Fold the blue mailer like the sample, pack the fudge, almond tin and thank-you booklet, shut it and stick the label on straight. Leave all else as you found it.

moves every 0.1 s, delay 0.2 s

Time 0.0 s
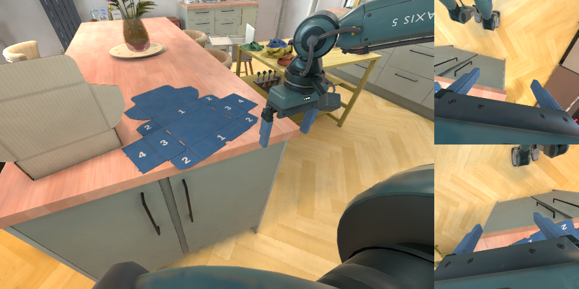C542 R540576335500600500408500460110e601499296 L395558253500600500408500460110e376517181 E476543

hold
B500499500
B501497501
B502494503
B502490505
B503486506
B504483507
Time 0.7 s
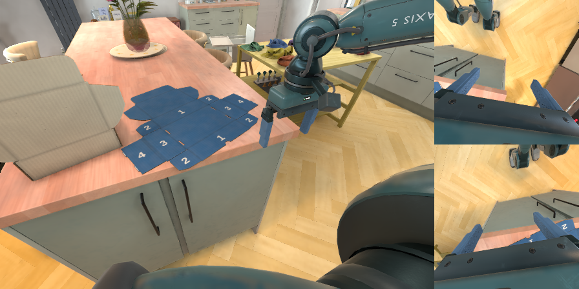C542 R540576335500600500408500460110e602499297 L395558253500600500408500460110e377517182 E476543

B505481509
B506478510
B506475512
B507472512
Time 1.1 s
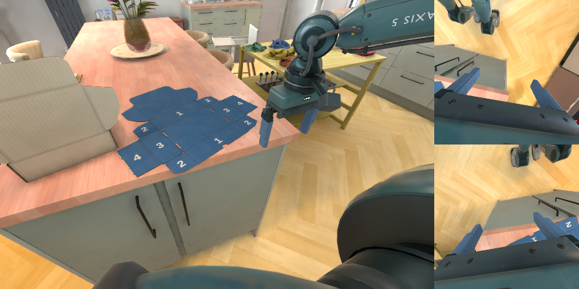C542 R540576335500600500408500460110e602499298 L395558253500600500408500460110e377517182 E476543

B507470513
B508467515
B509466516
B509464516
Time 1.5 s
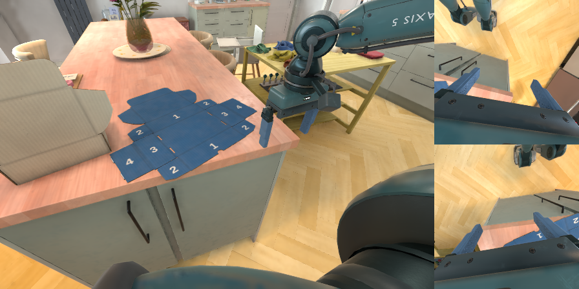C542 R540576335500600500408500460110e601499297 L395558253500600500408500460110e376517182 E476542

B509462516
B510461517
B511460519
B511460519
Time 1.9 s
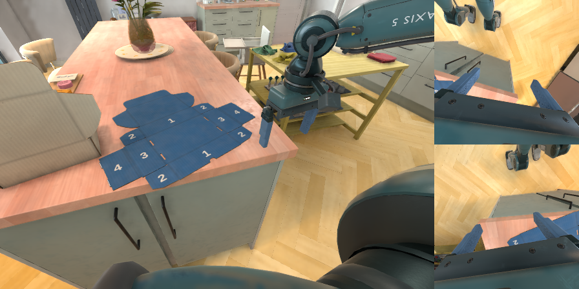C542 R540576335500600500408500460110e602499299 L395558253500600500408500460110e378517182 E476543

B510459518
B510459518
B510459519
B510460518
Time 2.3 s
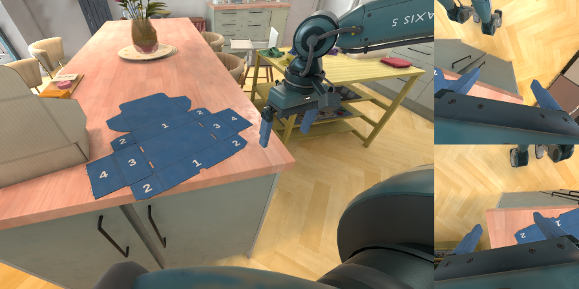C542 R541576335500600500408500460110e601499296 L395559253500600500408500460110e376517181 E476543

B510460518
B510461517
B510462517
B509464516
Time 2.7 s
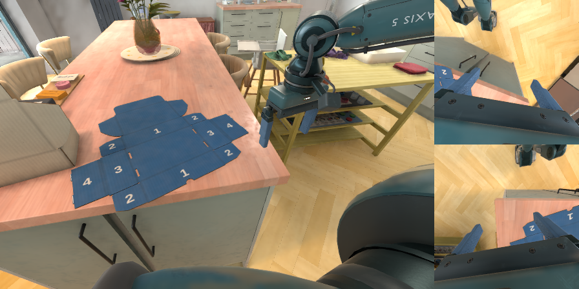C542 R540576335500600500408500460110e602499298 L395558253500600500408500460110e378517182 E476543

B509465516
B508467515
B508470514
B507472513
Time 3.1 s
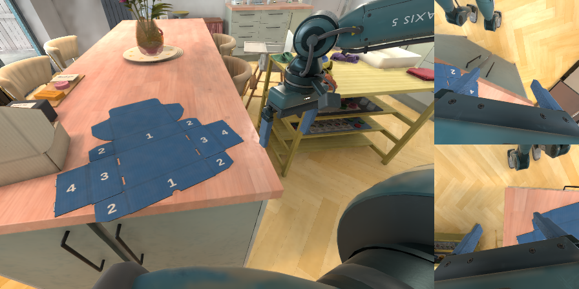C542 R540576335500600500408500460110e602499298 L395558253500600500408500460110e378517182 E476543

B507474512
B506477510
B505480509
B504483507
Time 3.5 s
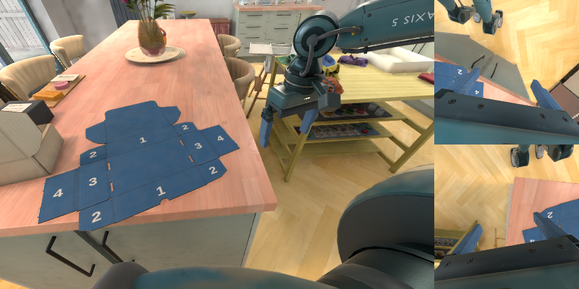C542 R540576335500600500408500460110e601499296 L395558253500600499408500460110e376517181 E476543

B503486506
B502490505
B501493504
B501496502
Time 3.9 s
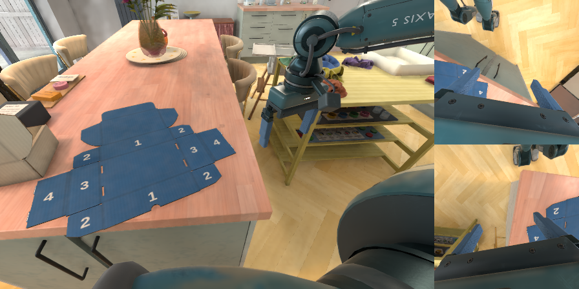C542 R540576335500600500408500460110e601499297 L395558253500600499408500460110e376517181 E476543

hold
hold
hold
hold
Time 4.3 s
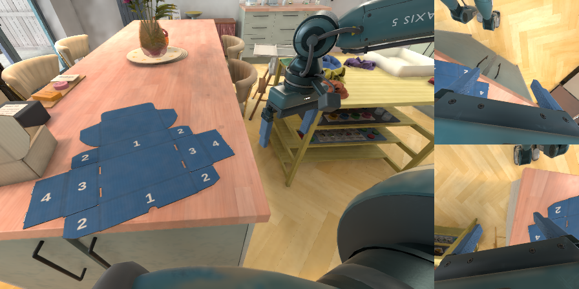C542 R540576335500600500408500460110e601499296 L395558253500600499408500460110e376517181 E476543

hold
hold
E509498
E532494
E563488
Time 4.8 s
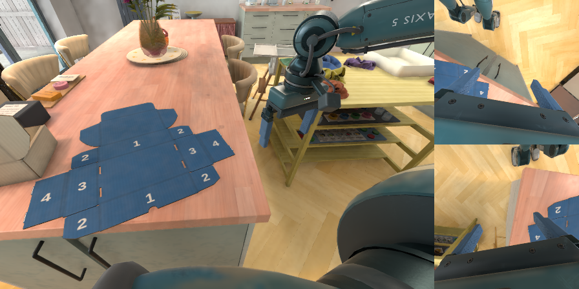C542 R541576335500600500408500460110e601499296 L395558253500600499408500460110e376517182 E476542

E585484
E587484
E565488
hold
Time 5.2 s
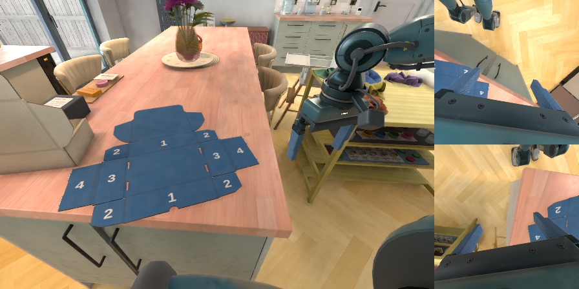C540 R565577322500600500401500483110e615500269 L405559277500600499401500484110e368518213 E490540

hold
hold
hold
hold
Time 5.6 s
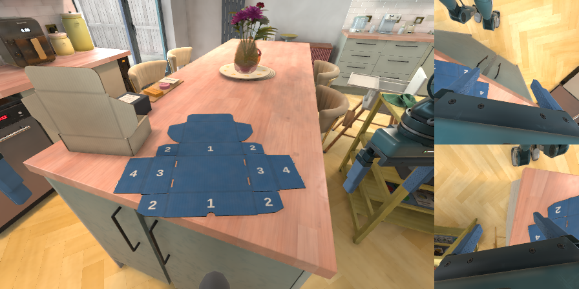C538 R580578309500600500400500500110e620501248 L414560292500600499400500501110e368519235 E500538

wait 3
R499500500500502502500
R497501500501506504500
R495502501501510507500
R494502501501514510500e506507493
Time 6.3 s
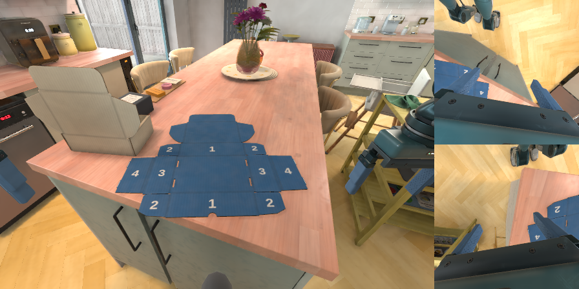C538 R580578308497600500400497505110e621502247 L415560292500600499400500501110e368519235 E500538

R492502502500517513500e507508491
R489501503500521515500e508512490
R486501505499524518500e510516489
R485499507499528521500e511519488
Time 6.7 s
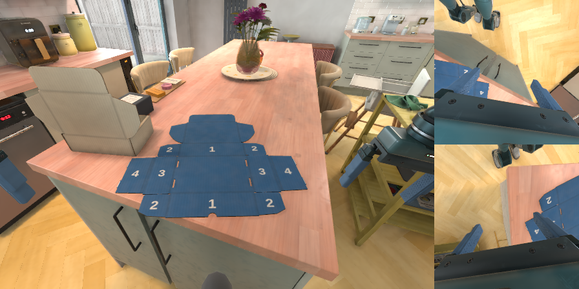C538 R577579309481598503406481528110e624506244 L415560292500600499400500501110e368519235 E500538

R483497509497531524500e512522487
R481494511494533527500e512526489
R480492515492534530500e512530489
R480489518489536534500
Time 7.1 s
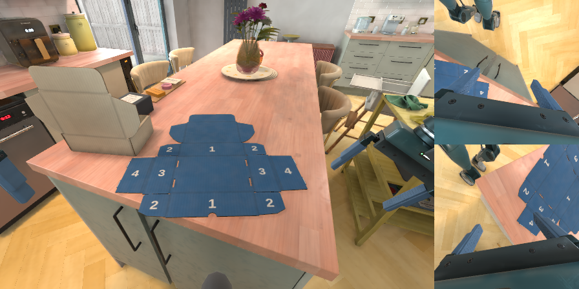C538 R570577313453587514438456565110e628515239 L415560292500600499400500501110e368519235 E500538

R480487520485537537500
R481484523482536540500e509538494
R482482526478535542500e507542498
R483481528474533545500e505543502
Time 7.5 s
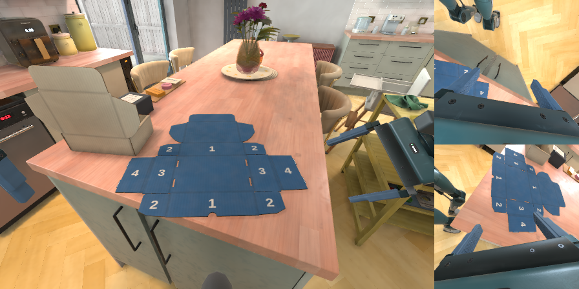C538 R562572321427560532504457590110e633529235 L415560292500600499400500501110e368519235 E500538

R485483530470530548500e502543507
R485484532467526550500e499544512
R485488532462523552500e496543515
R482490532460519552500e492542521
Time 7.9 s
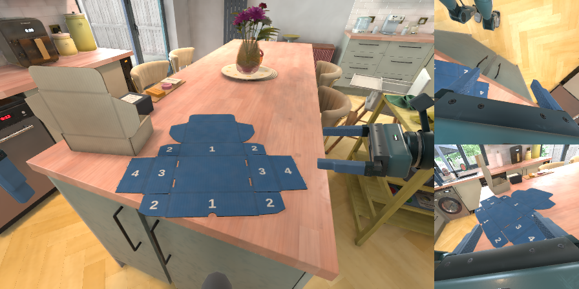C538 R556566333417522551555517582110e634547238 L415560292500600499400500501110e368519235 E500538

R479496532457514552500e489540525
R473501531455510551500
R466507528453507550500
R458512523452504547500
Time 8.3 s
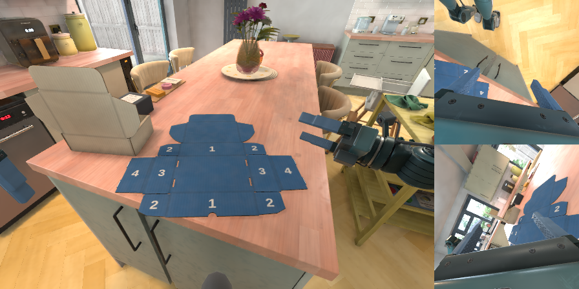C538 R547563347424497565527589536110e629563248 L415560292500600499400500501110e368519235 E500538

R452515519450501544500
R449517516450500540500
R451519515449503536500e474510540
R460519515450508530500e476500539
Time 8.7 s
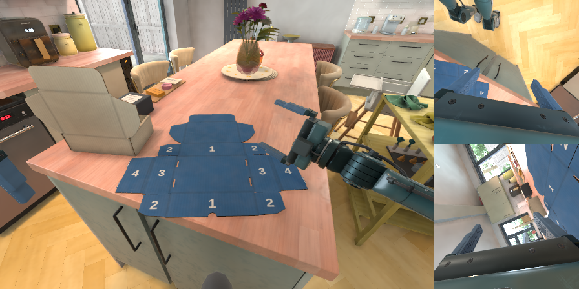C538 R530568355429496571471593477110e622572260 L415560292500600499400500501110e368519235 E500538

R477516515454512522500
R491516513458515515500e486487527
R500515509463517510500e490484522
R504514504466518507500e490484520
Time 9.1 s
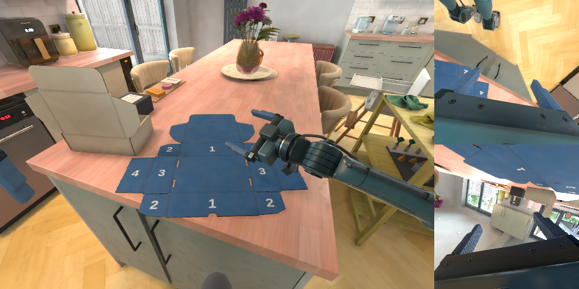C538 R516577361439523576433535435110e611573278 L415560292500600499400500501110e368519235 E500538

R505514499468517505500e491484518
R506513494470517503500e491483517
R507512489473517501500e491483516
R508510486475516500500e491484514
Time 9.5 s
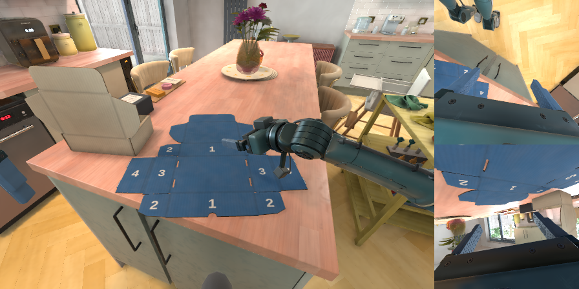C538 R518582361454553572416500446110e607566286 L415560292500600499400500501110e368519235 E500538

R508508484478515498500e493485512
R509505483480514497500e493484511
R509504483483513496500e493485510
R509502484485512496500e494488508
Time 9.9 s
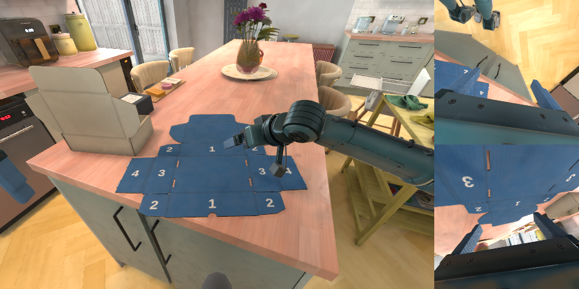C538 R521586355470575559406487469110e604560291 L415560292500600499400500501110e368519235 E500538

R509501485488511496500e494489507
R508500486490509496500e495489506
R507500487492507496500
R506499490493506496500
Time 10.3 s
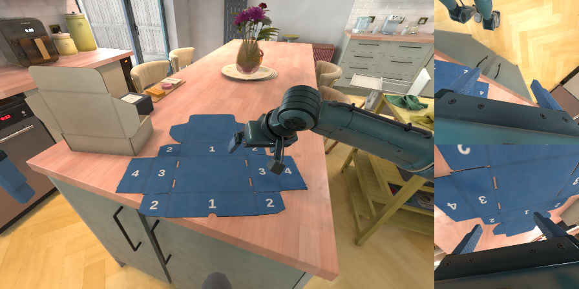C538 R525586348483586548402488487110e602554294 L415560292500600499400500501110e368519235 E500538

R505499493495505497500
R503499496497503498500
R502499498
R501500499
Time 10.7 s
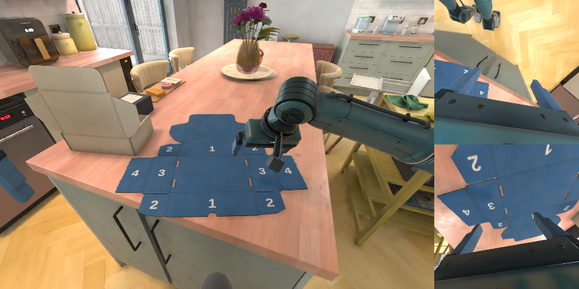C538 R527585345490590543401492494110e601553295 L415560292500600499400500501110e368519235 E500538

hold
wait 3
L502501500500499498500
L506502501500497496500
L511503501500495492500e499503499
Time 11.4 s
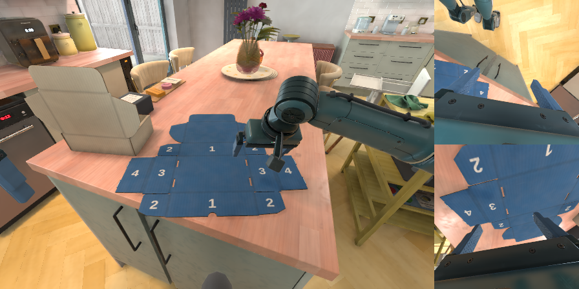C538 R527585345491590542400492495110e600553295 L415560292500600499400500501110e368519235 E500538

L517504502500492489500e498505498
L522503502500490485500e498509499
L527503503499487482500e497512499
L532500504497485478500e496514499
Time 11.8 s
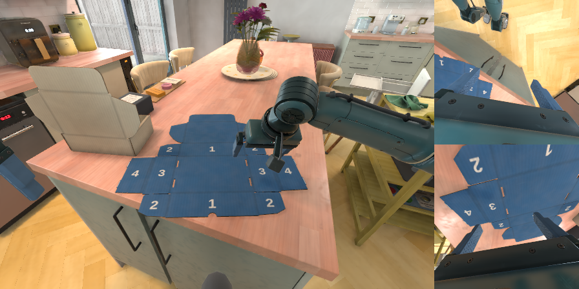C538 R527586345491590542400492495110e600553295 L419561293510599500401510494110e367521235 E500538

L537497505495482475500e496516500
L540492507493480472500e496517500
L542487509490478469500e496520501
L543480510486476466500e497523504
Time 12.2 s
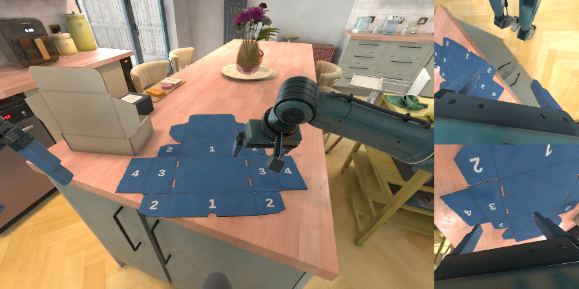C538 R527586345491590542400492495110e601553295 L432561294539592501412538472110e366526235 E500538

L543473513482475463500e497525505
L540466516477475461500e497525506
L535461520472475459500
L530458525466476458500e499526511
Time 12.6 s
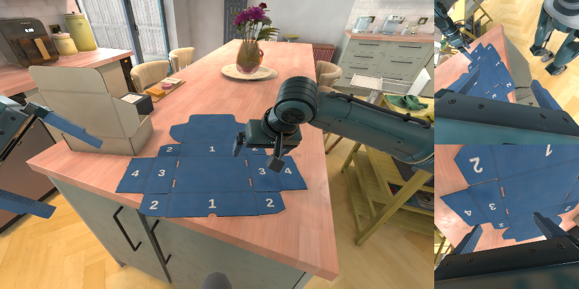C538 R527586345491590542400492495110e601553295 L452552299580560506459562433110e364537237 E500538

L523457530461478457500e500529516
L515459535456480456500e502527517
L509464540451482456500e503522517
L505474543448486456500e506521522
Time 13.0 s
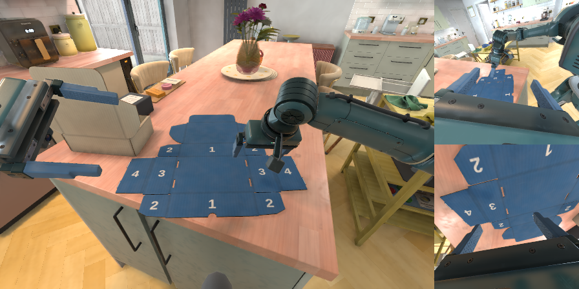C538 R527586345491590542400492495110e601553295 L463535310598511519516524404110e365548242 E500538

L502485547444489457500e507520524
L502500549440491458500e508520525
L505515548438492460500
L509528544439493464500
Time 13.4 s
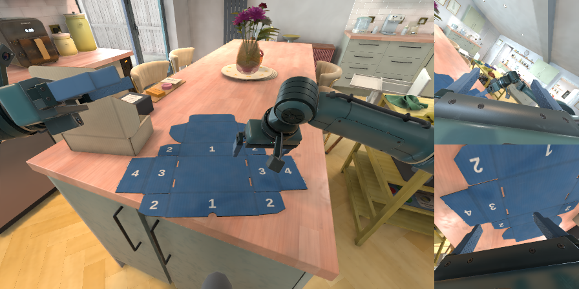C538 R527586345491590542400492495110e601553295 L465526328587478544522439424110e367555251 E500538

L510534539445492471500
L509536533453489479500e512508527
L508538525459488487500e513507526
L509541516462489494500e513503525
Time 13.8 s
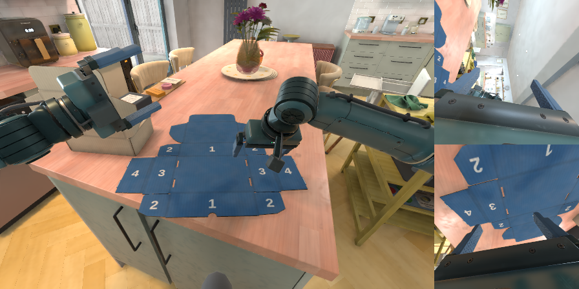C538 R527586345491590542400492495110e600553295 L468537345571489570486401498110e372560263 E500538

L511543507463490498500
L513545497463492501500
L513546488465494504500
L512545480466495507500
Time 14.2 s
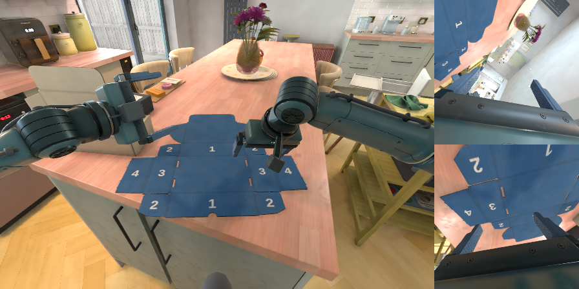C538 R527586345491590542400492495110e601553295 L472552351561519577475412541110e377560271 E500538

L509542473468496510500
L506537467470497513500
L502532465473499514500e513489519
L499527463476500515500
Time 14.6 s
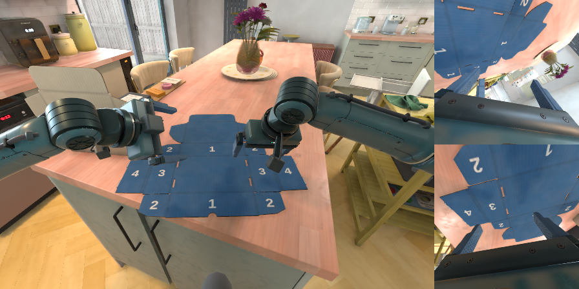C538 R527586345491590542400492495110e600553295 L477570343552559562478439576110e383559280 E500538

L495522464478500516500
L492517464480501516500
L490513468483501516500
L489509471485502515500
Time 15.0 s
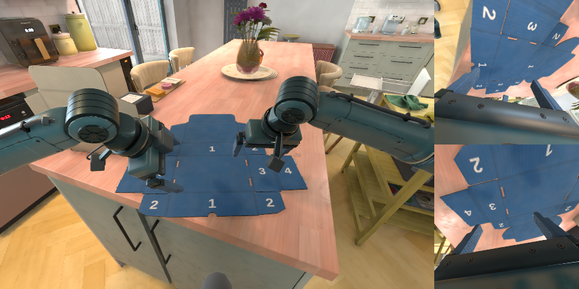C538 R527585345491590542400492495110e600553295 L476582326532589533488469594110e389554289 E500538

L488505474487502514500
L488502478490502513500
L490501481492502511500
L492500486493501509500
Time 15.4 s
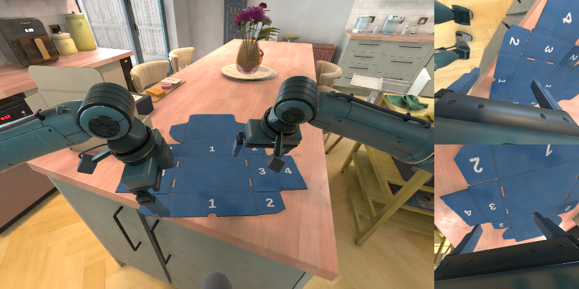C538 R527585345491590542400492495110e600553295 L471585316515598516495485599110e393552292 E500538

L493500490495501507500
L495499494497501505500
L497500496
hold
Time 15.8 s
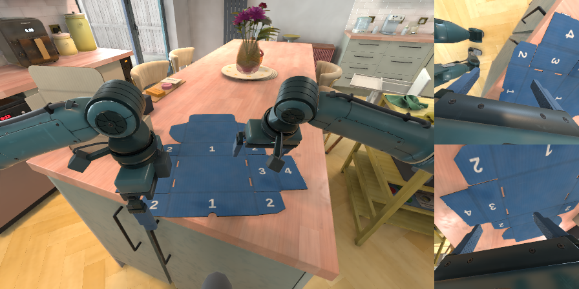C538 R527585345491590542400492495110e600553295 L467586309501600506499494600110e396550295 E500538

hold
hold
R489503511493501498490 L516507515500500500466e512490510
R478507523486501496500 L531515529e526491519
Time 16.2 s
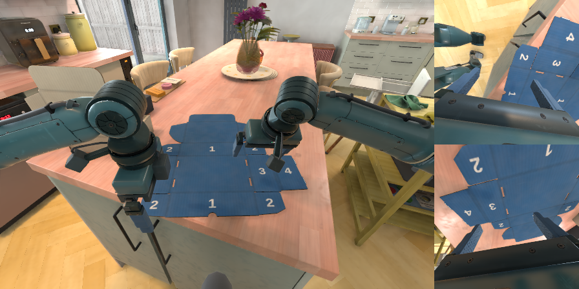C538 R527585345491590542400492495110e600553295 L467586308500600505499495600110e396550295 E500538

R470512531483501496500 L534527533
R470516532483501496500 L527533526
R472523528484501496500 L516524514
R477527523486501496500 L506510506
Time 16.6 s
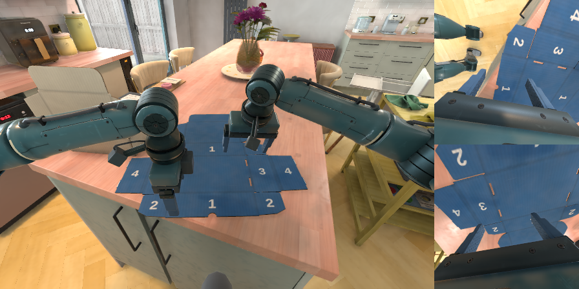C538 R517590356496598522400497498100e581551305 L479595319500600504499496600077e406551302 E500538

R488521513
R495509505498500499500
hold
hold
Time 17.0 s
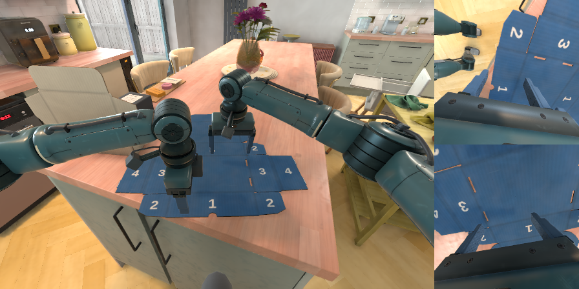C538 R511598362500600509400500499100e567552308 L480598321500600505499495600076e408552302 E500538

R501515499
R502529498
R502531498
R501522500e502508498
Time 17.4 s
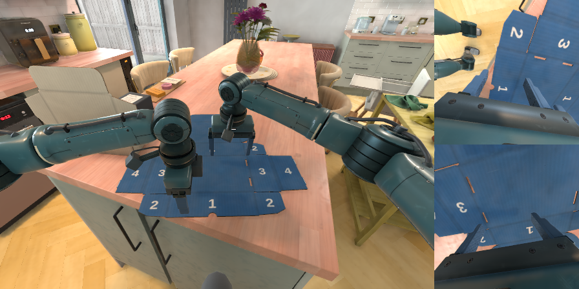C538 R511604362500600509400500499100e568555308 L480598321500600505499495600076e408552302 E500538

R500515501e500504499
R500511500e499503500
R500511500
R500511500499500501500 L500501501
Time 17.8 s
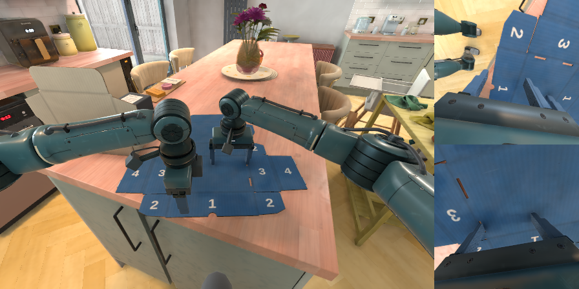C538 R511609362501600510400501499100e568557308 L480598321500600505499495600076e408552303 E500538

hold
hold
R508509502 L506503501
R516507504 L511505502
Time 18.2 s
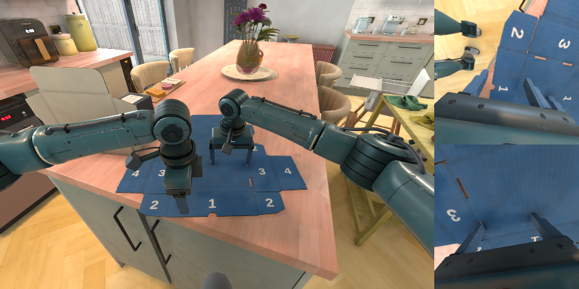C538 R511609362501600509400501499100e568557308 L480598321500600505499495600076e408552303 E500538

R523507507 L514507502
R525507508 L515506501
R524507508 L514506500
R523508507 L514506501
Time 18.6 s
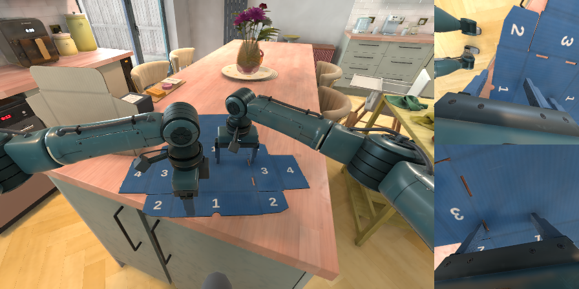C538 R517609363500600509400501499100e572557307 L485600321500600505499495600076e413553304 E500538

R517512505 L514507502
R511517503 L514507502
R507518502 L509505501
hold
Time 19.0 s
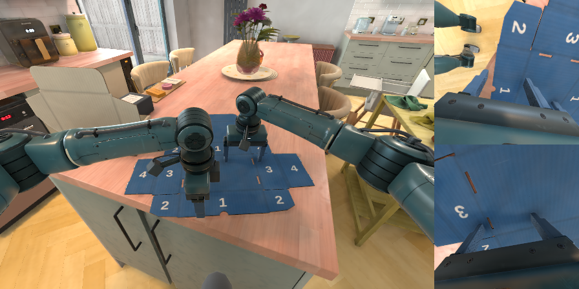C538 R522609365500600509400501499099e575557307 L491602321500600505499495600076e418555306 E500538

hold
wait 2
L501501503
L502501504
L502501505
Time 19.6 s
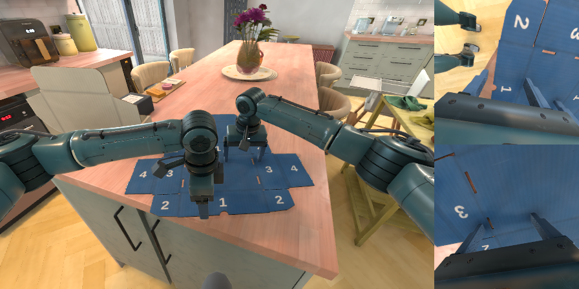C538 R522609365501600509400501499099e574557307 L492603321500600505499495600076e419555307 E500538

hold
hold
hold
R507519502 L491511501500497500500
R507520502 L482519500500496500500
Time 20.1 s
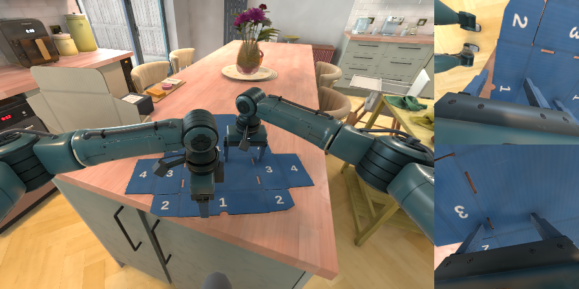C538 R522609365501600509400501499099e574557307 L492603322500600505499495600076e419555307 E500538

L484520500499497500500
L495513502
hold
L501507503
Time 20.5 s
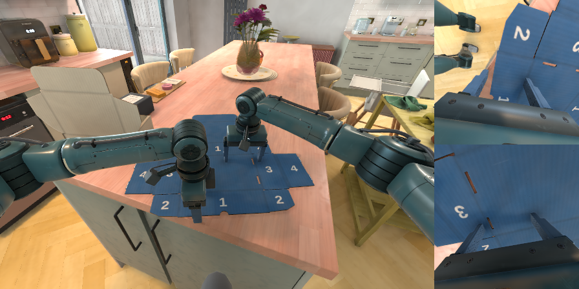C538 R522609365501600509400501499099e575558307 L487608322501600505495495600076e414558304 E500538

hold
hold
L500505511
L499503517
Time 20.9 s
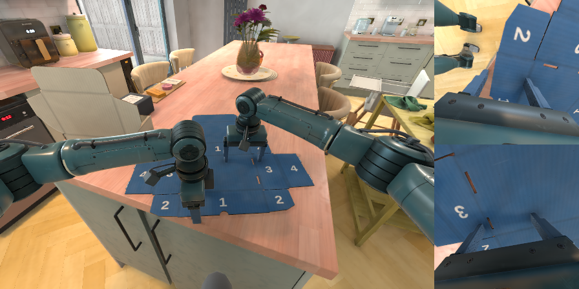C538 R522609366501600510400501499099e574558307 L486608322501600504495496600076e414558305 E500538

L498501518502499501500
L499500511
R506521501
hold
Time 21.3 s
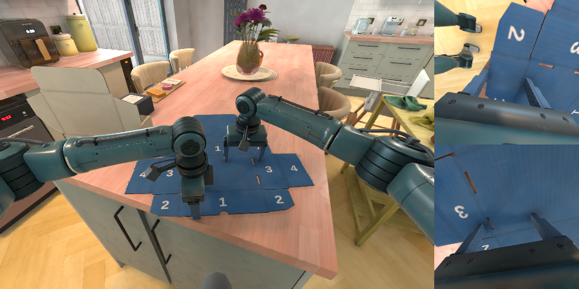C538 R522609366501600510400501499100e574557307 L486608325500600503495497600077e414558305 E500538

hold
L501497508496500500500
L501494509490500499500
L501493509487499499500
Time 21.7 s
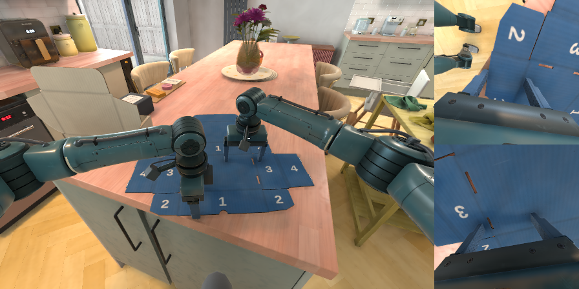C538 R522609366501600510400501499100e574558307 L486608325500600503495497600077e414558305 E500538

L501494509486499499500
L501494509487499499500
L501494509488499499500
L501495509489499499500
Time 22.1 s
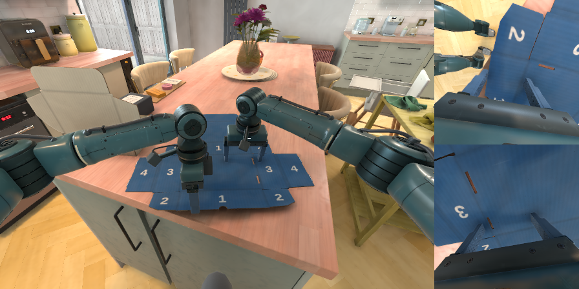C538 R522609366501599510400501500100e575558307 L486605326501598481496519598077e418558306 E500538

L502496508492499499500
L502498501502499500500e497495500
L503500494513499501500e487493497
L502504492519499501500
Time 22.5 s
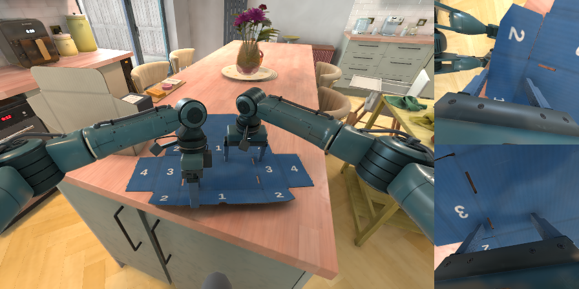C538 R522609366501600510400501500100e575558307 L486604326501596472495528596076e420557307 E500538

L502508494519500501500
L501510499518500501500
L502510503517500501500
L501506508513500501500
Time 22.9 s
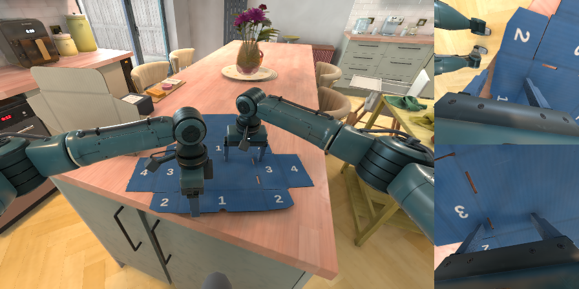C538 R522609366501600510400501500100e575558307 L486606323500600495495505600076e415556305 E500538

L501499511509500500500
L500490511508500500500
L500482510510500501490
L500476511513500501500
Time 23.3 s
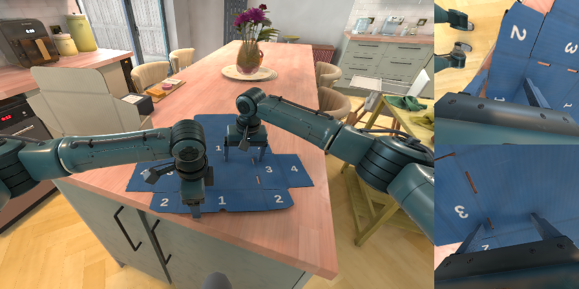C538 R522609366501600510400501500100e574558307 L486606325500599515495485599076e413555305 E500538

L500473515514500501479
L499474523514499501500
L499479530513499501484
L499488533512499501500
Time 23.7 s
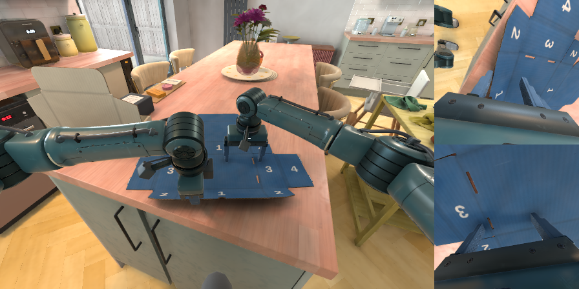C538 R523609366501599510400501500100e575558307 L486596328499595530496470595055e413551305 E500538

L498496534511499501484
L498505532510499501500
L498512530508499501500e500502500
L498519526505500501500
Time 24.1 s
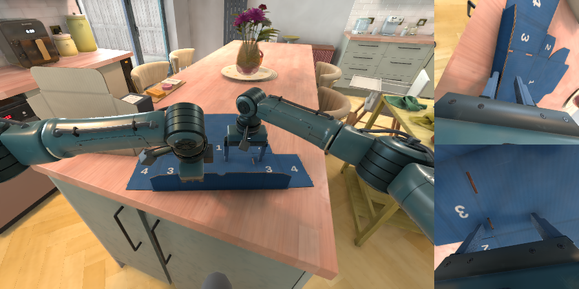C538 R522609366501599510400501500100e574558307 L485592340498589546495454588030e413548306 E500538

L498523523
L498524519
L499524515
L499524511
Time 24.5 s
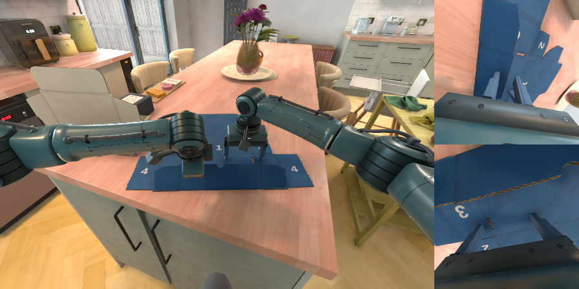C538 R523609366501599510400501500100e574558307 L485597348498586551496449586030e413550306 E500538

L499521508498499501500
L499504496492499501500
L500486481487499500500
L502481467483500499500
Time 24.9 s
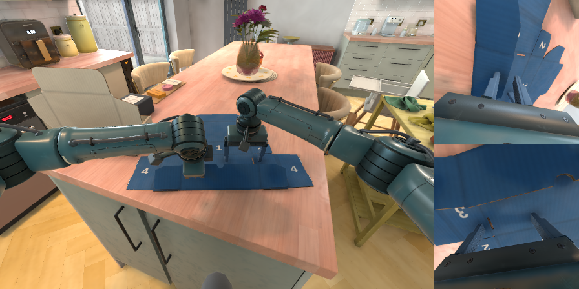C537 R523609366501599511400501500100e575558308 L485599350498586550495450586029e413551306 E500538

L503486462483500499500
L502496474487500500500
L502500490
hold
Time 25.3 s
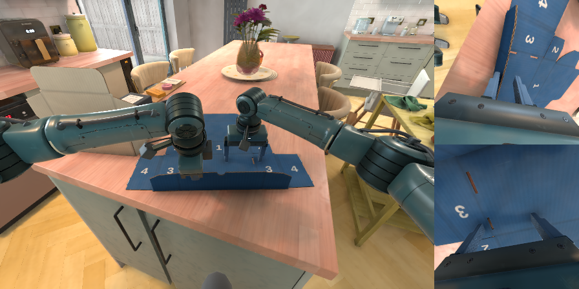C538 R523609366501599510400501500100e575557307 L485592335499595530495470595030e413548306 E500538

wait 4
L501503502
hold
hold
hold
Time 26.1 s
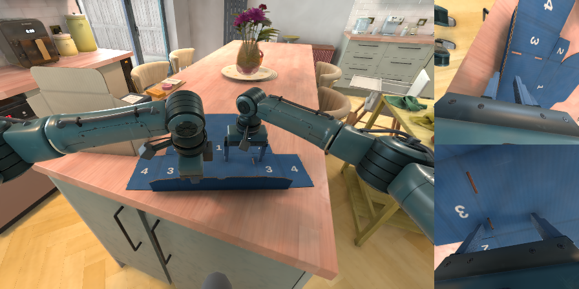C538 R523609366501599510400501500100e574558307 L485592334499596528495472596030e413548306 E500538

L493491496499497496485e488494495
L484483488497493493470
L474491478495490490500
L469509472493489488500
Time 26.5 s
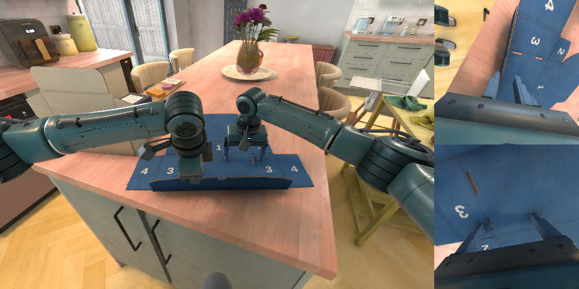C538 R522609366501600510400501500100e574557307 L483590332501596527491473596020e408547304 E500538

L468525478493487489500
L469532492494484491500
L469530512495483492500
L469523527495483492500
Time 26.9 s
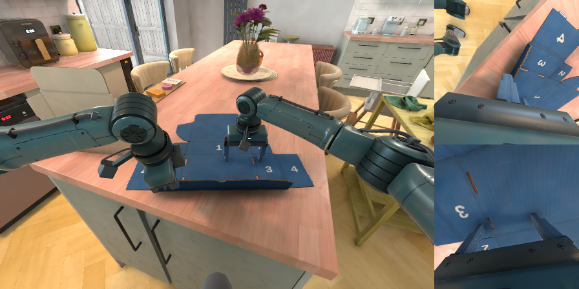C538 R523609366501599510400501500100e575558307 L471594322512597520471484594000e392553292 E500538

L479513536496484492500
L491506537496484493500
L500509537496482495500
L513504535497482495500e518501518
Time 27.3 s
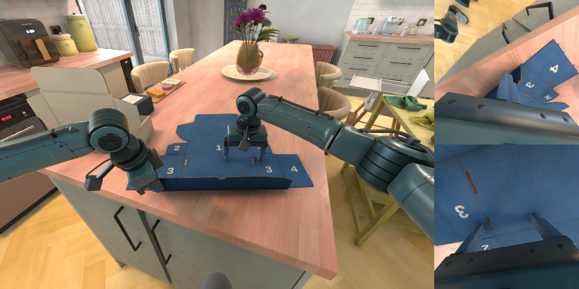C538 R522609366501599511400501500100e574558307 L461600332519596519449494586000e386556287 E500538

L524500528497483496500
L528500522497483495500
L532501513497483493500
L533501505497484492500
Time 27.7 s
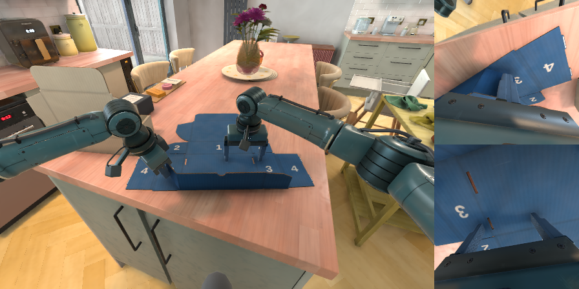C538 R523609366501599510400501500100e575557307 L467601344521596518429502570000e395557294 E500538

L531501496497484492500
L527501491497484492500
L521502488496484492500
L516502487495484493500
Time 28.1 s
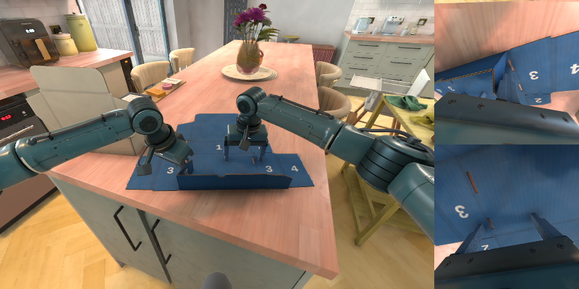C538 R523609366501600510400501500100e575557307 L479601344527594520415513551000e401560297 E500538

L510502490494484494500
L504502497494484496500
L495502506495486498500
L487502514496489501500
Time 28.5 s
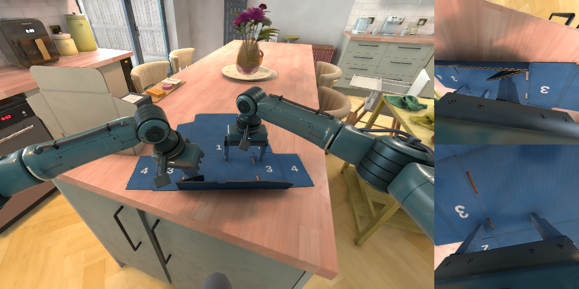C538 R523609366501599510400501500100e575557307 L485601339530593521407524529000e402562297 E500538

L482502518496490503500
L480502517497491504500e498492501
L468502509497491507500e490489496
L456502504496491510540
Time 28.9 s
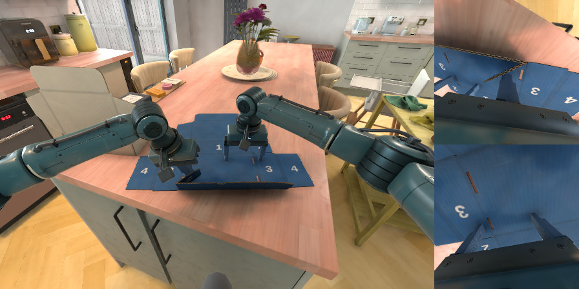C538 R523609366501600510400501500100e575557307 L479601344526595520404524512000e401561297 E500538

L465502516496493509540
L483503533496497506540
L494504544497500504540
L495503545497500504540
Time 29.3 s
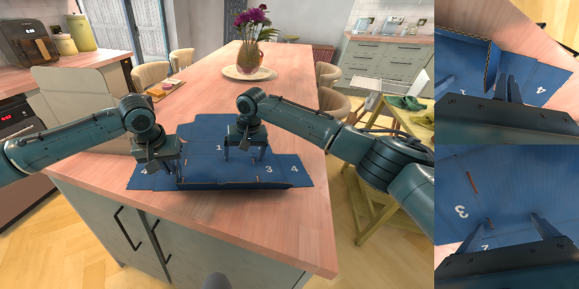C538 R523609366501599510400501500100e575557307 L465601349513597518401513500014e400558297 E500538

L495503545497500504540
L496503545497500503539
L495504546497499503500
L495504542497499503500
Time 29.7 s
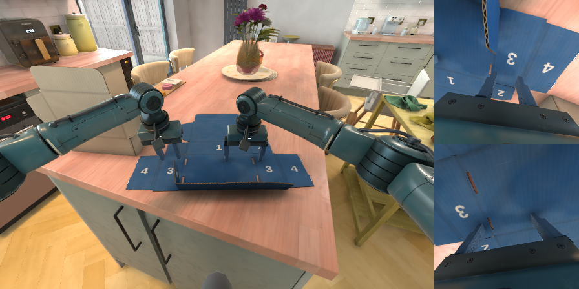C538 R523609366501600510400501500100e575557307 L463602366508599514400508500050e412556304 E500538

L498503528
L500502512
hold
L501502503500500501500
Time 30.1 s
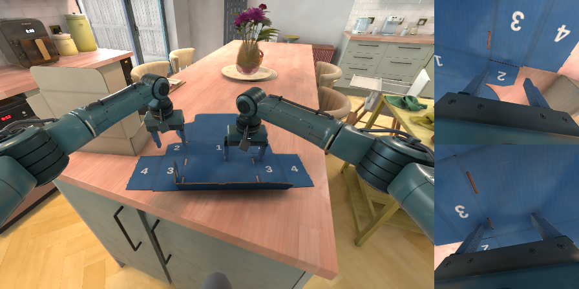C538 R522609366501600510400501500100e574557307 L461603379505599510400505498076e423553308 E500538

hold
hold
R508519500 L505509502
R512517500 L510515502500501501500
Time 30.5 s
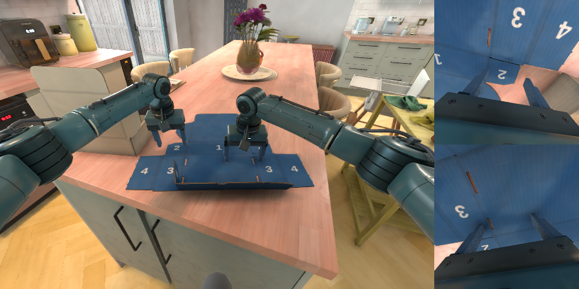C538 R523609366501600510400501500100e574557307 L461602380504599510400505498076e424553309 E500538

R515514500 L510517502
R517512500 L509513502
R518511501 L513508502502500500500
R519510501 L521503502504500499500e504500501
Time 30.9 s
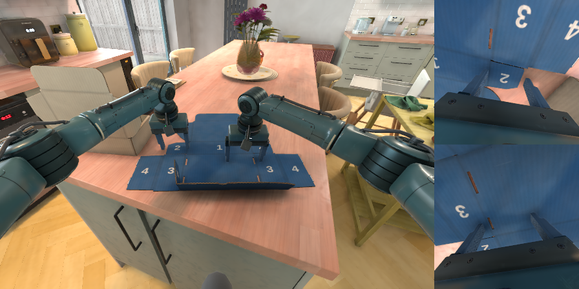C538 R524609365501600510400501499099e576557306 L464607380504599511400504499076e427555309 E500538

R522510501 L528503501505500499500e507499503
R523511501 L531503501504500499500
R516515501 L524503500
R506520501 L513503501501500499500
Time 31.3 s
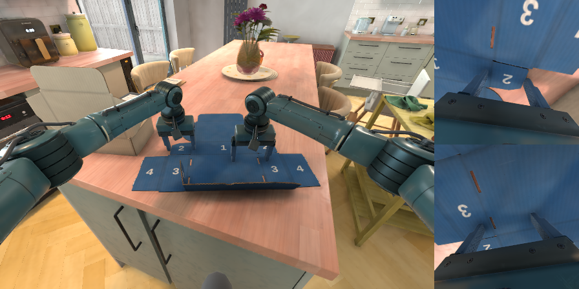C538 R531609365501600509400501499101e581557305 L471607380504599516400504499077e429555309 E500538

R503521501
hold
hold
L508502500499501499500
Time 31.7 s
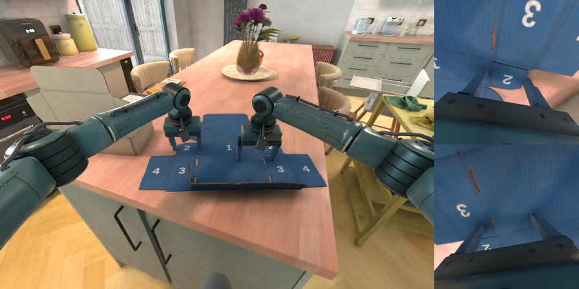C538 R533609366501600509400501499100e582558305 L474608381503598518400504499077e430555310 E500538

L508501499
L508498499499500503500
L509494500499499506500
L510493500499499508500
L510493500499499508500
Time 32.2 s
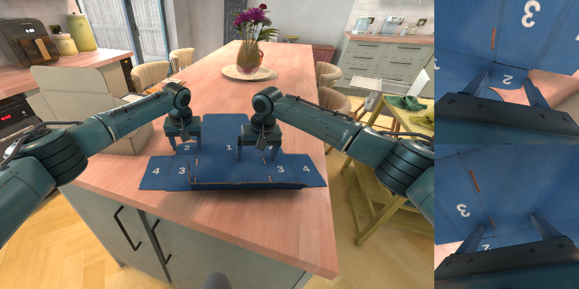C538 R533609366501600509400501499100e582558305 L474607380499598518400499499077e433553310 E500538

L510495500498498507500
L511495500498498507500
L511497500499498506500
L509498500499499504500
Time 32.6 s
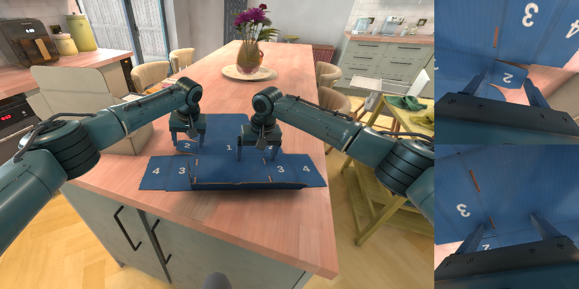C538 R533609366501600509400501499100e582558305 L475603381486597518401487497077e440550311 E500538

L502502500499500497500
L495505499499501490500
L492509499499501486500
L492510501499501486500
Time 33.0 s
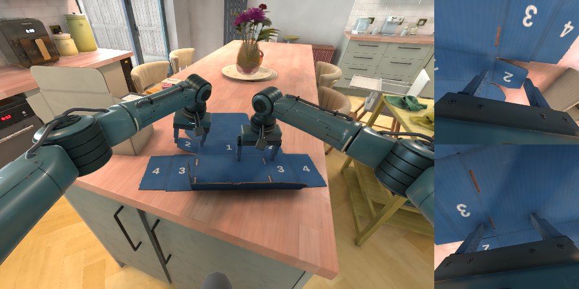C538 R532609366501600509400501499100e582558305 L475602381483597518401484497076e438550311 E500538

L497513502500502487500
L501513502500502488500
L506509502500502490500
L509502503499501492500
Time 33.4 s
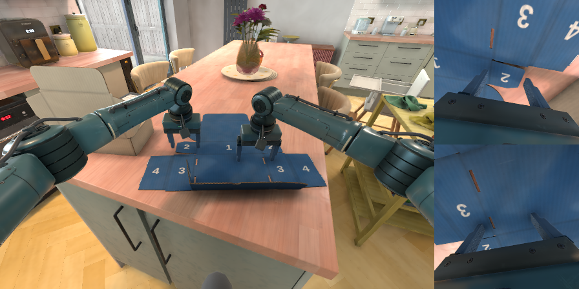C538 R532609366501600509400501499100e582558305 L473606380503598518400503499076e428555309 E500538

L510492502499502491500
L510484502500503489489
L512478502501503487500
L515476502500503485478
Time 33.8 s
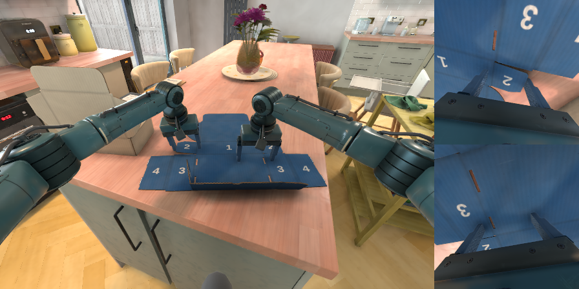C538 R533609366501600509400501499100e582558305 L474605380513598517401514501077e426556309 E500538

L524478502500504485500e497495500
L528484502500504486484
L528490503500503488500
L527498503499502489485
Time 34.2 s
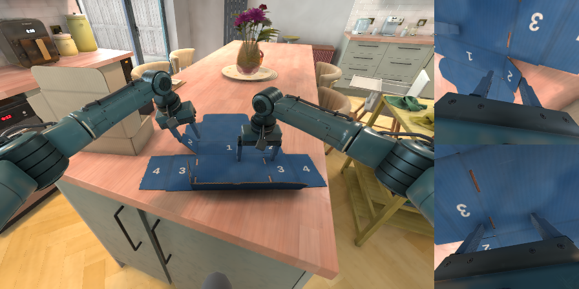C538 R532609366501600509400501499100e582558305 L480594379534592517406534505049e422555308 E500538

L527506503499501491500
L524512503500501493500
L521517503500501496500
L519521503
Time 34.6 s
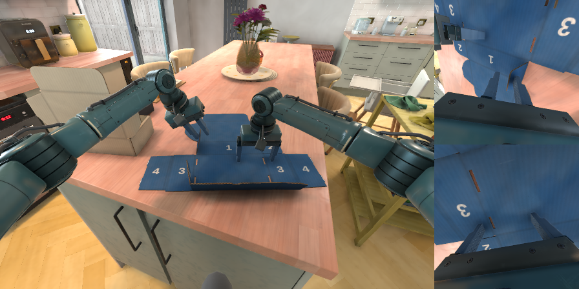C538 R532609366501600509400501499100e582558305 L491593380548586516412547507030e427558308 E500538

L516522503
L511520503
L506514503
L501506502500500501500
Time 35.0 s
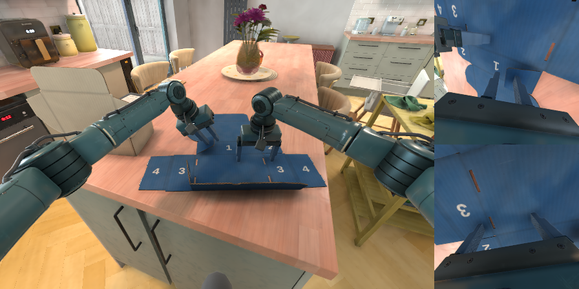C538 R532609366501600509400501499100e582558305 L498600380550585516413549508030e431561309 E500538

L490488502499499506500
L477473503499498511500
L469473504500497516500
L468485502500497518500
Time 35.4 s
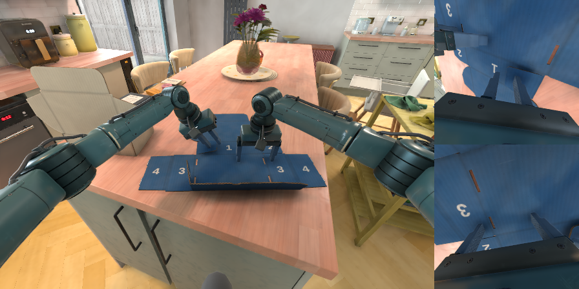C538 R532609366501600509400501499100e582558305 L496598380545588516411544507030e430558309 E500538

L474485498501497517500
L481481495502497514500e491481501
L491487497502498509500e494486500
L497497501
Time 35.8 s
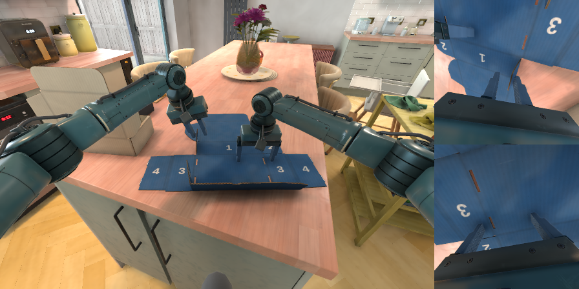C538 R532609366501600509400501499100e582558305 L485591379525595519403525504030e428552310 E500538

hold
hold
hold
hold
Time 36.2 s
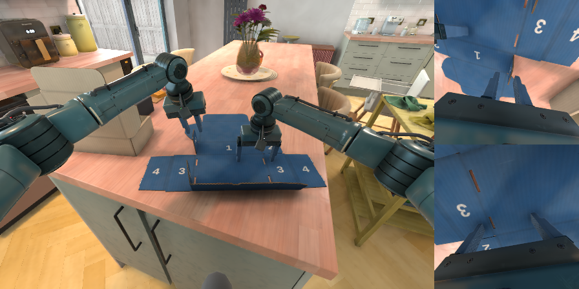C538 R533609366501600509400501499100e582558305 L482587378517596521401517503030e426548310 E500538

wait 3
R511503490500499502460 L517502492502499503540
R520486478500499503460e537494486 L533503482505498506540
R527473466501500504460 L540514480509498508540
R527465461502500504460 L535526485511497509540
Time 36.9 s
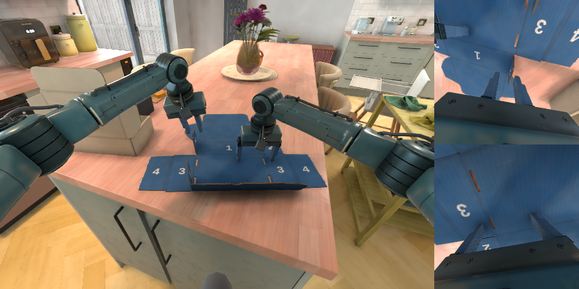C538 R534609364501600509400501498097e584558303 L484587376516596522401516502030e427548309 E500538

R526470457501499503460 L524541493510497509540
R526475457501499503460 L517545498508497508540e518514500
R526478454501499503460 L509541499505498505538
R523482451501499503460 L503530499
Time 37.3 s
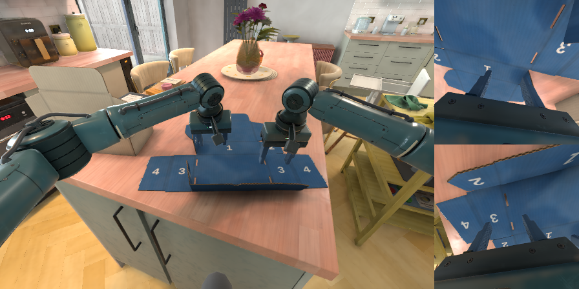C538 R544597349496599511400496498062e602554294 L497597370503594535400503499067e434552310 E500538

R516493449502499504460 L499518500
R508507452502499505466
R498528470502499506500
R490540491501499505500e507512487 L500513500498500501500
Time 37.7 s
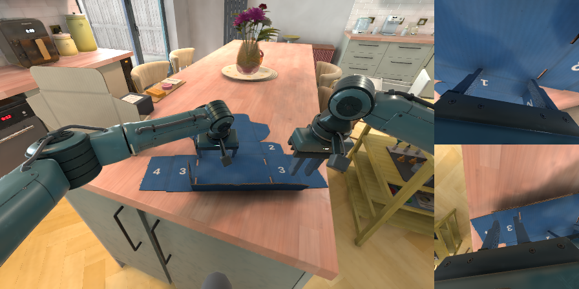C538 R553590330491599514400491496026e618552280 L500607370499591541400500498102e436556310 E500538

R497531511500499504500
R510513524500499503500
R512502533500500504500
R505501535500500504500
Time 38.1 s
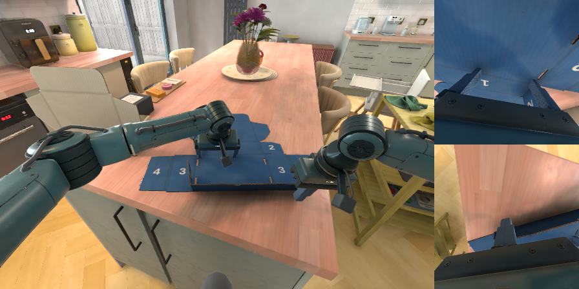C538 R552602324483597517401484495000e622556272 L500607370499591540400500498104e436556310 E500538

R494501535501499503500
R485501532
R477501525501500501500
R472501519501500502500
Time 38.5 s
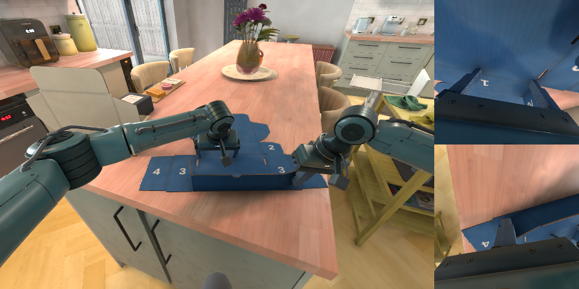C538 R553602338478596517402479494000e617558278 L500607370499591540400500498104e436556310 E500538

R469501511501500503500
R469501503501499504500
R471501494501499505500e493503506
R475501488501499505500e497503502
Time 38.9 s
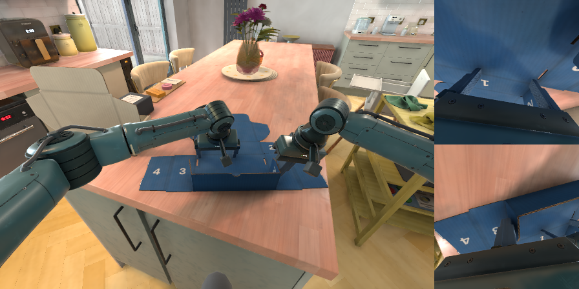C538 R541602344476595518403477493000e610560286 L500607370499591540400500498104e436556310 E500538

R481501485501499505500e500503499
R486502485e501503498
R493502490499500502500
R499501497499500500500
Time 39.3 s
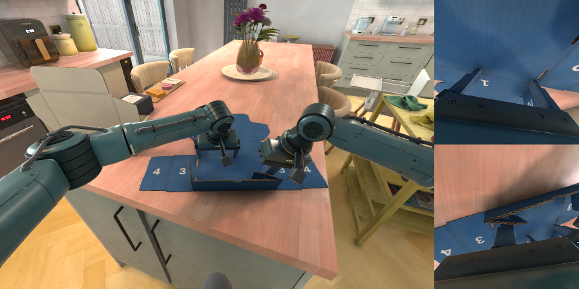C538 R531602338470593520405471491000e610561286 L500607370499591540400500498104e436556310 E500538

R513501513499501497500
R527502525499501493500
R542502520499502489500
R548502510499503487540
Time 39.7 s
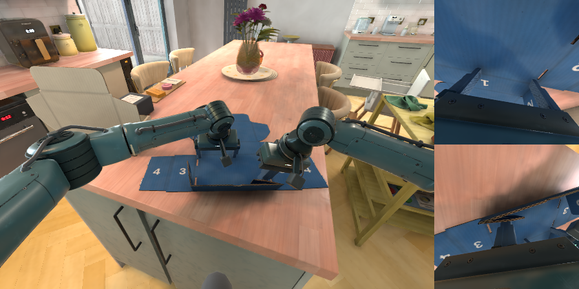C538 R533602340472594519404473492000e610560287 L500607370499591540400500498104e436556310 E500538

R536502519498502490540
R516502536496501494540
R504503546495500496540
R502503548496501496540
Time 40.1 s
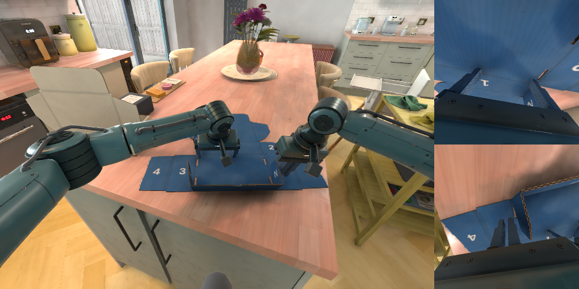C538 R548603345486597518401486495012e611558285 L499607370499591541400500498104e436556310 E500538

R503503548496501497540e465491527
R503503548496500497537
R503503546497500497500
R502503543497500497500
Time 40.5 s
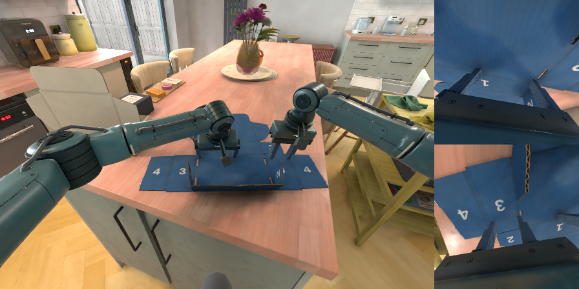C538 R551603366491599511400491497053e594555299 L500607370499591540400500498104e436556310 E500538

R502502531498501497500
hold
R501502504
hold
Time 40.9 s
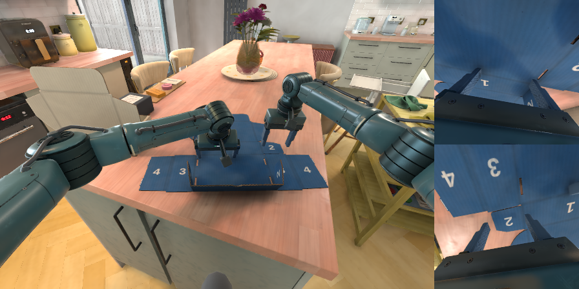C538 R552604380495600506400495497076e580552306 L500607370499591540400500498104e437556310 E500538

hold
hold
R500502503
R500503504
R500503503
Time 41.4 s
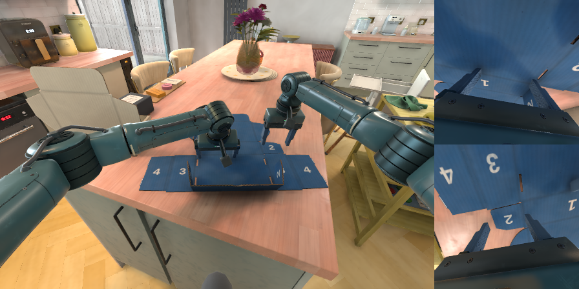C538 R552604380495600507400496498076e580552306 L500607370499591540400500498104e436556310 E500538

R501503502
hold
hold
R501510500 L501517500
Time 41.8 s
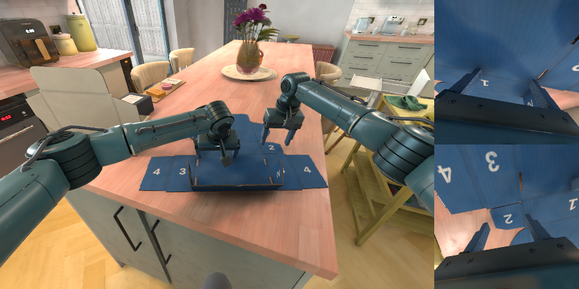C538 R552604380495600507400496498076e579552306 L500607370499591540400500498104e436556310 E500538

R503518499 L501521500
R503519500
R501514502
R493508502
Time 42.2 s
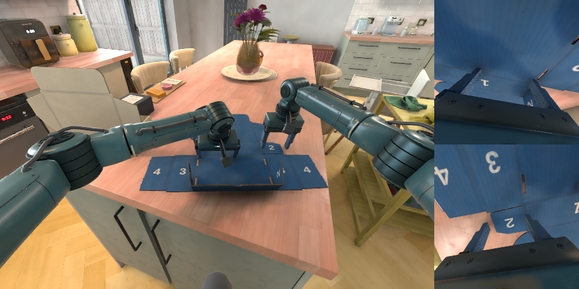C538 R552609380496600507400496498076e580555306 L500608371499591541400500498104e436557310 E500538

R487505502
R486504502
R492502502 L501522500
R495499502499500498500
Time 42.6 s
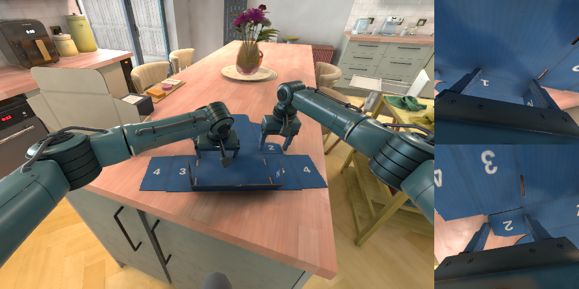C538 R550610380497600507400497498077e578555307 L500607371499591541400500498104e436557310 E500538

R495495502500500494500
R494493502500500492500
R493494502500500492500
R493495502499501492500
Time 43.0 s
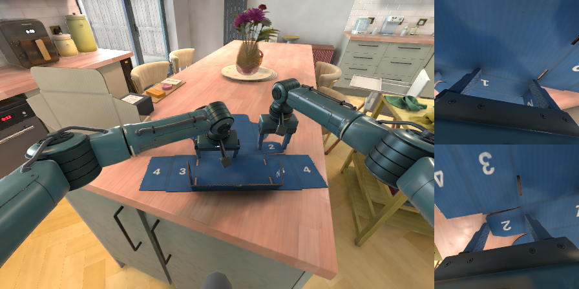C538 R549607380505600508400505498077e576553308 L500607370499591541400500498104e436557310 E500538

R493496502499501493500
R492496502500500494500
R493498502500500495500
R500501502499500502500
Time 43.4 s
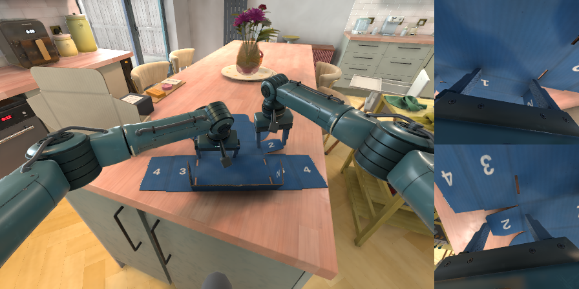C538 R549604380517598508402518499077e571551309 L500607370499591541400500498104e436557310 E500538

R508504502499499510500
R511508502499499514500
R510511502499499514500
R504514503499499514500
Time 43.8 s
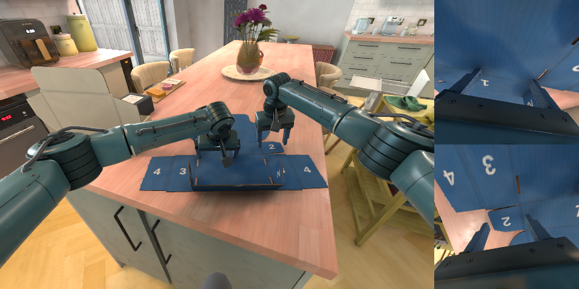C538 R551605380509599508400509498076e576552308 L500607370499591541400500498104e436557310 E500538

R500514503499499513500e511506496
R495508503500500510500
R492501502500500508500
R492492502499499509500
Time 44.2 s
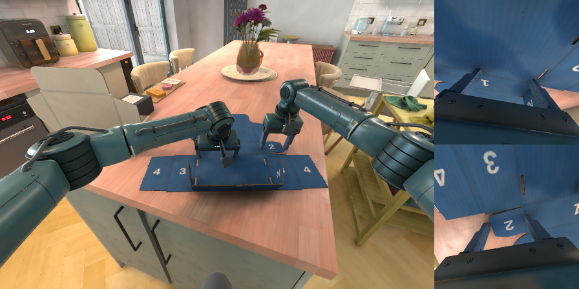C538 R551609380491599507400492497076e581555306 L500607370499591541400500498104e436557310 E500538

R493485502499499511490
R491478501499499513500
R488476501499498515479
R479478501499497515500
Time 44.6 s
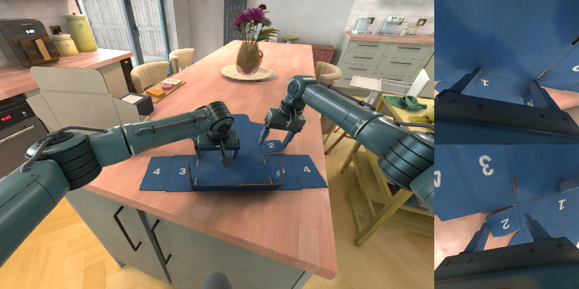C538 R549604380480598507402480498071e582554306 L499607370499591541400500498104e436557310 E500538

R474483501499498514484
R473491501499499512500
R474498501499499511484
R475506502499499509500
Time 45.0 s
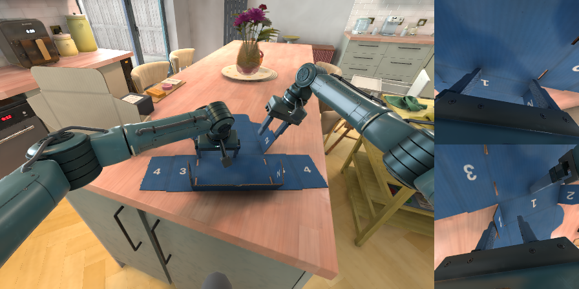C538 R540594379460591506409460495043e583554305 L500607370499591541400500498104e436557310 E500538

R478512503499499508500
R479518502
R481521502
R486521502
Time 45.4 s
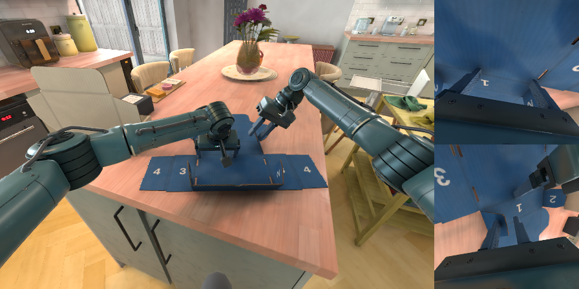C538 R531596379450587505413451494030e581556306 L500607370499591541400500498104e436557310 E500538

R491520503
R496515503
R500507503
R512488503500501495500
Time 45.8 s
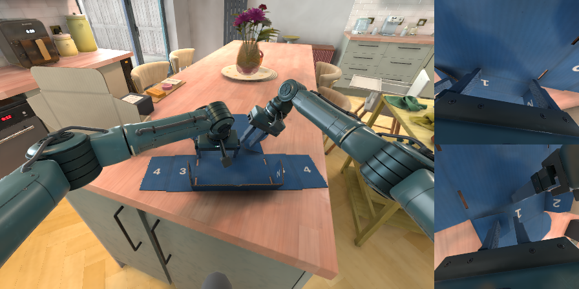C538 R526604379450587505413450494030e577561306 L500607370499591541400500498104e436557310 E500538

R524473503500501489500e510475503
R532474504500501484500
R533487504500502482500
R524498506503502484500
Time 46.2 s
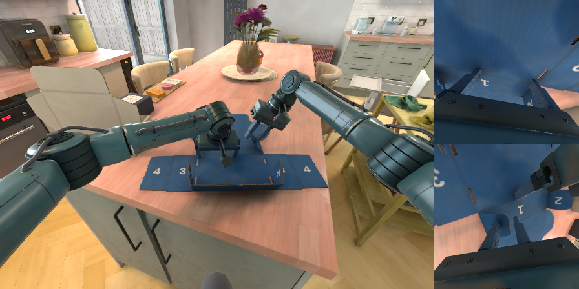C538 R533595379462592506407462495030e579553307 L500607371499591541400500498104e436557310 E500538

R513503509506501488500
R507505510507501490500
R506506510506502490500
R506508512504502487500
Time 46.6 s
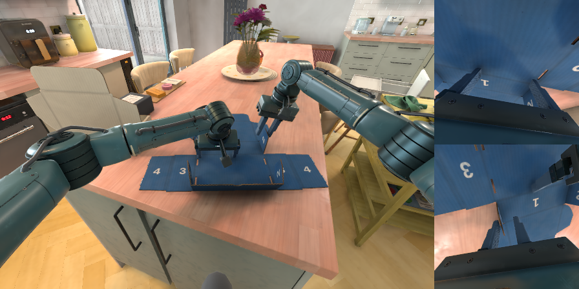C538 R540594381481597514402482495030e581550306 L500607370499591541400500498104e436556310 E500538

R505508514502502485500
R503506511500502489500
hold
hold
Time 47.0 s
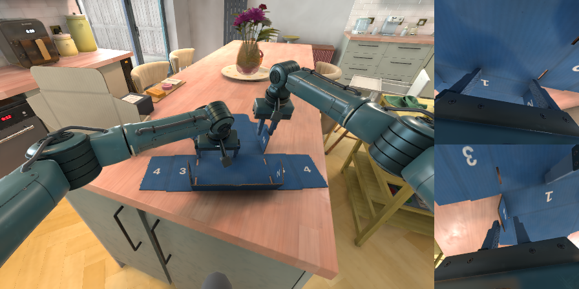C538 R542596385498598518400498497030e577549308 L500607370499591541400500498104e436556310 E500538

hold
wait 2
R501504503
R501504504
hold
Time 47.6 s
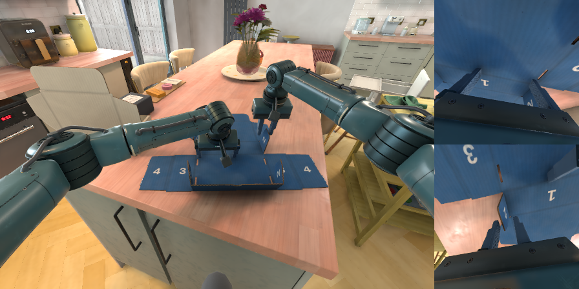C538 R542596385500598518400500498030e575548308 L500607370499591541400500498104e436556310 E500538

R500503503
hold
hold
R500513503500500500497
R499522503500500500496
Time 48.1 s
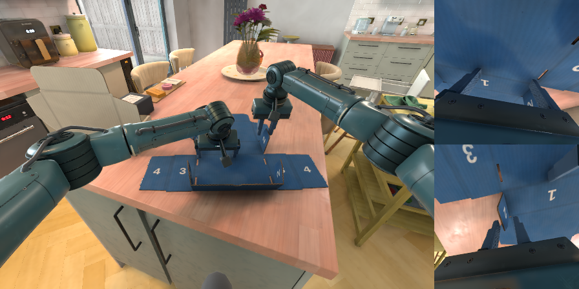C538 R542596385500598518400500498030e574548309 L500607370499591541400500498104e436556310 E500538

R500519503499499500497
hold
R500503503500500500497
hold
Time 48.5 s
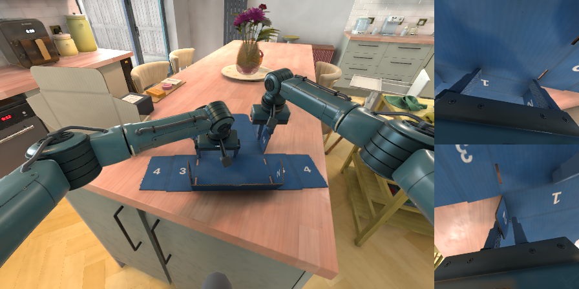C538 R542601385500598518400500497024e574551308 L500607370499591541400500498104e436556310 E500538

R501503503499500500497
hold
R500503503500500500497
R501503502
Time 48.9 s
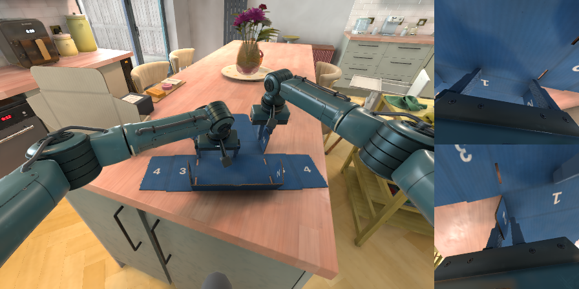C538 R542601386500598517400500497018e573551309 L500607370499591541400500498104e436557310 E500538

R501503502500500500497
hold
R500503503499500501497
hold
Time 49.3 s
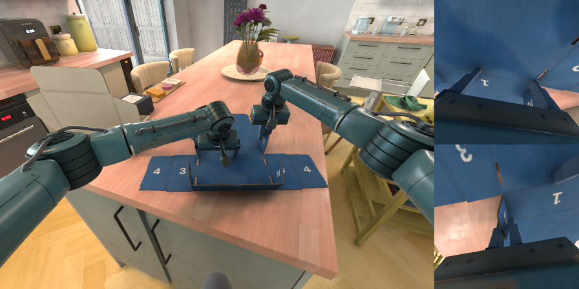C538 R542601386500598518400501498012e574551308 L500607370499591541400500498104e436556310 E500538

R501503503499500500497
hold
hold
hold
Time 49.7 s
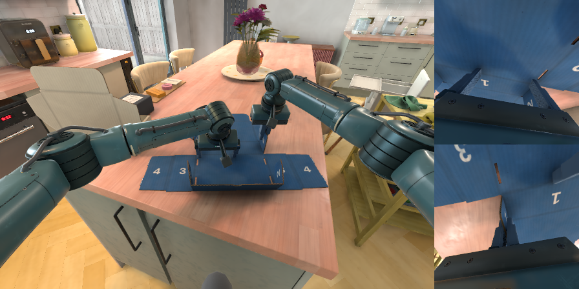C538 R542601386499598518400500498003e574551308 L500607370499591541400500498104e436556310 E500538

R502501501
R502499497
R502495493
R502492488
R502491484502499500500
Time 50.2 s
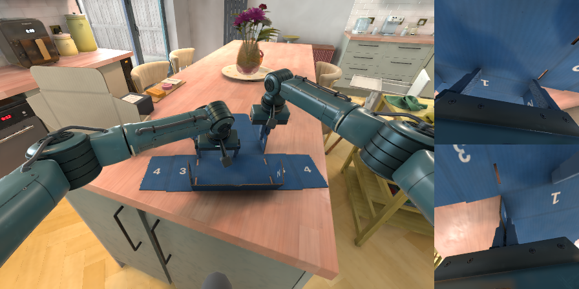C538 R542601385499598519400500498003e575551308 L500607370499591541400500498104e436556310 E500538

R502491482507499500500e535500487
R502492479512499500508e540500484
R501495477514498500500 L499522502
R500499476509498500500
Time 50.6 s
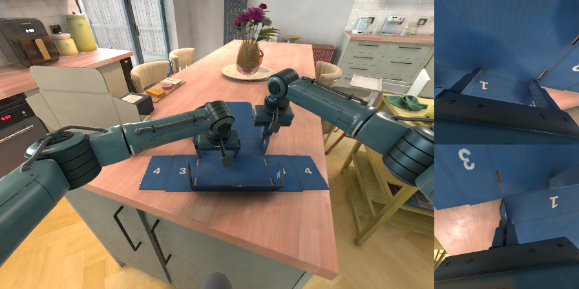C538 R542599379500596529400500499004e589552302 L500607369500591541400500500104e436557310 E500538

R500504476
R501510477496499500500
R501514478494499499500
R501517480493499499500
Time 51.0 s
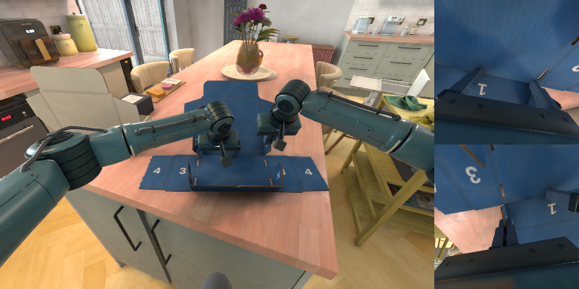C538 R542596372499591542400500498004e598553298 L500607370500591541400500500104e436557310 E500538

R501519483493499499500
R501520486
R501519489495500499500
R501517493
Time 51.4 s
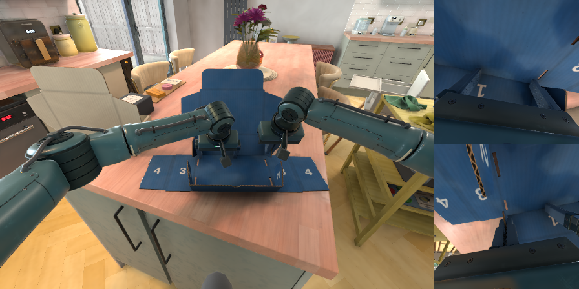C538 R542600364498592538400499498004e601555295 L500607370500591541400500500104e436557310 E500538

hold
hold
hold
hold
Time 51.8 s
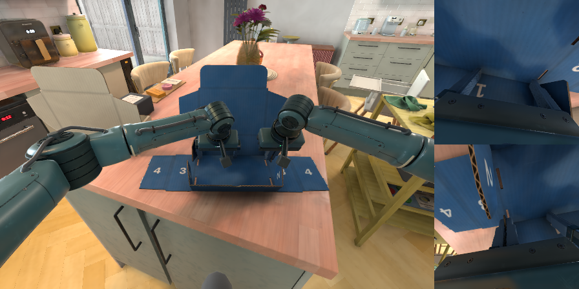C538 R542603361499593537400500498003e602556295 L500607370500591541400500500104e436557310 E500538

R502512497497501500507
R502515495497503500500
R501512497497506500500
R499507501496509500500
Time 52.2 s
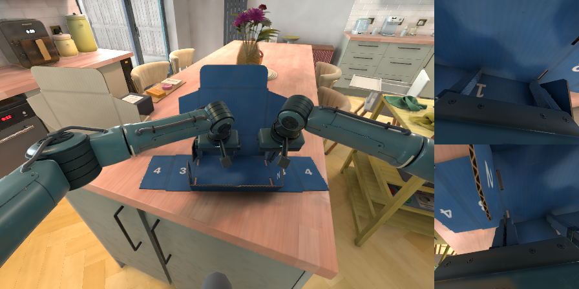C538 R542603360499593537400500499004e602557295 L500607370500591541400500500104e436557310 E500538

R497511498496512500500
R496518494497513501500
R498524493498509501500e497508500
R500526495496504502507e501505498
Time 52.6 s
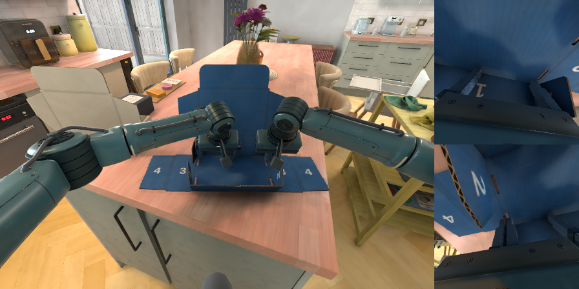C538 R541604360505593537401501511004e599558297 L501607370500591541400500500105e436557310 E500538

Re501505498
R502515500
hold
hold
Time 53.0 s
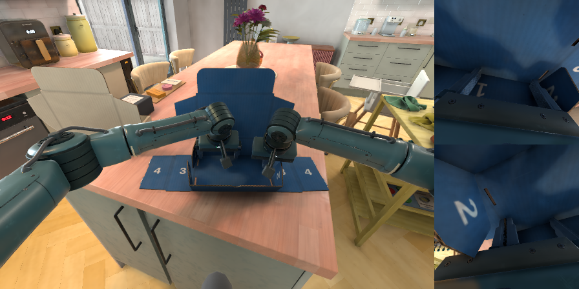C538 R540609358506593536401500516004e599559297 L501607370501591541400500501105e436557311 E500538

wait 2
R502513501 L495511498495497500460
L495500492493499500460
L497489485493500499460
L500476482493501498460
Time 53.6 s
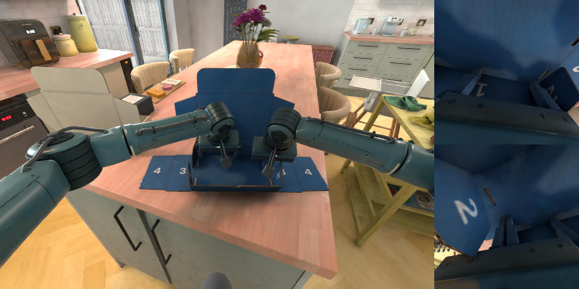C538 R540608358506593536401500516004e599559296 L500607370500592540400500501099e436557310 E500538

L503463481491501496460
L507458477489502494460e495481502
L507463466489502493460e489486500
L506474456490501493460e484493498
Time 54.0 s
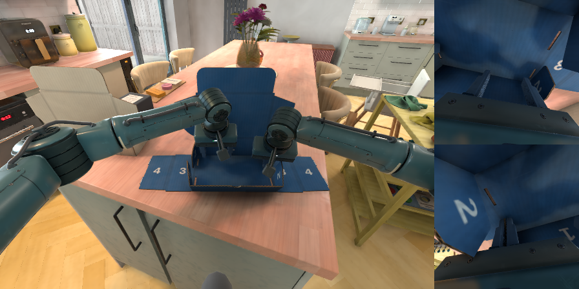C538 R540608357506593536401500516004e599558296 L500596360505596528400504503059e432551310 E500538

L504487450491501494461
L504497448493501495500
L504505448496501496500
L504510450498500497500
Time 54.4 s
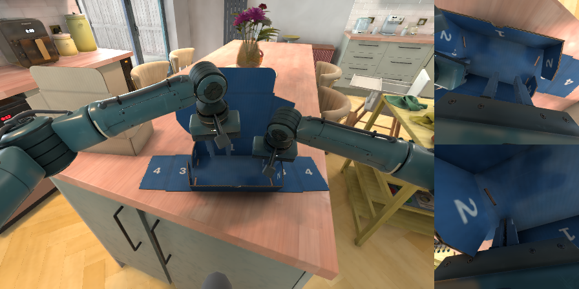C538 R540608357506593536401500516004e599558296 L502585341514598516401514504023e425551309 E500538

L503517460
L502523472
L501524490
L501520506
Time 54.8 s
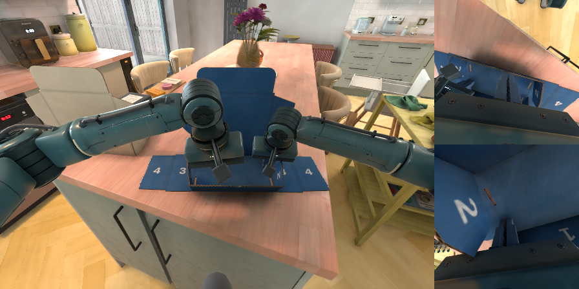C538 R540608357506593536401500516004e599558296 L503590322518597514402517504003e422556307 E500538

L501509521
L501500529e503494502
R501513501 L501497530e505491503
R499514499500499501500 L502499524
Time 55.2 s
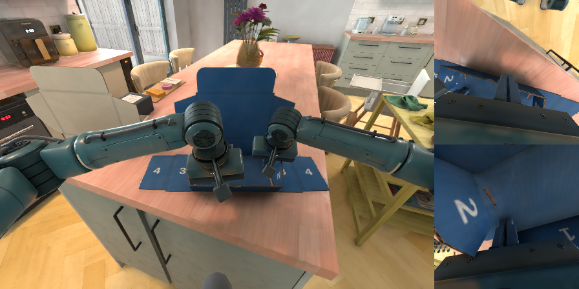C538 R541608358506593535401500516003e599558296 L503596325517598513402517504002e422558307 E500538

R498513499505499499500 L502500515
R497513499511498499500
R496514499515498498500
R497514499514498499500 L501500500
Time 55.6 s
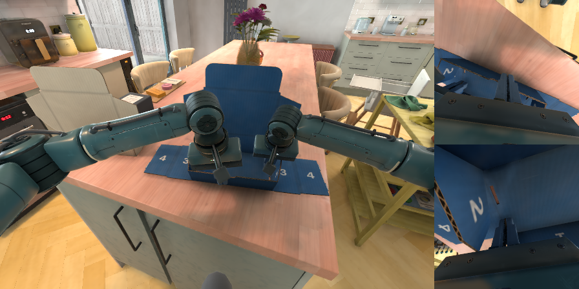C538 R542608358507593535402501519004e599558296 L503595331517598512401517504002e423557308 E500538

R497515499510498500500 L501497491
R497515499 L497493481
R499515499506500500500 L479488483500500498500
R499515499 L460486495499501497500
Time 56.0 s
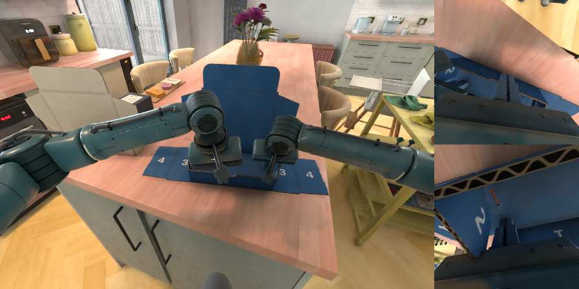C538 R541608358508588547401500516003e601559294 L503594329518598513402517504003e422556307 E500538

L449486507498501496500
R499515499505501500507 L449487514498500496500
L451489520498500496500
L452493523497501496500
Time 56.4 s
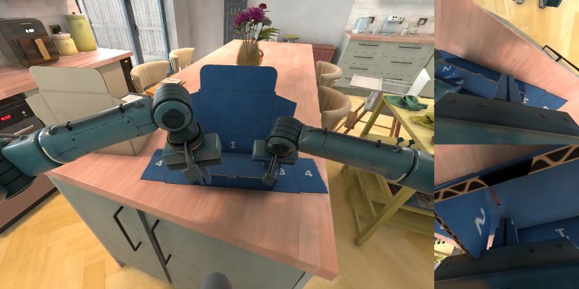C538 R541608358508588547401501515003e601559294 L487588327522597512402522505003e404556300 E500538

L452498526497501496500
L453502527498500496500
L454507528498500496500e480498483
L455512529498500496500
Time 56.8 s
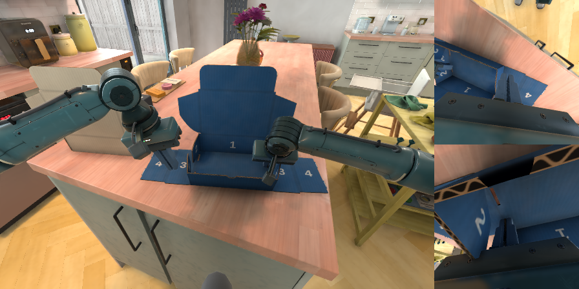C538 R541608358508588547401501515003e601559294 L467585337528595509404528505003e392556291 E500538

L457518528498501496500
L460524526498501496500
L462532523498500496500
L468534519499500496500
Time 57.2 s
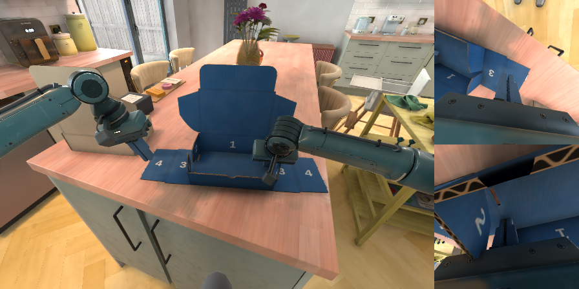C538 R541608358508588547401501515003e601559294 L452589347534594506406534504003e387556287 E500538

L481524511
L493510504
L500501501
hold
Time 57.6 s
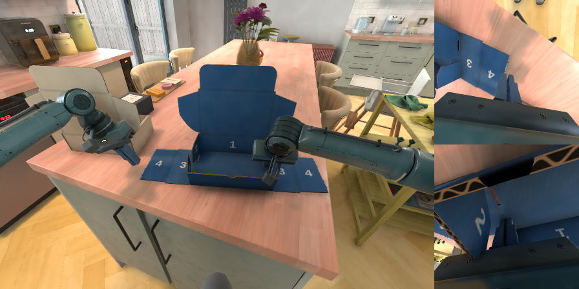C538 R541608358508588547401501515003e601559294 L439601354540592504408539504003e386560285 E500538

hold
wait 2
L500499500
hold
hold
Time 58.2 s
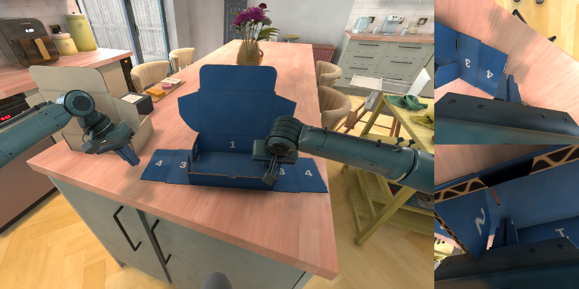C538 R541608358508588547401501515003e601559294 L439601354539592505408539504003e386560285 E500538

hold
R500516500499502501500 L509497483500501502500
R500517500493503502500 L519494466501501503500
R500518500488503503500 L530494461502501504500
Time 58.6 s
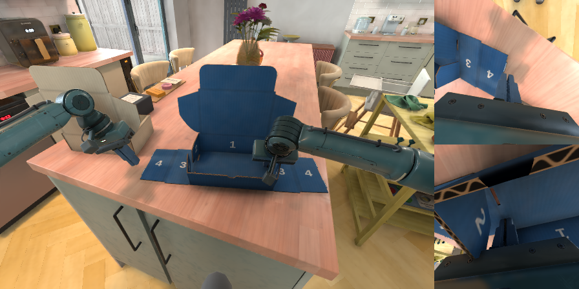C538 R541608358508588546401501515003e601559294 L440600352538592504408538505003e385560284 E500538

R500518500484502503500 L537495468502501504500
R500518499483501504500e490500506 L543496473501501505500
R500519499482500504500 L547497476501501504500
R501519499487500503500 L548497479501502504500
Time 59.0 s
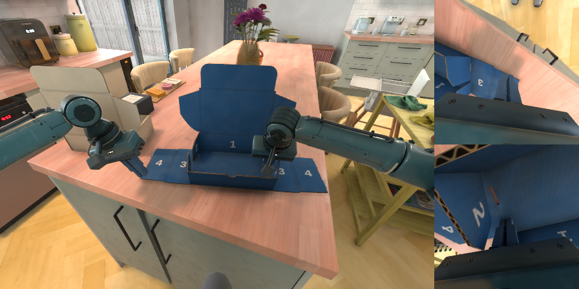C538 R540608358507594534402501518003e598559296 L451598338533594507406533507003e383560281 E500538

L548498480501502504500
R501518500 L549498482501501504500e529500527
L550498484502501504500e533499528
L551497486502501504500e539498529
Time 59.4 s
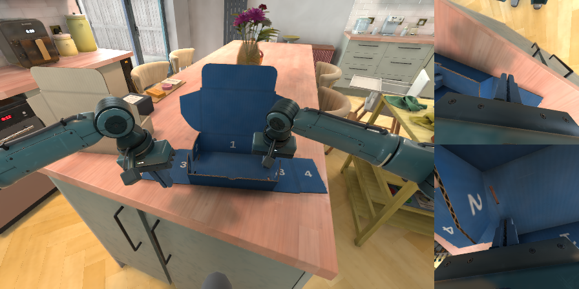C538 R540609358505597524402500518003e596558298 L471597328527596508404526509003e390561289 E500538

L551498489501501504500e544498528
L551499495501501504500e547498526
L549500502501501503500e547497522
L532501512501501502500
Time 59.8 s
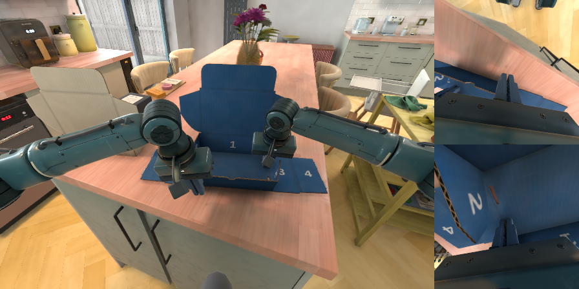C538 R540609358504597523402500518003e596558298 L491595322521597511403520511003e406560300 E500538

L514502521
L503501526
L502499526
L502498523
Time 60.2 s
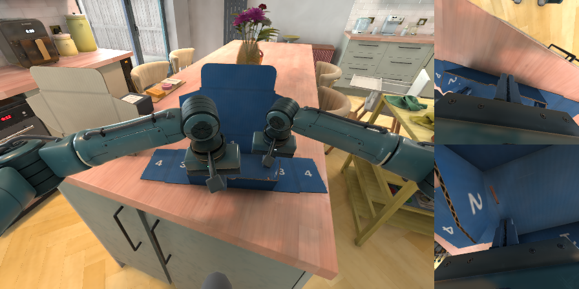C538 R540609358504597523402500518003e596558298 L502595327518598512402517512003e421558307 E500538

L501500519
L500502512
L500502506
hold
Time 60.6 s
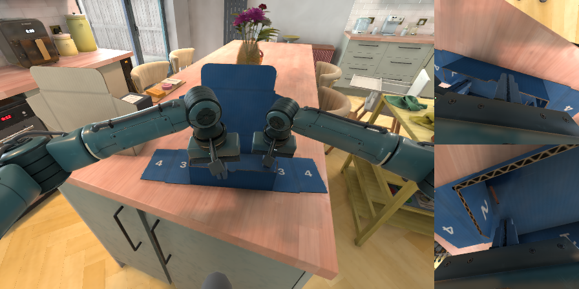C538 R540609358504597522402500518003e596558298 L503594335519597512402517513003e423557308 E500538

hold
R502517501505500500500
R502515502511501498500
R502514502517501497500
R502513503521500497500
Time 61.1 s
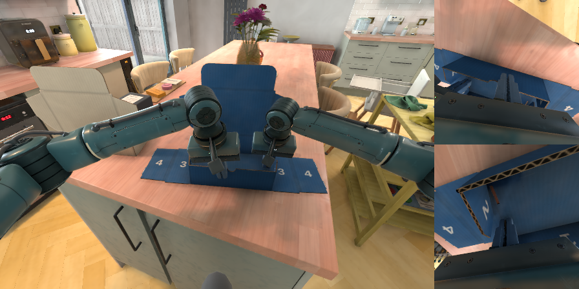C538 R540609358505597524402501518003e596558298 L503594335519597512402518513003e423557307 E500538

R502513503520499499500
R501513502516499499500 L501501499
R500513496510497499500 L501498483500498500500
R499513488505495500500e511503491 L498495467500496500500
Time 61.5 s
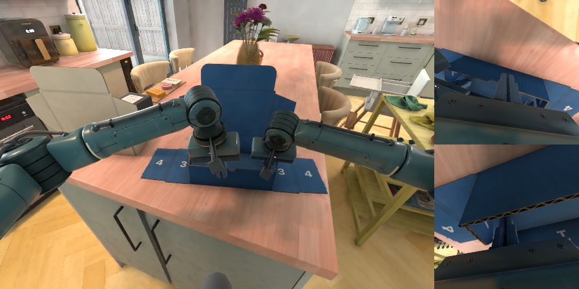C538 R541608358509589545402500519003e600560295 L503594335519597512402518512003e423557308 E500538

R498513480502493500500 L482490466499497499500
R497513477502493500500 L464485476498499497500
R498514485 L452484493498499496500
R499515492 L449486506498500496500e450494476
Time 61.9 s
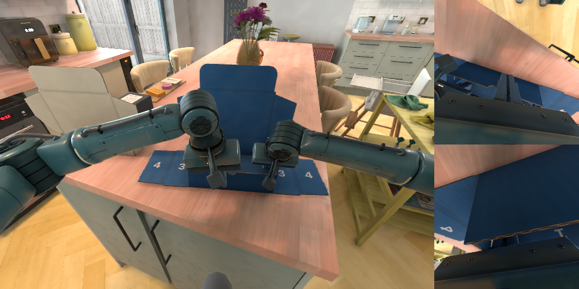C538 R540608354507587549401500513003e602559292 L500592324519597513402518509003e419558306 E500538

R500516495 L448489515497500496500
L449493520497500496500
L449499523497499496500
L451503525498499496500
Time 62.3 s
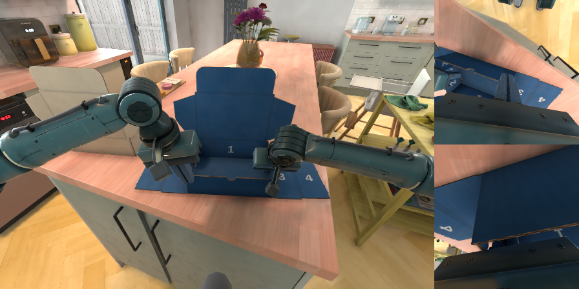C538 R539608352505586550400500510003e604559291 L477586326526596510403525508003e395556294 E500538

L452507526498500496500
L453512526498500496500
L455518526498499496500
L457523525498499496500
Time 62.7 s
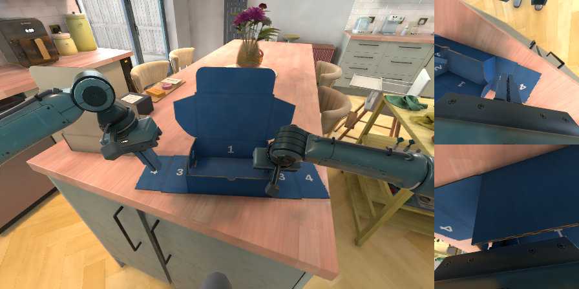C538 R539608352505586550400500510003e604559291 L460586335531595507405531506003e387557286 E500538

L461529522498500496500
L467533518499500497500
L480524511499500498500
hold
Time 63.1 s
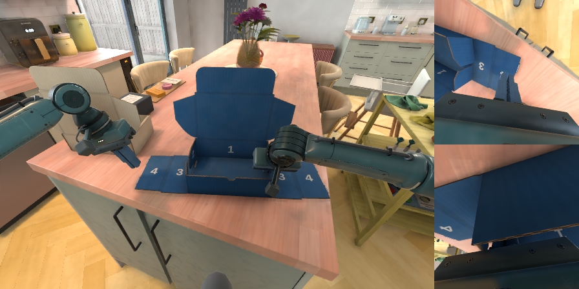C538 R539608352505586551400500510003e604559291 L442595345538593504407537505003e383559281 E500538

L500500501
hold
hold
hold
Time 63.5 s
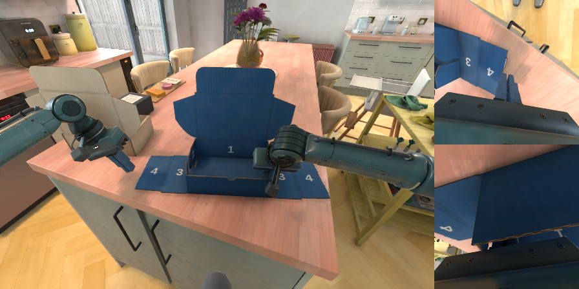C538 R539608352505586551400500510003e604559291 L437601348540592504408539504003e382561279 E500538

R500515497501500507505 L502506508500502501497
R500514499502500513500 L505511514500505501500
R500514499502500512500 L513509511500505498500
L519501504500502493500
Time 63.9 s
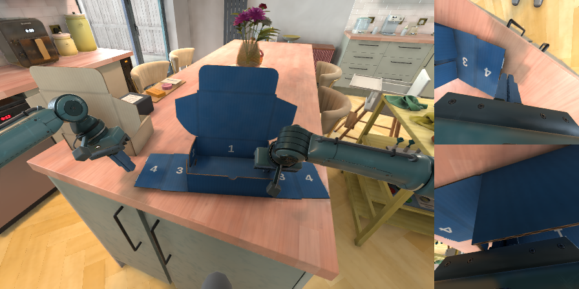C538 R539608352498586551401491510003e607560289 L438603350539592503408539507000e385562282 E500538

L521489501499500490500e502500502
L520477500499500489500
L519470501499501489500
L523471499499501489500
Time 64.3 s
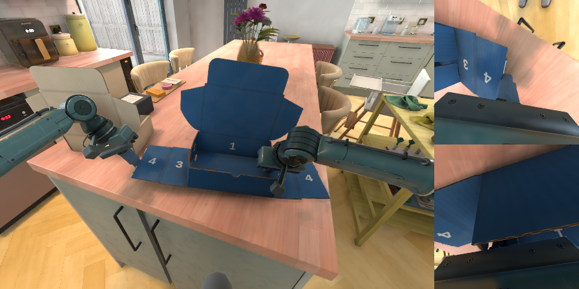C538 R540608352495586551401488510003e608560288 L445599351549587501413549508000e386562284 E500538

L527478499499501492500
R499514499501500501505 L525487499500501494500
L521510500500501498500
L514529501500500503500
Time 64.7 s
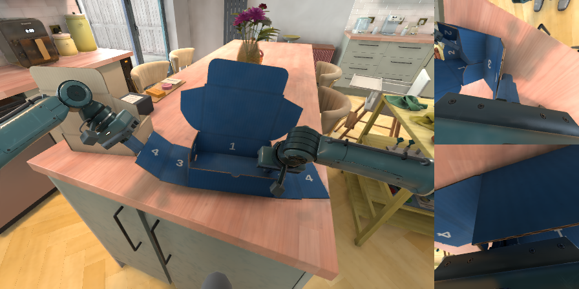C538 R540608352495586551401488510003e608560288 L454589350560580500420559509000e388562286 E500538

L511538500500500507500
L511535500500499508500
R499515499501500500500 L514522500500499506500
R499515499501500500500 L517509500
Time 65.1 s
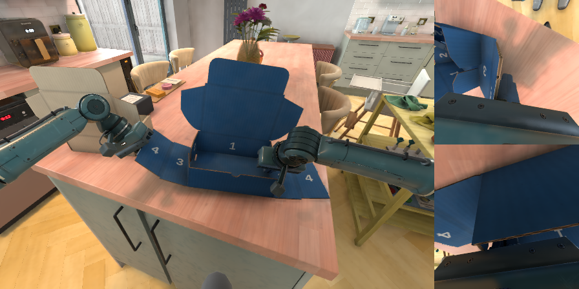C538 R540608352495586551401488510003e608560288 L459601350554584500416554509000e391566287 E500538

R499515499501500498500 L515498500500501499500e503497504
R499515499501500496500 L515494500500501496500e501498502
R499516499501500495500 L515494499500501493500
R499516499501500495500 L515494499500501490518
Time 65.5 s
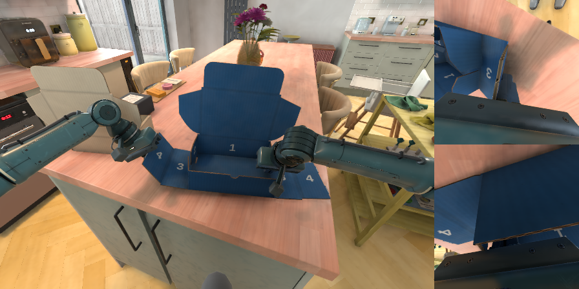C538 R540608352500586551401494510003e607560289 L461602350552585501415552508000e393566288 E500538

R499516499501499495500 L517494499500501490500
R500516499501499497500 L519493500500501491532
L522491500500501492500
L520491500500501494530
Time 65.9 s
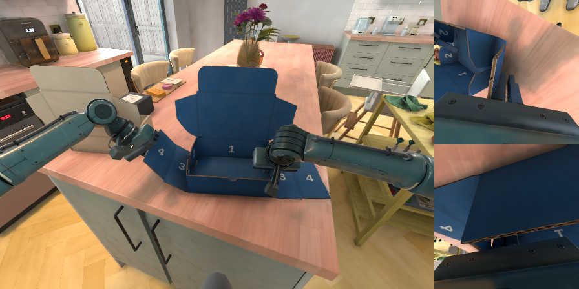C538 R540608352507586550401502511003e604559292 L464599350562579500421561507010e392567287 E500538

L515488500
L511484501501500499521
R501516499 L512482501501500501500
L515485501500500502506
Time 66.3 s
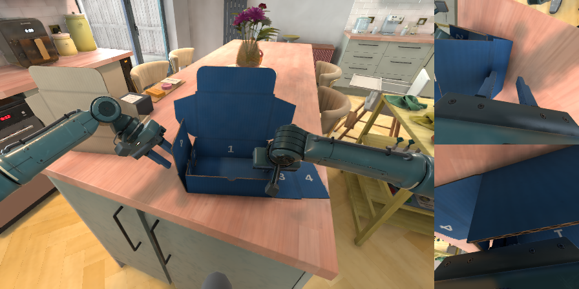C538 R539608352505586550400500509003e604559292 L471593349567574499426567508052e394567289 E500538

L520489502500500505500
L522494503501500508500
L522500503501500510500
L520506503500499511500
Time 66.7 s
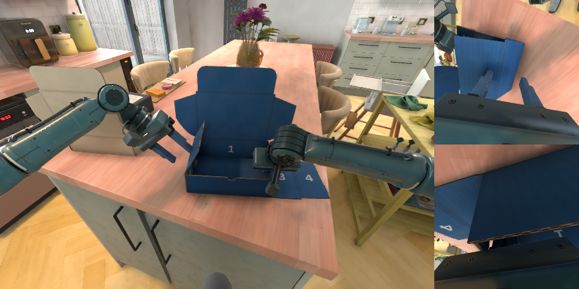C538 R540608352505586550400501509003e604559292 L478588349561579500421561509058e398564294 E500538

L515511504500499514500
L510514505501499516495
R500516499501500501500 L506516505503498518500
R500516499501500502500 L502518506505498519495
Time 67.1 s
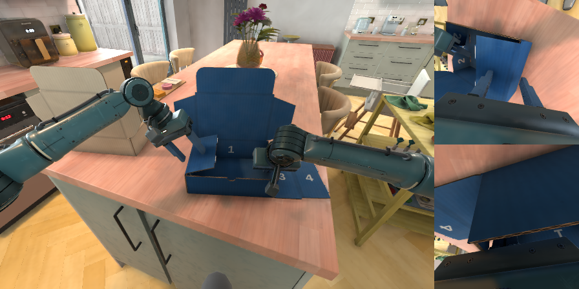C538 R539608352506586550400502510003e603559292 L484591350546589501411545509056e406560300 E500538

L500518505506498520495
L499517503506498519495e515489509
L498518502506497517495
L497520501505498515496
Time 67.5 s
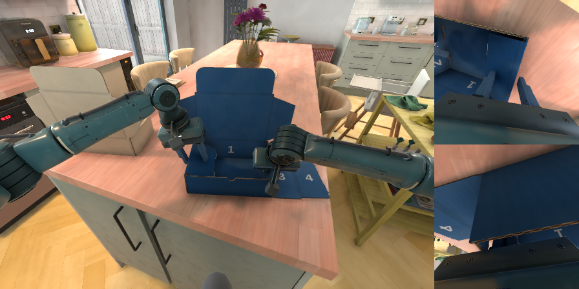C538 R539608352506586550400501510003e604559292 L485597351520597510402520509046e413556304 E500538

L498521501504498512500
L499520501503499509500
L499514501501499505500
hold
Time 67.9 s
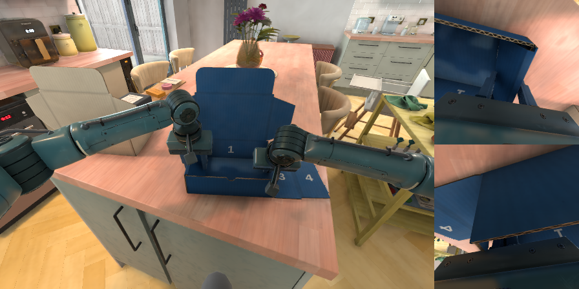C538 R539608352506586550400501510003e604559292 L484604351503598517400502507042e417556306 E500538

L500503501500500501500
L500502501
hold
L499502501500500500478
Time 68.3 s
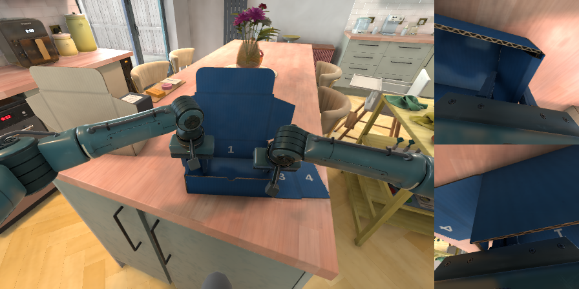C538 R539608352506586550400501510003e604559292 L484606351501598518400500507042e418557306 E500538

L497502502
L494501502499500500460
L493500502499500500467
L492501502
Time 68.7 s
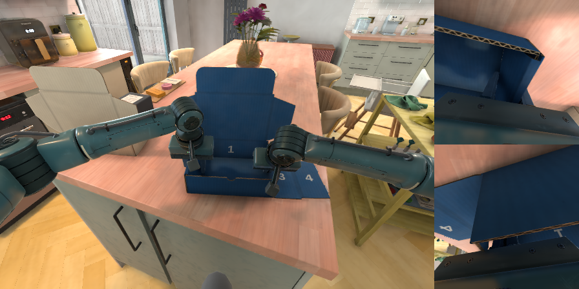C538 R539608352505586550400500509003e604559292 L483606351502598518400501507028e417557306 E500538

L494503502500500503500
hold
hold
L497502502
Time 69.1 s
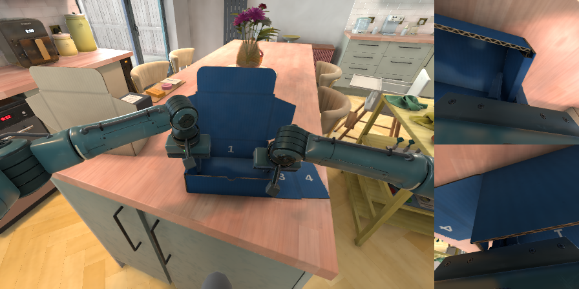C538 R539608352505586550400500509003e604560292 L482605351504598517400503507017e415557305 E500538

hold
hold
L503502501500500500512
L504502501500500500495
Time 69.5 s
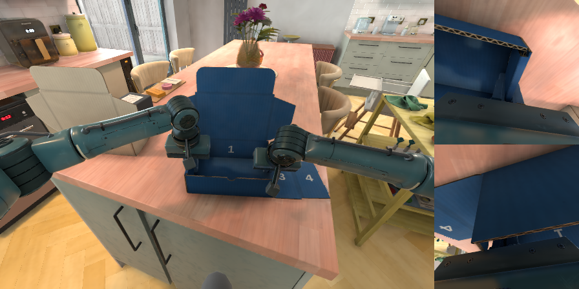C538 R539608352505586550400501509003e604559292 L481605351501598517400500507008e416556305 E500538

L502502501500500500495
L501501501500500500495
L501501501
hold
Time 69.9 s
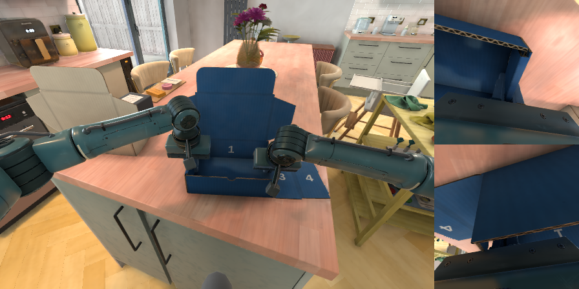C538 R540608352505586550400501509003e604559292 L481606351501598517400500507009e416557305 E500538

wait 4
L501503504507500499507
L501505506514500499500
L501506507518500499507
L501508506518500498500
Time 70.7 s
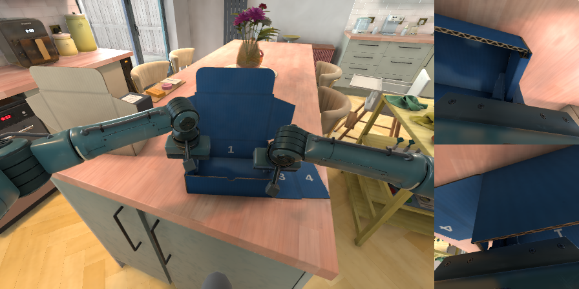C538 R539608352505586550400501509003e604559292 L481606352501597525400499507009e414557305 E500538

L502512505517500498500
L502515504515500499500e491508494
R500516500 L501516501509500500500
L501516499504500500500
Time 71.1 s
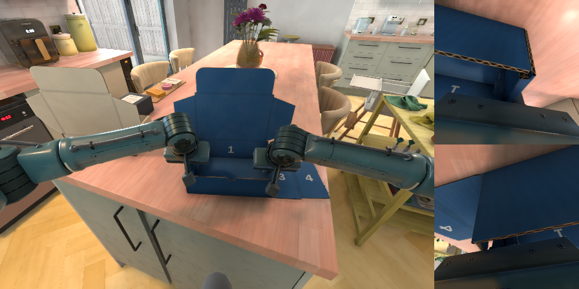C538 R540608352505586550400501509003e604560292 L481606355503589545400500507009e411559303 E500538

hold
hold
R500512501498504501510 L501511498501500500505
R499509502495507502509 L500506498
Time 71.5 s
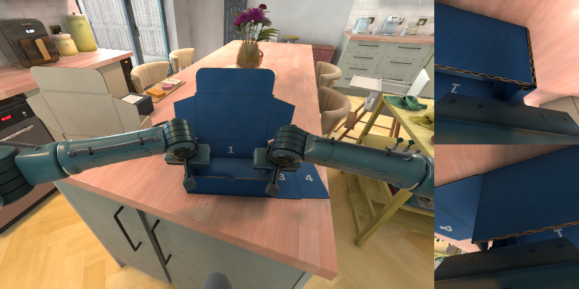C538 R539608352505586550400501509003e604560292 L481606356503587549400500507009e410559303 E500538

R500506502494509501500 L500505498
R502500503494508501500 L500505498501500500505
R502489506490503502500
R502475508487497503500
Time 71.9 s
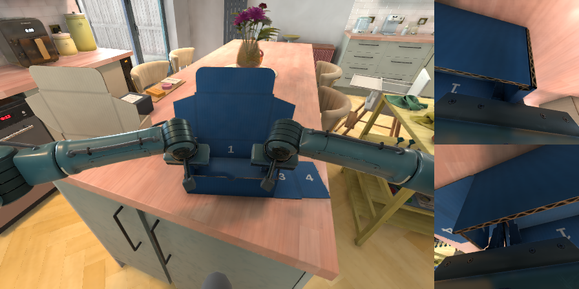C538 R539608352508590542402500519012e600559294 L481605355503587549400500507009e409558302 E500538

R501462504488492504500e498477506
R505457498492490505497
R519462492495490510497
R533472487496491514497
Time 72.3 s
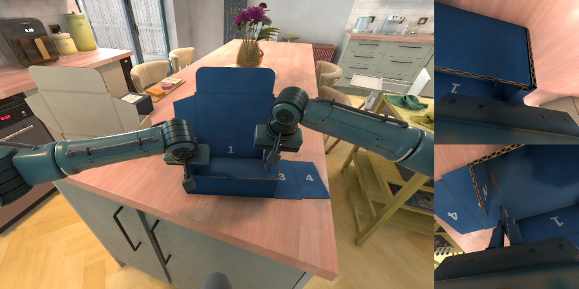C538 R540594354500596527401497511007e600552295 L481605355503587549400500507009e409558302 E500538

R536488487496494513500
R532499489497496510500
R527504492497498508500
R528505492497499508500 L500505499
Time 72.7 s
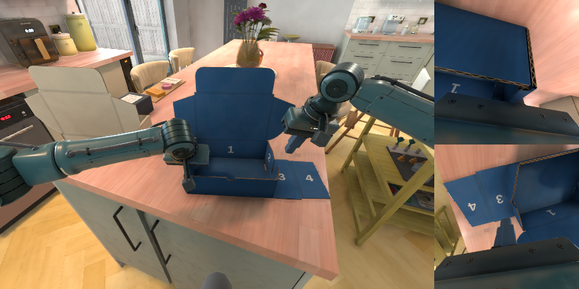C538 R551587349482596522402482502000e611551286 L481605355503587549400500507009e409558302 E500538

R528507494496499507500
R528509497495499506500
R527510498495499505500
R528511498495499505500
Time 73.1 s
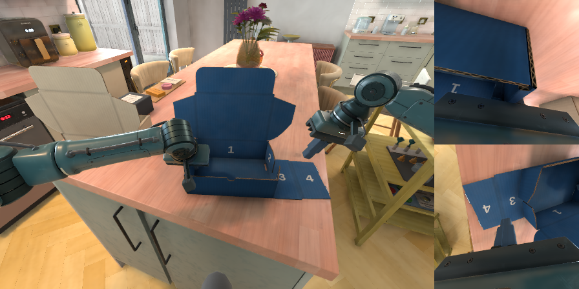C538 R564590346471594516405470502000e620553275 L481605355503587549400500507009e409558302 E500538

R534516498495500505500
R539522499494500504500e507500488
R535527499496500503500e505502491
R526526499498500503500
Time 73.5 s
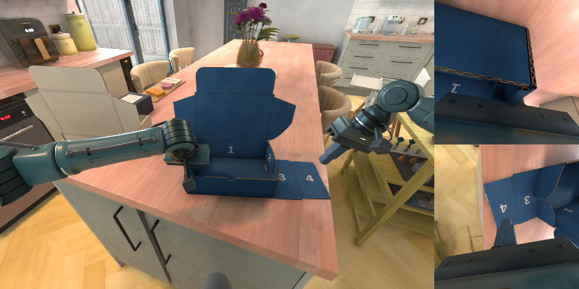C538 R576595345464593510407464503000e623554271 L481605355503587549400500507009e409558302 E500538

R514517499
R506506500500500500500
hold
hold
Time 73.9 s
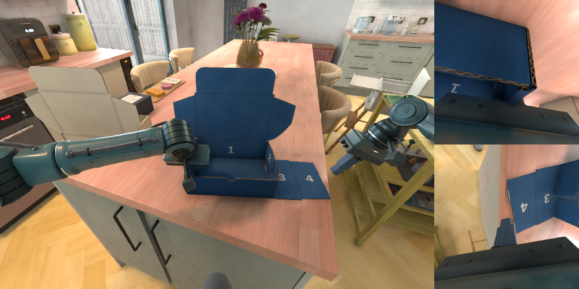C538 R585603344461592507408461504000e624555267 L481606355503587549400500507009e409558302 E500538

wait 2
R499500500
R499498499
R499498498
hold
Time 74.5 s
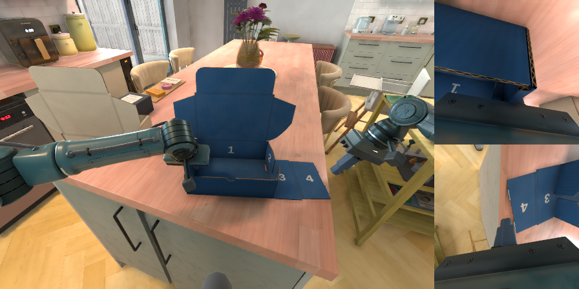C538 R585603344461592507408461504000e624555267 L481606355503587549400500507009e409558302 E500538

hold
hold
R483501494502500497500
R467501488503501495500
R458501484504501493500
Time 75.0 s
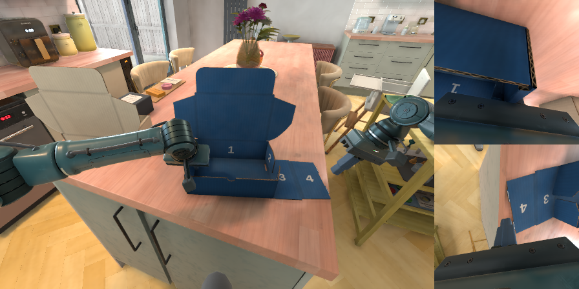C538 R585602344462592507408461504000e625555267 L481606355503587549400500507009e409558302 E500538

R459500484504501493500
R459500484504501494500
R459501485504501494500
R460501485504501493500
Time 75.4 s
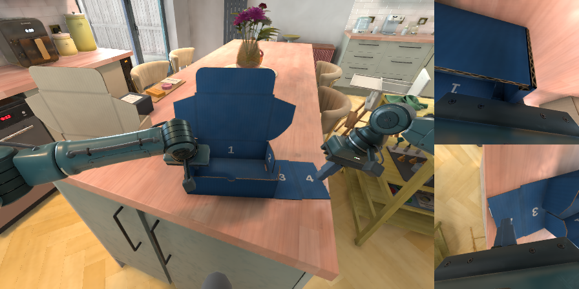C538 R570603338470595512405470503000e625555267 L481606355503587549400500507009e409558302 E500538

R461500487504501494500e488502519
R471500499e486502520
R480500513501500499500e486501520
R480500520501500501500e483504521
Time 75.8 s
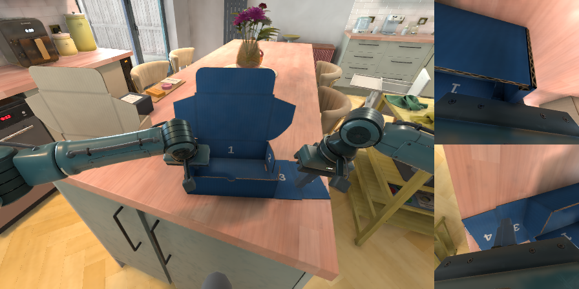C538 R553603332479596519402479503000e621556273 L481606355503587549400500507009e409558302 E500538

R474500519501500502500e482505521
R470500512501499503500
R470500504501499504500
R471500496502499505500
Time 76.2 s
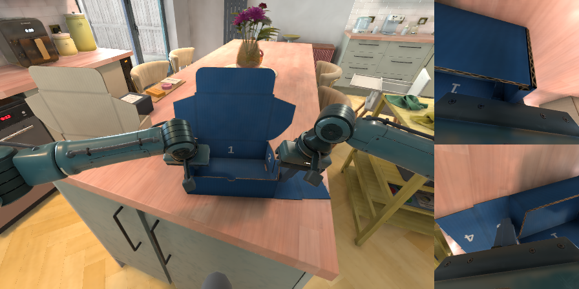C538 R542603339479596520403478503000e612558284 L481605354503587549400500507009e409558302 E500538

R474500490501499505500
R479500486501499504500
R485501485500499503500
R491501489
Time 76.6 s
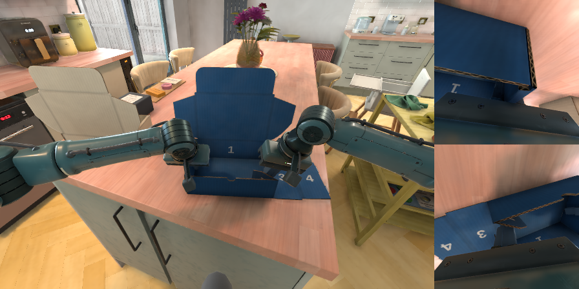C538 R531603337473594522404472501000e609561286 L481605354503587549400500507009e409558302 E500538

R498500496500500500500
R512500510500501496500
R529500520499502492500
R544500515498502489500
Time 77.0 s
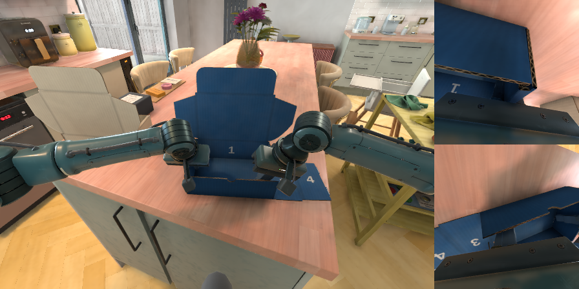C538 R528603334471593522404471500000e609561286 L481605354504587549400500508009e409558302 E500538

R552501501498502489500
R553499493499501495500
R551497492499500502500e531488464
R548498500497499507500
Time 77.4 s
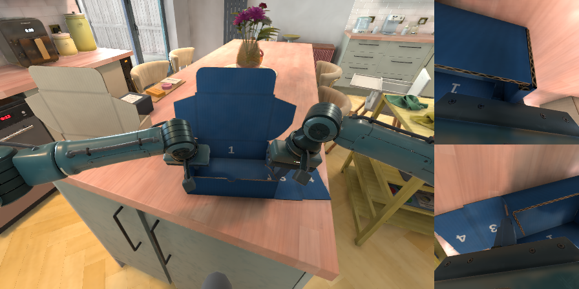C538 R543603338484597520402483503000e613558283 L481605354503587549400500507009e409558302 E500538

R545500508495499509500
R545502513494499510500
R544502513495499510500
R545501513495499510500
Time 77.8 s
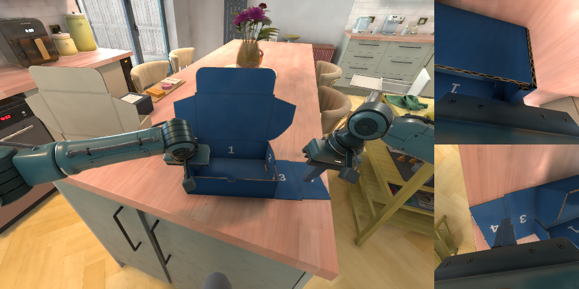C538 R566602338475596515403474503000e624554268 L481605354503587549400500507009e409558302 E500538

R541500512495499509500
R527500508497499505500
hold
hold
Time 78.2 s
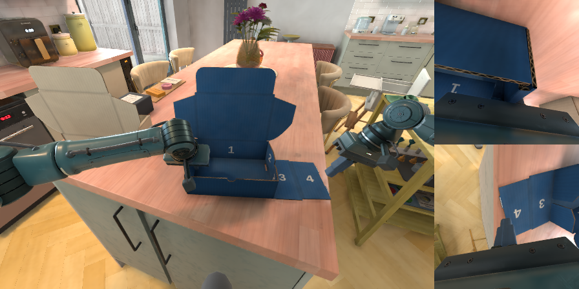C538 R582602342463592509408462504000e625554266 L481605354503587549400500507009e409558302 E500538

R499501500
hold
hold
R498506500 L499505500500500493500
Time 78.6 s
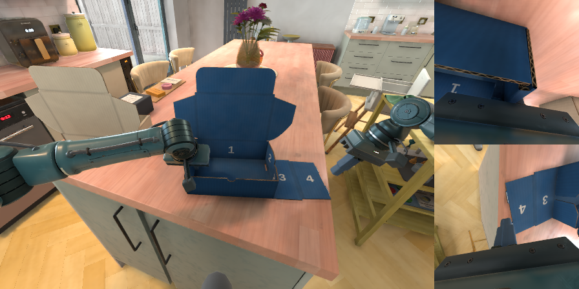C538 R584602343461592508408461504000e625555266 L481605354503587549400500507009e409558302 E500538

R494510500 L498505500500500487500
R486508501499499503500 L498505500500500488500
R480501502500499507500
R479488502501499510500
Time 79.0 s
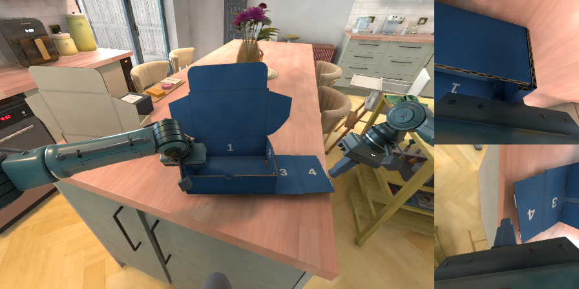C538 R582605343460592507408460504000e625556267 L481605355514586548401512507009e405560299 E500538

R481476501501499511500
R482469501500499511500
R478470501500499510500e499494504 L500505500
R475477501500499508500
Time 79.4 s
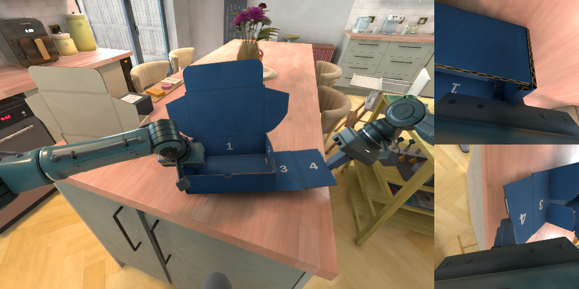C538 R575599344449586508414449503000e624556267 L481605355514586548401513507009e404560299 E500538

R476487501500499506500
R480509501500499502500
R484529501500500497500
R485540501499500494500
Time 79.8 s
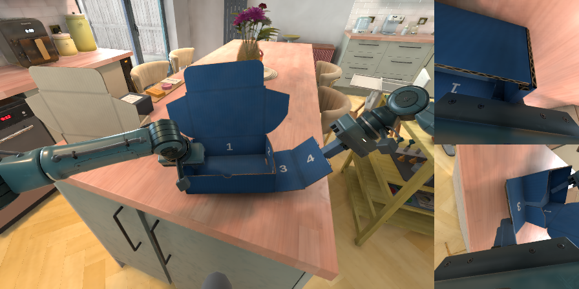C538 R566592344441580508420441502000e623555269 L480605355513586549401511507009e404560299 E500538

R483538501499500493500
R484524502500500494500 L501505500501500498500
R486507501 L501505500501499501500
R489497501500500501500 L502505500501499503500
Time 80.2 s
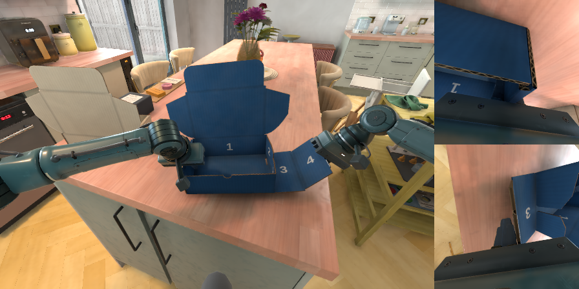C538 R560605344448585507415448503000e621559272 L481605354514586548401512507009e404560299 E500538

R489493500501500504500 L502505500501500505500
R489493500501500507500 L503505500501500506500
R490494500501499509518 L503505500501500506500
R490494501501499509500 L502505500501500504500
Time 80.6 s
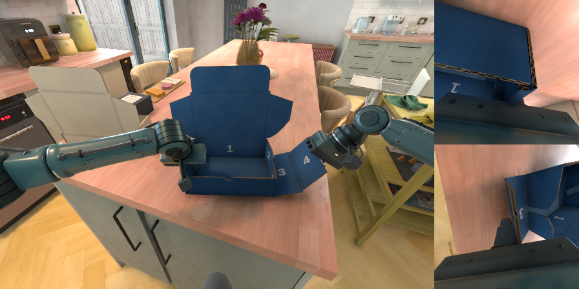C538 R557603345445583508417444503000e620560273 L481605354506587549400503507009e408559301 E500538

R489492502501500508531 L502505500501500502500
R488490502501500507500
R487488501501499506526 L501505500501499501500
R489484501
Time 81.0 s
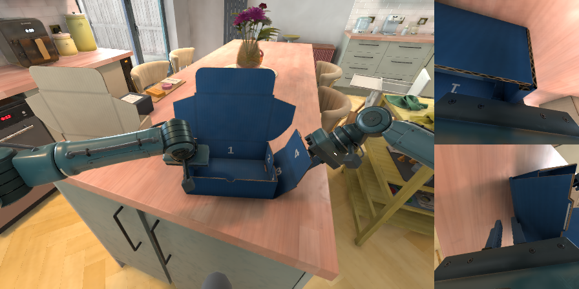C538 R554600345437577509423436503025e620561272 L481605354503587549400499507009e409559302 E500538

R491482501500500501517
R489483501
R485486502500500498503e495493510
R481489502500500495500e493491513
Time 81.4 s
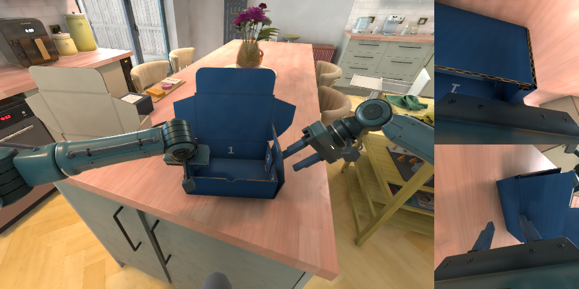C538 R549594345434574509425433502055e619560274 L481606354503587549400499507009e409559302 E500538

R479494502499501492500
R479500501499501489500
R482505501499501488500
R486510501499501486500
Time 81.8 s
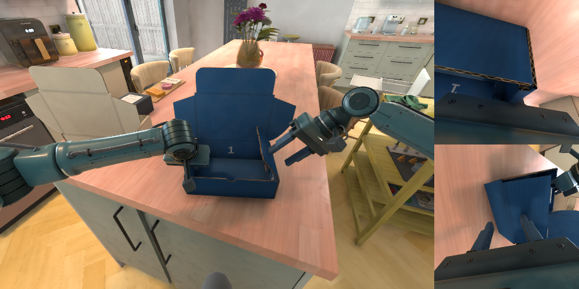C538 R542590346440580509420440502058e617557279 L481606354503587549400499507009e409559302 E500538

R491514500499501484495 L500505500501500500500
R495516500501501482500
R498518500502501481495 L500505500501500499500
R500518500503502480500
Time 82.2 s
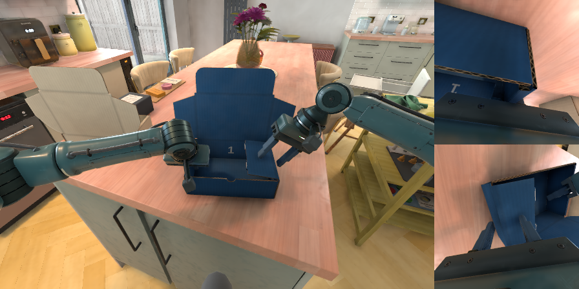C538 R537594346461592509408461504053e609555288 L481606354503587549400499507009e410559302 E500538

R501518500503502480495
R502518500503502482500
R503519500503502484500
R503521500503502487500
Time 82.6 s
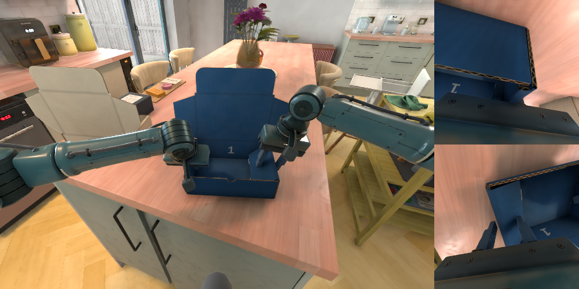C538 R536600346487598514401486505044e603553293 L481606354504587549400500507009e409559302 E500538

R502521500502501491500
R502514500501501495500
hold
R501502500
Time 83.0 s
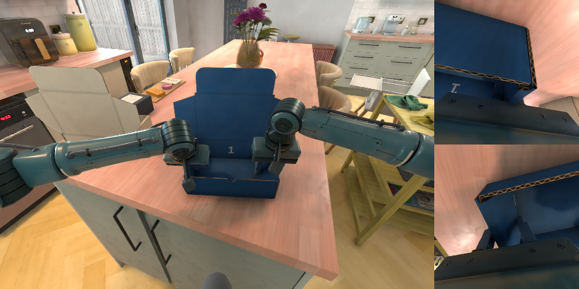C538 R537607346501598517400500507044e600554296 L481606354504587549400500507009e409559302 E500538

hold
R501501500500500500477
R504501500
R506500500500500500460
R509499501
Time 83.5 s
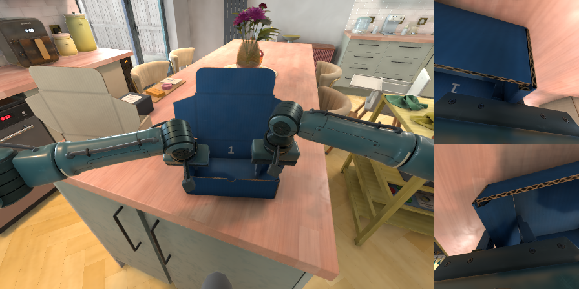C538 R537607346501598518400500507041e600554296 L481606354504587549400500507009e409559302 E500538

R508500501e504495498
hold
hold
hold
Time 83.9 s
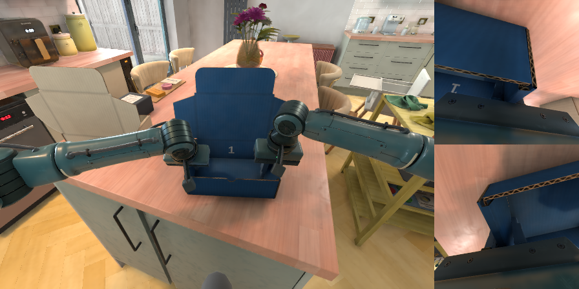C538 R538607346498598518400497507020e602554294 L481606354504587549400501507009e409559302 E500538

hold
R500500500
hold
R500501501502499500497
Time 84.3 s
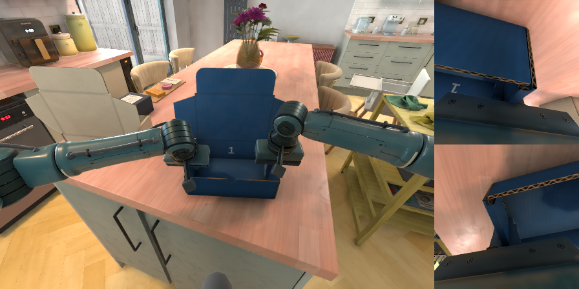C538 R540607346502598518400500507009e601553295 L481606354504587549400500507009e409559302 E500538

R500503503509499500500
R501505505515500500500
R501508507519500500507
R501511508521500500500
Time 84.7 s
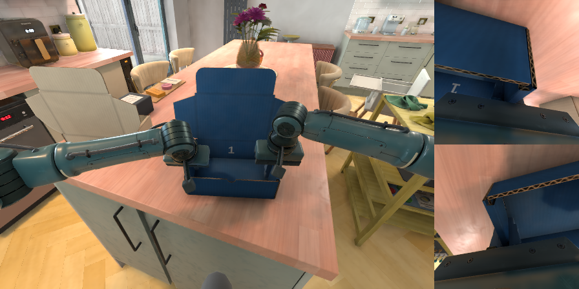C538 R540607346502597523400501507010e602553294 L481605355504586551400500507009e409559302 E500538

R500514504518500500500
R500516502514499500500
R500516500508499500507
hold
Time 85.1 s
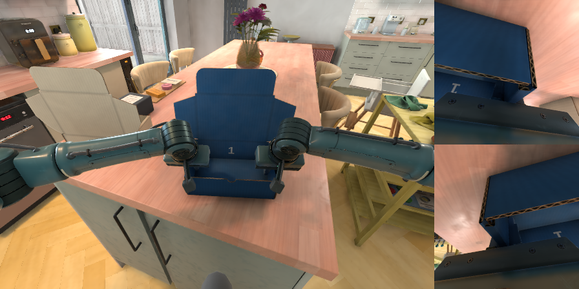C538 R540607350504589546400501508010e605555291 L481606355504587549400500507009e409559302 E500538

hold
hold
R500515498502499500505
R500506499501500500500 L500501501501500500500
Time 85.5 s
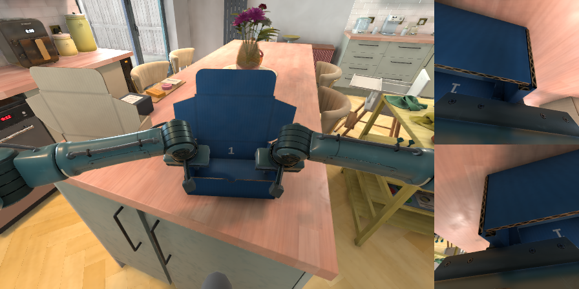C538 R540607350504588548400501507010e605556291 L481606355504587549400500507009e409559302 E500538

R500495500500500500500 L500494502500500500500
R500477500e500488502 L500477501
R500459499e501479503 L500459500e500478504
R499452497e501476503 L499452498e500474504
R498453496 L498453496e500475503
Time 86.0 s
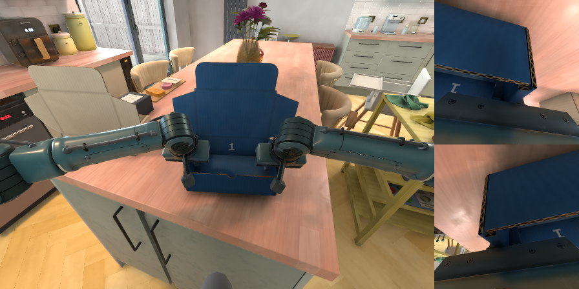C538 R540601349504588548400501508010e606554291 L481599354504587549400500507009e409557302 E500538

R495457490500498500500 L495457489500498500500
R491463482 L491463480
R486475472500497500500 L486475468500497499500
R483487465500496500500 L482487460500496499500
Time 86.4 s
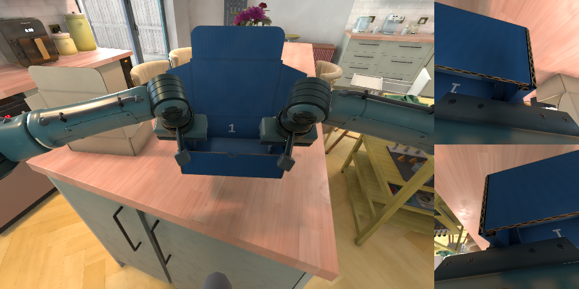C538 R538581345504587548400500507010e605543292 L479579349503587549400500507009e407546302 E500538

R481496462499496500500 L481495456499495499500
R482500464499496500500 L482499458499496500500e480498488
R489501477 L488501473e488498492
R496501491500498500500 L495501489500498499500e495498496
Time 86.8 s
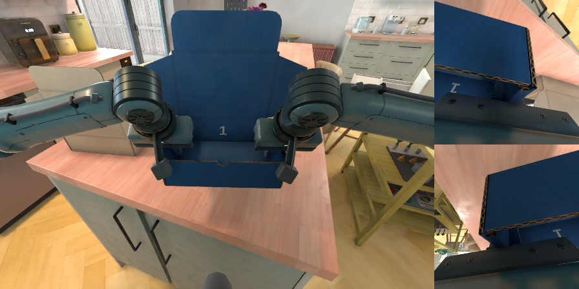C538 R531577331502587548400501503010e603541294 L472575333501587550400500502009e399544298 E500538

hold
hold
hold
R500501500 B500501500
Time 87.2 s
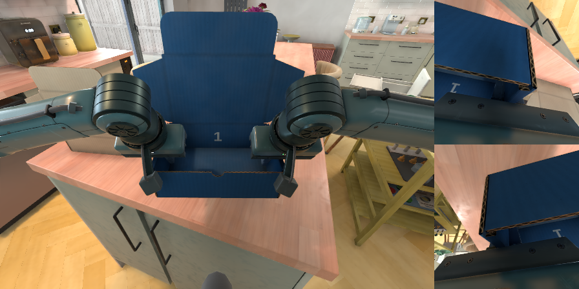C538 R530577329501588548400500501010e603541294 L471576330500587549400500501009e398544297 E500538

B500502500
B500504499
B500506499
B500508499
B500509499
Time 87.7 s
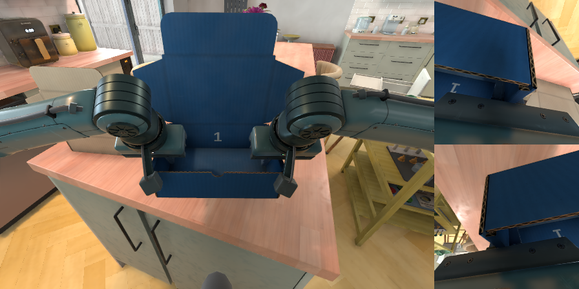C538 R529577329501587548400500501010e602541294 L471576330500587549400500501009e397544297 E500538

B501511498
B501512498
B500514498
B500516498
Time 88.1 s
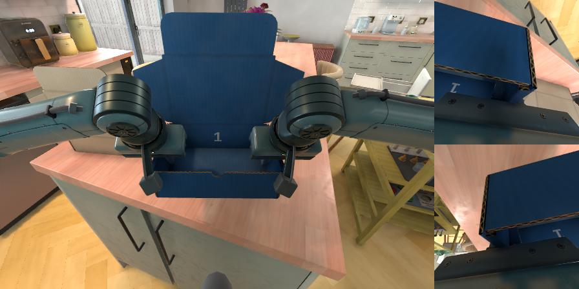C538 R529577329501587548400500501010e602541294 L471576330500587550400500501009e397544297 E500538

B500518497
B501519497
B501520497
B501522497
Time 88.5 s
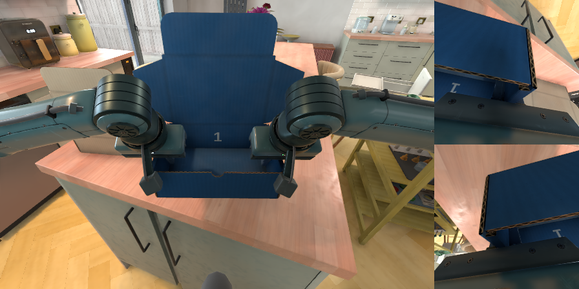C538 R530577329501587548400500501010e602541294 L471576330500587550400500501009e397544297 E500538

B500523496
B501525496
B501526496
B501527496
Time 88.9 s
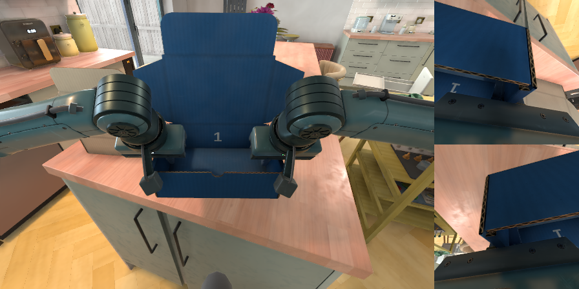C538 R530577329501588548400500501010e602541294 L471576330500587549400500501009e397544297 E500538

B501528495
B501530495
B501532495
B501533495
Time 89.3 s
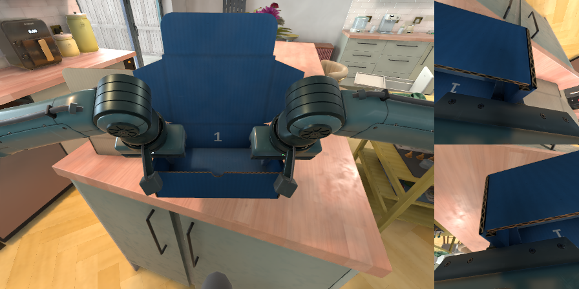C538 R529577329501587548400500501010e601541294 L471576330500587550400500501009e396544297 E500538

B501533495
B501534495
B501535495
B501536494
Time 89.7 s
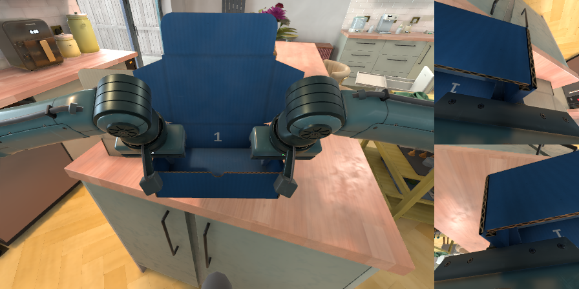C538 R530577329501588548400500501010e601541294 L471576330500587549400500501009e396544297 E500538

B501538494
B501539494
B501539494
B501539494
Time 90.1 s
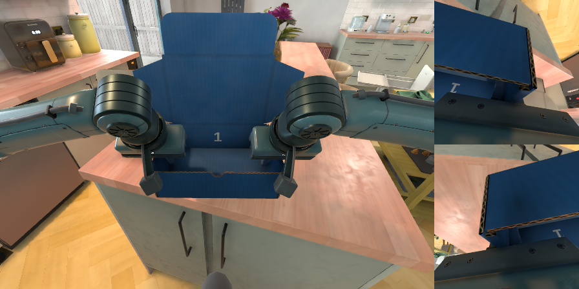C538 R529577329501588548400500501010e601541294 L471576330500587550400500501009e396544297 E500538

B502540494
B502541494
B501541493
B501542493
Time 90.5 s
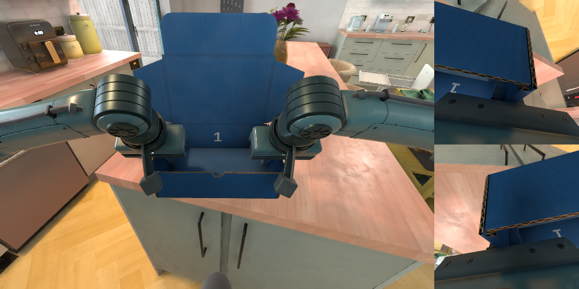C538 R529577329501587548400500501010e603541294 L471576330500587550400500501009e398544297 E500538

B501542493
B502543494
B501543494
B501543494
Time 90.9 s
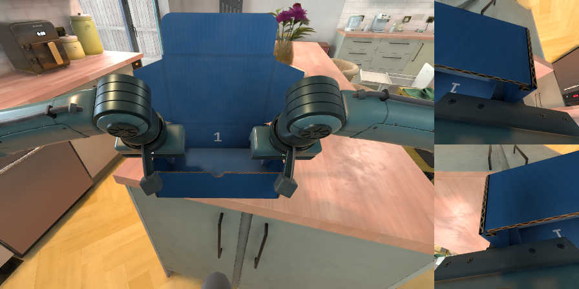C538 R529577329501587548400500501010e603541294 L471576330500587550400500501009e398544297 E500538

B501543493
B502543493
B502543493
B502543493
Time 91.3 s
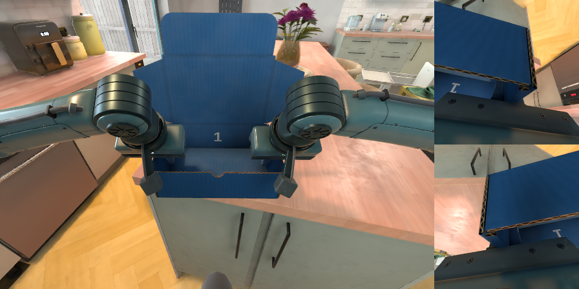C538 R530577329501587548400500501010e603541294 L471576330500587550400500501009e398544297 E500538

B501543493
B501543493
B501543494
B502542494
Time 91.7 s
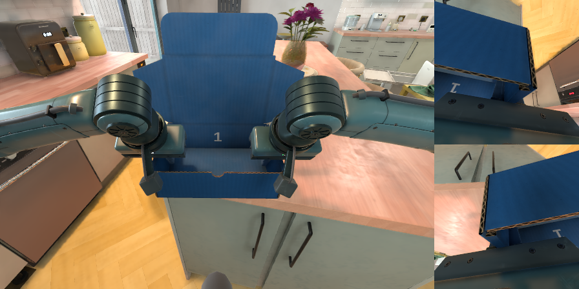C538 R530577329501588548400500501010e601541294 L471576330500587549400500501009e396544297 E500538

B501541494
B501541493
B501541493
B502540494
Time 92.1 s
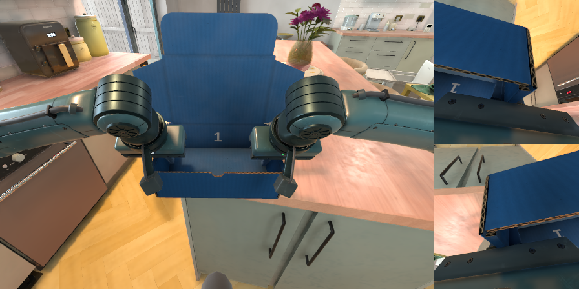C538 R530577329501588548400500501010e601541294 L471576330500587549400500501009e396544297 E500538

B502539494
B501539494
B501538494
B501537495
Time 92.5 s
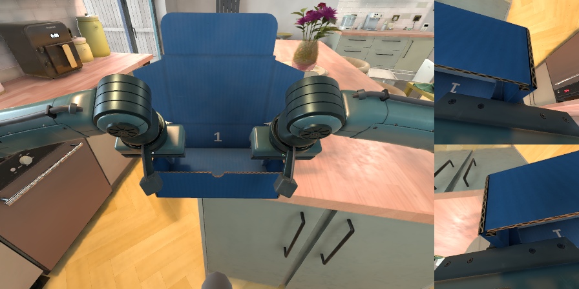C538 R530577329501588548400500501010e601541294 L471576330500587549400500501009e396544297 E500538

B501536495
B501535495
B501534494
B501533494
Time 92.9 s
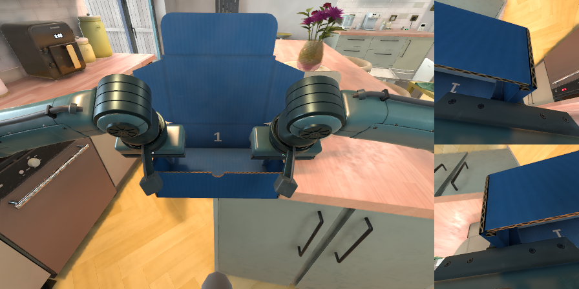C538 R530577329501588548400500501010e603541294 L471576330500587549400500501009e398544297 E500538

B501532495
B501531496
B501529496
B501528495
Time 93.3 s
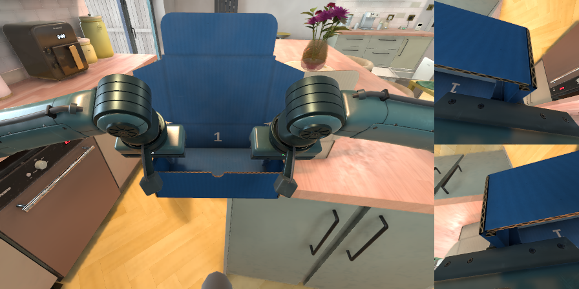C538 R529577329501588548400500501010e603541294 L471576330500587550400500501009e398544297 E500538

B501526495
B501525496
B501524497
B500523497
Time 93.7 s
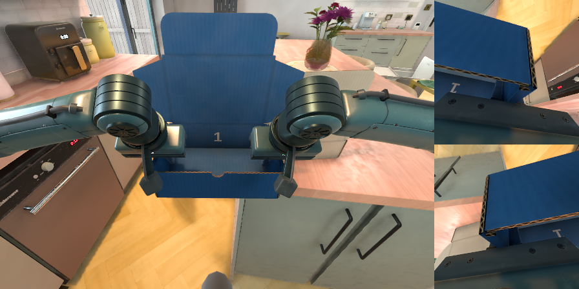C538 R530577329501588548400500501010e602541294 L471576330500587550400500501009e397544297 E500538

B500521497
B500519497
B501518497
B501517497
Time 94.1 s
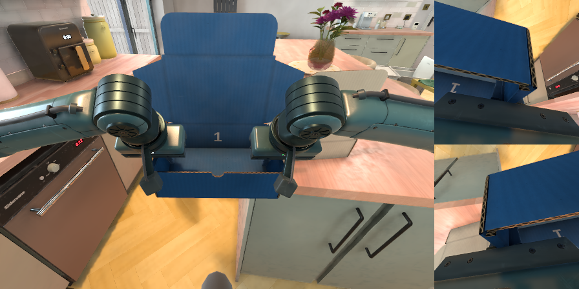C538 R530577329501587548400500501010e602541294 L471576330500587550400500501009e397544297 E500538

B501515498
B500513498
B500511498
B500510498
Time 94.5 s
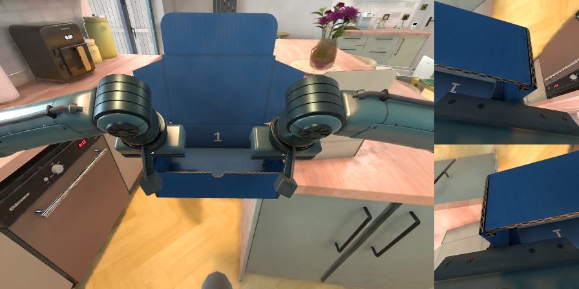C538 R530577329501588548400500501010e603541294 L471576330500587550400500501009e398544297 E500538

B500508499
B500507499
B500505499
B501503499
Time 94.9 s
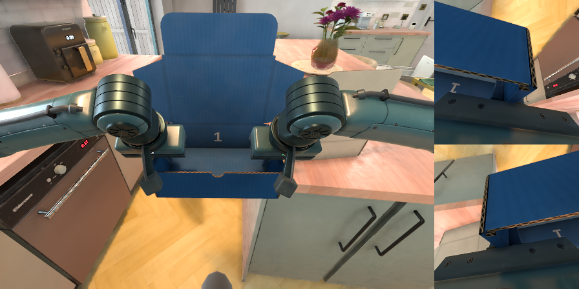C538 R530577329501588548400500501010e603541294 L471576330500587550400500501009e398544297 E500538

hold
B500501500
B501502499
B502504497
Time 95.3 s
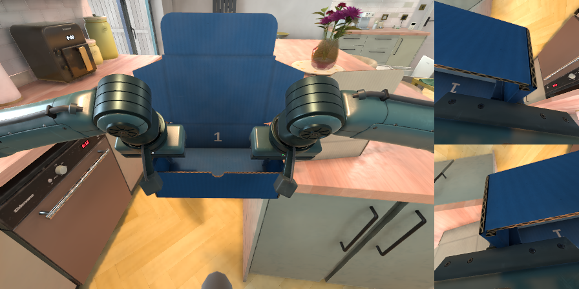C538 R530577329501588548400500501010e603541294 L471576330500587549400500501009e398544297 E500538

R500500500 B503505495
B504506494
B505508492
B506510491
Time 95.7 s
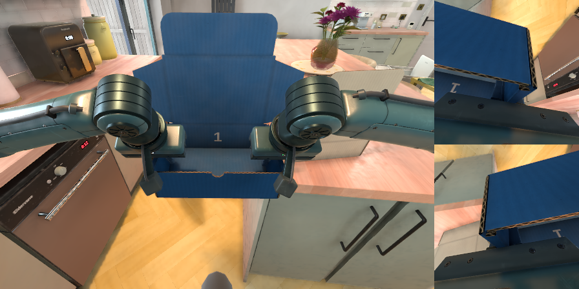C538 R530577329501588548400500501010e603541294 L471576330500587549400500501009e398544297 E500538

B507511489
B508512488
B509513487
B510515486
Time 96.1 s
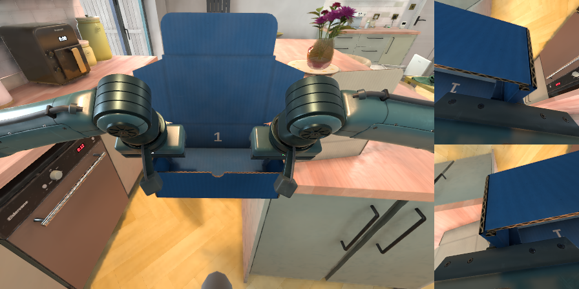C538 R530577329501588548400500501010e603541294 L471576330500587550400500501009e398544297 E500538

B511517484
B512518483
B513519481
B514520480
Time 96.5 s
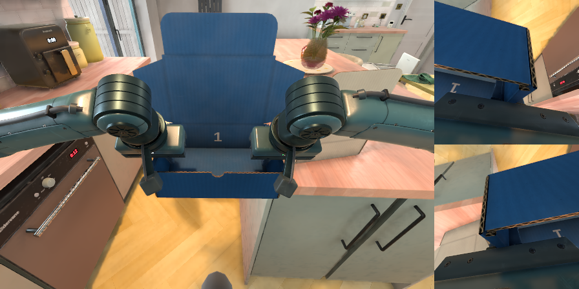C538 R530577329501588548400500501010e603541294 L471576330500587550400500501009e398544297 E500538

B515521479
B516523478
B517525476
B517526475
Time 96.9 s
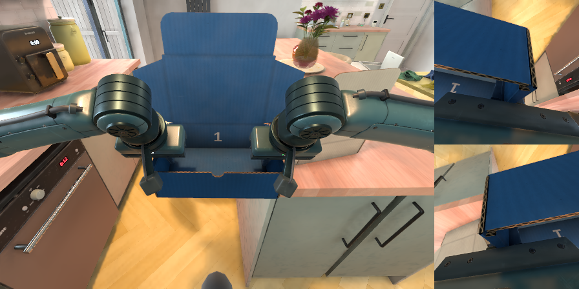C538 R530577329501587548400500501010e602541294 L471576330500587550400500501009e397544299 E500538

B518527474
B519528473
B520528472
B521530470
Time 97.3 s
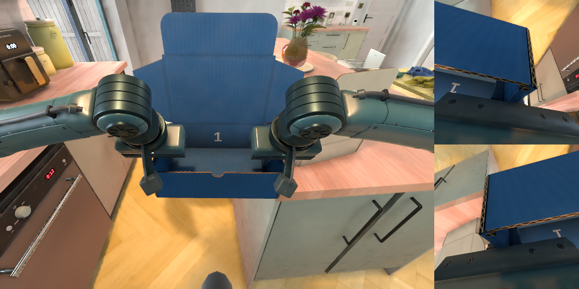C538 R530577329501587548400500501010e602541294 L471576330500587550400500501009e397544299 E500538

B521531469
B522532468
B523533468
B523534467
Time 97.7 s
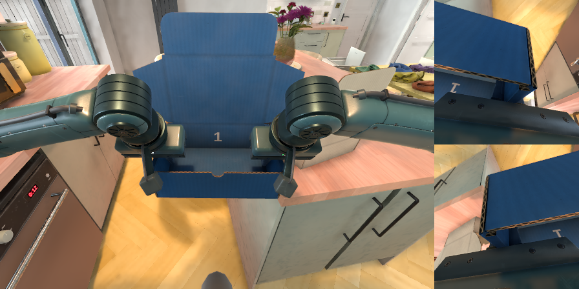C538 R530577329501588548400500501010e602541294 L471576330500587550400500501009e397544299 E500538

B524535466
B524535465
B525536465
B526537464
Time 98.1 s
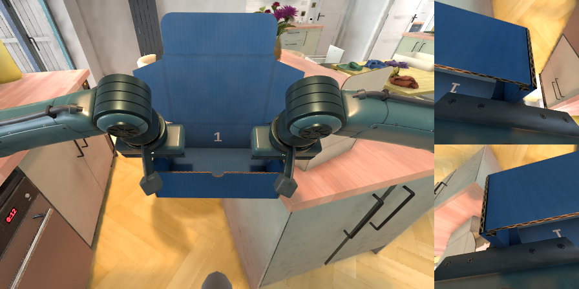C538 R530577329501587548400500501010e602541294 L471576330500587550400500501009e397544300 E500538

B526537463
B527538462
B527539462
B528540461
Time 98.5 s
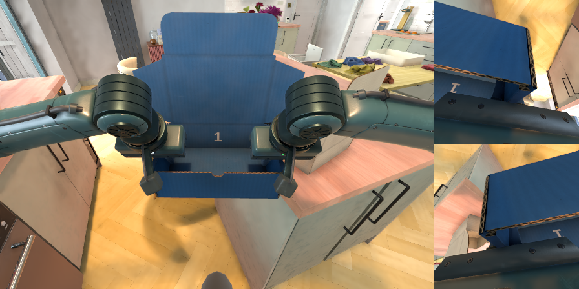C538 R530577329501588548400500501010e603541294 L471576330500587550400500501009e398544297 E500538

B528540460
B528540460
B529540460
B529541460
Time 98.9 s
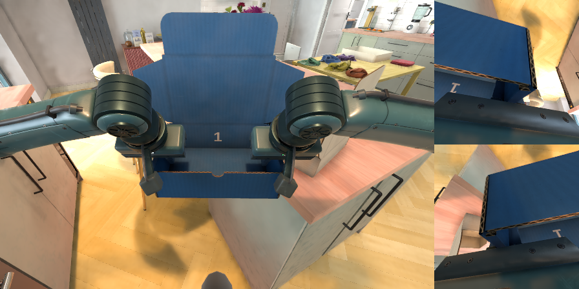C538 R530577329501588548400500501010e602541294 L471576330500587550400500501009e397544300 E500538

B529541460
B529542459
B529542458
B530543458
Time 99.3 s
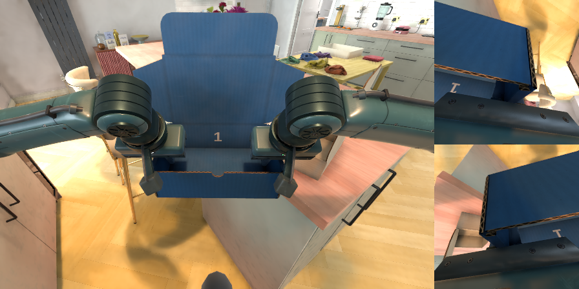C538 R530577329501588548400500501010e603541294 L471576330500587550400500501009e398544297 E500538

B530542458
B530542458
B530542458
B530542459
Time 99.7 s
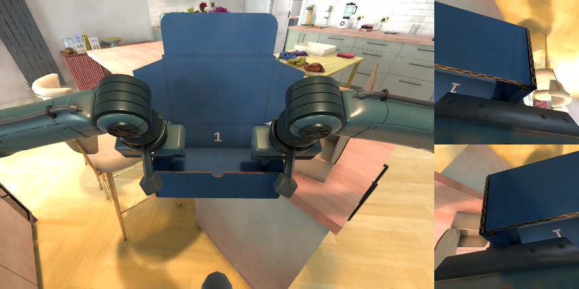C538 R530577329501588548400500501010e603541294 L471576330500587550400500501009e398544297 E500538

B530542458
B529542459
B529542459
B529542459
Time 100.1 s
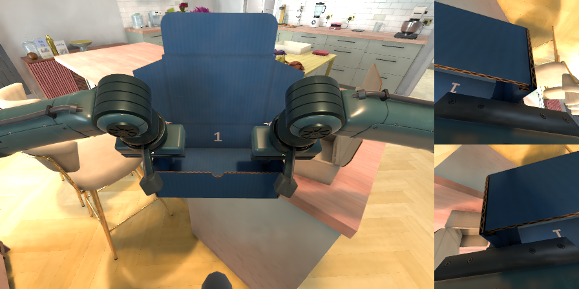C538 R530577329501588548400500501010e602541294 L471576330500587550400500501009e397544300 E500538

B529541459
B529541459
B529541460
B528540461
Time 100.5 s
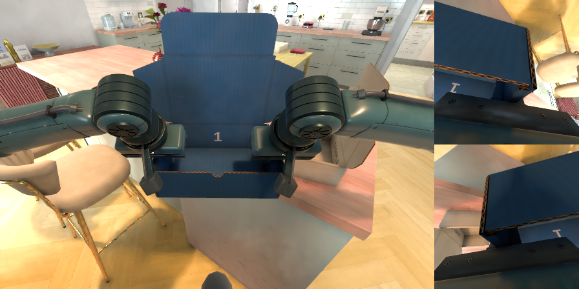C538 R530577329501588548400500501010e603541294 L471576330500587550400500501009e398544297 E500538

B528539461
B527539461
B527539462
B526538463
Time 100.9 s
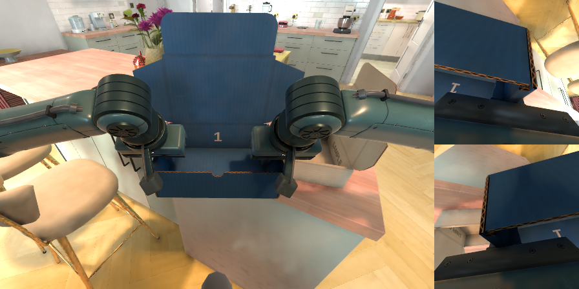C538 R530577329501588548400500501010e603541294 L471576330500587550400500501009e398544297 E500538

B526537464
B525536464
B525536464
B524534466
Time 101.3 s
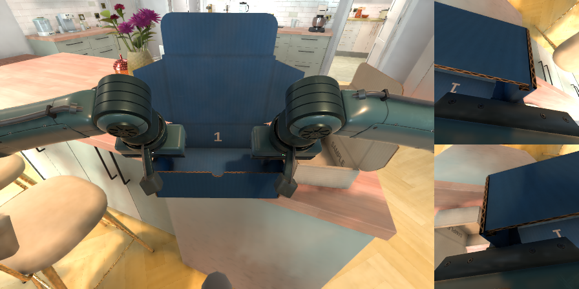C538 R530577329501588548400500501010e602541294 L471576330500587550400500501009e397544300 E500538

B523534467
B523533468
B522532469
B522531469
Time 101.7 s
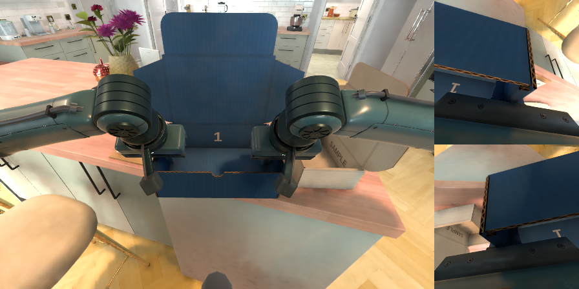C538 R530577329501588548400500501010e603541294 L471576330500587550400500501009e398544297 E500538

B520530470
B520529471
B519527473
B518527474
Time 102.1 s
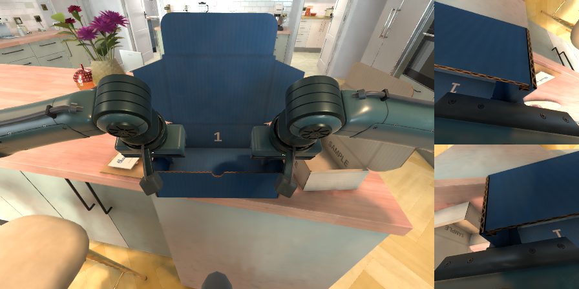C538 R530577329501588548400500501010e602541294 L471576330500587550400500501009e397544299 E500538

B517526475
B516524477
B516523478
B515522479
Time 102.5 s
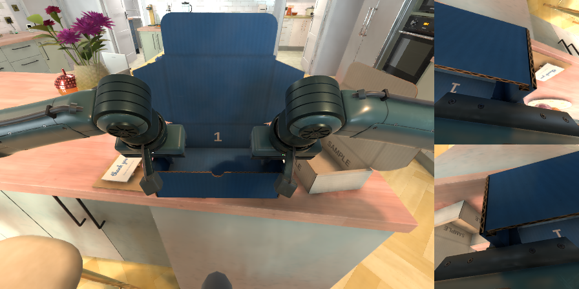C538 R530577329501588548400500501010e602541294 L471576330500587550400500501009e397544299 E500538

B514520480
B513519481
B512518483
B511517484
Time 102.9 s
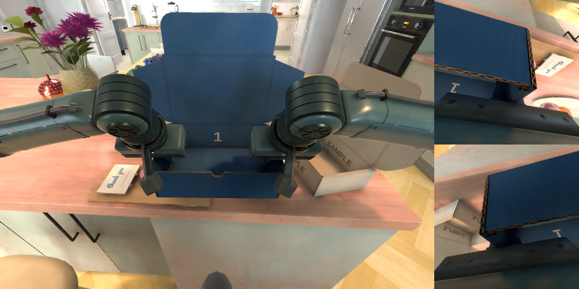C538 R530577329501588548400500501010e602541294 L471576330500587550400500501009e398544298 E500538

B510515485
B509513486
B508512488
B507511490
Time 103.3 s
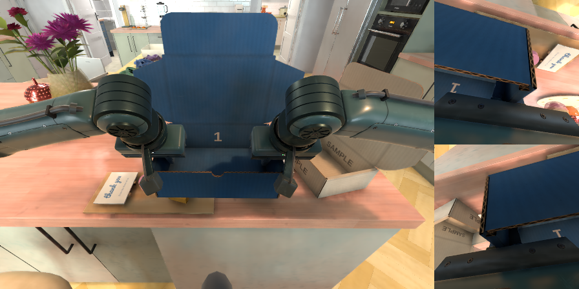C538 R530577329501588548400500501010e602541294 L471576330500587550400500501009e398544298 E500538

B506509491
B505508493
B504506494
B503505495
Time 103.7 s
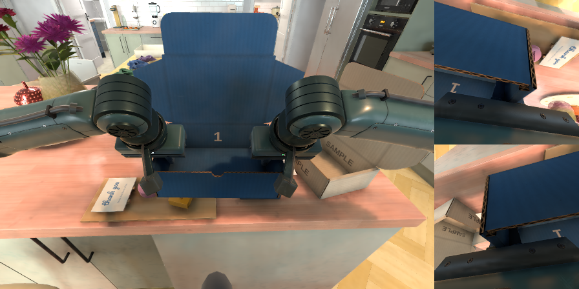C538 R530577329501588548400500501010e603541294 L471576330500587550400500501009e398544297 E500538

B502503497
hold
hold
hold
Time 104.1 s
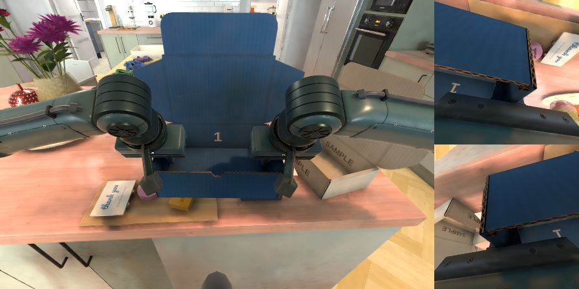C538 R530577329501588548400500501010e603541294 L471576330500587550400500501009e398544297 E500538

R500500500500500500500 L500500500500500500500 B502502501
B508509503
B516518505
B522525507
B523526508
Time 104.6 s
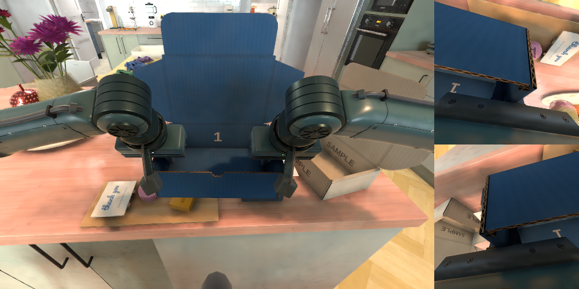C538 R529577329501587549400500501010e601541296 L471576330500587550400499501009e396544298 E500538

B519522507
B512513505
hold
hold
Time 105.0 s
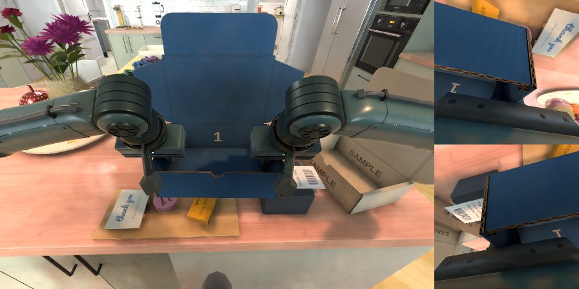C538 R530577329501588548400501501010e603541294 L471576330500587549400500501009e398544297 E500538

hold
hold
hold
hold
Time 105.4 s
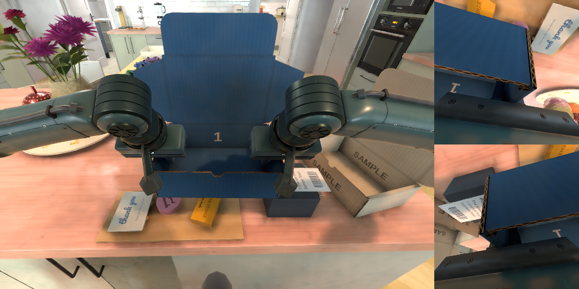C538 R529577329501588548400500501010e602541295 L471576330500587550400500501009e398544297 E500538

hold
R493500518500499500490 L493500517500499500490
R486500537500498500500 L485500534500498499500
R482501547 L481501543
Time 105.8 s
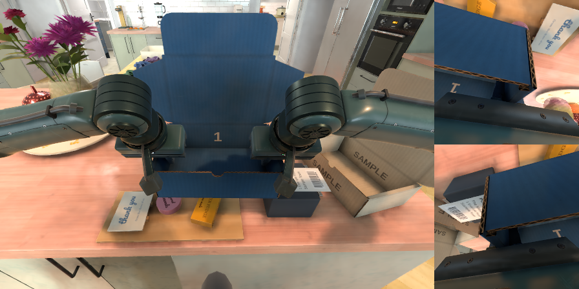C538 R529577331501587548400500501010e601541295 L470576332500587550400500501009e397544297 E500538

R482501547500498500500 L482502543500497499500
R483503547501498500500 L483503542
R483507545501498500500e477502512 L483507541501497500500
R484517541501498501500e477504510 L484517537
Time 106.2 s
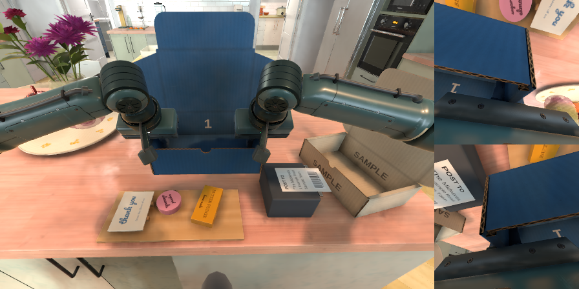C538 R522578351500588548400501498009e592542301 L463577350500587549400500498009e396546295 E500538

R487527534 L487527531501498500500
R492537522 L491538519
R496544512 L495545510
R498547506 L498547504500499500500e500519497
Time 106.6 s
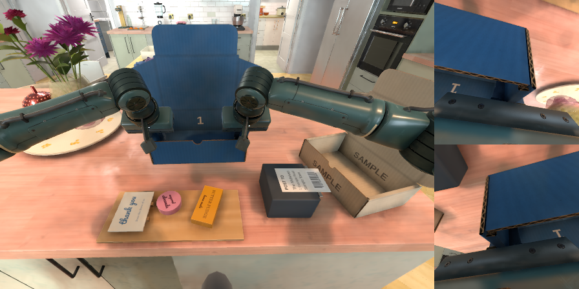C538 R517587364499588548400501496009e585544304 L458585362499587549400500497009e396549296 E500538

R500545502500500501500 L500545501e501515498
R500532501 L500532499
R500516500500500500517 L500517499500500500517
R500505500 L500506499
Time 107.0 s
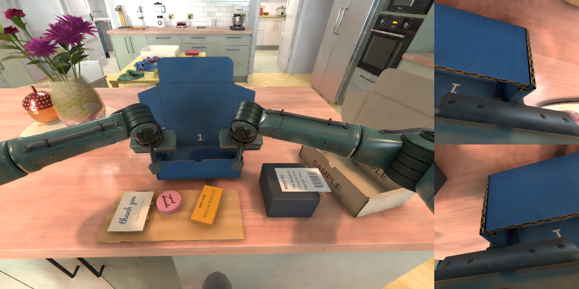C538 R516605365499588548400501496009e583554304 L457603363498587549400500496009e396556294 E500538

hold
hold
R500499500500500501504 L500499499500500500504
R501485499 L500485499
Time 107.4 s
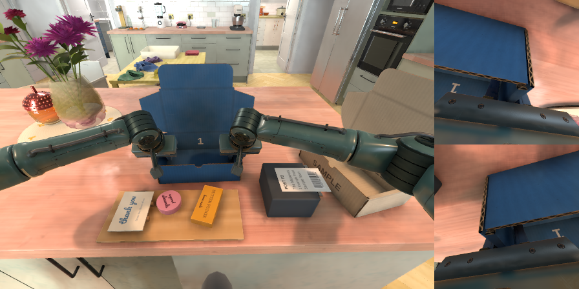C538 R516607366499588548400501496026e583556304 L457606364498587549400500496026e397557294 E500538

R501468499499500500500e502482502 L501468499499500500500
R501454494496500500500e501474503 L502454495495500500500
R502453490492498500514 L502453490491501500540
R512459493494492500500 L503461487491507501540
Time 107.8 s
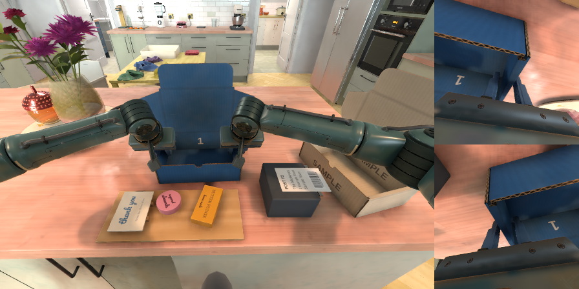C538 R516598365498588547400500496030e583553304 L457597363498588548400500496030e396555295 E500538

R521466499499486500500 L504473485493514502540
R523472504502482501500 L506485481495517502540
R518473508502481502500 L507491477496517502500
R514475510502481501500 L507498474495517503500
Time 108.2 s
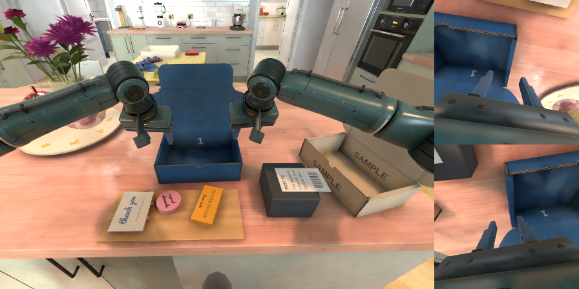C538 R522582363492591541402499482044e588545303 L459583357502593538400499509061e397547296 E500538

R512476511503481501500 L507500474495517503500
R510477512503481501500 L508502473495517502500
R509478513502482501500 L508504471495517502500
R508479513502482501500 L507506471495517502500e495499496
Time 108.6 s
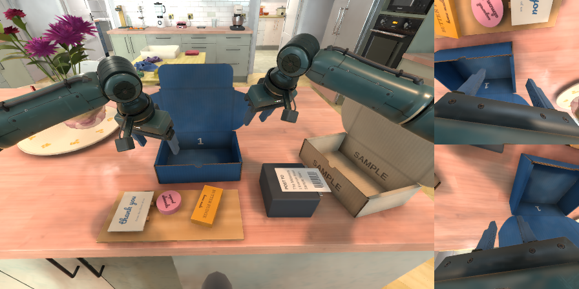C538 R528572367478589540410498456044e595542299 L462581347507595531406496533087e395546294 E500538

R507479512503481501500e499491500 L507507472495517502500e494499495
R506481511503481501500 L507508472495517502500
R505481512503481501500 L508509472496517502500
R504486512502482501500 L507512474495517502500
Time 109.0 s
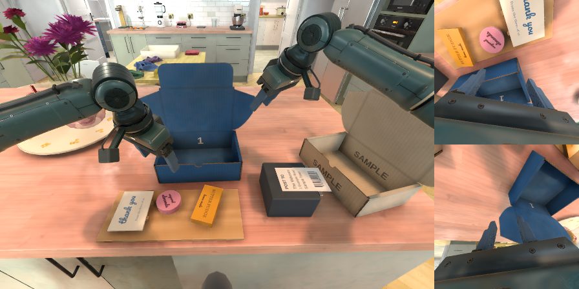C538 R531563372467587535425498433044e595540299 L465584335511597522417497556087e392547293 E500538

R503487512502482501500 L506513476495517503500
R501492510502481501500 L505517479495517503500
R498497508502482501500 L504519483496516502500
R498500505502489501500 L502513490497510501500
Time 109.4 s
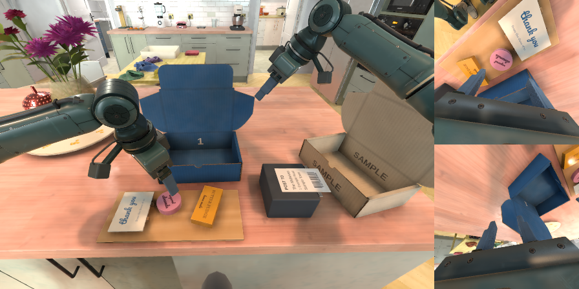C538 R532557378455585526448499414044e590537302 L467590323511599511436499576087e392549292 E500538

L501505496499504500500
hold
hold
hold
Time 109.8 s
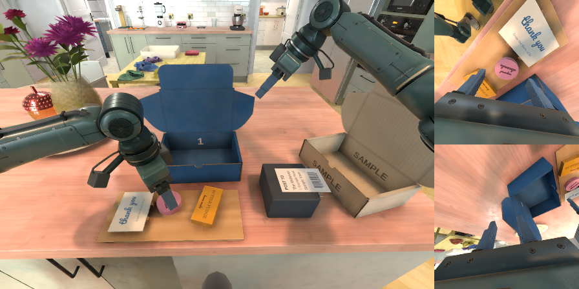C538 R532557379452585523457500410044e588537303 L468594320512599508443500582087e392551292 E500538

hold
hold
R501500500 L499499500
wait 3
L500505500500504500497
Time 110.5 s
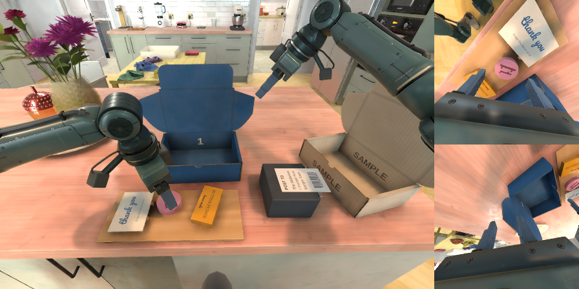C538 R532557379452585523457500410044e588537303 L468593320512599508443500582087e392551292 E500538

L500510500500509500500
L500513500500511501500
L501513500500510501497
L502517500500507500500
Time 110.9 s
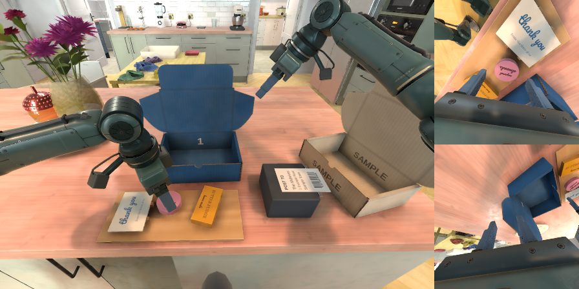C538 R532557379452585523457500410044e588537303 L468596320512599507450500586084e391552291 E500538

L502521501500503500497
L502520501500500500500
L502514501500499500497
hold
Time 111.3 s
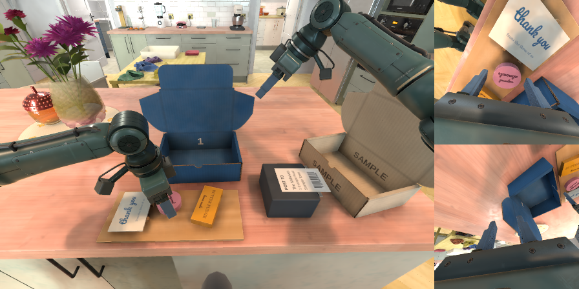C538 R532557379452585523457500410044e588537303 L468603320512599506457500590078e392555291 E500538

L500502500500500500497
hold
L500500500500500500497
hold
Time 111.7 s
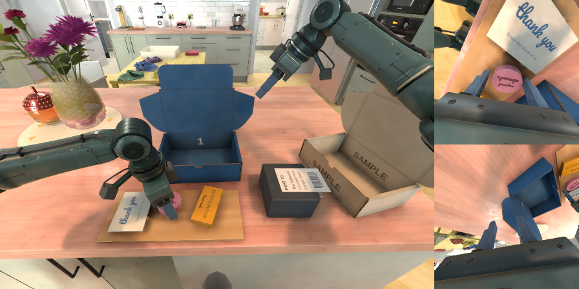C538 R532557379452585523457500410044e588537303 L469606321512599506456500590072e392557291 E500538

L500499500500500500497
hold
L500500500500500500497
hold
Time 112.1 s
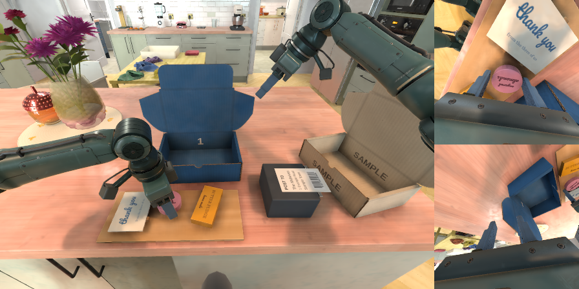C538 R532557379452585523457500410044e588537303 L469606321512599506456500590066e392557291 E500538

L500500500500500500497
hold
L500500500500500500497
hold
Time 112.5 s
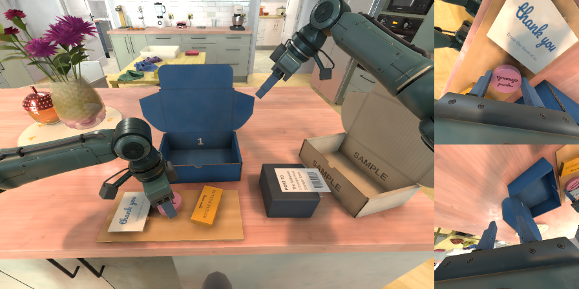C538 R532557379452585523457500410044e588537303 L469606321512599506456500590060e392557291 E500538

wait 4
L500493500
L501483501
L501466505500496499500e502483505
L502454510500491500500e504478508
L503453520500486500500e511478512
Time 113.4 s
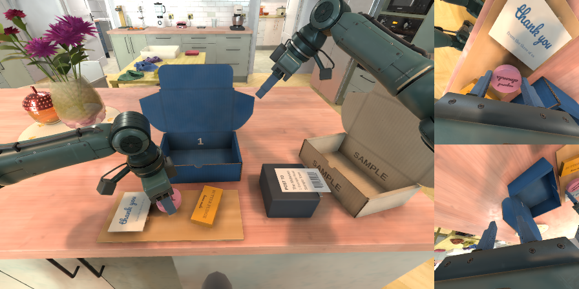C538 R532557379452585523457500410044e588537303 L469599321512599506455500589060e393553292 E500538

L505461530500483500500e518481515
L506472537500481500500e521484516
L506482540500481500500e521487515
L506491541500481500500
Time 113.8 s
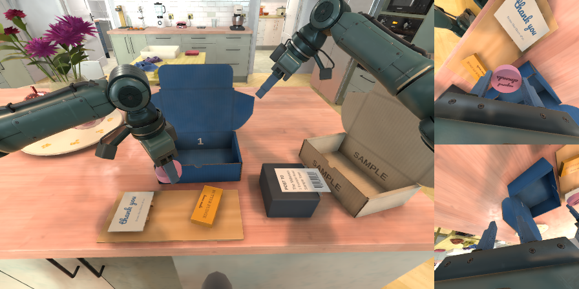C538 R532557379452585523457500410044e588537303 L471582333511599509436500576060e399545298 E500538

L506495542500481500500
L506501541500480500500
L506505539501480500500
L505510535501480500500
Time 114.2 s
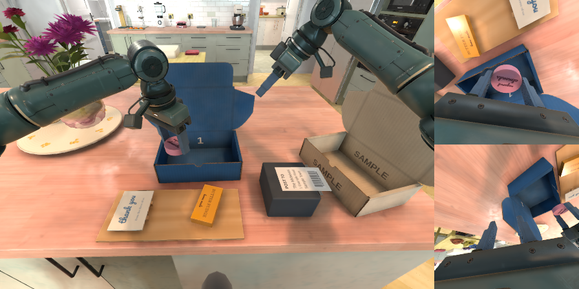C538 R532556379452585523457500410044e588537303 L474579350508599511417501556060e409542303 E500538

L504513527501482500500
L502510516501489500500
L501504506501496500500
hold
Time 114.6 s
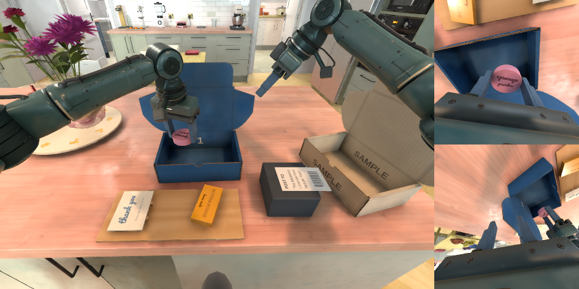C538 R532556379452585523457500410044e588537303 L475583361505599512406500535060e416542306 E500538

hold
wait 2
L500501499
hold
hold
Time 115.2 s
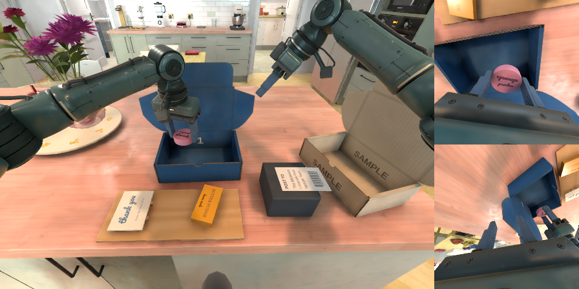C538 R532556379452585523457500410044e588537303 L475583361505599513406500534060e417543306 E500538

hold
L499519503
L499538505
L499546504e500519499
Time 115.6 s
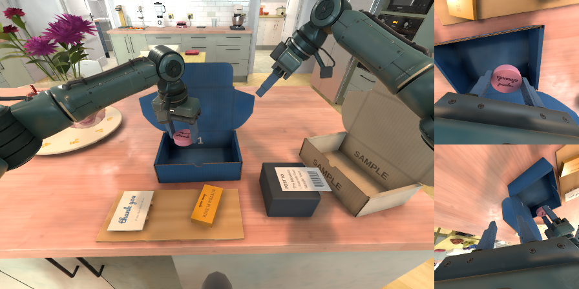C538 R532556379452585523457500410044e588537303 L475585362505599513406500534060e417544307 E500538

L501541501e499515498
L500532500
L500522500
L500512500
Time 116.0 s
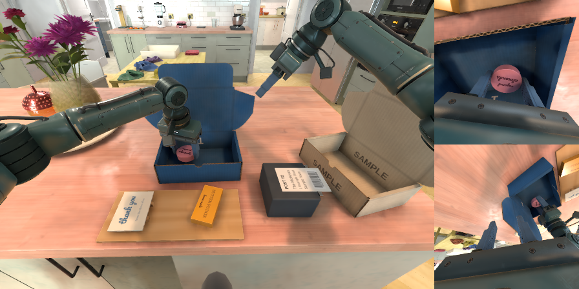C538 R532556379452585523457500410044e588537303 L475603362505599513406500534060e417552306 E500538

L500506500500499500513
L500502500
L500501500500500500500
hold
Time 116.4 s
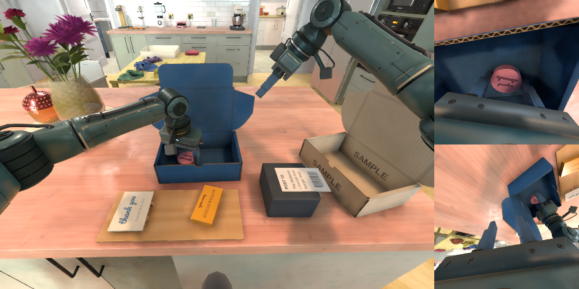C538 R532556379452585523457500410044e588537303 L475607363505599513406500533070e417554306 E500538

hold
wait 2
L500483500
L500465500
L500451500
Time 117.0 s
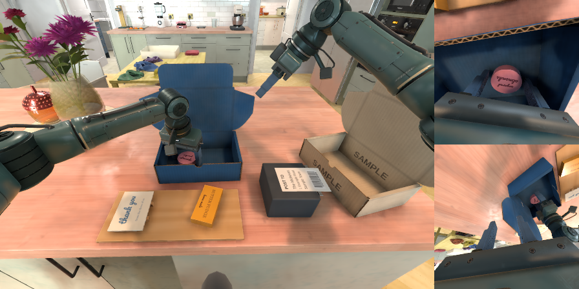C538 R532556379452585523457500410044e588537303 L475606362505599513406500533073e417553306 E500538

L501450497500500500512
L506457486500499500500
L512469472e495485499
L517484460499498500500e494491498
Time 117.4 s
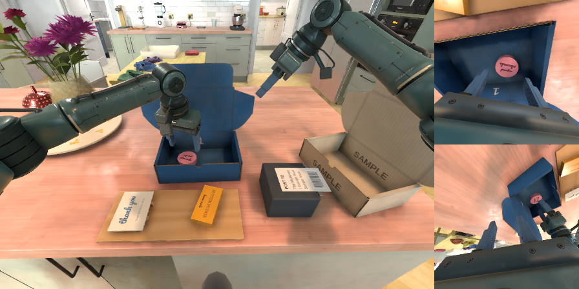C538 R532556379452585523457500410044e588537303 L475589362505599514406500533073e417546306 E500538

L520496454499498500500
L520505453500498500500
L520508452
L520511453499498500500
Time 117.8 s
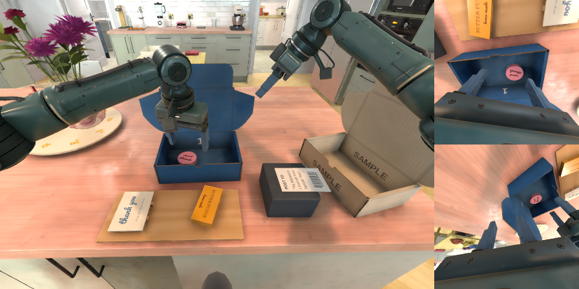C538 R532557379452585523457500410044e588537303 L483582345504599514405500531085e414543306 E500538

L520515454
L518522458499498499500e508510502
L515527465
L510519479
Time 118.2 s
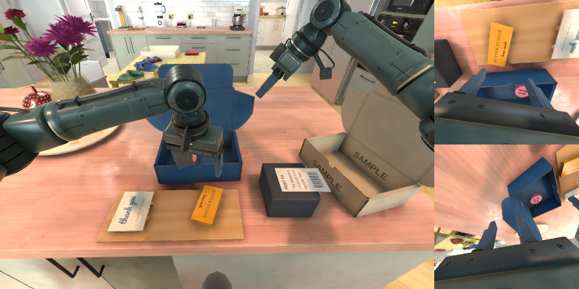C538 R532557379452585523457500410044e588537303 L490587326503599514404499528085e416547306 E500538

hold
L500500499500500500500
hold
L500500500
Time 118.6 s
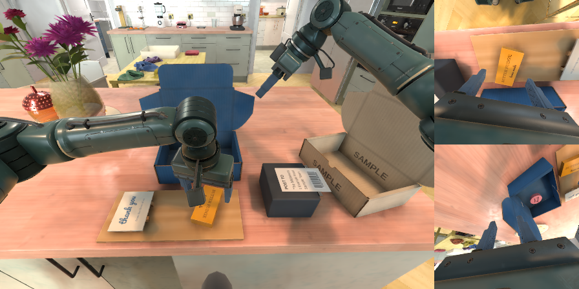C538 R532557379452585523457500410044e588537303 L494593318504599513404500527085e417549306 E500538

L500502501500500500497
L499510499
L498518498500500500497
L498524499
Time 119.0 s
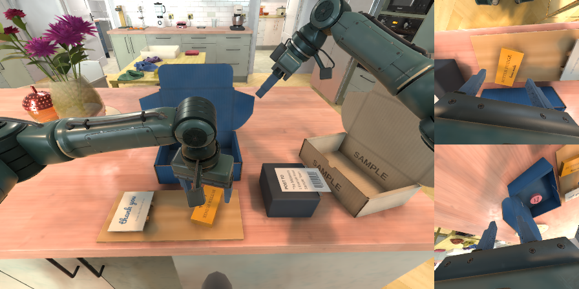C538 R532557379452585523457500410044e588537303 L493594318504599514404500527082e417550306 E500538

L500524502500500500497
L501520503
L501513502500500500497
L500507500
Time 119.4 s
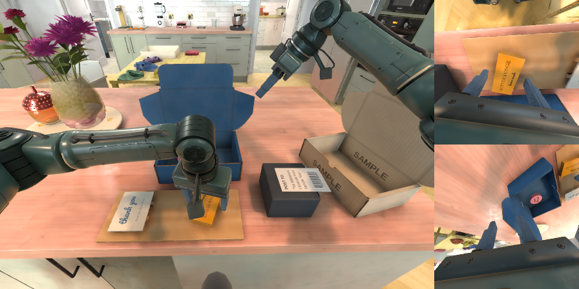C538 R532557379452585523457500410044e588537303 L493603318504599513404500527076e417555305 E500538

L500502500500500500497
hold
L500499500500500500497
hold
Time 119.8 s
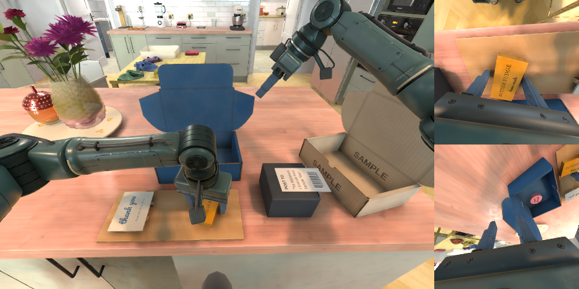C538 R532557379452585523457500410044e588537303 L493606319504599513404500527070e417556305 E500538

L500500500500500500497
hold
L500500500500500500497
L500500500
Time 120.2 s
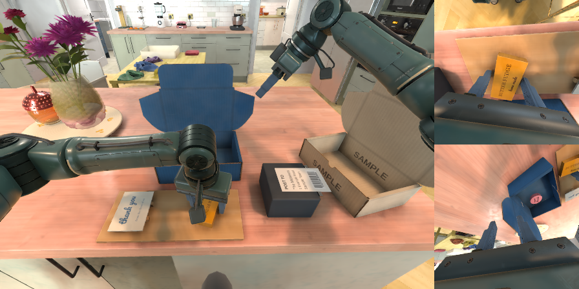C538 R532557379452585523457500410044e588537303 L493606319504599513404500527064e417556305 E500538

L500500500500500500497
hold
L500500500500500500497
hold
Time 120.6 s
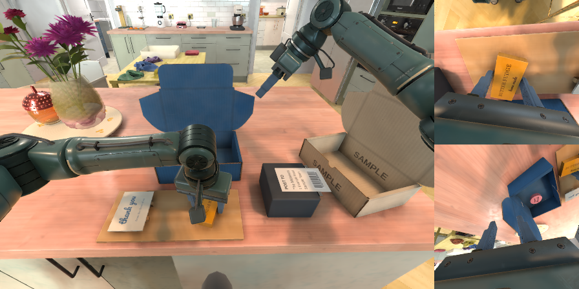C538 R532557379452585523457500410044e588537303 L493606319504599513404500527058e417556305 E500538

L500500500500500500497
hold
L500500500500500500497
hold
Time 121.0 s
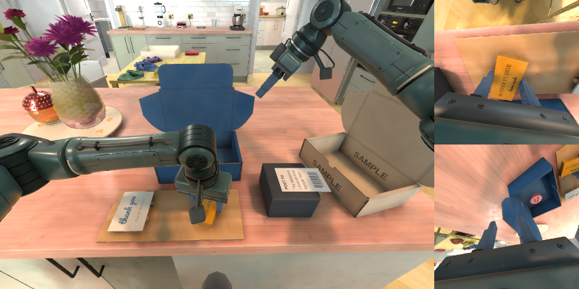C538 R532557379452585523457500410044e588537303 L493606319504599513404500527052e417556305 E500538

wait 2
L500493500
L500483501
L501466505500499500500
L501453511500496500500e505473505
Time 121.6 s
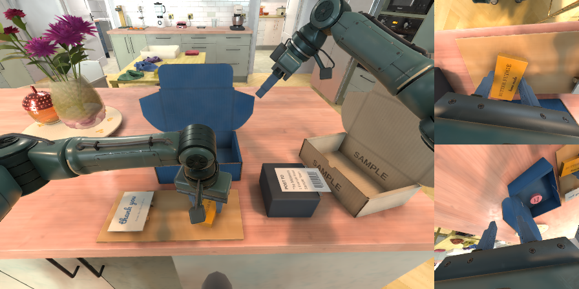C538 R532557379452585523457500410044e588537303 L493604319504599513404500527050e417555305 E500538

L502452524500494500500
L503460536500492500500
L504472547500491500500
L505482552500491500500
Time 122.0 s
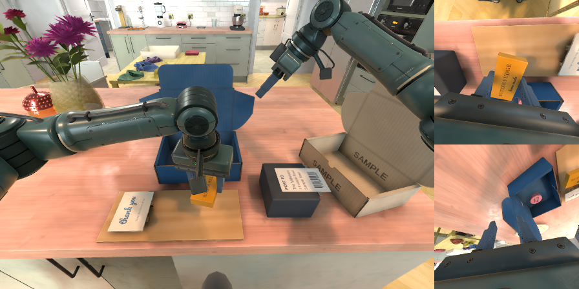C538 R532557379452585523457500410044e588537303 L494589324503599514403500523050e419547307 E500538

L505492556500490500500
L505499557501490500500
L505509555501489501500
L504515549501489501500
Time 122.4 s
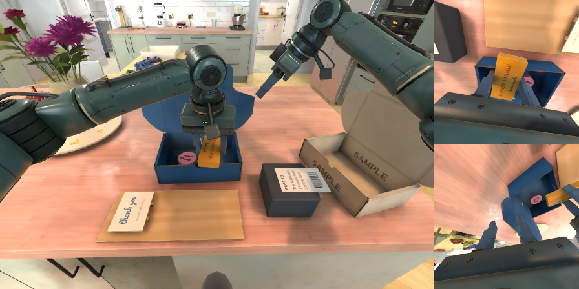C538 R532557379452585523457500410044e588537303 L496580344502599513400500510050e427541309 E500538

L502513531501493500500
L501506512501497500500
hold
hold
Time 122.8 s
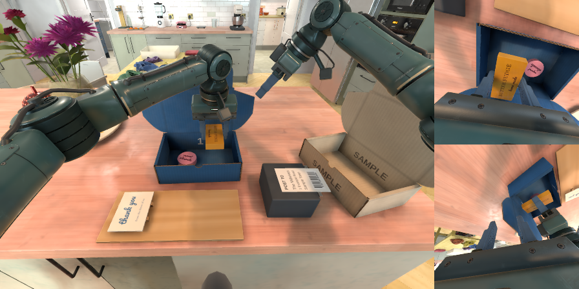C538 R532557379452585523457500410044e588537303 L497584363499599513400500496050e440542310 E500538

L500520501e497506500
L499539500
L499547499
L500541500
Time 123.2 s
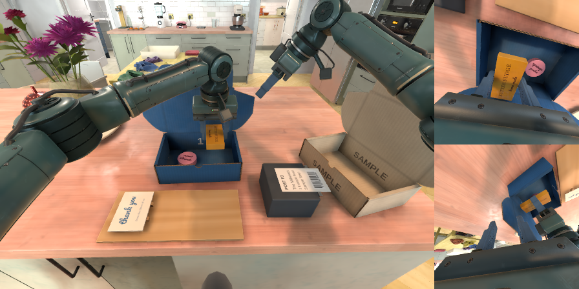C538 R532557379452585523457500410044e588537303 L498589364499599514400500495050e439544311 E500538

L500532500
L500522500
L500512500
L500506500500500500514
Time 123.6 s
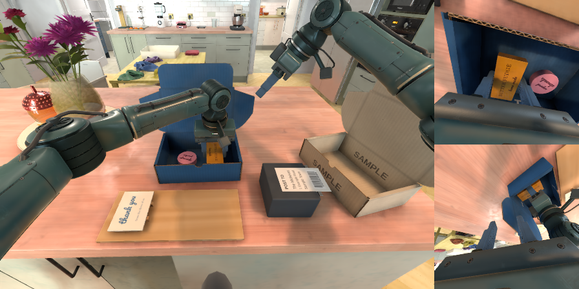C538 R532556379452585523457500410044e588537303 L498604364499599514400500495050e439552310 E500538

hold
hold
hold
hold
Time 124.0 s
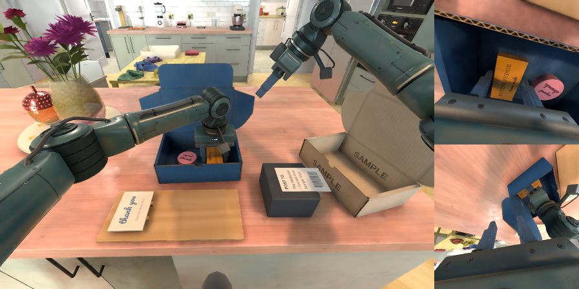C538 R532556379452585523457500410044e588537303 L498607364499599514400500495064e439553310 E500538

hold
L500483500
L500465500
L500452500e500475502
L498451498500500500540e497472502
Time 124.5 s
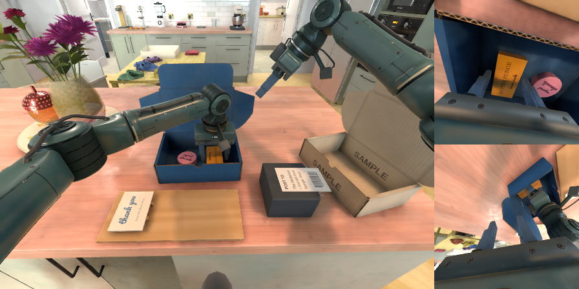C538 R532556379452585523457500410044e588537303 L498602364499599514400500495064e439552310 E500538

L489458489499500500540
L477471479497501500540
L468484471497501500532
L465493467497501500500
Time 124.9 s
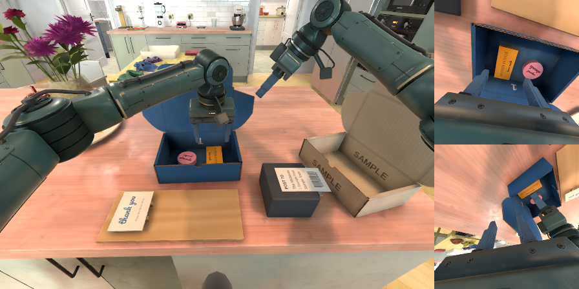C538 R532556379452585523457500410044e588537303 L493583359499599513400500496083e433541310 E500538

L464501465497501500500
L464504465496501500500
L463506465
L463507465497501500500e458506480
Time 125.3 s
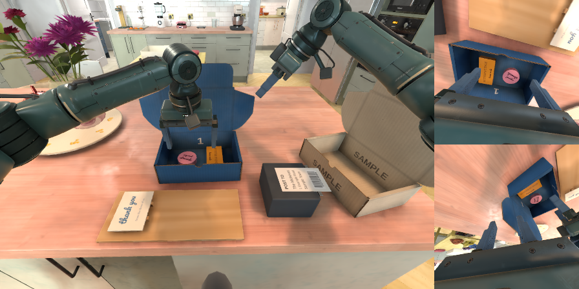C538 R532556379452585523457500410044e588537303 L479581345500600509400500498106e415543306 E500538

L464508466497501500500e460504478
L464509466496501500500
L464512466496500500500
L465514466496500500500
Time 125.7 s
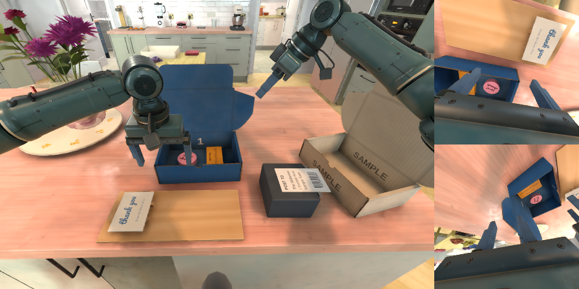C538 R532557379452585523457500410044e588537303 L464584331500600506400500499106e398545297 E500538

L467520468497501500500
L472523473497502500500
L483516483497501500500
L494506494
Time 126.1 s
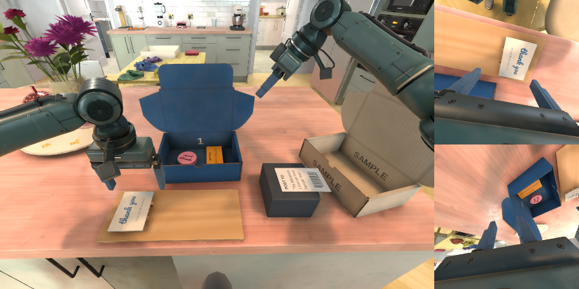C538 R532556379452585523457500410044e588537303 L450592318500600501400500500106e384549285 E500538

hold
hold
L499510497500499500497
L498520494500498500496
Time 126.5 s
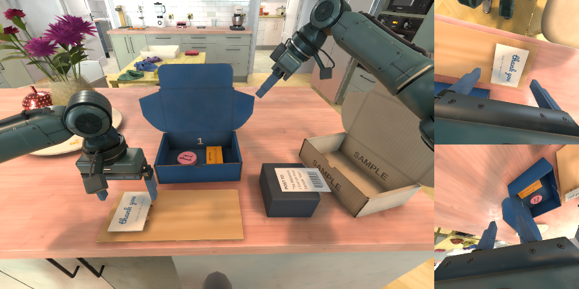C538 R532557379452585523457500410044e588537303 L448593317500600500400500500106e383550283 E500538

L498525495
L500524498500500500497
L500520499
L500514500500500500497
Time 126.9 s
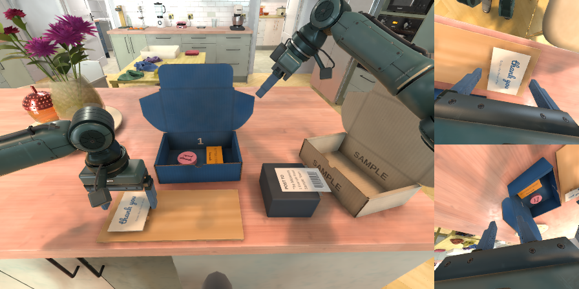C538 R532557379452585523457500410044e588537303 L448601315500600500400500498099e382552281 E500538

hold
L500502500500500500497
hold
L500500500500500500497
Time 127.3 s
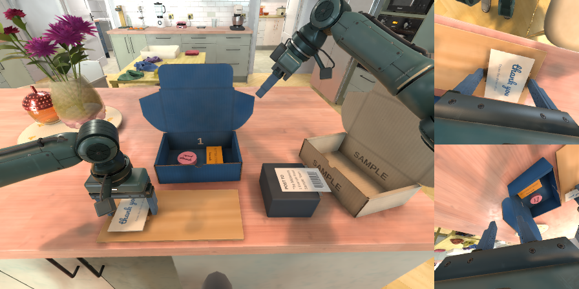C538 R532557379452585523457500410044e588537303 L448606315500600500400500499093e382555281 E500538

hold
L500500500500500500497
hold
L500500500500500500497
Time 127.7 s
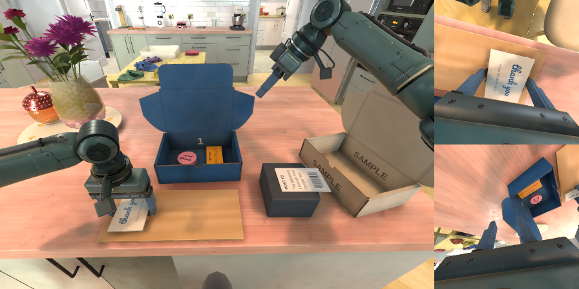C538 R532557379452585523457500410044e588537303 L448606315500600500400500499087e382555281 E500538

hold
L500500500500500500497
hold
L500500500500500500497
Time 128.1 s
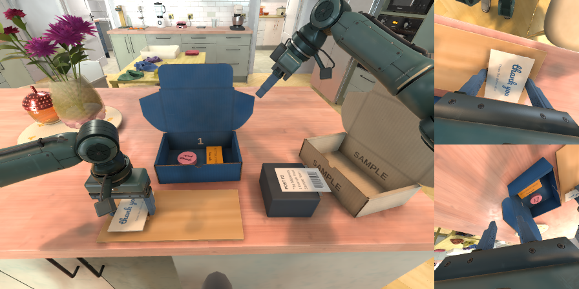C538 R532557379452585523457500410044e588537303 L448606315500600500400500499081e382555281 E500538

hold
L500500500500500500497
hold
hold
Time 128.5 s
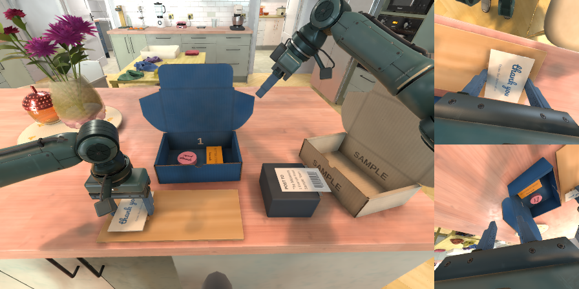C538 R532557379452585523457500410044e588537303 L448606315500600500400500499077e382555281 E500538

L500500500500500500497
hold
L500500500500500500497
hold
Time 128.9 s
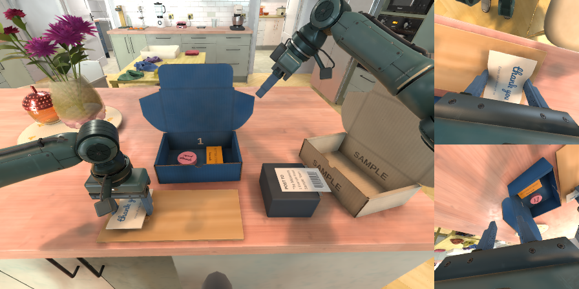C538 R532557379452585523457500410044e588537303 L448606315500600500400500499073e382555281 E500538

hold
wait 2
L500492500
L501483500500501500500
L504469504500507500500e503486507
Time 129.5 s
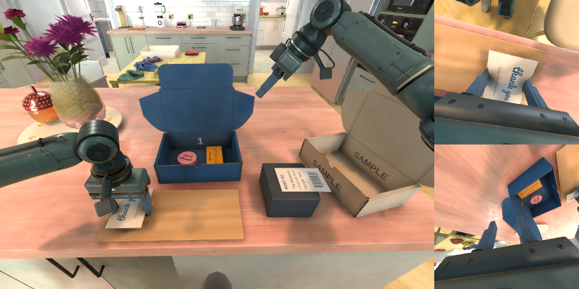C538 R532557379452585523457500410044e588537303 L448606315500600500400500499070e382555281 E500538

L507459508500514500500e507482512
L511459514500518500500e512481517
L514468517500519500500e516487519
L516477520500519500500
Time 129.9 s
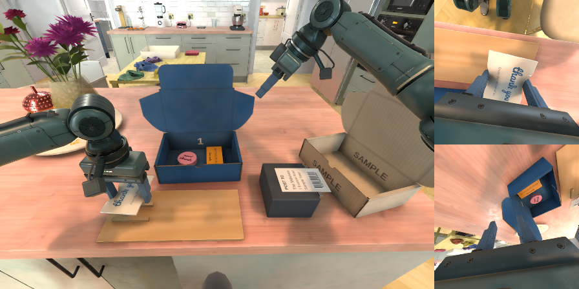C538 R532557379452585523457500410044e588537303 L450592317500600500401500512070e383550283 E500538

L518482522500520500500
L519486523500520501500
L519489523500519501500
Re500499500 L519492524501519500500e521486516
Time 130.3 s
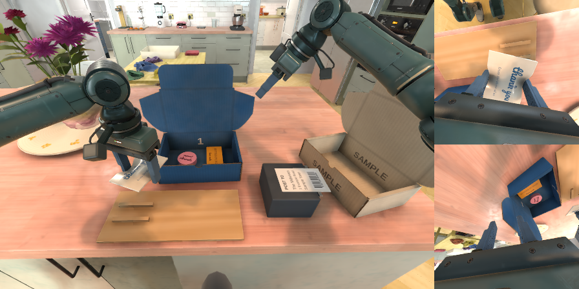C538 R532557379452585523457500410044e588537303 L458582327500600499409500542070e393545294 E500538

Re500500500 L519493524501519500500e521484514
L520494525501520500500e524489515
L520496524500520500500e526496515
L520497525500519500500e527496514
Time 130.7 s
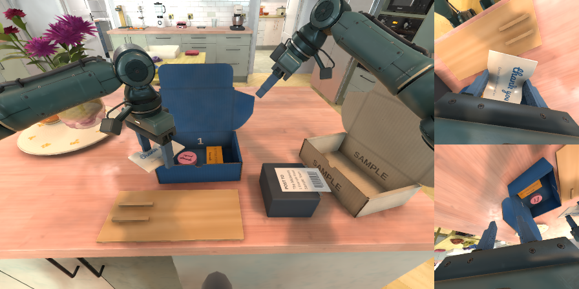C538 R532557379452585523457500410044e588537303 L466579337500600500424500566070e403540300 E500538

L519498524500519500500
L520499524501520500500
L519500523501519500500
L518501523501519500500
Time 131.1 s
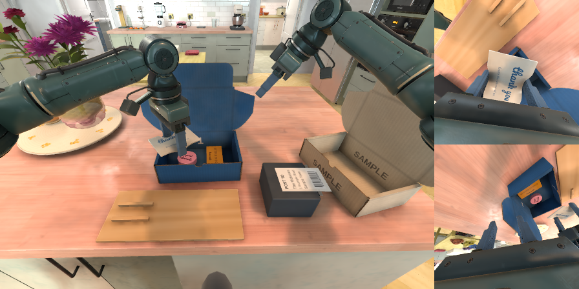C538 R532556379452585523457500410044e588537303 L473578346500600499443501582070e411538304 E500538

L518502523500520500500
L517503521500520500500
L516504519501519500500
L513507516501519500500
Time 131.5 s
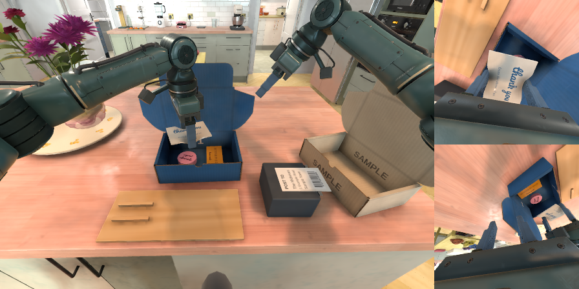C538 R532556379452585523457500410044e588537303 L481578355500600499468501595070e423538308 E500538

L510509512500518500500
L505507507500512500500
hold
L500500500501501500500
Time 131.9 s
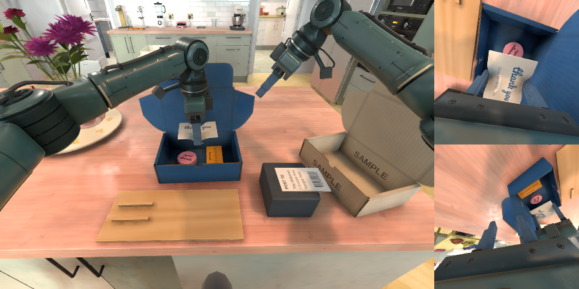C538 R532556379452585523457500410044e588537303 L486581362500600499494501600070e433539310 E500538

hold
L500500500
L500503500
L500519500
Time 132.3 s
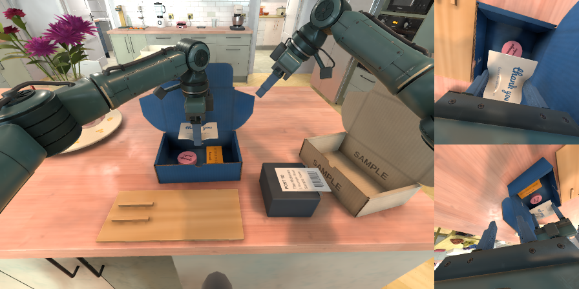C538 R532556379452585523457500410044e588537303 L486581362500600500495500600070e433539310 E500538

L500537500e497517500
L500545500e499519501
L500541500
L500532500
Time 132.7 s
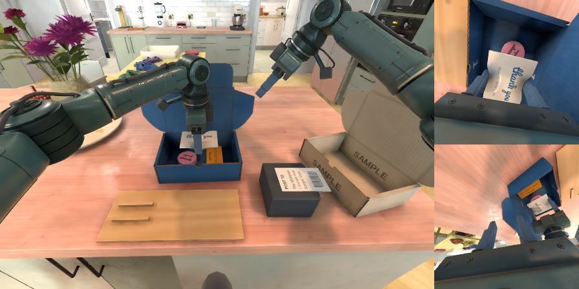C538 R532556379452585523457500410044e588537303 L486591362500600500495500600070e433543310 E500538

L500522500
L500512500
L500507500500500500520
L500502500
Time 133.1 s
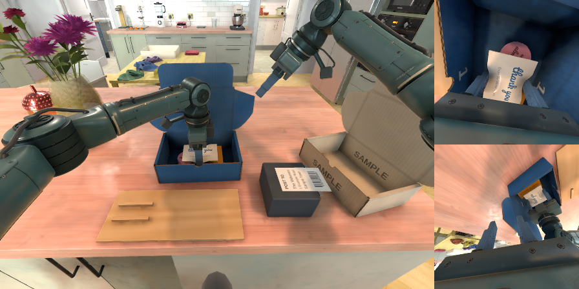C538 R532556379452585523457500410044e588537303 L486604362500600500495500600070e432549310 E500538

hold
hold
hold
hold
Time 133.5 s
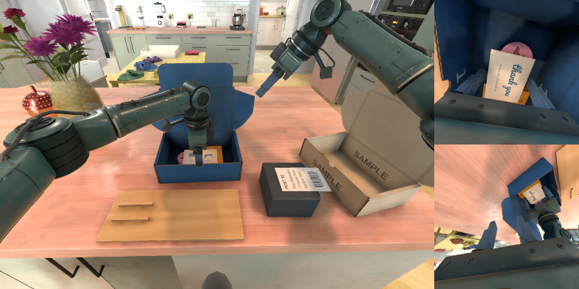C538 R532556379452585523457500410044e588537303 L486604362500600500495500600090e432550310 E500538

L500483500
L500465500
L500452500
L498450498500499500460
L490454490501497497460e481477497
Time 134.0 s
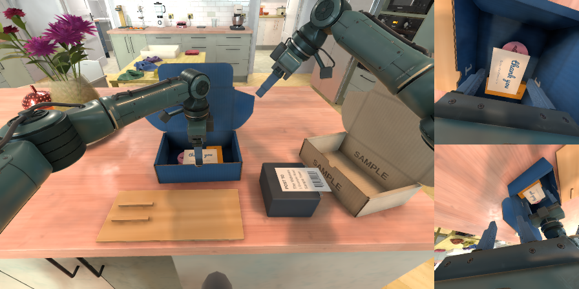C538 R532556379452585523457500410044e588537303 L486592362500600500495500600090e432544310 E500538

L481463480501495494460
L471468478502493491466
L467471481503492490500
L463472489503491489500
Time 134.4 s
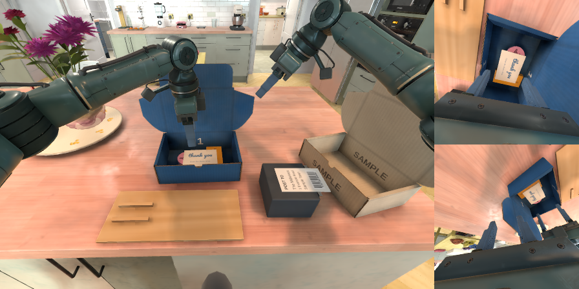C538 R532557379452585523457500410044e588537303 L479576355508600503489498599059e419538307 E500538

L461473495503490489500
L459474503503490488500
L460476510503490487500
L461478519503490487500e476498483
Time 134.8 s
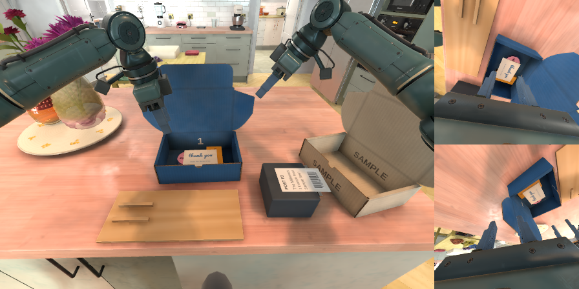C538 R532557379452585523457500410044e588537303 L463565353522597510475496597043e401538299 E500538

L462480525503490488500
L465482530504490489500
L467485534504490488500
L474491536504490488500
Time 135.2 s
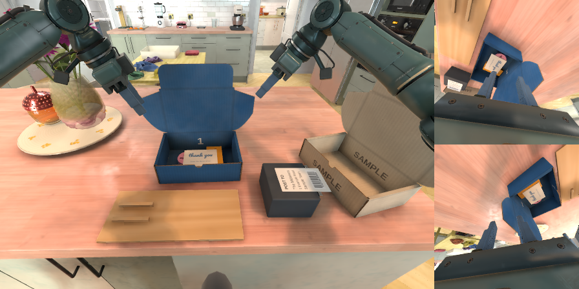C538 R532557379452585523457500410044e588537303 L450557361536592517462497593043e394537294 E500538

L481496535504490488500
L491500523503493493500
hold
hold
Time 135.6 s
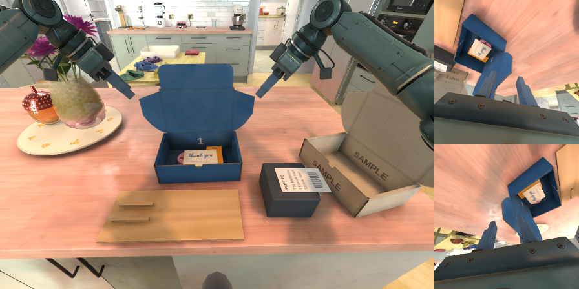C538 R532557379452585523457500410044e588537303 L440553376548583528449500586043e395539295 E500538

hold
R492512507 L508511503
R484524512500499500496 L516521507500501500496
R481529511 L518525508
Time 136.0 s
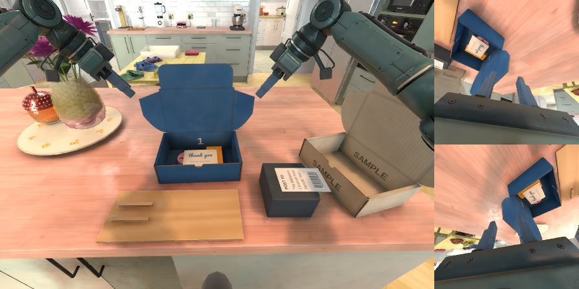C538 R532557379452585523457500410044e588537303 L440553376548583529449500586043e395539295 E500538

R486522506500500500494 L514520505500500500494
R490512497500501500494 L511511497
R493504490500500500494 L509503491500500500494
R495500488500500500494 L506500489e493498496
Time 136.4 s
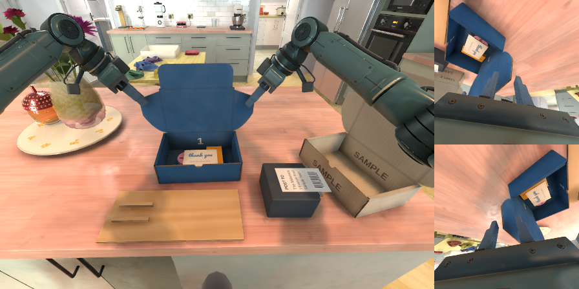C538 R525567382452585522457500410034e583542305 L447563378548583529449500586033e397543296 E500538

R496500489500500500494 L506500490500500500494
R497500493500500500494 L504500494
R499500497500500500494 L502500498500500500494
R499500500500500500494
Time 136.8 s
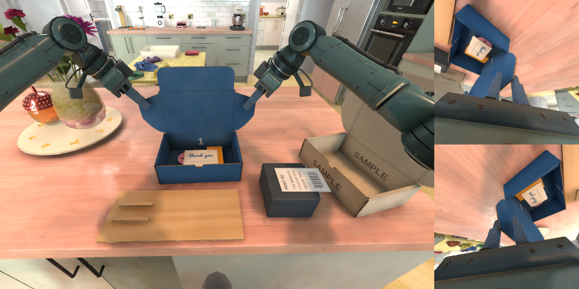C538 R523567378452585523457500410022e586543304 L449563374548583529449500586022e394543294 E500538

R500500500500500500494 L500500500500500500494
R500500500500500500494
R500500500500500500496 L499500500500500500497
R501500501500500500497
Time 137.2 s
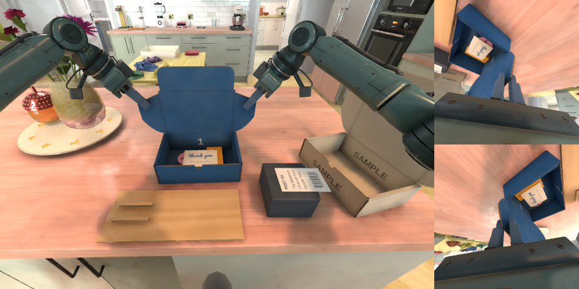C538 R523567378452585523457500410012e586543304 L450563374548583529449500586010e394543294 E500538

L498500501500499500497
R502500501500501500497
hold
hold
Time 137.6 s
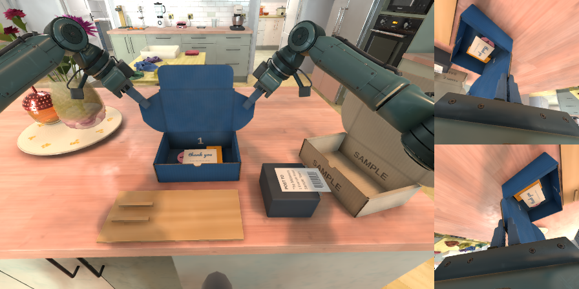C538 R522567378451584522458500409004e585543304 L450563374548583528450500586002e395543295 E500538

L496500500500499499497
R504500501499501499497
hold
R504501501499502500500 L497500500499499500504
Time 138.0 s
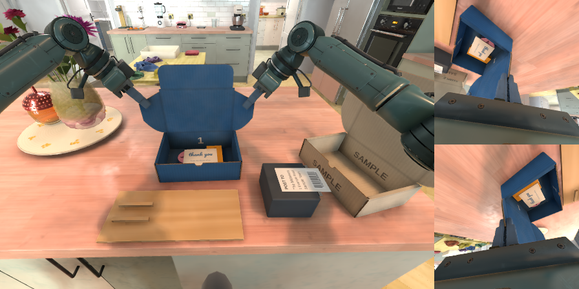C538 R522567378451584522459500409003e585543304 L450563374548583528450500587001e395543295 E500538

R504501500499502500504
hold
hold
hold
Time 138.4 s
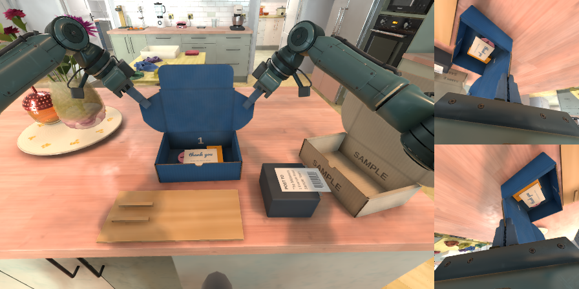C538 R522567378452585522459500409003e585543304 L450563374548583528450500587002e395543295 E500538

hold
R501500497500509500500e510497496 L499500497500491499500
R499500493500517500500 L501500493501483499500
R498500491500521500500 L503500491501479499500
R497501492500521500500 L503500492502480499500
R497501492501520501500 L504500493502480499500
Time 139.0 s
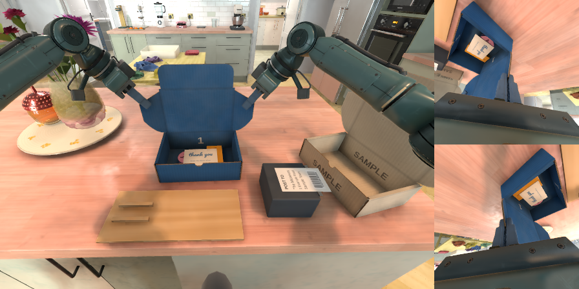C538 R522567377454584528449501414003e588542303 L451563373545583533441500581002e392543293 E500538

R496502492502520501500 L505500493503480499500
R495502492502520501500 L506500492504480499500
R495502491503519501500 L506500492505480499500
R495503491503519502500 L507501492505481498500
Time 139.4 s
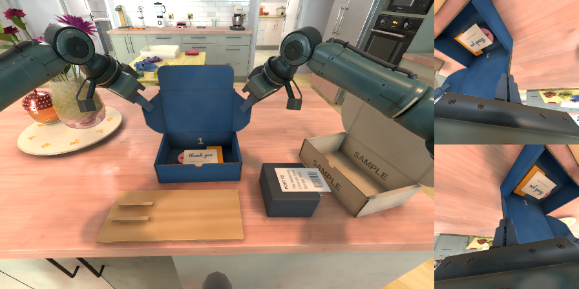C538 R520567373465583544424503435003e593542301 L453563369532581549418497558002e388544289 E500538

R494503491503519502500 L508501492505481498500
R493504492503519503500 L508502493505481497500e502496503
R493504492503519503500 L509502493505481497500e505497506
R492505492504518503500e490498505 L509502493506483497500
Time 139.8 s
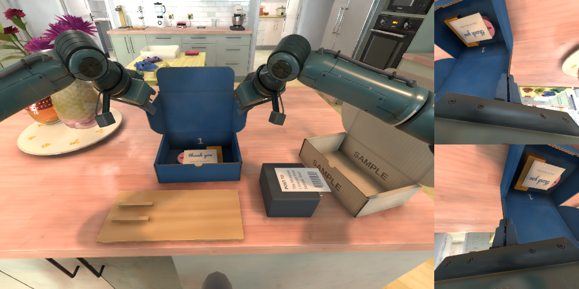C538 R518568370476579556411504456003e593542300 L455564366519578560407496536002e388544289 E500538

R492505492505516503500 L509503493507484497500
R492506492505516504500 L509504493507484496500
R492506492505515505500 L509505493508485496500
R492508491507514505500 L509506493509486496500
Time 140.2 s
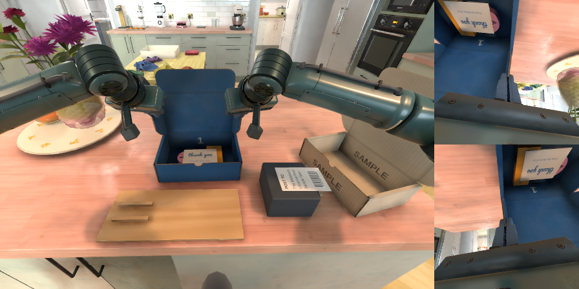C538 R515569367491572569401503484003e589542303 L459565363503571571400497506002e392543293 E500538

R492510490509512505500 L509508491511488496500
R494512488512507504500 L507510489514493498500
R496514487514502502500 L505513486516499500500
R498517487515499501500 L504515486517502501500
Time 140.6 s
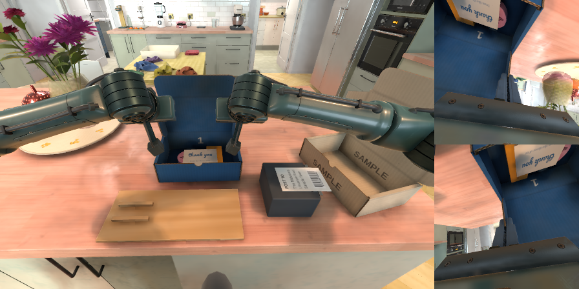C538 R513571364501563578400498504003e585544304 L461567360491561578401502487002e395546295 E500538

R498518487516498501500e505515496 L504516487517502501500e494518493
R498519488515497500500 L504517488517503502500e495516493
R498519490514497499500 L503517489515504502500
R499518491512496498500 L502516491513505503500
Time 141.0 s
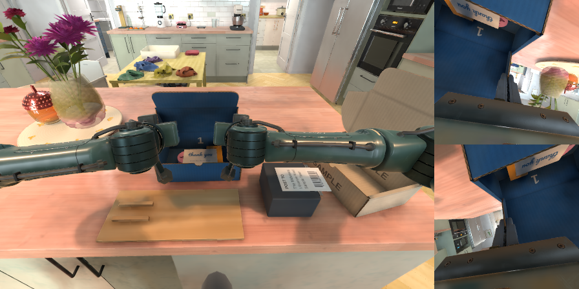C538 R513577359502538592400494505003e587553303 L461573354488536593401506485002e394555292 E500538

R499516493509496498514 L502514494510505504500
R500511494504497498500 L502509496505504503500
R501505492499498499513
R504498483498498498500
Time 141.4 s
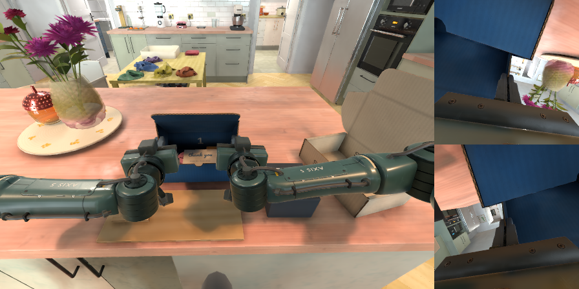C538 R514582356499520598400495500010e588558301 L461579351492517598401505491002e392561290 E500538

R506495476498497497494e510493497
R512494486494497496500 L500501500
R518492503489498497495
R518482512484499498500
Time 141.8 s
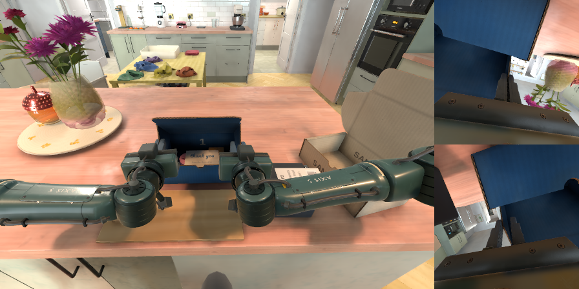C538 R515582350497521598400498497014e590557300 L462579351493517598400505492002e391561289 E500538

R515469513482500498497
R509460509482499498500e510463497
R508456506484499498500e506462497 Le499499499
R505461502488499499500 L491505501499497504504
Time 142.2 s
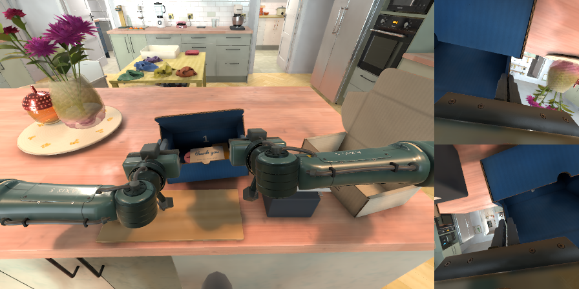C538 R519575351493541591400500492005e598548297 L464578351496517598400506495002e392561290 E500538

R504468500491499499497 L490507500499497505504
R503471500493498499500 L488507501498496505504
R501471500494498499500
R495474499495498499500 L488508501498496505504
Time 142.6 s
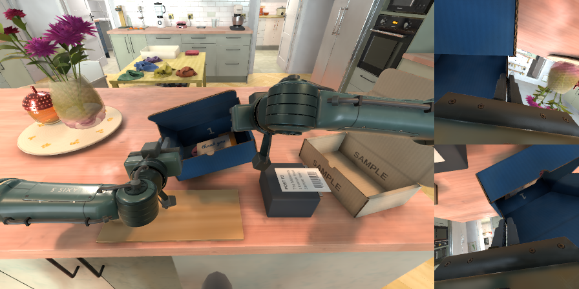C538 R518563351488560579401501485005e599536297 L465577351497516599400508496005e392561290 E500538

R489477499495499499500
R485479498495498500504 L490509501497496506504
R479481497494496500500
R465490495490492498490e469487512 L500503500499499503504
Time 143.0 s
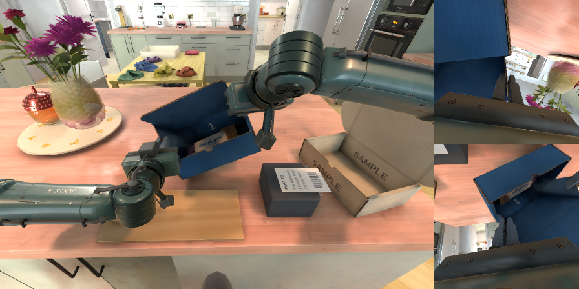C538 R513555350485570569403501477001e594530299 L463578351496515599401509495008e391561289 E500538

R468496498492493498500e472489510 L500503499499500501500
R482498500
R497499501500499500500 L500503499499500502504
hold
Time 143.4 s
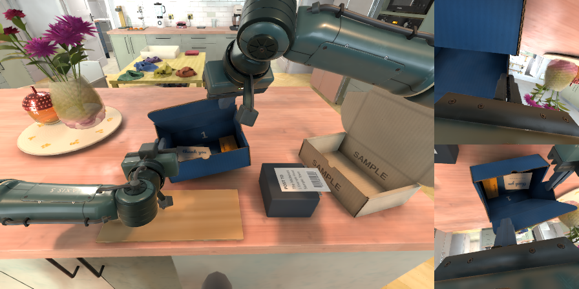C538 R502551348481578560405500469000e585526303 L462578351493516598401506492004e392561289 E500538

hold
hold
R500500500500500500500 L500500500500500500500
hold
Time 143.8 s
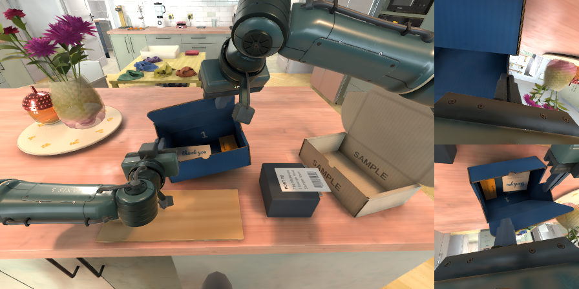C538 R502551348481578560405500469000e584526303 L462578351492516598401506491003e392561290 E500538

hold
L501501499500501502504
hold
R499502499 L501502499
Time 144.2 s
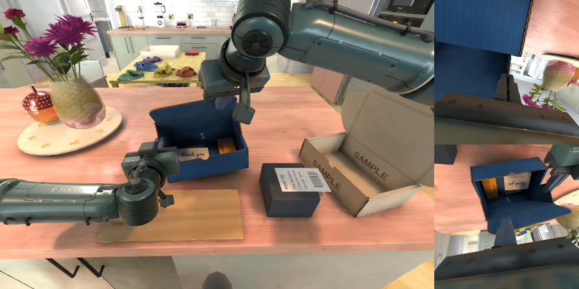C538 R502551348481578559405500469000e584526303 L461578351491516598401507490002e392561290 E500538

R499508496 L501503500500502503500
R499513493
R499515492 L500504500499502503500
R499515492 L500505500499501503500
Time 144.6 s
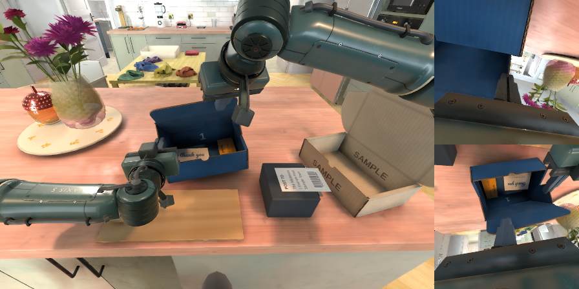C538 R502553347481578560405500469000e585527303 L462578352492516598401506491002e392561290 E500538

R498515492 L499505500498501503500
R498513489 L499505500
R497509484
R497505484
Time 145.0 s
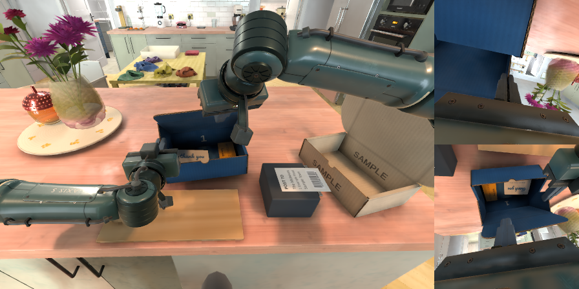C538 R501559343481578560405500469000e585530303 L462578351494516599400503493002e392561290 E500538

hold
R499501498
hold
hold
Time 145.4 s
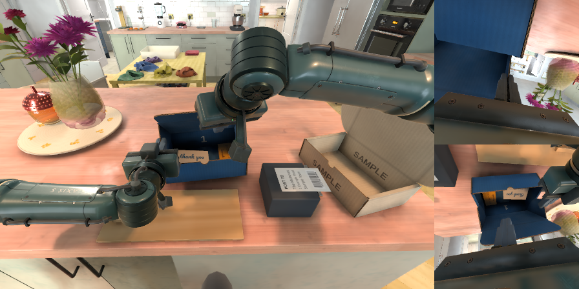C538 R500560339481578560405500469000e585530303 L462578352494516599400503493002e392561290 E500538

hold
hold
R499500501
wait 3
R497490501496494498500 L500505500
R492479502492489496500 L501504500
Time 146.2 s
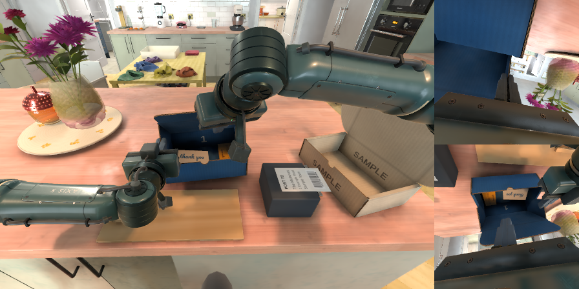C538 R500560339481578560405500469000e585530303 L462578351494516599400503493002e392561290 E500538

R484472505490486495500 L502504500
R476474509490486496500 L503503500
R468484516493491497500e464487507 L503503499
R466494520e464491506 L504503499
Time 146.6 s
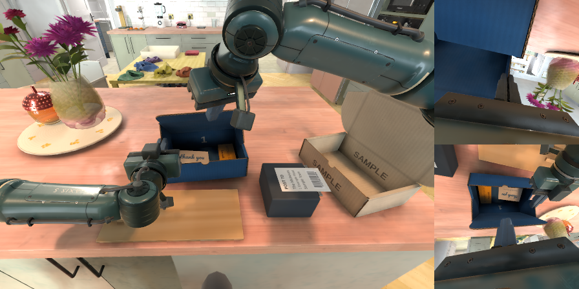C538 R494551341476586545412500452000e578525305 L463579351493516599400502493002e393561291 E500538

R477500514
R491500506
hold
hold
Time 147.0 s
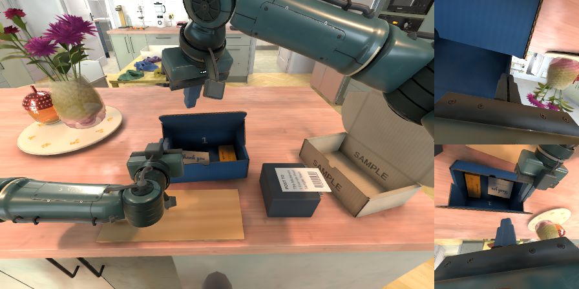C538 R485549346476588542414500450000e569523306 L464578351493516598400502492002e395561291 E500538

hold
hold
R501501500
hold
hold
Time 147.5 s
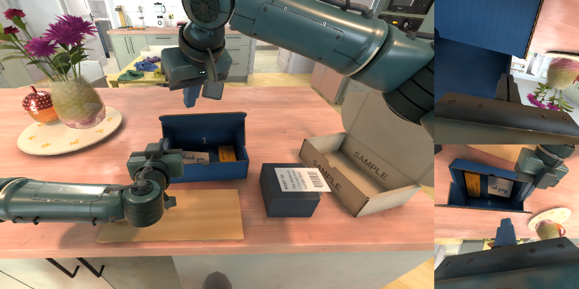C538 R485549346476587542413500450000e568523306 L464579351493516598400501492002e394561291 E500538

hold
R490510509
R481520515
R481526506
R489523491
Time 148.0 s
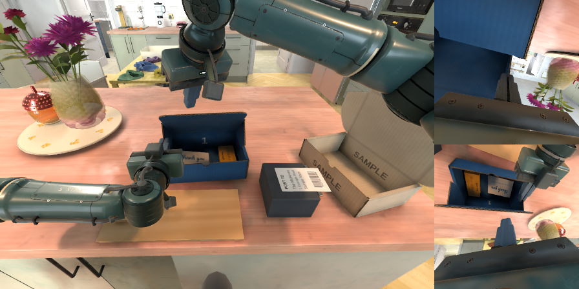C538 R483552348476587542413500450000e565525307 L464579351493516598400502492002e394561292 E500538

R496521485
R499521489
R500522494
R501522497
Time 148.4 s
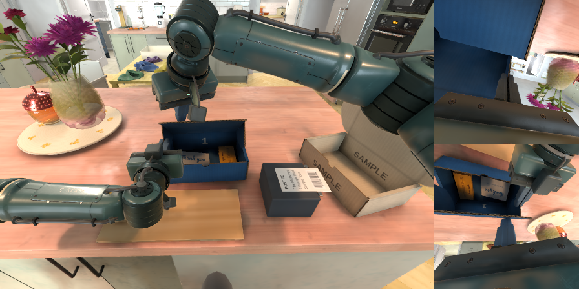C538 R479560346476587543413500450000e564529308 L464579351493516598400502492002e394562291 E500538

R502522498
R503520498
R503515498
hold
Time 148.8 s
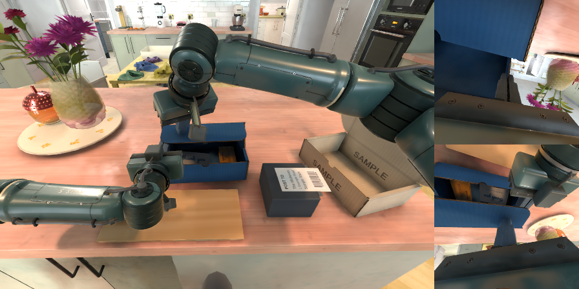C538 R479567345475586544413500450000e566533309 L464580351493517598400502493002e394562291 E500538

hold
hold
R500498500498501500500 L500498500500499499514
R498492500499502500500e496490499 L500498497500498500516
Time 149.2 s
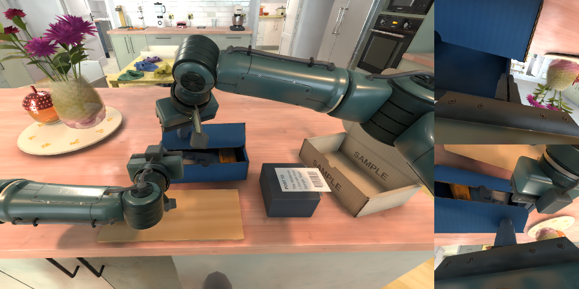C538 R479569345475587543413500450000e566533309 L464580351493517598400502493002e394562291 E500538

R498492501e497490499 L500497485499500501500
Re497497500 L497497476499503502500
L483500486498508503500
L471504503496513502515
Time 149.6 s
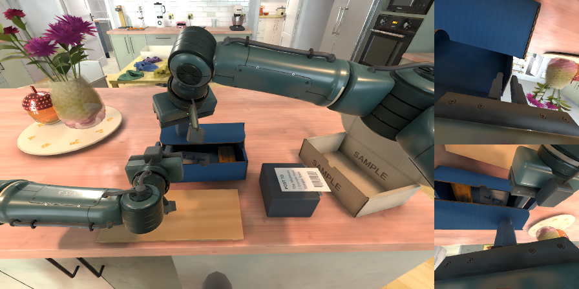C538 R478567345476587543413500451000e565531308 L464579347493517598400501492018e394562292 E500538

L470503513493515498500
L477501514491514494521
R500501501 L481499514490514492500
L483499514490514492521
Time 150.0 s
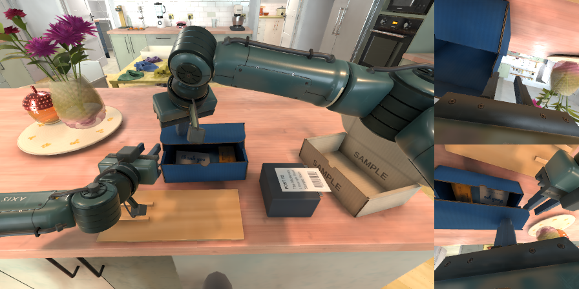C538 R479567345476587543413500451000e565531309 L454579349512525596401503512042e376553274 E500538

L486499515490514492500
L491498517491513492521
L492498518490513491500
Re500500500 L494498517490513491521e499480499
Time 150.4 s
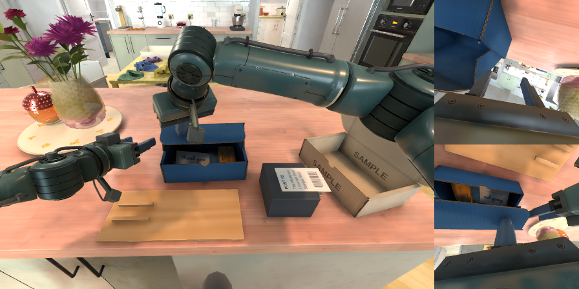C538 R478567345476587543413500451000e565531309 L448579354531535589405516527067e371548264 E500538

Re500500500 L497497514492512492500e502477505
L503498511493511494500e506472511
L503499510494509495500e509466514
L499497509e508475511
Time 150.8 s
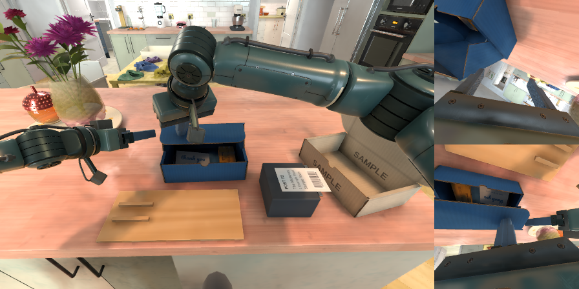C538 R478567345476587543413500451000e565531309 L447578361552540575415532541092e371538264 E500538

L497498506499501498500e502496503
L499500501e497511497
L499501499499500500500e497517497
Le498517498
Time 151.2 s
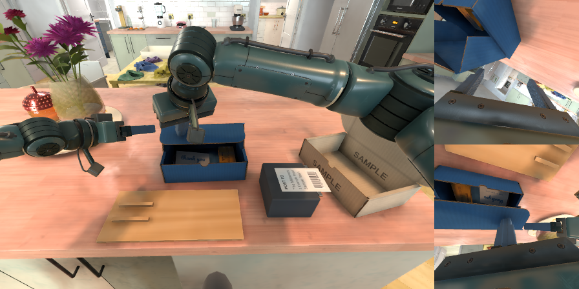C538 R478567345476587543413500451000e565531309 L446577363557540572418537544092e372534266 E500538

L500501500e498515498
Le498516498
Re500500500 Le499517497
Re500500500 Le499517497
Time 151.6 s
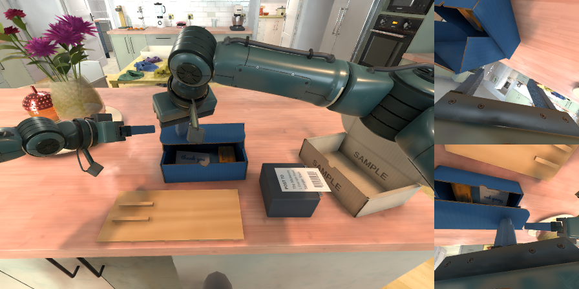C538 R478567345476587543413500451000e565531309 L446577363556541572418536544092e371539265 E500538

Le500515498
Le500515498
Le501516499
Le500516497
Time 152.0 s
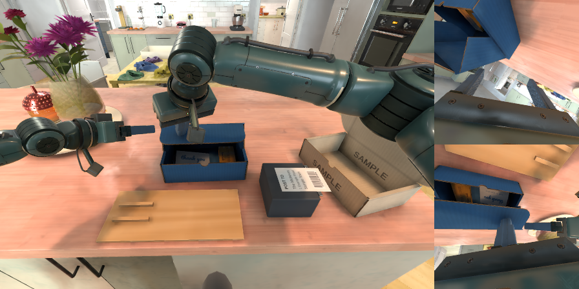C538 R478567345476587543413500451000e565531308 L446577363556541572418536544092e371547264 E500538

Le501516498
Le502516499
L499501503499500499515e503517500
L499500509496504496500e506514507
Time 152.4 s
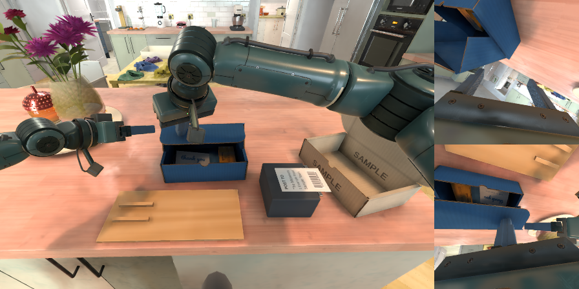C538 R478567345476587543413500451000e565531309 L446577363557541572418536544092e371552264 E500538

L501499515492509493514
L505497518491513492500
L508496518491514492500
L509496518491513491500
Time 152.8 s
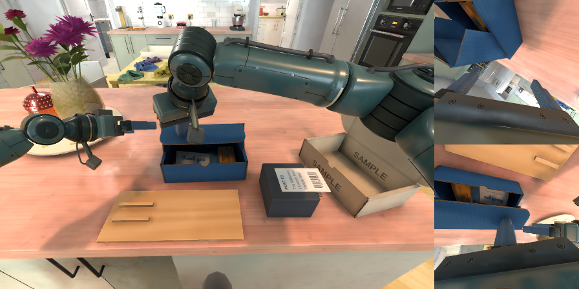C538 R478567345476587543413500451000e565531309 L447576368567542561426546549110e375559269 E500538

L511496517491513491500
L517497515491513491500
L522498513490513491500
L526498512490513492500
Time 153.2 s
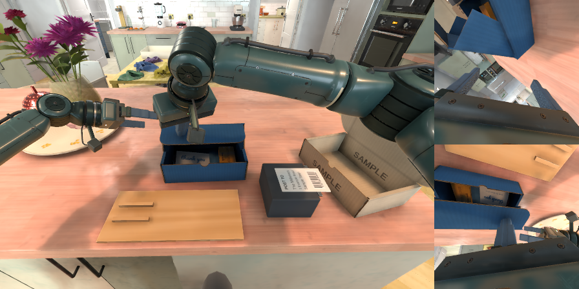C538 R478567345476587543413500451000e565531309 L452574375582539541444561555110e385564281 E500538

L524498511491512493500
L516499507495507495500
L506500503498503498500
hold
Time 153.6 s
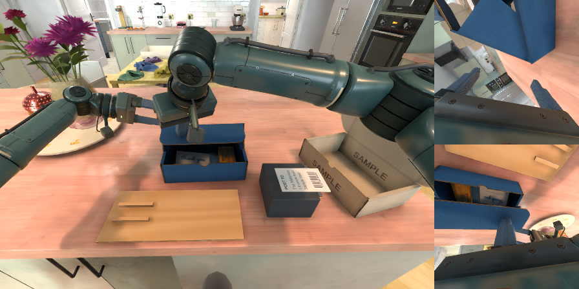C538 R478567344476587543413500451000e565531308 L461573379592534522460573555110e398564293 E500538

hold
L499501501500499500500
hold
L511503502501503500500
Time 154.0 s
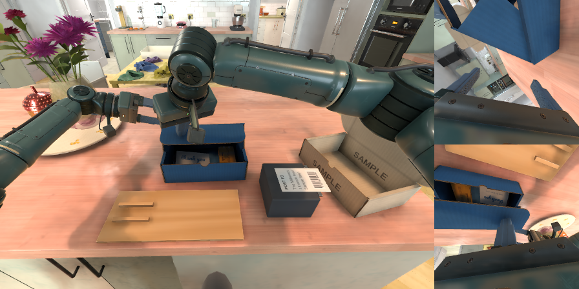C538 R478567345476587543413500451000e565531308 L461573379592534522460573555110e398564294 E500538

L531509504503509501500
L545514504503512501500
L545518500501513501500e537497520
L533518495500510500495
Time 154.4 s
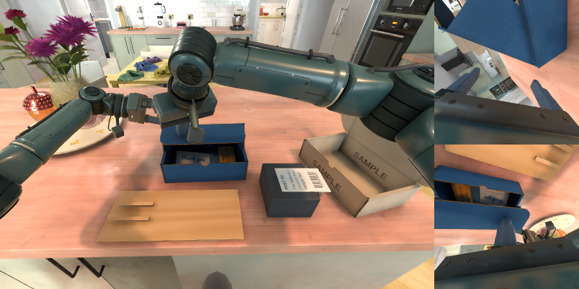C538 R478567345476587543413500451000e565531308 L472576380593534514465571561110e407565299 E500538

L518515491500506500500
L505512490501503500494
L499509491502501500495
R500505499500501500500 L499505494
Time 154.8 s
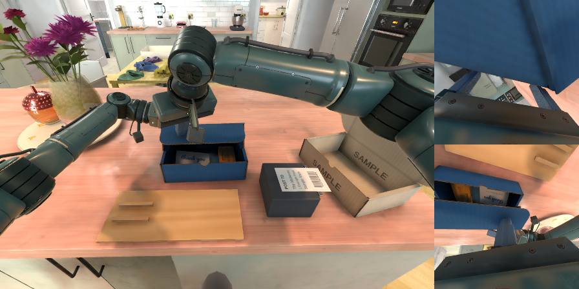C538 R478567345476587543413500451000e565531308 L481582377594534504472571565103e413566301 E500538

R500514495500502500500
R501521496502502501500
R502523500507502504500 L499501501
R502522505512501506500
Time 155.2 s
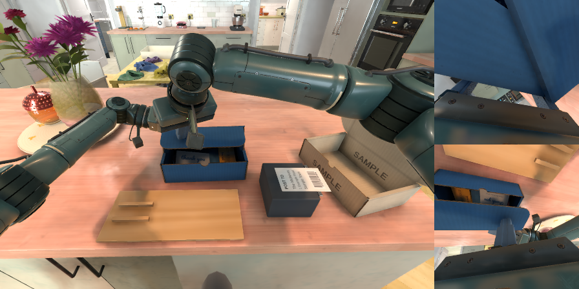C538 R479571343476586544412500453000e565533309 L481583375594533504472570566100e411568300 E500538

R502520510514500508500
R501518514514500508500 L500501500501501500500
R501517518514501507500 L500501498502502500500
R500517518513501507500 L500502497504503501500
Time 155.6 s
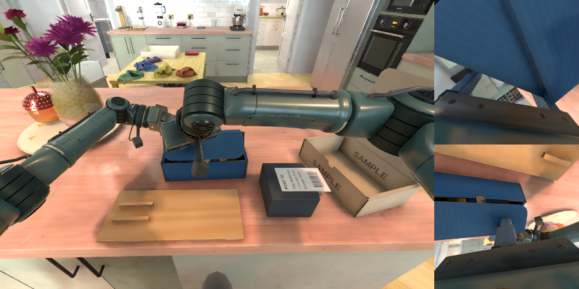C538 R479578345468574559412499453000e571540309 L480584376594533505472569567100e411568300 E500538

R500515517512501506500 L500502495506503501500
R500514511510501506500 L500503495508503500500
R500514505509501505500e505515498 L500503494510504500500
R501512499509501504500 L500504494511505501500
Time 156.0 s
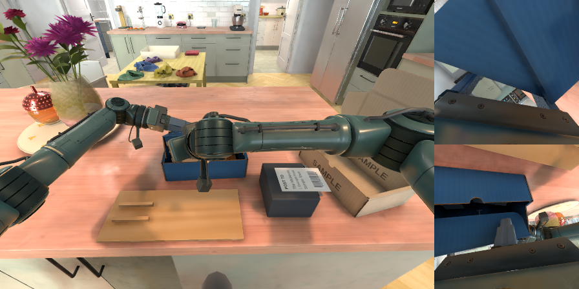C538 R479583350463562570412500453000e574545308 L480584375594534505474563573100e411568300 E500538

R501509497508500504500 L500504494511505501500
R501508495506500504500 L499506494510505501500
R501507494505500503500 L499507495510505502500
R501504495504501502500 L499507495509504502500
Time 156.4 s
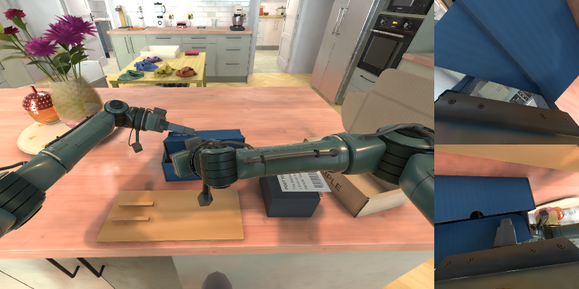C538 R479588348459550576412500453000e576553306 L480585373594533505479550584100e409570298 E500538

R500501498
hold
hold
hold
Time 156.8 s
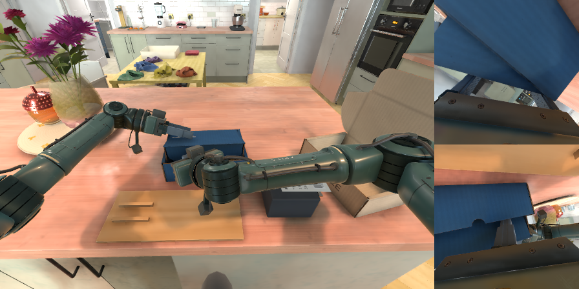C538 R479590347459547578411500454000e576556306 L480585372594533505480544588100e408571297 E500538

R502481492497502498500 L499507497503502502500
R505465485492505496500e493472505 L499507497504503502500
R506461489490509495500e487467506
R507469500489513495500e483470506
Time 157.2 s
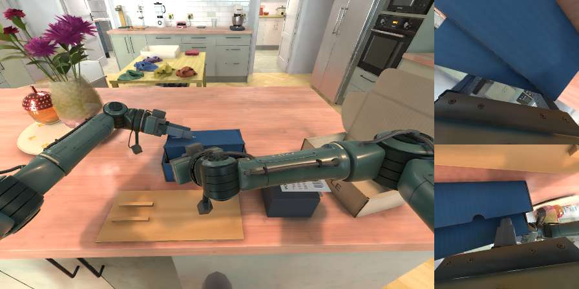C538 R480586344461551577410500456000e576554306 L479585372595532505481542589100e408571297 E500538

R507483515489514496500
R506495526491512497500
R504510521494507498500
R502523507
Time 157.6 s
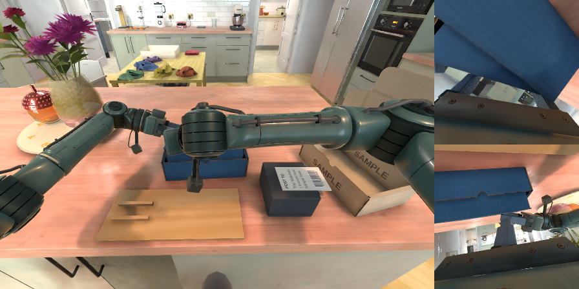C538 R482574347478564574404500472000e570542309 L480585372594533504482541590100e409571297 E500538

R501527499
R500521498
R500514498 L500503499
hold
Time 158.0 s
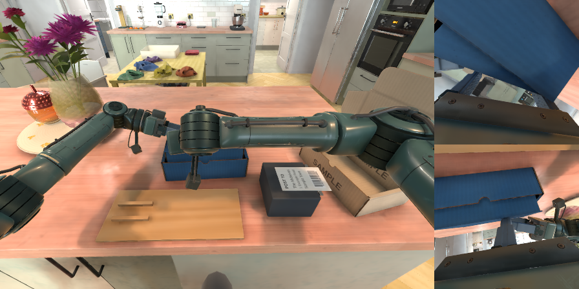C538 R483583350482566572403500476000e568547309 L479586371594533504482540590100e408571297 E500538

hold
hold
R500504500
R500506500
R500508500
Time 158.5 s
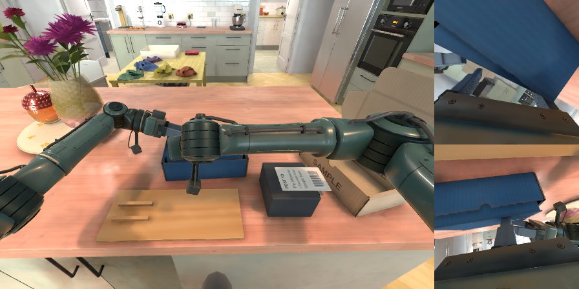C538 R483584350482566573403500476000e568548309 L479586371594534504482540590100e408571297 E500538

R500507500e498499500
R500507500
R500507500
R500508500
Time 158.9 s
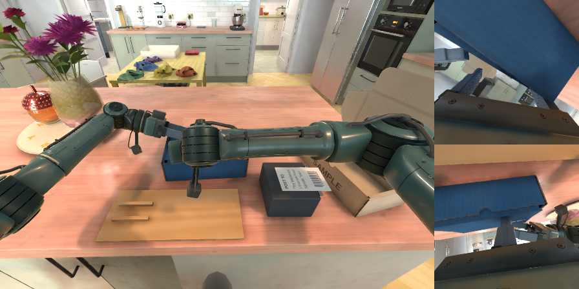C538 R483587350482566573403500476000e568549309 L479586371594534504482540590100e408572297 E500538

R500507500
hold
hold
R500502500
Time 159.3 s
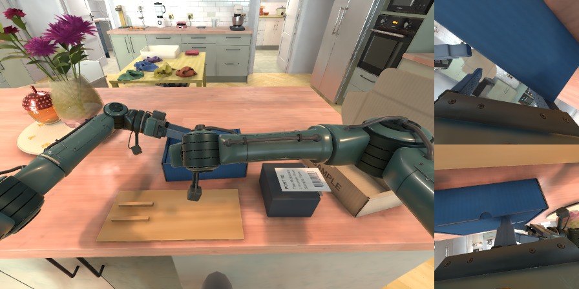C538 R483589350482566573403500476000e568550308 L479586371594534504482540590100e409572297 E500538

hold
R500501500
R500497500e499496500 L500496499e499493500
R500489500e499488500 L500488499e499485500
R500479500e500480500 L500478500e499478500
R500473500e500476500 L500473500e500477501
R500474500e500477500 L500475500e500478500
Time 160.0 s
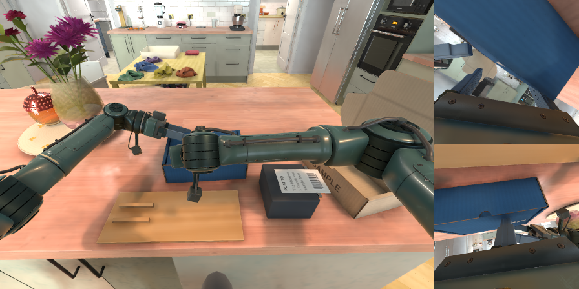C538 R483590350482567572403500476000e568549308 L479587371594534504482540590100e408570297 E500538

R500477500e500478500 L500477500e500478500
R500478500e500478500 L500478500e500478500
R500480500e500479500 L500480500e500479500
R500486500e500482500 L500486500e501481499
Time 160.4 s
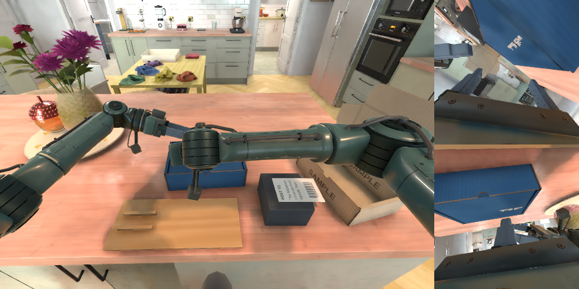C538 R483588350482567572403500475000e568548308 L479585371594534503482540590100e408570297 E500538

hold
R500500500
hold
hold
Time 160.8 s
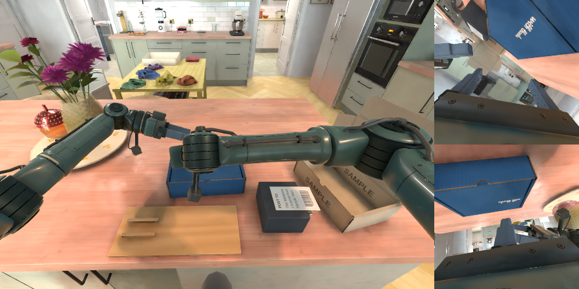C538 R483591350482567572403500476000e568551308 L479587371594534504482540590100e408572297 E500538

hold
R512494508504497494532 L500500499503502506460
R524489518508493489500 L500501497504504513460
R537488524509491486500 L500501495505505516460
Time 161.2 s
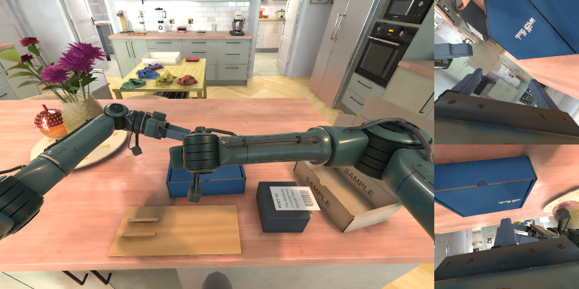C538 R484590350482566572403501475000e569549308 L479587371594534503482540590098e408571297 E500538

R544490525509491486500e537484491 L501503494505505516460
R549492524509491486500e541485488 L500504494505505516464
R551493522509491487500e541487484 L500505494505505517500
R552495518508492487500e541489481 L500505494505505517500
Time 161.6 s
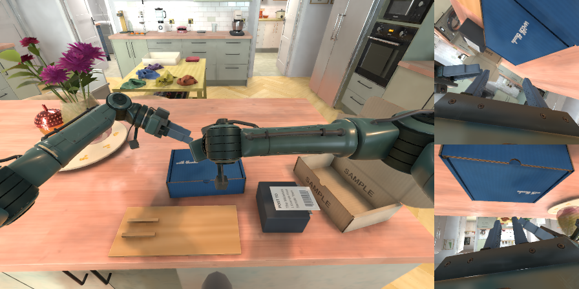C538 R500586360485560579409523465032e584543305 L480589369584554500481529594062e408565299 E500538

R553495515508492487500e540491478 L500504494505505516500
R553497510509492486500e542494474 L500505494505505516500
R555497507509491486500e541495470 L500504494505505516500
R555498502509491486500e540497466 L500503494505505516500
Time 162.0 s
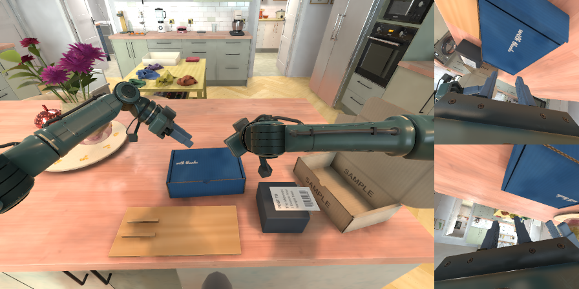C538 R519584366486554583419542459032e597540298 L479590367571570500482519596040e407561300 E500538

R553499498509491486500e538500463 L500504494504505516500
R550500493509491486500e535502461 L500504495504505516500
R548500488510492486500e533503458 L500503495505505516500
R545503483510492486500e531504455 L498503496505505517500
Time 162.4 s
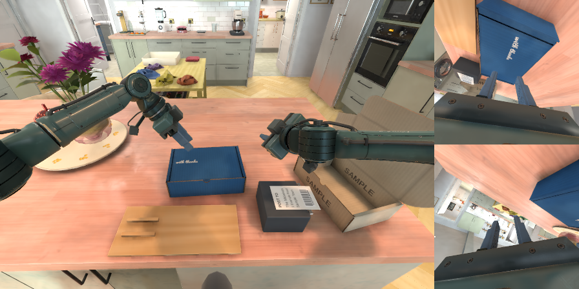C538 R544582366484546588438564455032e617538280 L479592364550586501486507599040e410553303 E500538

R541504479509491486500 L498503497505505516500
R536505476509491486500 L499501499503503510500
R533507472509491486500
R528508469509491486500
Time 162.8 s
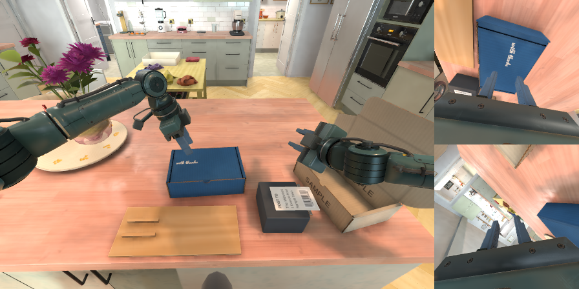C538 R562584359481537591458581458032e628542261 L479594363530595505493497600040e413550305 E500538

R523508467509491486500
R518510465509491485500
R514511464509491486500
R509513463509491486500
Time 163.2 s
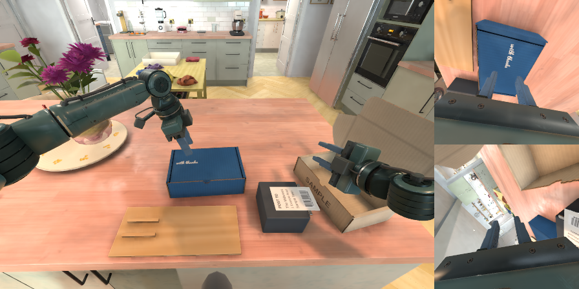C538 R572587347476531592478591464032e633544245 L479594363529596505493497600040e413550305 E500538

R505514463510491486500e499501464
R500515463510491485500
R497516464510491485500
R492517466509491486500e500495488
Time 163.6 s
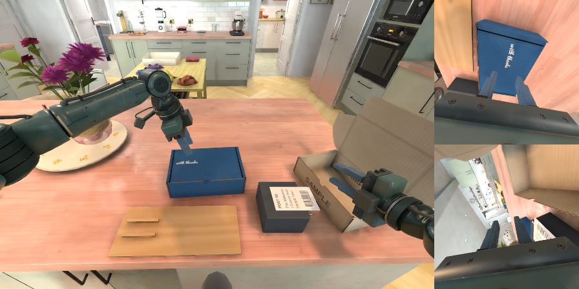C538 R576593330469524592505597477032e634545225 L479594363529596505493497600040e413550305 E500538

R489517468509490486500e501494497
R488516474509490485500e501495504 L500500500
R488514480509491486500e501499508
R492508489506495492500
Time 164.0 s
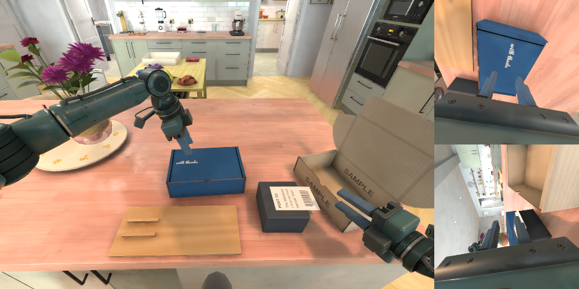C538 R573599317463520591524596489032e633543222 L479594363529596505493497600040e413550305 E500538

R496503496502498497500
hold
hold
R495507509500500500497 L497516498
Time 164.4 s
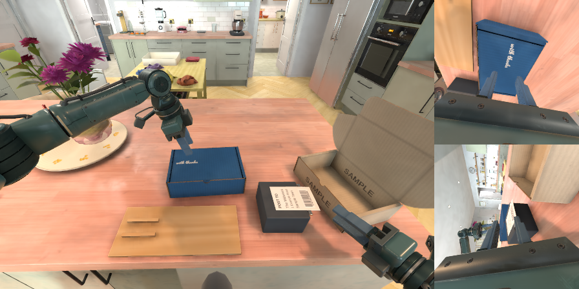C538 R570603311458517589537593500032e633543224 L479594362529596505493497600040e413550305 E500538

R489514518 L495531496
R486515523 L496535497
R487511523500500500497 L499526500
R490507519 L500518500
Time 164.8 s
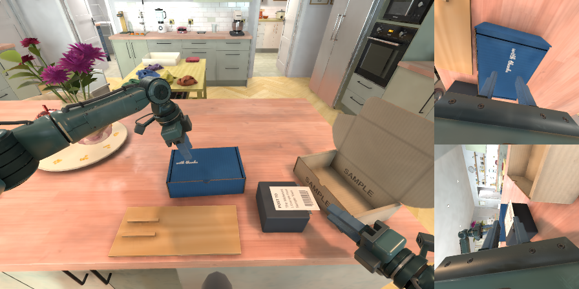C538 R567606316457517589537593500029e634547235 L477602361529596505493497600040e411555303 E500538

R493504516 L500513500
R496502509 L500508500
hold
hold
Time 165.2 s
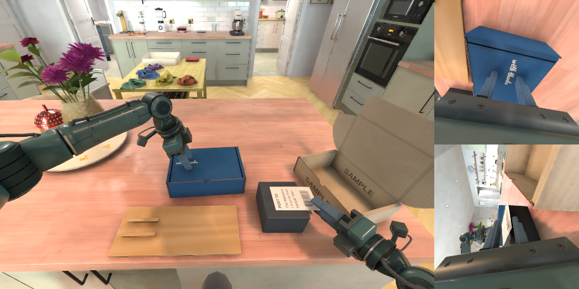C538 R563609324457517589537593500026e633550244 L477609362529596505493497600040e412557303 E500538

R500500500500500500474
hold
hold
hold
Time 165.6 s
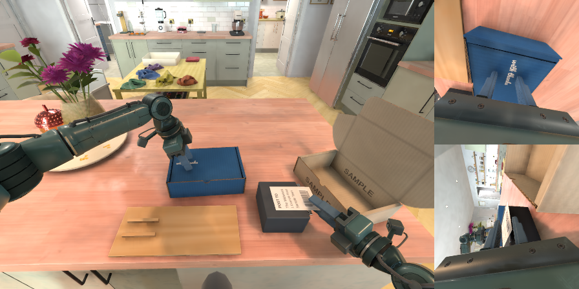C538 R563609324457517589537593500016e633550244 L477609362529596505493497600040e412557303 E500538

hold
hold
hold
hold
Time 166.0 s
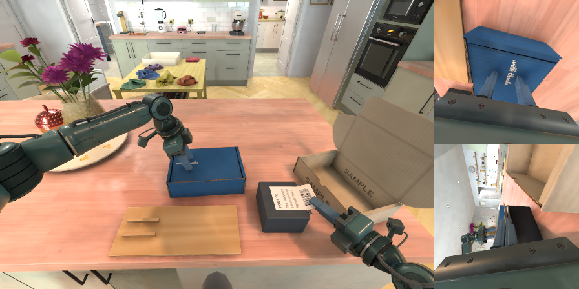C538 R563608324457516589537593501000e633550244 L477609362529596505493497600039e412557303 E500538

R502498500 L497504500
R502492500 L492505500
R503483500 L480506501e488498495
R502477500 L468506502
R501470500 L459506502
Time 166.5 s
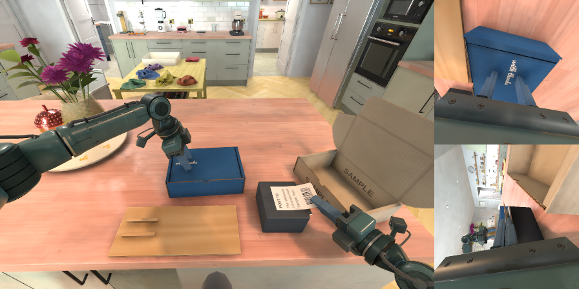C538 R563605324457517589537593500000e633548240 L475609362530595505493497600040e409557302 E500538

R500464500 L456506502
R496462500 L456506502
R490465503 L458506502
R479475516500499500500 L466506502
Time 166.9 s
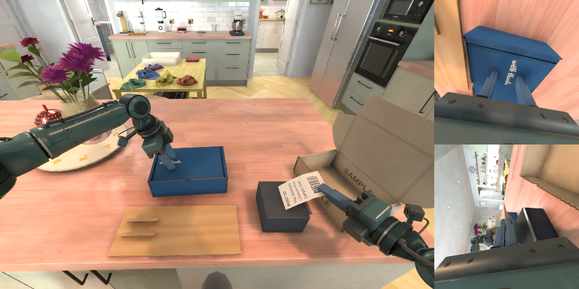C538 R563591324458517589537593500000e634544230 L459608363530595505493497600040e401557298 E500538

R471485530500498500500 L474504502
R468493540 L484492501
R468496543500499500500 L490476500500500501488
R466498542500499500500 L492459499e494479500
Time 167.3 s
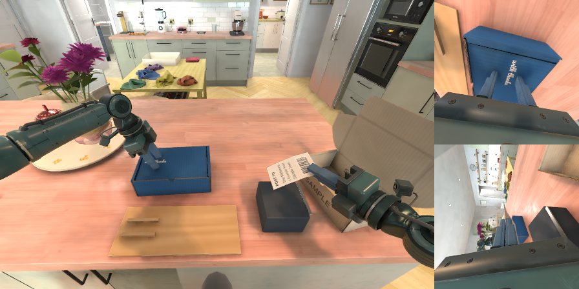C538 R553583334456517588537593501000e633546243 L449608363530595505493497600040e397556295 E500538

R464498539500499501500 L488451498500500501477
R462500535499499500500 L483451496
R459501532499499500500 L482456494
R455501529500499500500 L488473495
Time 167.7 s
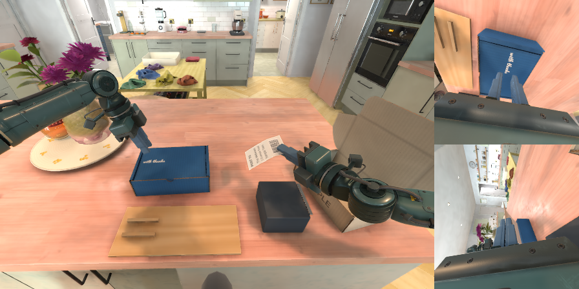C538 R539583351454517587537593501000e625549267 L444589362529596505493497600014e394548294 E500538

R453501524 L496491498
R451502520500499500500
R449502516e461503538
R448502510500499500500e459503534 L500500500
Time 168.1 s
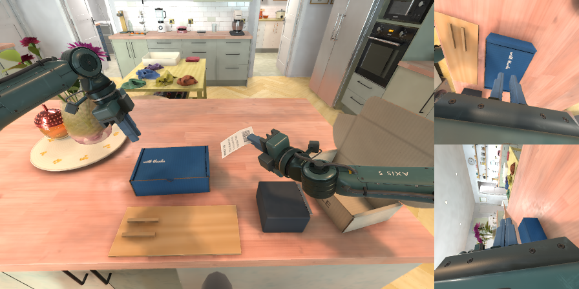C538 R519583362453517586537593502000e611551286 L442582361529596505493497600014e393545293 E500538

R447502506500499500500e456503531
R447503502e457506526
R447504498499499500500e457506522
R448505494500498500500e457507518
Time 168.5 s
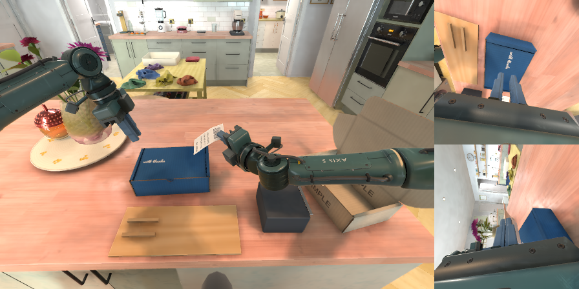C538 R497584365452517586537593502000e593552300 L442582361529596505493497600014e393545293 E500538

R452506492e459508514
R470505493500499500500
R488502497
hold
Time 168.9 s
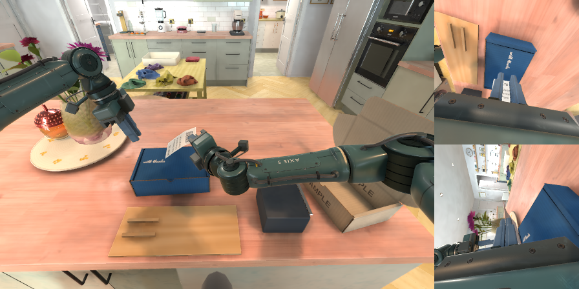C538 R479586363450517585537593503000e578556306 L442583361529596505493497600014e393545293 E500538

hold
hold
R500500500
hold
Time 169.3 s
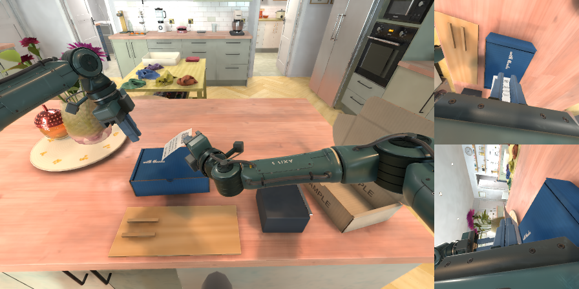C538 R478586363450517585537593503000e577556306 L442583361529596505493497600014e393545293 E500538

L499500500
hold
hold
hold
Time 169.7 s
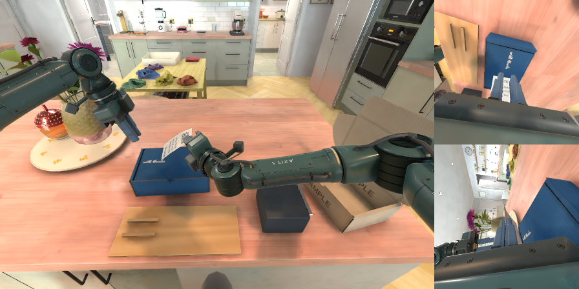C538 R478586363450517585537593503000e577556306 L441583361529596505493497600014e393545293 E500538

R503519499 L511507501
R505536498500501500500 L521514501
R510543498 L527519501
R512536500e504520493 L526520501
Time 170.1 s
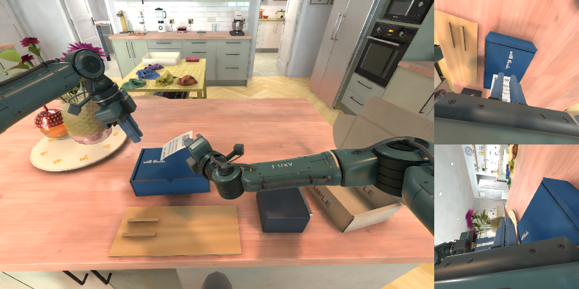C538 R479591363450518585537593503000e578557305 L444584361529596505493497600014e393545294 E500538

R511528501e504513495 L529525502
R506519500 L532529503500500499500
R503511500 L528531503e515510509
L521529502
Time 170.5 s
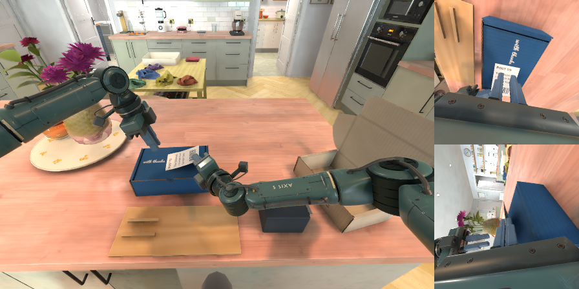C538 R483604362450517585537593503000e579566303 L456593362529596505493497600014e398549297 E500538

L512524501
L506521500
L502516501
R500500500 L500513501
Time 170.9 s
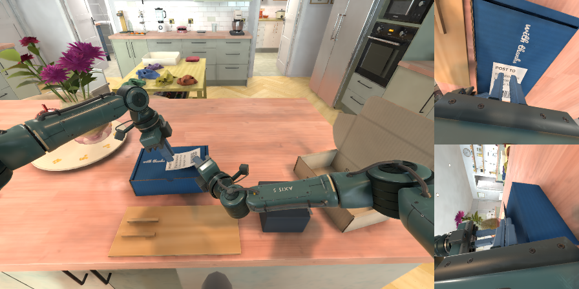C538 R484606362450517585537593503000e579568302 L464605363529595505493497600014e404554300 E500538

hold
L499504500
hold
hold
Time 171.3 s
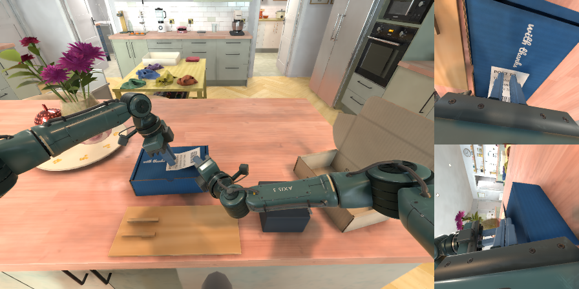C538 R484606363451517585537593503000e579568302 L464608363530595505493497600014e404556300 E500538

R500498500500500500512 L499504500500501501500
R502496499
R510494495
R522494493499501499500
R535495500494501495500
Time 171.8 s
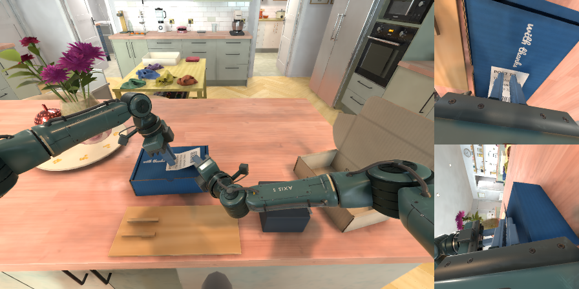C538 R484605362450517585537593503009e579567302 L464608363529595505494497600014e404556300 E500538

R536500507489499490500e527464498
R527510511487498488500
R514521509486499488500
R501525505488499490500
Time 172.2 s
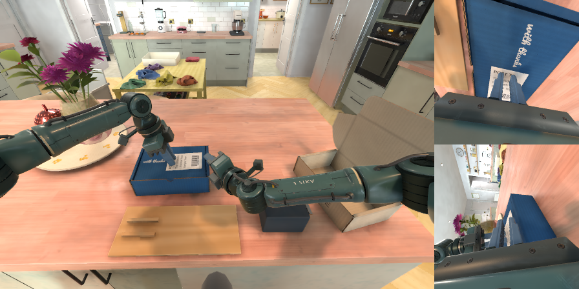C538 R495604362452527583543590496013e589560300 L464608363529596505494497600014e404556300 E500538

R494521504491499491500 L500504500
R495514502494500494500 L509504500
L521504501
R499504500499500500500 L536504502
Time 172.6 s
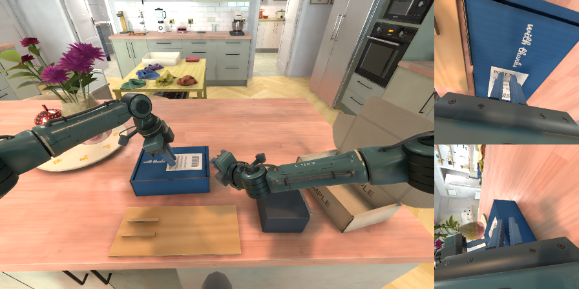C538 R498612364456547576556581482013e586552303 L464608363529596505494497600014e404556300 E500538

L544505503
L547504503
L543503503500500498534
R497504499 L524496501
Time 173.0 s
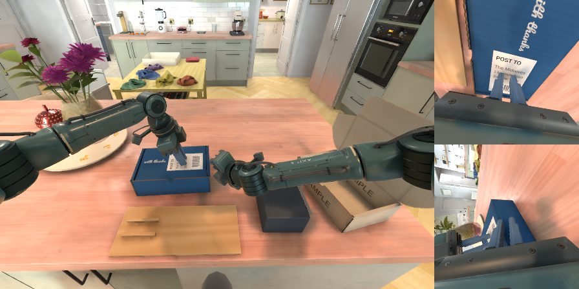C538 R498613365458549576557580481013e585551304 L477608364528596504494497600014e415556305 E500538

L501488499
L472486499e476492493
L455491498e466493488
L450500497
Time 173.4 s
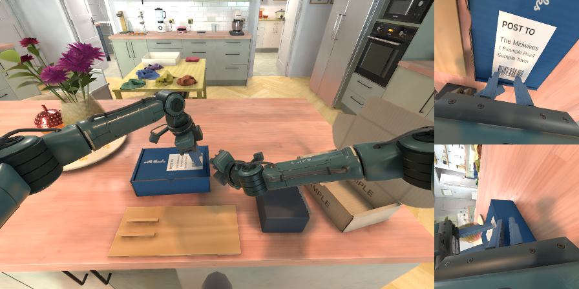C538 R498613365457549576557580481013e585551304 L483605364529596504494497600042e415555305 E500538

L454506497
L471513498
L490516500
L510511502
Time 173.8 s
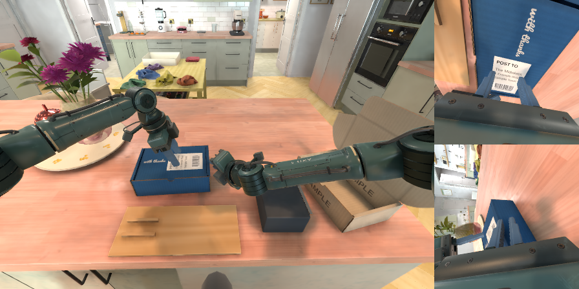C538 R498612365457549576557580481013e585551304 L464606363530595505494497600048e403555299 E500538

L524504503
L538504503
L545504503
L548504503e532499514
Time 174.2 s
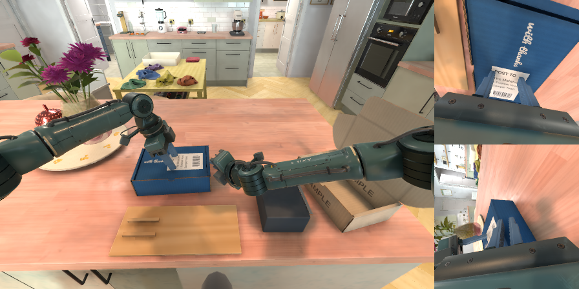C538 R498612365458549576557580480013e585551304 L466608363529596504494497600048e406556301 E500538

L546504502
L532504502
L515504501
hold
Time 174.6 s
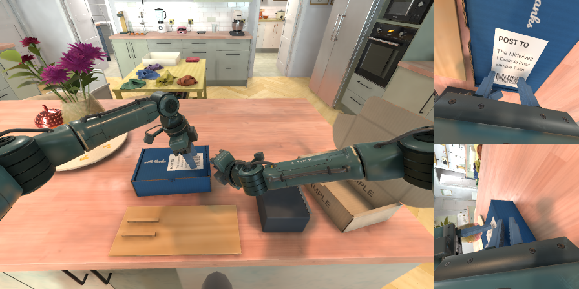C538 R498612365458549576557580480013e585551304 L485608364528596504494497600048e420556307 E500538

L503504501
R497503498 L503503501
R501498498 L500495501500499500500
R504490496499499500508 L496483501500498500517
R508472493 L486466500501498499500
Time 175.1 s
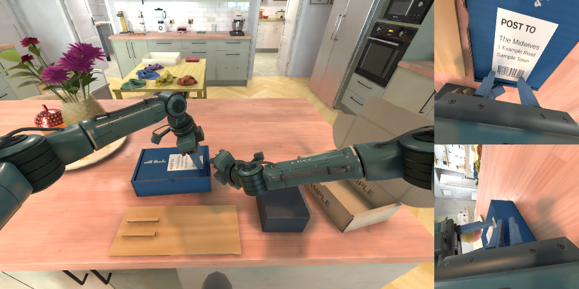C538 R498612365458549576557580480013e585550304 L486608364529596504494498600048e420556307 E500538

R509455488500499500536 L477456497501499499528
R512448486e517458491 L467455497
R515450487500500499540 L461459496
R521457490500500500540 L456464496
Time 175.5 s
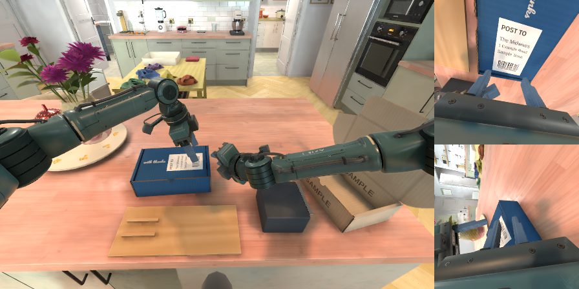C538 R501599361457550575557580480034e592538301 L480594364529595505492497600074e413549305 E500538

R524466492500500500533 L457470495
R517481496 L472483497
R507493499 L490494499
hold
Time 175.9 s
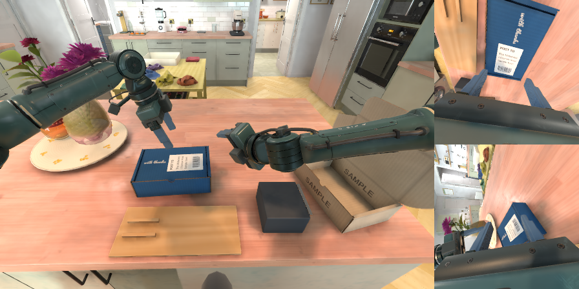C538 R509584357457550575557579480066e599529295 L464582362529595505492497600080e404545301 E500538

hold
hold
hold
hold
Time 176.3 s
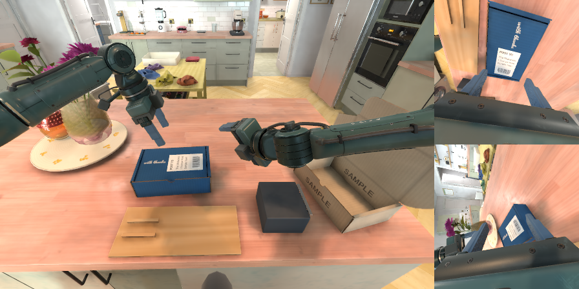C538 R511582357457550575557579480081e601527294 L461580362529595505492497600080e403545300 E500538

hold
hold
hold
hold
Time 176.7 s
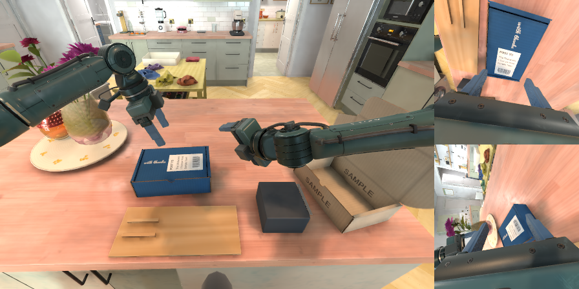C538 R511583357457550575557579480081e601527294 L461580362529595505492497600080e403545300 E500538

hold
hold
hold
hold
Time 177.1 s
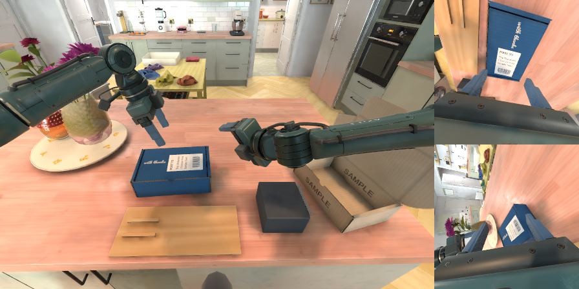C538 R510583357457550575557579480081e601527294 L461580362529595505492497600080e403545300 E500538

done
